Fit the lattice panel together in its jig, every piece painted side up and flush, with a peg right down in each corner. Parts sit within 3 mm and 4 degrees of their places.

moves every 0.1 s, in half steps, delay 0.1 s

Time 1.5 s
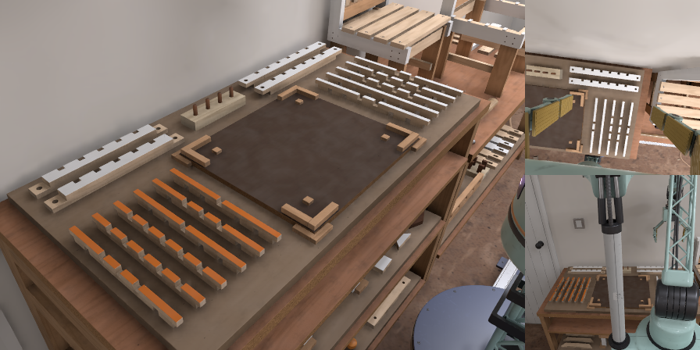C538 R545577560500600500568500574176e605418490

hold
R496504495500502500500
R489510489500504500460
R471522469500512500460
R447534445500520500460
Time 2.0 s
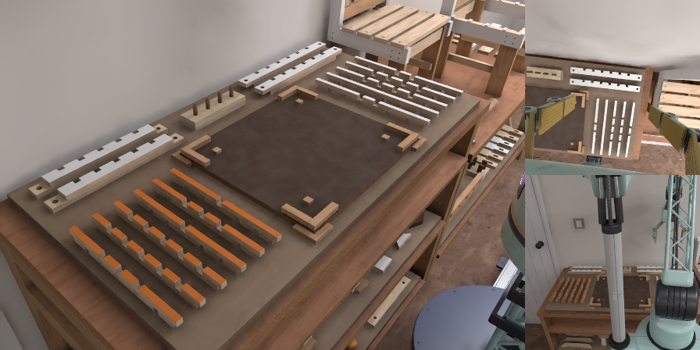C538 R542579557500600500571500570153e602419489

R427544425500528500460
R415546414500532500460
R412546406500534500460
R411548405500536503460
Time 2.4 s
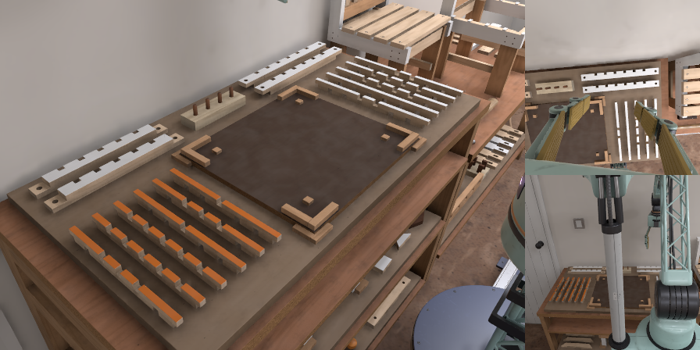C538 R525589538501600501586498551096e588423483

R409548406500536503460
R411546407498534504463
R409546406498534504500
R412548406498534504500
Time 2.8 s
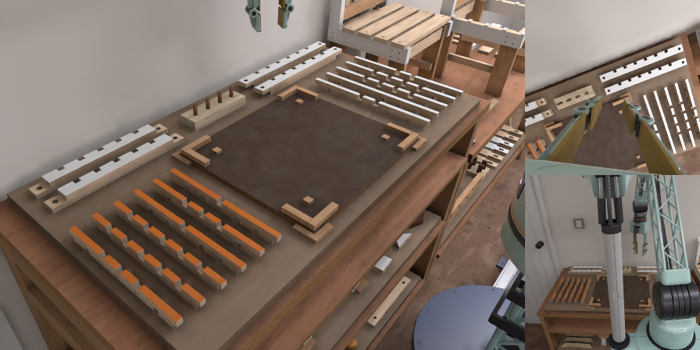C538 R505600518502600501597498526044e573429475

R409548406498534504500
R411548407498536504500
R411546407496536505500
R409548406496534505500
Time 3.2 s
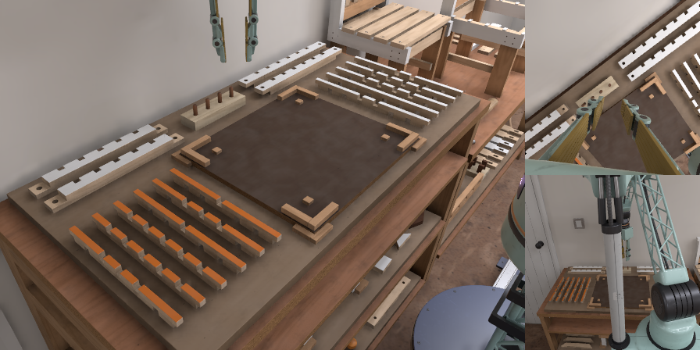C538 R485610497502600501600498499044e557438465

R409548406498534504500
R409548406498536504500
R409546406498536504500
R409542406498534504500
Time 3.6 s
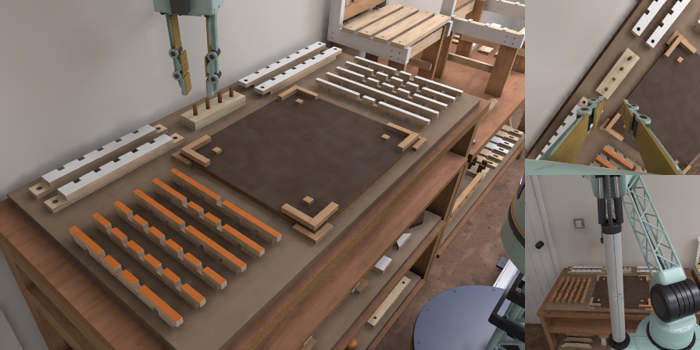C538 R465621476502600501596498472044e541450454

R408532407499534506500
R409518409498534507500
R411508407498534507500
R412510409498534504500
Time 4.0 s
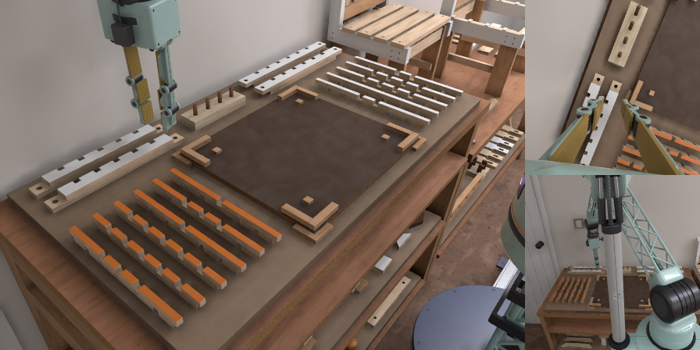C538 R446626455502600501585499447044e530461441

R426522424498528504500
R443540446498522504500
R466542469498512504500
R486532488498504504500
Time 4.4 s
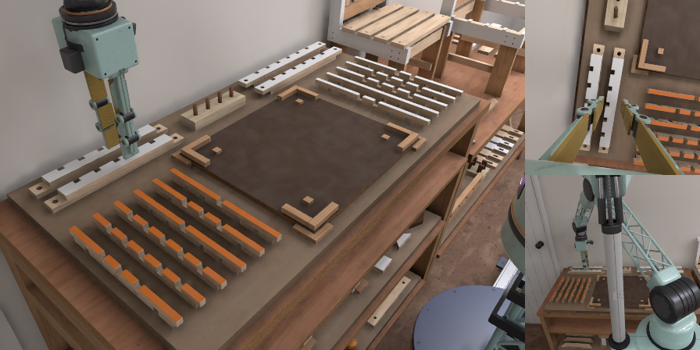C538 R433633442503600501575499433044e522473433

R497514500
hold
R500500503498500504500
hold
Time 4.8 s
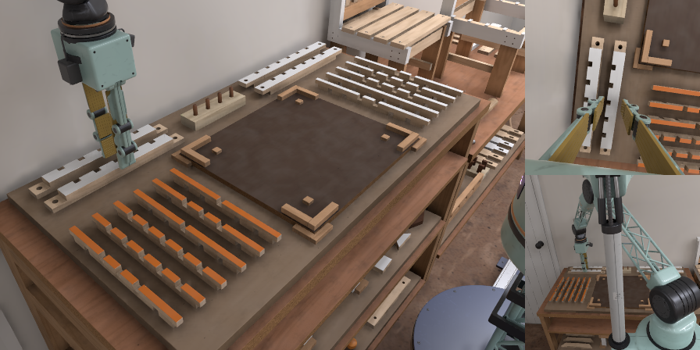C538 R433635442500600500574500433044e522474434

R500500500
R499508498
R500520500
R498528501
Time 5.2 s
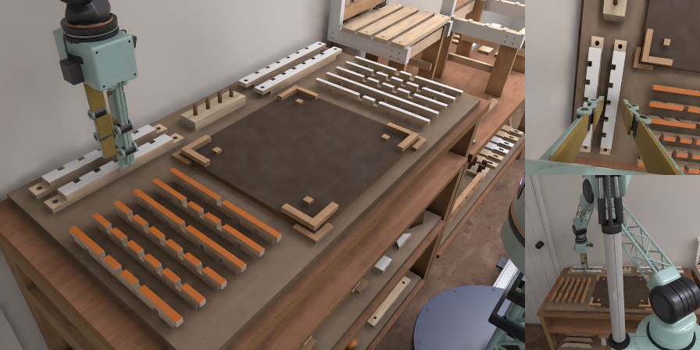C538 R433637442500600500574500433044e521474434

R500528500500500500460
R500516500500500500460
R500506500500500500460
R500500500500500500465
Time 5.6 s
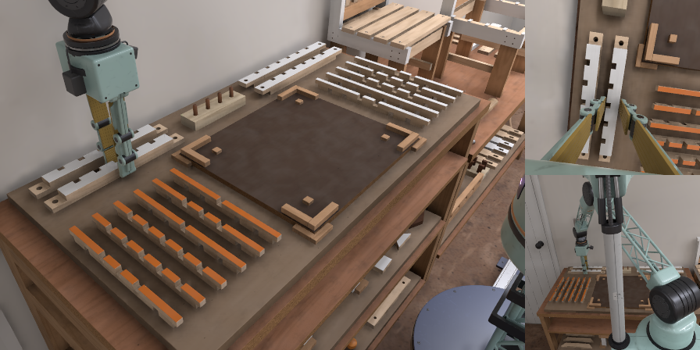C538 R432641442500600500574500433030e520477434

hold
R500490500
R500474500
R511448504500496500500
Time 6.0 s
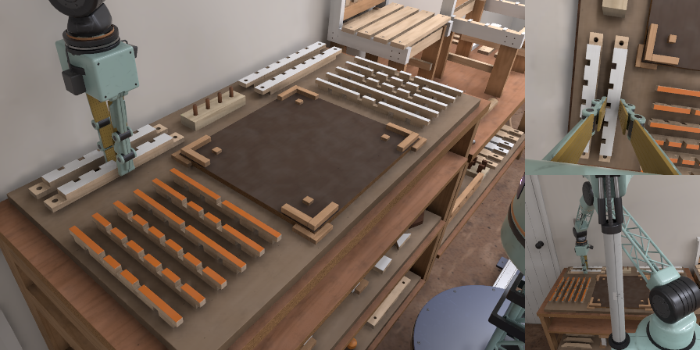C538 R432638442500600500574500433029e520476434

R527424512500490500500
R557430524500480500500
R592460537500468497500
R615488547500458497500
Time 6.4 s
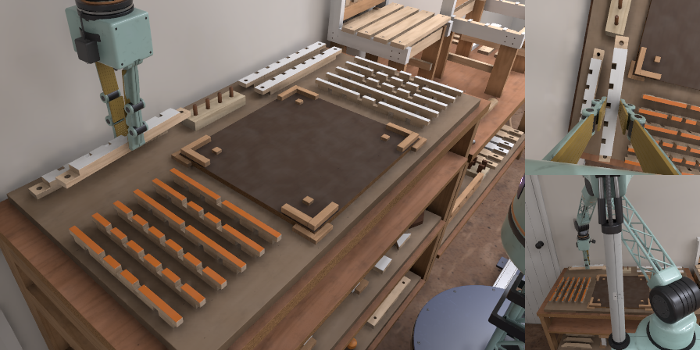C538 R442626446498600500582502443029e528464435

R623496551499454496500
R627500553501454494500
R627502553501456494500
R629500552501454494500
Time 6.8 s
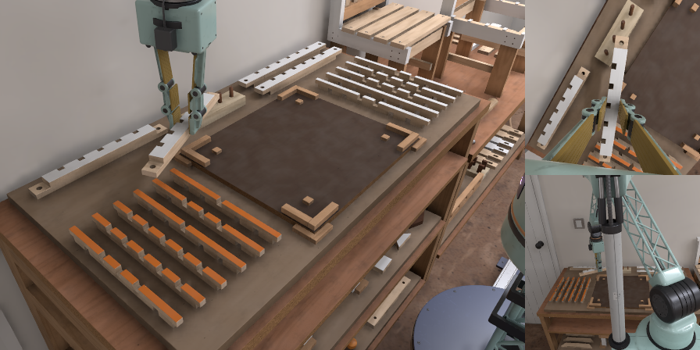C538 R473626458497600500598503478029e543446445

R627498553501454494500
R626500552502454493500
R626500552502454493500
R626500552502454493500
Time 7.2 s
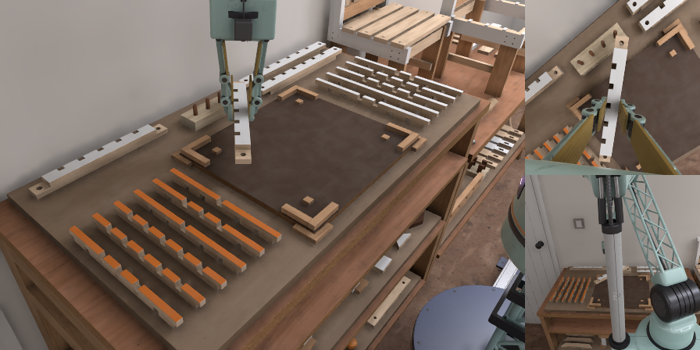C538 R497625468497600500599503510029e552438452

R627500553501454494500
R627500553501454494500
R627502553501454494500
R626502552502454493500
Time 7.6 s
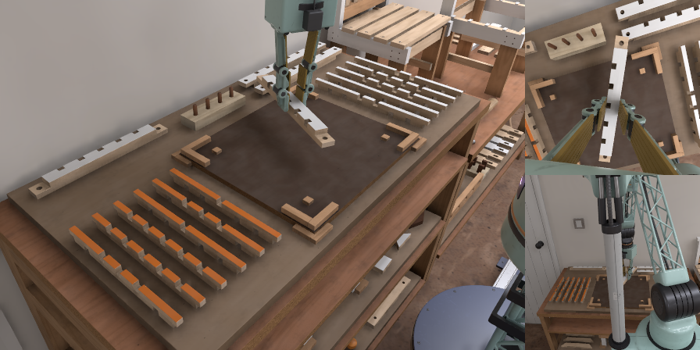C538 R529625481497600499588503548029e567430465

R623504551502456493500
R607514544502462496500
R584530534501470494500
R552538521501480494500
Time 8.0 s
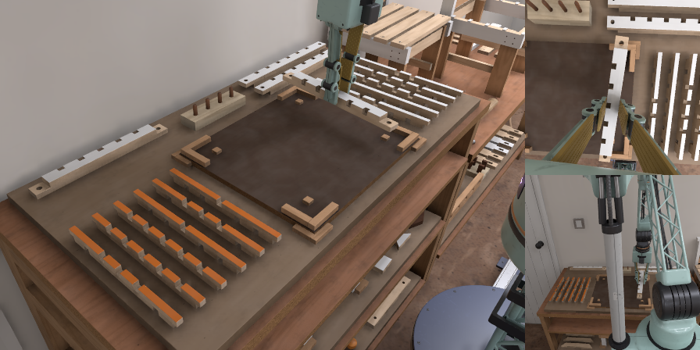C538 R552628491498600500570502571029e575429478

R522532508
R504518502
hold
hold
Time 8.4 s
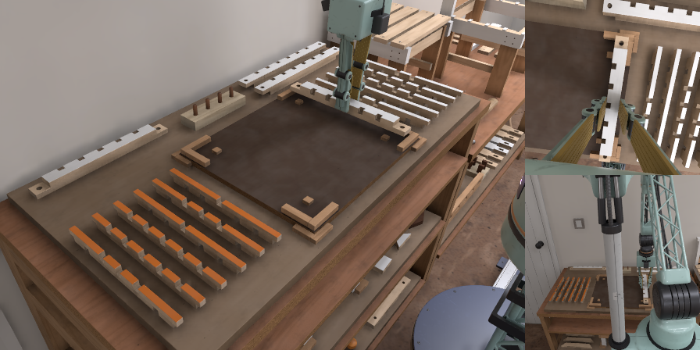C538 R555633492500600500567500574029e572432481

hold
hold
R500506500
R500510500
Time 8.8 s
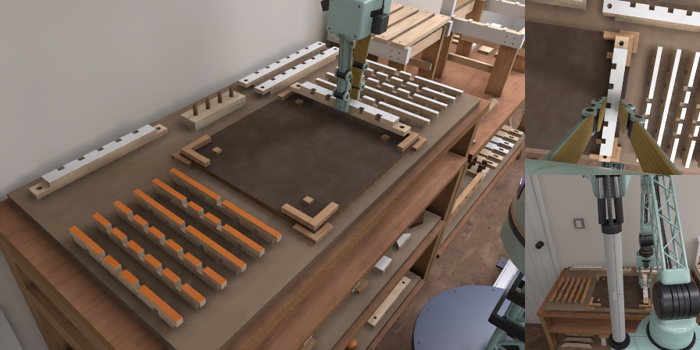C538 R555633492500600500567500574029e572433481

R500512500
R500512500
R500512500
R500512500
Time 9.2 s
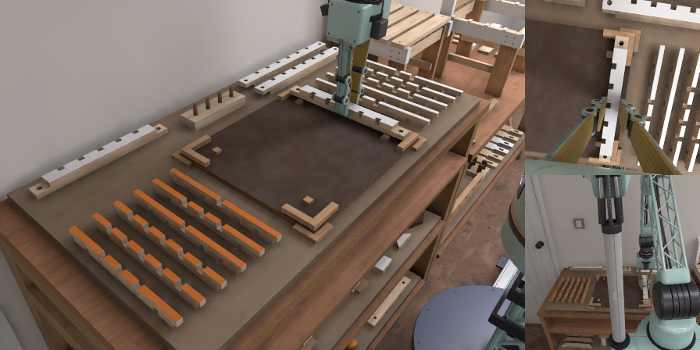C538 R555636492500600500567500574029e570435482

R498512501
R498514501
hold
hold
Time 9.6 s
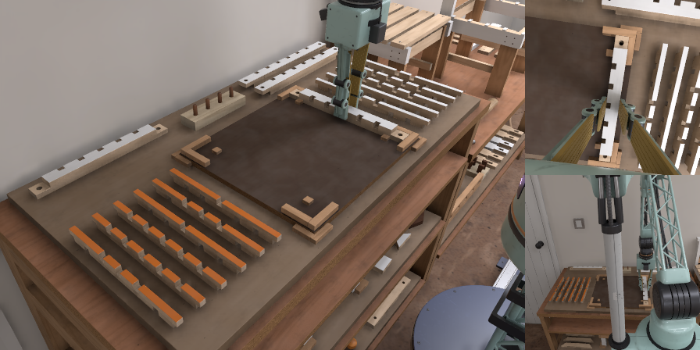C538 R555638492500600499567500574029e568436483

R500500500500500500500
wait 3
R500500500500500500513
hold
hold
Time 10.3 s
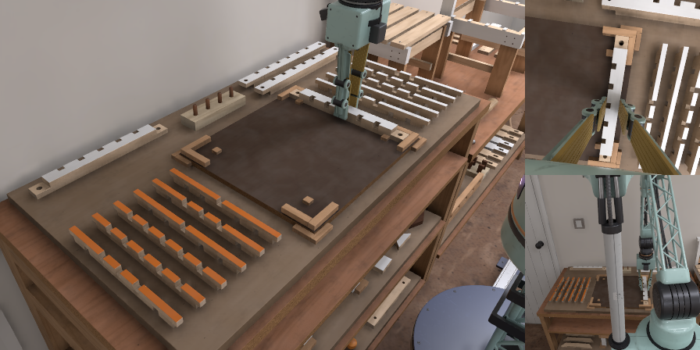C538 R555638492500600499567500574030e568436483

hold
R500496500
R500484500501500502500
R493466498501498502500
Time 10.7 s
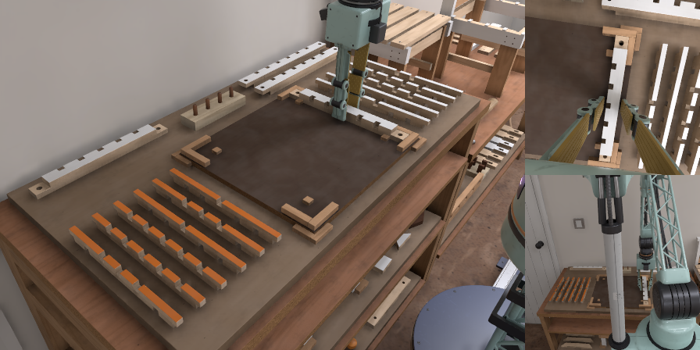C538 R555638492500600499567500574043e569436483

R478444492500492500500
R453440486500484500500
R420462476500472500500
R392488468500464500500
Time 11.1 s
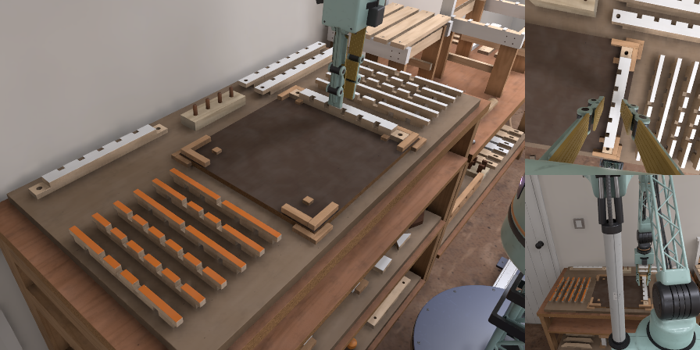C538 R550627490499600500562500578043e575428475

R378500463499460498500
R375500463500458500500
R372502462500458503500
R373502460498456504500
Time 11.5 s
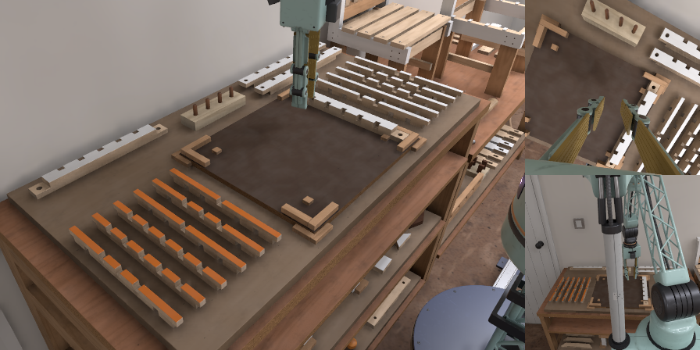C538 R525625483502600501537499593043e564431464

R374500461498456504500
R374502461498458504500
R374502461498458504500
R374502461498458507500
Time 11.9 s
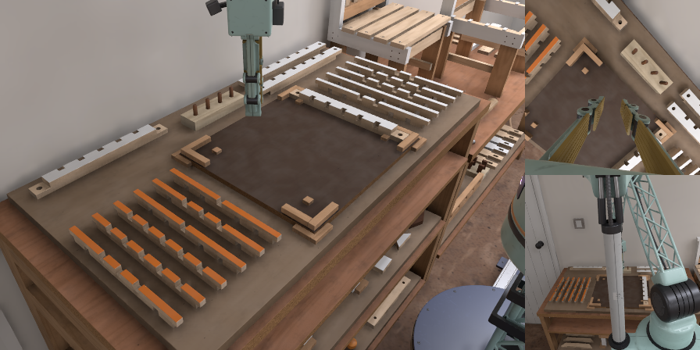C538 R497625475502600501505499600043e553439456

R371502461498458507500
R372502462498458504500
R374504461498458504500
R374504461499458506500
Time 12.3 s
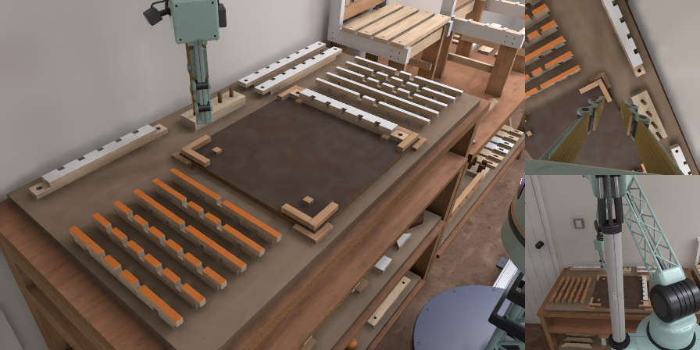C538 R469625466503600500473500596043e541449449

R374502461499458506500
R373504464499458506500
R375510463498458507500
R387520466498462507500
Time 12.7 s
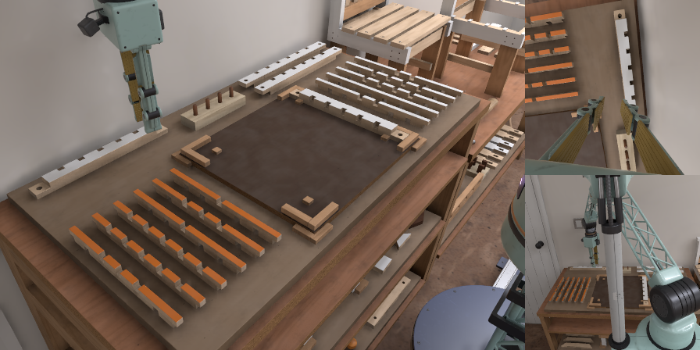C538 R442625458503600500444501583043e529464443

R412538475501470507500
R442548484501480507500
R472540494
R492524499
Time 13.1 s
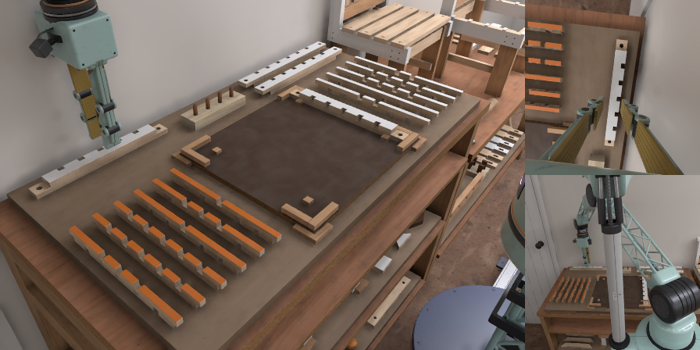C538 R422633452502600501426501567043e517483439

hold
hold
hold
hold
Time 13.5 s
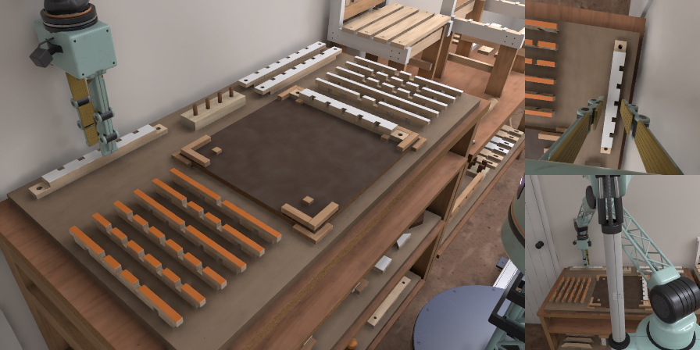C538 R422635452500600500426500567043e518482439

R498514501
R498526501
R500532500
R500526500500500500460
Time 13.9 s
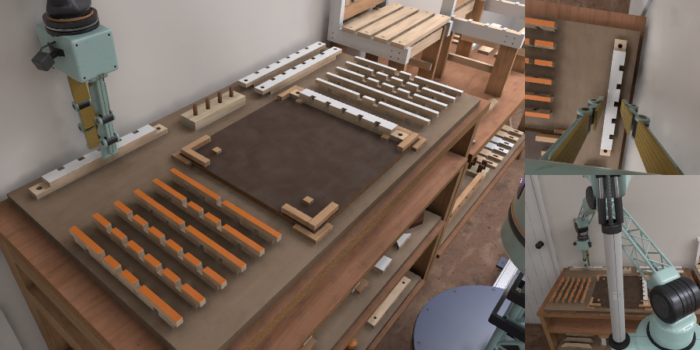C538 R422638452500600500426500567043e516485440

R500514500500500500460
R500506500500500500460
hold
R500500500500500500469
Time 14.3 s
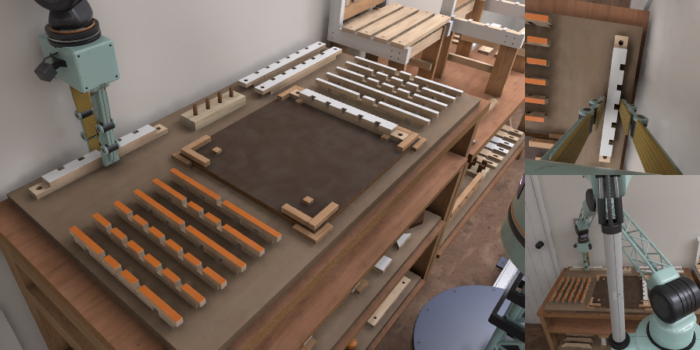C538 R422641452500600500426500567030e516486440

hold
R500496500
R500484500
R502468499
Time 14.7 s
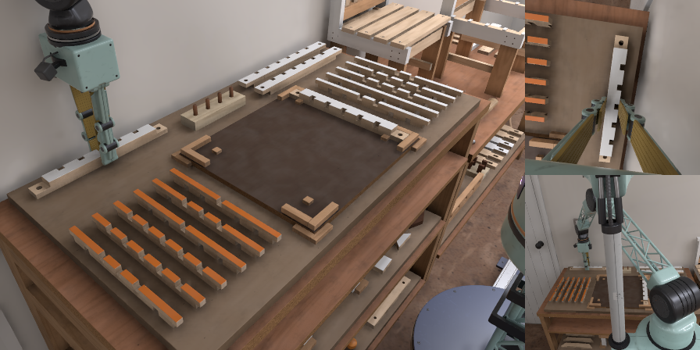C538 R422640452500600500426500567029e516485440

R515440496500508500500
R534424491500518500500
R567438481499536498500
R595470472499556498500
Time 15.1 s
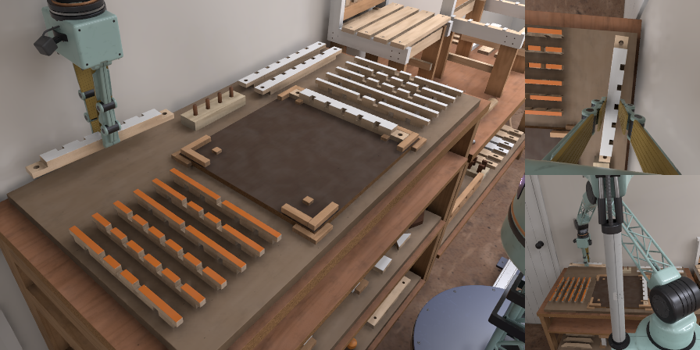C538 R430627450498600500437499578029e524470438

R616490466499566496500
R624494465499570496500
R626500466498572494500
R627500465497572492500
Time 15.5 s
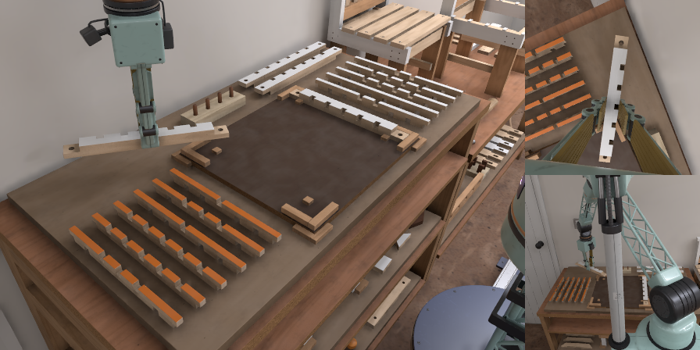C538 R456625442497600501486499599029e536452434

R627500465497574492500
R626500466498574494500
R623502466498570494500
R618508467498566494500
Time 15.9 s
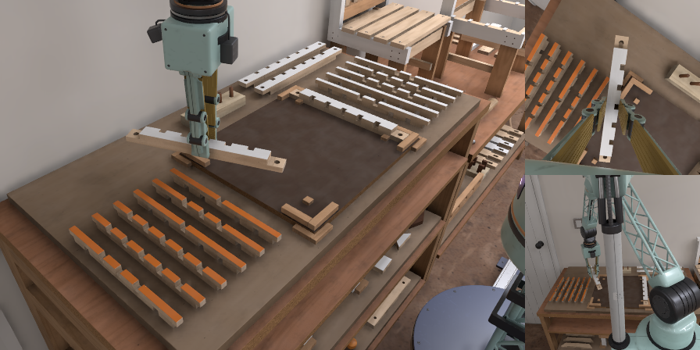C538 R484625435497600501541501591029e547440430

R594524475498554494500
R567536481498538494500
R533536490497520492500
R510524497498508494500
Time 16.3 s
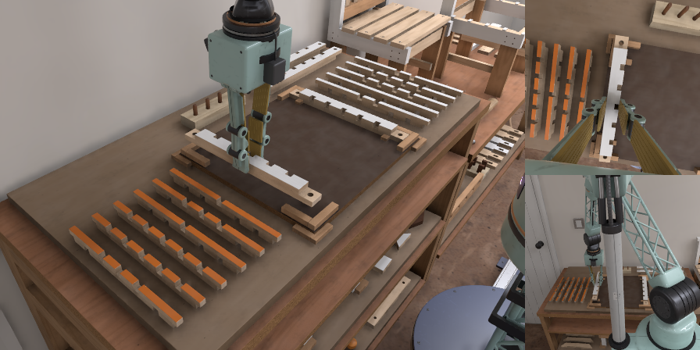C538 R499631430499600500566501575029e548439428

R501512502
hold
hold
R499504498
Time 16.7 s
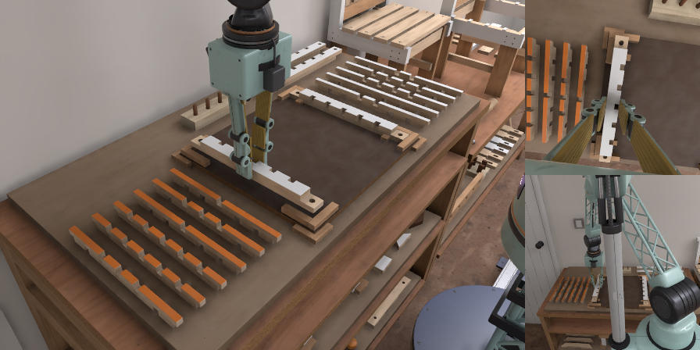C538 R499633430500600500567500574029e546440428

R499510498
R498514501
R500512500
R500512500
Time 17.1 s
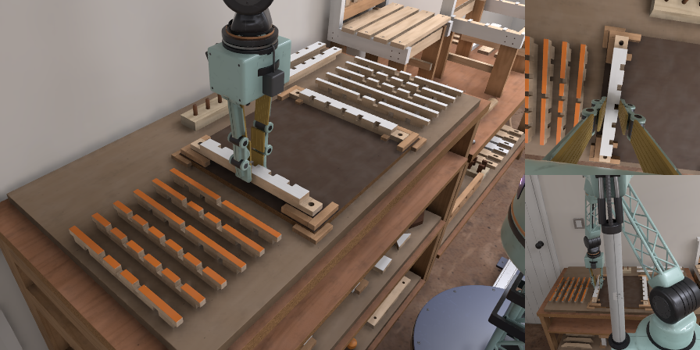C538 R499635430500600500567500574029e545442428

R500512500
R500514500
R500512500
hold
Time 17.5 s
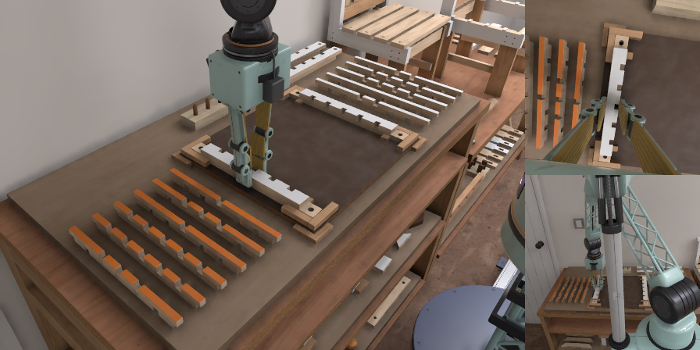C538 R499638430501600500567500574029e543444428

hold
R500500500500500500500
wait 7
R500500500500500500513
hold
hold
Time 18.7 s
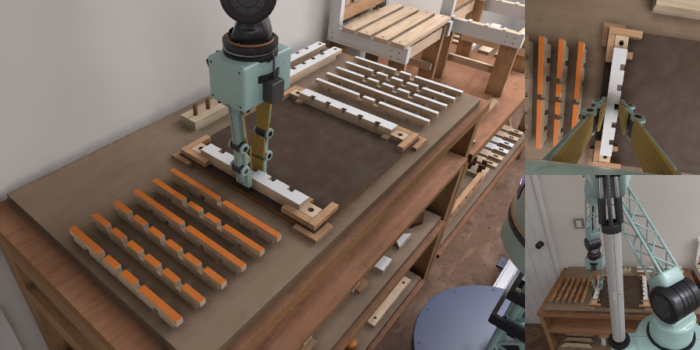C538 R499638430500600500567500574036e543444428

hold
R500496500
R500486500
R501470504501502502500
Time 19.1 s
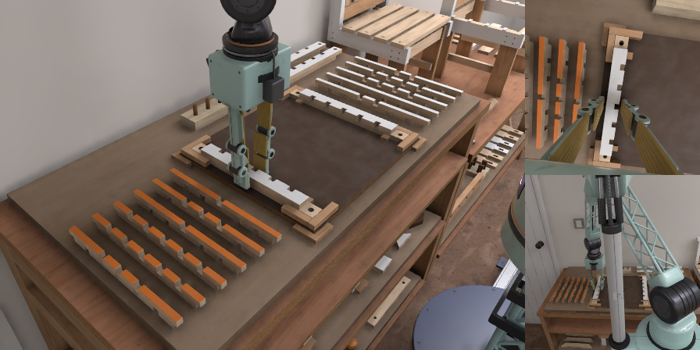C538 R499637430500600500567500574043e544443428

R504446522501508502500
R511436544500516500500
R524456580499528498500
R530486608499540498500
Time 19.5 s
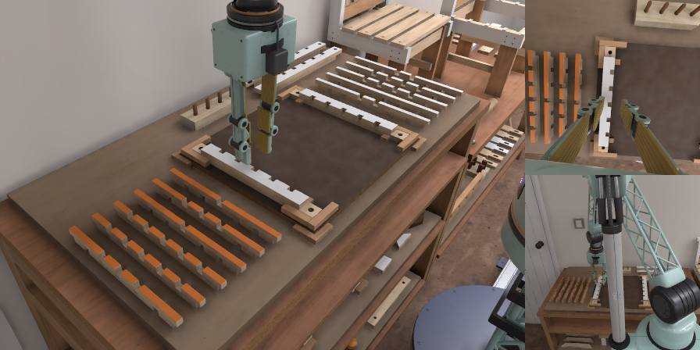C538 R502625440499600500576501565043e553434434

R535500624499544498500
R536500629502546499500
R535500630503548498500
R536502629503546498500
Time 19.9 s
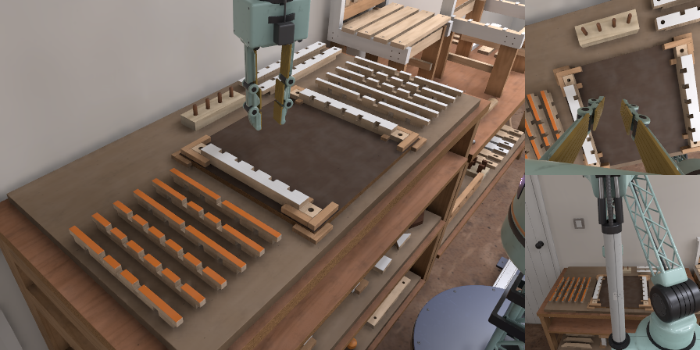C538 R509625468499600498594501535043e558434454

R538502630503546498500
R538500630504548499500
R535502630504546499500
R536502629505546496500
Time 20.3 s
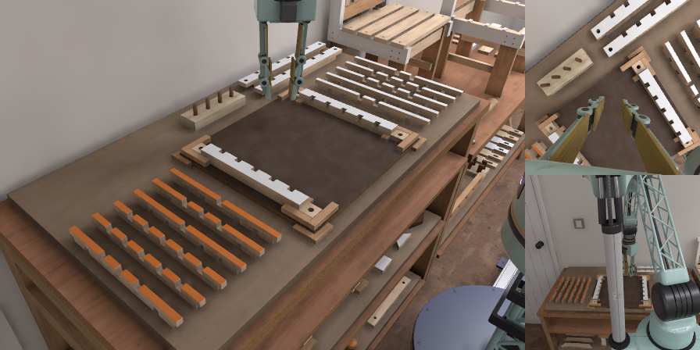C538 R517625496499600498600501500043e564435473

R536502631505546496500
R536500629504546499500
R538500630504548499500
R538504630506548498500
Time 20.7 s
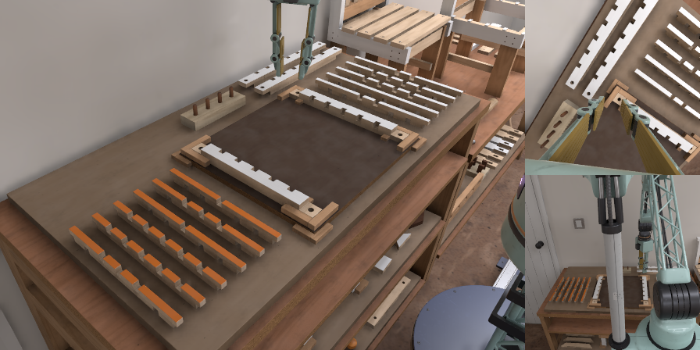C538 R525625524499600498594500465043e572438491

R535508630506546498500
R533512621504542499500
R527530598504534499500
R517546568504524499500
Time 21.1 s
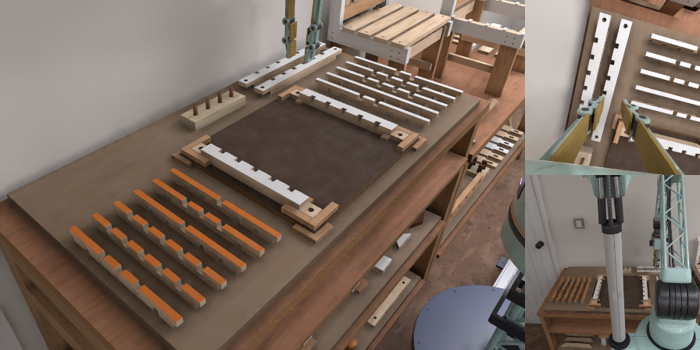C538 R533628550499600498578499438043e578444507

R507542535506512498500
R504526512506504498500
R500512500
hold
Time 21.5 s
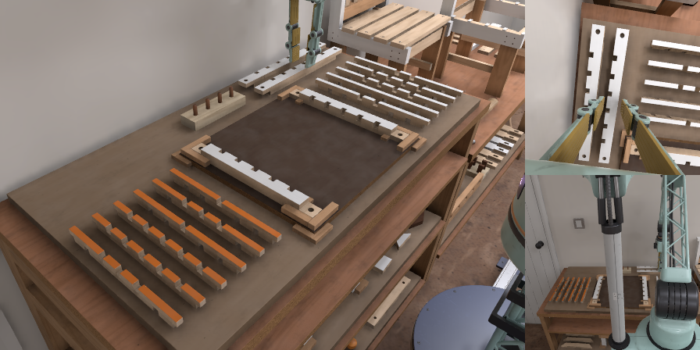C538 R534634554500600499574499433043e577449511

hold
hold
R500514500
R500526500
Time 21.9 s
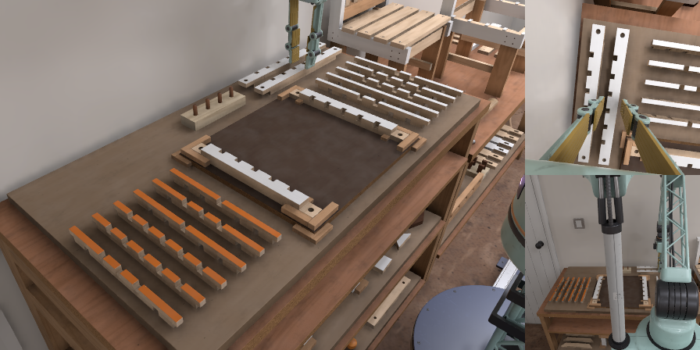C538 R534636554500600500575500433043e575450511

R500530500
R500522500500500500460
R500512500500500500460
R500506500500500500460
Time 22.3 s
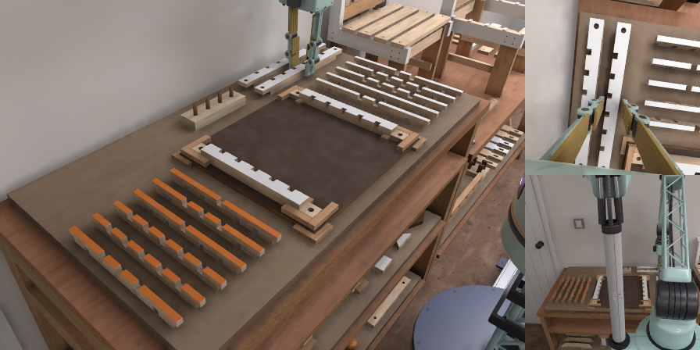C538 R534641554500600500575499433040e574453513

R500500500501500502460
hold
hold
R500498500
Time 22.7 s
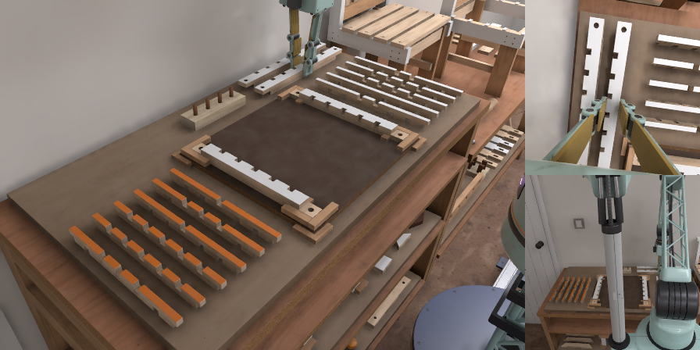C538 R534641554500600500575500433029e574453513

R500486500
R500470497
R500442490499492498500
R498424478499480498500
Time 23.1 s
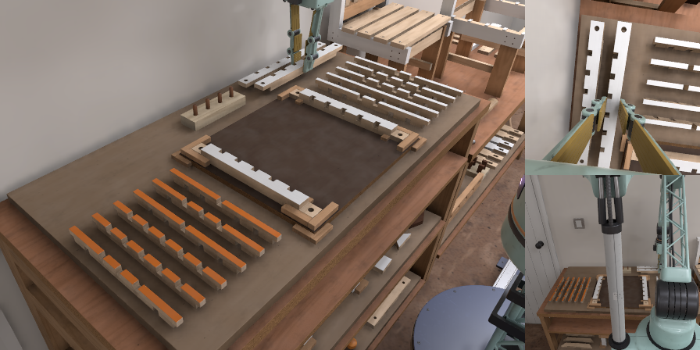C538 R534636554500600500575500434029e575451512

R499438453499456498500
R497468431500436500500
R496490417499424498500
R495496412498418497500
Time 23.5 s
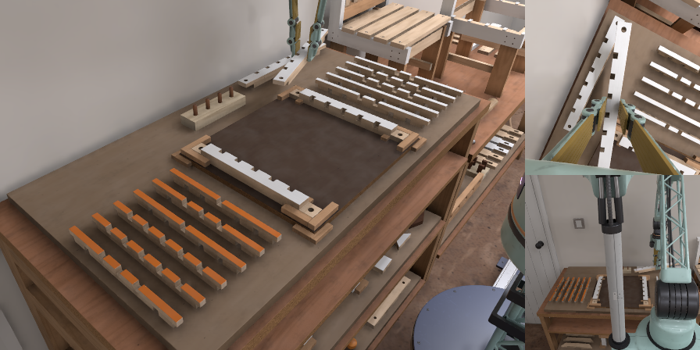C538 R533626542500600501594501467029e578440502

R491500413496414498500
R490500415496416498500
R485500418497416500500
R480500425497416500500
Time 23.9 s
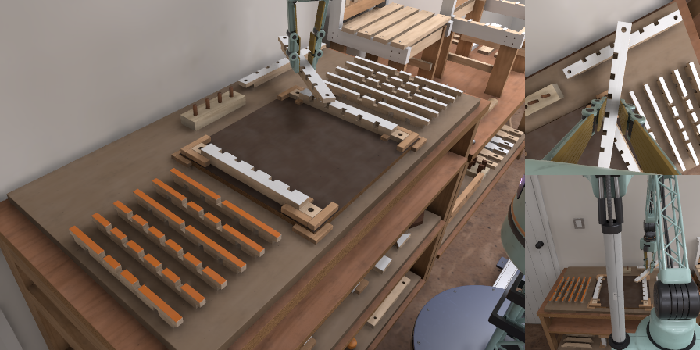C538 R531625521500600501592499540029e573435488

R475500428497416500500
R470500432497416500500
R467500437497416500500
R462500441497416500500
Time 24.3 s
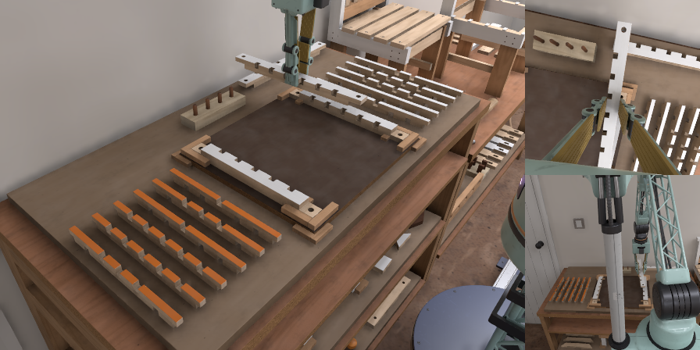C538 R524625506500600501549499587029e568434478

R456500446497414500500
R451500450497414500500
R447498455496416501500
R446498456497416502500
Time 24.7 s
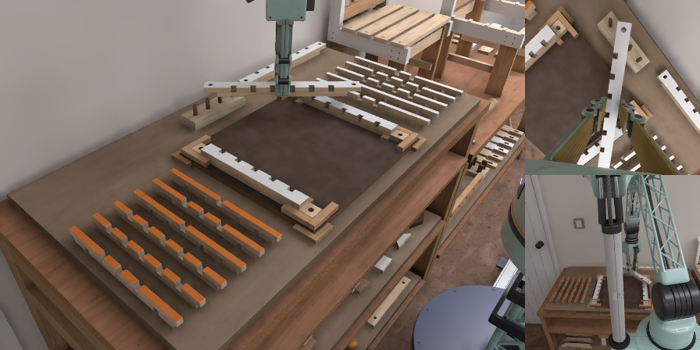C538 R515625496501600501492499600029e563435472

R443500458498418504500
R445502462500422503500
R456512473498438501500
R468520482498458501500
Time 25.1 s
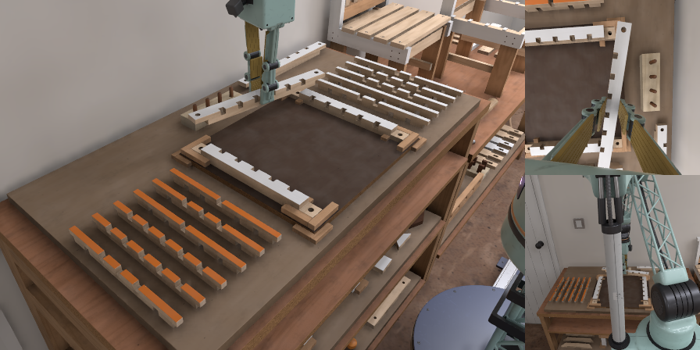C538 R503626487501600501436500577029e557438465

R483520491500478503500
R495514496500492503500
hold
hold
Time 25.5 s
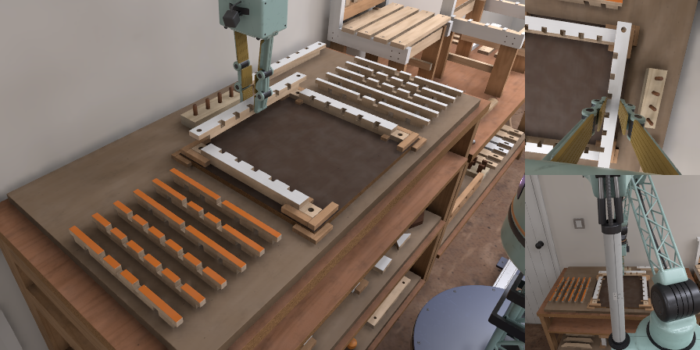C538 R500630485500600500425500567029e553442464

R502498499
hold
R500502500
R500506500
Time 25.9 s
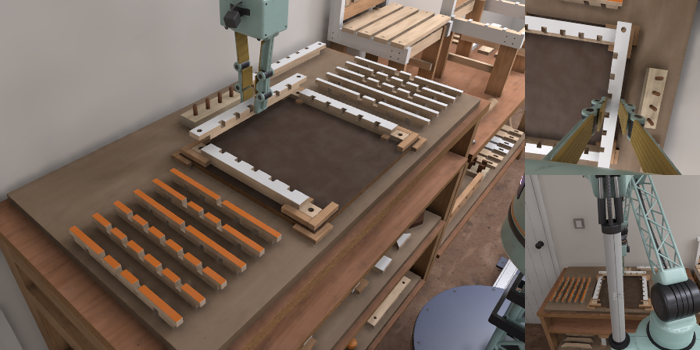C538 R500630485500600500426500567029e553442464

R498510501
R498514501
R500514500
R500516500
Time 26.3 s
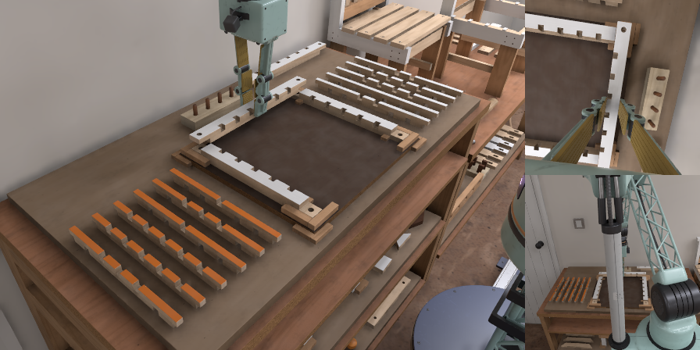C538 R500633485500600500426500567029e551444465

R500516500
R500516500
R500516500
R500516500
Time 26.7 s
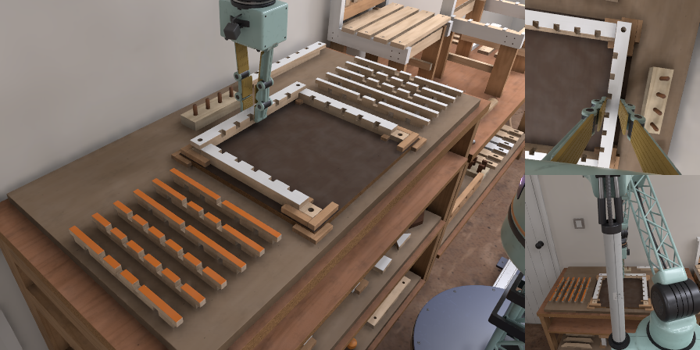C538 R500636485500600500426500567029e549446466

R500516500
R500506500
hold
hold
R500500500
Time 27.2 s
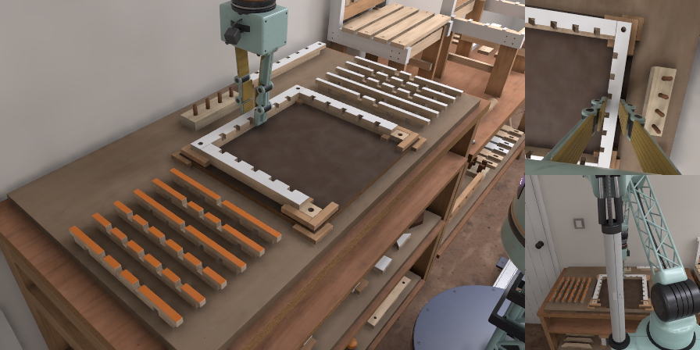C538 R500638485500600500426500567029e548447466

hold
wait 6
R500500500500500500513
hold
hold
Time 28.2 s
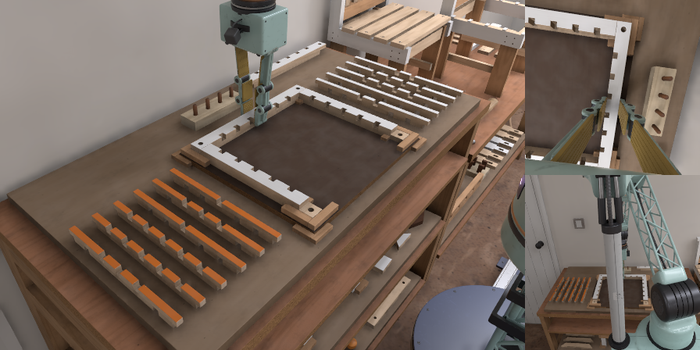C538 R500638485500600500426500567036e548447466

hold
R500498500
R500486500
R500472500
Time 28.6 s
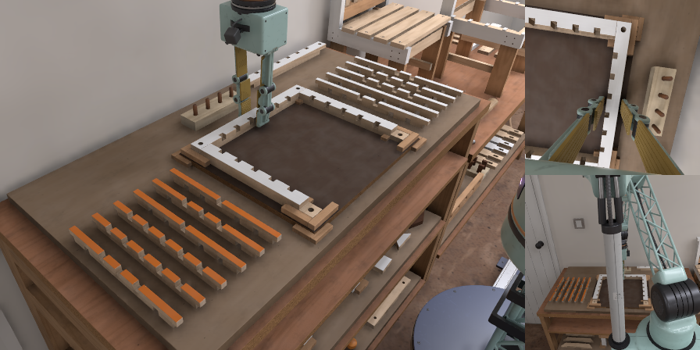C538 R500637485500600500426500567043e549446466

R500454500
R500448500
R500458500
R500474500
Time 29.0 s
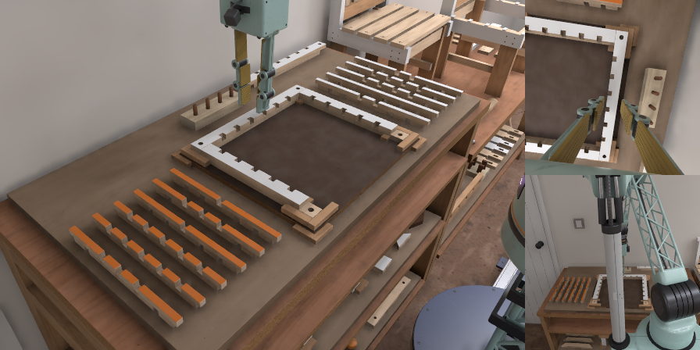C538 R500627485500600500426500567043e555440464

R498490501
hold
hold
hold
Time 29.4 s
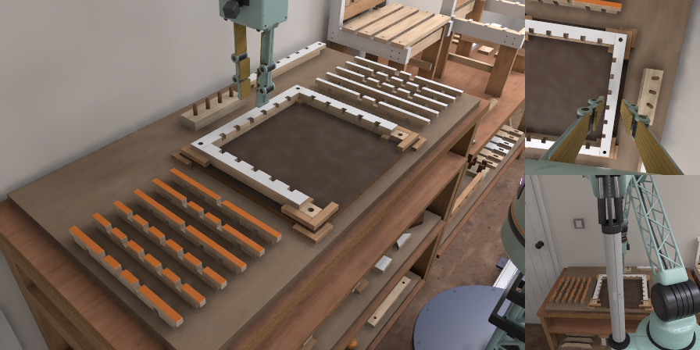C538 R500626485500600500426500567043e555439464

B500499500
B500492500
B500479500
B500465500
B501455499
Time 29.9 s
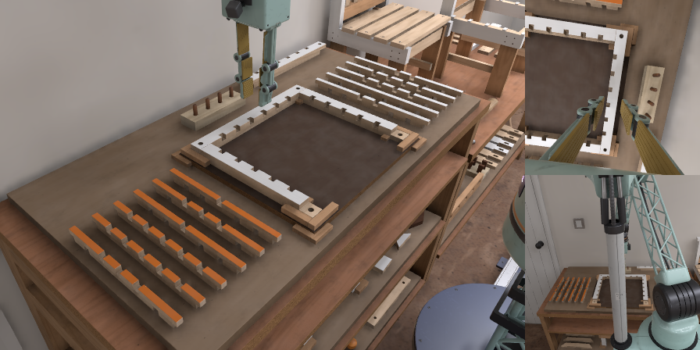C538 R504626490501600501426500567043e561439469

B501448499
B500445499
B500446500
B501451500
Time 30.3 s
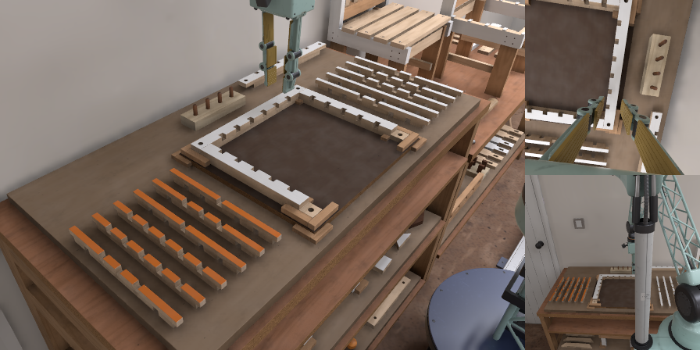C538 R518626505500600500426500567043e573439483

B501459500
R500500500 B500470499
B500483500
hold
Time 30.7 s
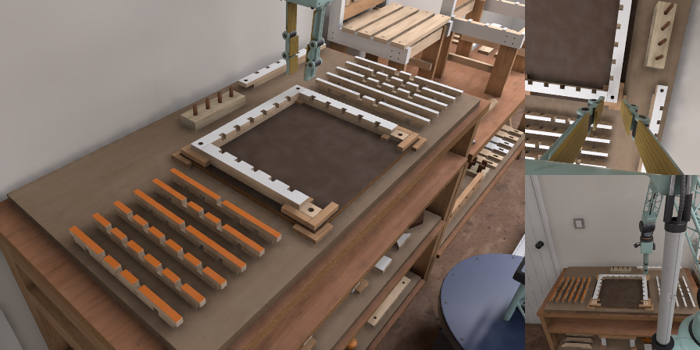C538 R531625520500600500426500567043e586439498

hold
hold
hold
hold
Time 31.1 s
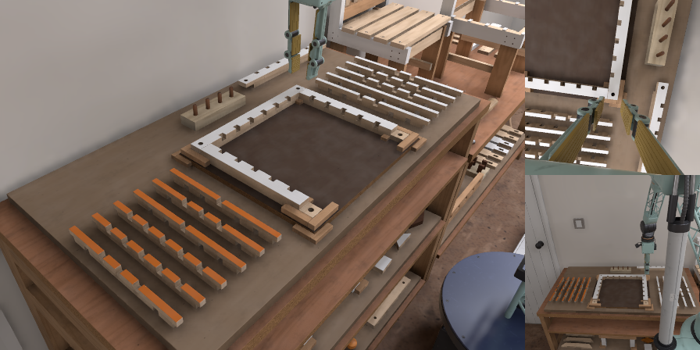C538 R531626520500600500426500567043e586439498

R499500508
R496500521
R491500550
R485500582
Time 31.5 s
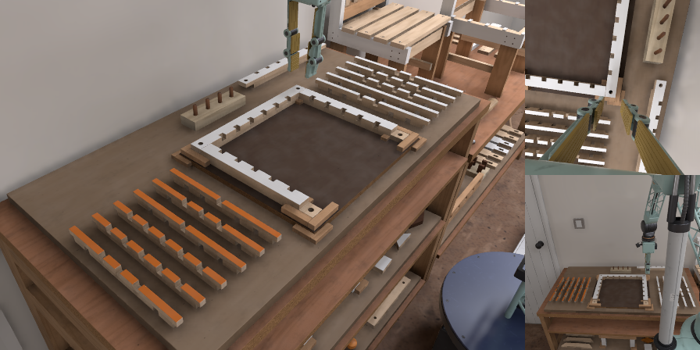C538 R530625525500600500426500567043e586440501

R479500607
R477502617
R478506618
R480516612
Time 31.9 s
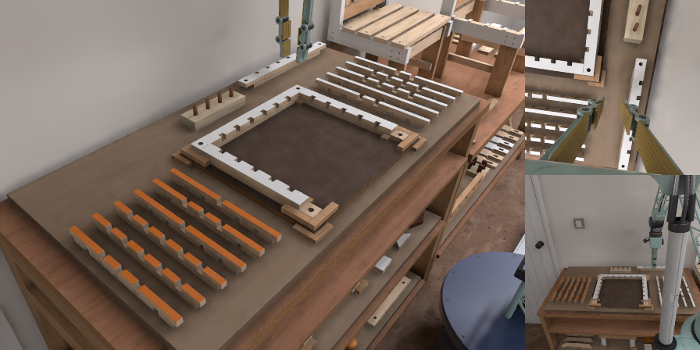C538 R525626550501600499426502567043e586447516

R485532588
R488544560504498502500
R493538531
R497524510
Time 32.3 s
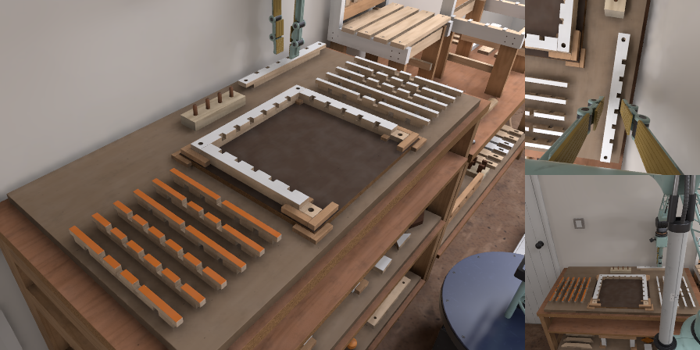C538 R523634564501600498425502566043e584456526

hold
hold
hold
hold
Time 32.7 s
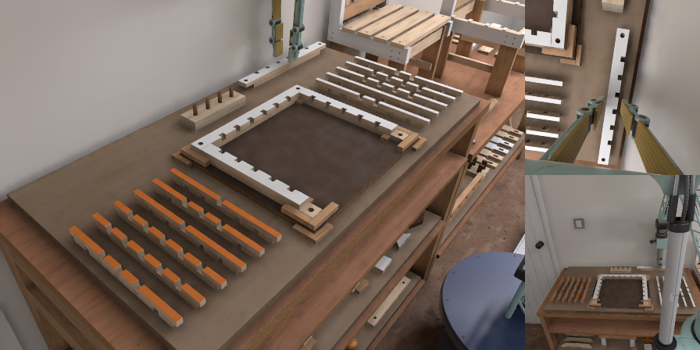C538 R523635564500600500425500566043e583456526

hold
R499502498
hold
hold
hold
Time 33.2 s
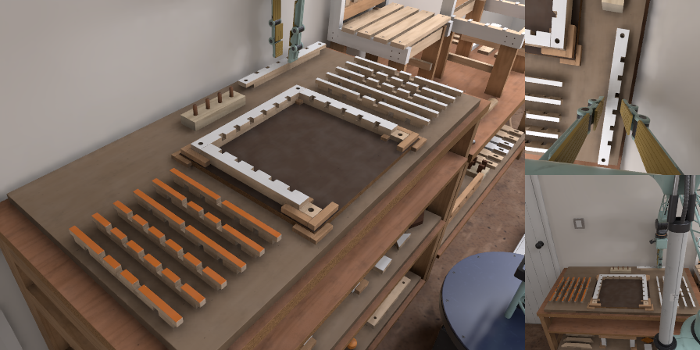C538 R523635564500600500425500566043e583457525

R500512500
R500526500
R500530500
R500524500500502500460
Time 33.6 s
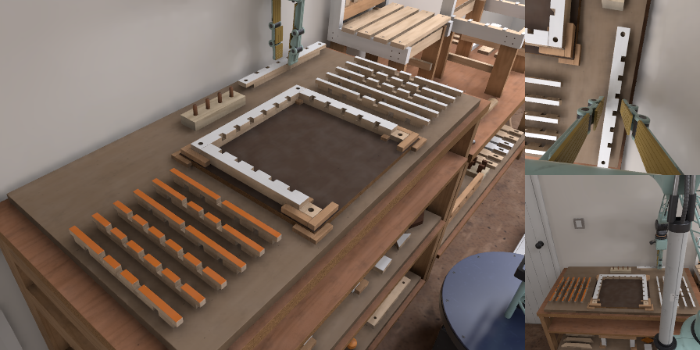C538 R523639564500600500425500566043e581460527

R500512500501502502460
R500506500501500502460
hold
R500500500500500500469
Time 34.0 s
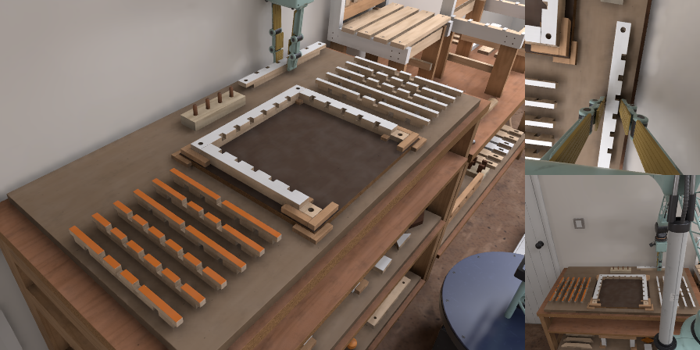C538 R523641564500600500426500567030e581460527

hold
R500496500
R500484500
R500466497
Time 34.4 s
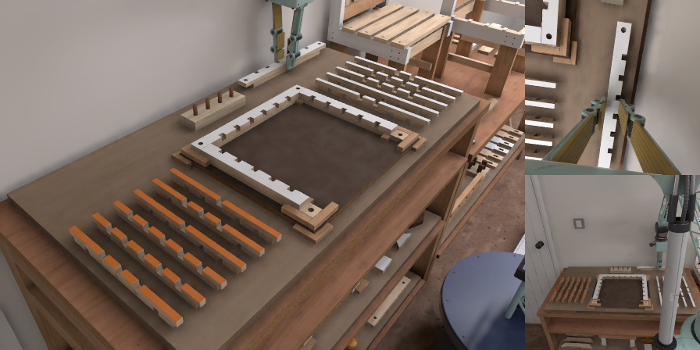C538 R523640564500600500426500567029e581459527

R505438484
R509422463
R518440425
R526474394
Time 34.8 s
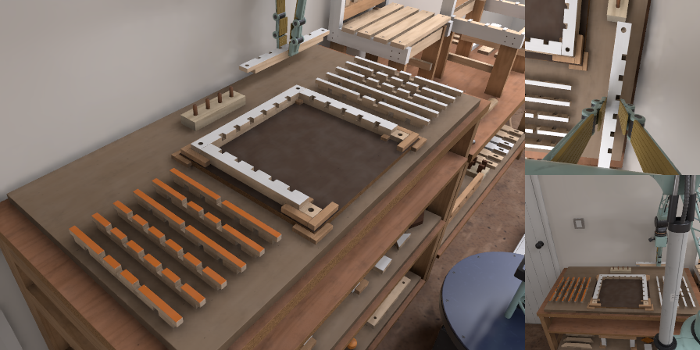C538 R525626555499600501426498567029e587447518

R530496375
R532498369
R532500369
R534500367
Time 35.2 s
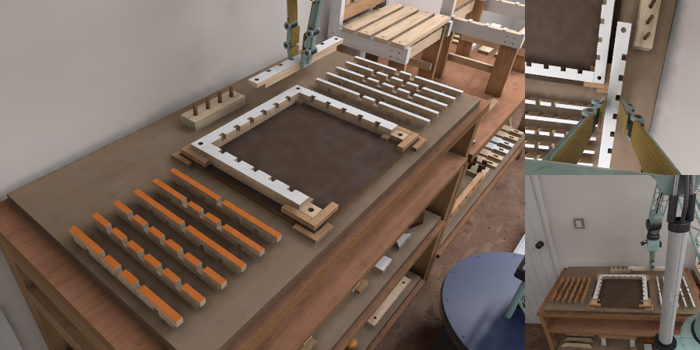C538 R532625527499600502426497567029e587439501

R532500369
R534502367
R532502369
R532500369
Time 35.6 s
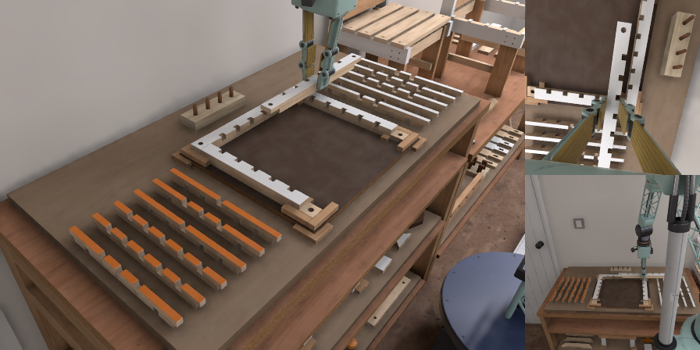C538 R539626498499600502426497567029e587434483

R534500367
R534500367
R532500366
R532502369
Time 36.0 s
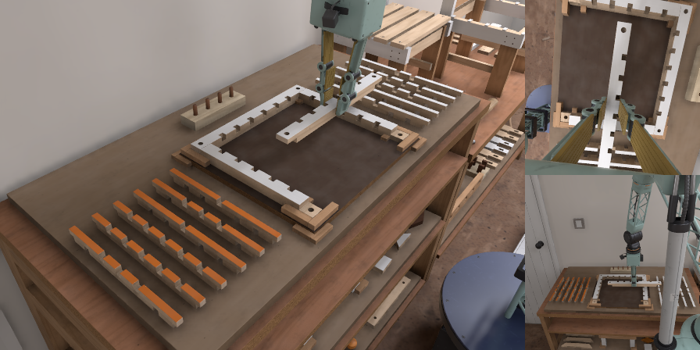C538 R546625469499600503426497567029e588430463

R532502369495500496500
R530502375
R526510396
R519520427
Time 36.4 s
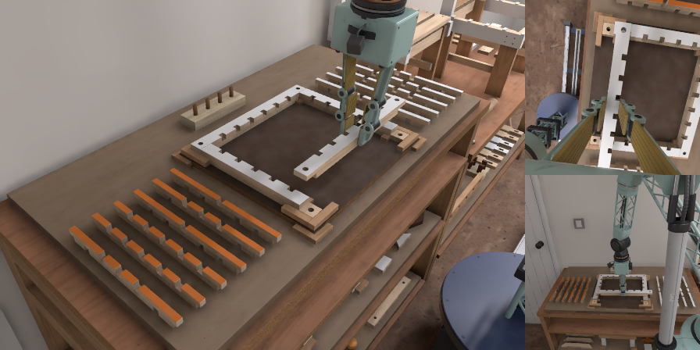C538 R552626442499600503426498567029e589429444

R511522461
R503518485
R500510497
hold
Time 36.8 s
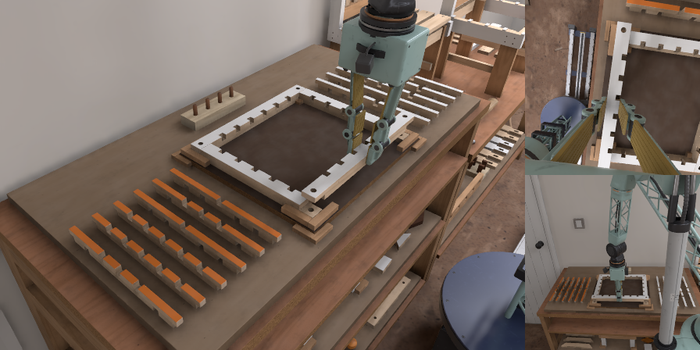C538 R554630437500600500426500567029e586432441

hold
hold
R499506498
R497510500
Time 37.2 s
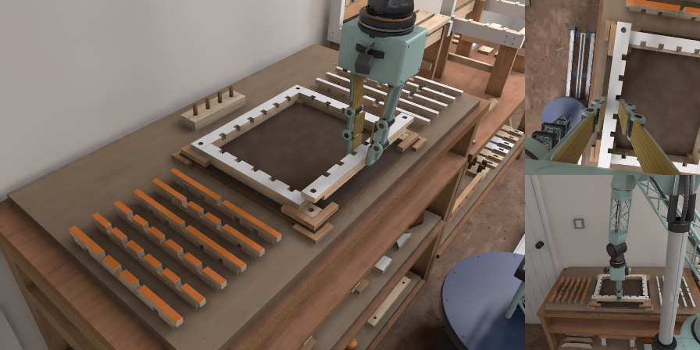C538 R554631437500600500426500567029e586433441

R497514500
R500514500
R500516500
R500516500
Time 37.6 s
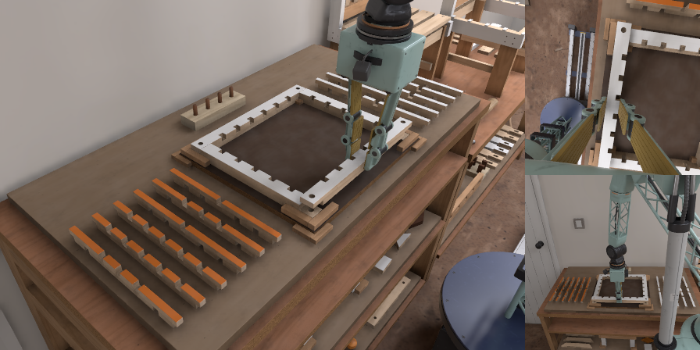C538 R554634437500600500426500567029e583434441

R500516500
R500514500
R500514500
R500514500
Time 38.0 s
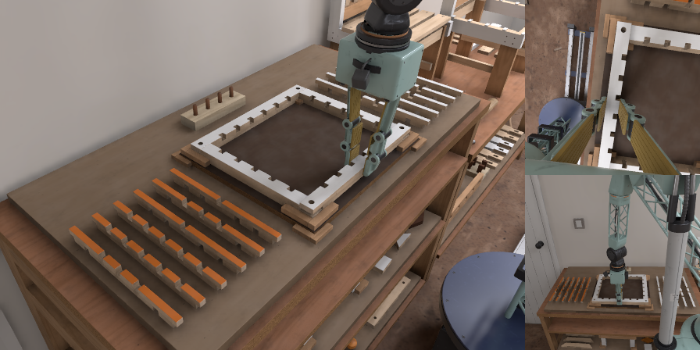C538 R554637437500600500426500567029e580438440

R500510500
R500504500
hold
hold
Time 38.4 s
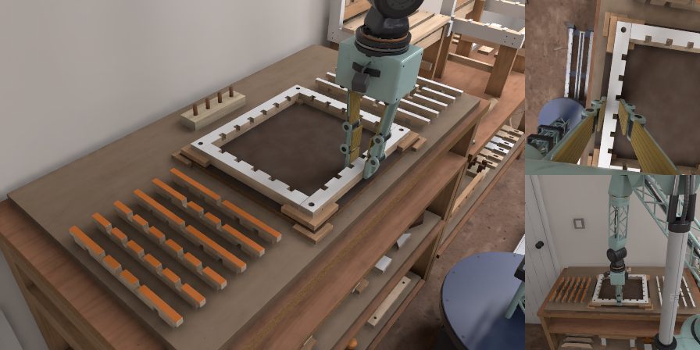C538 R554638437500600500426500567029e579438440

R500500500
hold
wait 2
R500500500500500500513
hold
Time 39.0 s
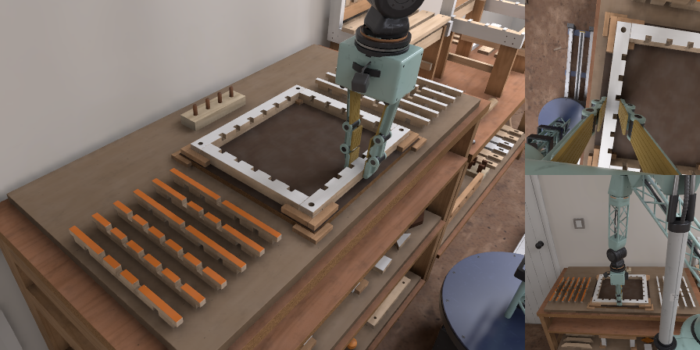C538 R554638437500600500426500567029e579438440

hold
hold
R500494500
R499482498
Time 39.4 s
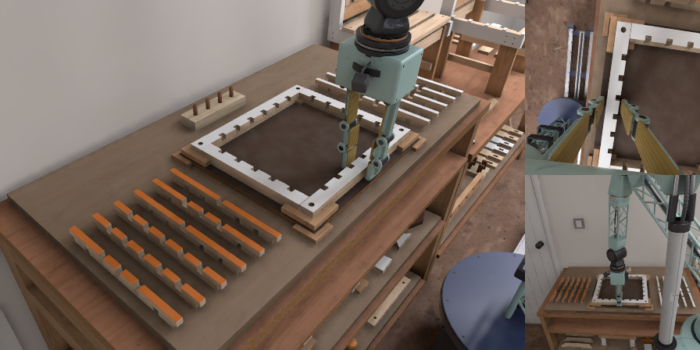C538 R554638437500600500426500567043e580438440

R491464495500504500485
R475442487500512500500
R451440472500524500500
R419464454500540500500
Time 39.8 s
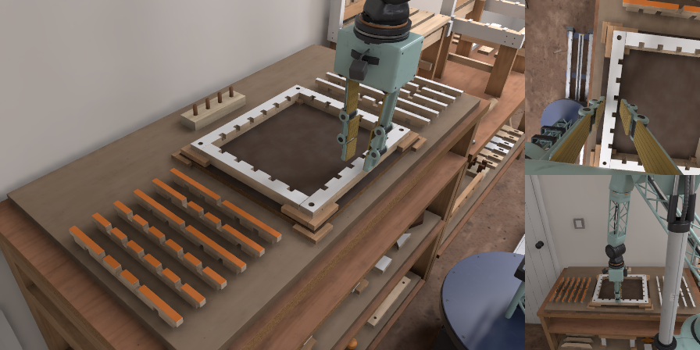C538 R550628435500600500430500572028e587431439

R392492442500552500500
R380502437500558500500
R378500435498560501500
R377502433500560503500
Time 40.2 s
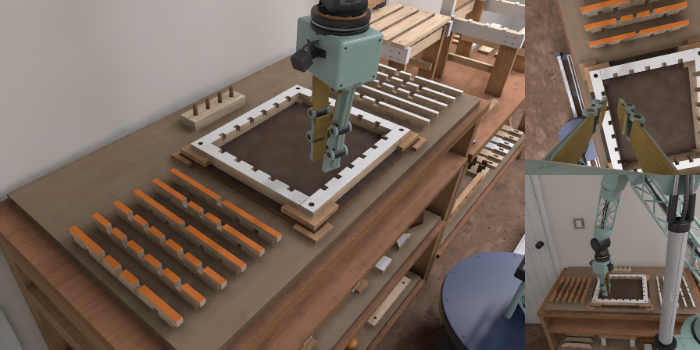C538 R527625422501600501464499593028e580439432

R378502435498560504500
R380502434498560504500
R378502435498560507500
R377504433498560507500
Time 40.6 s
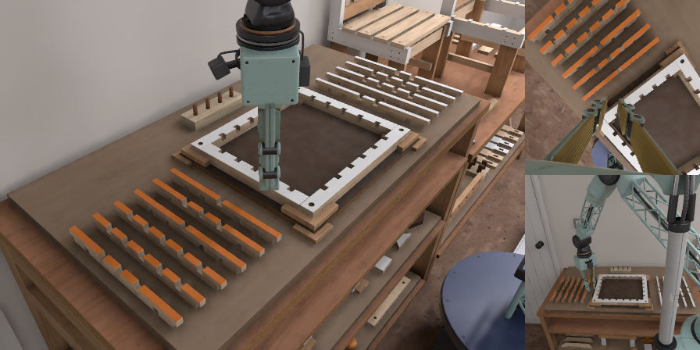C538 R500625408503600501509499600028e570452424

R378506435498560507500
R378510435499560506500
R389518439499554506500
R410538453498542507500
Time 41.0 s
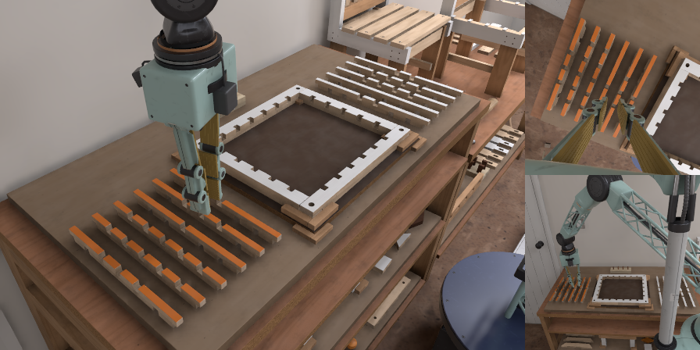C538 R474626394503600502552497585028e559470417

R440550468498528507500
R469542483498514507500
R489524493
R497508500
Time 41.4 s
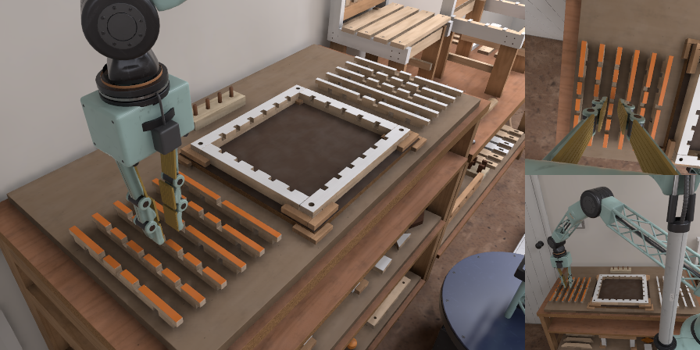C538 R464634388503600502566497575028e554481414

R500502500498500504500
hold
hold
hold
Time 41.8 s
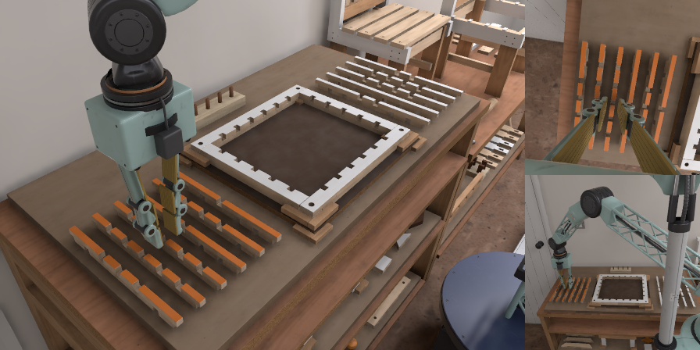C538 R463635388500600501567499575028e554480414

hold
R501500502
hold
hold
hold
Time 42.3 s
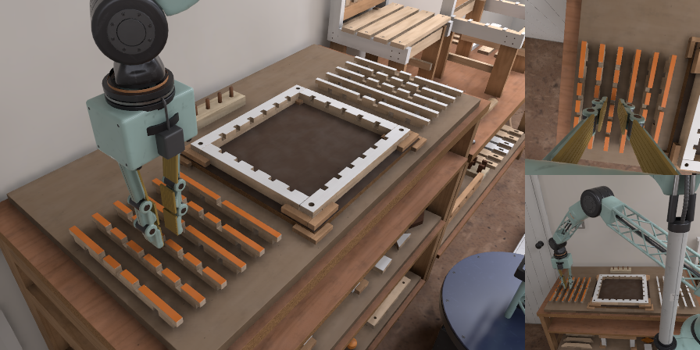C538 R463635388500600500567500575028e554480414

R498514501
R498528501
R498532501
R500524500498500501473
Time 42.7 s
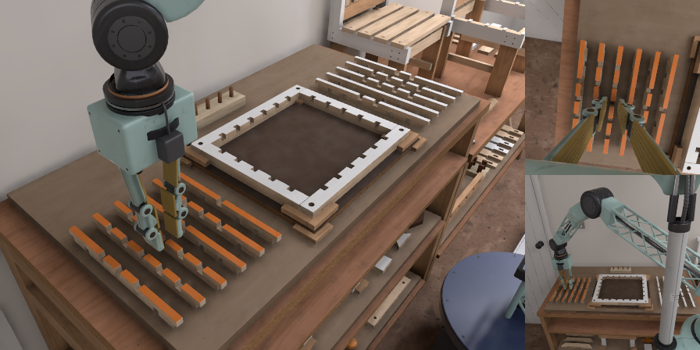C538 R463638388500600501567499575028e553482414

R500514500
hold
hold
hold
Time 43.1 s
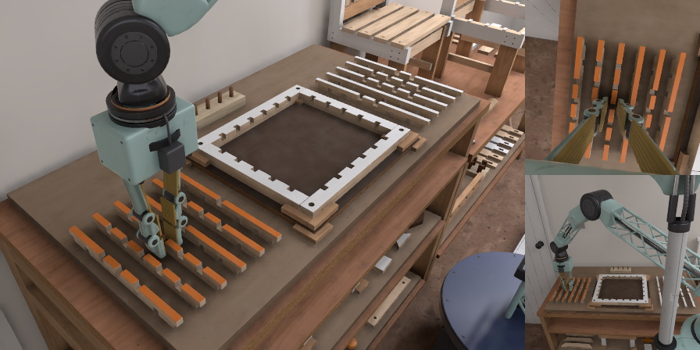C538 R463641388500600500567500575012e552483414

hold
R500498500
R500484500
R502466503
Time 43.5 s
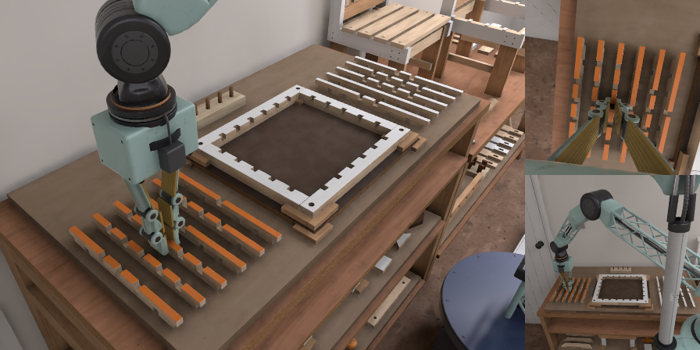C538 R463641388500600500567500575011e553483414

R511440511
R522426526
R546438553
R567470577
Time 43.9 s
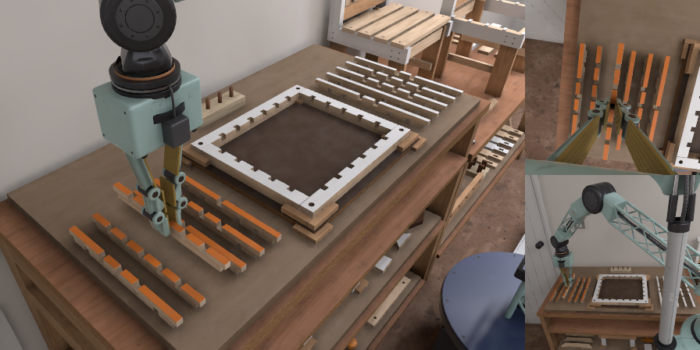C538 R467628392498600500566501575012e559469419

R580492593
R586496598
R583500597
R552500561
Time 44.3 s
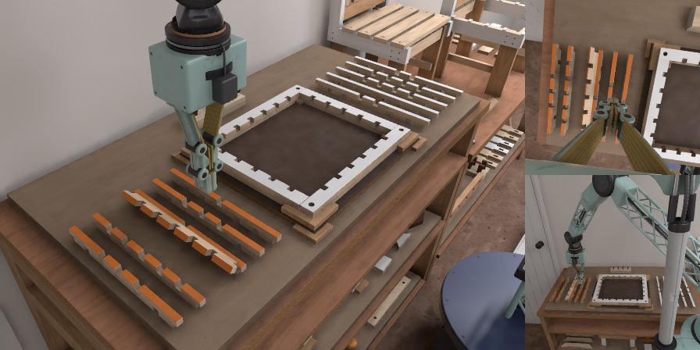C538 R484625412498600499567502575000e567454431

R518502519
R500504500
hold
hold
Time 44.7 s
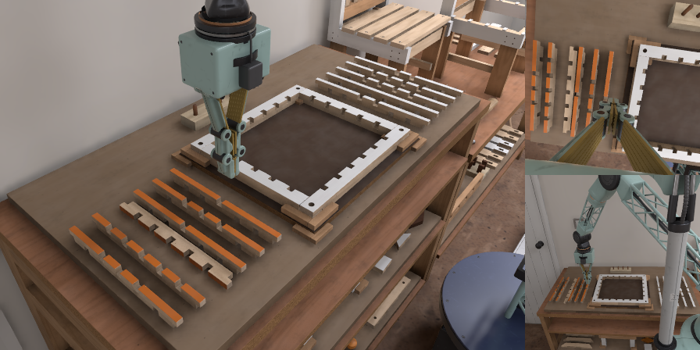C538 R489625417499600499566501575000e567453432

hold
R501500492500500500500
R502500480
R506500455
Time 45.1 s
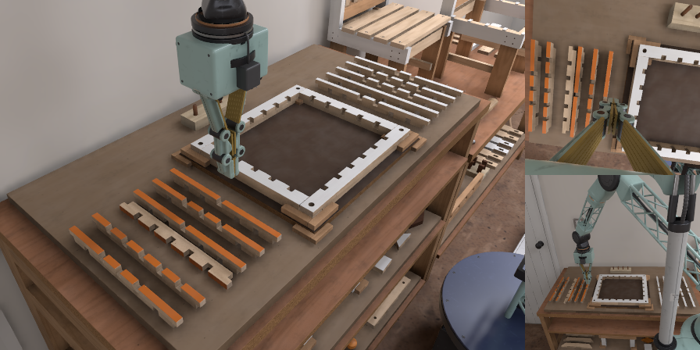C538 R489625416500600499567501575000e567453431

R510502431
R513502416
R511504413
R511504413
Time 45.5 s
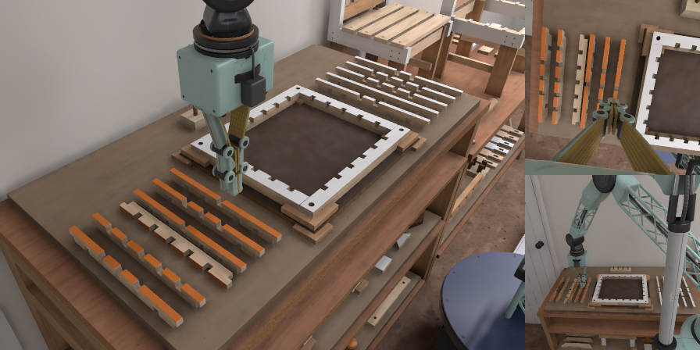C538 R491626401500600500567500575000e569455420

R512502412
R514502413
R512504412
R512504415
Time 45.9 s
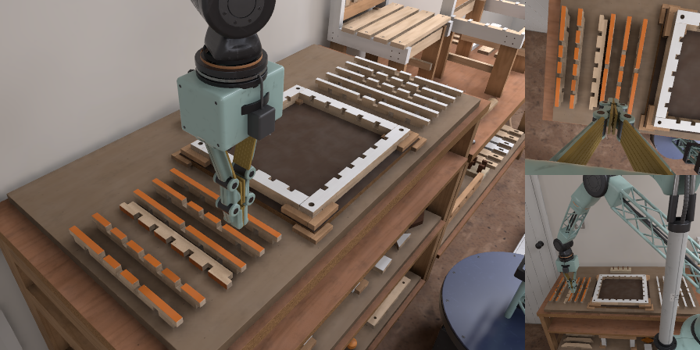C538 R494626384500600501567500575000e571456411

R513504419
R509510437
R505522458
R502542480
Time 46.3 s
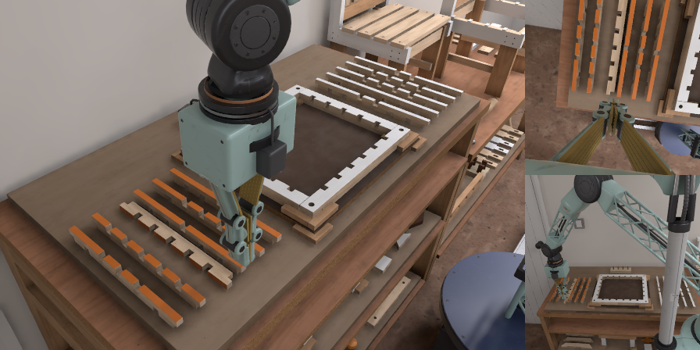C538 R496628366500600501567499575000e572461399

R501556494
R500548500
R500528500
R501522502
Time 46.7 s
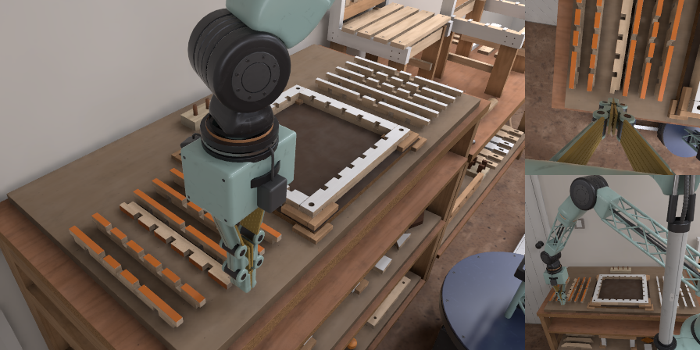C538 R496638364500600500567500575000e569466398

R498524501500500500500
R497516502
R494504505
R487498513
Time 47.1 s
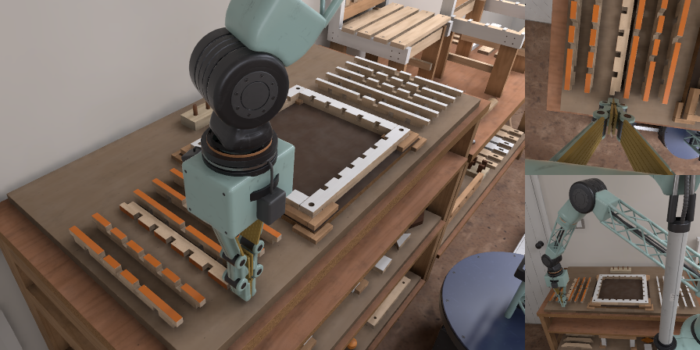C538 R496642364500600500566500575000e567469397

R478500520
R471502528
R466502531
R467500529
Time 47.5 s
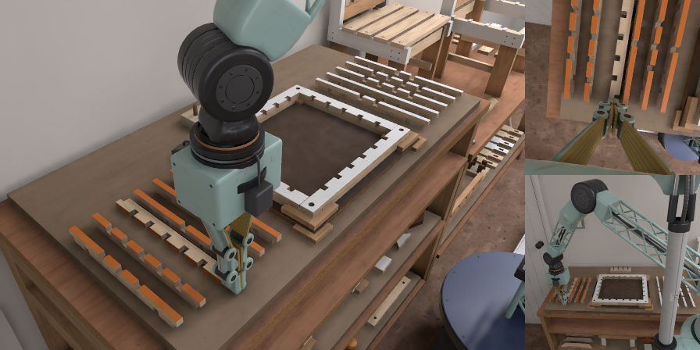C538 R491642369500600500566500575000e564471401

R473500524
R484500515
R492498506
R498492501
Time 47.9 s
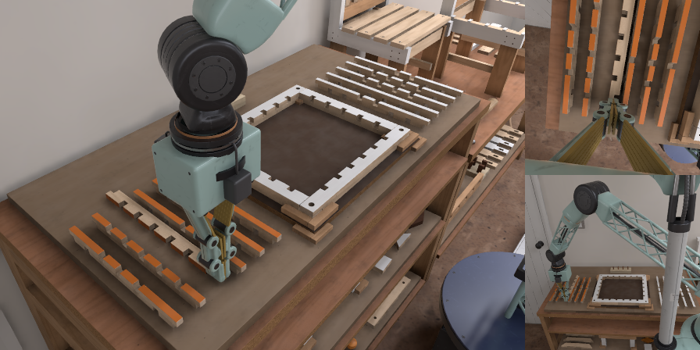C538 R486642374501600500566500575000e562473404

R500482500501500502522
R502460499
R502440499
R497438502
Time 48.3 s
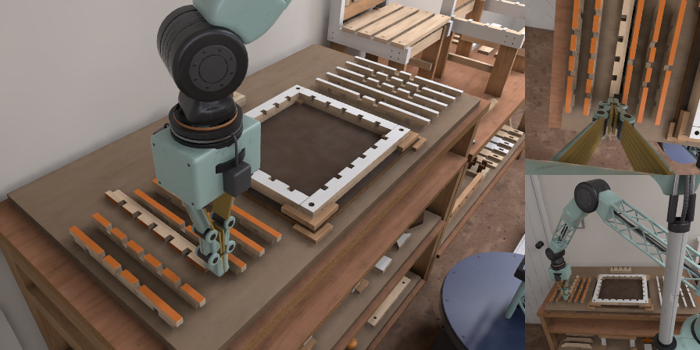C538 R486636374500600500566500575003e565467405

R486454511
R468476530
R450492546
R440500557
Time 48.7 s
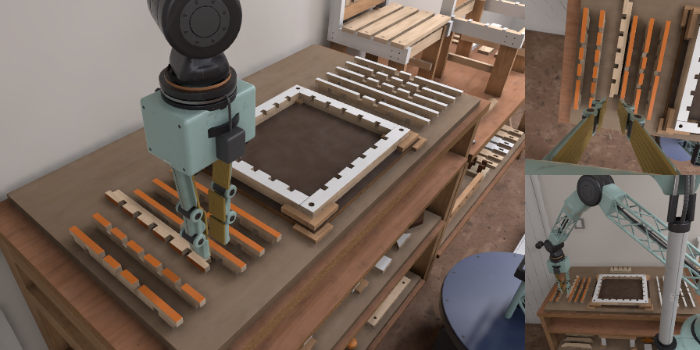C538 R481627378500600500566500575028e564466410

R437502556
R437500556
R440502557
R442502553
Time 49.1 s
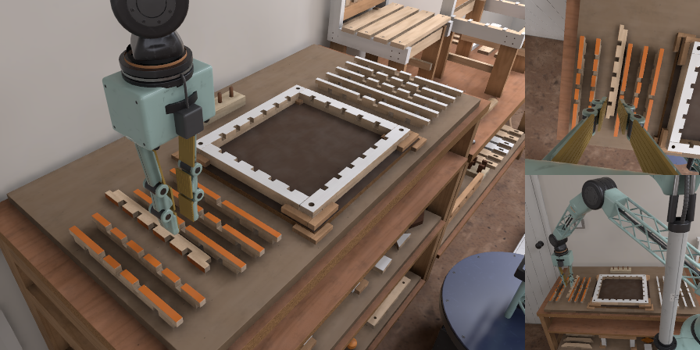C538 R467627391501600500566499575028e557473418

R448500548
R465502533
R479500519
hold
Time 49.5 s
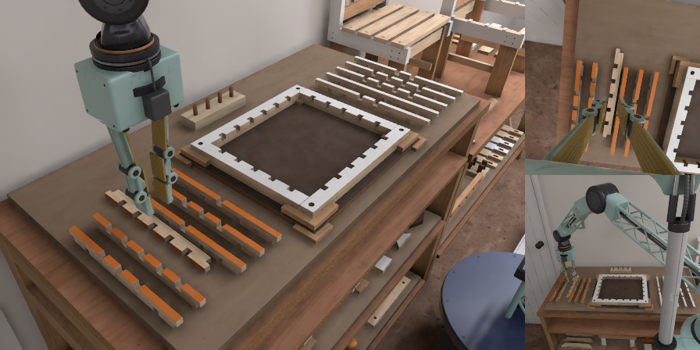C538 R457627400501600500566500575028e553478423

hold
hold
R500500500
R498500501
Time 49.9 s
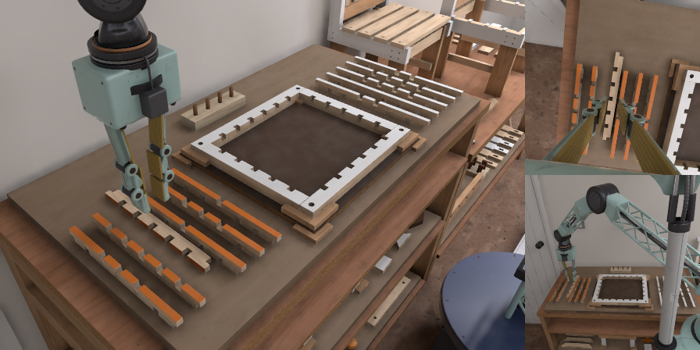C538 R457627400500600500566500575028e553478423

R494496505
R487492513500502500512
R466492531
R445496550
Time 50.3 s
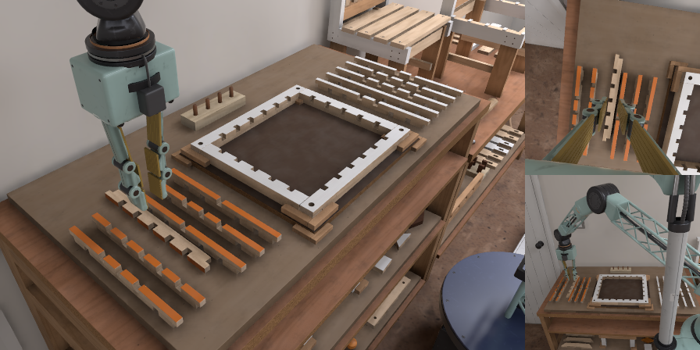C538 R455626402500600500567500574032e552479425

R431508564
R426518568
R439534555
R460544536
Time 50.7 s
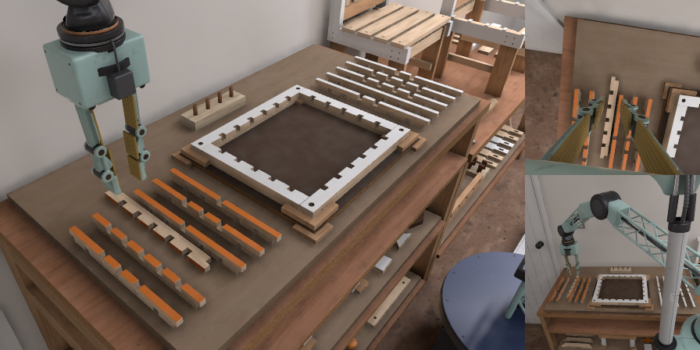C538 R440628416501600500567499574040e543494433

R481536518
R493522508
R498508501
hold
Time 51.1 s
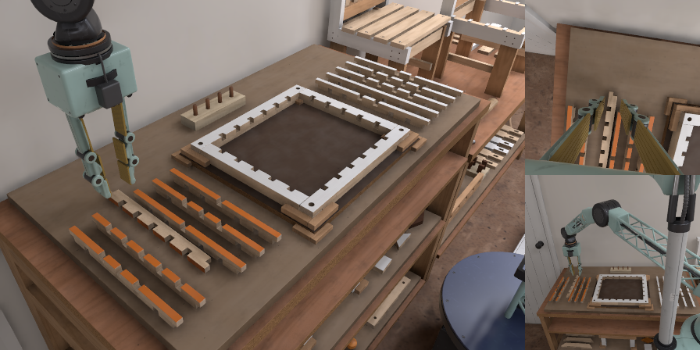C538 R436635419501600500567499574040e541499434

hold
hold
hold
R500506500
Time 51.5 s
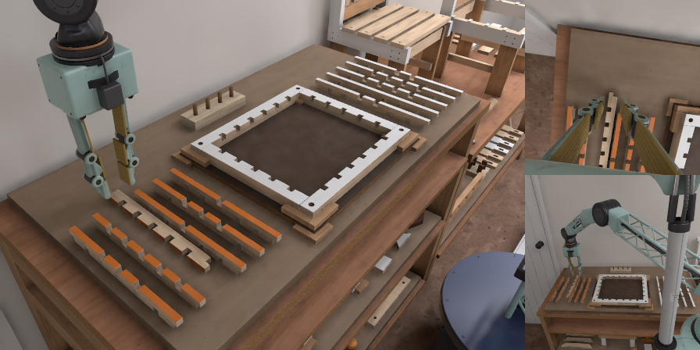C538 R436635419500600500567500574040e542499434

R500514500
R500524500
R500528500
R500528500
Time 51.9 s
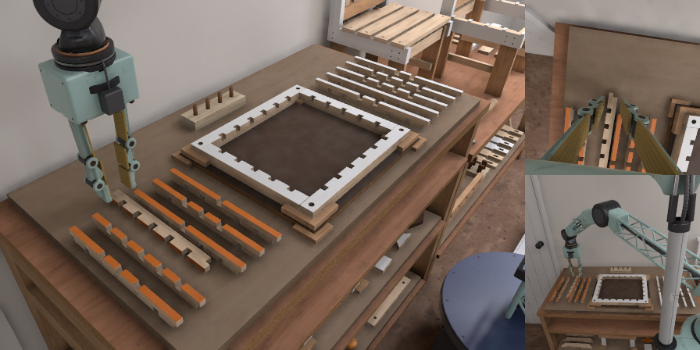C538 R436638419500600500567500574040e541501434

R500522500500502500460
R500512500
hold
hold
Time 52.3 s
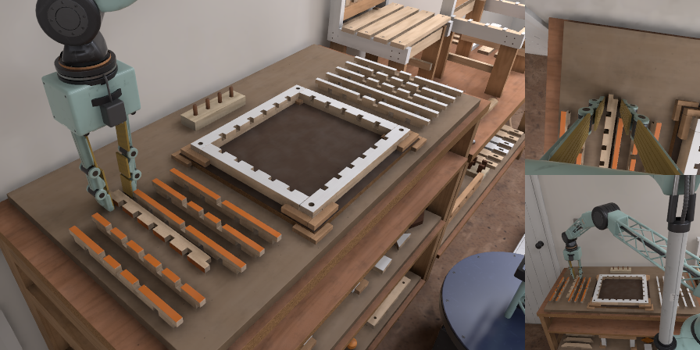C538 R436642419500600500568500574036e540504434

hold
hold
R500498500
R500486500
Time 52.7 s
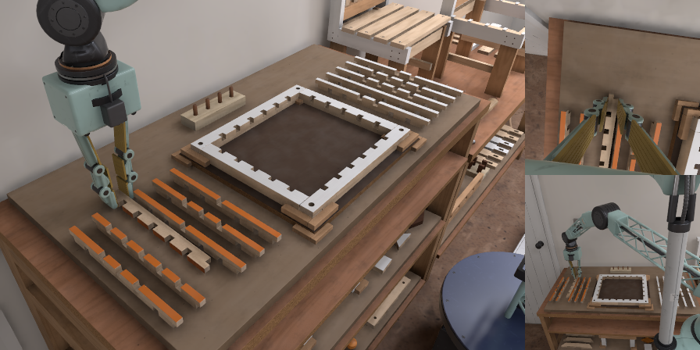C538 R436642419500600500568500574023e540503434

R500468500
R505434506
R512410516
R533404543
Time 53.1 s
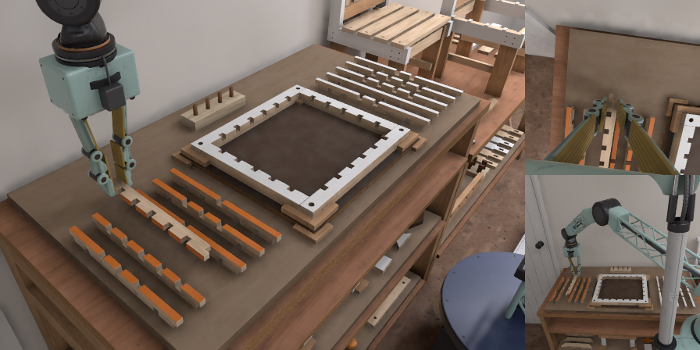C538 R437632420499600500568500574023e542498434

R551424572
R568458594
R577484605499500496500
R579500608
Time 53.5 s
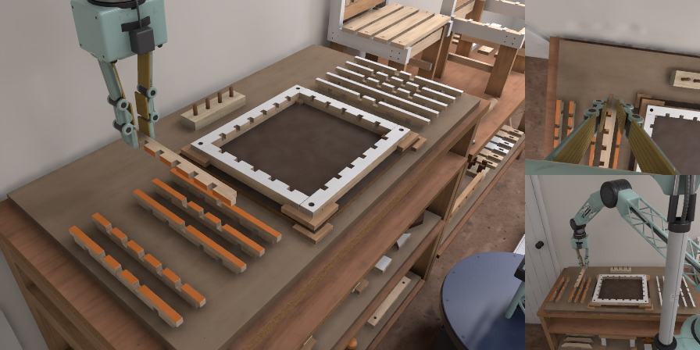C538 R451619440498600500567502574023e553471446

R580498610
R579500611
R579502611
R579500611
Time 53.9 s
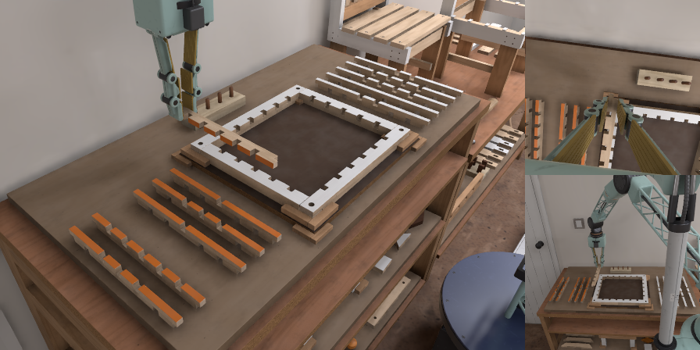C538 R469619464498600499568502574023e561459461

R579500608502498496500
R579500608
R578502609
R580502610
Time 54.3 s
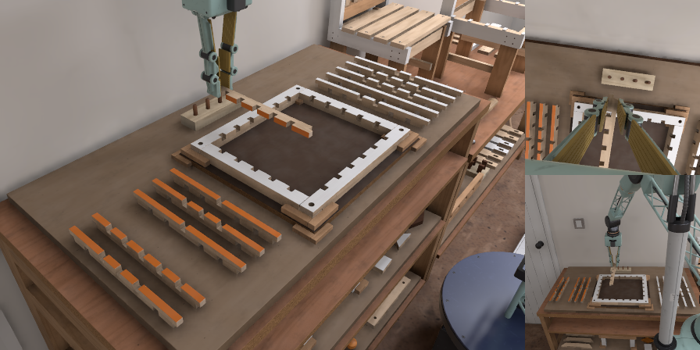C538 R486618488498600499567502574023e570450475

R579500611
R580500610
R579502611
R578502609
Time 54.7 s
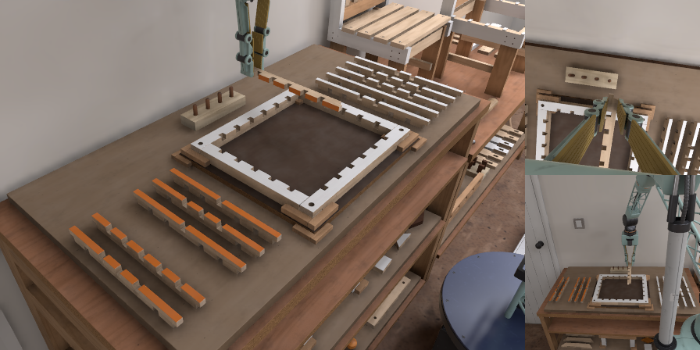C538 R504618512498600499567502574023e578444490

R575502603
R561500585
R542500561
R523502533
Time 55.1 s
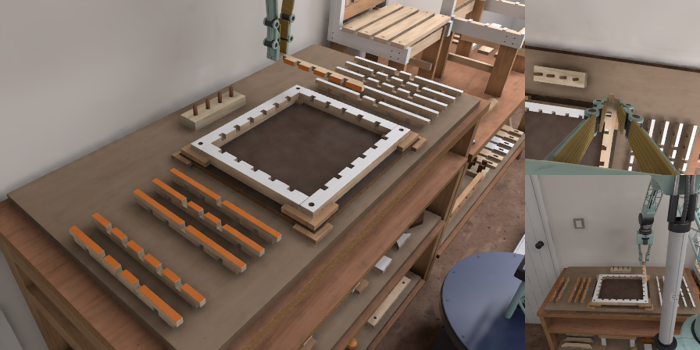C538 R517618530499600499567502574023e586441502

R507504512
R498504501498500501500
R499504498492500506500
R502502499483500514500
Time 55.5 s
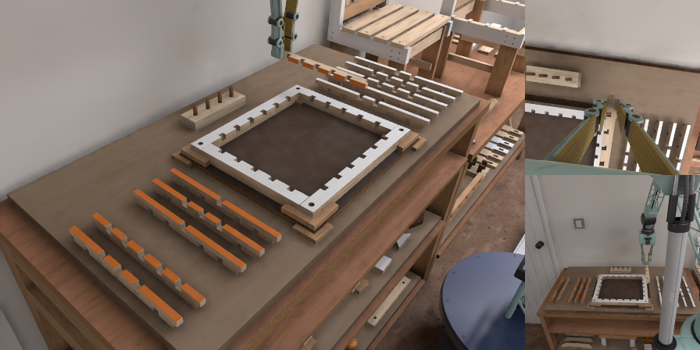C538 R518619531498600497567503574023e586441504

R500504500476500521500
R498504501473500524500
R498504501471500525500
R497504502471500525500
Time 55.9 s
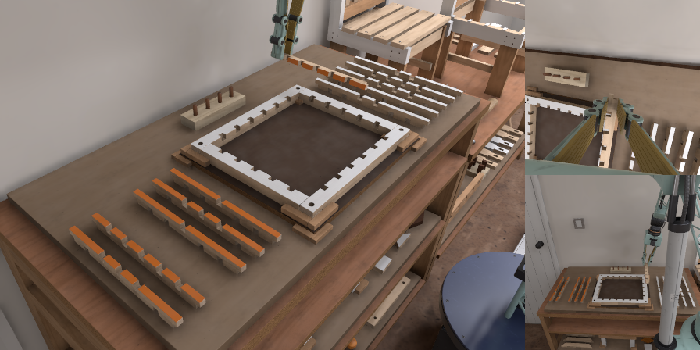C538 R518620531483597480564526572023e591441514

R498504501471500525500
R498504501468500527500
R498504501463500531500
R498504501460500536500
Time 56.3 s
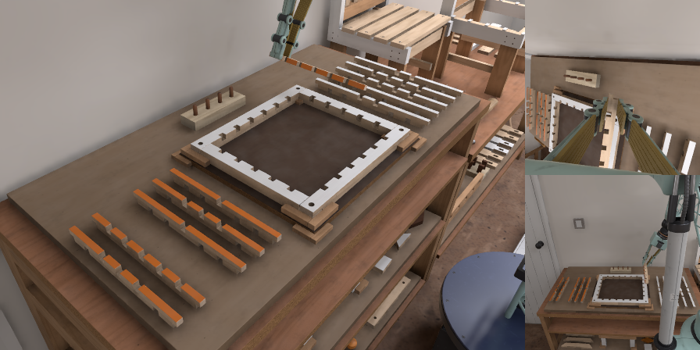C538 R518621531466585460557552563023e595447529

R496506501455500540500
R497504502452500542500
R495506504452500542500
R497504502455500543500
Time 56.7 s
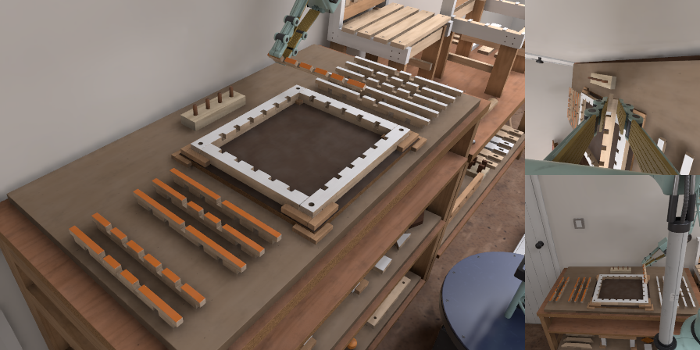C538 R518622530446556437538583542023e596465551

R498508504459502539500
R501512504465502533500
R500524503474502522500
R498540501
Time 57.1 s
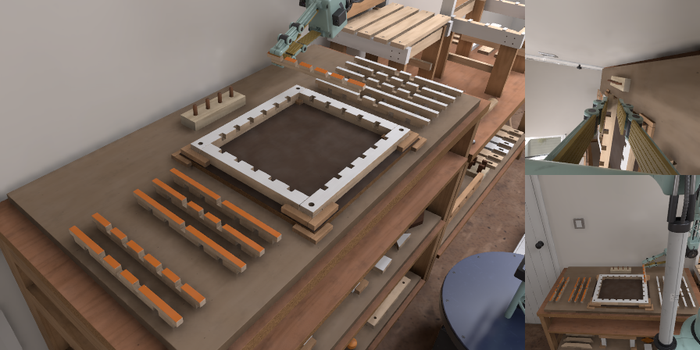C538 R518625531436526427518596520023e594489567

R500542500495500504500
R500530500
R501514502
R500504500
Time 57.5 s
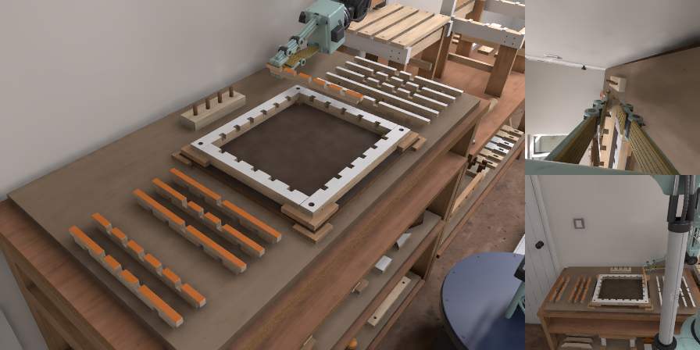C538 R518631531436523427515597517023e592498570

hold
hold
R502506499
R502514499502502499500
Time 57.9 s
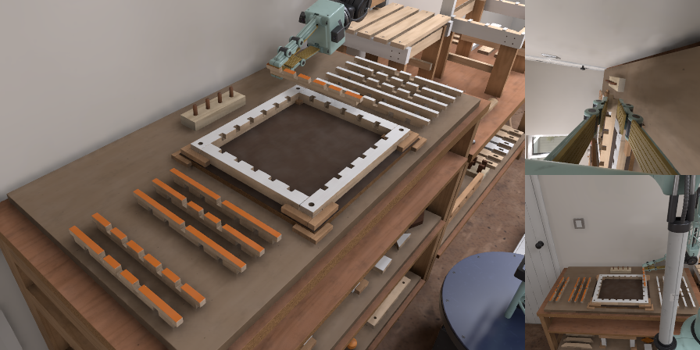C538 R518632531436524427516597518023e592497569

R502516499
R500512500500500500500
R500508500
R500506500500500500513
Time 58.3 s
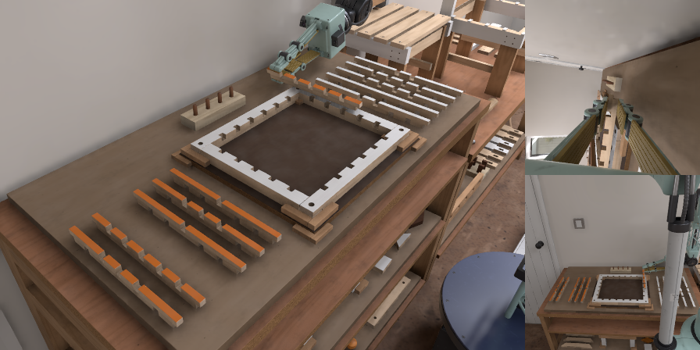C538 R518635531436524427516597518023e592499570

hold
hold
hold
hold
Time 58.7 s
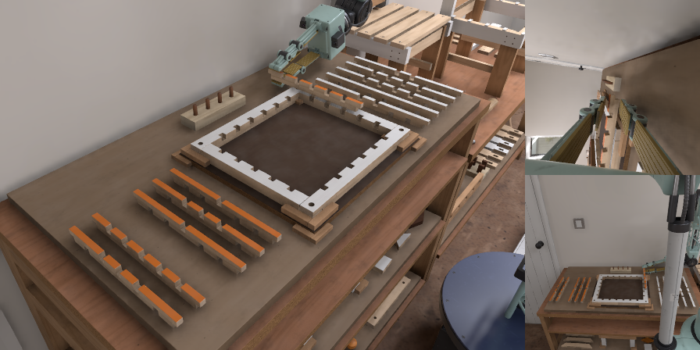C538 R518635531436524428516597518036e591500570

hold
hold
R504498505
R509496511
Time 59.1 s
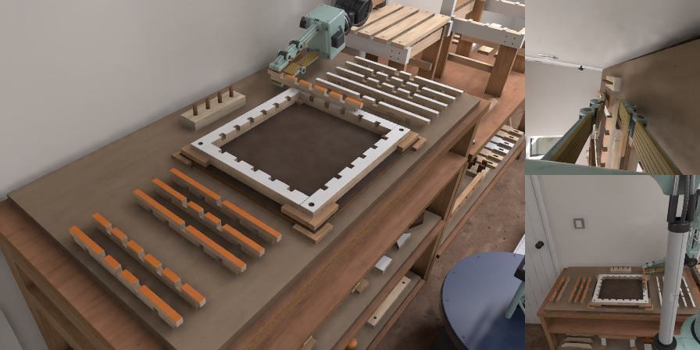C538 R518635531436525428516597518036e592500570

R515494516
R516490518
R510476513
R504458505
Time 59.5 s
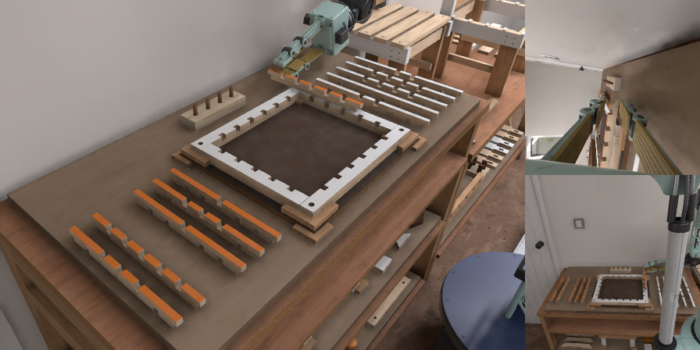C538 R521633534435524428516597518036e594499572

R502438499
R500426500500498500492
R499432498500498500500
R500450497502498499500
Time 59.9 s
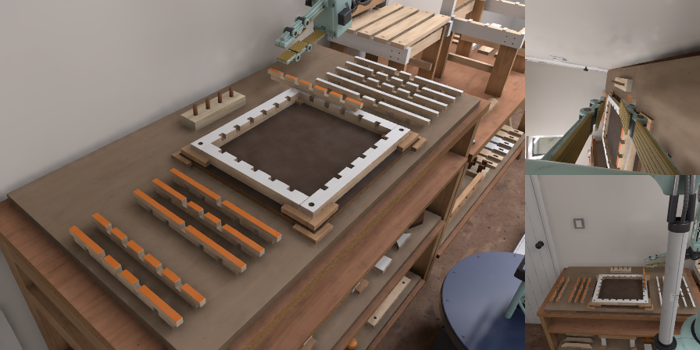C538 R521618534436525428517597519033e599484568

R504472492508500494500
R509490485515500486500
R513500475524498476500
R517502469535498467500
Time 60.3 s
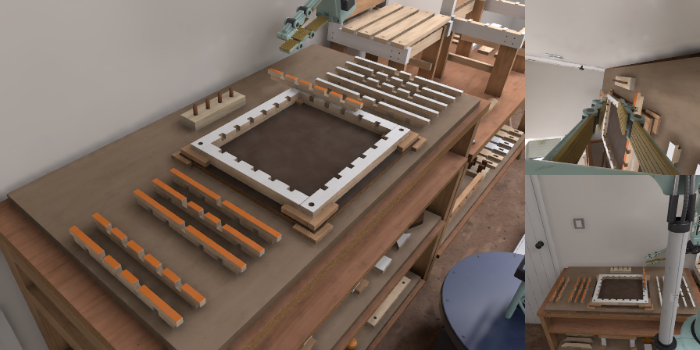C538 R523614531439539431526592529028e601470559

R519500462542500462500
R522500463543500461500
R525502463545498460500
R523502462545498457500
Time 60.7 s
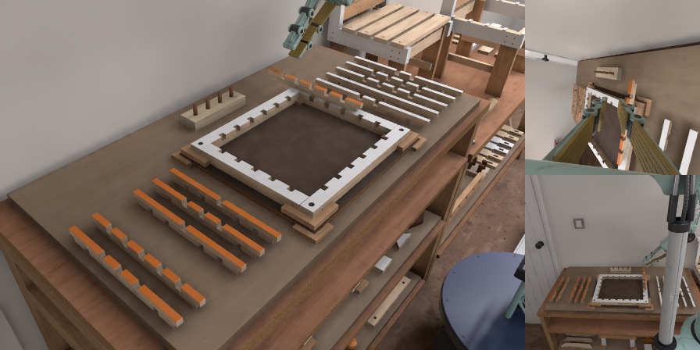C538 R528615523453572448548570553028e602445536

R520500464544498458500
R516498472537500466500
R513500477532500473500
R511500479529498475500
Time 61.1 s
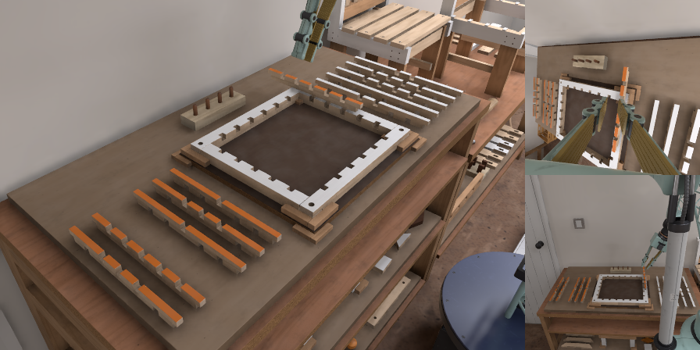C538 R532614516473592471562540568028e601432512

R511500479524498476500
R511500481521500478500
R509502483522500480500
R510502480522500480500
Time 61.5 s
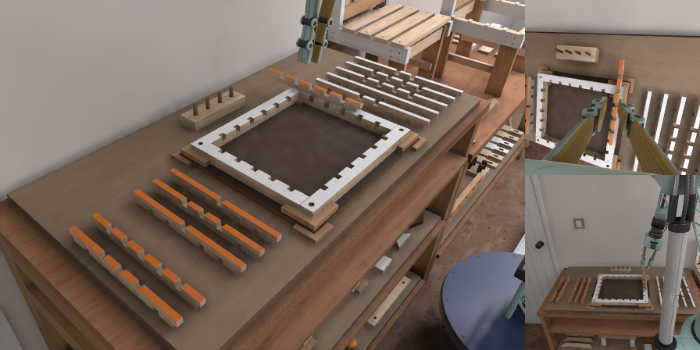C538 R534615512488598486566518573028e598429499

R509500483521500481500
R509504485518500484500
R507514489513500487500
R504530495508500494500
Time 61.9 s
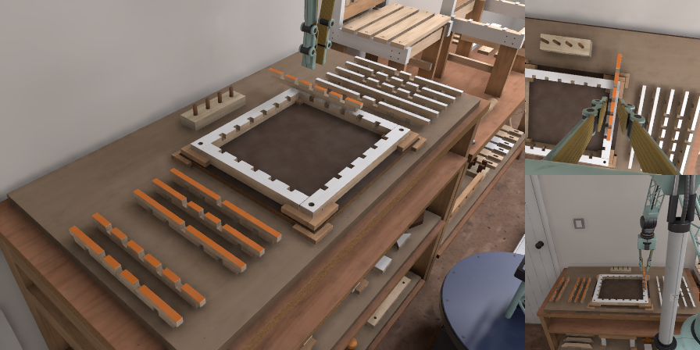C538 R536616509499600499567501574028e594430490

R500536500
R501528502
R501516502
hold
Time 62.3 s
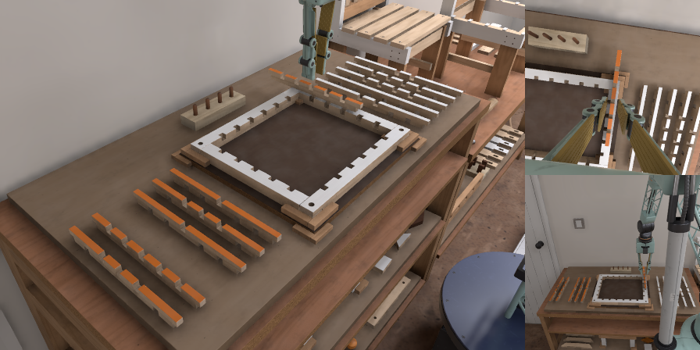C538 R536621509500600500567500574028e590433490

R500502500
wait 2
R500510500
R500518500
R500518500
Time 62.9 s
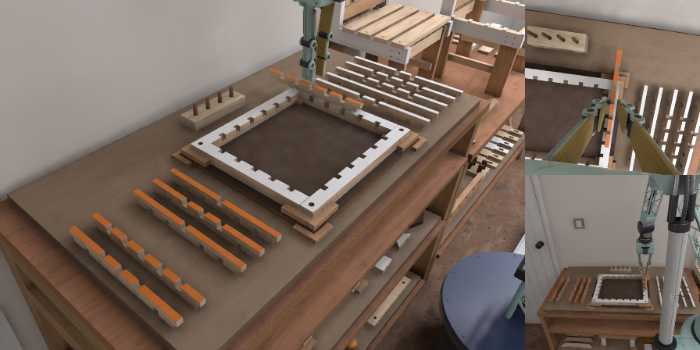C538 R536623509500600500567500574028e588435491

R501512502500498500500
R501506502
R500504500
hold
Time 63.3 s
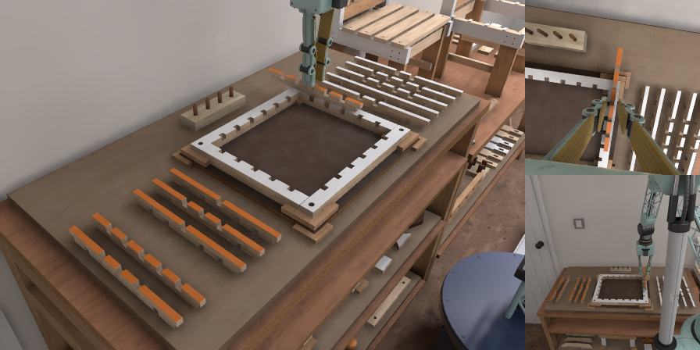C538 R536626509500600500566500575028e587436492

hold
hold
R500512500
R500526500
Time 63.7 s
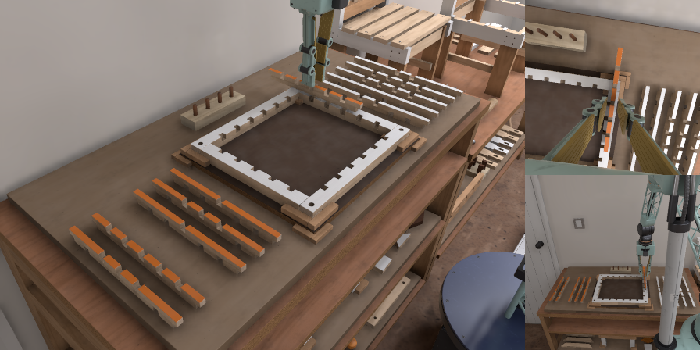C538 R536626509500600500566500575028e586437492

R500530500
R500524500
R500514500500500500500
hold
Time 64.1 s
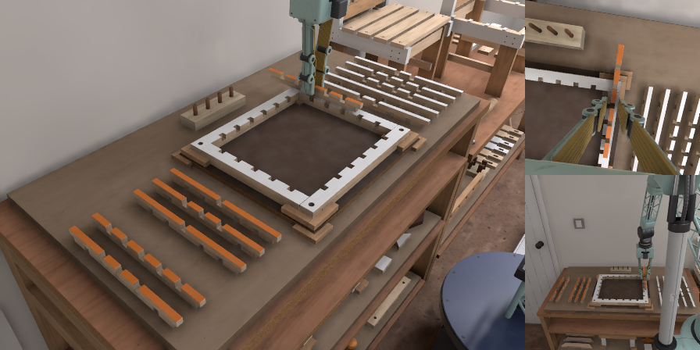C538 R536632509500600500566500575028e583440493

hold
R501500502500500500472
hold
R500500500
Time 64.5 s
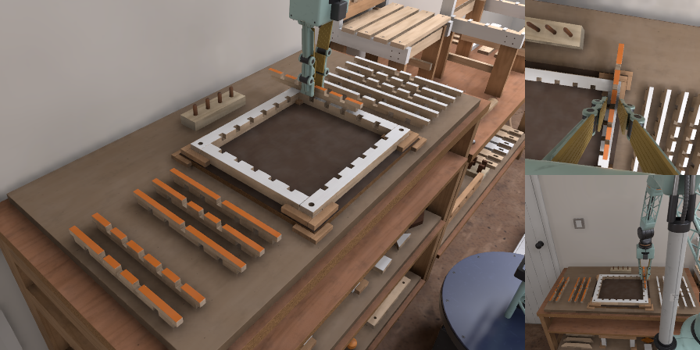C538 R536632509500600500566500575028e583440493

hold
hold
hold
R500498500
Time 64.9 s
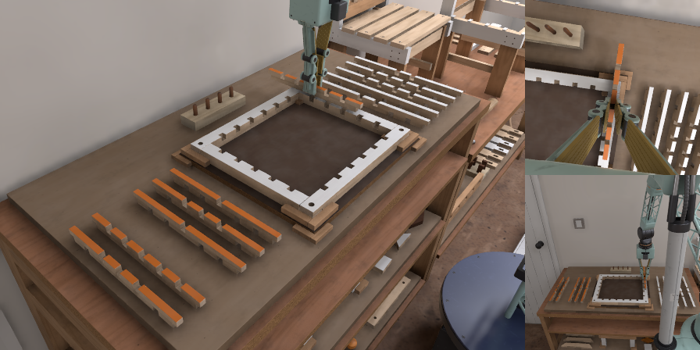C538 R536632509500600500566500575011e583440493

R500488500
R502476499
R504466492
R507464479
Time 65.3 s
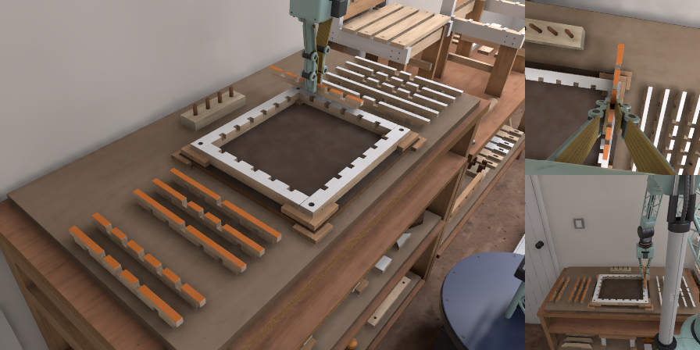C538 R536630509500600500566500575011e585438492

R516478452
R525492428
R531502410
R532504407499500498500
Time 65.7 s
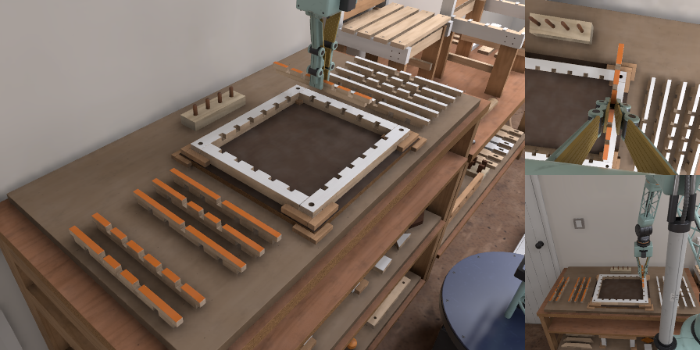C538 R541625497500600501567500575011e588432481

R525514428
R518526451
R510526477
R502516493
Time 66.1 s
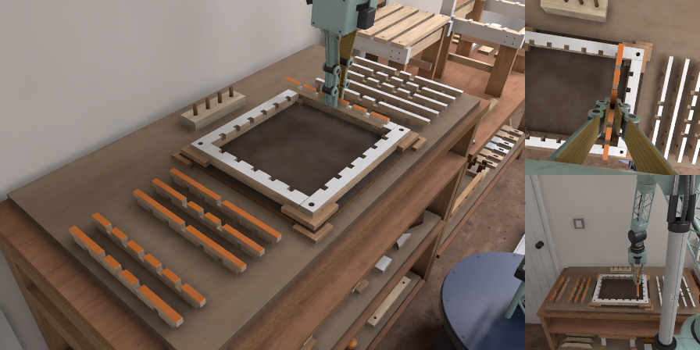C538 R546629482500600501567499575011e585433474

hold
hold
R500500500
hold
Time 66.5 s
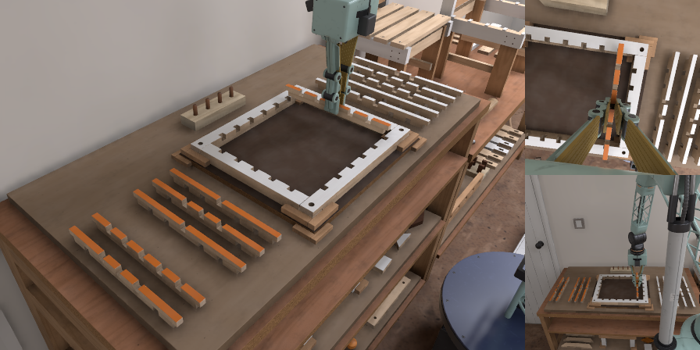C538 R546630482500600500567500575011e585434475

R500502500
R500506500
R499512498
R499514498
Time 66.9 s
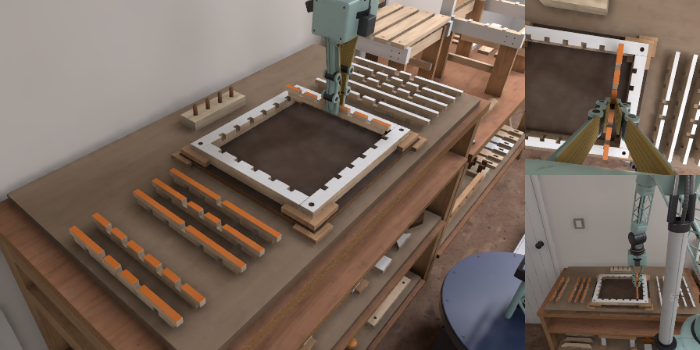C538 R546631482500600500567500575011e583435475

R500516500
R498516501
R498516501
R500516500
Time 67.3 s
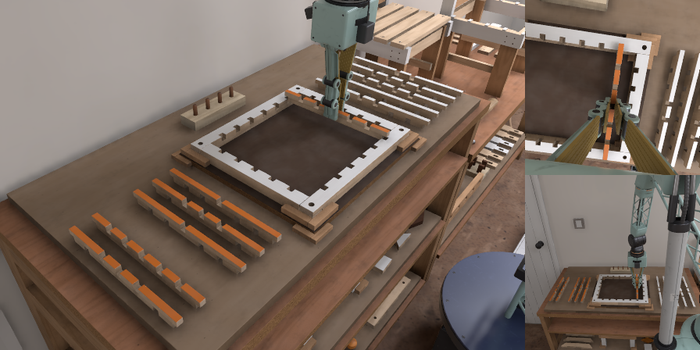C538 R546634482500600500567500575011e581437475

R502516499
R502516499
R500516500
R498510501
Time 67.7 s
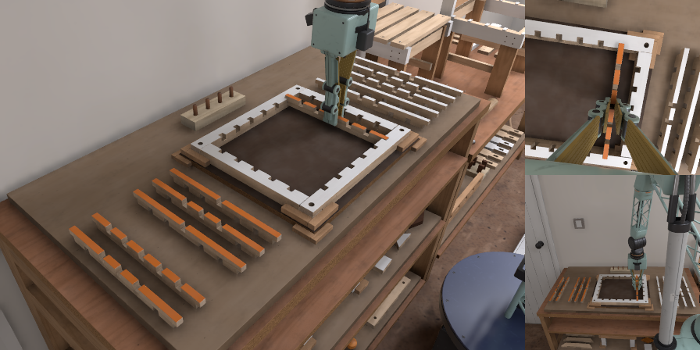C538 R546637482500600500567500575011e579440476

hold
hold
R500500500500500500500
hold
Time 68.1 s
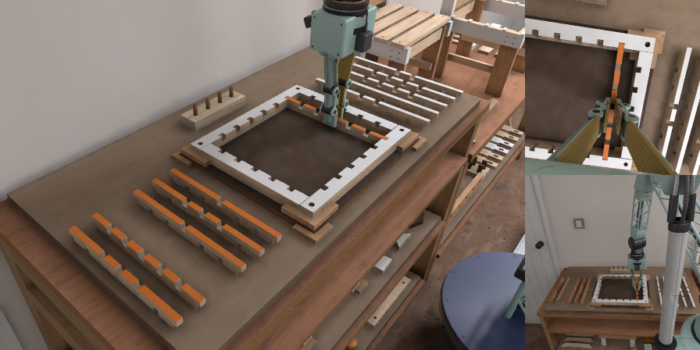C538 R546638482501600500567500575011e578440476

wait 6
R500500500500500500513
hold
hold
hold
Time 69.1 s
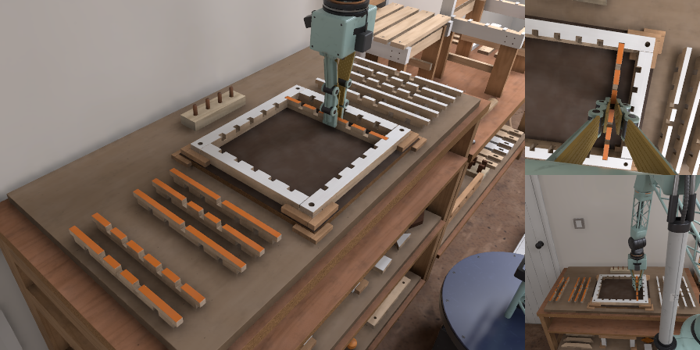C538 R546638482501600500567500574013e578440476

hold
hold
R500498500
R500488500501500502500
R498472497
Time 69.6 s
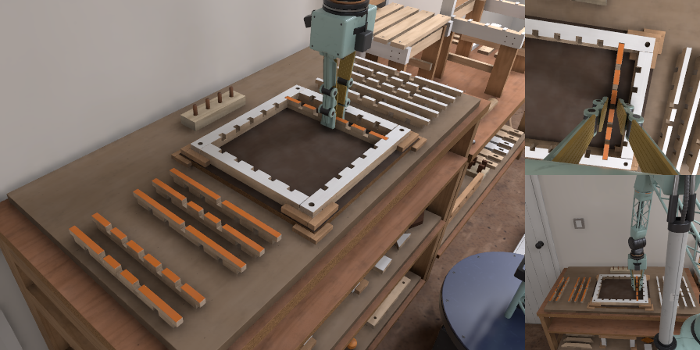C538 R546637482500600500567500575024e579440476

R487448487
R472436471500500500504
R451454444
R431482422
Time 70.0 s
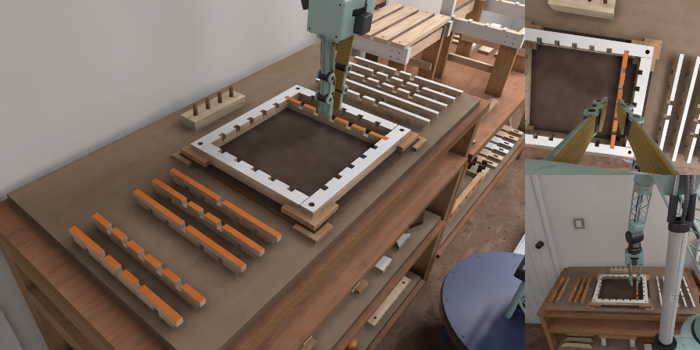C538 R540626475499600500567500574026e585433469

R419500409
R416502405
R415502404
R414502402
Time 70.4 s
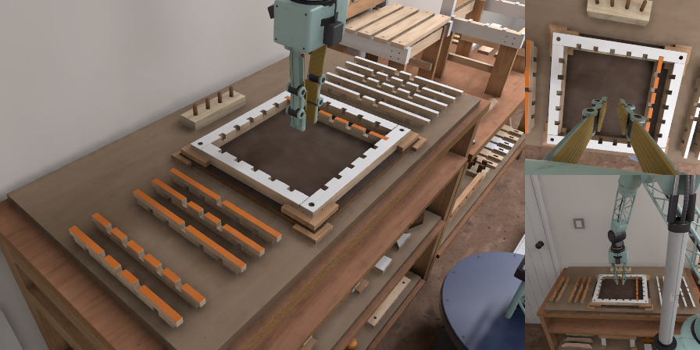C538 R522625455501600502567498574028e579438454

R415502401
R414504402497500502500
R415504401
R414502402
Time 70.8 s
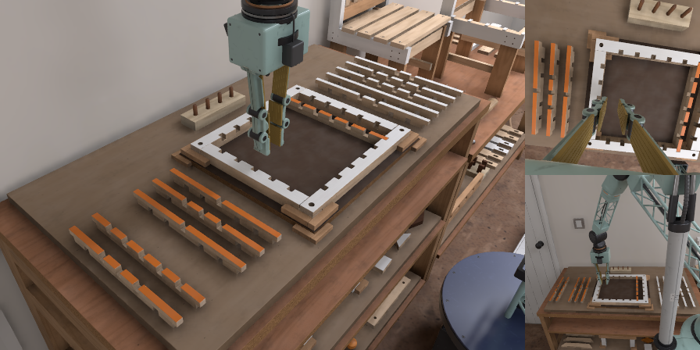C538 R503626434502600502567497574028e572447441

R415502404
R414504402
R414504402
R414504402
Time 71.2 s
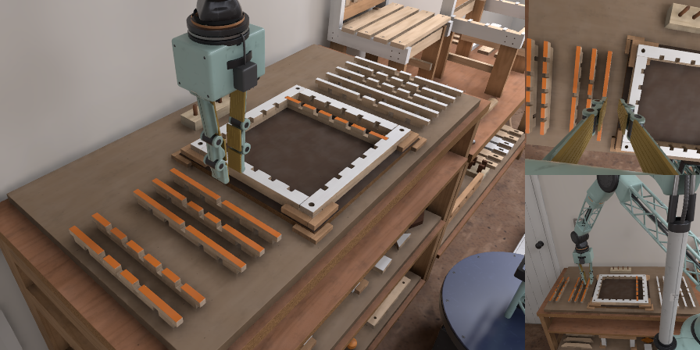C538 R484625412502600502567497574028e564458428

R415504404
R415506404
R416510405
R421518412
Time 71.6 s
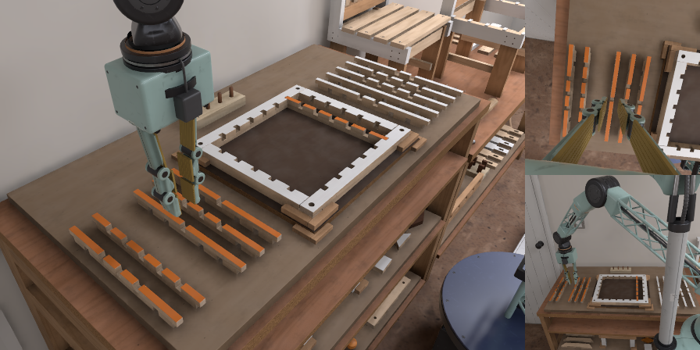C538 R466626391503600502567497574028e557474416

R437536432
R457548455
R477542477
R492526493
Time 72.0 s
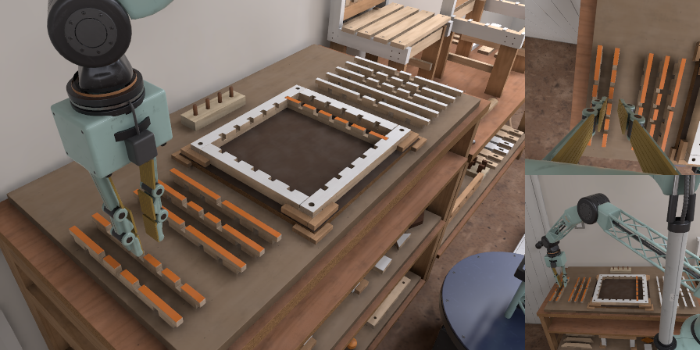C538 R456634380502600502567497574028e551489410

hold
R498504501
hold
hold
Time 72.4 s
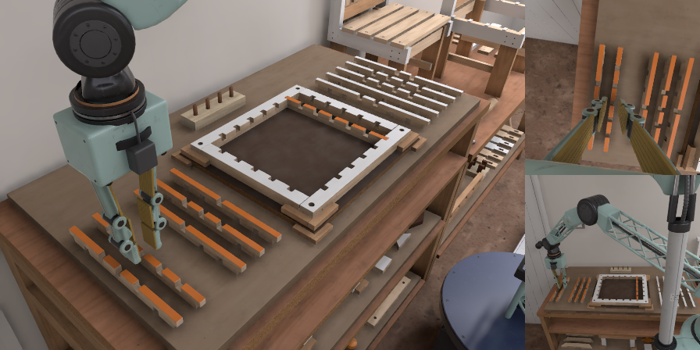C538 R456635380500600501567499574028e551489410

R500514500
R500524500
R500530500
R500522500498500501472
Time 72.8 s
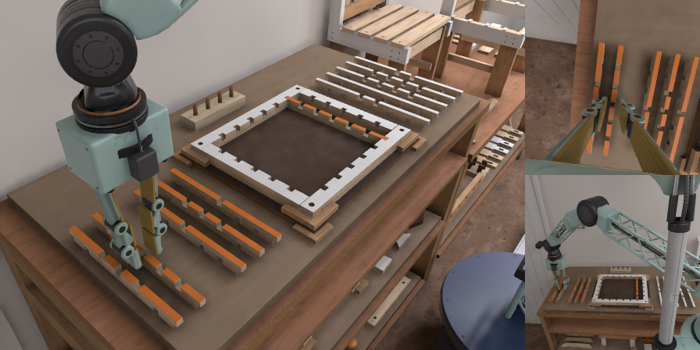C538 R456640380501600500567499574028e550491410

R500512500
R501506502500500500500
hold
hold
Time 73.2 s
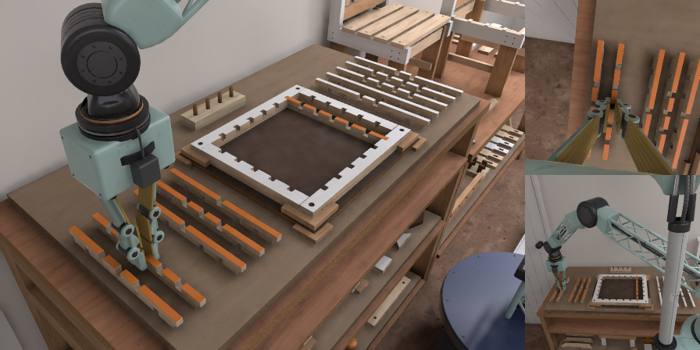C538 R456641380500600500567500574011e550492410

hold
R500498500
R500486500
R501468502
R510440510
R521424524
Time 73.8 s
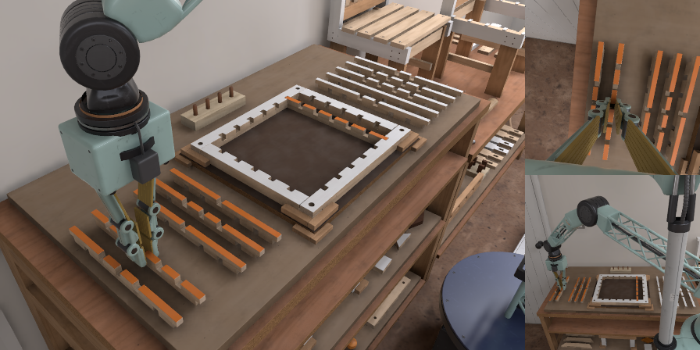C538 R456637381500600500567500574011e552486411

R545438551
R563470575
R578490591
R585496596
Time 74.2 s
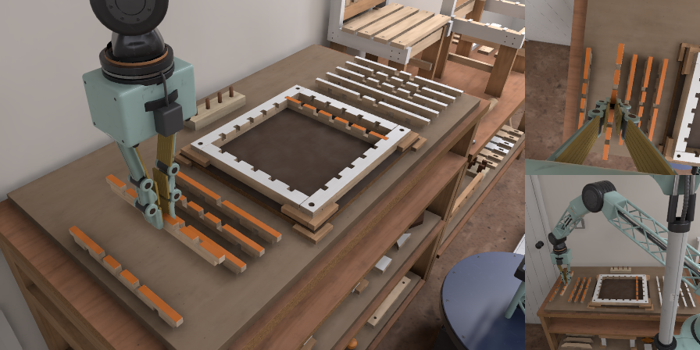C538 R467626393498600499567502574011e560467420

R586500598
R585500599
R585500599
R585500599
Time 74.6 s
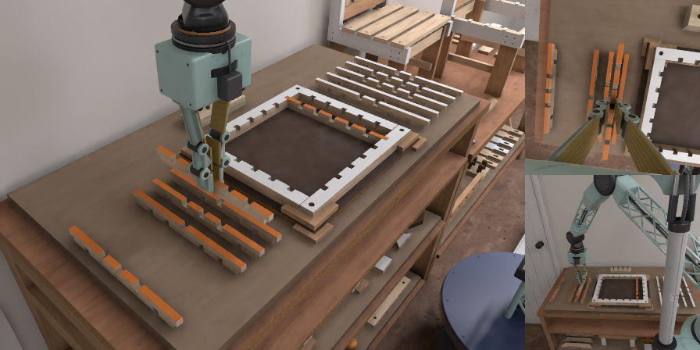C538 R486626415498600499567502574011e567453433

R583500597
R578502591
R564512572
R545520551
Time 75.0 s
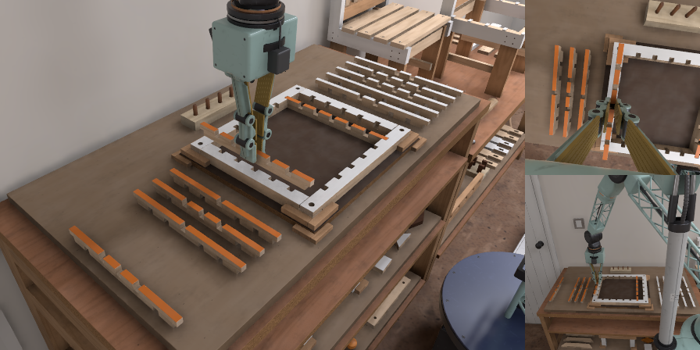C538 R504626435498600499567502574011e573444444

R522524526
R507518509
R500510500
hold
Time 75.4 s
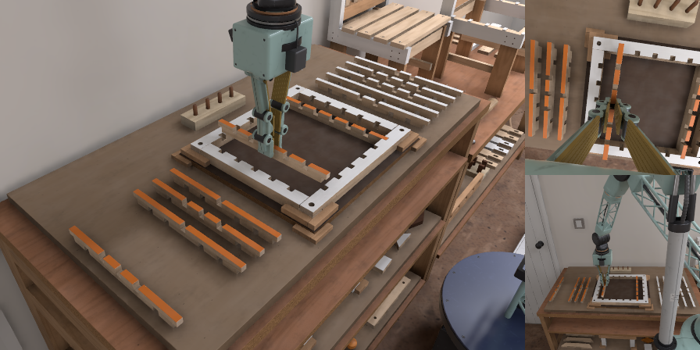C538 R508630440500600500567500574011e572446445

R500500500
hold
hold
R500504500
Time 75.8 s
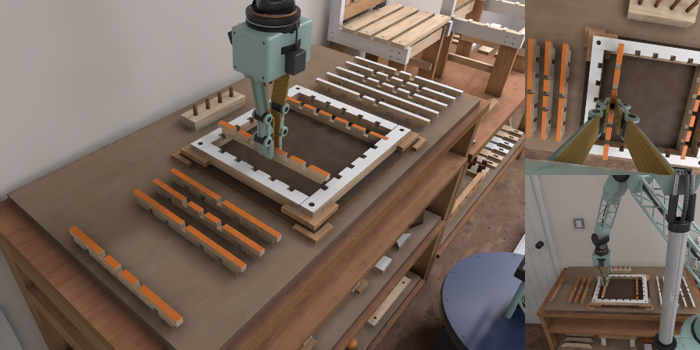C538 R508630440500600500567500574011e572446445

R500510500
R500516500
R500516500
R500516500
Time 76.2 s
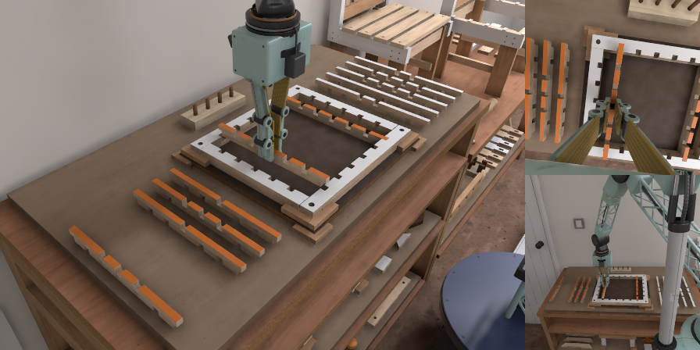C538 R508633440500600500567500574011e570448445

R500516500
R500518500
R500516500
R500516500
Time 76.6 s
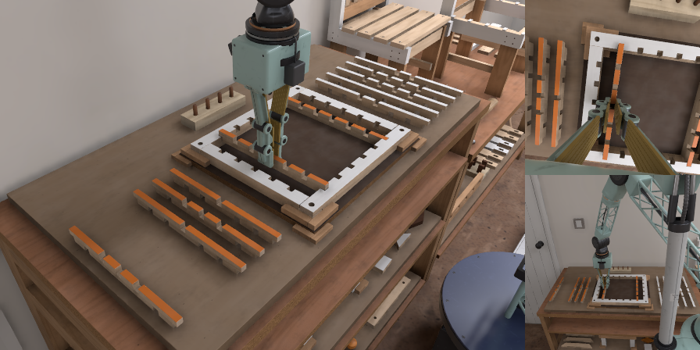C538 R508636440500600500567500574011e568450445

R500514500
R500510500
hold
hold
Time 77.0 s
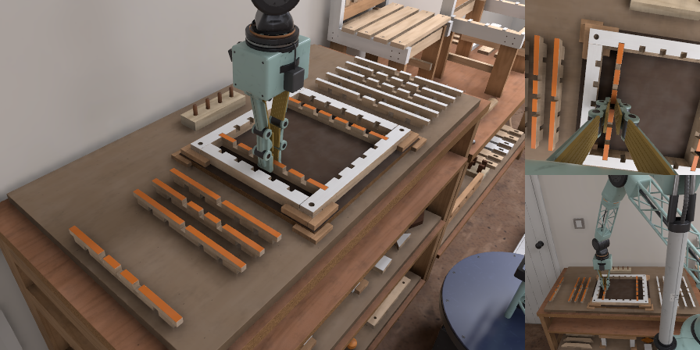C538 R508638440500600500567500574011e567452445

R500500500
hold
hold
hold
R500500500500500500513
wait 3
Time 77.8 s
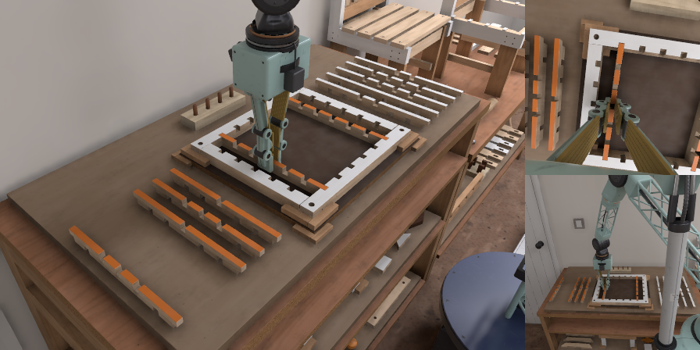C538 R508638440500600500567500574020e567452445

hold
hold
R500496500
R500482500
R508462507500500500504
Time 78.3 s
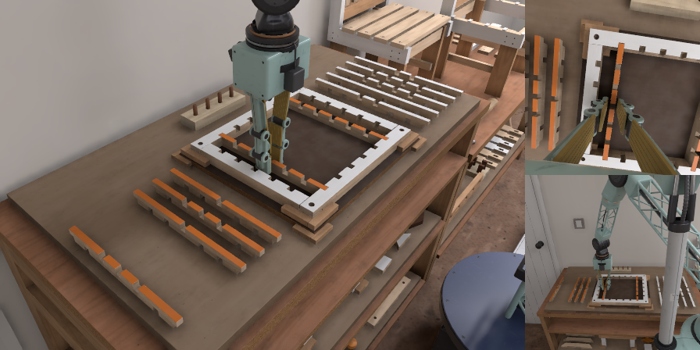C538 R508638440500600500567500574024e568450445

R519440521
R538440542
R561464569
R583488590
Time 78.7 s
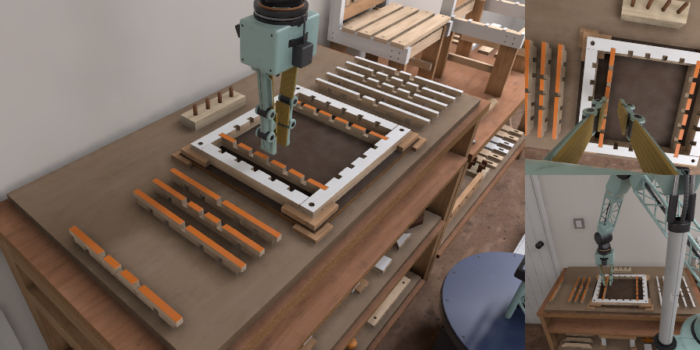C538 R514626447499600500567500574028e577440451

R590498600
R593498600
R593502600
R594502602
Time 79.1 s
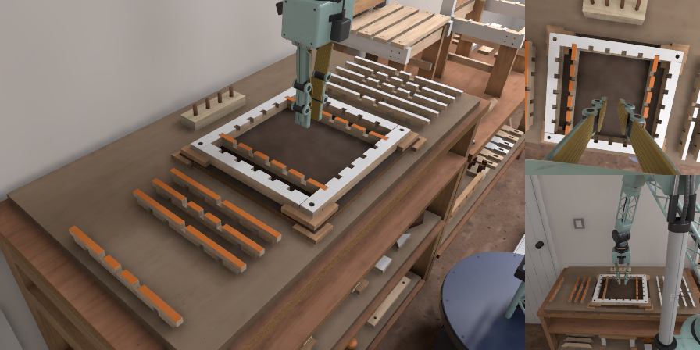C538 R532625466498600499567502574028e583434463

R594500602
R593500600
R593500600
R591500601
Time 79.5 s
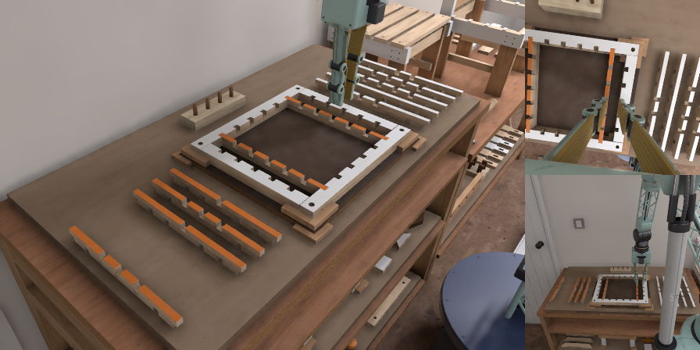C538 R555625491498600499567502574028e594428485

R593500600
R593502600
R593506600
R586514590
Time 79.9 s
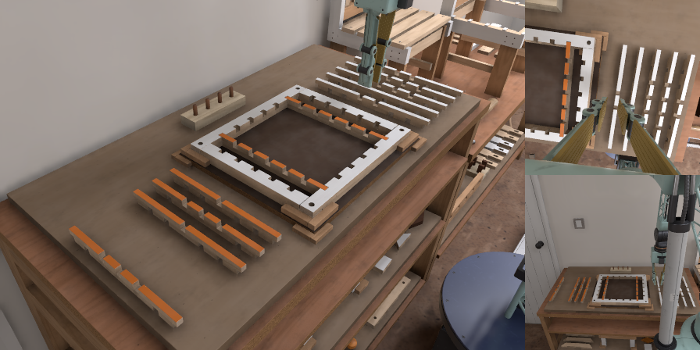C538 R575625513498600499567502574028e604427504

R566534572
R542546548
R519540521
R505522504
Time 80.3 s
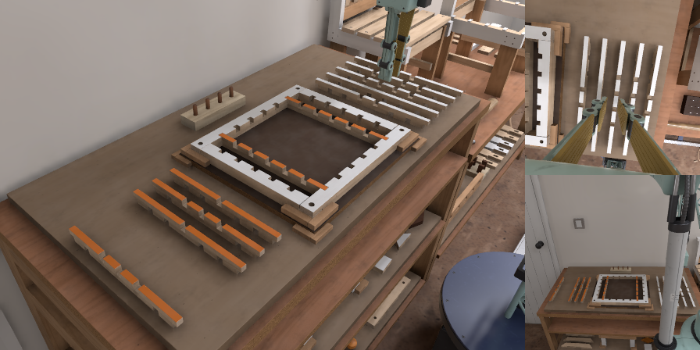C538 R588633527500600499568501574028e604432517

R498508501
hold
hold
R500502500
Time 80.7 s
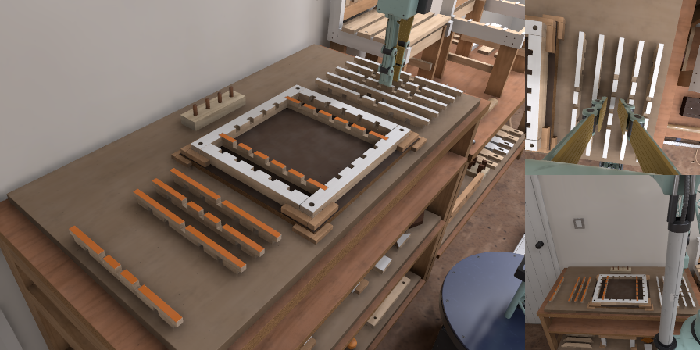C538 R588634527500600500567500574028e603433517

R500506500
R500518500
R500528500
R498530501
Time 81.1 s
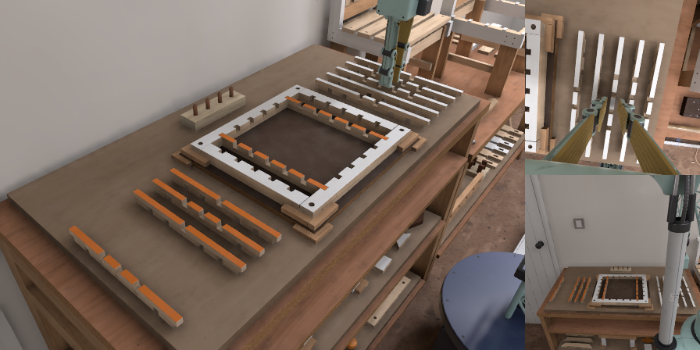C538 R588636527500600500567500574028e602435518

R500522500501500502472
hold
R500502500
hold
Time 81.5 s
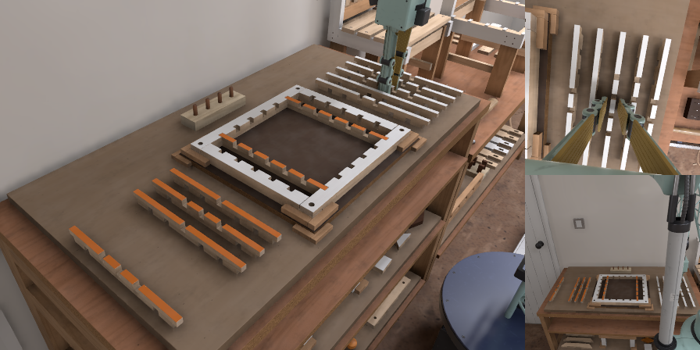C538 R588641527500600500567500574019e598439521

hold
hold
R500494500
R500482500
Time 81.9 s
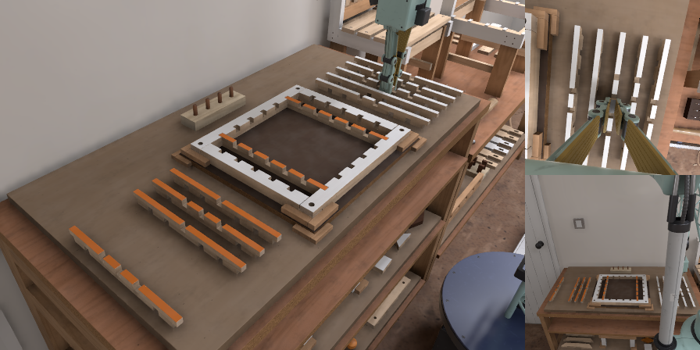C538 R588641527500600500567500574011e598439521

R496462498500498500500
R485436491500492500500
R466428476499480498500
R436450456499462498500
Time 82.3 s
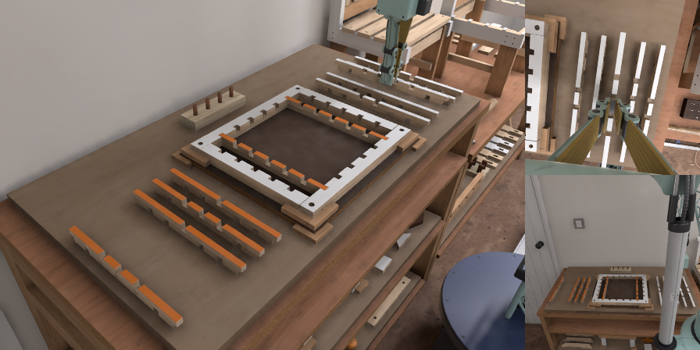C538 R586630526499600500563500578011e606428511

R410478443499450498500
R397494433499442498500
R391500428498438501500
R389504426498438504500
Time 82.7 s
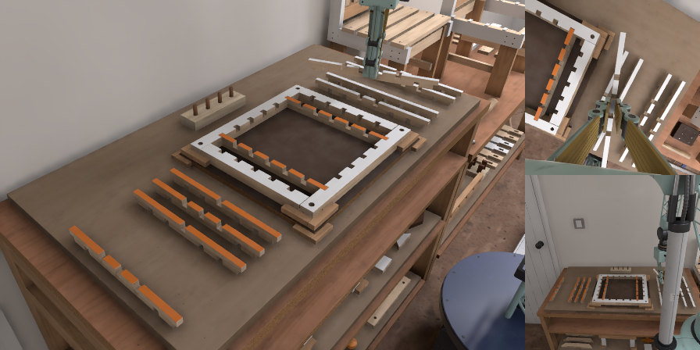C538 R567625513502600501529498596011e597429495

R389502426496438505500
R389500426495436504500
R389502426495436504500
R391502428495438504500
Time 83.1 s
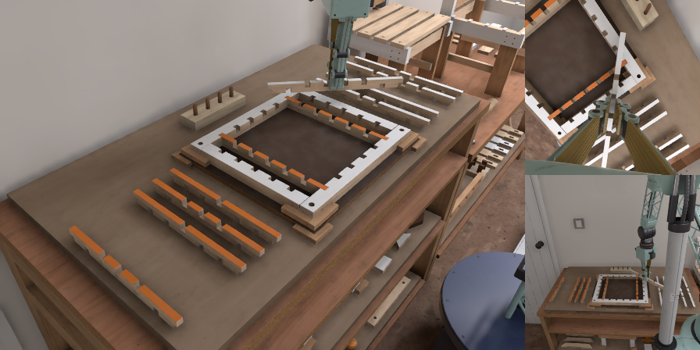C538 R543625498502600502481499598011e587434482

R391502428496440505500
R392504430496440505500
R404506435496444505500
R424516451496456505500
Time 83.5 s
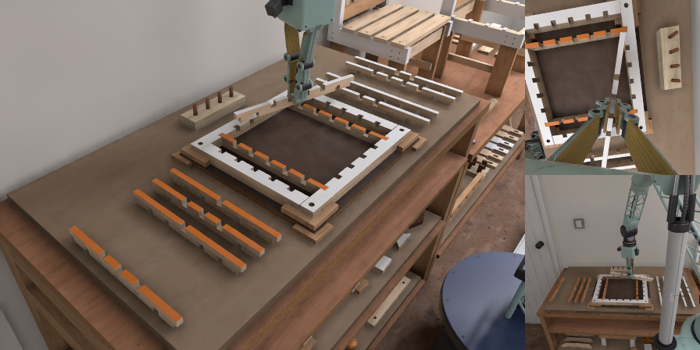C538 R519625482502600501439500579011e577441471

R451524467498472504500
R478524484498488504500
R492516496498496504500
hold
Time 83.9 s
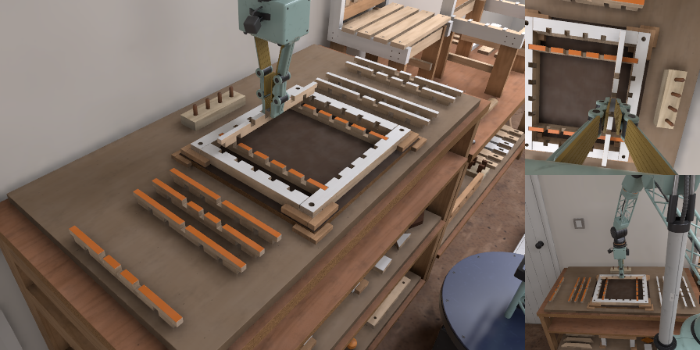C538 R510629476501600501426500567011e573445468

hold
hold
hold
R501506502
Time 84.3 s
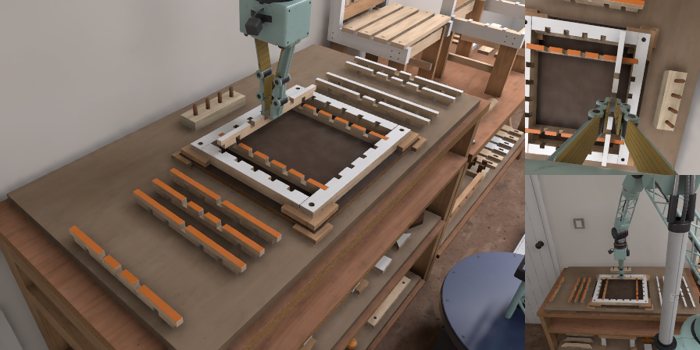C538 R510630476500600500426500567011e573445469

R502510503
R501514502
R500516500
R500516500
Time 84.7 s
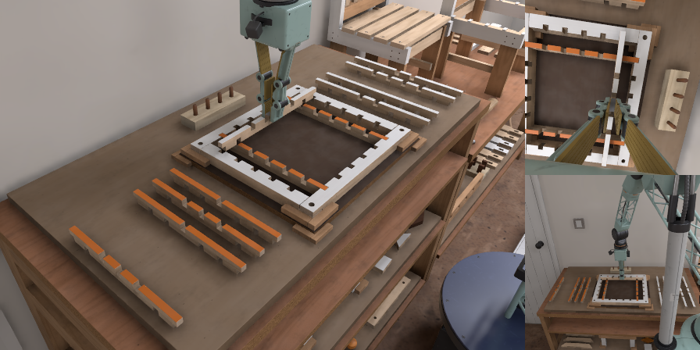C538 R511632477500600500426500567011e571447469

R500516500
R500516500
R500516500
R500516500
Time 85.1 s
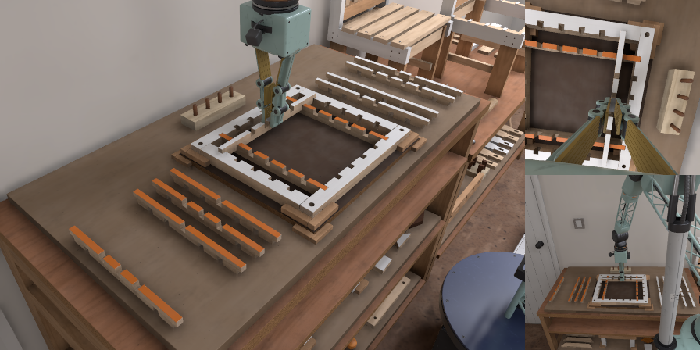C538 R511636477500600500426500567011e569450470

R500514500
R500508500
R500508500
hold
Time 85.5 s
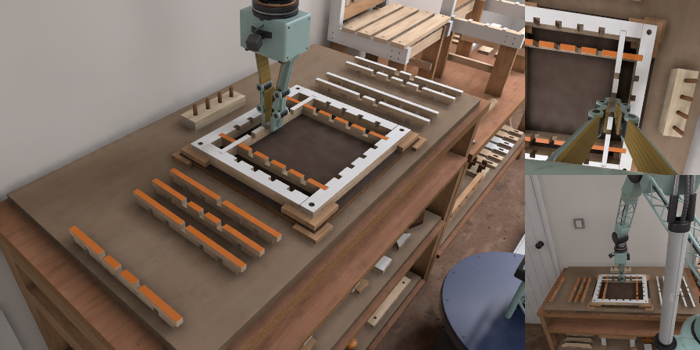C538 R511638477500600500426500567011e568450470

hold
R500500500
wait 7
R500500500500500500513
hold
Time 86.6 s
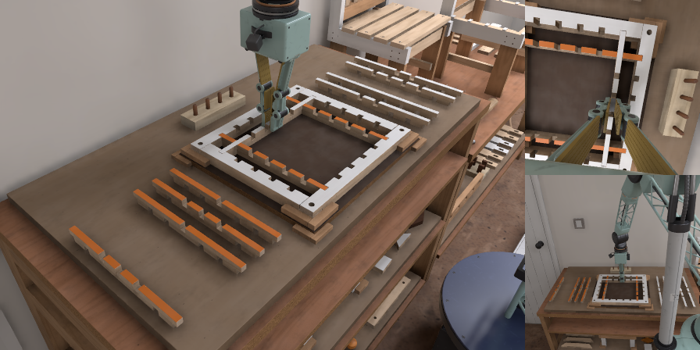C538 R511638477500600500426500567013e568450470

hold
hold
R500498500
R500490500
R502474503500502500500
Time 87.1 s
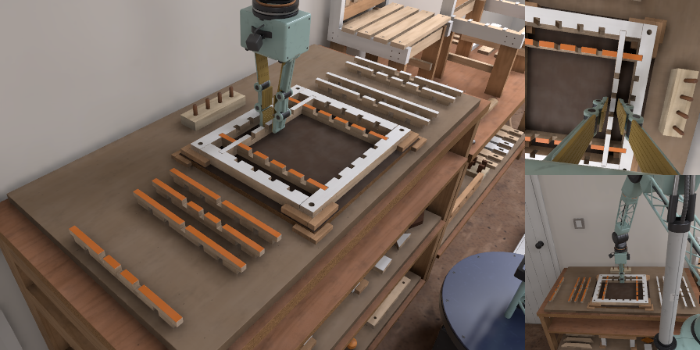C538 R511637477500600500426500567024e569450470

R515450509500508500500
R532438521500516500504
R559454540500530500500
R580482557499542498500
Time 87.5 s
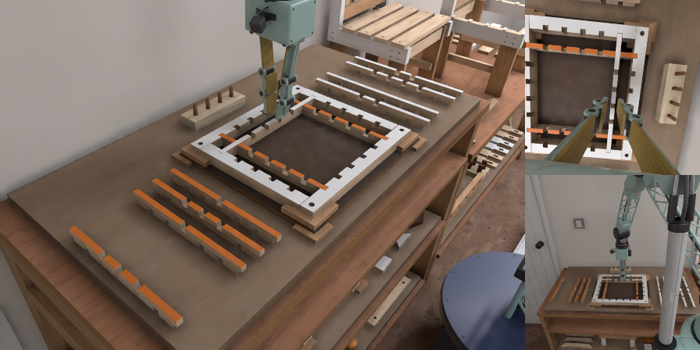C538 R516626480499600501432499574026e578440472

R596498568499550498500
R601500571499554498500
R604500571500554497500
R605500573502554496500
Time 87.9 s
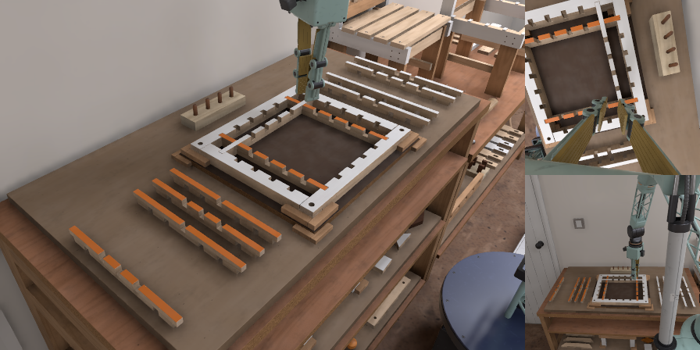C538 R537625495498600499465500594028e588433484

R606500572502554496500
R604502571499554496500
R602502573499554496500
R602502573502554496500
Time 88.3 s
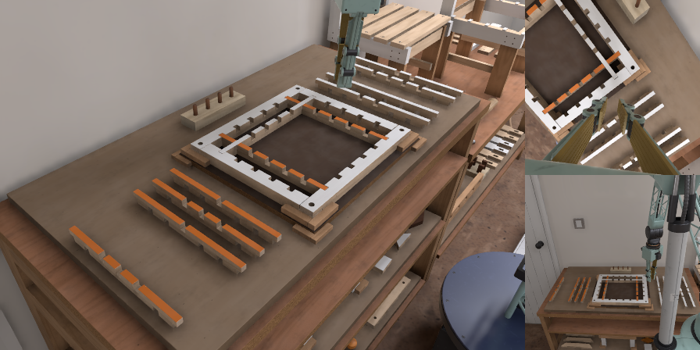C538 R559625511498600499506501600028e598429498

R604500571502554496500
R602502570502554496500
R602508570501552494500
R595518563501548494500
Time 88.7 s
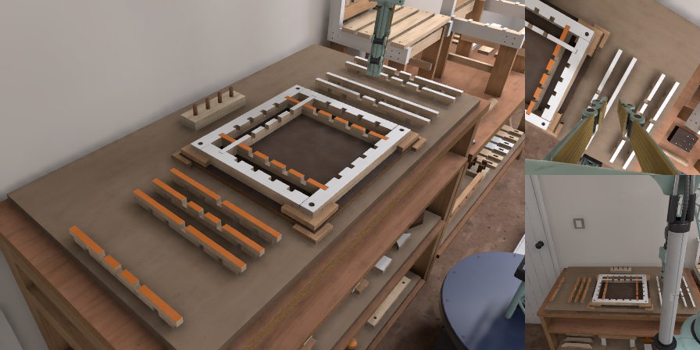C538 R582626526498600499545502589028e610427513

R572534550502538496500
R549544533502524496500
R521538514502510496500
R507524502500502497500
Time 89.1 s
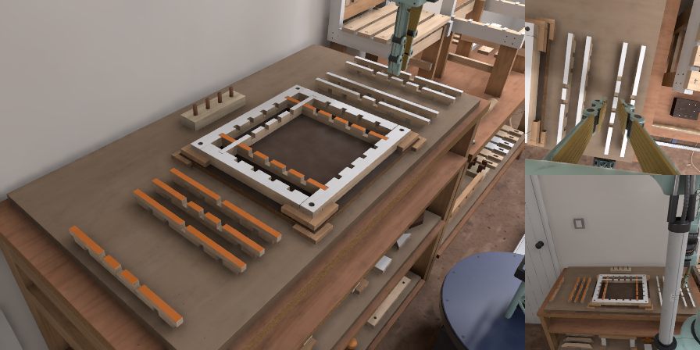C538 R596633536499600500567501574028e610432525

hold
R500502503
hold
hold
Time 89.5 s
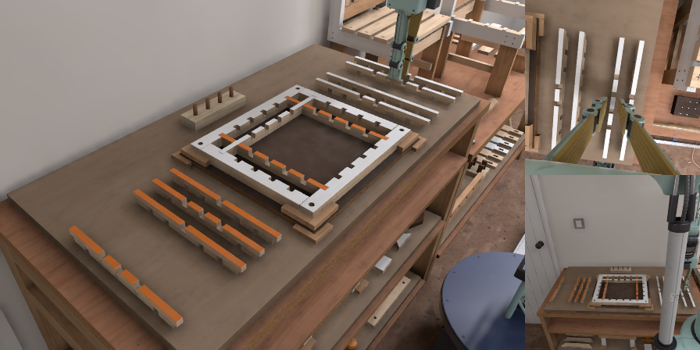C538 R596635536500600500567500575028e609433526

R500514500
R500526500
R500532500
R502524499500500500472
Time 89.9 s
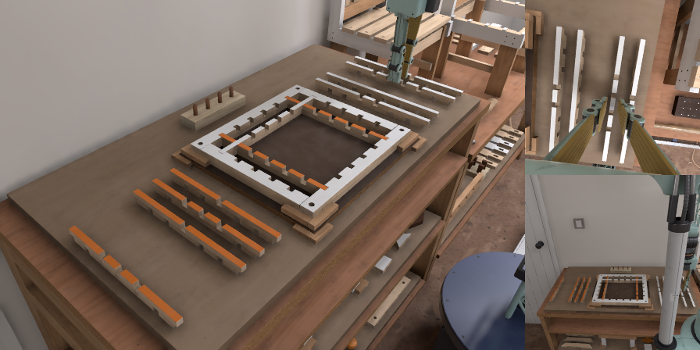C538 R596639536500600500567500575028e606437528

R500514500
hold
hold
hold
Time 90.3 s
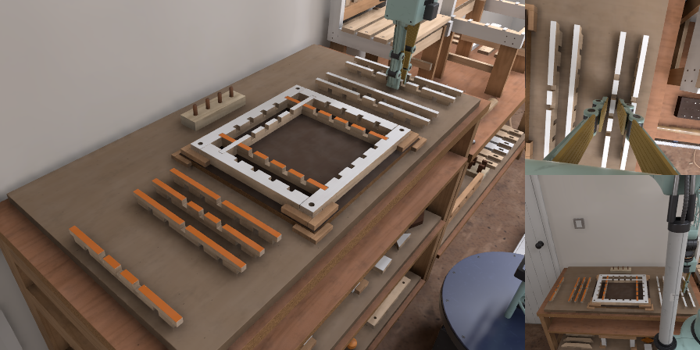C538 R596641536500600500567500575019e605439529

hold
R500498500
R500488500
R499470498
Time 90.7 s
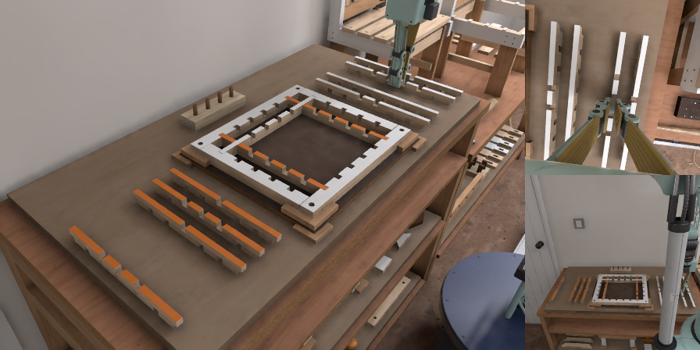C538 R596641536500600500567500575011e605439529

R494444489500496500500
R486426475500488500500
R470440445500472500500
R453468420500460500500
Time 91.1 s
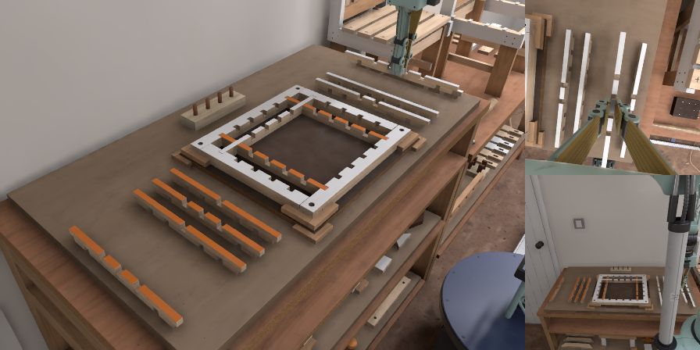C538 R594628532499600501561500579011e612426516

R442490403499452498500
R439498395497448500500
R434502392496448501500
R435502391497448500500
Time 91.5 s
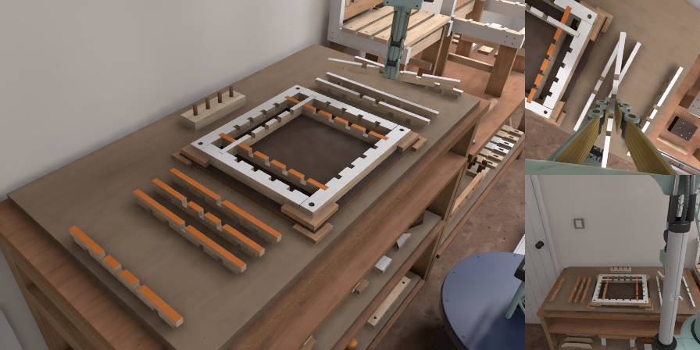C538 R582626511500600501528499596011e602426497

R437500389497448502500
R436502388497446502500
R435502391496446501500
R434502389496448501500
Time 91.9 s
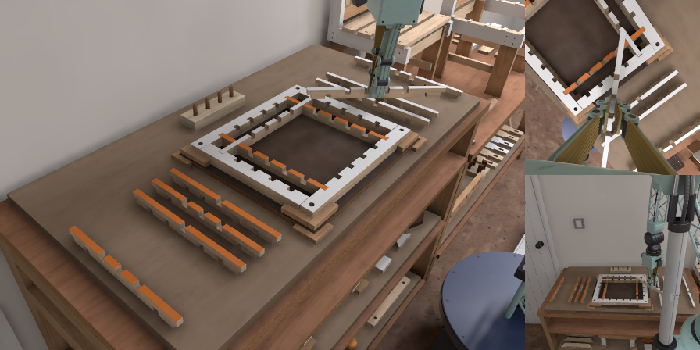C538 R567625487501600503486498599011e594427476

R434502386494446502500
R437502387494446502500
R437502390494446502500
R439504393496448501500
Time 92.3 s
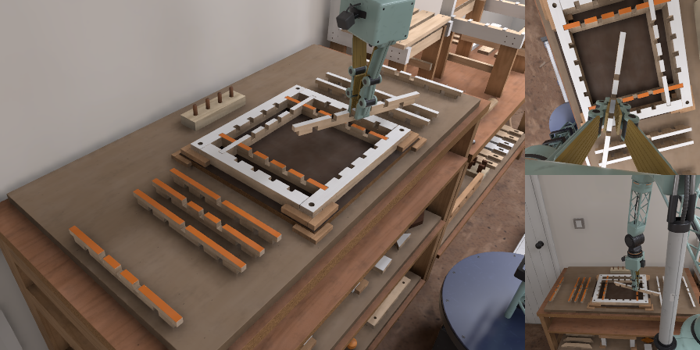C538 R553625463501600502448498585011e589429458

R451512414496458501500
R466522440494472502500
R483522468494484502500
R493518488
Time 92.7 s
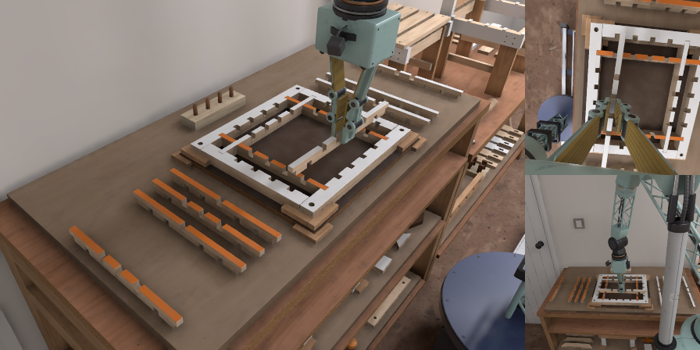C538 R544628447501600502426499568011e584433448

hold
hold
R500500500
hold
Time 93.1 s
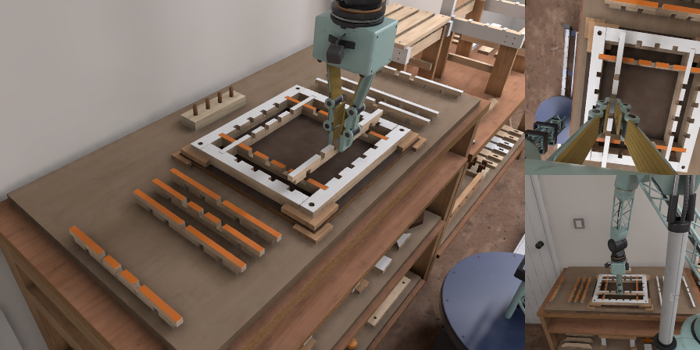C538 R544630446500600500426500567011e583434449

hold
R502504499
R500510497
R499514498
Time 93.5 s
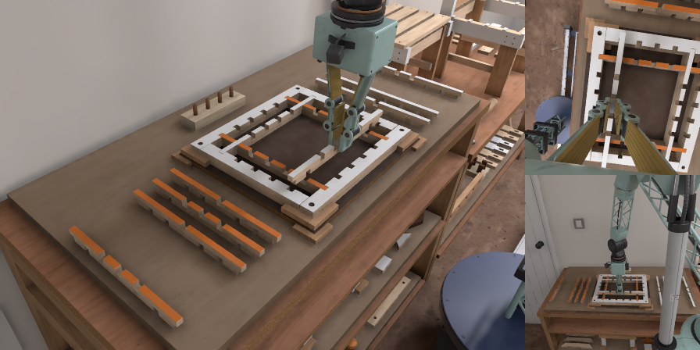C538 R544631446500600500426500567011e582435448

R498516501
R500516500
R500516500
R500516500
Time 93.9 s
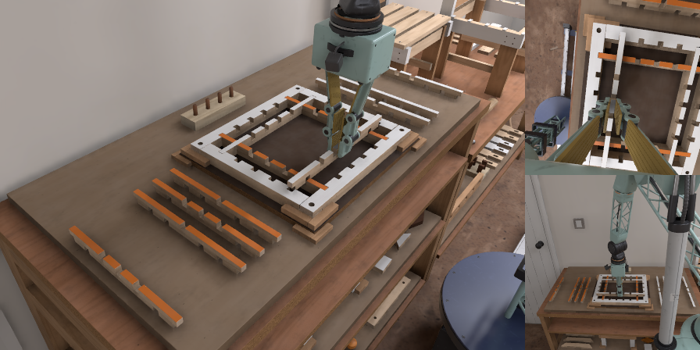C538 R544634446500600500426500567011e579438448

R500516500
R500516500
R500514500
R500510500
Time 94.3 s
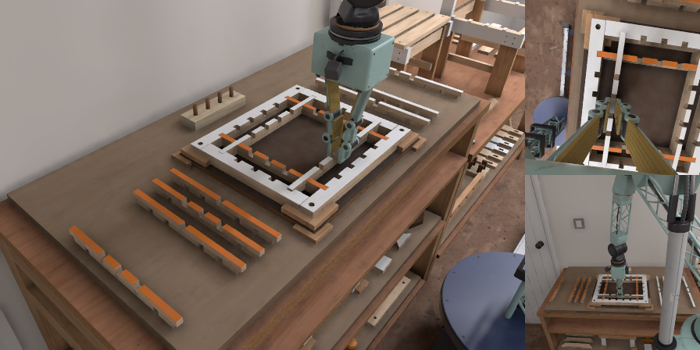C538 R544638446500600500426500567011e577440448

hold
hold
R500500500
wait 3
R500500500500500500513
hold
hold
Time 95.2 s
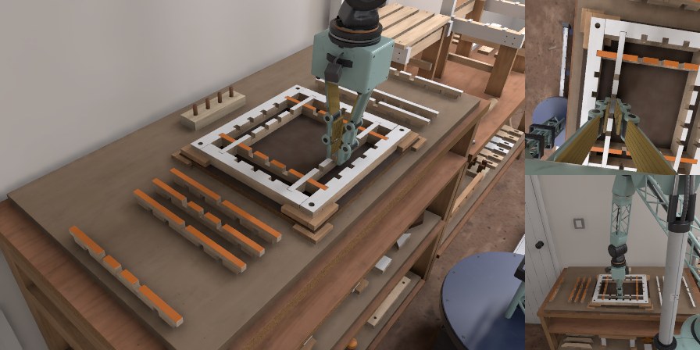C538 R544638446500600500426500567011e577440448

hold
hold
hold
R500496500
R500486500
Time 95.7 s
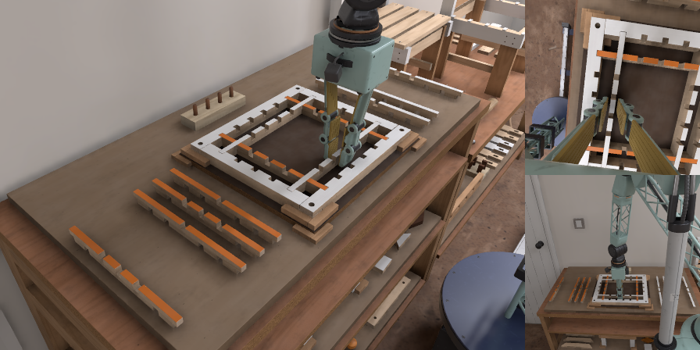C538 R544638446500600500426500567024e577440448

R496470498500504500500
R484446489500512500500
R464438477500524500504
R435458459500542500500
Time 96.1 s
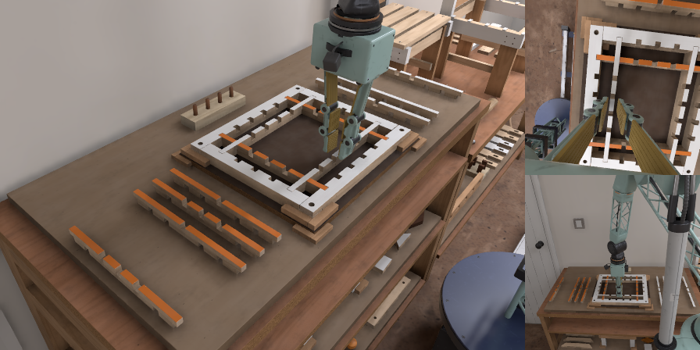C538 R541629445499600500430500572024e584433447

R413486446499558498500
R401498438499566498500
R398500435500570500500
R394502433500572503500
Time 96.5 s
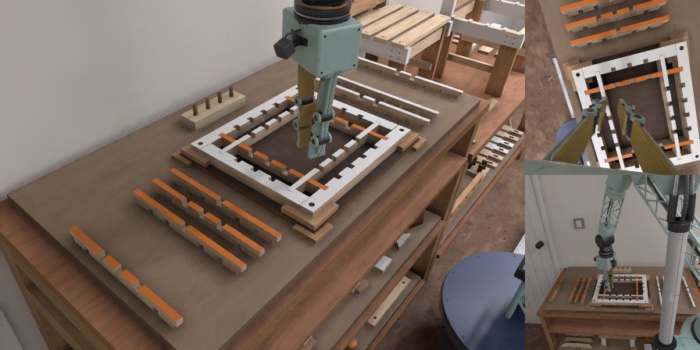C538 R525625434501600500462500593028e581437441

R393504431498572504500
R394502433498572504500
R393504434499572506500
R393510434499572506500
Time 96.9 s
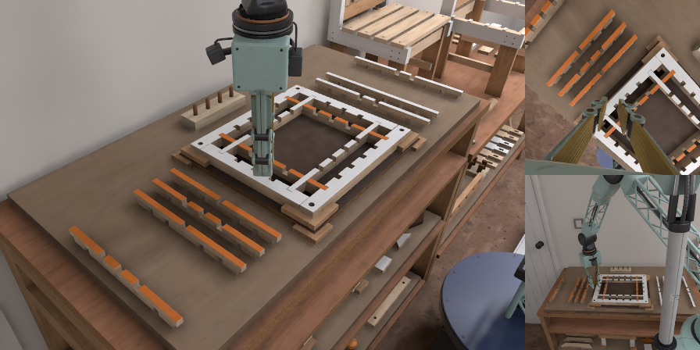C538 R502625420502600501517499599028e572448432

R402518437498566504500
R425536452496550505500
R450548468498534507500
R474540482498518507500
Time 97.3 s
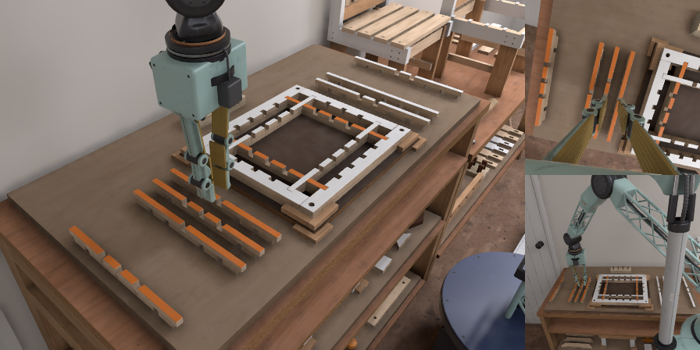C538 R481629407503600501561497579028e562462425

R491524495
R498510501
hold
hold
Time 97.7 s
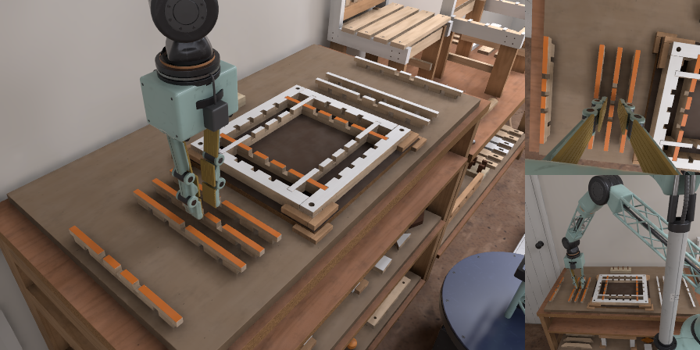C538 R478635405501600500567499574028e559467424

hold
R500514500
R501528502
R501532502
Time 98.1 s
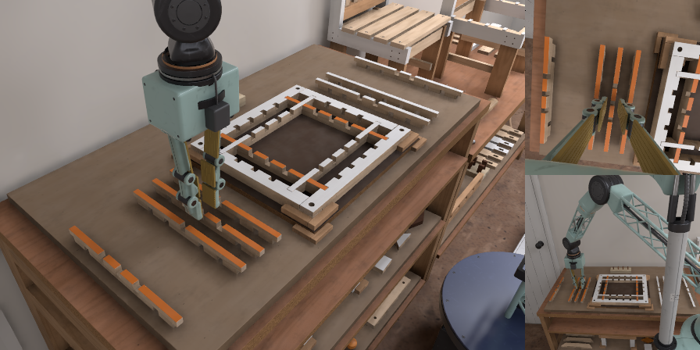C538 R478637405500600500567500574028e558469424

R500524500500500500472
R499514498
hold
hold
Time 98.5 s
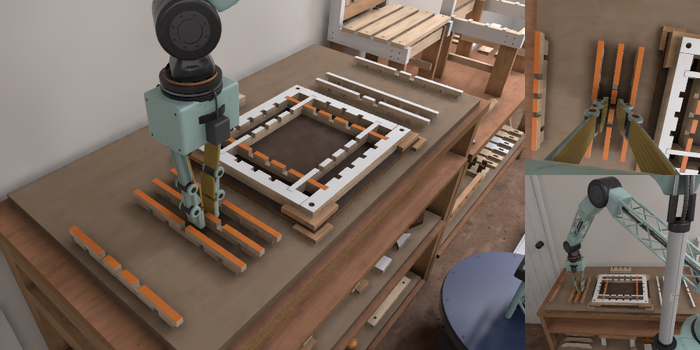C538 R478641405500600500567500574012e557471423

hold
hold
R501496502
R500486500
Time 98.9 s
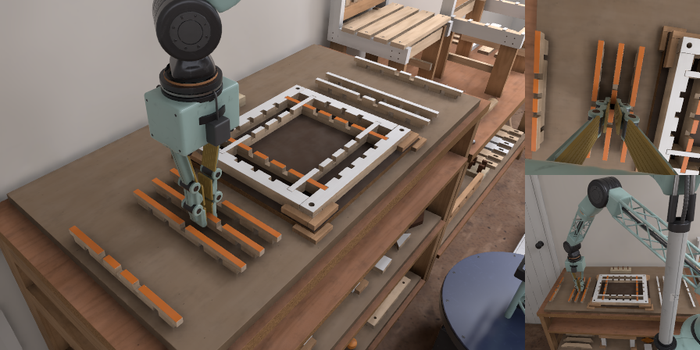C538 R478641405500600500567500574011e557471423

R501470502
R510444510
R520426522
R542436548
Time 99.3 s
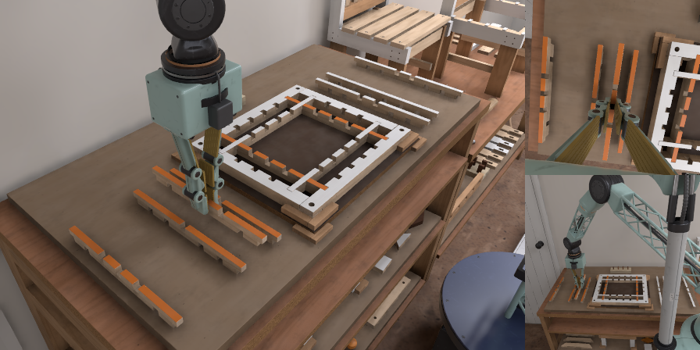C538 R480630407499600500567501574011e562462426

R564468572
R576490588
R581496594
R583500597
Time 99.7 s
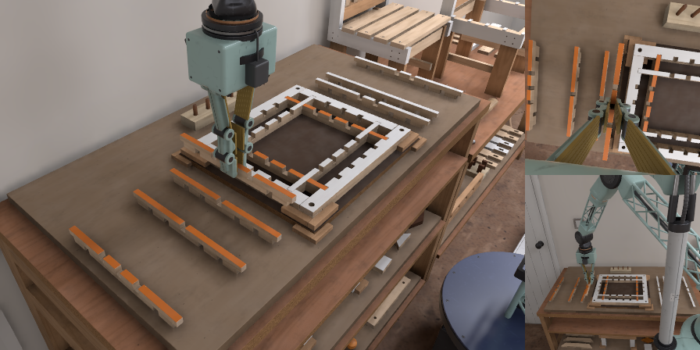C538 R496625425498600499567502574011e570449437

R585500599
R585500596
R585502596
R583502597
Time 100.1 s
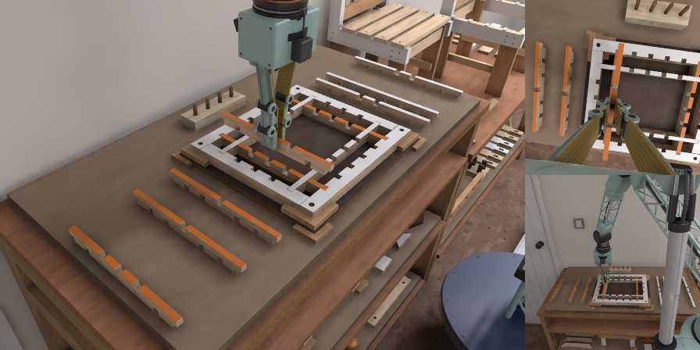C538 R512625444498600499567502574011e576442447

R585502599
R584500595
R580502590
R562512571
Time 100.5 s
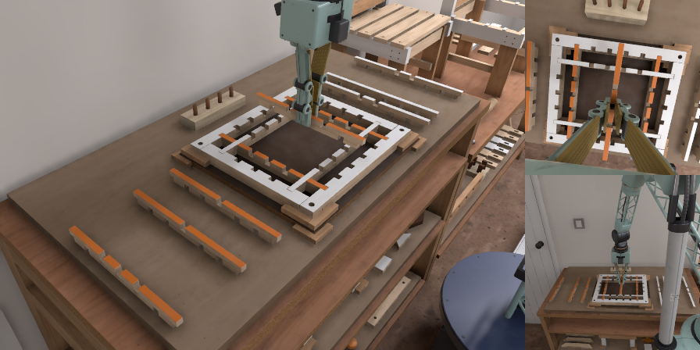C538 R532625467498600499567502574011e584434464

R541522549
R522524526
R507518509
hold
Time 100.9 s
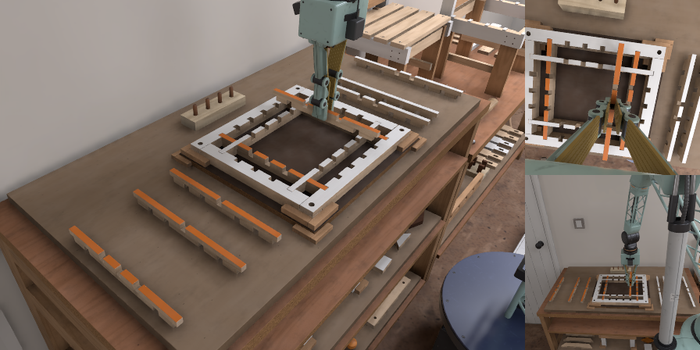C538 R538630474500600500567501574011e582435469

hold
R500500500
hold
hold
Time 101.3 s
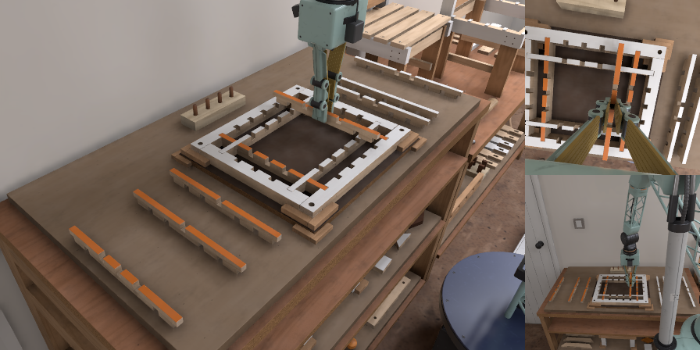C538 R538630474500600500567500574011e582436468

R500506500
R500512500
R500516500
R500516500
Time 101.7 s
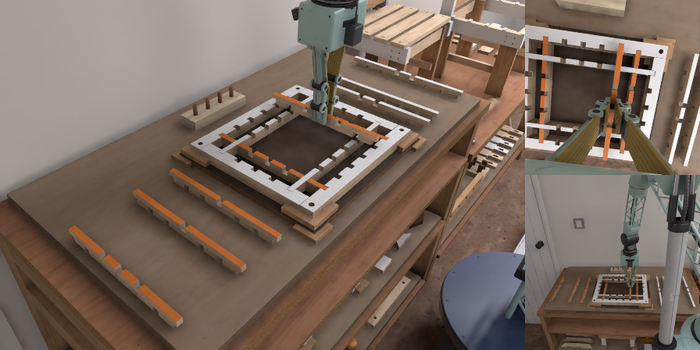C538 R538632474500600500567500574011e580437469

R500518500
R500516500
R500516500
R500516500
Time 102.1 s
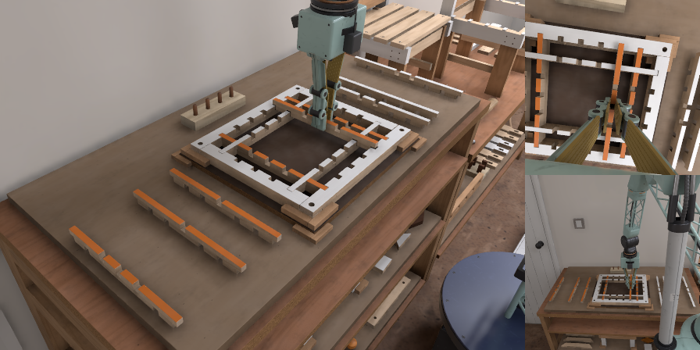C538 R538636474500600500567500574011e577440469

R500516500
R500514500
R500510500
hold
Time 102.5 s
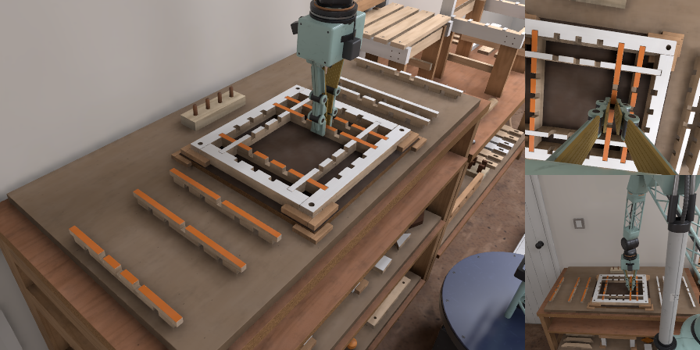C538 R538639474500600500567500574011e576442469

hold
R500500500
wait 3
R500500500500500500513
hold
hold
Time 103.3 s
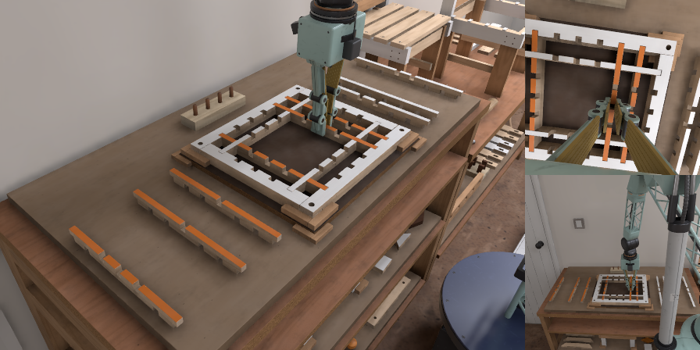C538 R538639474500600500567500574021e576442469

hold
R500496500
R500484500
R496466495
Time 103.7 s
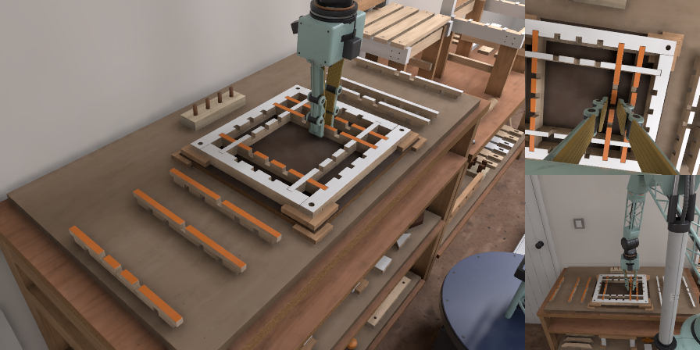C538 R538637474500600500567500574024e577441469

R486442483
R469438463500500500504
R446460441
R427486420
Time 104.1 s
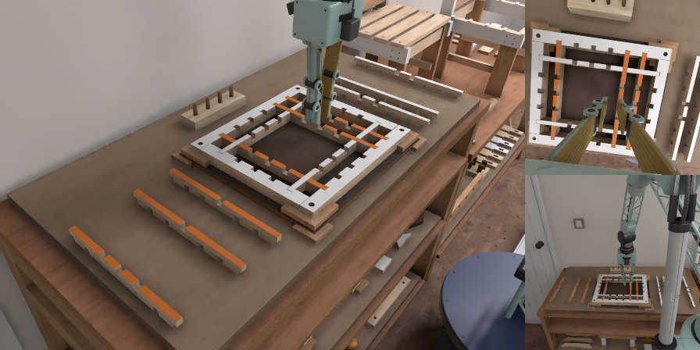C538 R533626468499600500567500574028e583435465

R418498407
R415500404
R415502404
R415502404
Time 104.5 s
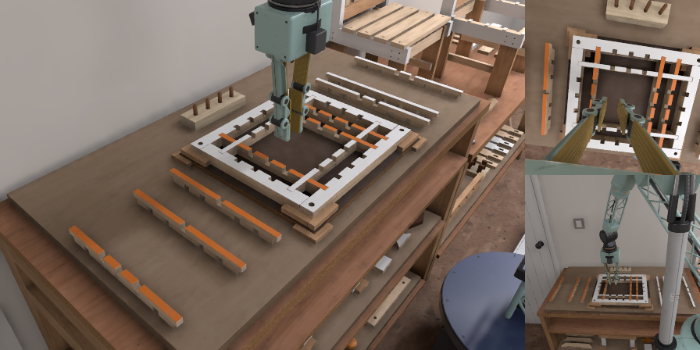C538 R515625448501600501567498574028e577439452

R415502404
R415502404
R414502402
R414502402
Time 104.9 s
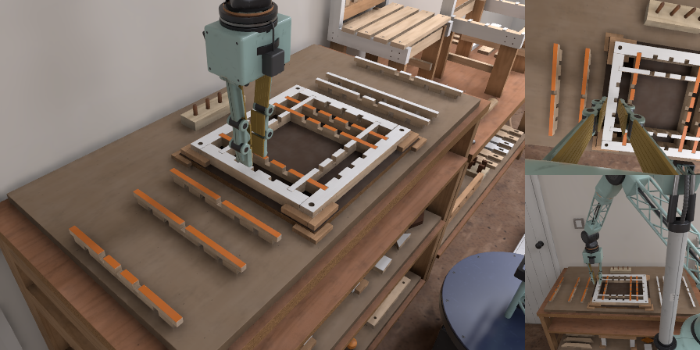C538 R495625424502600501567498574028e569451435

R415504404
R415502404
R414502402
R413504405
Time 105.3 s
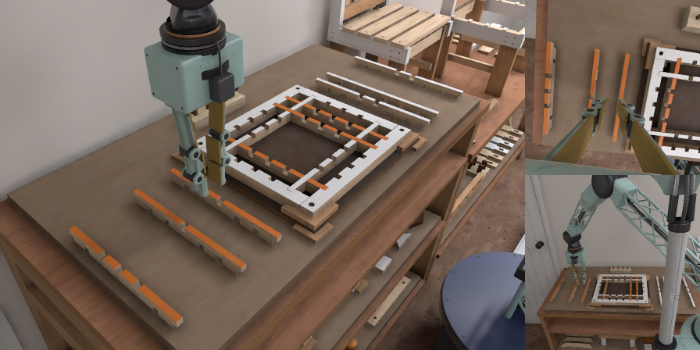C538 R476625403502600501567498574028e561464423

R413504405
R414504405
R416510405
R425522417
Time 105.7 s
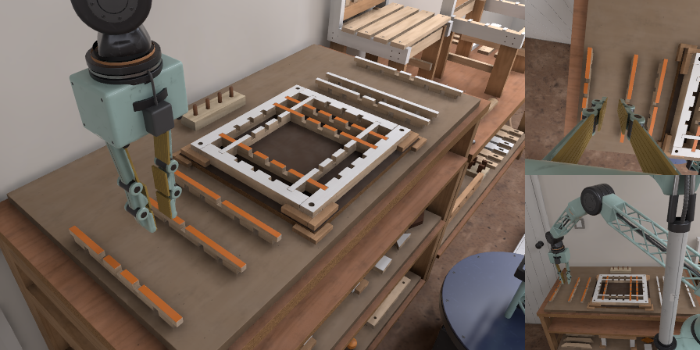C538 R458626382502600501567497574028e554483411

R441540437
R461548459
R480540480
R494522495
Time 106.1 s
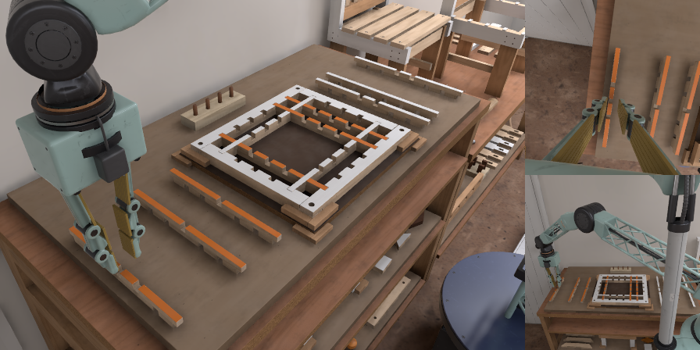C538 R449634372502600501567498574028e548499405

hold
R498502501
R498500501
hold
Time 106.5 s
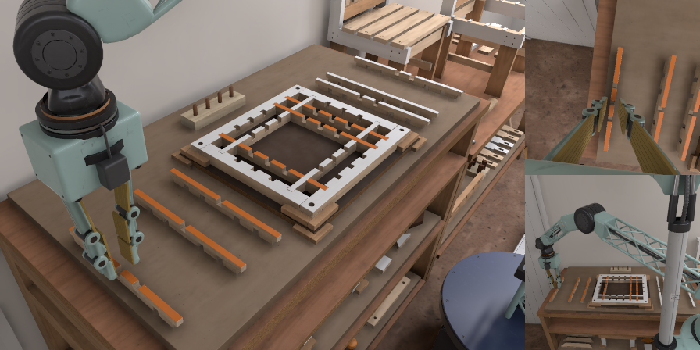C538 R449635372500600500567500574028e549498406

R500506500
R500518500
R501528502
R501530502
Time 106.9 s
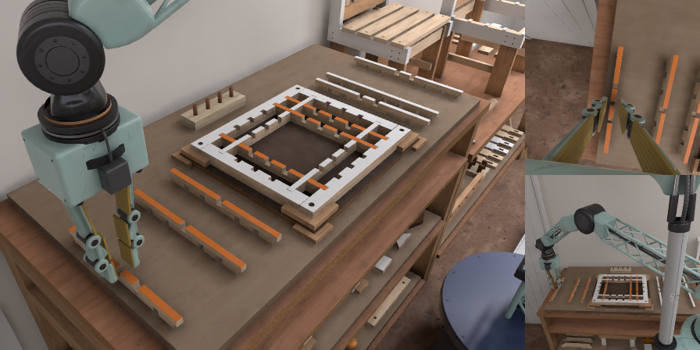C538 R449638372500600500567500574028e548500406

R500522500500500500472
hold
hold
hold
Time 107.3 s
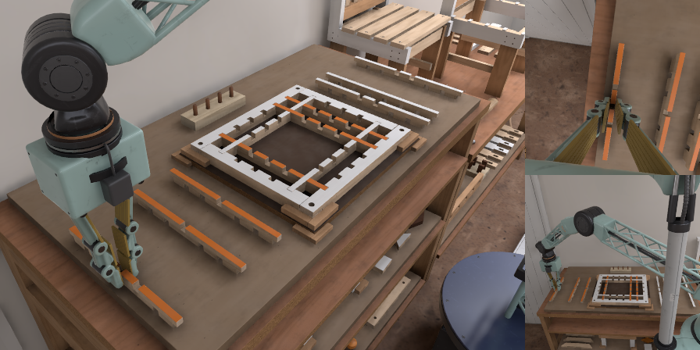C538 R449641372500600500567500574012e547502406

hold
hold
R500494500
R500480500
R505458506
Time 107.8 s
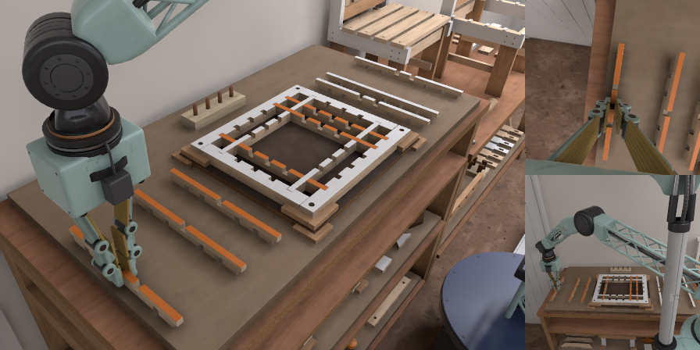C538 R449640372500600500567500574011e548500406

R515430519
R532422538
R558448564
R578482587
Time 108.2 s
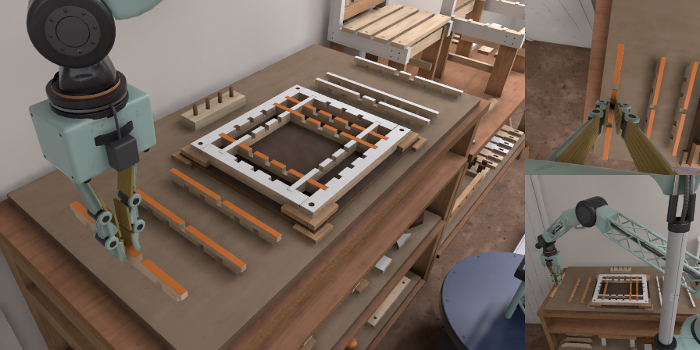C538 R454627378498600500567501574011e554481411

R587496599
R591496604
R591498604
R589500605
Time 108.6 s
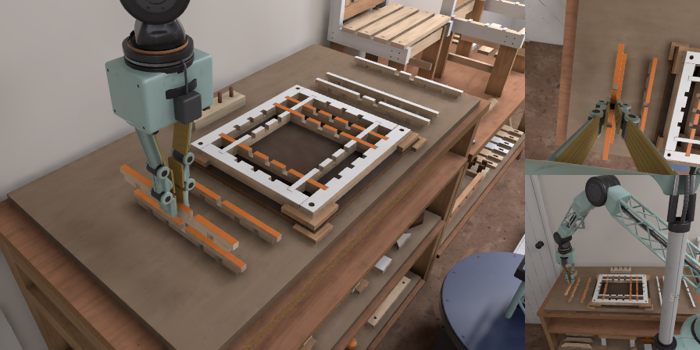C538 R473625400497600499567503574011e563462424

R589502605
R590500602
R590500602
R591500604
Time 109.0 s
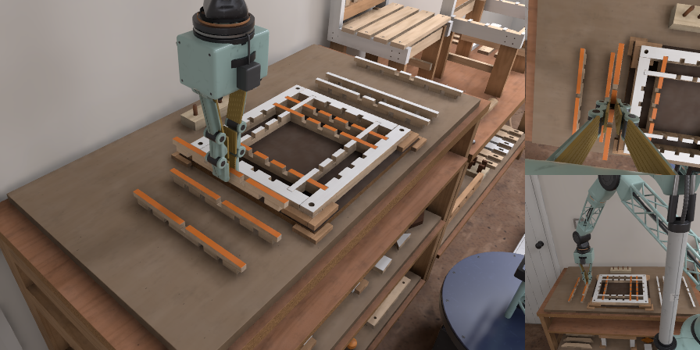C538 R490626420498600499567503574011e568451434

R588502604
R582504596
R566514575
R544522550
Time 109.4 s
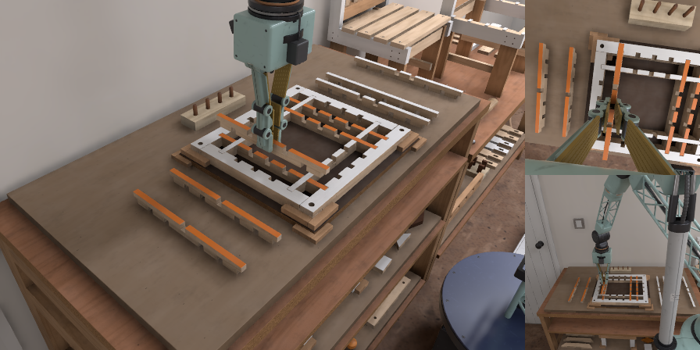C538 R510626442498600499567502574011e575442447

R520524525
R503518508
hold
hold
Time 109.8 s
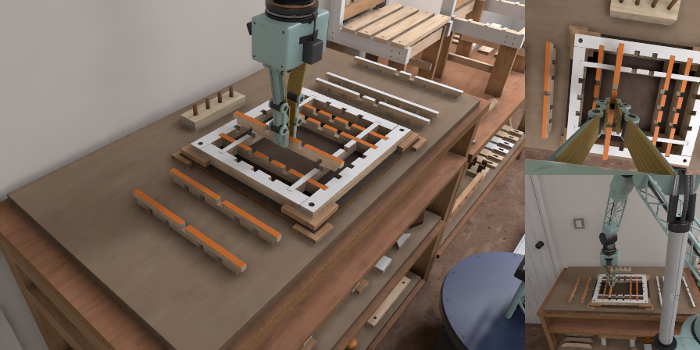C538 R516630449500600500567500574011e574443451

hold
hold
R499506498
R499512498
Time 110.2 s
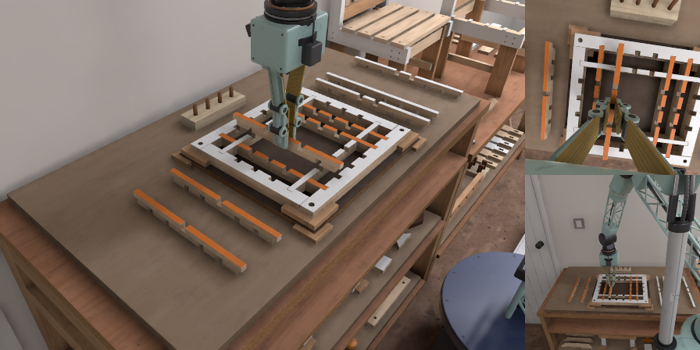C538 R516630449500600500567500574011e574443451

R499516498
R500514500
R500516500
R500518500
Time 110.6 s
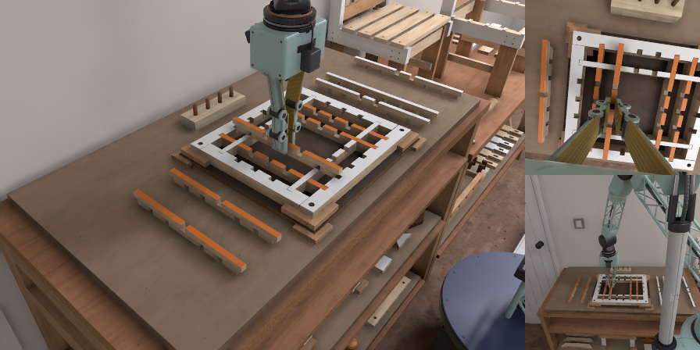C538 R515633449500600500567500574011e572445451

R500516500
R500514500
R500516500
R500518500
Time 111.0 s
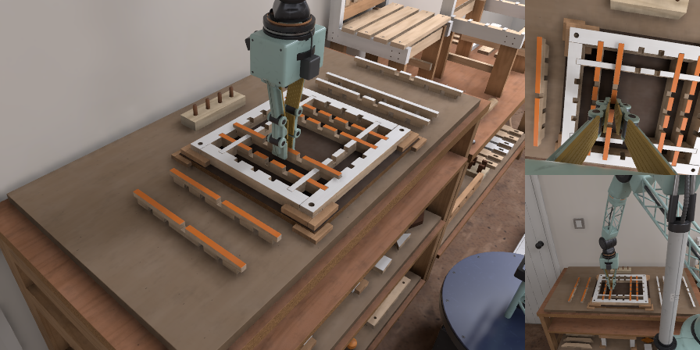C538 R516638449500600500567500574011e570448451

R500510500
hold
hold
R500500500
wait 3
R500500500500500500513
hold
hold
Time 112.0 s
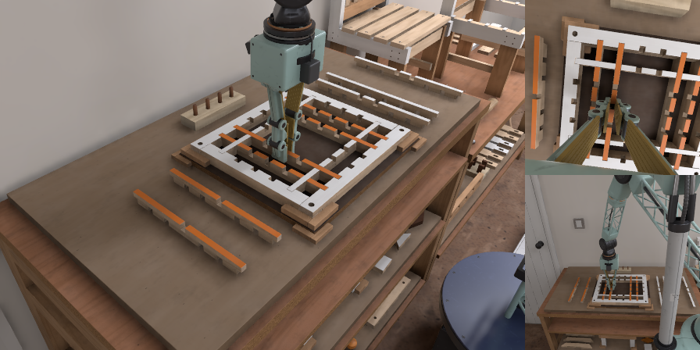C538 R516638449500600500567500574011e569449450

hold
hold
hold
R500496500
R500482500
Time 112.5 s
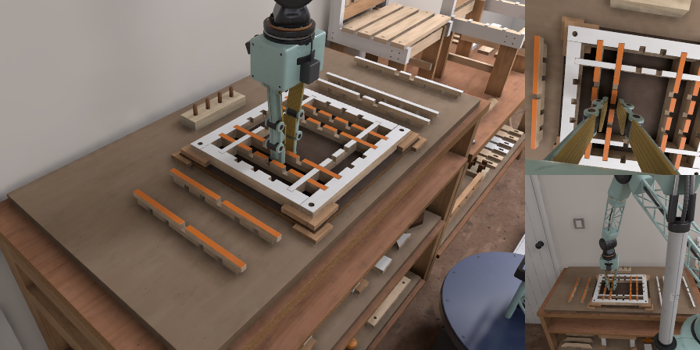C538 R516638449500600500567500574024e569448451

R506464505
R518442516
R534438537500500500504
R560460565
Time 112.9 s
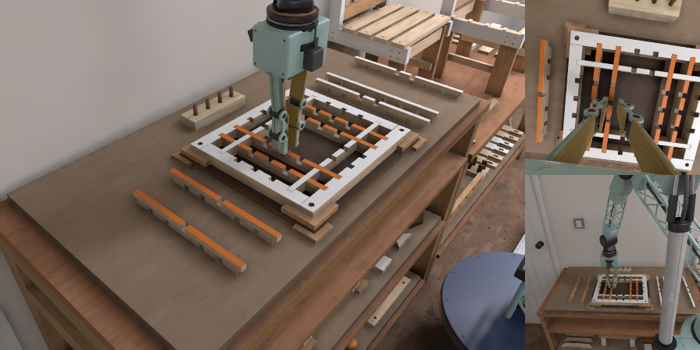C538 R518629451499600500567500574024e577439453

R578488587
R586500595
R591500597
R592500598
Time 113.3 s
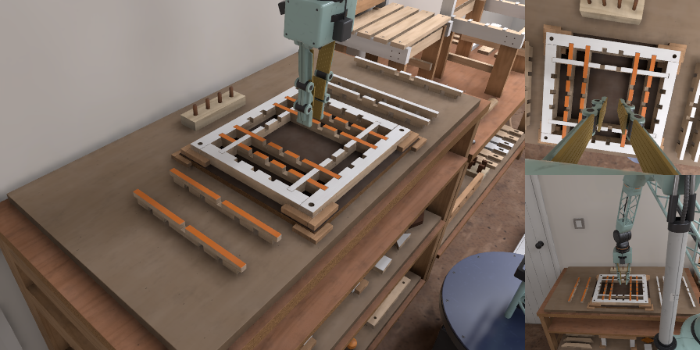C538 R535625470498600499567502574028e585432468

R591500597
R591500597
R591504597
R589508595
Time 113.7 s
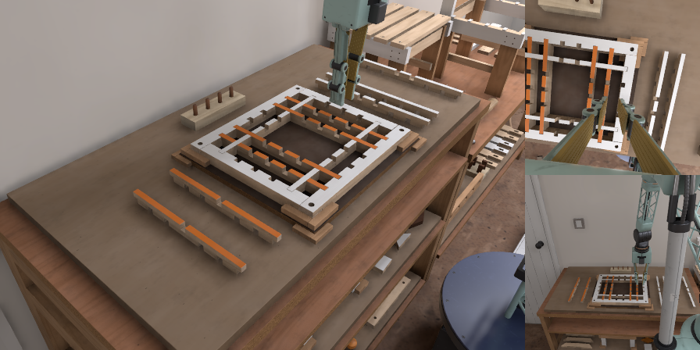C538 R555625491498600499567502574028e593429485

R582516586
R563536568
R542546544
R520538520
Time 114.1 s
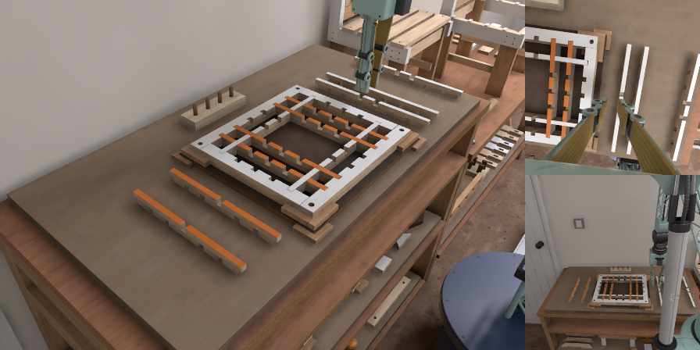C538 R571631508498600499568502574028e595432500

R506520505
R500510500
hold
hold
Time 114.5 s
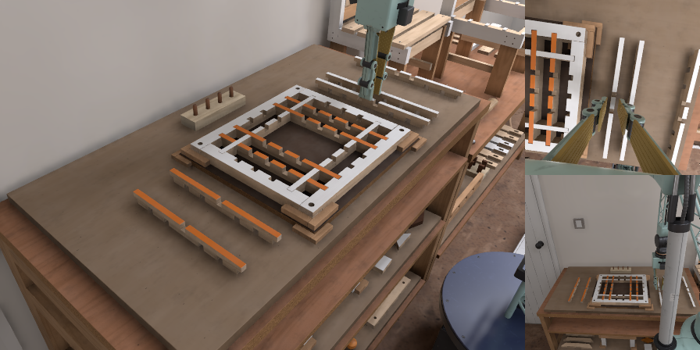C538 R572635509500600500567500574028e593434501

R500512503
R500526503
R498530501
R500524500500500500472
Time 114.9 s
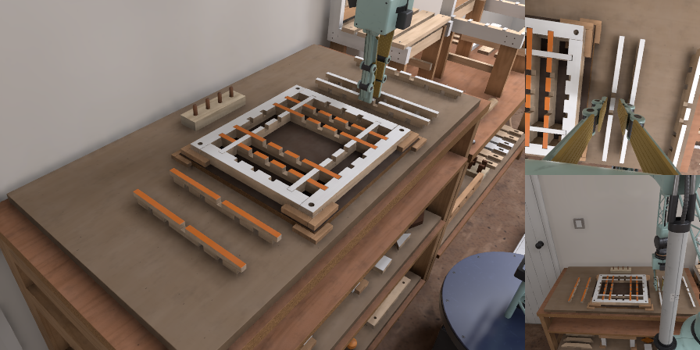C538 R572639510500600500567500574028e589438502

R502514499
hold
hold
hold
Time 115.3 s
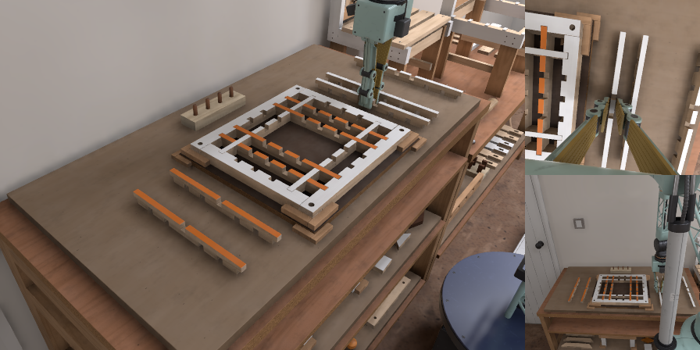C538 R572641509500600500567500574011e587440503

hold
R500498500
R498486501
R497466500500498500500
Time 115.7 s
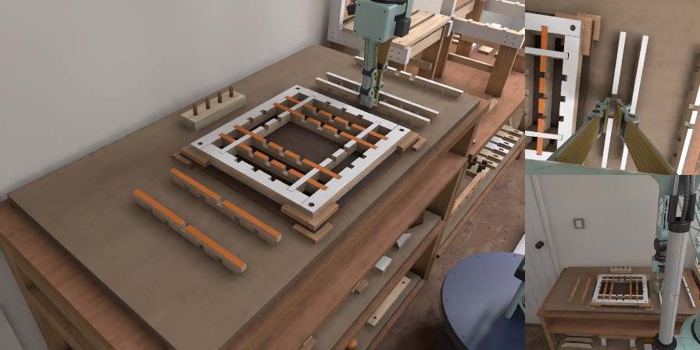C538 R572640510500600500567500574011e588439502

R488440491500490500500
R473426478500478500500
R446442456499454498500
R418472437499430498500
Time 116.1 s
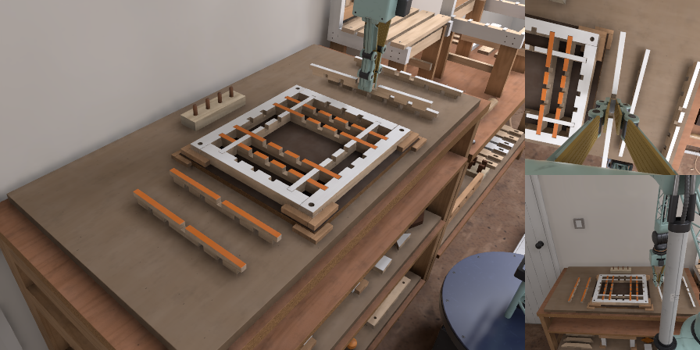C538 R568627506499600500557500582011e596430496

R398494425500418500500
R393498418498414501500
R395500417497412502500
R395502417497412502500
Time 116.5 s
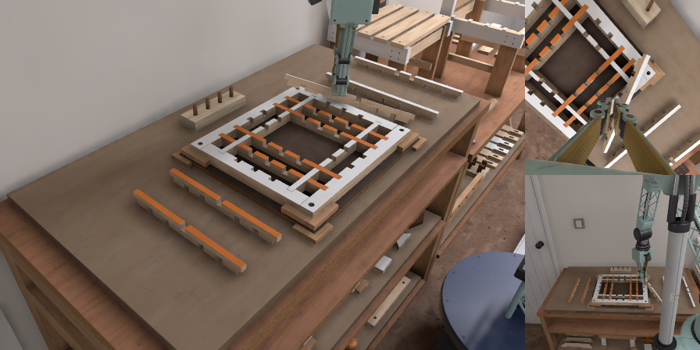C538 R543625488502600502489499599000e587432477

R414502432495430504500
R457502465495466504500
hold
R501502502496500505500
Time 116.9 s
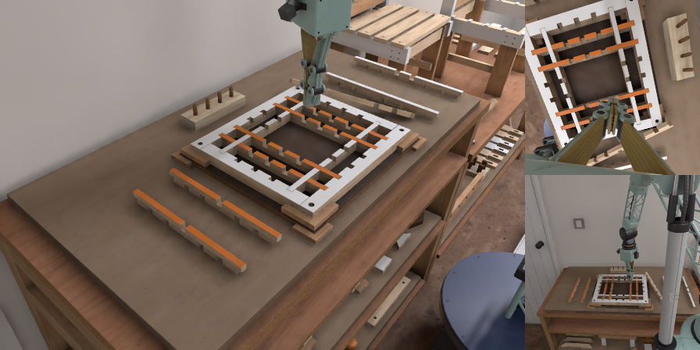C538 R532625479502600501458500591000e583435471

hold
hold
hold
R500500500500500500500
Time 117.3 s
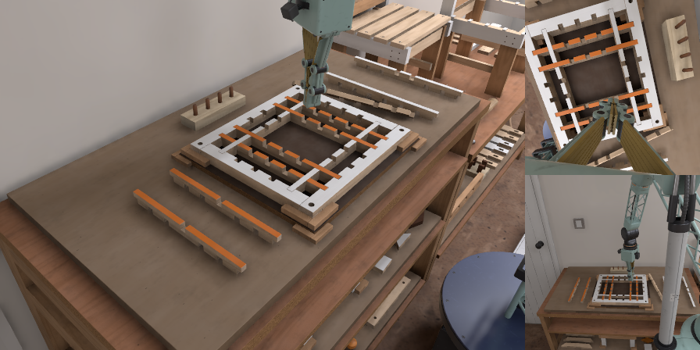C538 R532625479500600500458500591000e583435472

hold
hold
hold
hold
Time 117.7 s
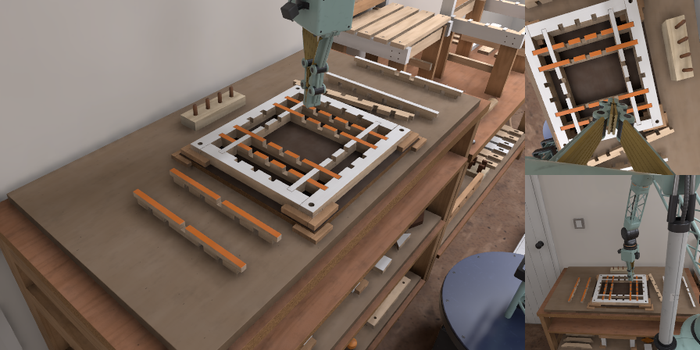C538 R532625479500600500458500591000e583435472

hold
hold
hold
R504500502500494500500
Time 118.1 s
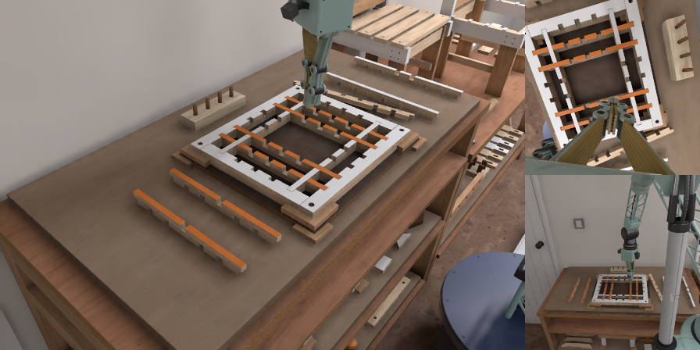C538 R532625479500600500458500591000e583435472

R512500506500484500540
R531500514500462500500
R547500522499440498500
R555498525499430498500
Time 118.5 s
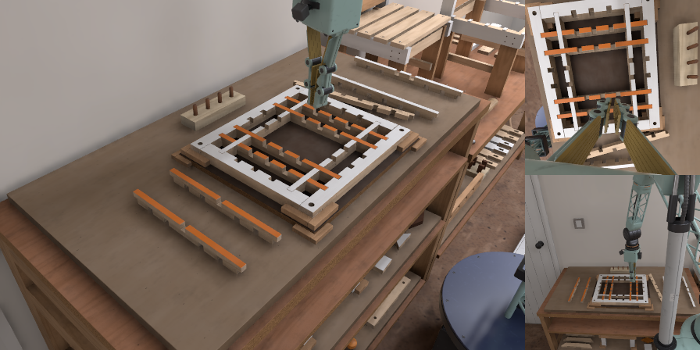C538 R539625482500600500434500575022e586433474

R556500527500428500500
R557498524500428500500
R557500524502428499500
R556500527500428497500
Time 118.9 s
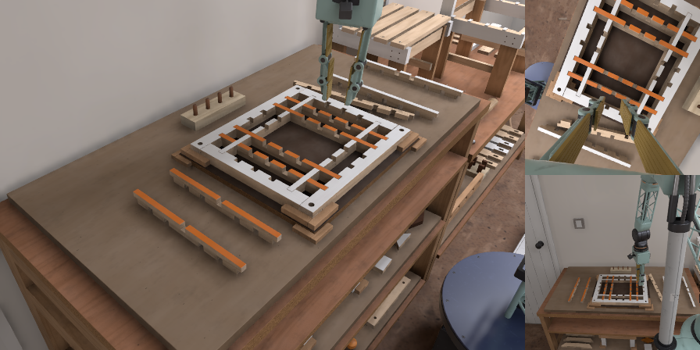C538 R551625488499600500404499529040e591430479

R556500527500428497500
R556500527500428497500
R557500524500428497500
R555500525502428499500
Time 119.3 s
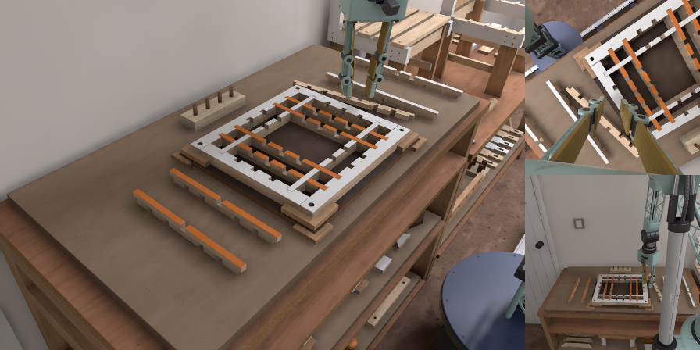C538 R564625494500600500403499474040e595427485

R557500524502428499500
R556502523500428497500
R552508525500432497500
R544524521500444497500
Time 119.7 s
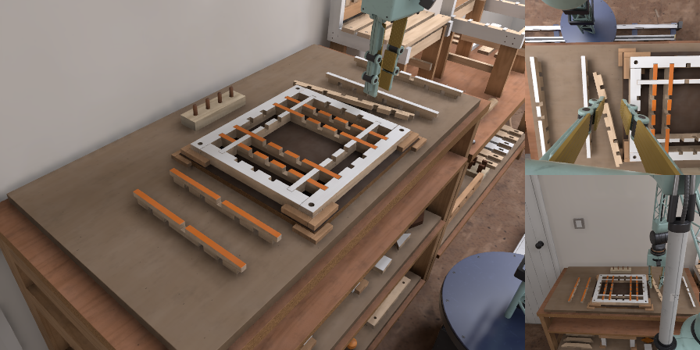C538 R576626499499600500431499428040e599426491

R534538514500458497500
R518536506502474499500
R507522502
R501508502
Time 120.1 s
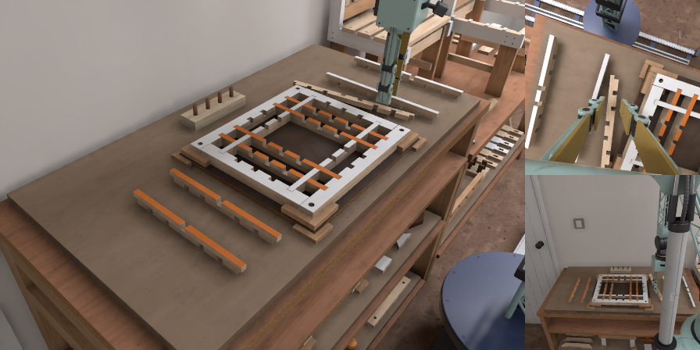C538 R581633501500600500448500415040e594431496

hold
R500500500
hold
hold
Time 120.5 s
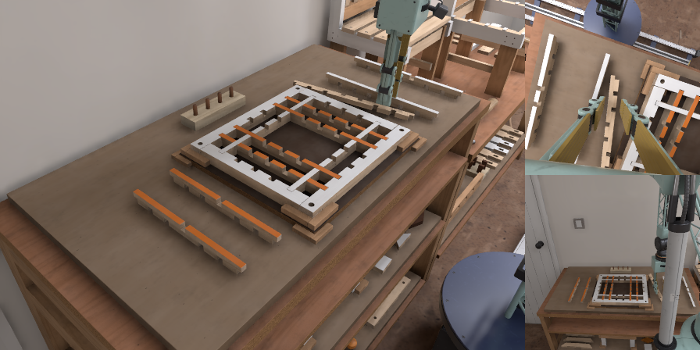C538 R581634501500600500448500415040e594432496

R500508500
R500518500
R498526501
R501526502
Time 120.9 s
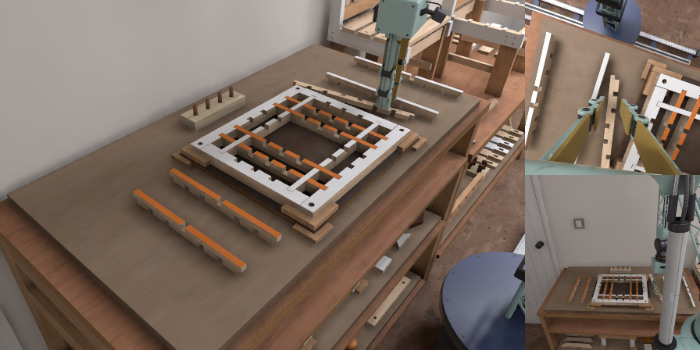C538 R581637501500600500448500415040e591435497

R501526502
R500520500500500500460
R499510498
R500504500
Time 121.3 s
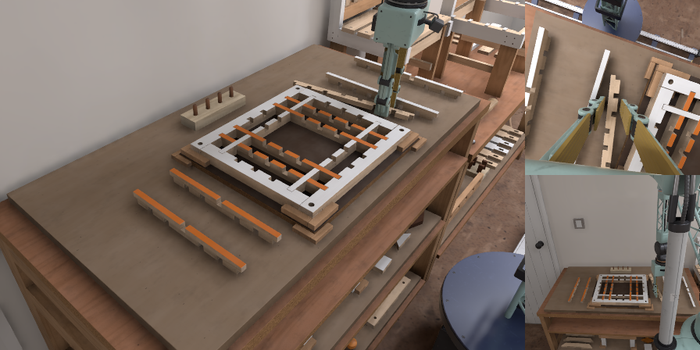C538 R581641502500600500448500415029e587439499

hold
hold
hold
R500496500
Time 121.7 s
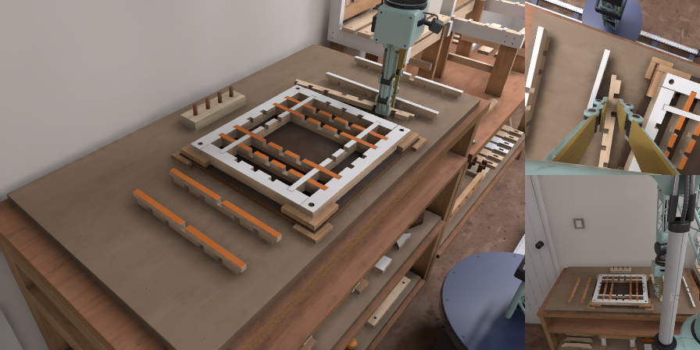C538 R581641502500600500448500415023e587439499

R500484500
R500468500
R497438500500504500500
R491410505500512500500
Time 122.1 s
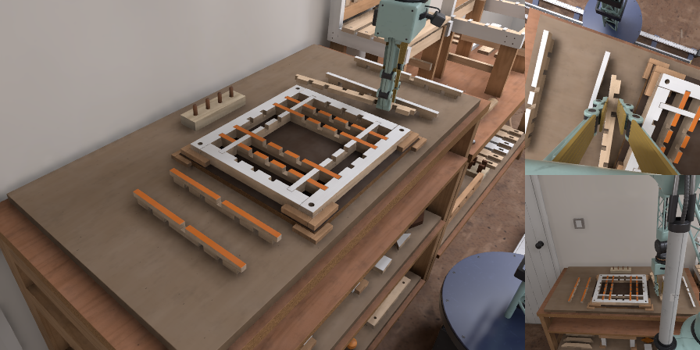C538 R581634502500600500447500415023e593432496

R477404510500534500500
R461420518499558498500
R450454524499572498500
R447482526500578500500
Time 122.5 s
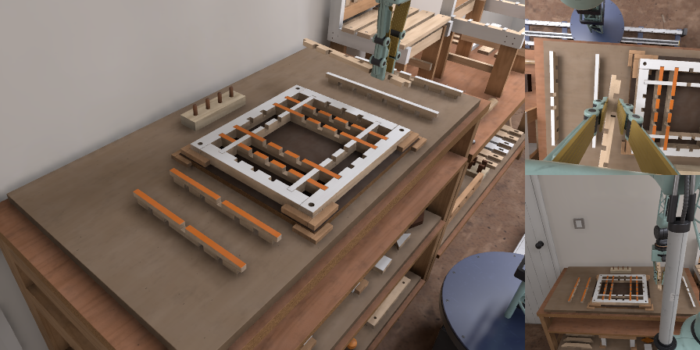C538 R575617504500600500423500436023e607421491

R444500526501580502500
R448500525501580502500
R448500525501578502500
R448502525501578502500
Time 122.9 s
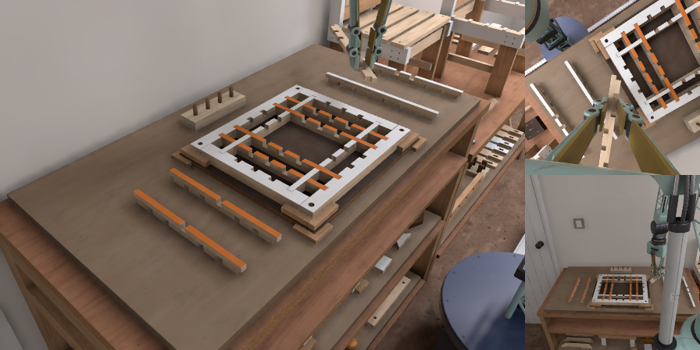C538 R562616511501600499400501500023e604423493

R448502525504578502500
R448500525504578502500
R447500523502578503500
R448500525501578502500
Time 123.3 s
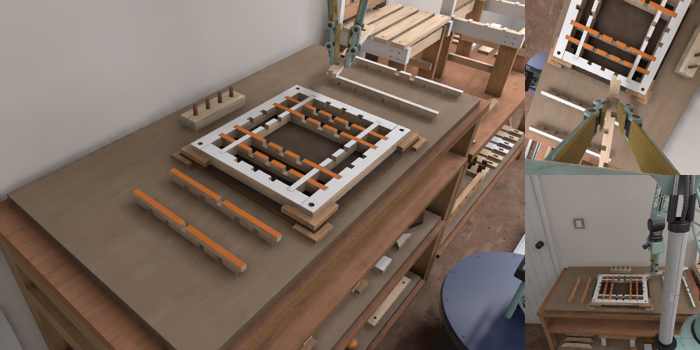C538 R550616516501600500418501558023e599427495

R448500525501578502500
R448500525502580503500
R448500525502580503500
R447502526502578503500
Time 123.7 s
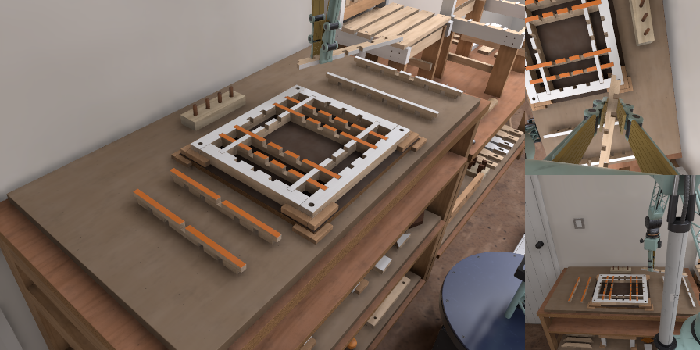C538 R540616521501600500460501592023e596430497

R448502525501578502500
R447500523501578502500
R448500525501578502500
R448500525501580502500
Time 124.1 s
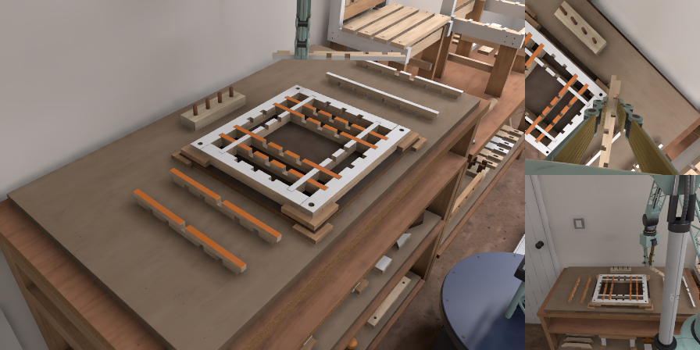C538 R527617527501600499527500596023e590437500

R454500523502572503500
R464502518502556503500
R476500511501536502500
R491498505501516502500
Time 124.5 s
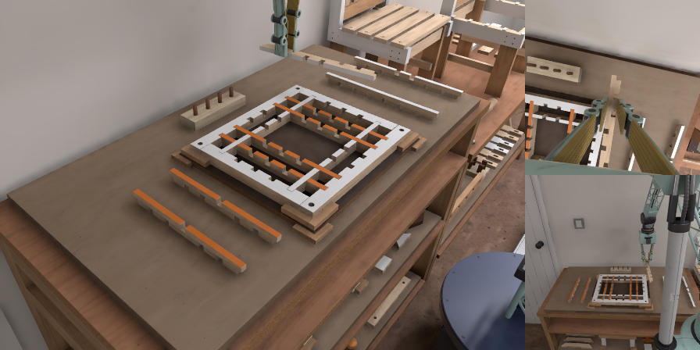C538 R519617531501600500565500576023e586440502

R500500500498504504500
R500502500495500506500
R500504500486500511500
R499504498479500519500
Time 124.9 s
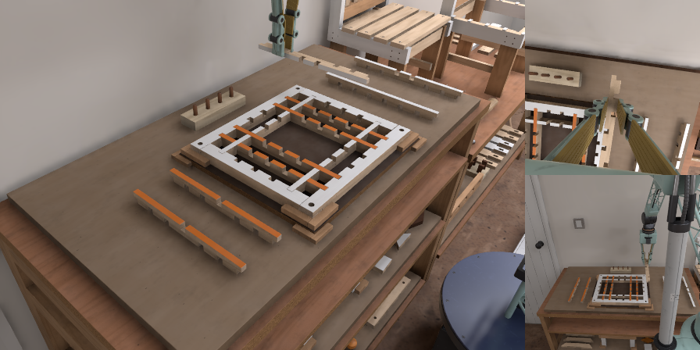C538 R519617531496600496567506574023e588440504

R500504500474500522500
R500504500473500524500
R498506501473500524500
R500504500474500525500
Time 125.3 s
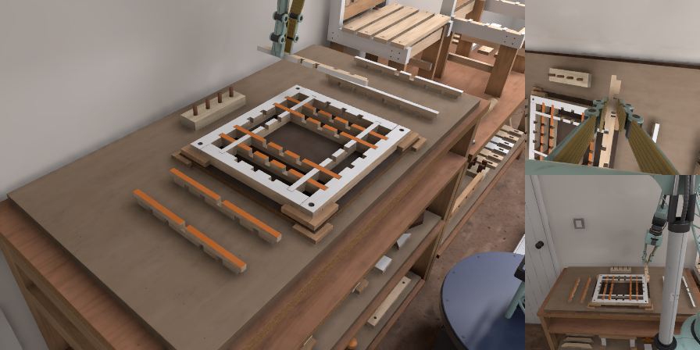C538 R518618531480596478564529571023e593440515

R500504500474500525500
R499506498468500527500
R497508500463500531500
R497508502460500536500
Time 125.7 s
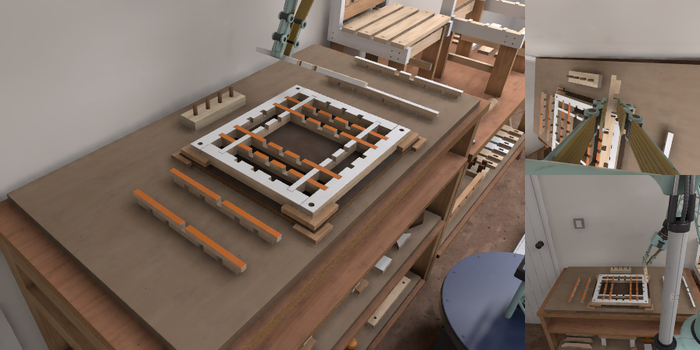C538 R518620530465586462558551563023e595444525

R497506500456502542500
R497508500453502544500
R498508501455502543500
R500508503456502542500
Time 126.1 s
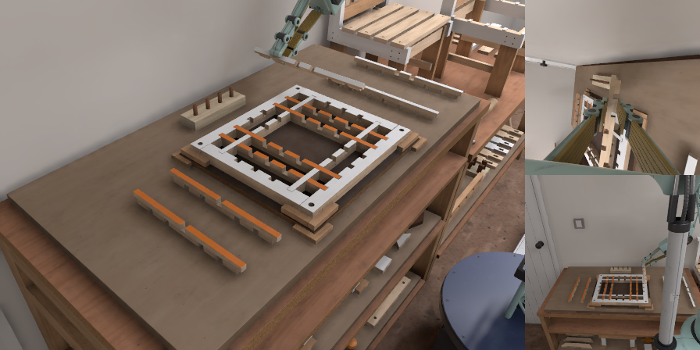C538 R518621530444558441540581543023e597459546

R498508501461500538500
R500514503469500532500
R500528500480502520500
R500542500490502510500
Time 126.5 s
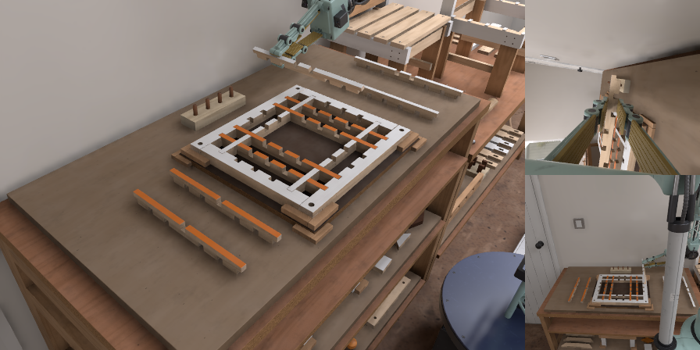C538 R518625531434527430518596520023e594489567

R502540499
R500526500
R500510500
hold
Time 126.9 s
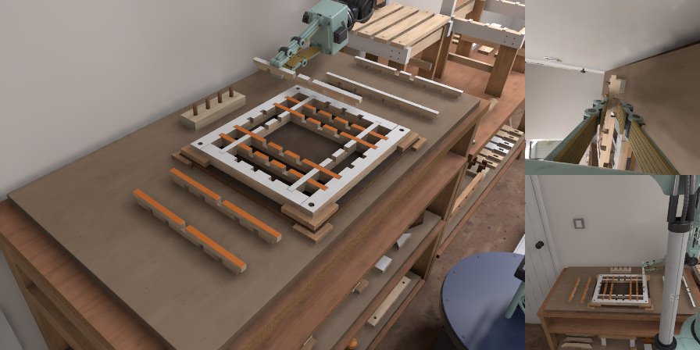C538 R518631531433524430516597518023e593496569

hold
hold
R501508502499500498500
R502514503
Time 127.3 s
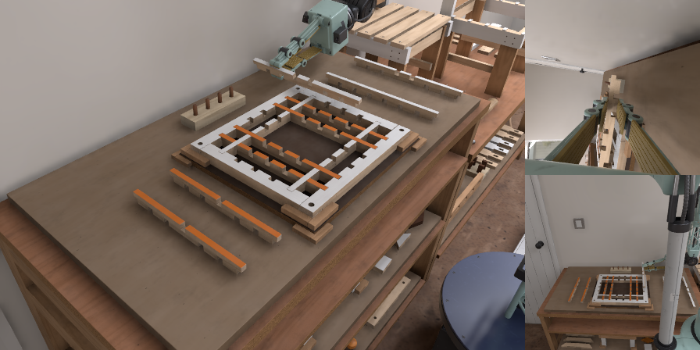C538 R518632531433525430517597518023e593496569

R502516503498500501500
R503514500
R500510500
R500504500500500500513
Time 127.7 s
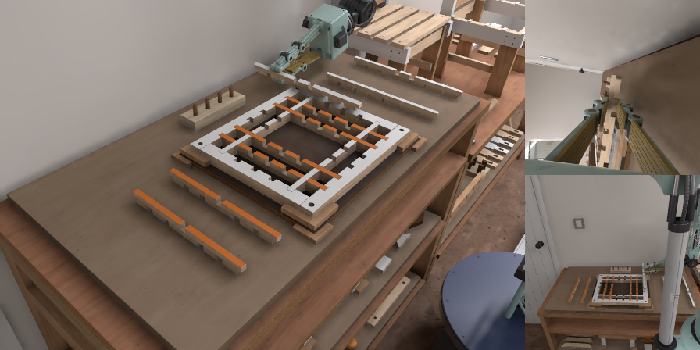C538 R518635531433524430516597518023e592500571

hold
R500500500
hold
hold
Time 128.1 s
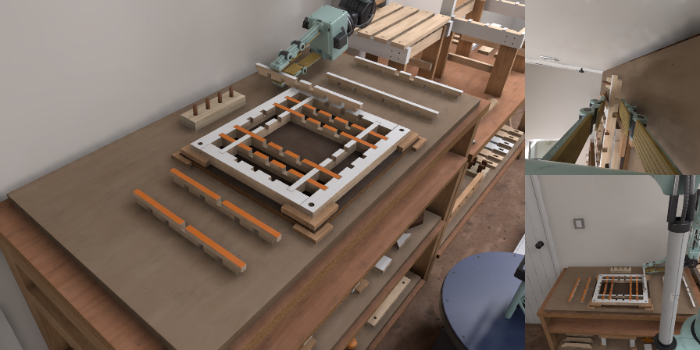C538 R518635531433524430516597518036e592500571

R504498505
R510496510
R515494516
R516490518
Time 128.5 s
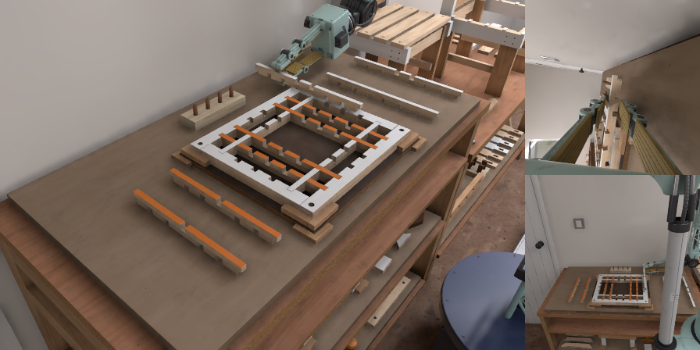C538 R520634532433524430516597518036e593499571

R511476511
R504460502
R499440498
R500424500500500500492
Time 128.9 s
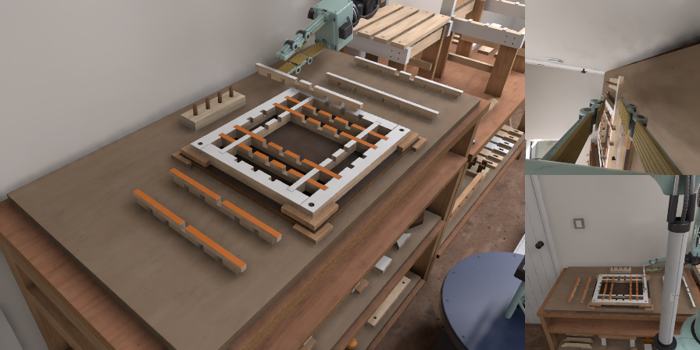C538 R521626534433524430516597518036e597491571

R500430500
R500450500502498499500
R501474494507498492500
R506490485515498486500
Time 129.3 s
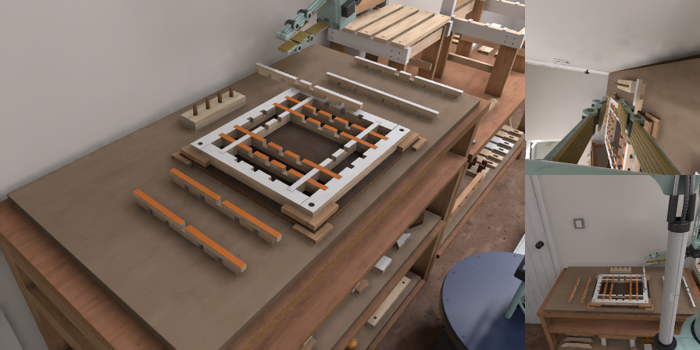C538 R522614534434528431519596521028e601478565

R510500477526498475500
R512502473534498466500
R515498468541498461500
R514502469544498458500
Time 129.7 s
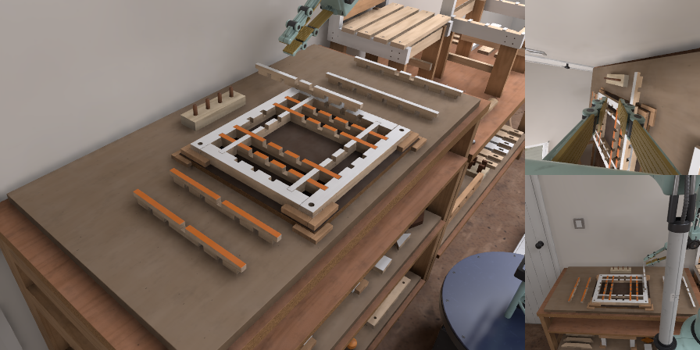C538 R524614528443556440538583541028e602457549

R515500468545498457500
R517500466547498456500
R515500471542498460500
R510498477535498467500
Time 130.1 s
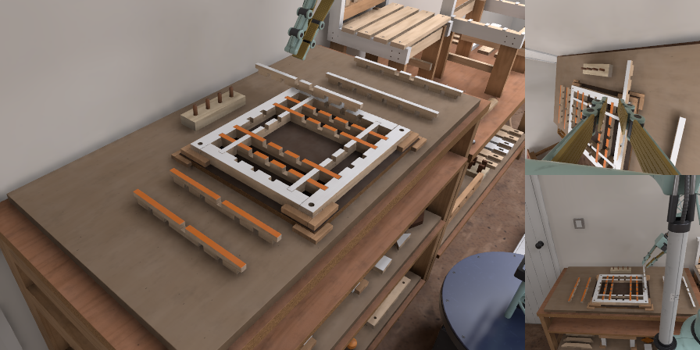C538 R528614521464585461558553562028e601437522

R506500482529498472500
R508500481528498474500
R506502482527498476500
R506500482524498479500
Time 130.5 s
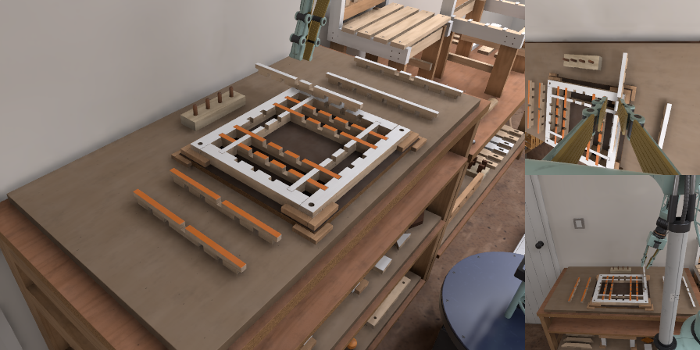C538 R530615517481596479564528571028e599432506

R508500484523500477500
R508502484523500477500
R506504485521500481500
R504506489518500484500
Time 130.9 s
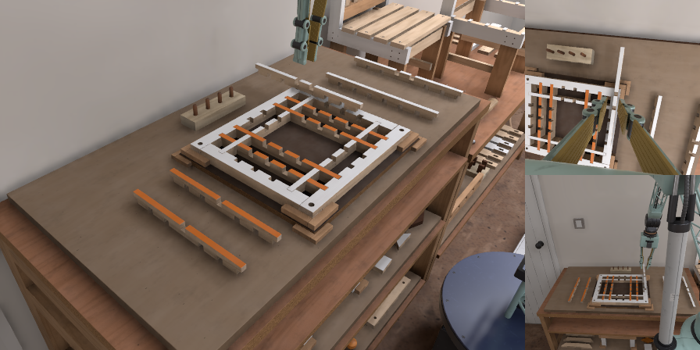C538 R531614514494600493567509574028e596431497

R504520495511498489500
R503534498
R503534500
R502524499
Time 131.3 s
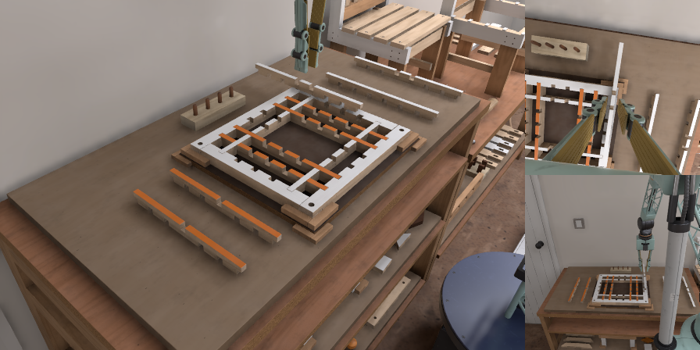C538 R532620513501600499567500575028e589435493

R500514500
hold
hold
hold
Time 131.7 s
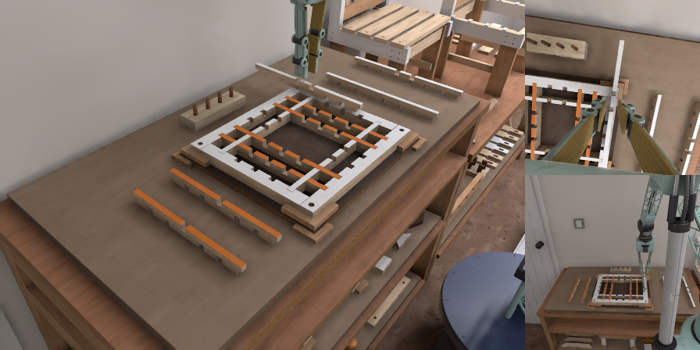C538 R532622513500600499566500575028e588436493

hold
R500508500
R500516500
R502518499
R503514500
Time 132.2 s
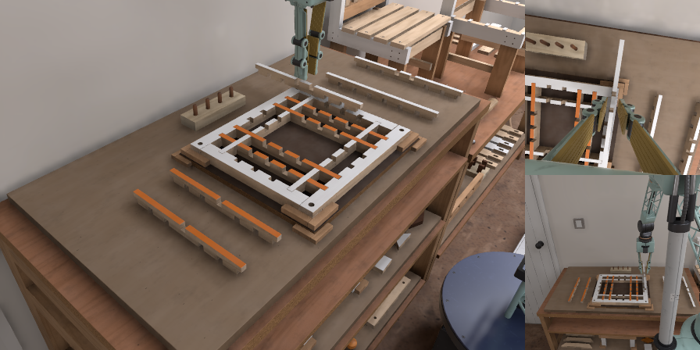C538 R532624513501600499567500575028e586437494

hold
hold
hold
R500500500
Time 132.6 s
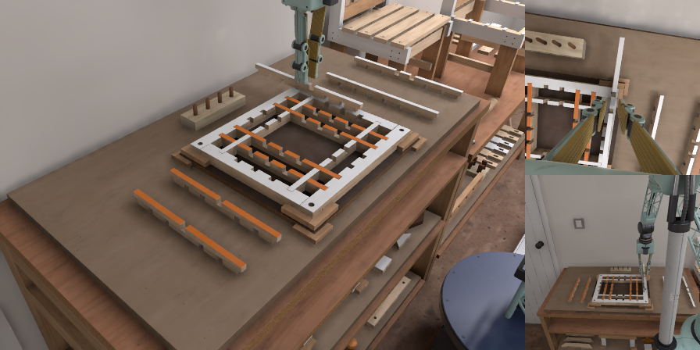C538 R532626513500600499566500575028e586438494

hold
hold
R500514500
R501528502500502500500
R501532502
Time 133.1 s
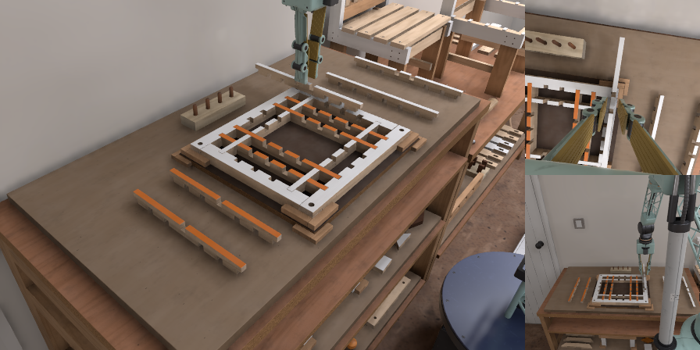C538 R532628513500600499567500575028e584440495

R502524499500500500472
hold
R500504500
hold
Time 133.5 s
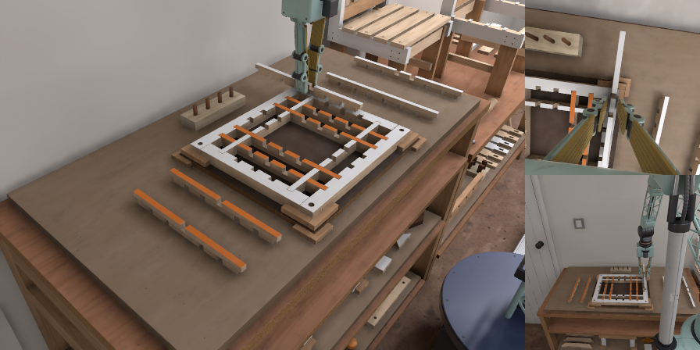C538 R533632513501600499567500574015e582442495

hold
hold
R500498500
R498486501
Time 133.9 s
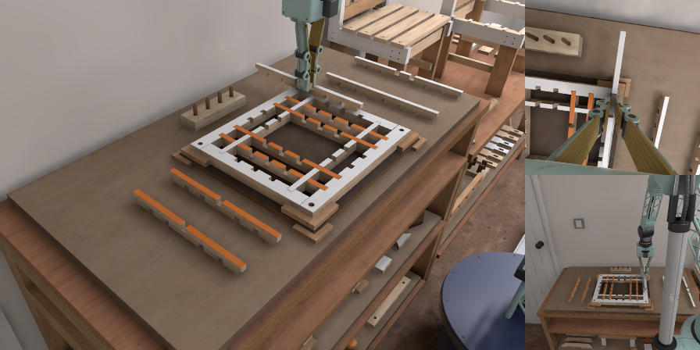C538 R533632513501600499567500574011e582442495

R499472498500498500500
R497464490500490500500
R492468476500476500500
R486480453500454500500
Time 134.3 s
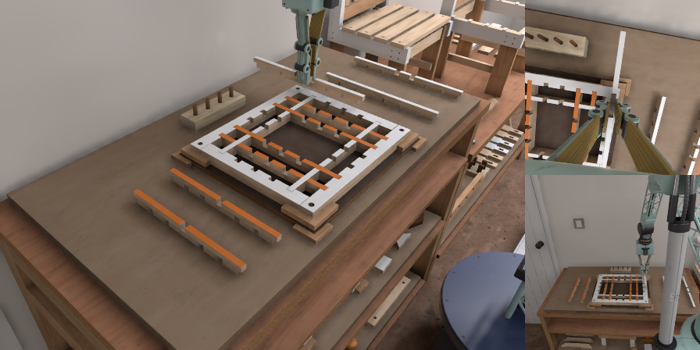C538 R532625510500600500560500580011e586437492

R478496433500432500500
R473502420500420500500
R472500415500416500500
R474500414498412501500
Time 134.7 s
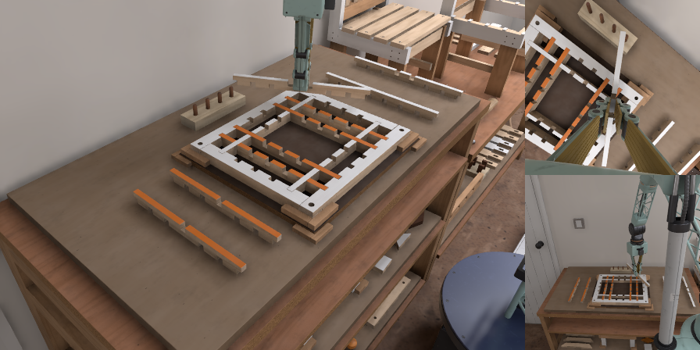C538 R526624494501600501505499600011e583437480

R474500414497412500500
R474500414496416501500
R476502417496420501500
R481514436496434501500
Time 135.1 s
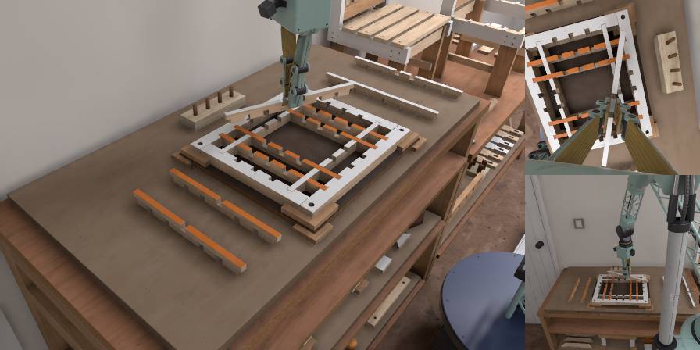C538 R521625475501600501443499582011e579438468

R486526455497454500500
R493526478496476501500
R498518491497492502500
hold
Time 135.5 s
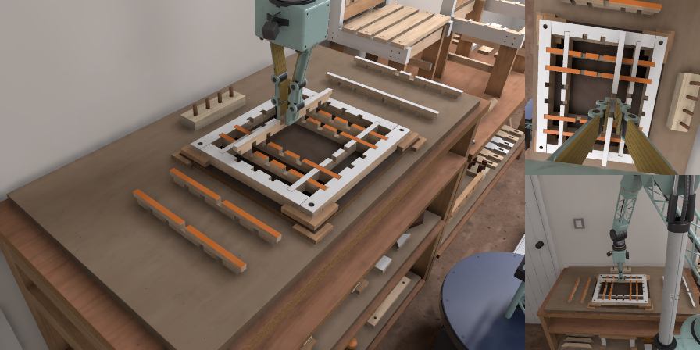C538 R518629468501600500426501567011e576441464

R501504502
R501500502
hold
hold
R501504502
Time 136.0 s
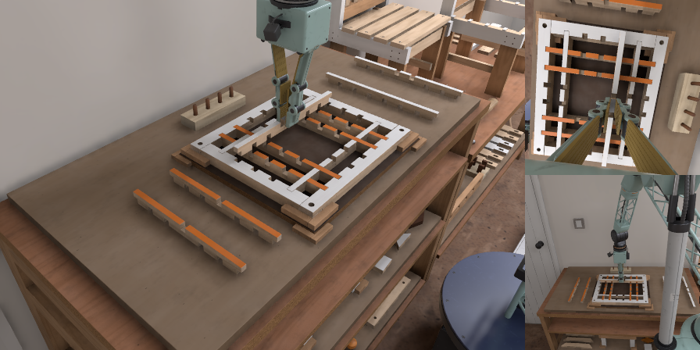C538 R519630469500600499426500567011e575442465

R501512502
R501516502
R500516500
R500514500
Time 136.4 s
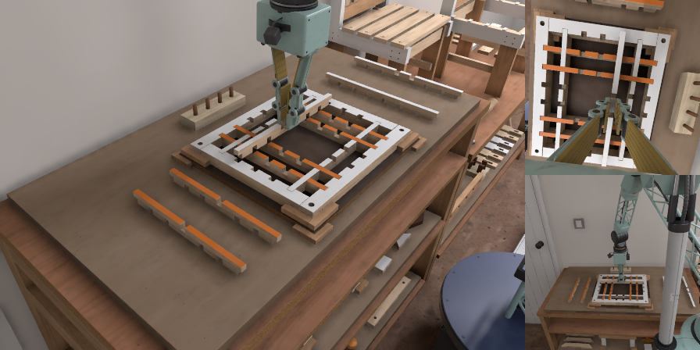C538 R519632469500600499426501567011e574443465

R500516500
R500516500
R500516500
R500516500
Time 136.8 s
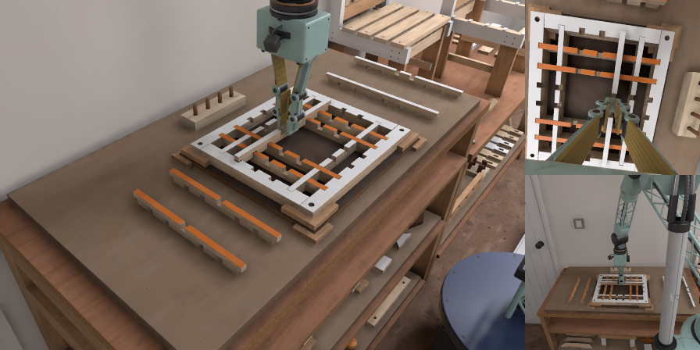C538 R519636469500600500426500567011e571446465

R500516500
R500510500
hold
hold
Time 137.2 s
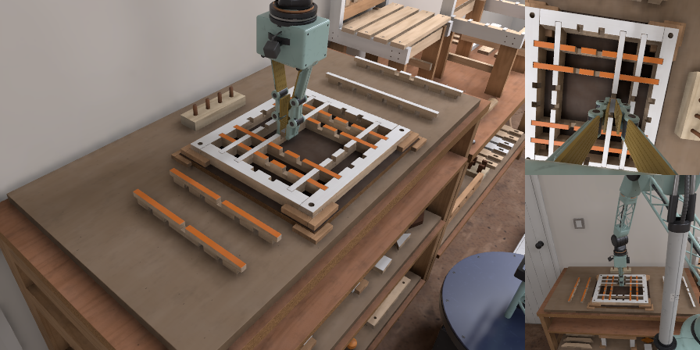C538 R519638469500600500426500567011e570447465

R500500500500500500500
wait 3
R498500501500500500513
hold
R500500500
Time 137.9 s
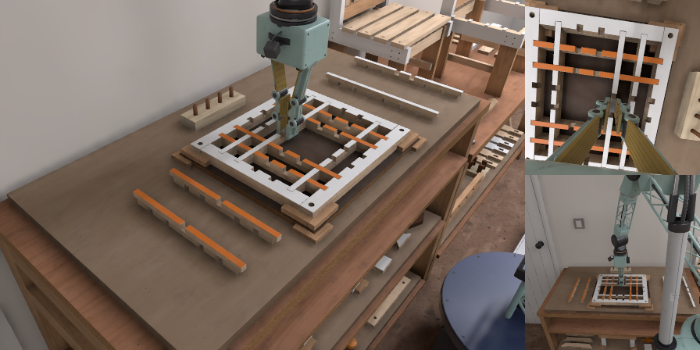C538 R519638469500600500426500567011e570447465

hold
hold
hold
R500496500
R500484500
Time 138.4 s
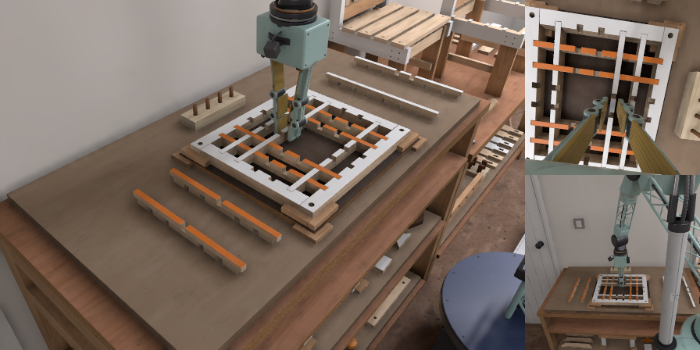C538 R519638469500600500426500567024e570447465

R506464505500504500504
R519442518500512500500
R540440535499522498500
R567462560499534498500
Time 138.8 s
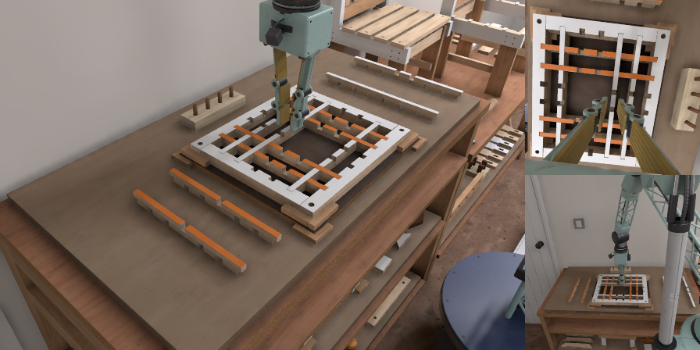C538 R522629472500600500430500572028e579438467

R587488579499544498500
R598500586500550497500
R599500588500552497500
R602500588502554496500
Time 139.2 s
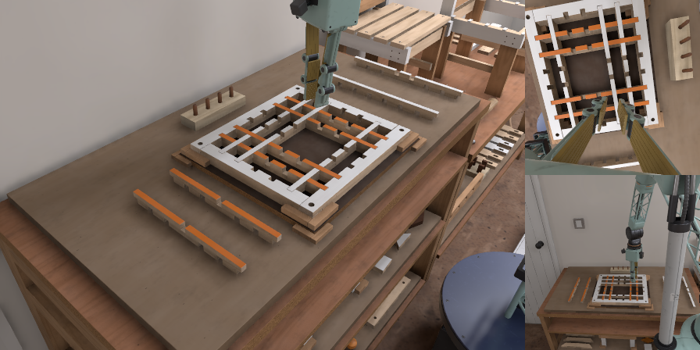C538 R538625486499600499454501589028e586433477

R603500590502554496500
R602502588502552496500
R600502589502552496500
R600500589502552496500
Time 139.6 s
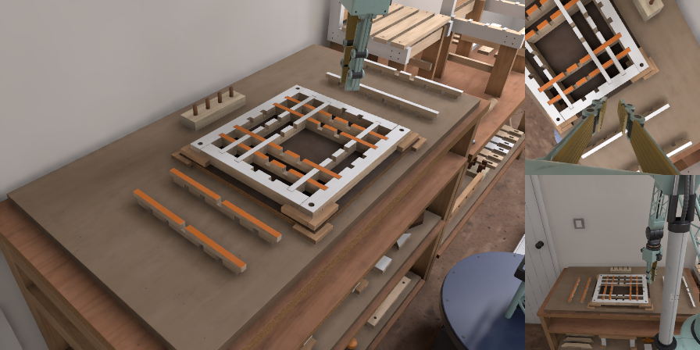C538 R563625508499600498498502600028e599428498

R602500588504552495500
R602502588504552495500
R602504588502552496500
R602506588502552496500
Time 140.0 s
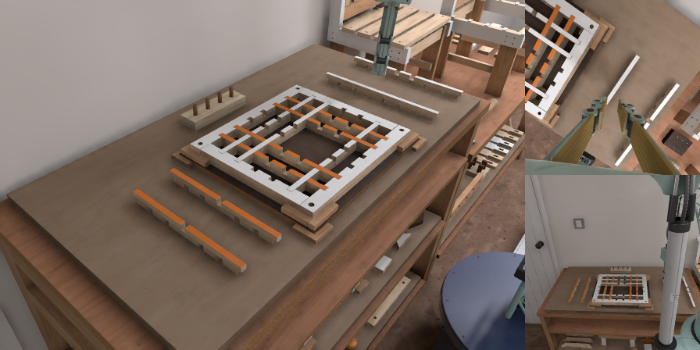C538 R585625528498600499537502593028e612426515

R591516581504546495500
R569534560502534496500
R545546538502522496500
R522538518502510496500
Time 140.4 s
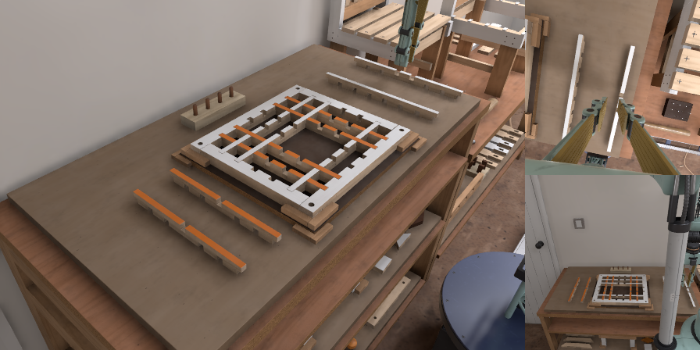C538 R602629543499600499563502577028e619429528

R505522504
R498508501
R500502500
hold
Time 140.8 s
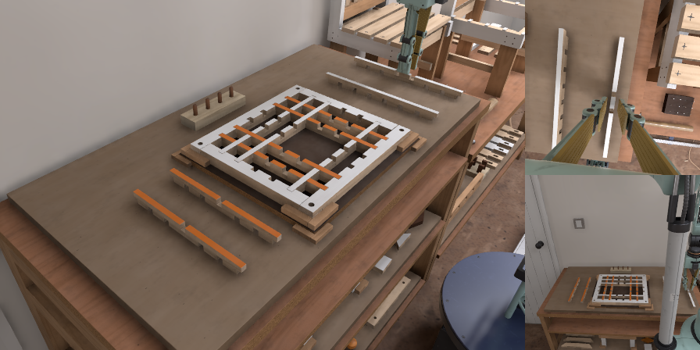C538 R604635545500600500567500574028e616433533

hold
R500514500
R501528502
R500532503
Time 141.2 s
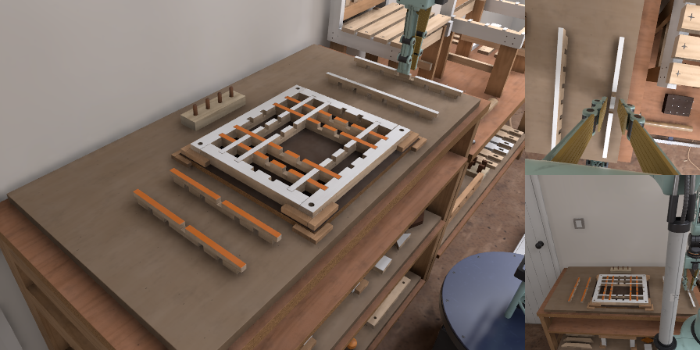C538 R605636545501600500567500574028e616434534

R500524500501500502472
R500512500
R500504500
hold
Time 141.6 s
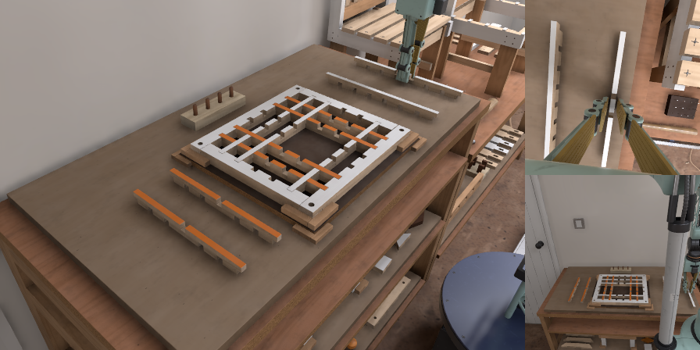C538 R605641545500600500567500575012e612439537

hold
hold
R500496500
R500484500
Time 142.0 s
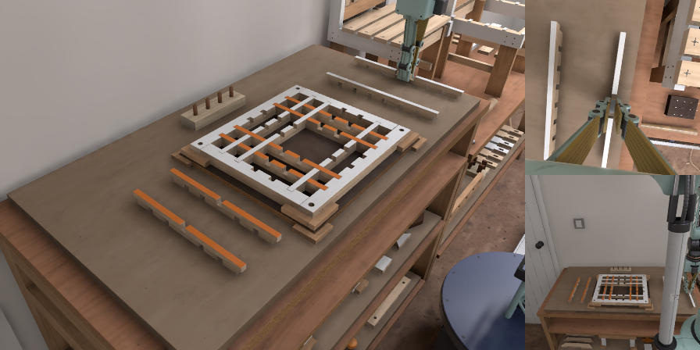C538 R605641545500600500567500574011e612439537

R499466498
R489440486500494500500
R477424470499484498500
R453442440499470498500
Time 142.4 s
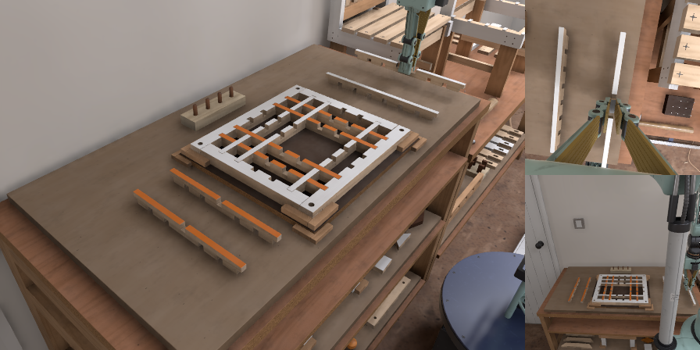C538 R603631543500600500564500577011e618428526

R435476416497458500500
R424496402497452500500
R424498399498452501500
R424500399497452502500
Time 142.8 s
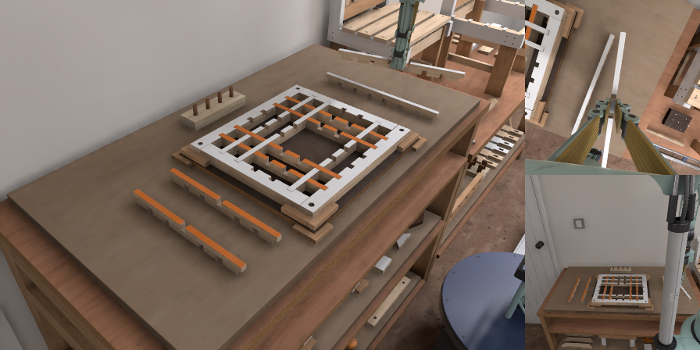C538 R591625528501600501541499591011e611426512

R423502398496452501500
R421502395496452501500
R418502391495450504500
R418502389495446504500
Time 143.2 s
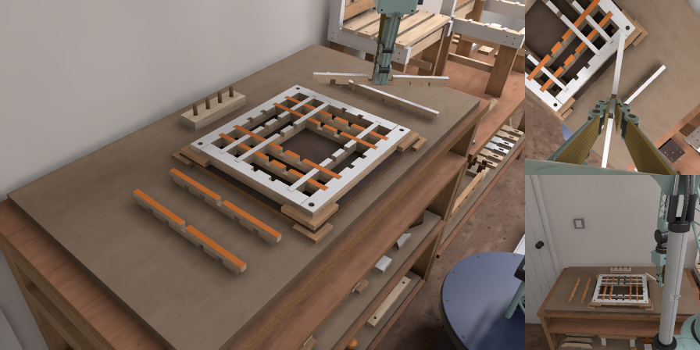C538 R572625503502600502499498600011e597427488

R416502388494448502500
R417502387494446502500
R417502387494446502500
R418502389495448504500
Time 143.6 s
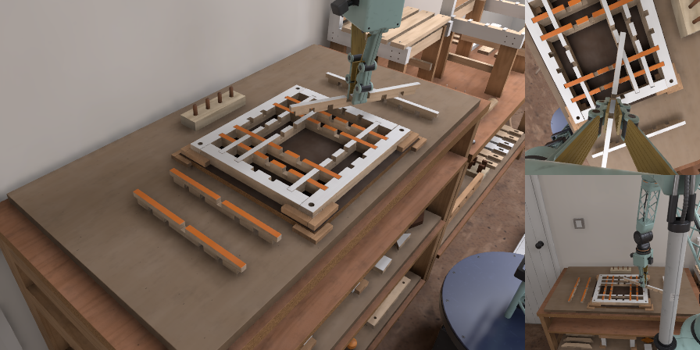C538 R554625479502600502459499591011e589429469

R418502391494448502500
R430508407494456502500
R448520429494466502500
R470524458495480504500
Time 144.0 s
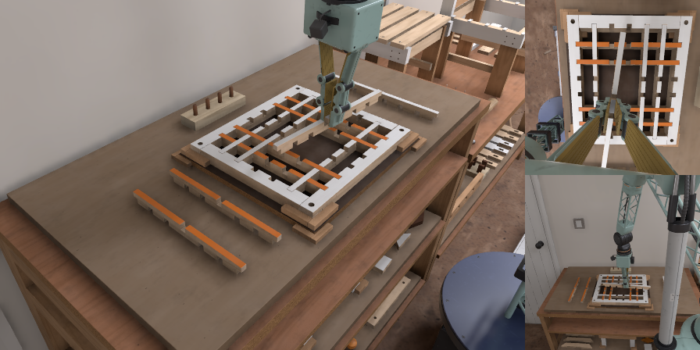C538 R539626459502600502432500574011e585433457

R486522483495492504500
R498514497
R500506500
hold
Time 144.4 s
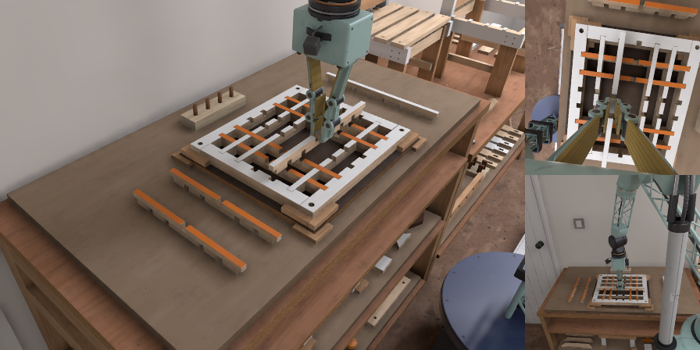C538 R535630454500600500426501567011e581436455

hold
R500506500
R500510500
R498514501
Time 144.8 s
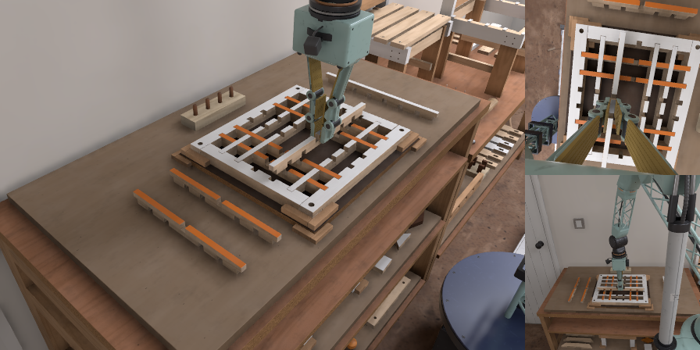C538 R535631454500600499426501567011e580437454

R500516500
R500518500
R500518500501500502500
R500516500
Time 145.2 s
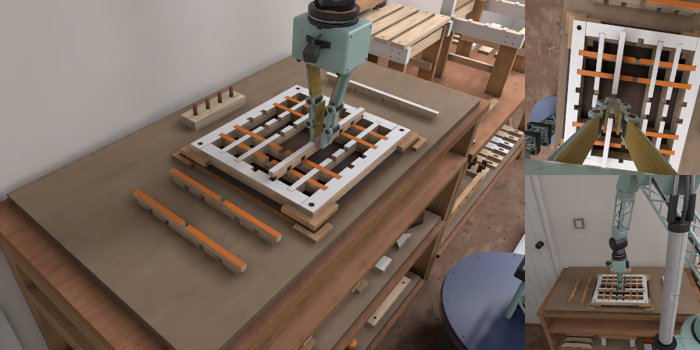C538 R535634454500600500426501567011e577440454

R500514500
R500516500
R500516500
R500510500
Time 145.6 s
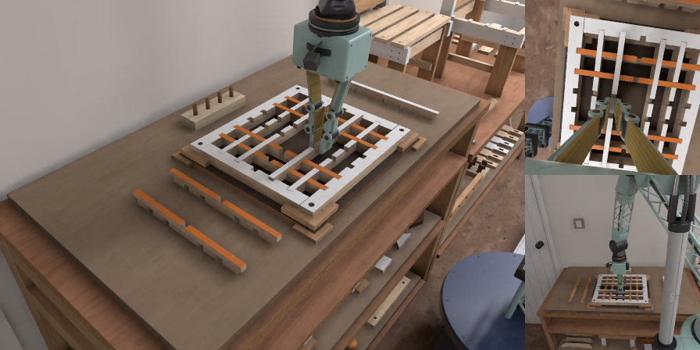C538 R535638454500600500426500567011e575442454

hold
hold
R500500500
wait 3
R500500500500500500513
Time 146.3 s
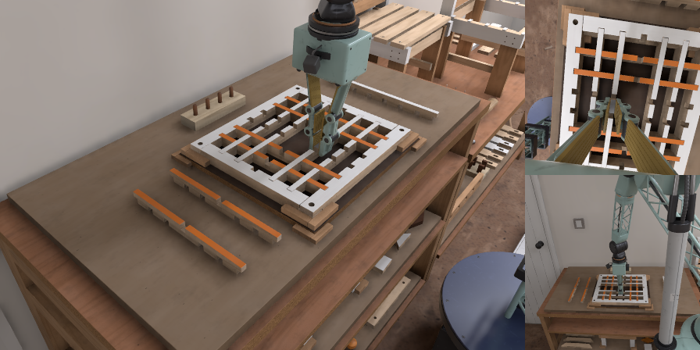C538 R535638454500600500426500567011e575442454

hold
hold
hold
R500496500
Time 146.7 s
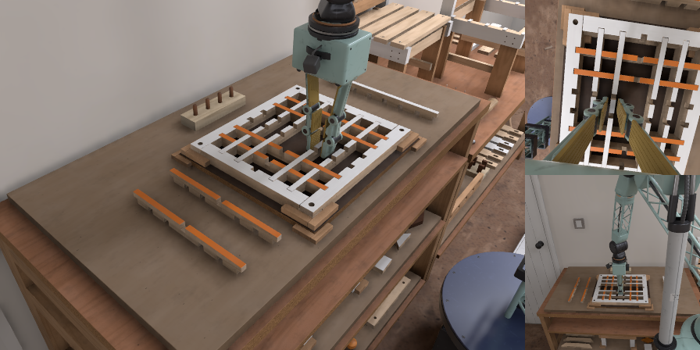C538 R535638454500600500426500567024e575442454

R500482500
R494464495500504500500
R483442485500516500500
R465440471499532498504
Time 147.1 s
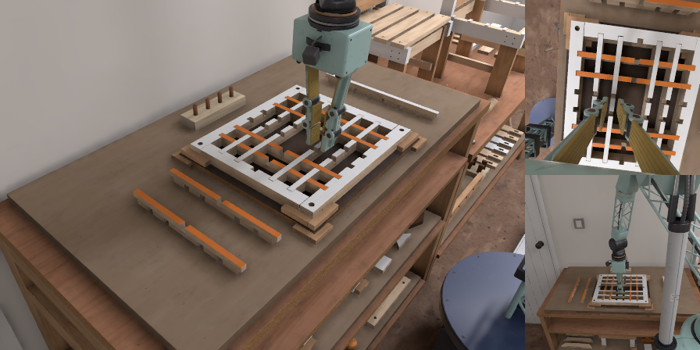C538 R534633453500600500428500569024e577439454

R444462455499550498500
R425488442500564500500
R421500435502568499500
R422500436500568500500
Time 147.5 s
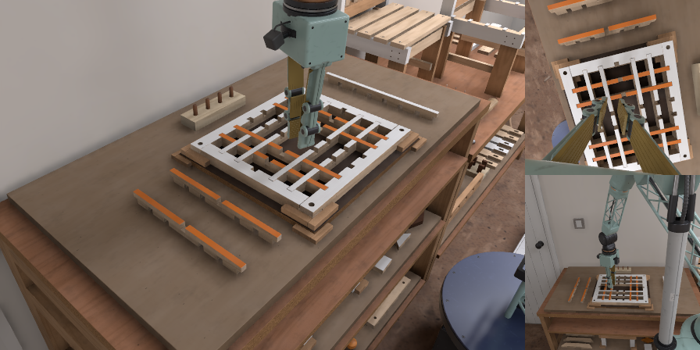C538 R519625441501600501468500595028e578439445

R421502437498570501500
R424502438498570504500
R422504436498570504500
R421506435498570504500
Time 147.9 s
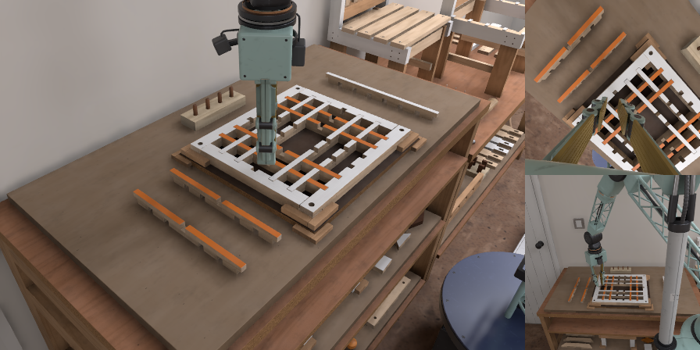C538 R502625427502600501521499598028e572447437

R418510434498570504500
R430526443498560504500
R446544456498548504500
R466544473498530504500
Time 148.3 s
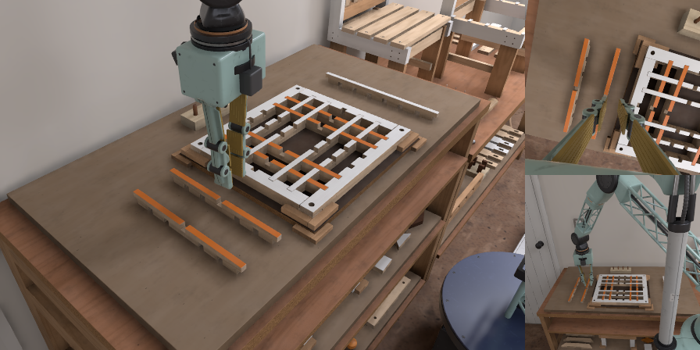C538 R487630414502600501563498578028e564459429

R486532488498512504500
R499516498
hold
hold
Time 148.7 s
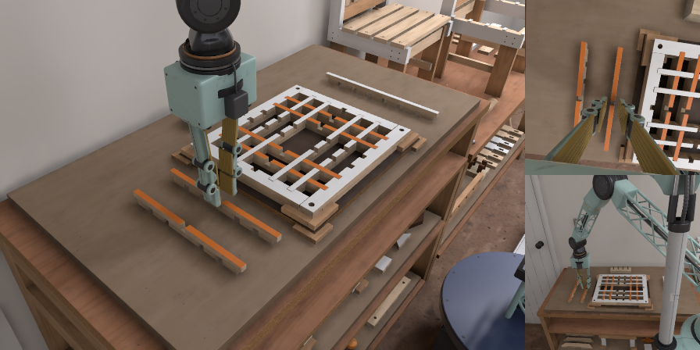C538 R485635413501600500567499574028e561462428

hold
R500514500
R500526500
R500532500
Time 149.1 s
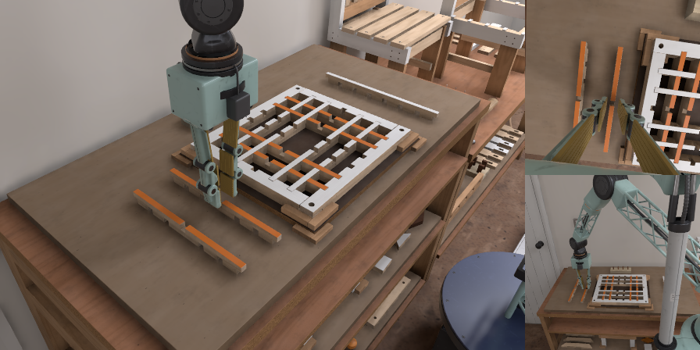C538 R485637413500600500567500574028e561462428

R501524502500500500472
R501514502
R500506500
hold
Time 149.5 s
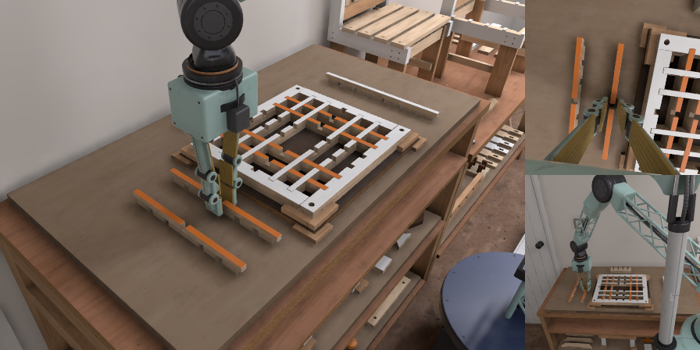C538 R485641413501600500567499574018e559466428

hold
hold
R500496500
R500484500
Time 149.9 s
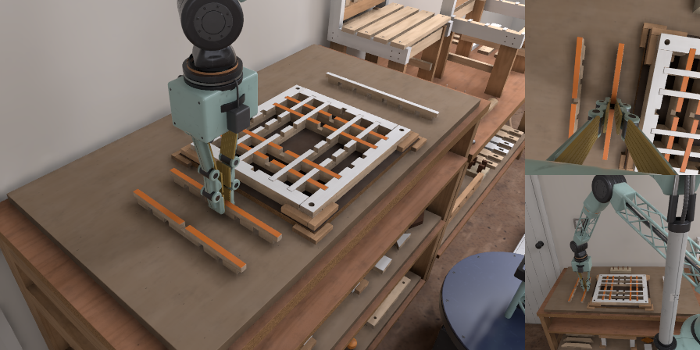C538 R485641413500600500567500574011e559466428

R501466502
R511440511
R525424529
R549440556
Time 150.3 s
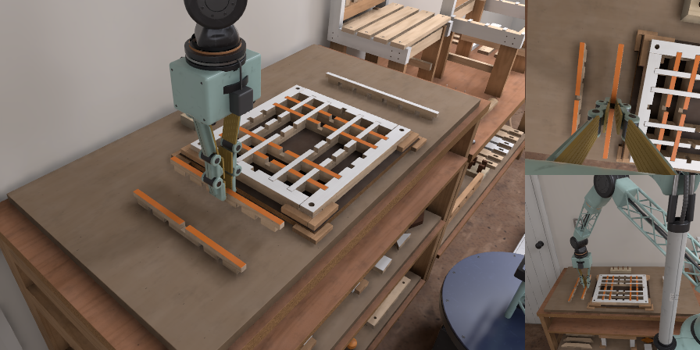C538 R488629416499600500567500574012e565456431

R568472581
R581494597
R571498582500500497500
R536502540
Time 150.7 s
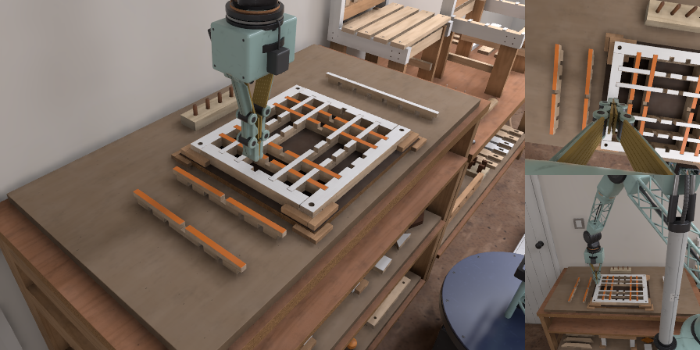C538 R504625434498600499567502574000e573445442

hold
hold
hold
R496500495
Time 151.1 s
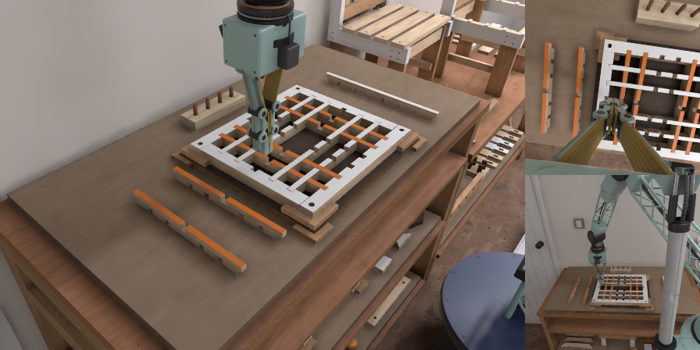C538 R505625435500600500567500574000e573445443

R489500486500500500528
R471500467
R454502447500498500500
R440510433
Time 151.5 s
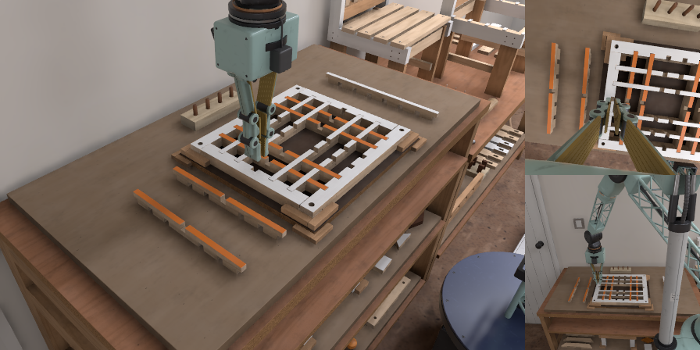C538 R500625430500600500567500575015e572446440

R439518428500498500500
R451534444
R469542463500498503500
R484534482
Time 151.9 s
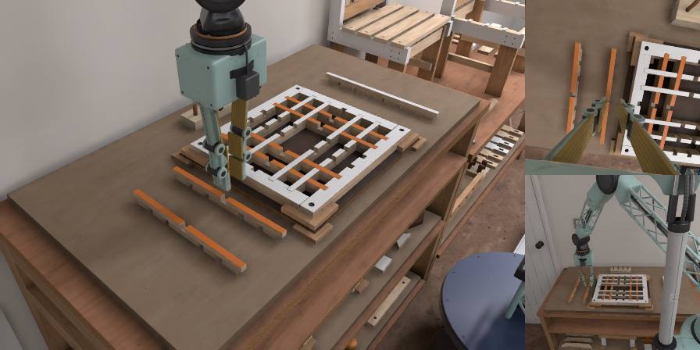C538 R489631417502600501566498576028e565456431

R495520494
R500508500
hold
hold
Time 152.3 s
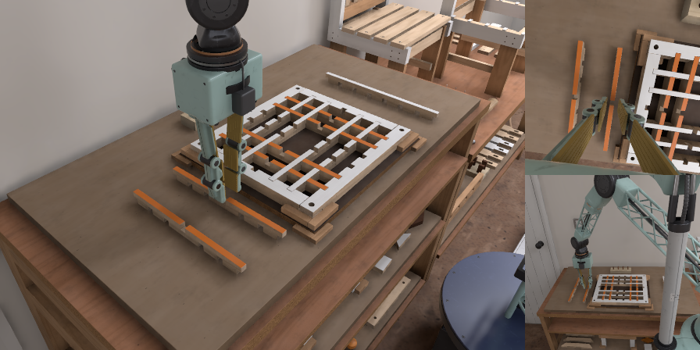C538 R487635415500600500565500576028e562460430

hold
R500514500
R500526500
R497532500
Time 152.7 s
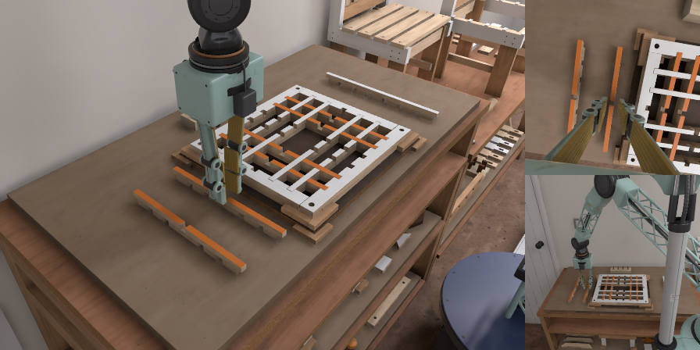C538 R487638415500600500565500576028e561462429

R500524500500500500472
R500514500
hold
hold
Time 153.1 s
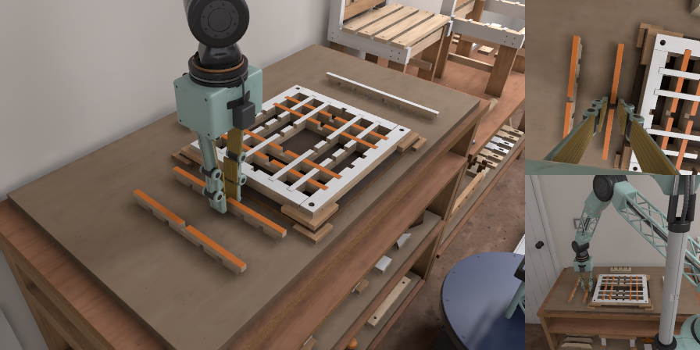C538 R487641415500600500565500576014e560465429

hold
hold
R500498500
R500484500
R501468502
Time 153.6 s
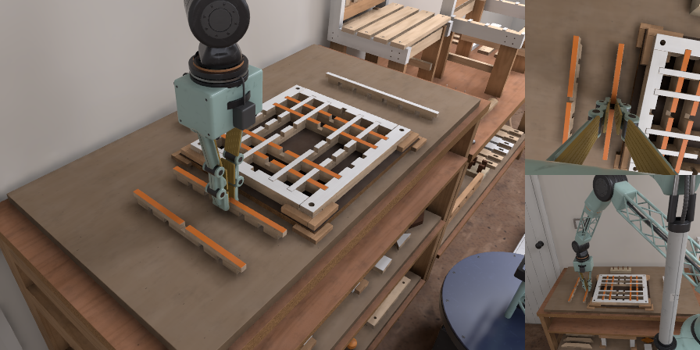C538 R487641415500600500565500576011e560464429

R511440511
R522424526
R546438553
R566472578
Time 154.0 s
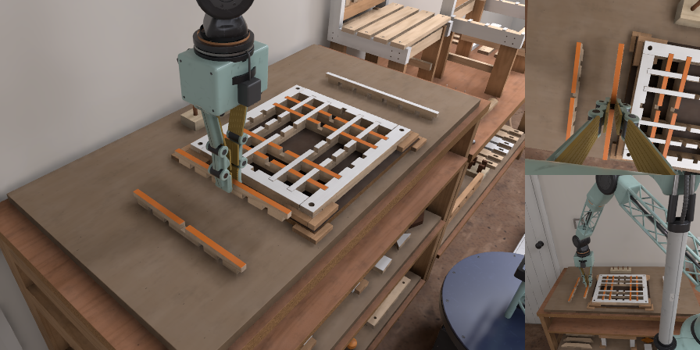C538 R491627419499600500565501576011e569451434

R578494594500502497500
R585496599
R586498600502502496500
R586500600
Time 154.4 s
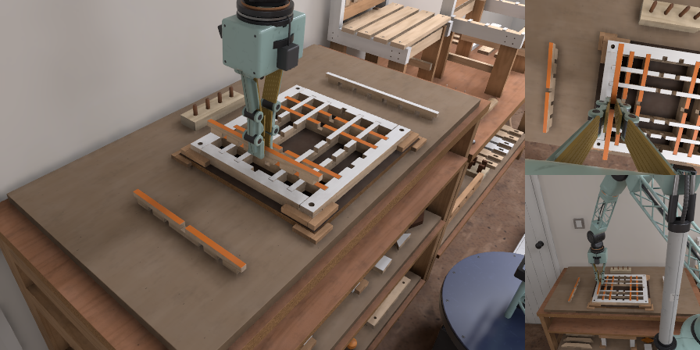C538 R508625439498600499566502575011e576441447

R585502599
R581504594
R563512575504502495500
R546520553
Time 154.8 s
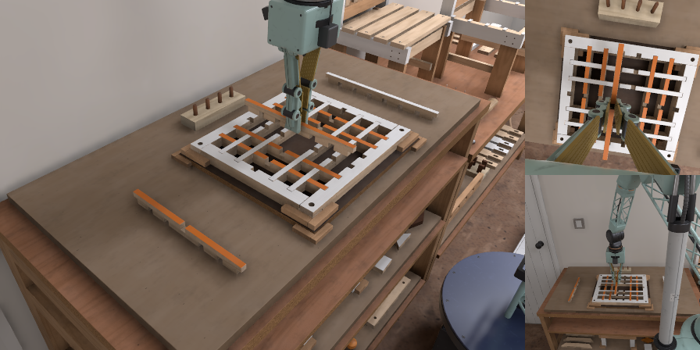C538 R524625458498600499566502575011e581436458

R524522527
R507516509
R500510500
R500504500
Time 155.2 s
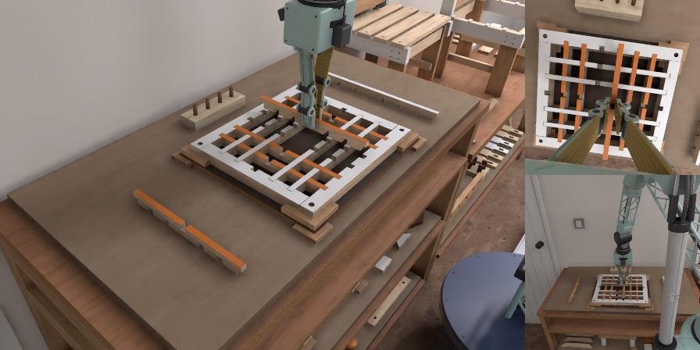C538 R531630466500600500567500574011e579438462

hold
hold
R500506500
R500512500
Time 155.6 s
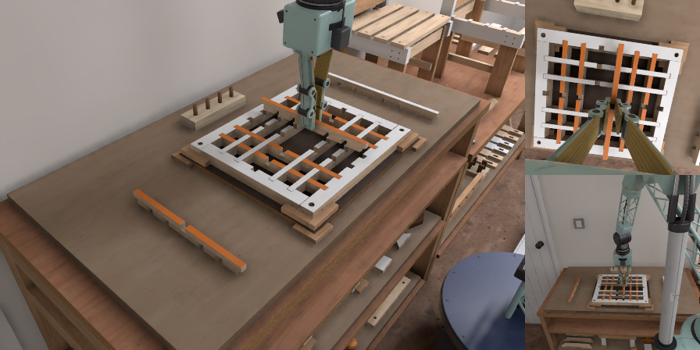C538 R531630466500600500567500574011e579438462

R500516500
R500514500
R499514498
R500516500
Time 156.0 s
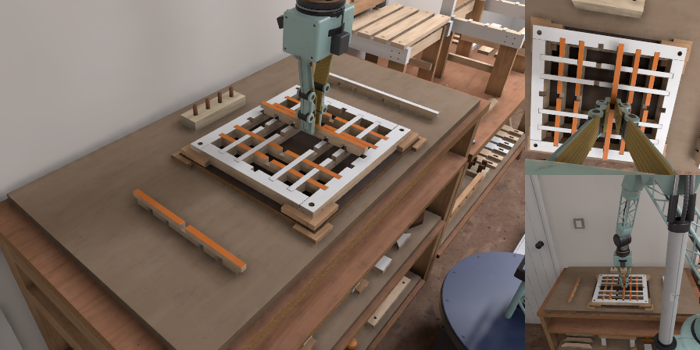C538 R531633466501600500567499574011e577440462

R500518500
R500516500498500501500
R500516500
R500516500
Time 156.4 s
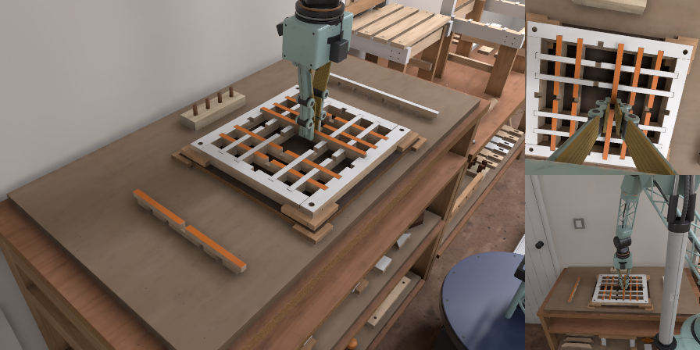C538 R531636465500600500567500574011e575442463

hold
hold
R500504500500500500513
hold
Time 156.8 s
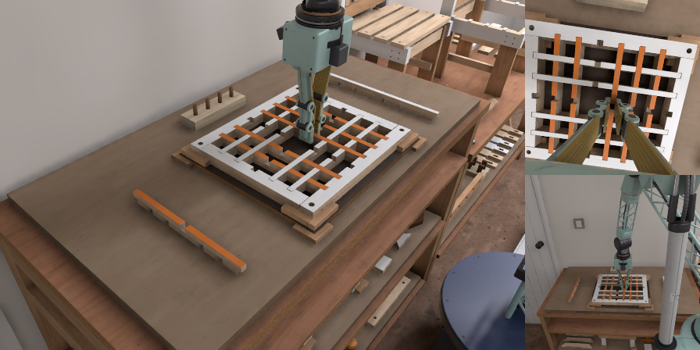C538 R531638465500600500567500574011e574444463

hold
hold
R501496502
R500486500
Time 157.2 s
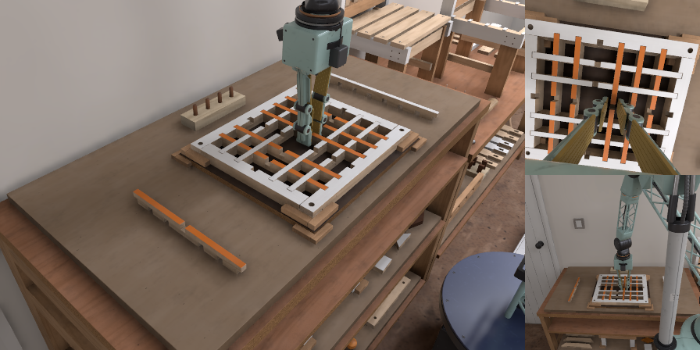C538 R531639465500600500567500574025e573444463

R499470498
R490448487
R476436473500500500504
R455452449
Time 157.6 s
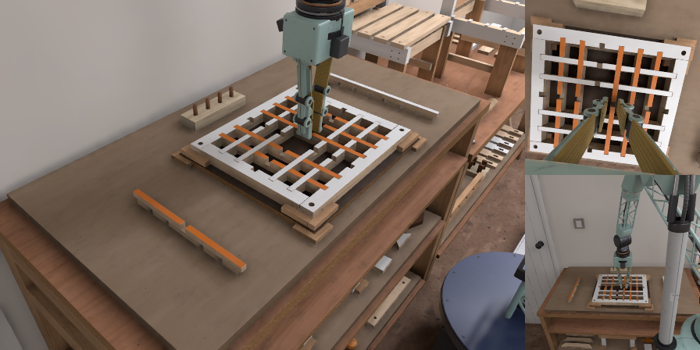C538 R530632465500600499567501574024e578439462

R435478426
R421498412
R418502404
R415502404
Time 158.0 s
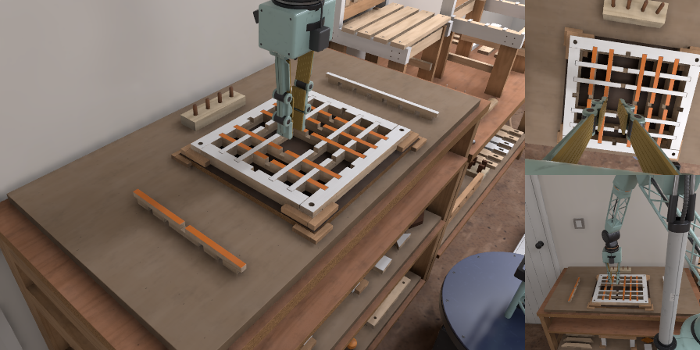C538 R515625447501600500567499574029e576441448

R415502404
R415502404
R417502403
R417502403
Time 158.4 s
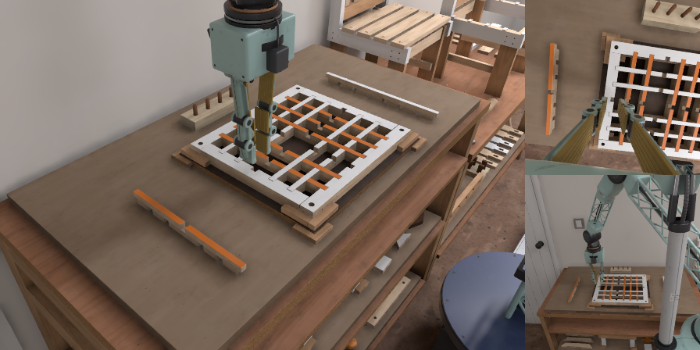C538 R496625426502600501567498574029e569451435

R417504403
R416510405
R423516411
R438534429
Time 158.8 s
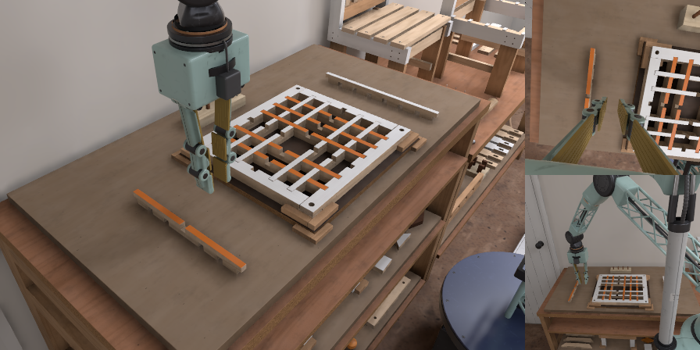C538 R478626406502600501567498574029e561464423

R458546452
R476542476
R493526491
R499512498
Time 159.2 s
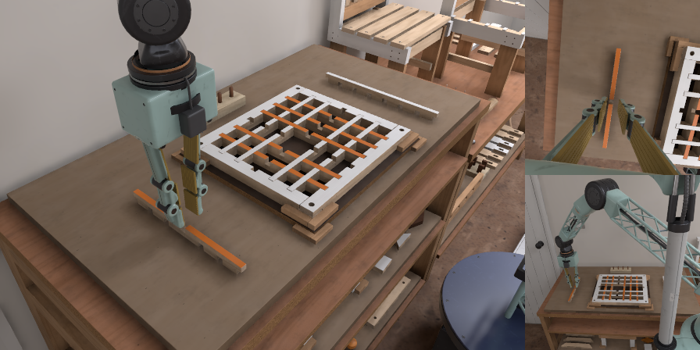C538 R471634397502600501567498574029e557473419

hold
hold
hold
R500514500
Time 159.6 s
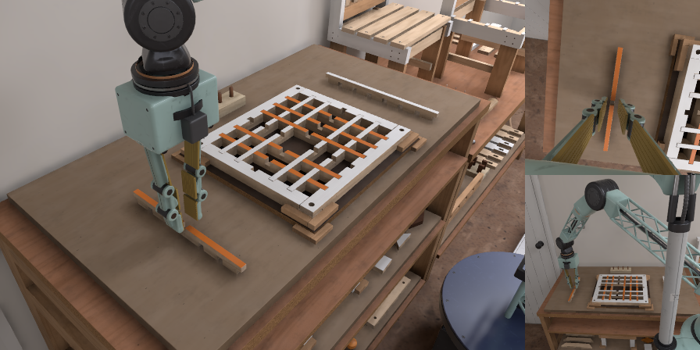C538 R471635397500600500567500574028e557473419

R500526500
R500530500
R501524502500500500472
R500514500
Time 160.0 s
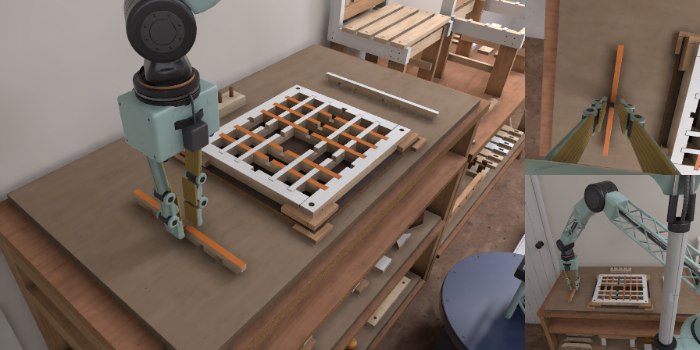C538 R471639397500600500567500574029e555475419

hold
hold
hold
hold
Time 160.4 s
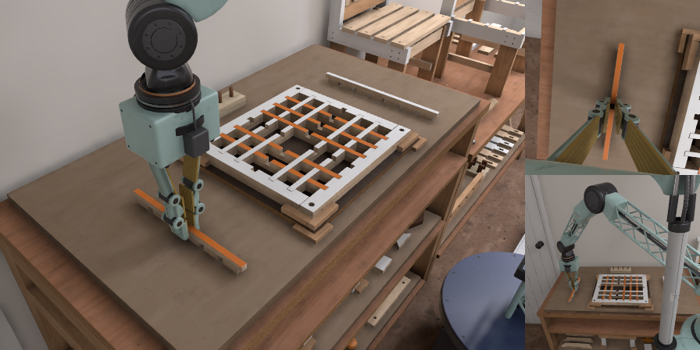C538 R471641397500600500567500574011e555476419

R500498500
R500486500
R501468502
R509440511
R522426526
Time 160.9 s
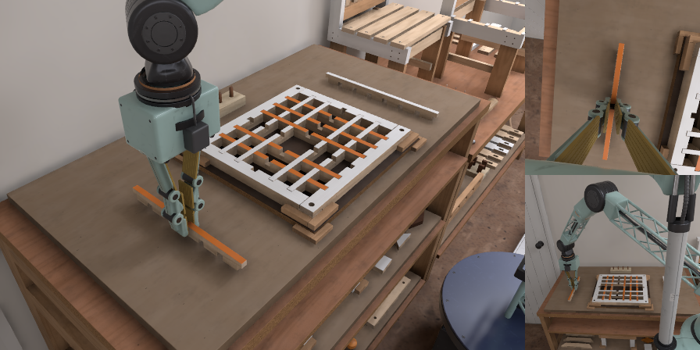C538 R471636397500600500567501574011e558471420

R546440553
R566470575
R578492591
R583496597
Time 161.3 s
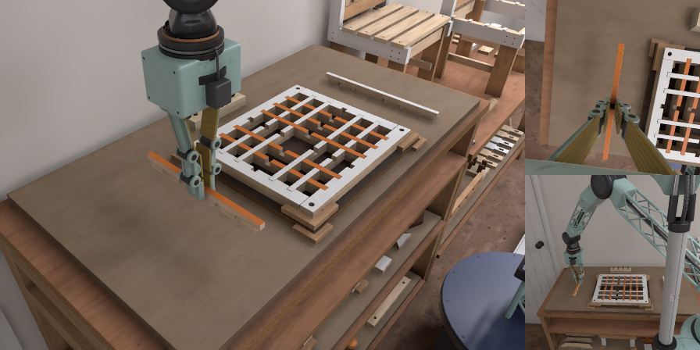C538 R482626410498600499567502574011e566455430

R586500600
R586502600
R585500599
R586500598
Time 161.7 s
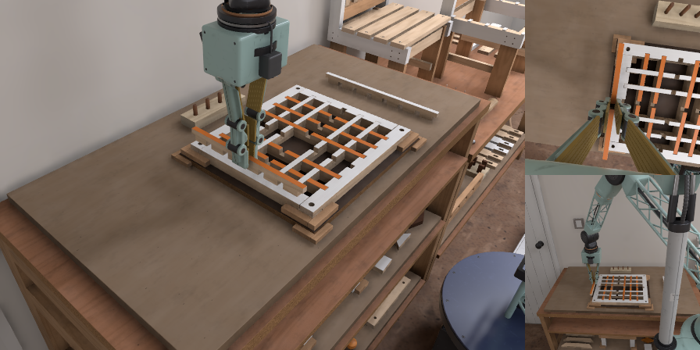C538 R501625432498600498567503574011e573445443

R585500596
R580504593
R563512575
R543520552
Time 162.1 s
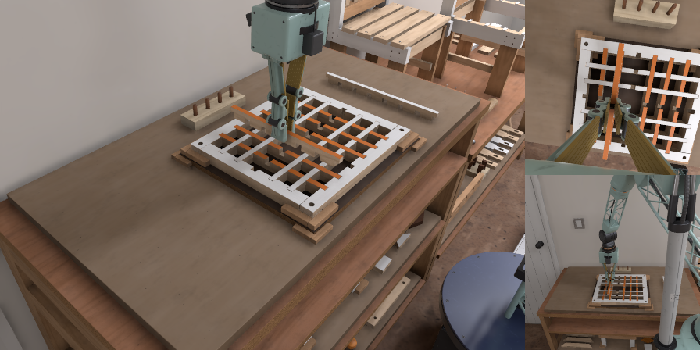C538 R517625450498600498567503574011e578439453

R524522527
R507518509
R500510500
hold
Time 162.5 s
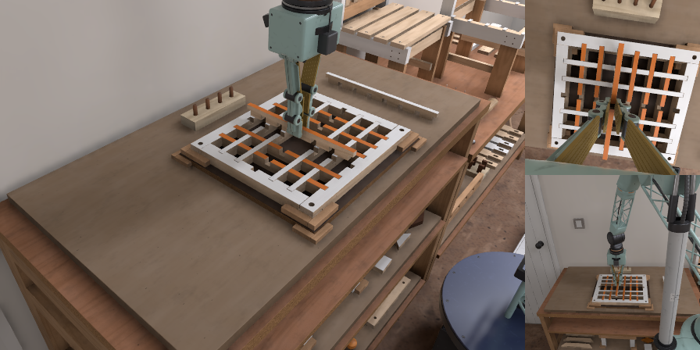C538 R523630457500600499567501574011e577440457

R500500500
hold
R500502500
R500506500
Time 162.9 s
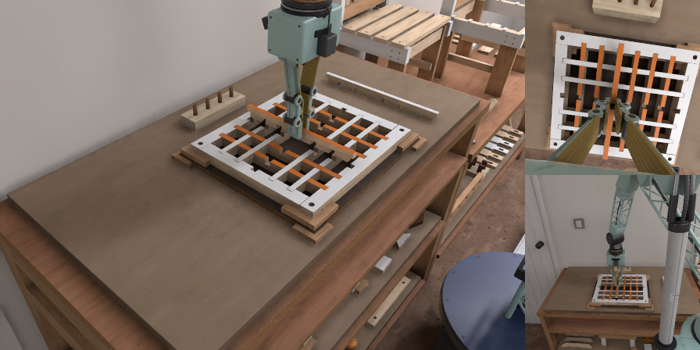C538 R523630457500600500567500574011e577440457

R500510500
R500514500
R500516500
R500518500
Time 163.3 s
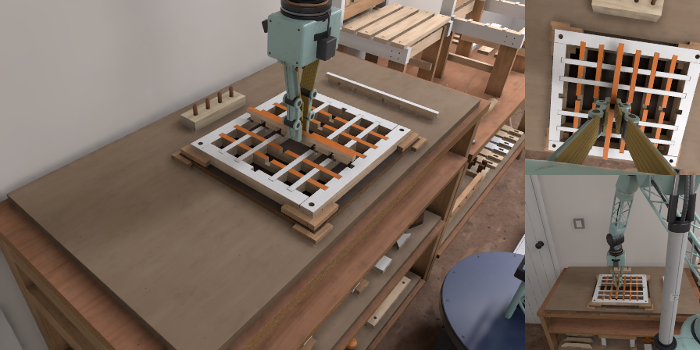C538 R523632457500600500567500574011e575441457

R500516500
R500516500
R500516500
R500516500
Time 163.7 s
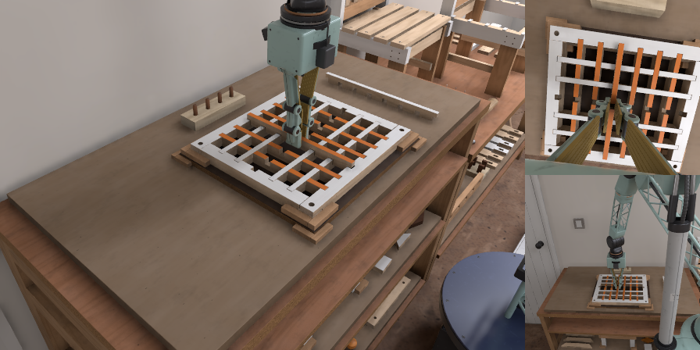C538 R523636457500600500567500574011e572445457

R500516500
hold
R500504500
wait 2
R500500500
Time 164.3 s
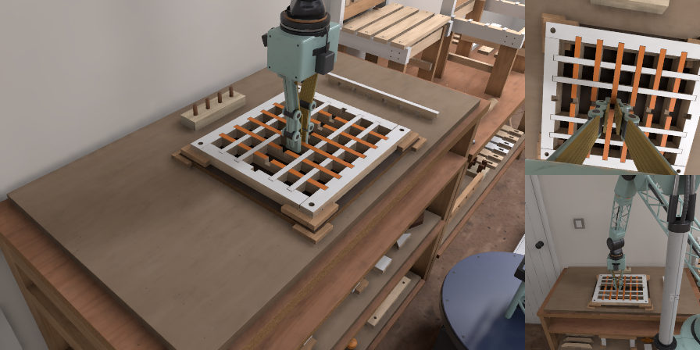C538 R523638457500600500567500574011e571446457

hold
hold
hold
R500500500500500500513
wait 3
R500496500
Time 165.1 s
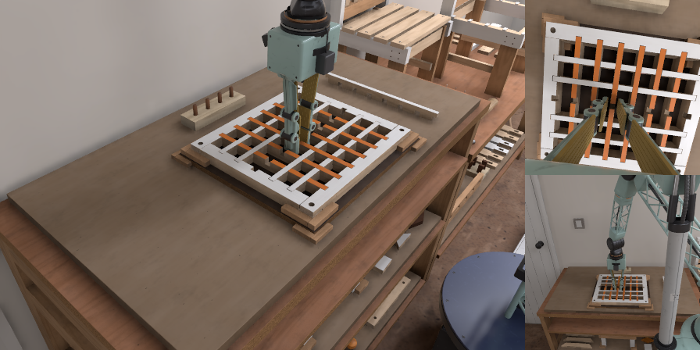C538 R523638457500600500567500574024e571446457

R500482500
R504464505500500500504
R516442518
R535438539
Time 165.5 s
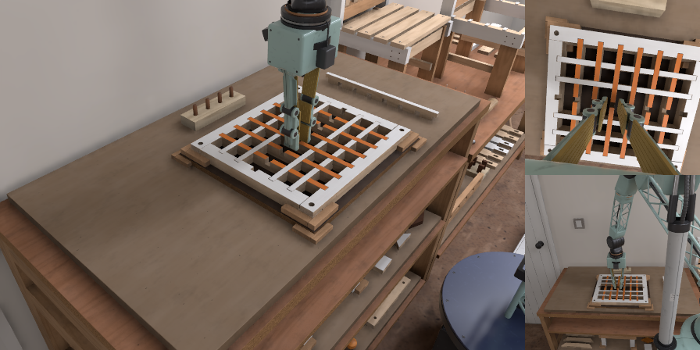C538 R524633458500600500567500574028e577440458

R559462566499500498500
R575490586495500494500
R586500598489500486500
R592500598485500481500
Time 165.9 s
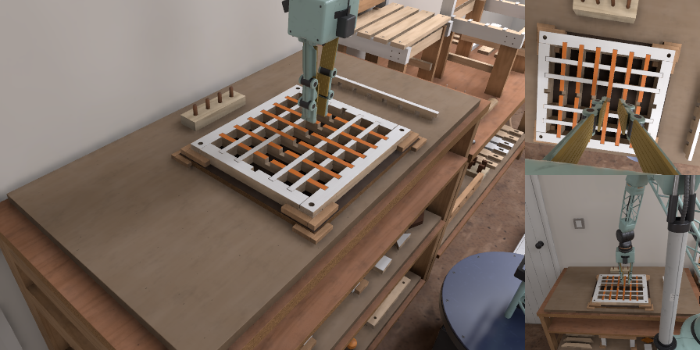C538 R538625473502600497567501574028e585433473

R590502600484500477500
R589502598483500475500
R589502598483500475500
R592504598483500475500
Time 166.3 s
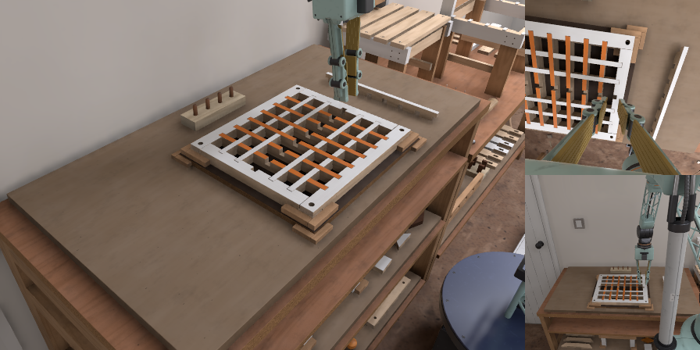C538 R557625495516597483567502574028e589435496

R589504598484500477500
R580512590488498479500
R563530568493498485500
R541542546500498490500
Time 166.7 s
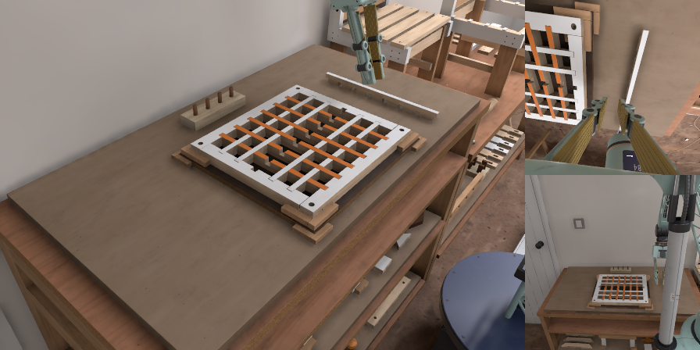C538 R574626513527592472567503574028e592440513

R522536521
R506522505
hold
hold
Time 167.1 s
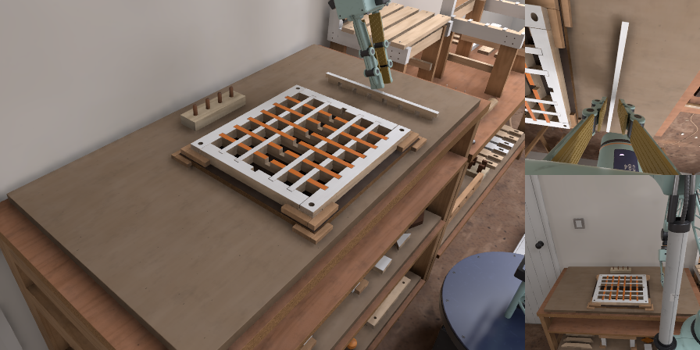C538 R580633519531590471567501574028e589447521

hold
R500512500
R500522500
R500524500
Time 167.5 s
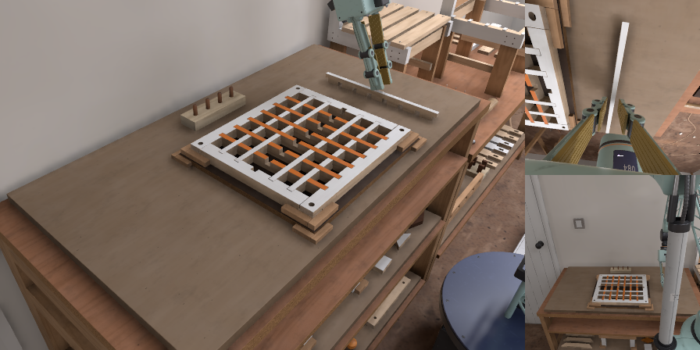C538 R580635519532591472567500574028e588448521

R500520500500500500472
R500512500
hold
hold
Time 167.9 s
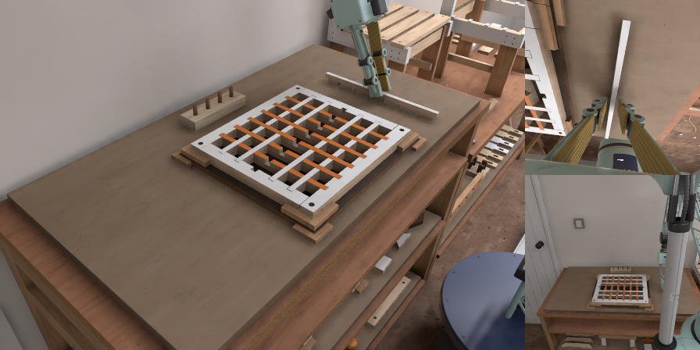C538 R580639519532590472567500574024e586451522

hold
hold
R500498500
R500486500
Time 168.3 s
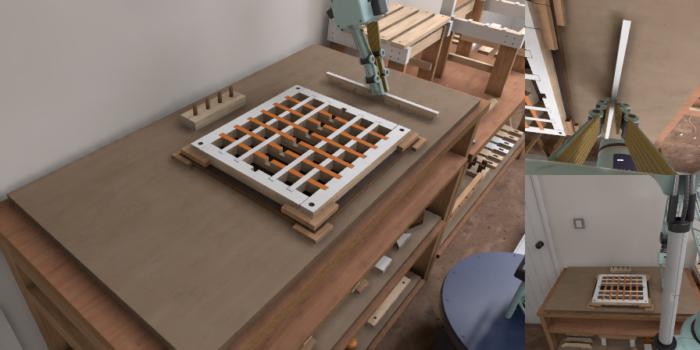C538 R580638519532591472567500574011e586451522

R499468498500498500500
R491442489500492500500
R479426476500482500500
R460442455499466498500
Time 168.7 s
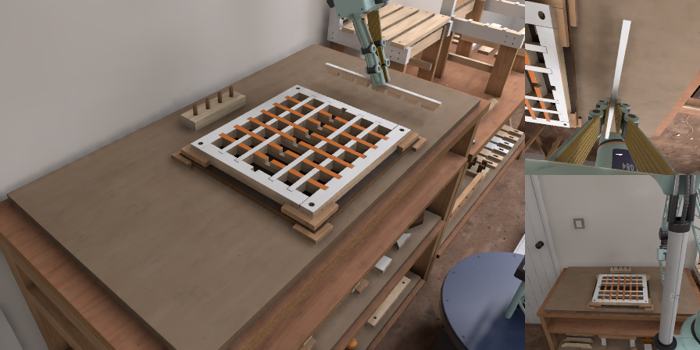C538 R578627517532591474562500579011e591442514

R442472439499452498500
R432492426499444496500
R431496422500442497500
R429502421498442501500
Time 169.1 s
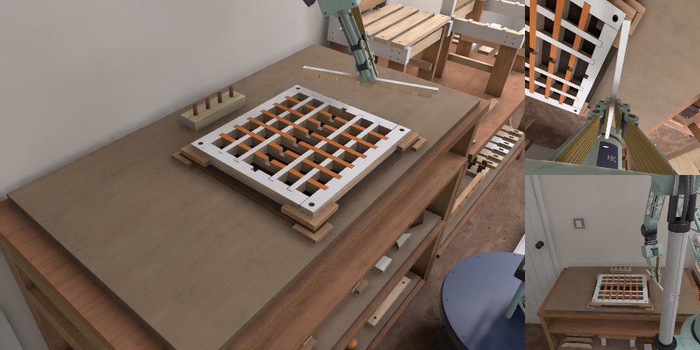C538 R566622504541590487531499595011e584441499

R429502421497440502500
R426500418497438502500
R421500415500436503500
R418502411500432503500
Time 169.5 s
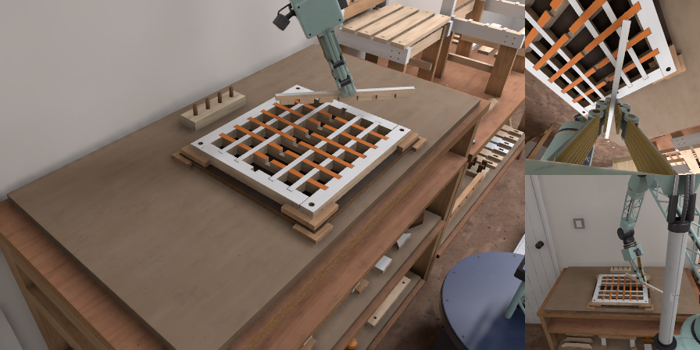C538 R547623484542590510477500597011e572446469

R419502409500430503500
R419502409498432504500
R432508426498444504500
R451520447497460502500
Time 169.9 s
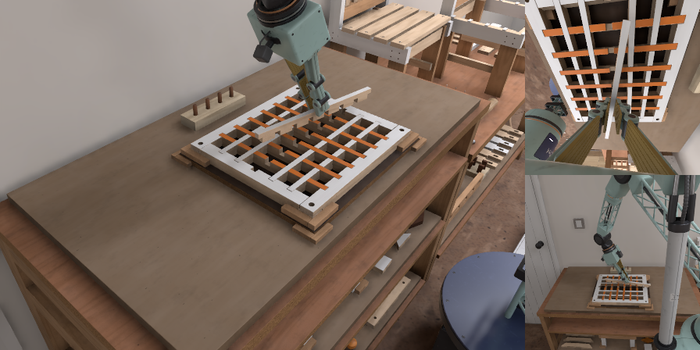C538 R532623466534590528436500577011e569448450

R472524471497478502500
R490518490498490504500
R498510501
hold
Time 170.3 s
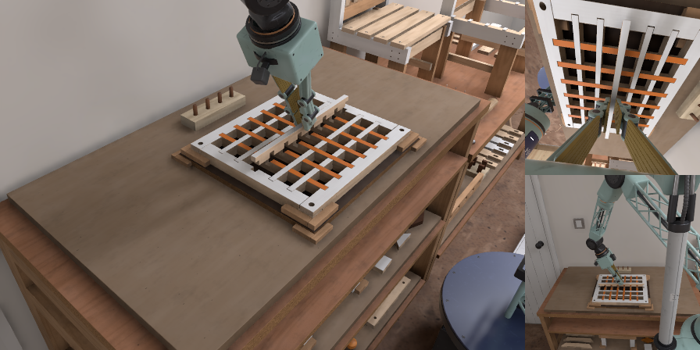C538 R526627460528591532425500566011e567452441

hold
hold
R500504500
R500510500
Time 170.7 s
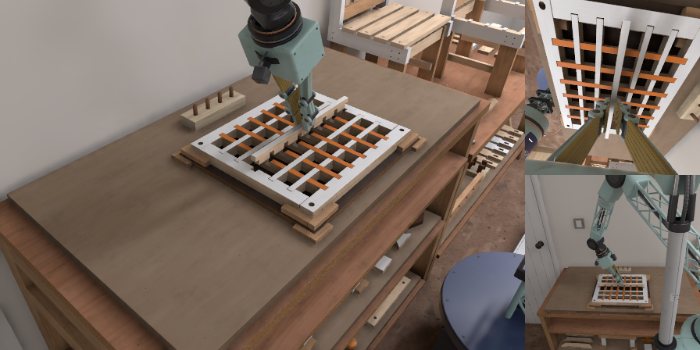C538 R526628461528591532425500567011e567452441

R500516500
R500516500
R500516500
R500516500
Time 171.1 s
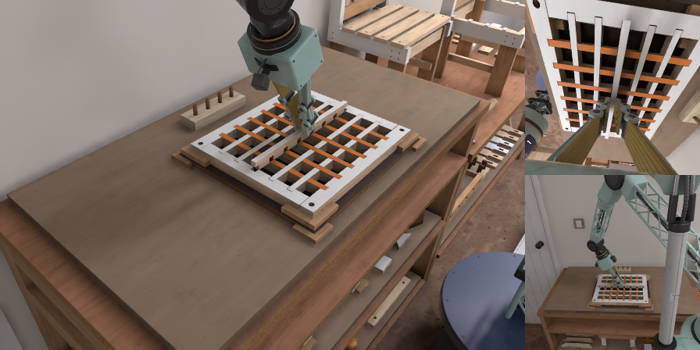C538 R526631461528591532425500567011e565455441

R500516500
R500516500
R500516500
R500516500
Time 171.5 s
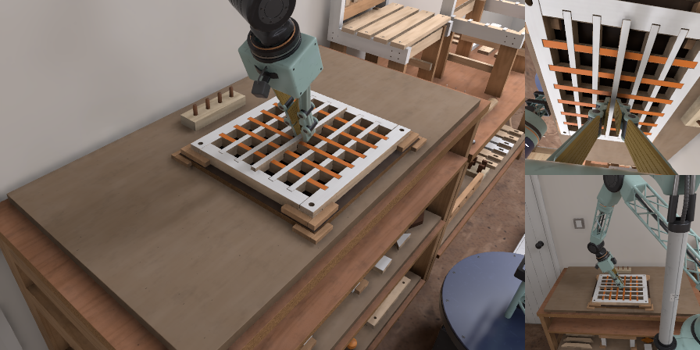C538 R526634461528591532425500567011e564456441

hold
R500504500
hold
hold
R500500500
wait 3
R500500500500500500513
hold
hold
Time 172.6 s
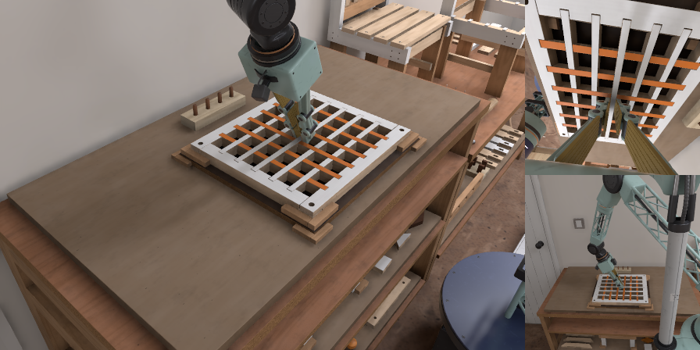C538 R526635461528591532425500567011e563458441

hold
hold
hold
R500496500
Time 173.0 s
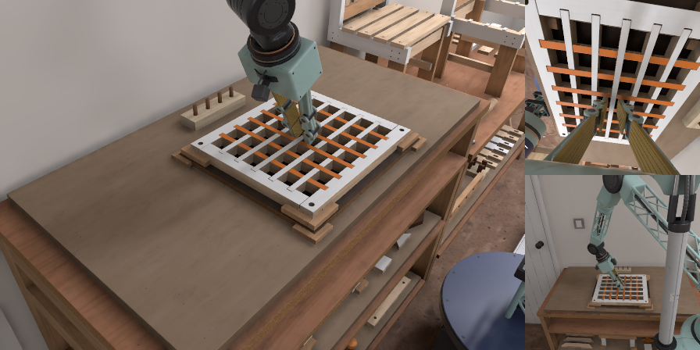C538 R526635461528591532425500567024e563458441

R500484500
R495468504
R480452510
R456452522497502500503
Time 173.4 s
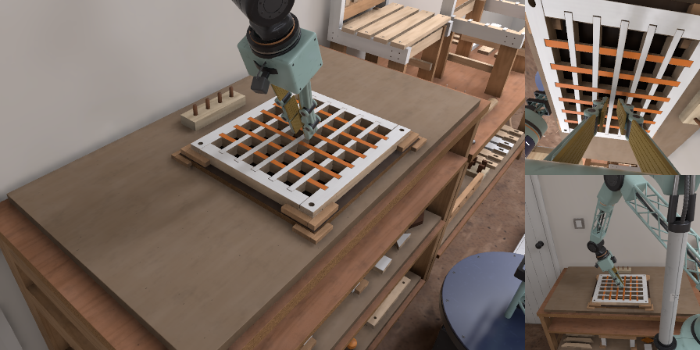C538 R525631461528591532425499567024e565455441

R426472535496502501500
R403496548494500505500
R388504554487500513500
R383502555479500522500
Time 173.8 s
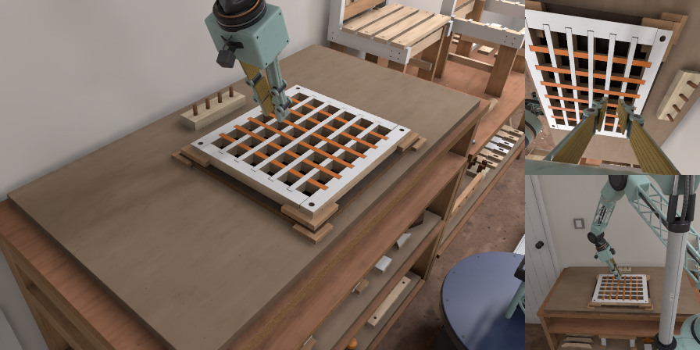C538 R505625471525593526426501567027e562458452

R382502556474498528500
R382502557472498529500
R382500557474500528500
R394504552478500524500
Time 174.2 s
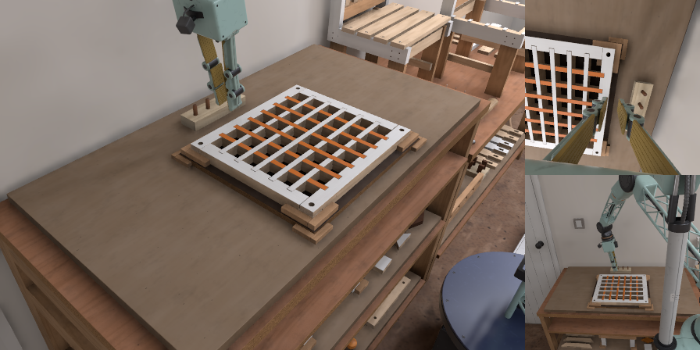C538 R479625483509599507426502567027e559462469

R419510540486500518500
R446514525493500513500
R473516511
R490510503
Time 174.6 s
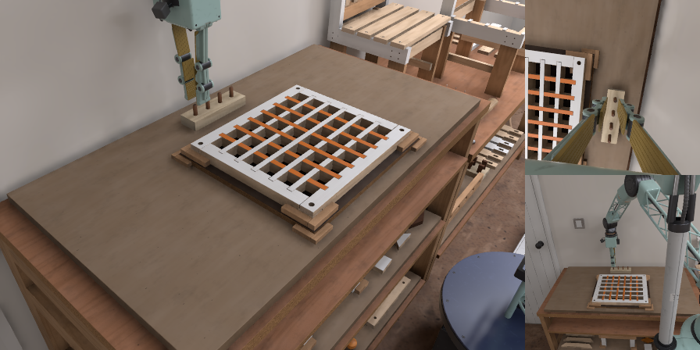C538 R467628489502600499426502567027e556469476

R499504498
hold
hold
R497514500
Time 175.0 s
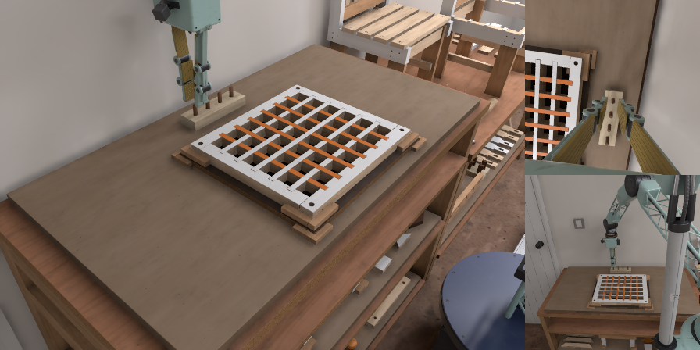C538 R467628489501600500426501567027e556468476

R496526501
R496530501
R500524500501500502473
hold
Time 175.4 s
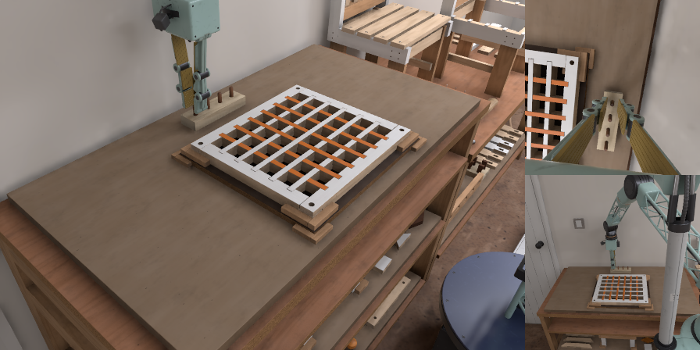C538 R466634489500600500426500567027e554472476

hold
R500500500
R500502500
hold
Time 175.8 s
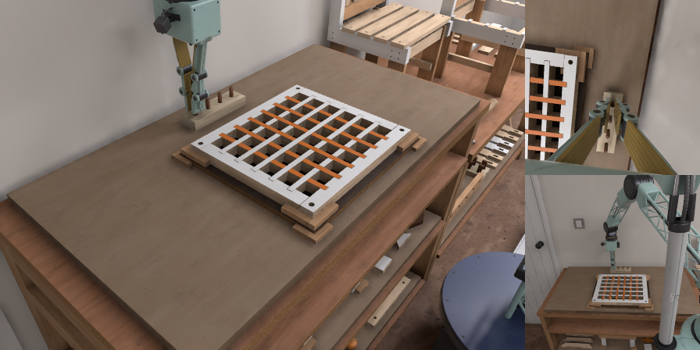C538 R466634489500600500426500567008e554472476

R500498500
R500484500
R502466496
R511442484
R523432467
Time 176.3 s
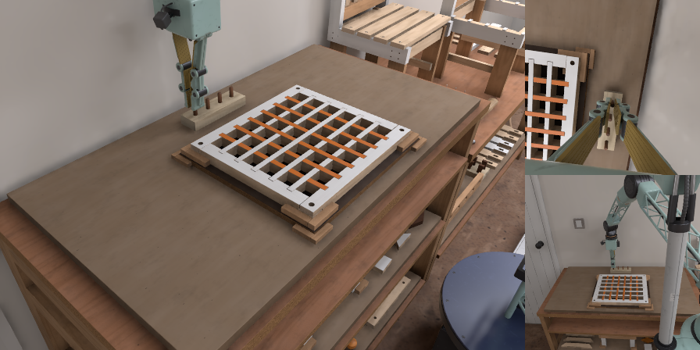C538 R467629488499600500426499567008e557466475

R545448437
R565478411
R576498395
R579500390
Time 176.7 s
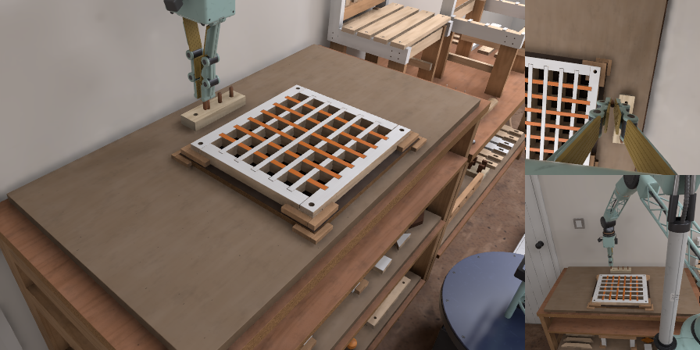C538 R478620473498600501426498567008e566453464

R581500389
R581500389
R582500388
R580500387496500495500
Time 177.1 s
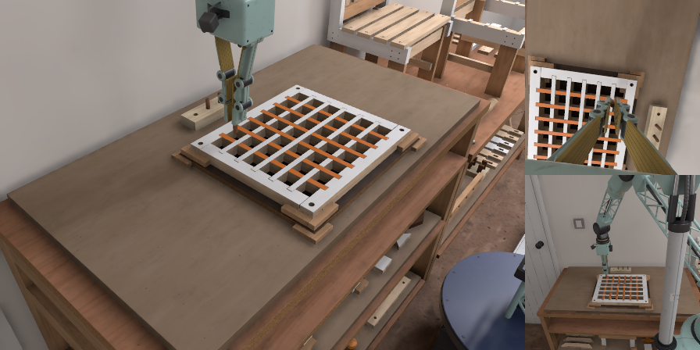C538 R495620449498600502426497567008e574444448

R581502389
R579500390
R579502390
R576502393
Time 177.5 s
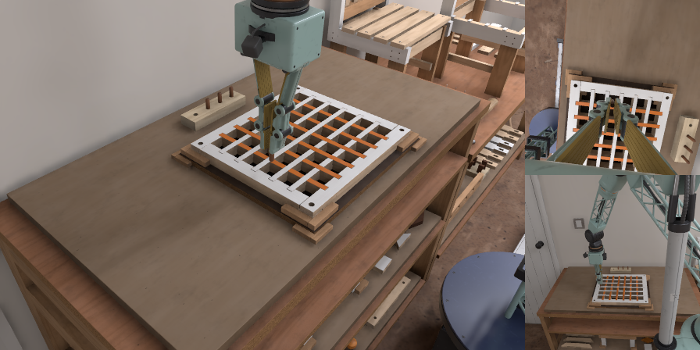C538 R513620424498600501426498567008e582437433

R561512412
R545520437
R524522466
R509518488
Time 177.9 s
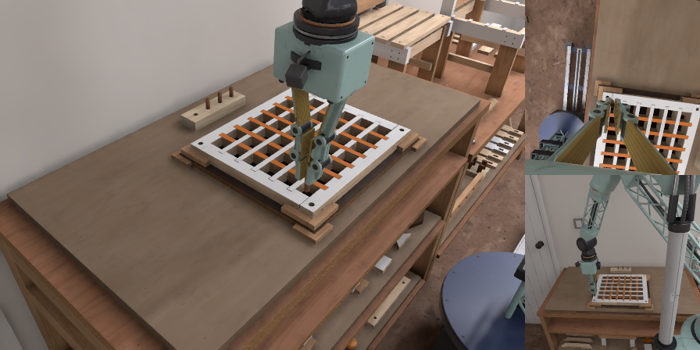C538 R526623407499600501426498567008e584437423

R499512498
hold
R500500500
hold
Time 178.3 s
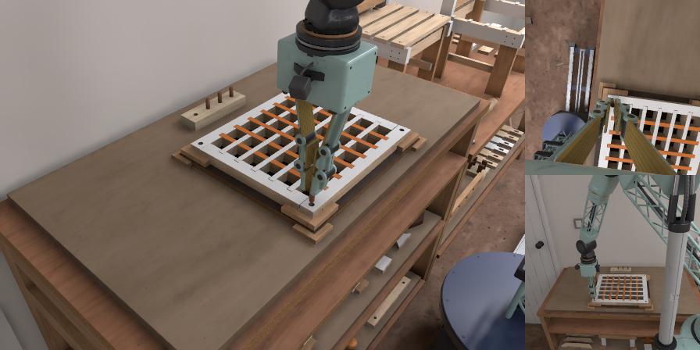C538 R526625406500600500426500567008e583438423

hold
R500506500
R500510500
R499514498
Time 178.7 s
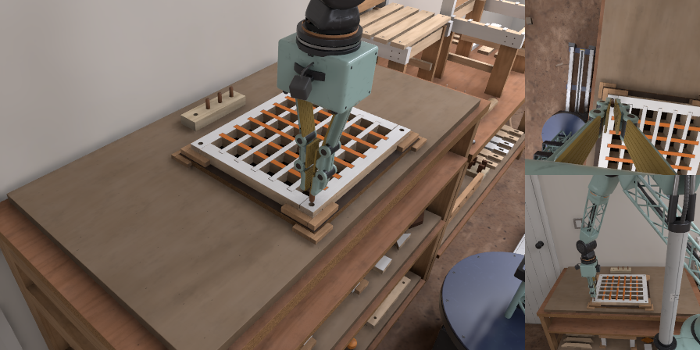C538 R526625406500600500426500567008e583439423

R499514498
R500516500
R500516500
R500518500
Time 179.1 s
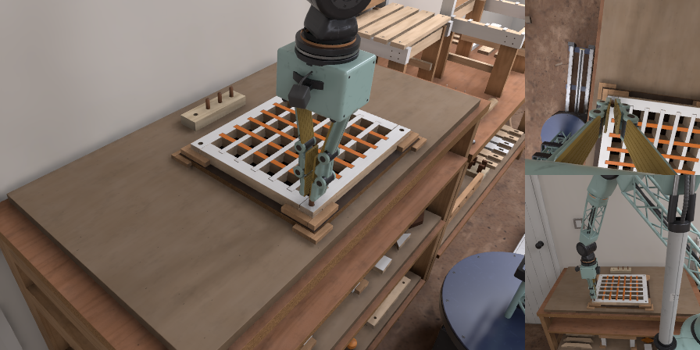C538 R526628406500600500426500567008e581441422

R500518500
R500516500
R500514500
R500508500
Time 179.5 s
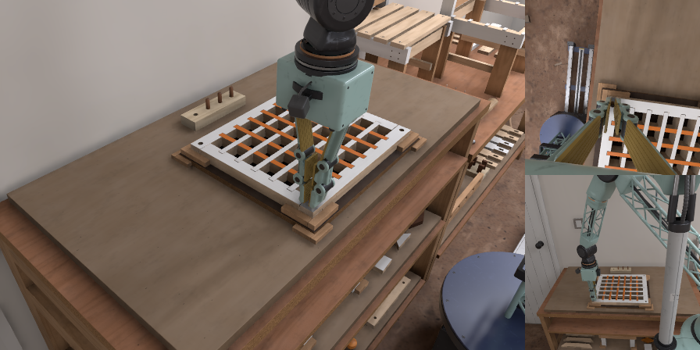C538 R526633406500600500426500567008e578444422

hold
hold
R500500500
hold
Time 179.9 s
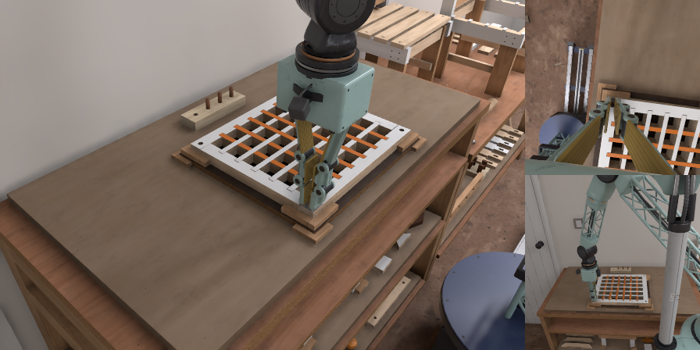C538 R526633406500600500426500567008e578443422

hold
hold
R500500500500500500513
hold
hold
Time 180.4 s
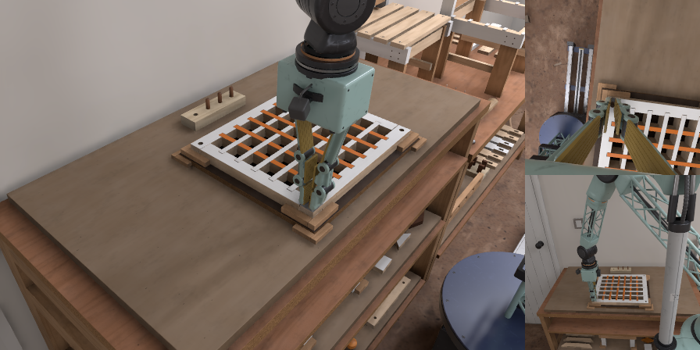C538 R526633406500600500426500567021e578443422

hold
R500496500
R500484500
R498470507
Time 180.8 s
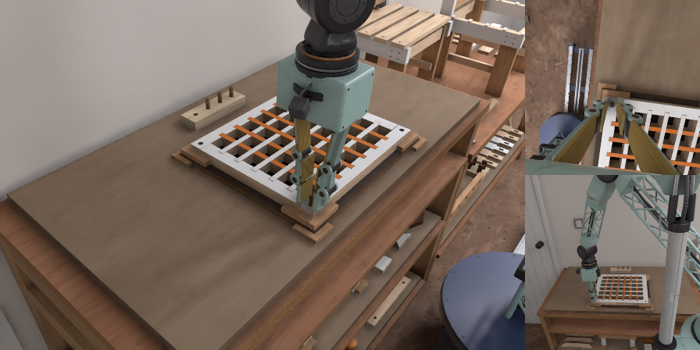C538 R526631406500600500426500567022e579442422

R492464522
R481470548500500500504
R470484582
R461496606
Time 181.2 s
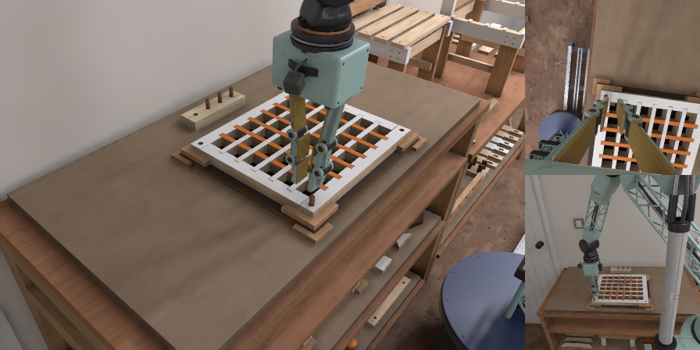C538 R522625417499600500426500567023e581439430

R455502618
R455502621502500499500
R453500625
R455502624
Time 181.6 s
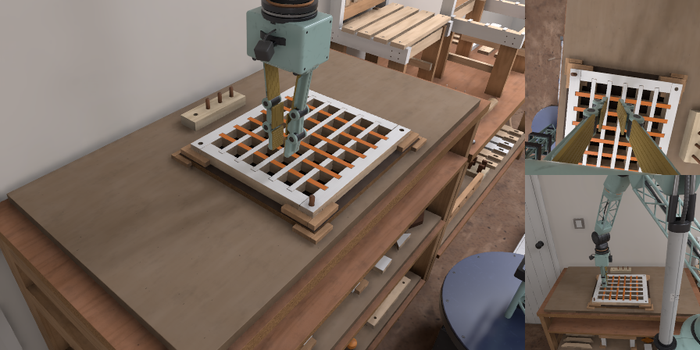C538 R513625440501600499425501567026e577441444

R455502624
R453502622
R453500622
R455500624
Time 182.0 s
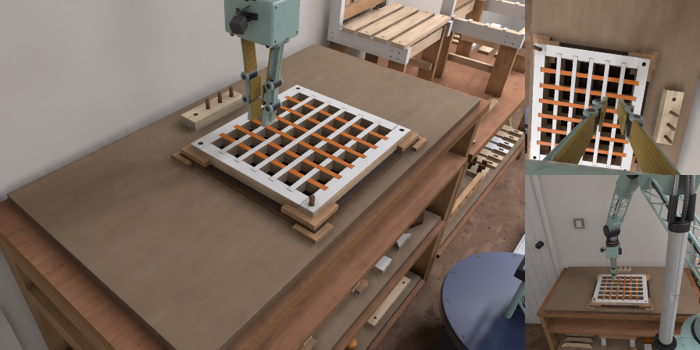C538 R502625470501600498425502567026e572446466

R455502624
R453502622
R454502620
R458504609
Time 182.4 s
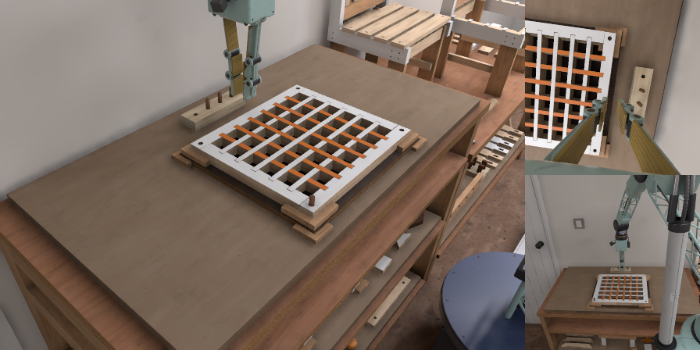C538 R492625497501600498426502567026e568453482

R469510585
R479514557
R490514526
R495512506
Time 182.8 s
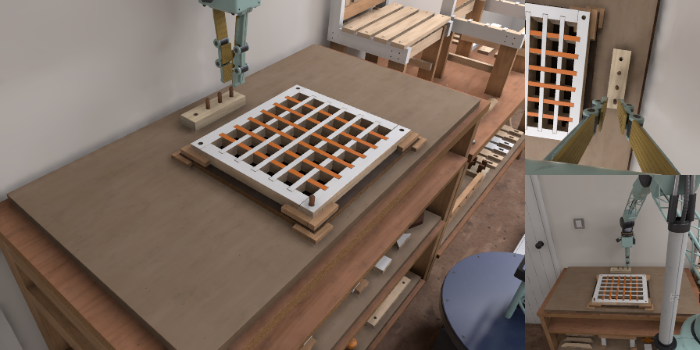C538 R487628511501600498426502567026e566459490

hold
hold
hold
hold
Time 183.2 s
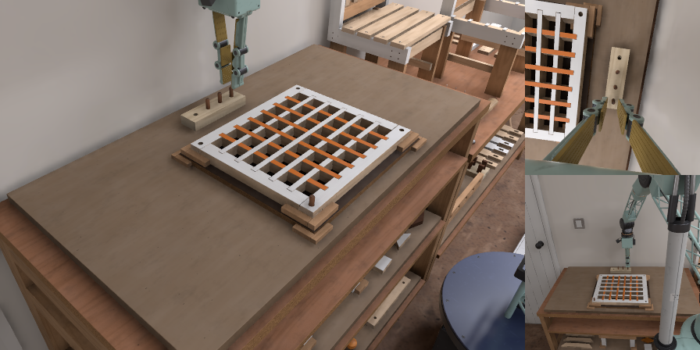C538 R487628511500600500426500567026e566459490

R498514501
R497526502
R497530502
R498522501500500500474
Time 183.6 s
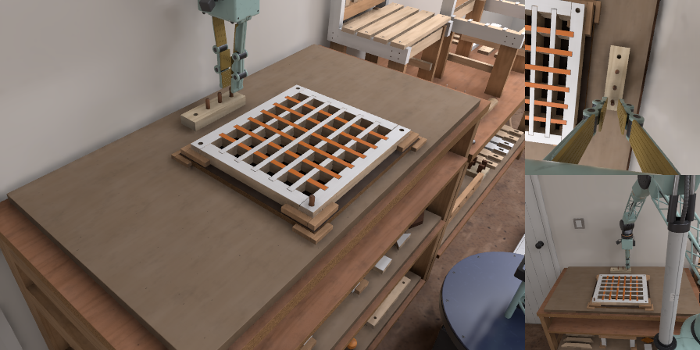C538 R486633511500600500426500567026e564462490

R500512500
hold
hold
R500500500
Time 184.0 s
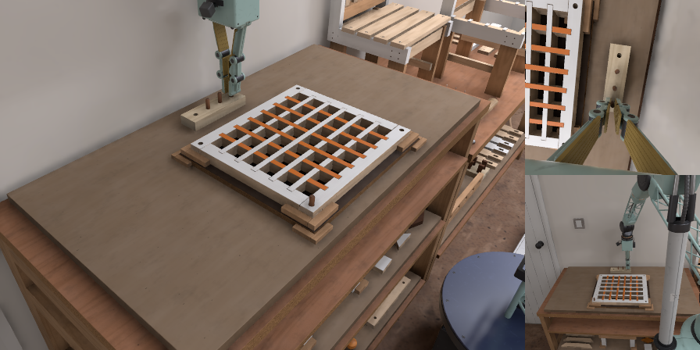C538 R486634511500600500426500567009e563463491

hold
R500498500
R500486500
R502470499
R511446494
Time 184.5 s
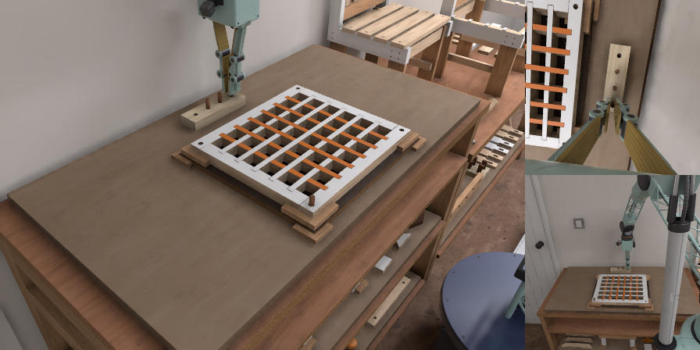C538 R486632511500600500426500567008e565460490

R527432489
R559444475
R586474461
R603494453
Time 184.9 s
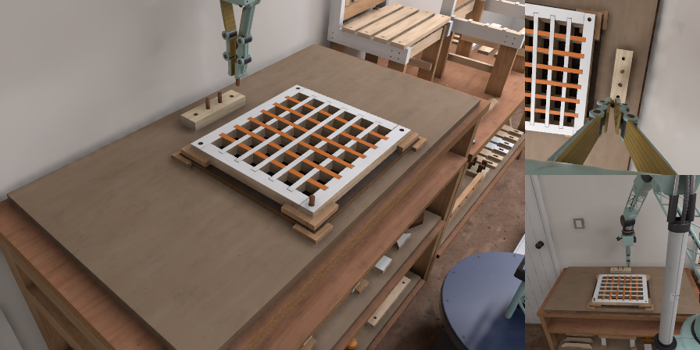C538 R493621508499600500426499567008e572450487

R612498448
R616500448
R618502446
R616500448
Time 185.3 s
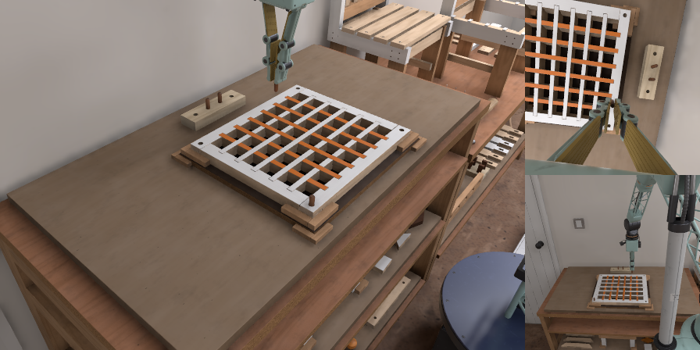C538 R520620496498600501426498567008e585435480

R616500448
R616502448
R616502448
R616500448
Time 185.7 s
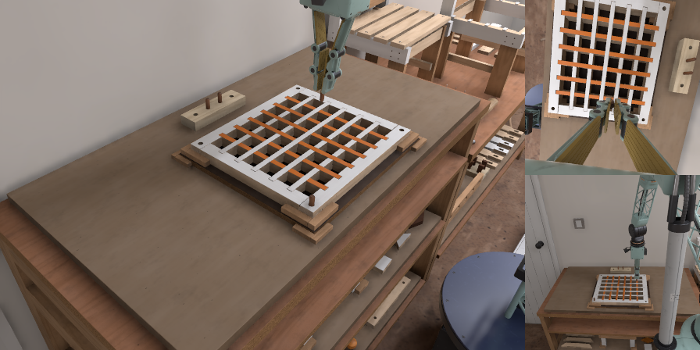C538 R546620484498600501426498567008e594426474

R616500448
R612502448
R607504452
R585514462
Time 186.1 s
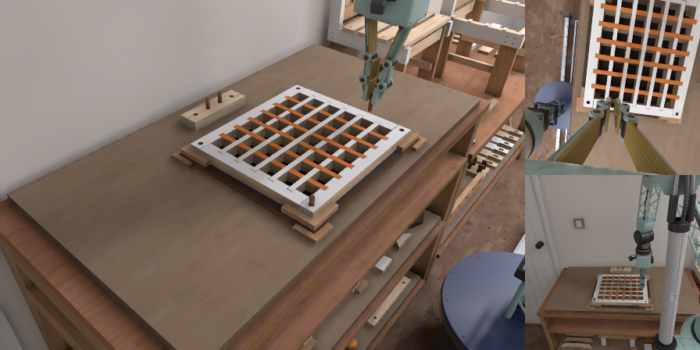C538 R571620473498600501426498567008e601420468

R557522476
R529524488
R509518495
R500510500
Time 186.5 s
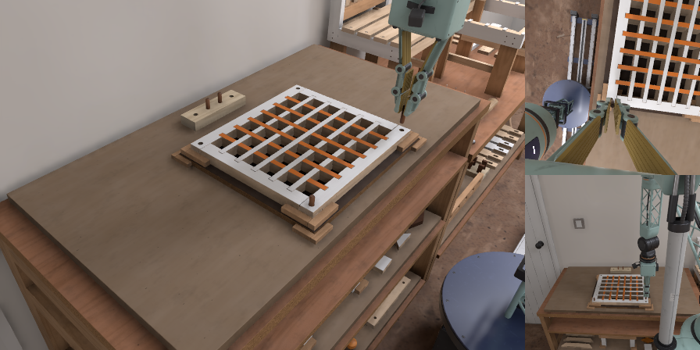C538 R582624468500600500426500567008e597423466

hold
hold
hold
R500504500
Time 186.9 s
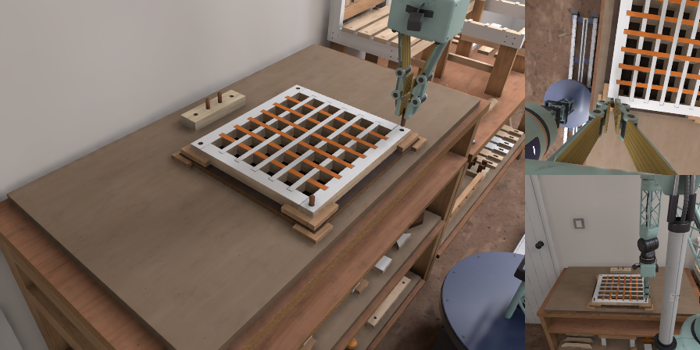C538 R582625468500600500426500567008e597423467

R499510498
R499516498
R500516500
R501516502
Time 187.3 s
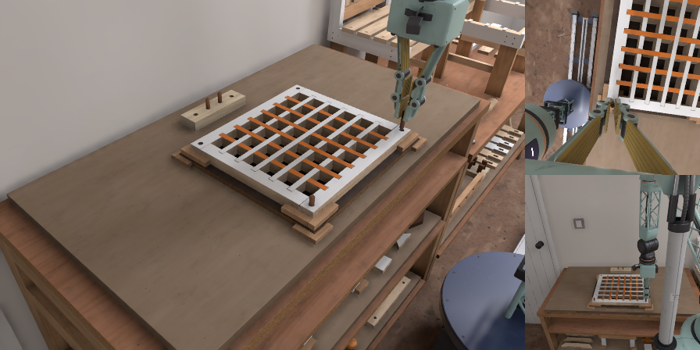C538 R581627468500600500426500567008e594426467

R500516500
R500516500
R502516499
R502516499
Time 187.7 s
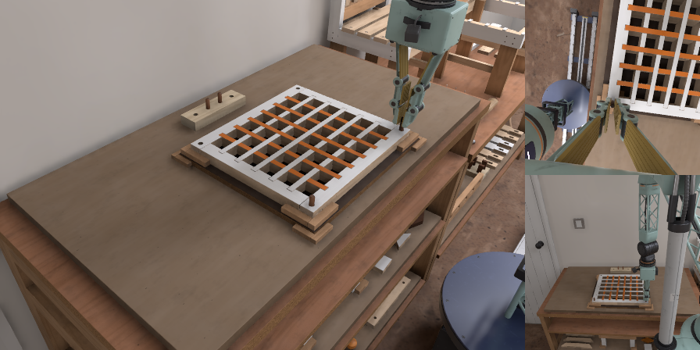C538 R582631468500600500426500567008e590429467

R500516500
hold
hold
R500502500
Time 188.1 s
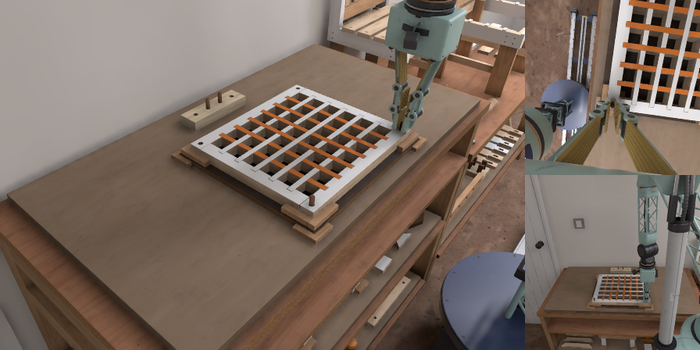C538 R582633468500600500426500567008e588431468

hold
R500502500500500500513
hold
hold
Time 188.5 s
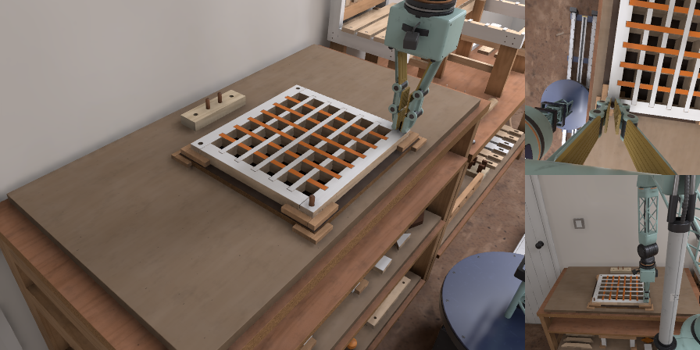C538 R582633468500600500426500567012e587431468

hold
R500496500
R500484500
R497472500
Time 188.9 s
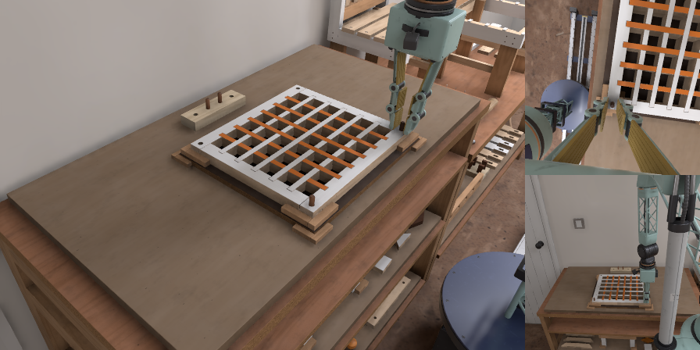C538 R582633468500600500426500567022e589429467

R481464505
R460466511500500500504
R426480519
R396494525
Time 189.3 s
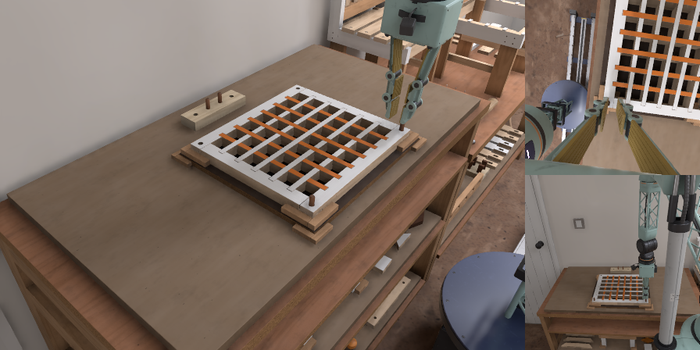C538 R577626469500600500426500567022e595425467

R378502532
R375500534
R373500535
R370502535
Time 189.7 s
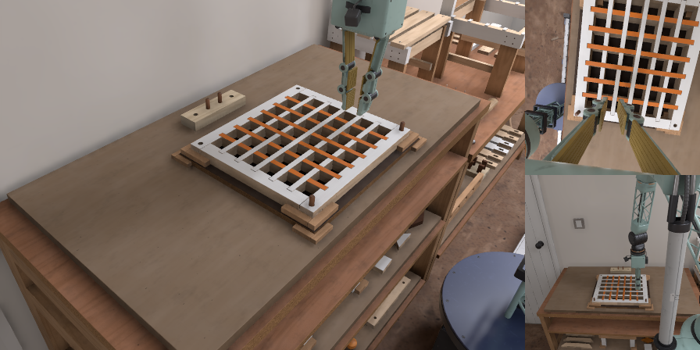C538 R552625476502600499426502567026e590429470

R372502534
R372502534
R373502533
R372502534
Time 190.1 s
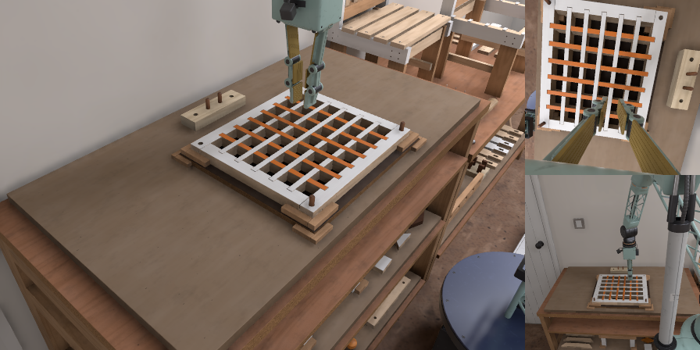C538 R524625483503600499426503567026e580438474

R372502534
R372502534
R375502534
R379504533
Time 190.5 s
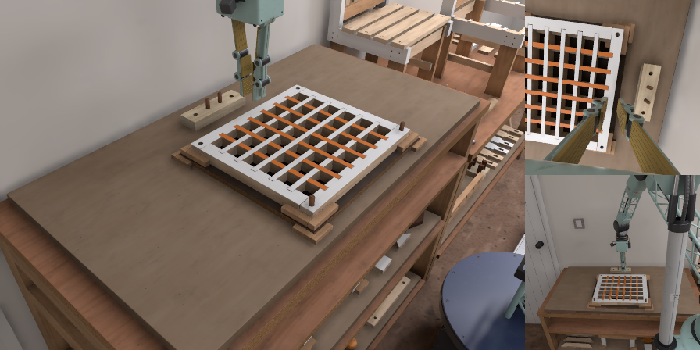C538 R493625491503600499426503567026e566454478

R403510525
R431516516
R463516508
R487514503
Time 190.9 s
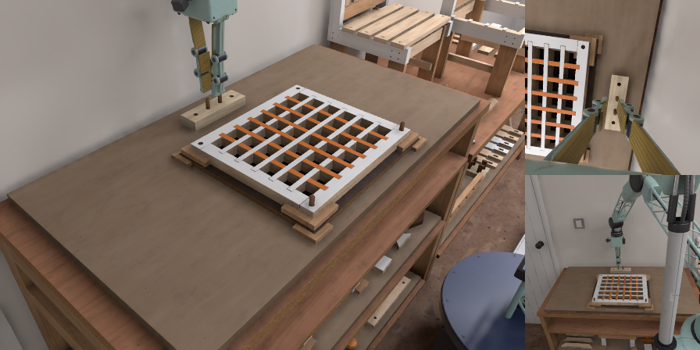C538 R474627496503600499426503567026e559465481

hold
R500504500
hold
hold
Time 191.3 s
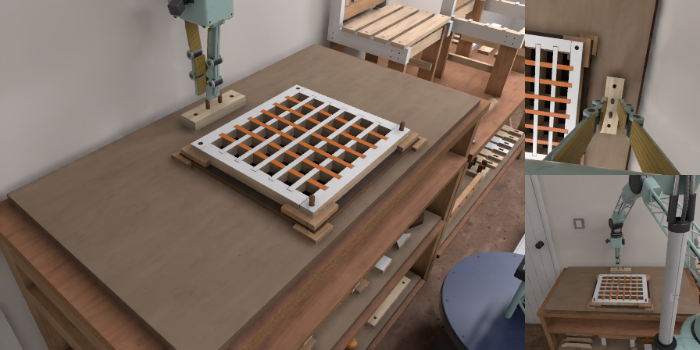C538 R473628497501600500426500567026e559465480

R502512499
R502526499
R499530498
R499524498500500500474
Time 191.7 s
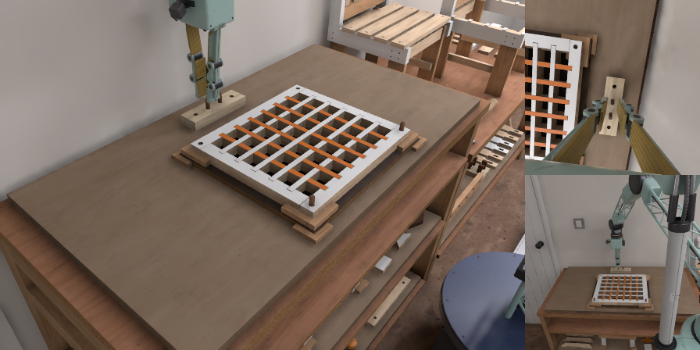C538 R473632496501600500426500567026e558468481

R500512500
hold
hold
hold
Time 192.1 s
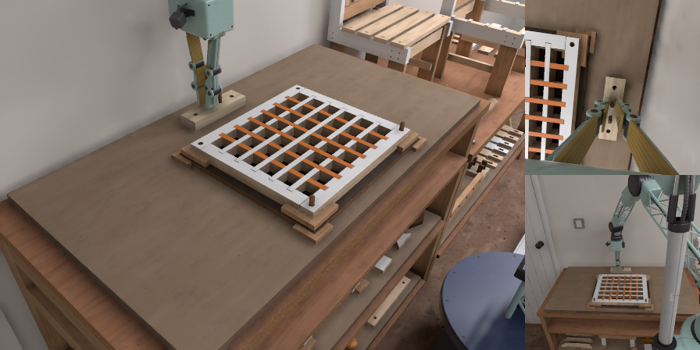C538 R473634496500600500426500567009e557468481

hold
R500496500
R500484500
R500464497
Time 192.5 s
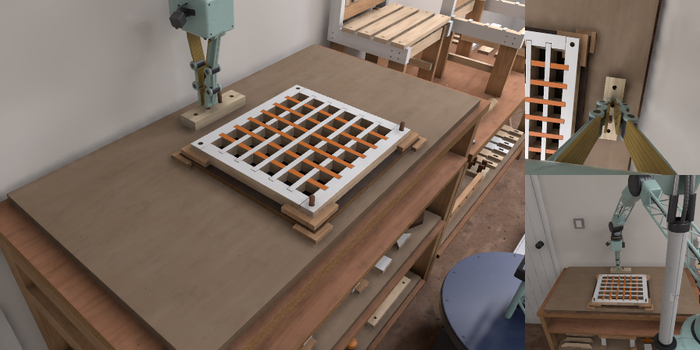C538 R473634496500600500426500567008e558468481

R500440480
R498430458500500500500
R500450422
R500480389
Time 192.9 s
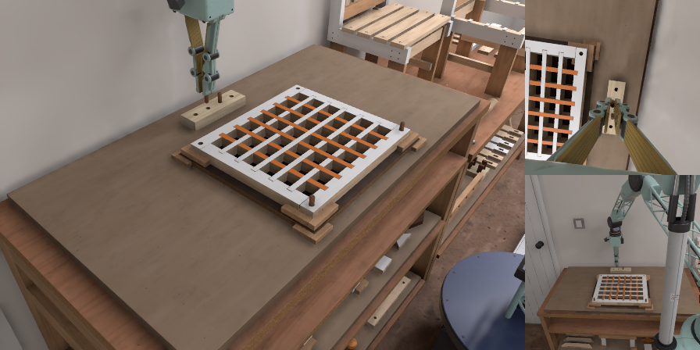C538 R473621490499600500426499567008e562459474

R496498368
R496502368
R499510392
R500520422
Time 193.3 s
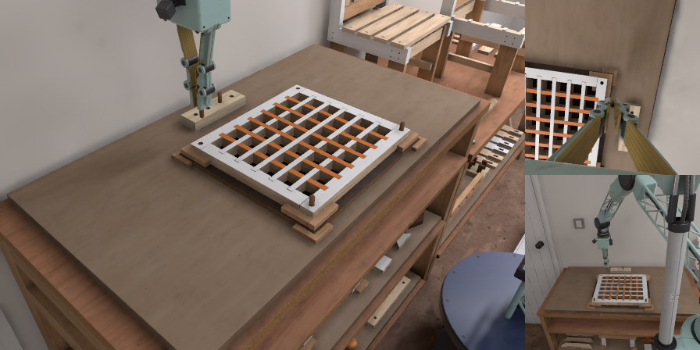C538 R472620462500600502426499567008e561458457

R501522459
R500518487
R500510500
hold
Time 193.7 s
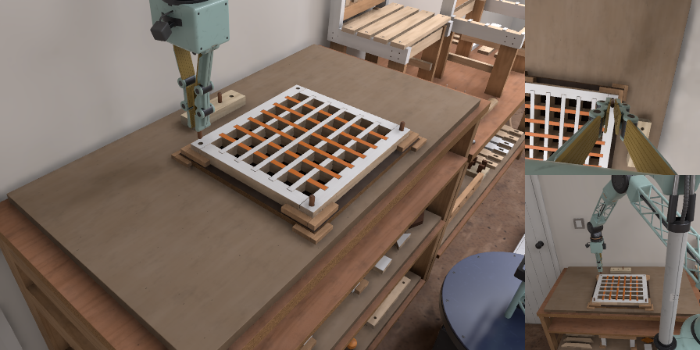C538 R473624454500600500426500567008e560460455

hold
R500508500
R500514500
R497518500
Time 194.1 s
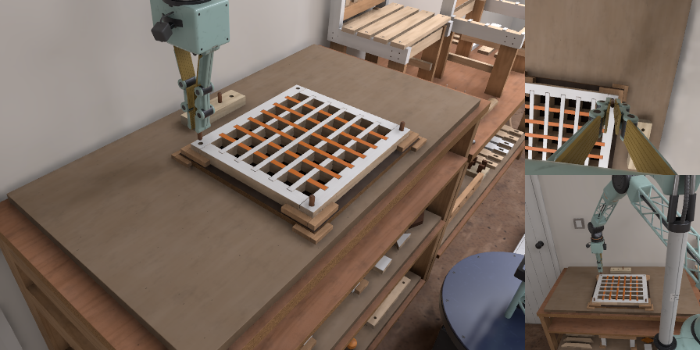C538 R473625454500600500426500567008e559461455

R500516500
R500516500
R500516500
R500516500
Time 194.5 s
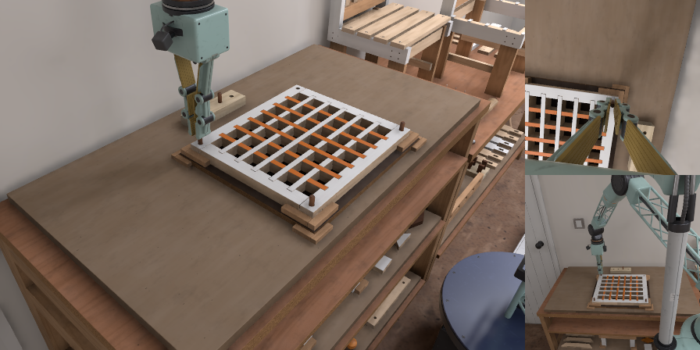C538 R472629454500600500426500567008e558463455

R500516500
R500516500
R500516500
R500510500
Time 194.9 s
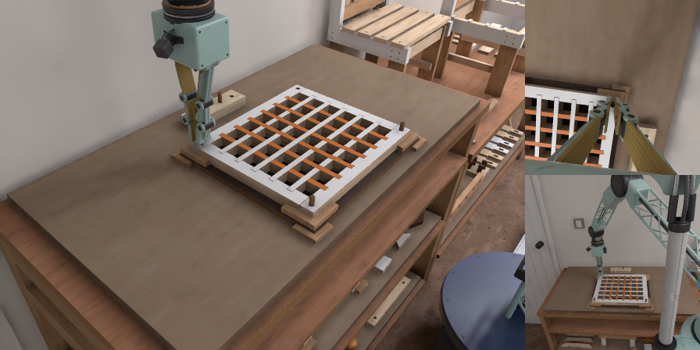C538 R472633454500600500426500567008e556466455

hold
hold
R500500500
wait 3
R500500500500500500513
hold
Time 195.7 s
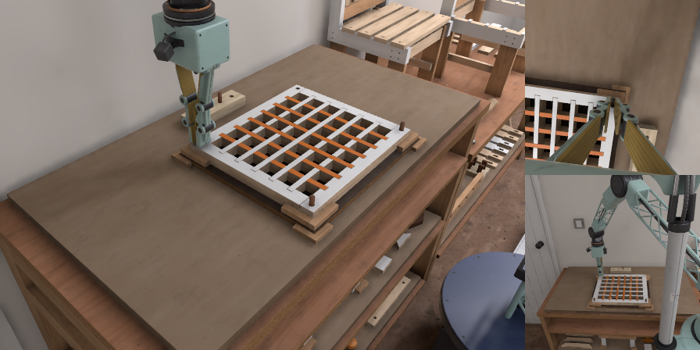C538 R472633454500600500426500567008e557465455

hold
hold
hold
hold
R500496500
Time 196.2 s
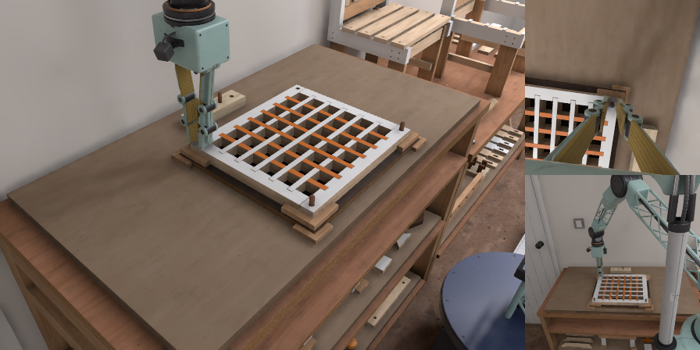C538 R472633454500600500426500567022e557465455

R500486500
R502474506
R503464520
R504466545500500500504
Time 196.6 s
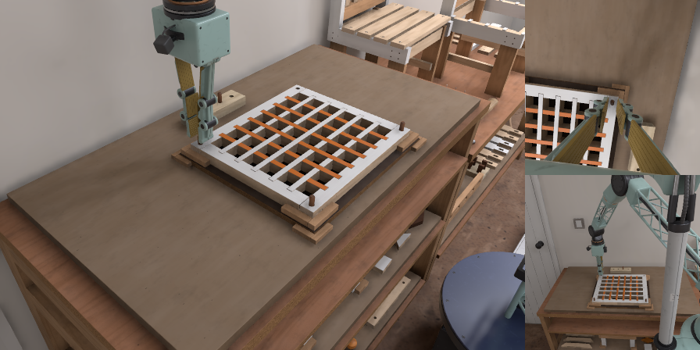C538 R473629455500600500426500567022e558464455

R510480578
R517498606
R518502621
R517500623
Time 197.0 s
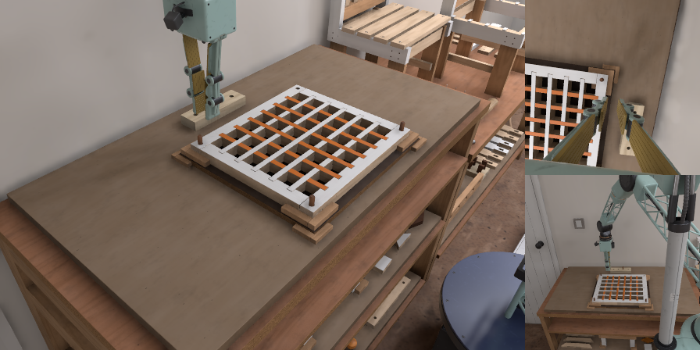C538 R476626478500600500426500567026e561460469

R518500620
R516502609
R513508581
R508512552
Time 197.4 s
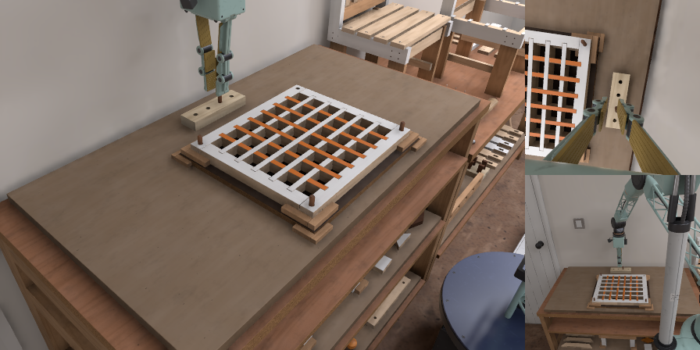C538 R479626501500600498426501567026e563460484

R503514523
R499510506
hold
hold
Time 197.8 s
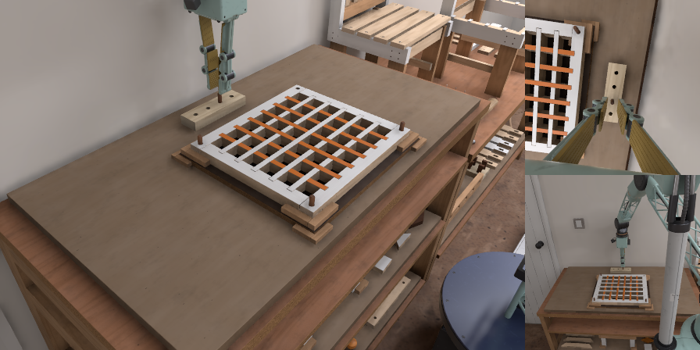C538 R479628504500600499426500567026e563462485

hold
R502514499
R503526500
R500530500
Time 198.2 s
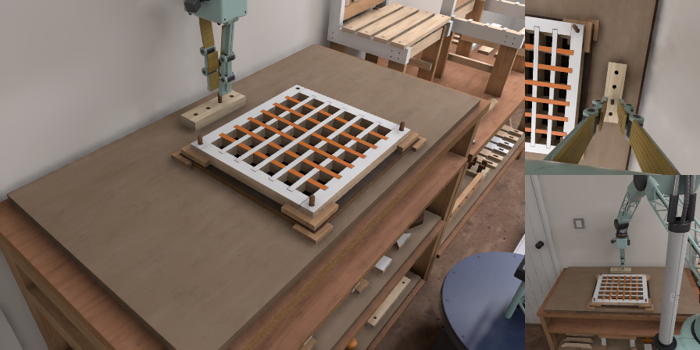C538 R480631504500600500426500567026e561463485

R500522500500500500474
R500512500
hold
hold
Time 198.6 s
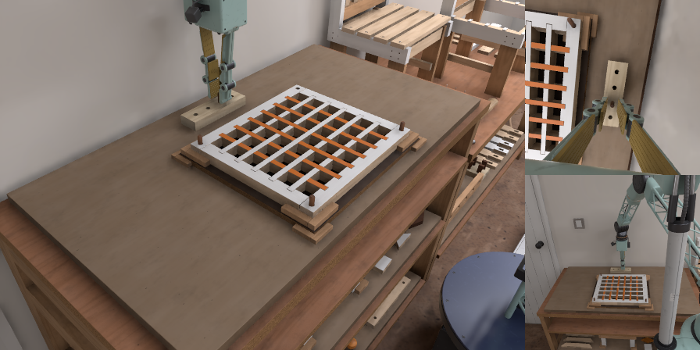C538 R480634504500600500426500567015e560465486

hold
hold
R500498500
R500486500
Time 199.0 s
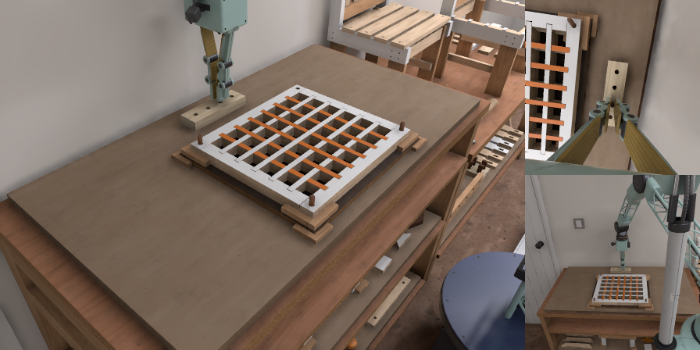C538 R480634504500600500426500567008e560465486

R503470500
R514446502
R529432508
R564446516
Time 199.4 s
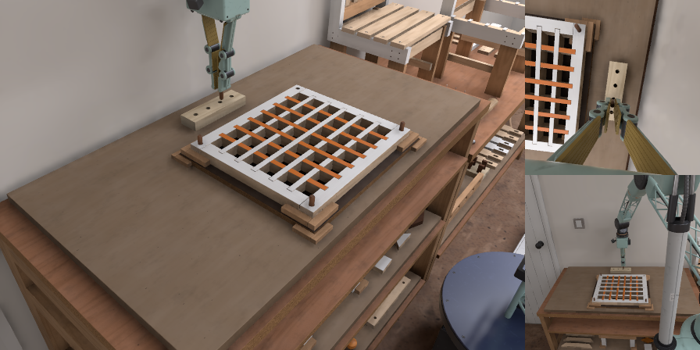C538 R483623505499600500426499567008e566457485

R594476526
R613494531
R621496532
R623500531
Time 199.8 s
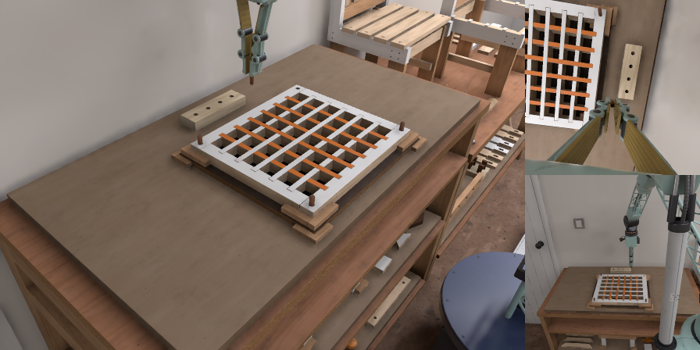C538 R506620511497600500426498567008e579443490

R617504530
R591512523
R564520516
R533524507
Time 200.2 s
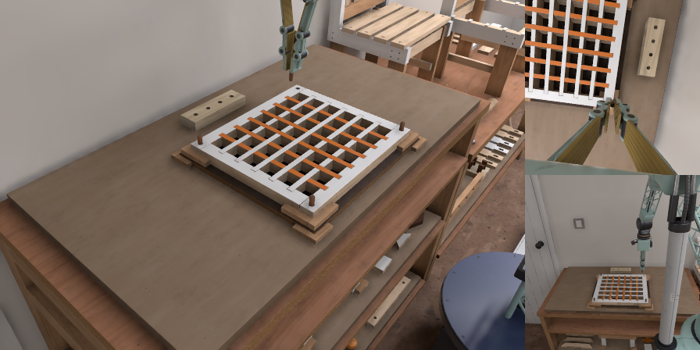C538 R527622516498600500426499567008e587437495

R510518503
R500510500
hold
hold
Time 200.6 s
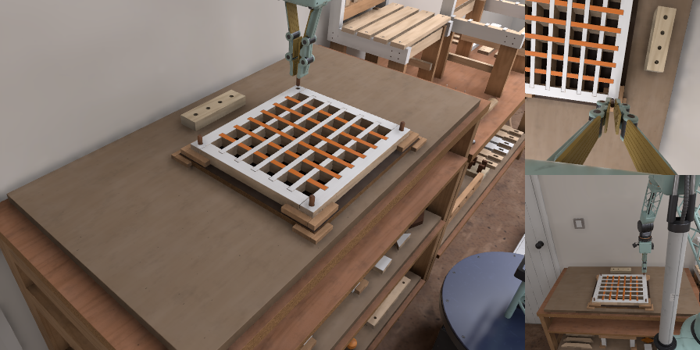C538 R528625516500600500426500567008e585439495

R500506500
R500512500
R498516501
R500516500
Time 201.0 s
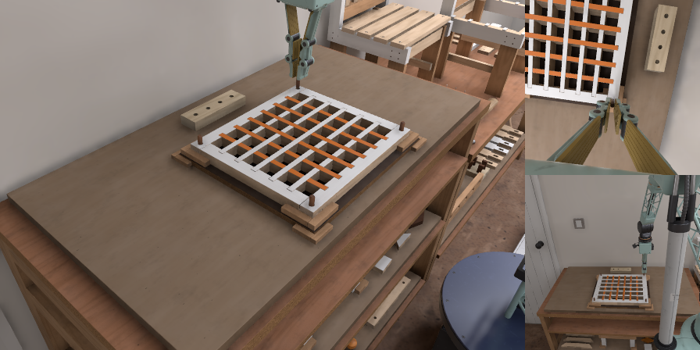C538 R528626516500600500426500567008e584440495

R500516500
R500516500
R500516500
R500516500
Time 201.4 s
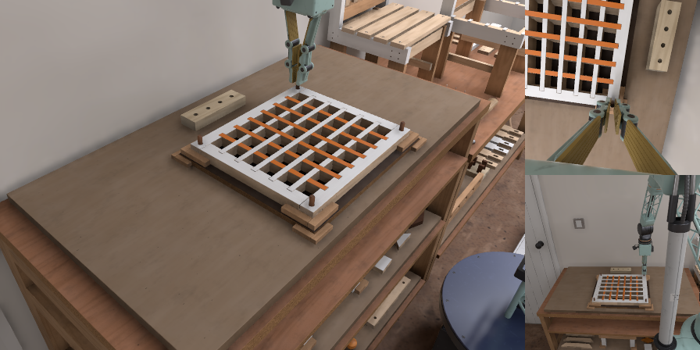C538 R528630516500600500426500567008e582443496

R500516500
R500516500
R500510500
hold
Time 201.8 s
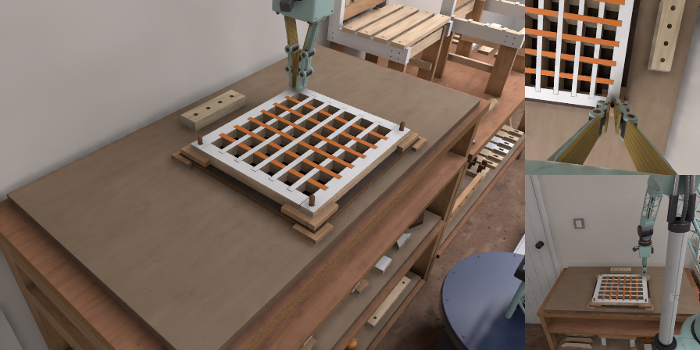C538 R528633516500600500426500567008e580444497

hold
R500500500
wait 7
R500500500500500500513
hold
hold
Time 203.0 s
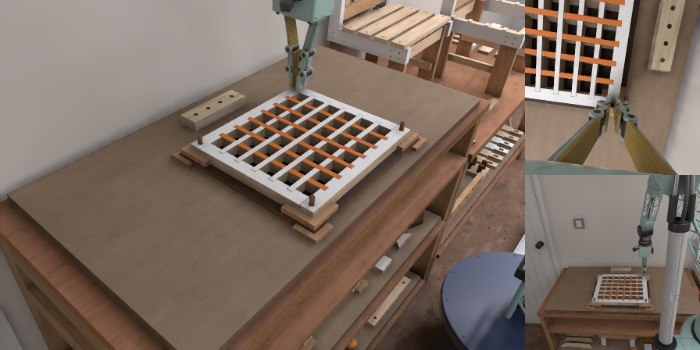C538 R528633516500600500426500567012e580444497

hold
hold
hold
hold
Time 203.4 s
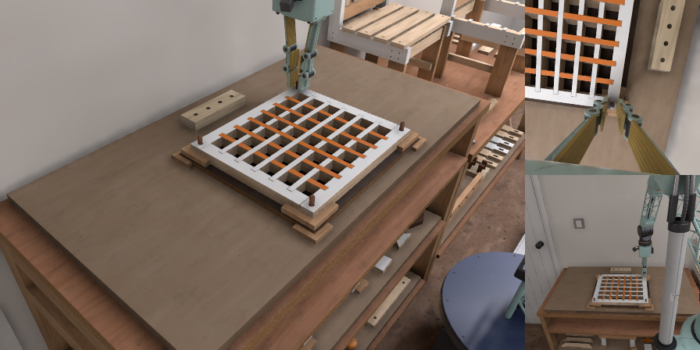C538 R528633516500600500426500567022e580444497

R500496500
R500486500
R500462500
R500438500500500500540
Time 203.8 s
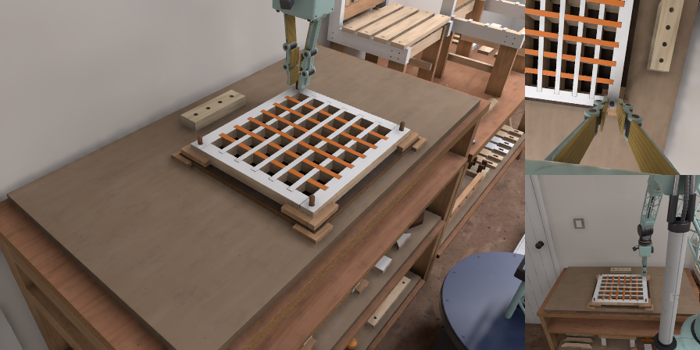C538 R528629516500600500426500567022e583442496

R503422498500500500540
R506420495499500498540
R511418489499500498540
R518418484499500498534
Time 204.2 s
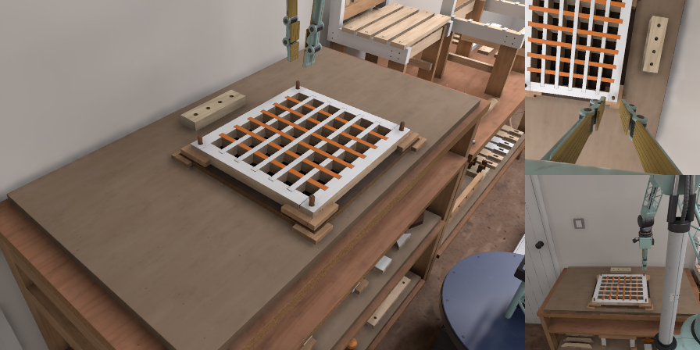C538 R529611515499600500426500567050e594430492

R521422481
R519434482
R511458489
R505480494
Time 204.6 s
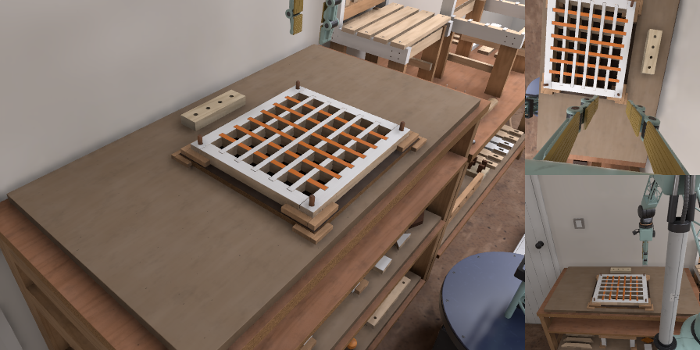C538 R533598512499600500426499567070e603422487

R500496497
hold
R500500500
hold
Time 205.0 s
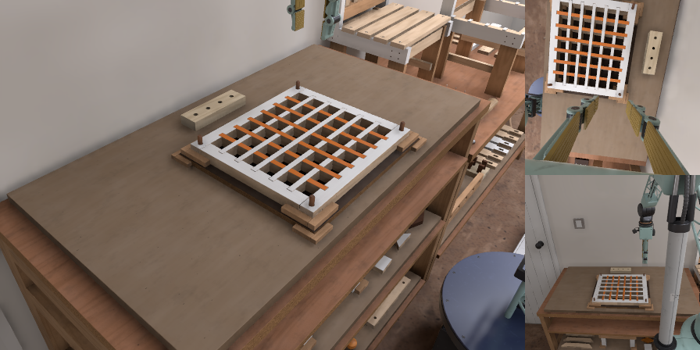C538 R534596511500600500426500567070e605421486

hold
hold
hold
hold
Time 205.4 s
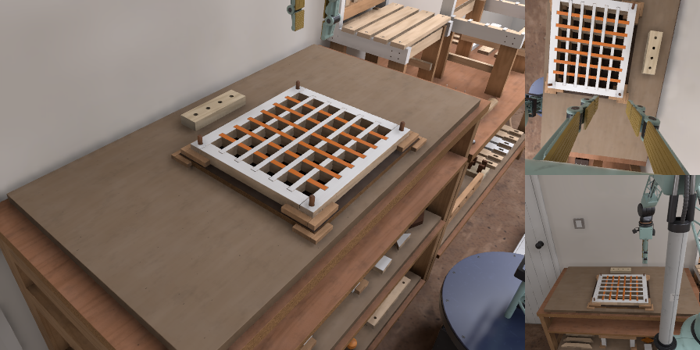C538 R534596511500600500426501567070e605421486

hold
hold
hold
hold
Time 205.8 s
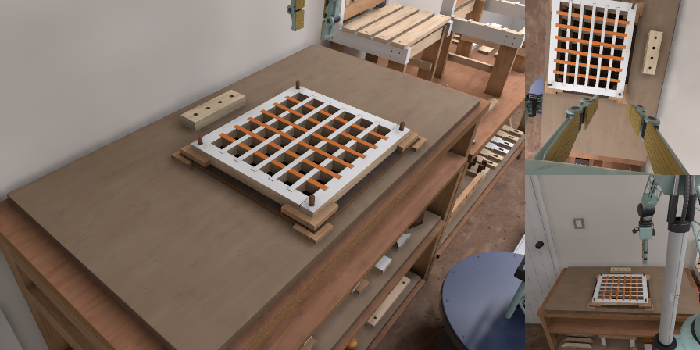C538 R534596511500600500426500567070e605421486

done
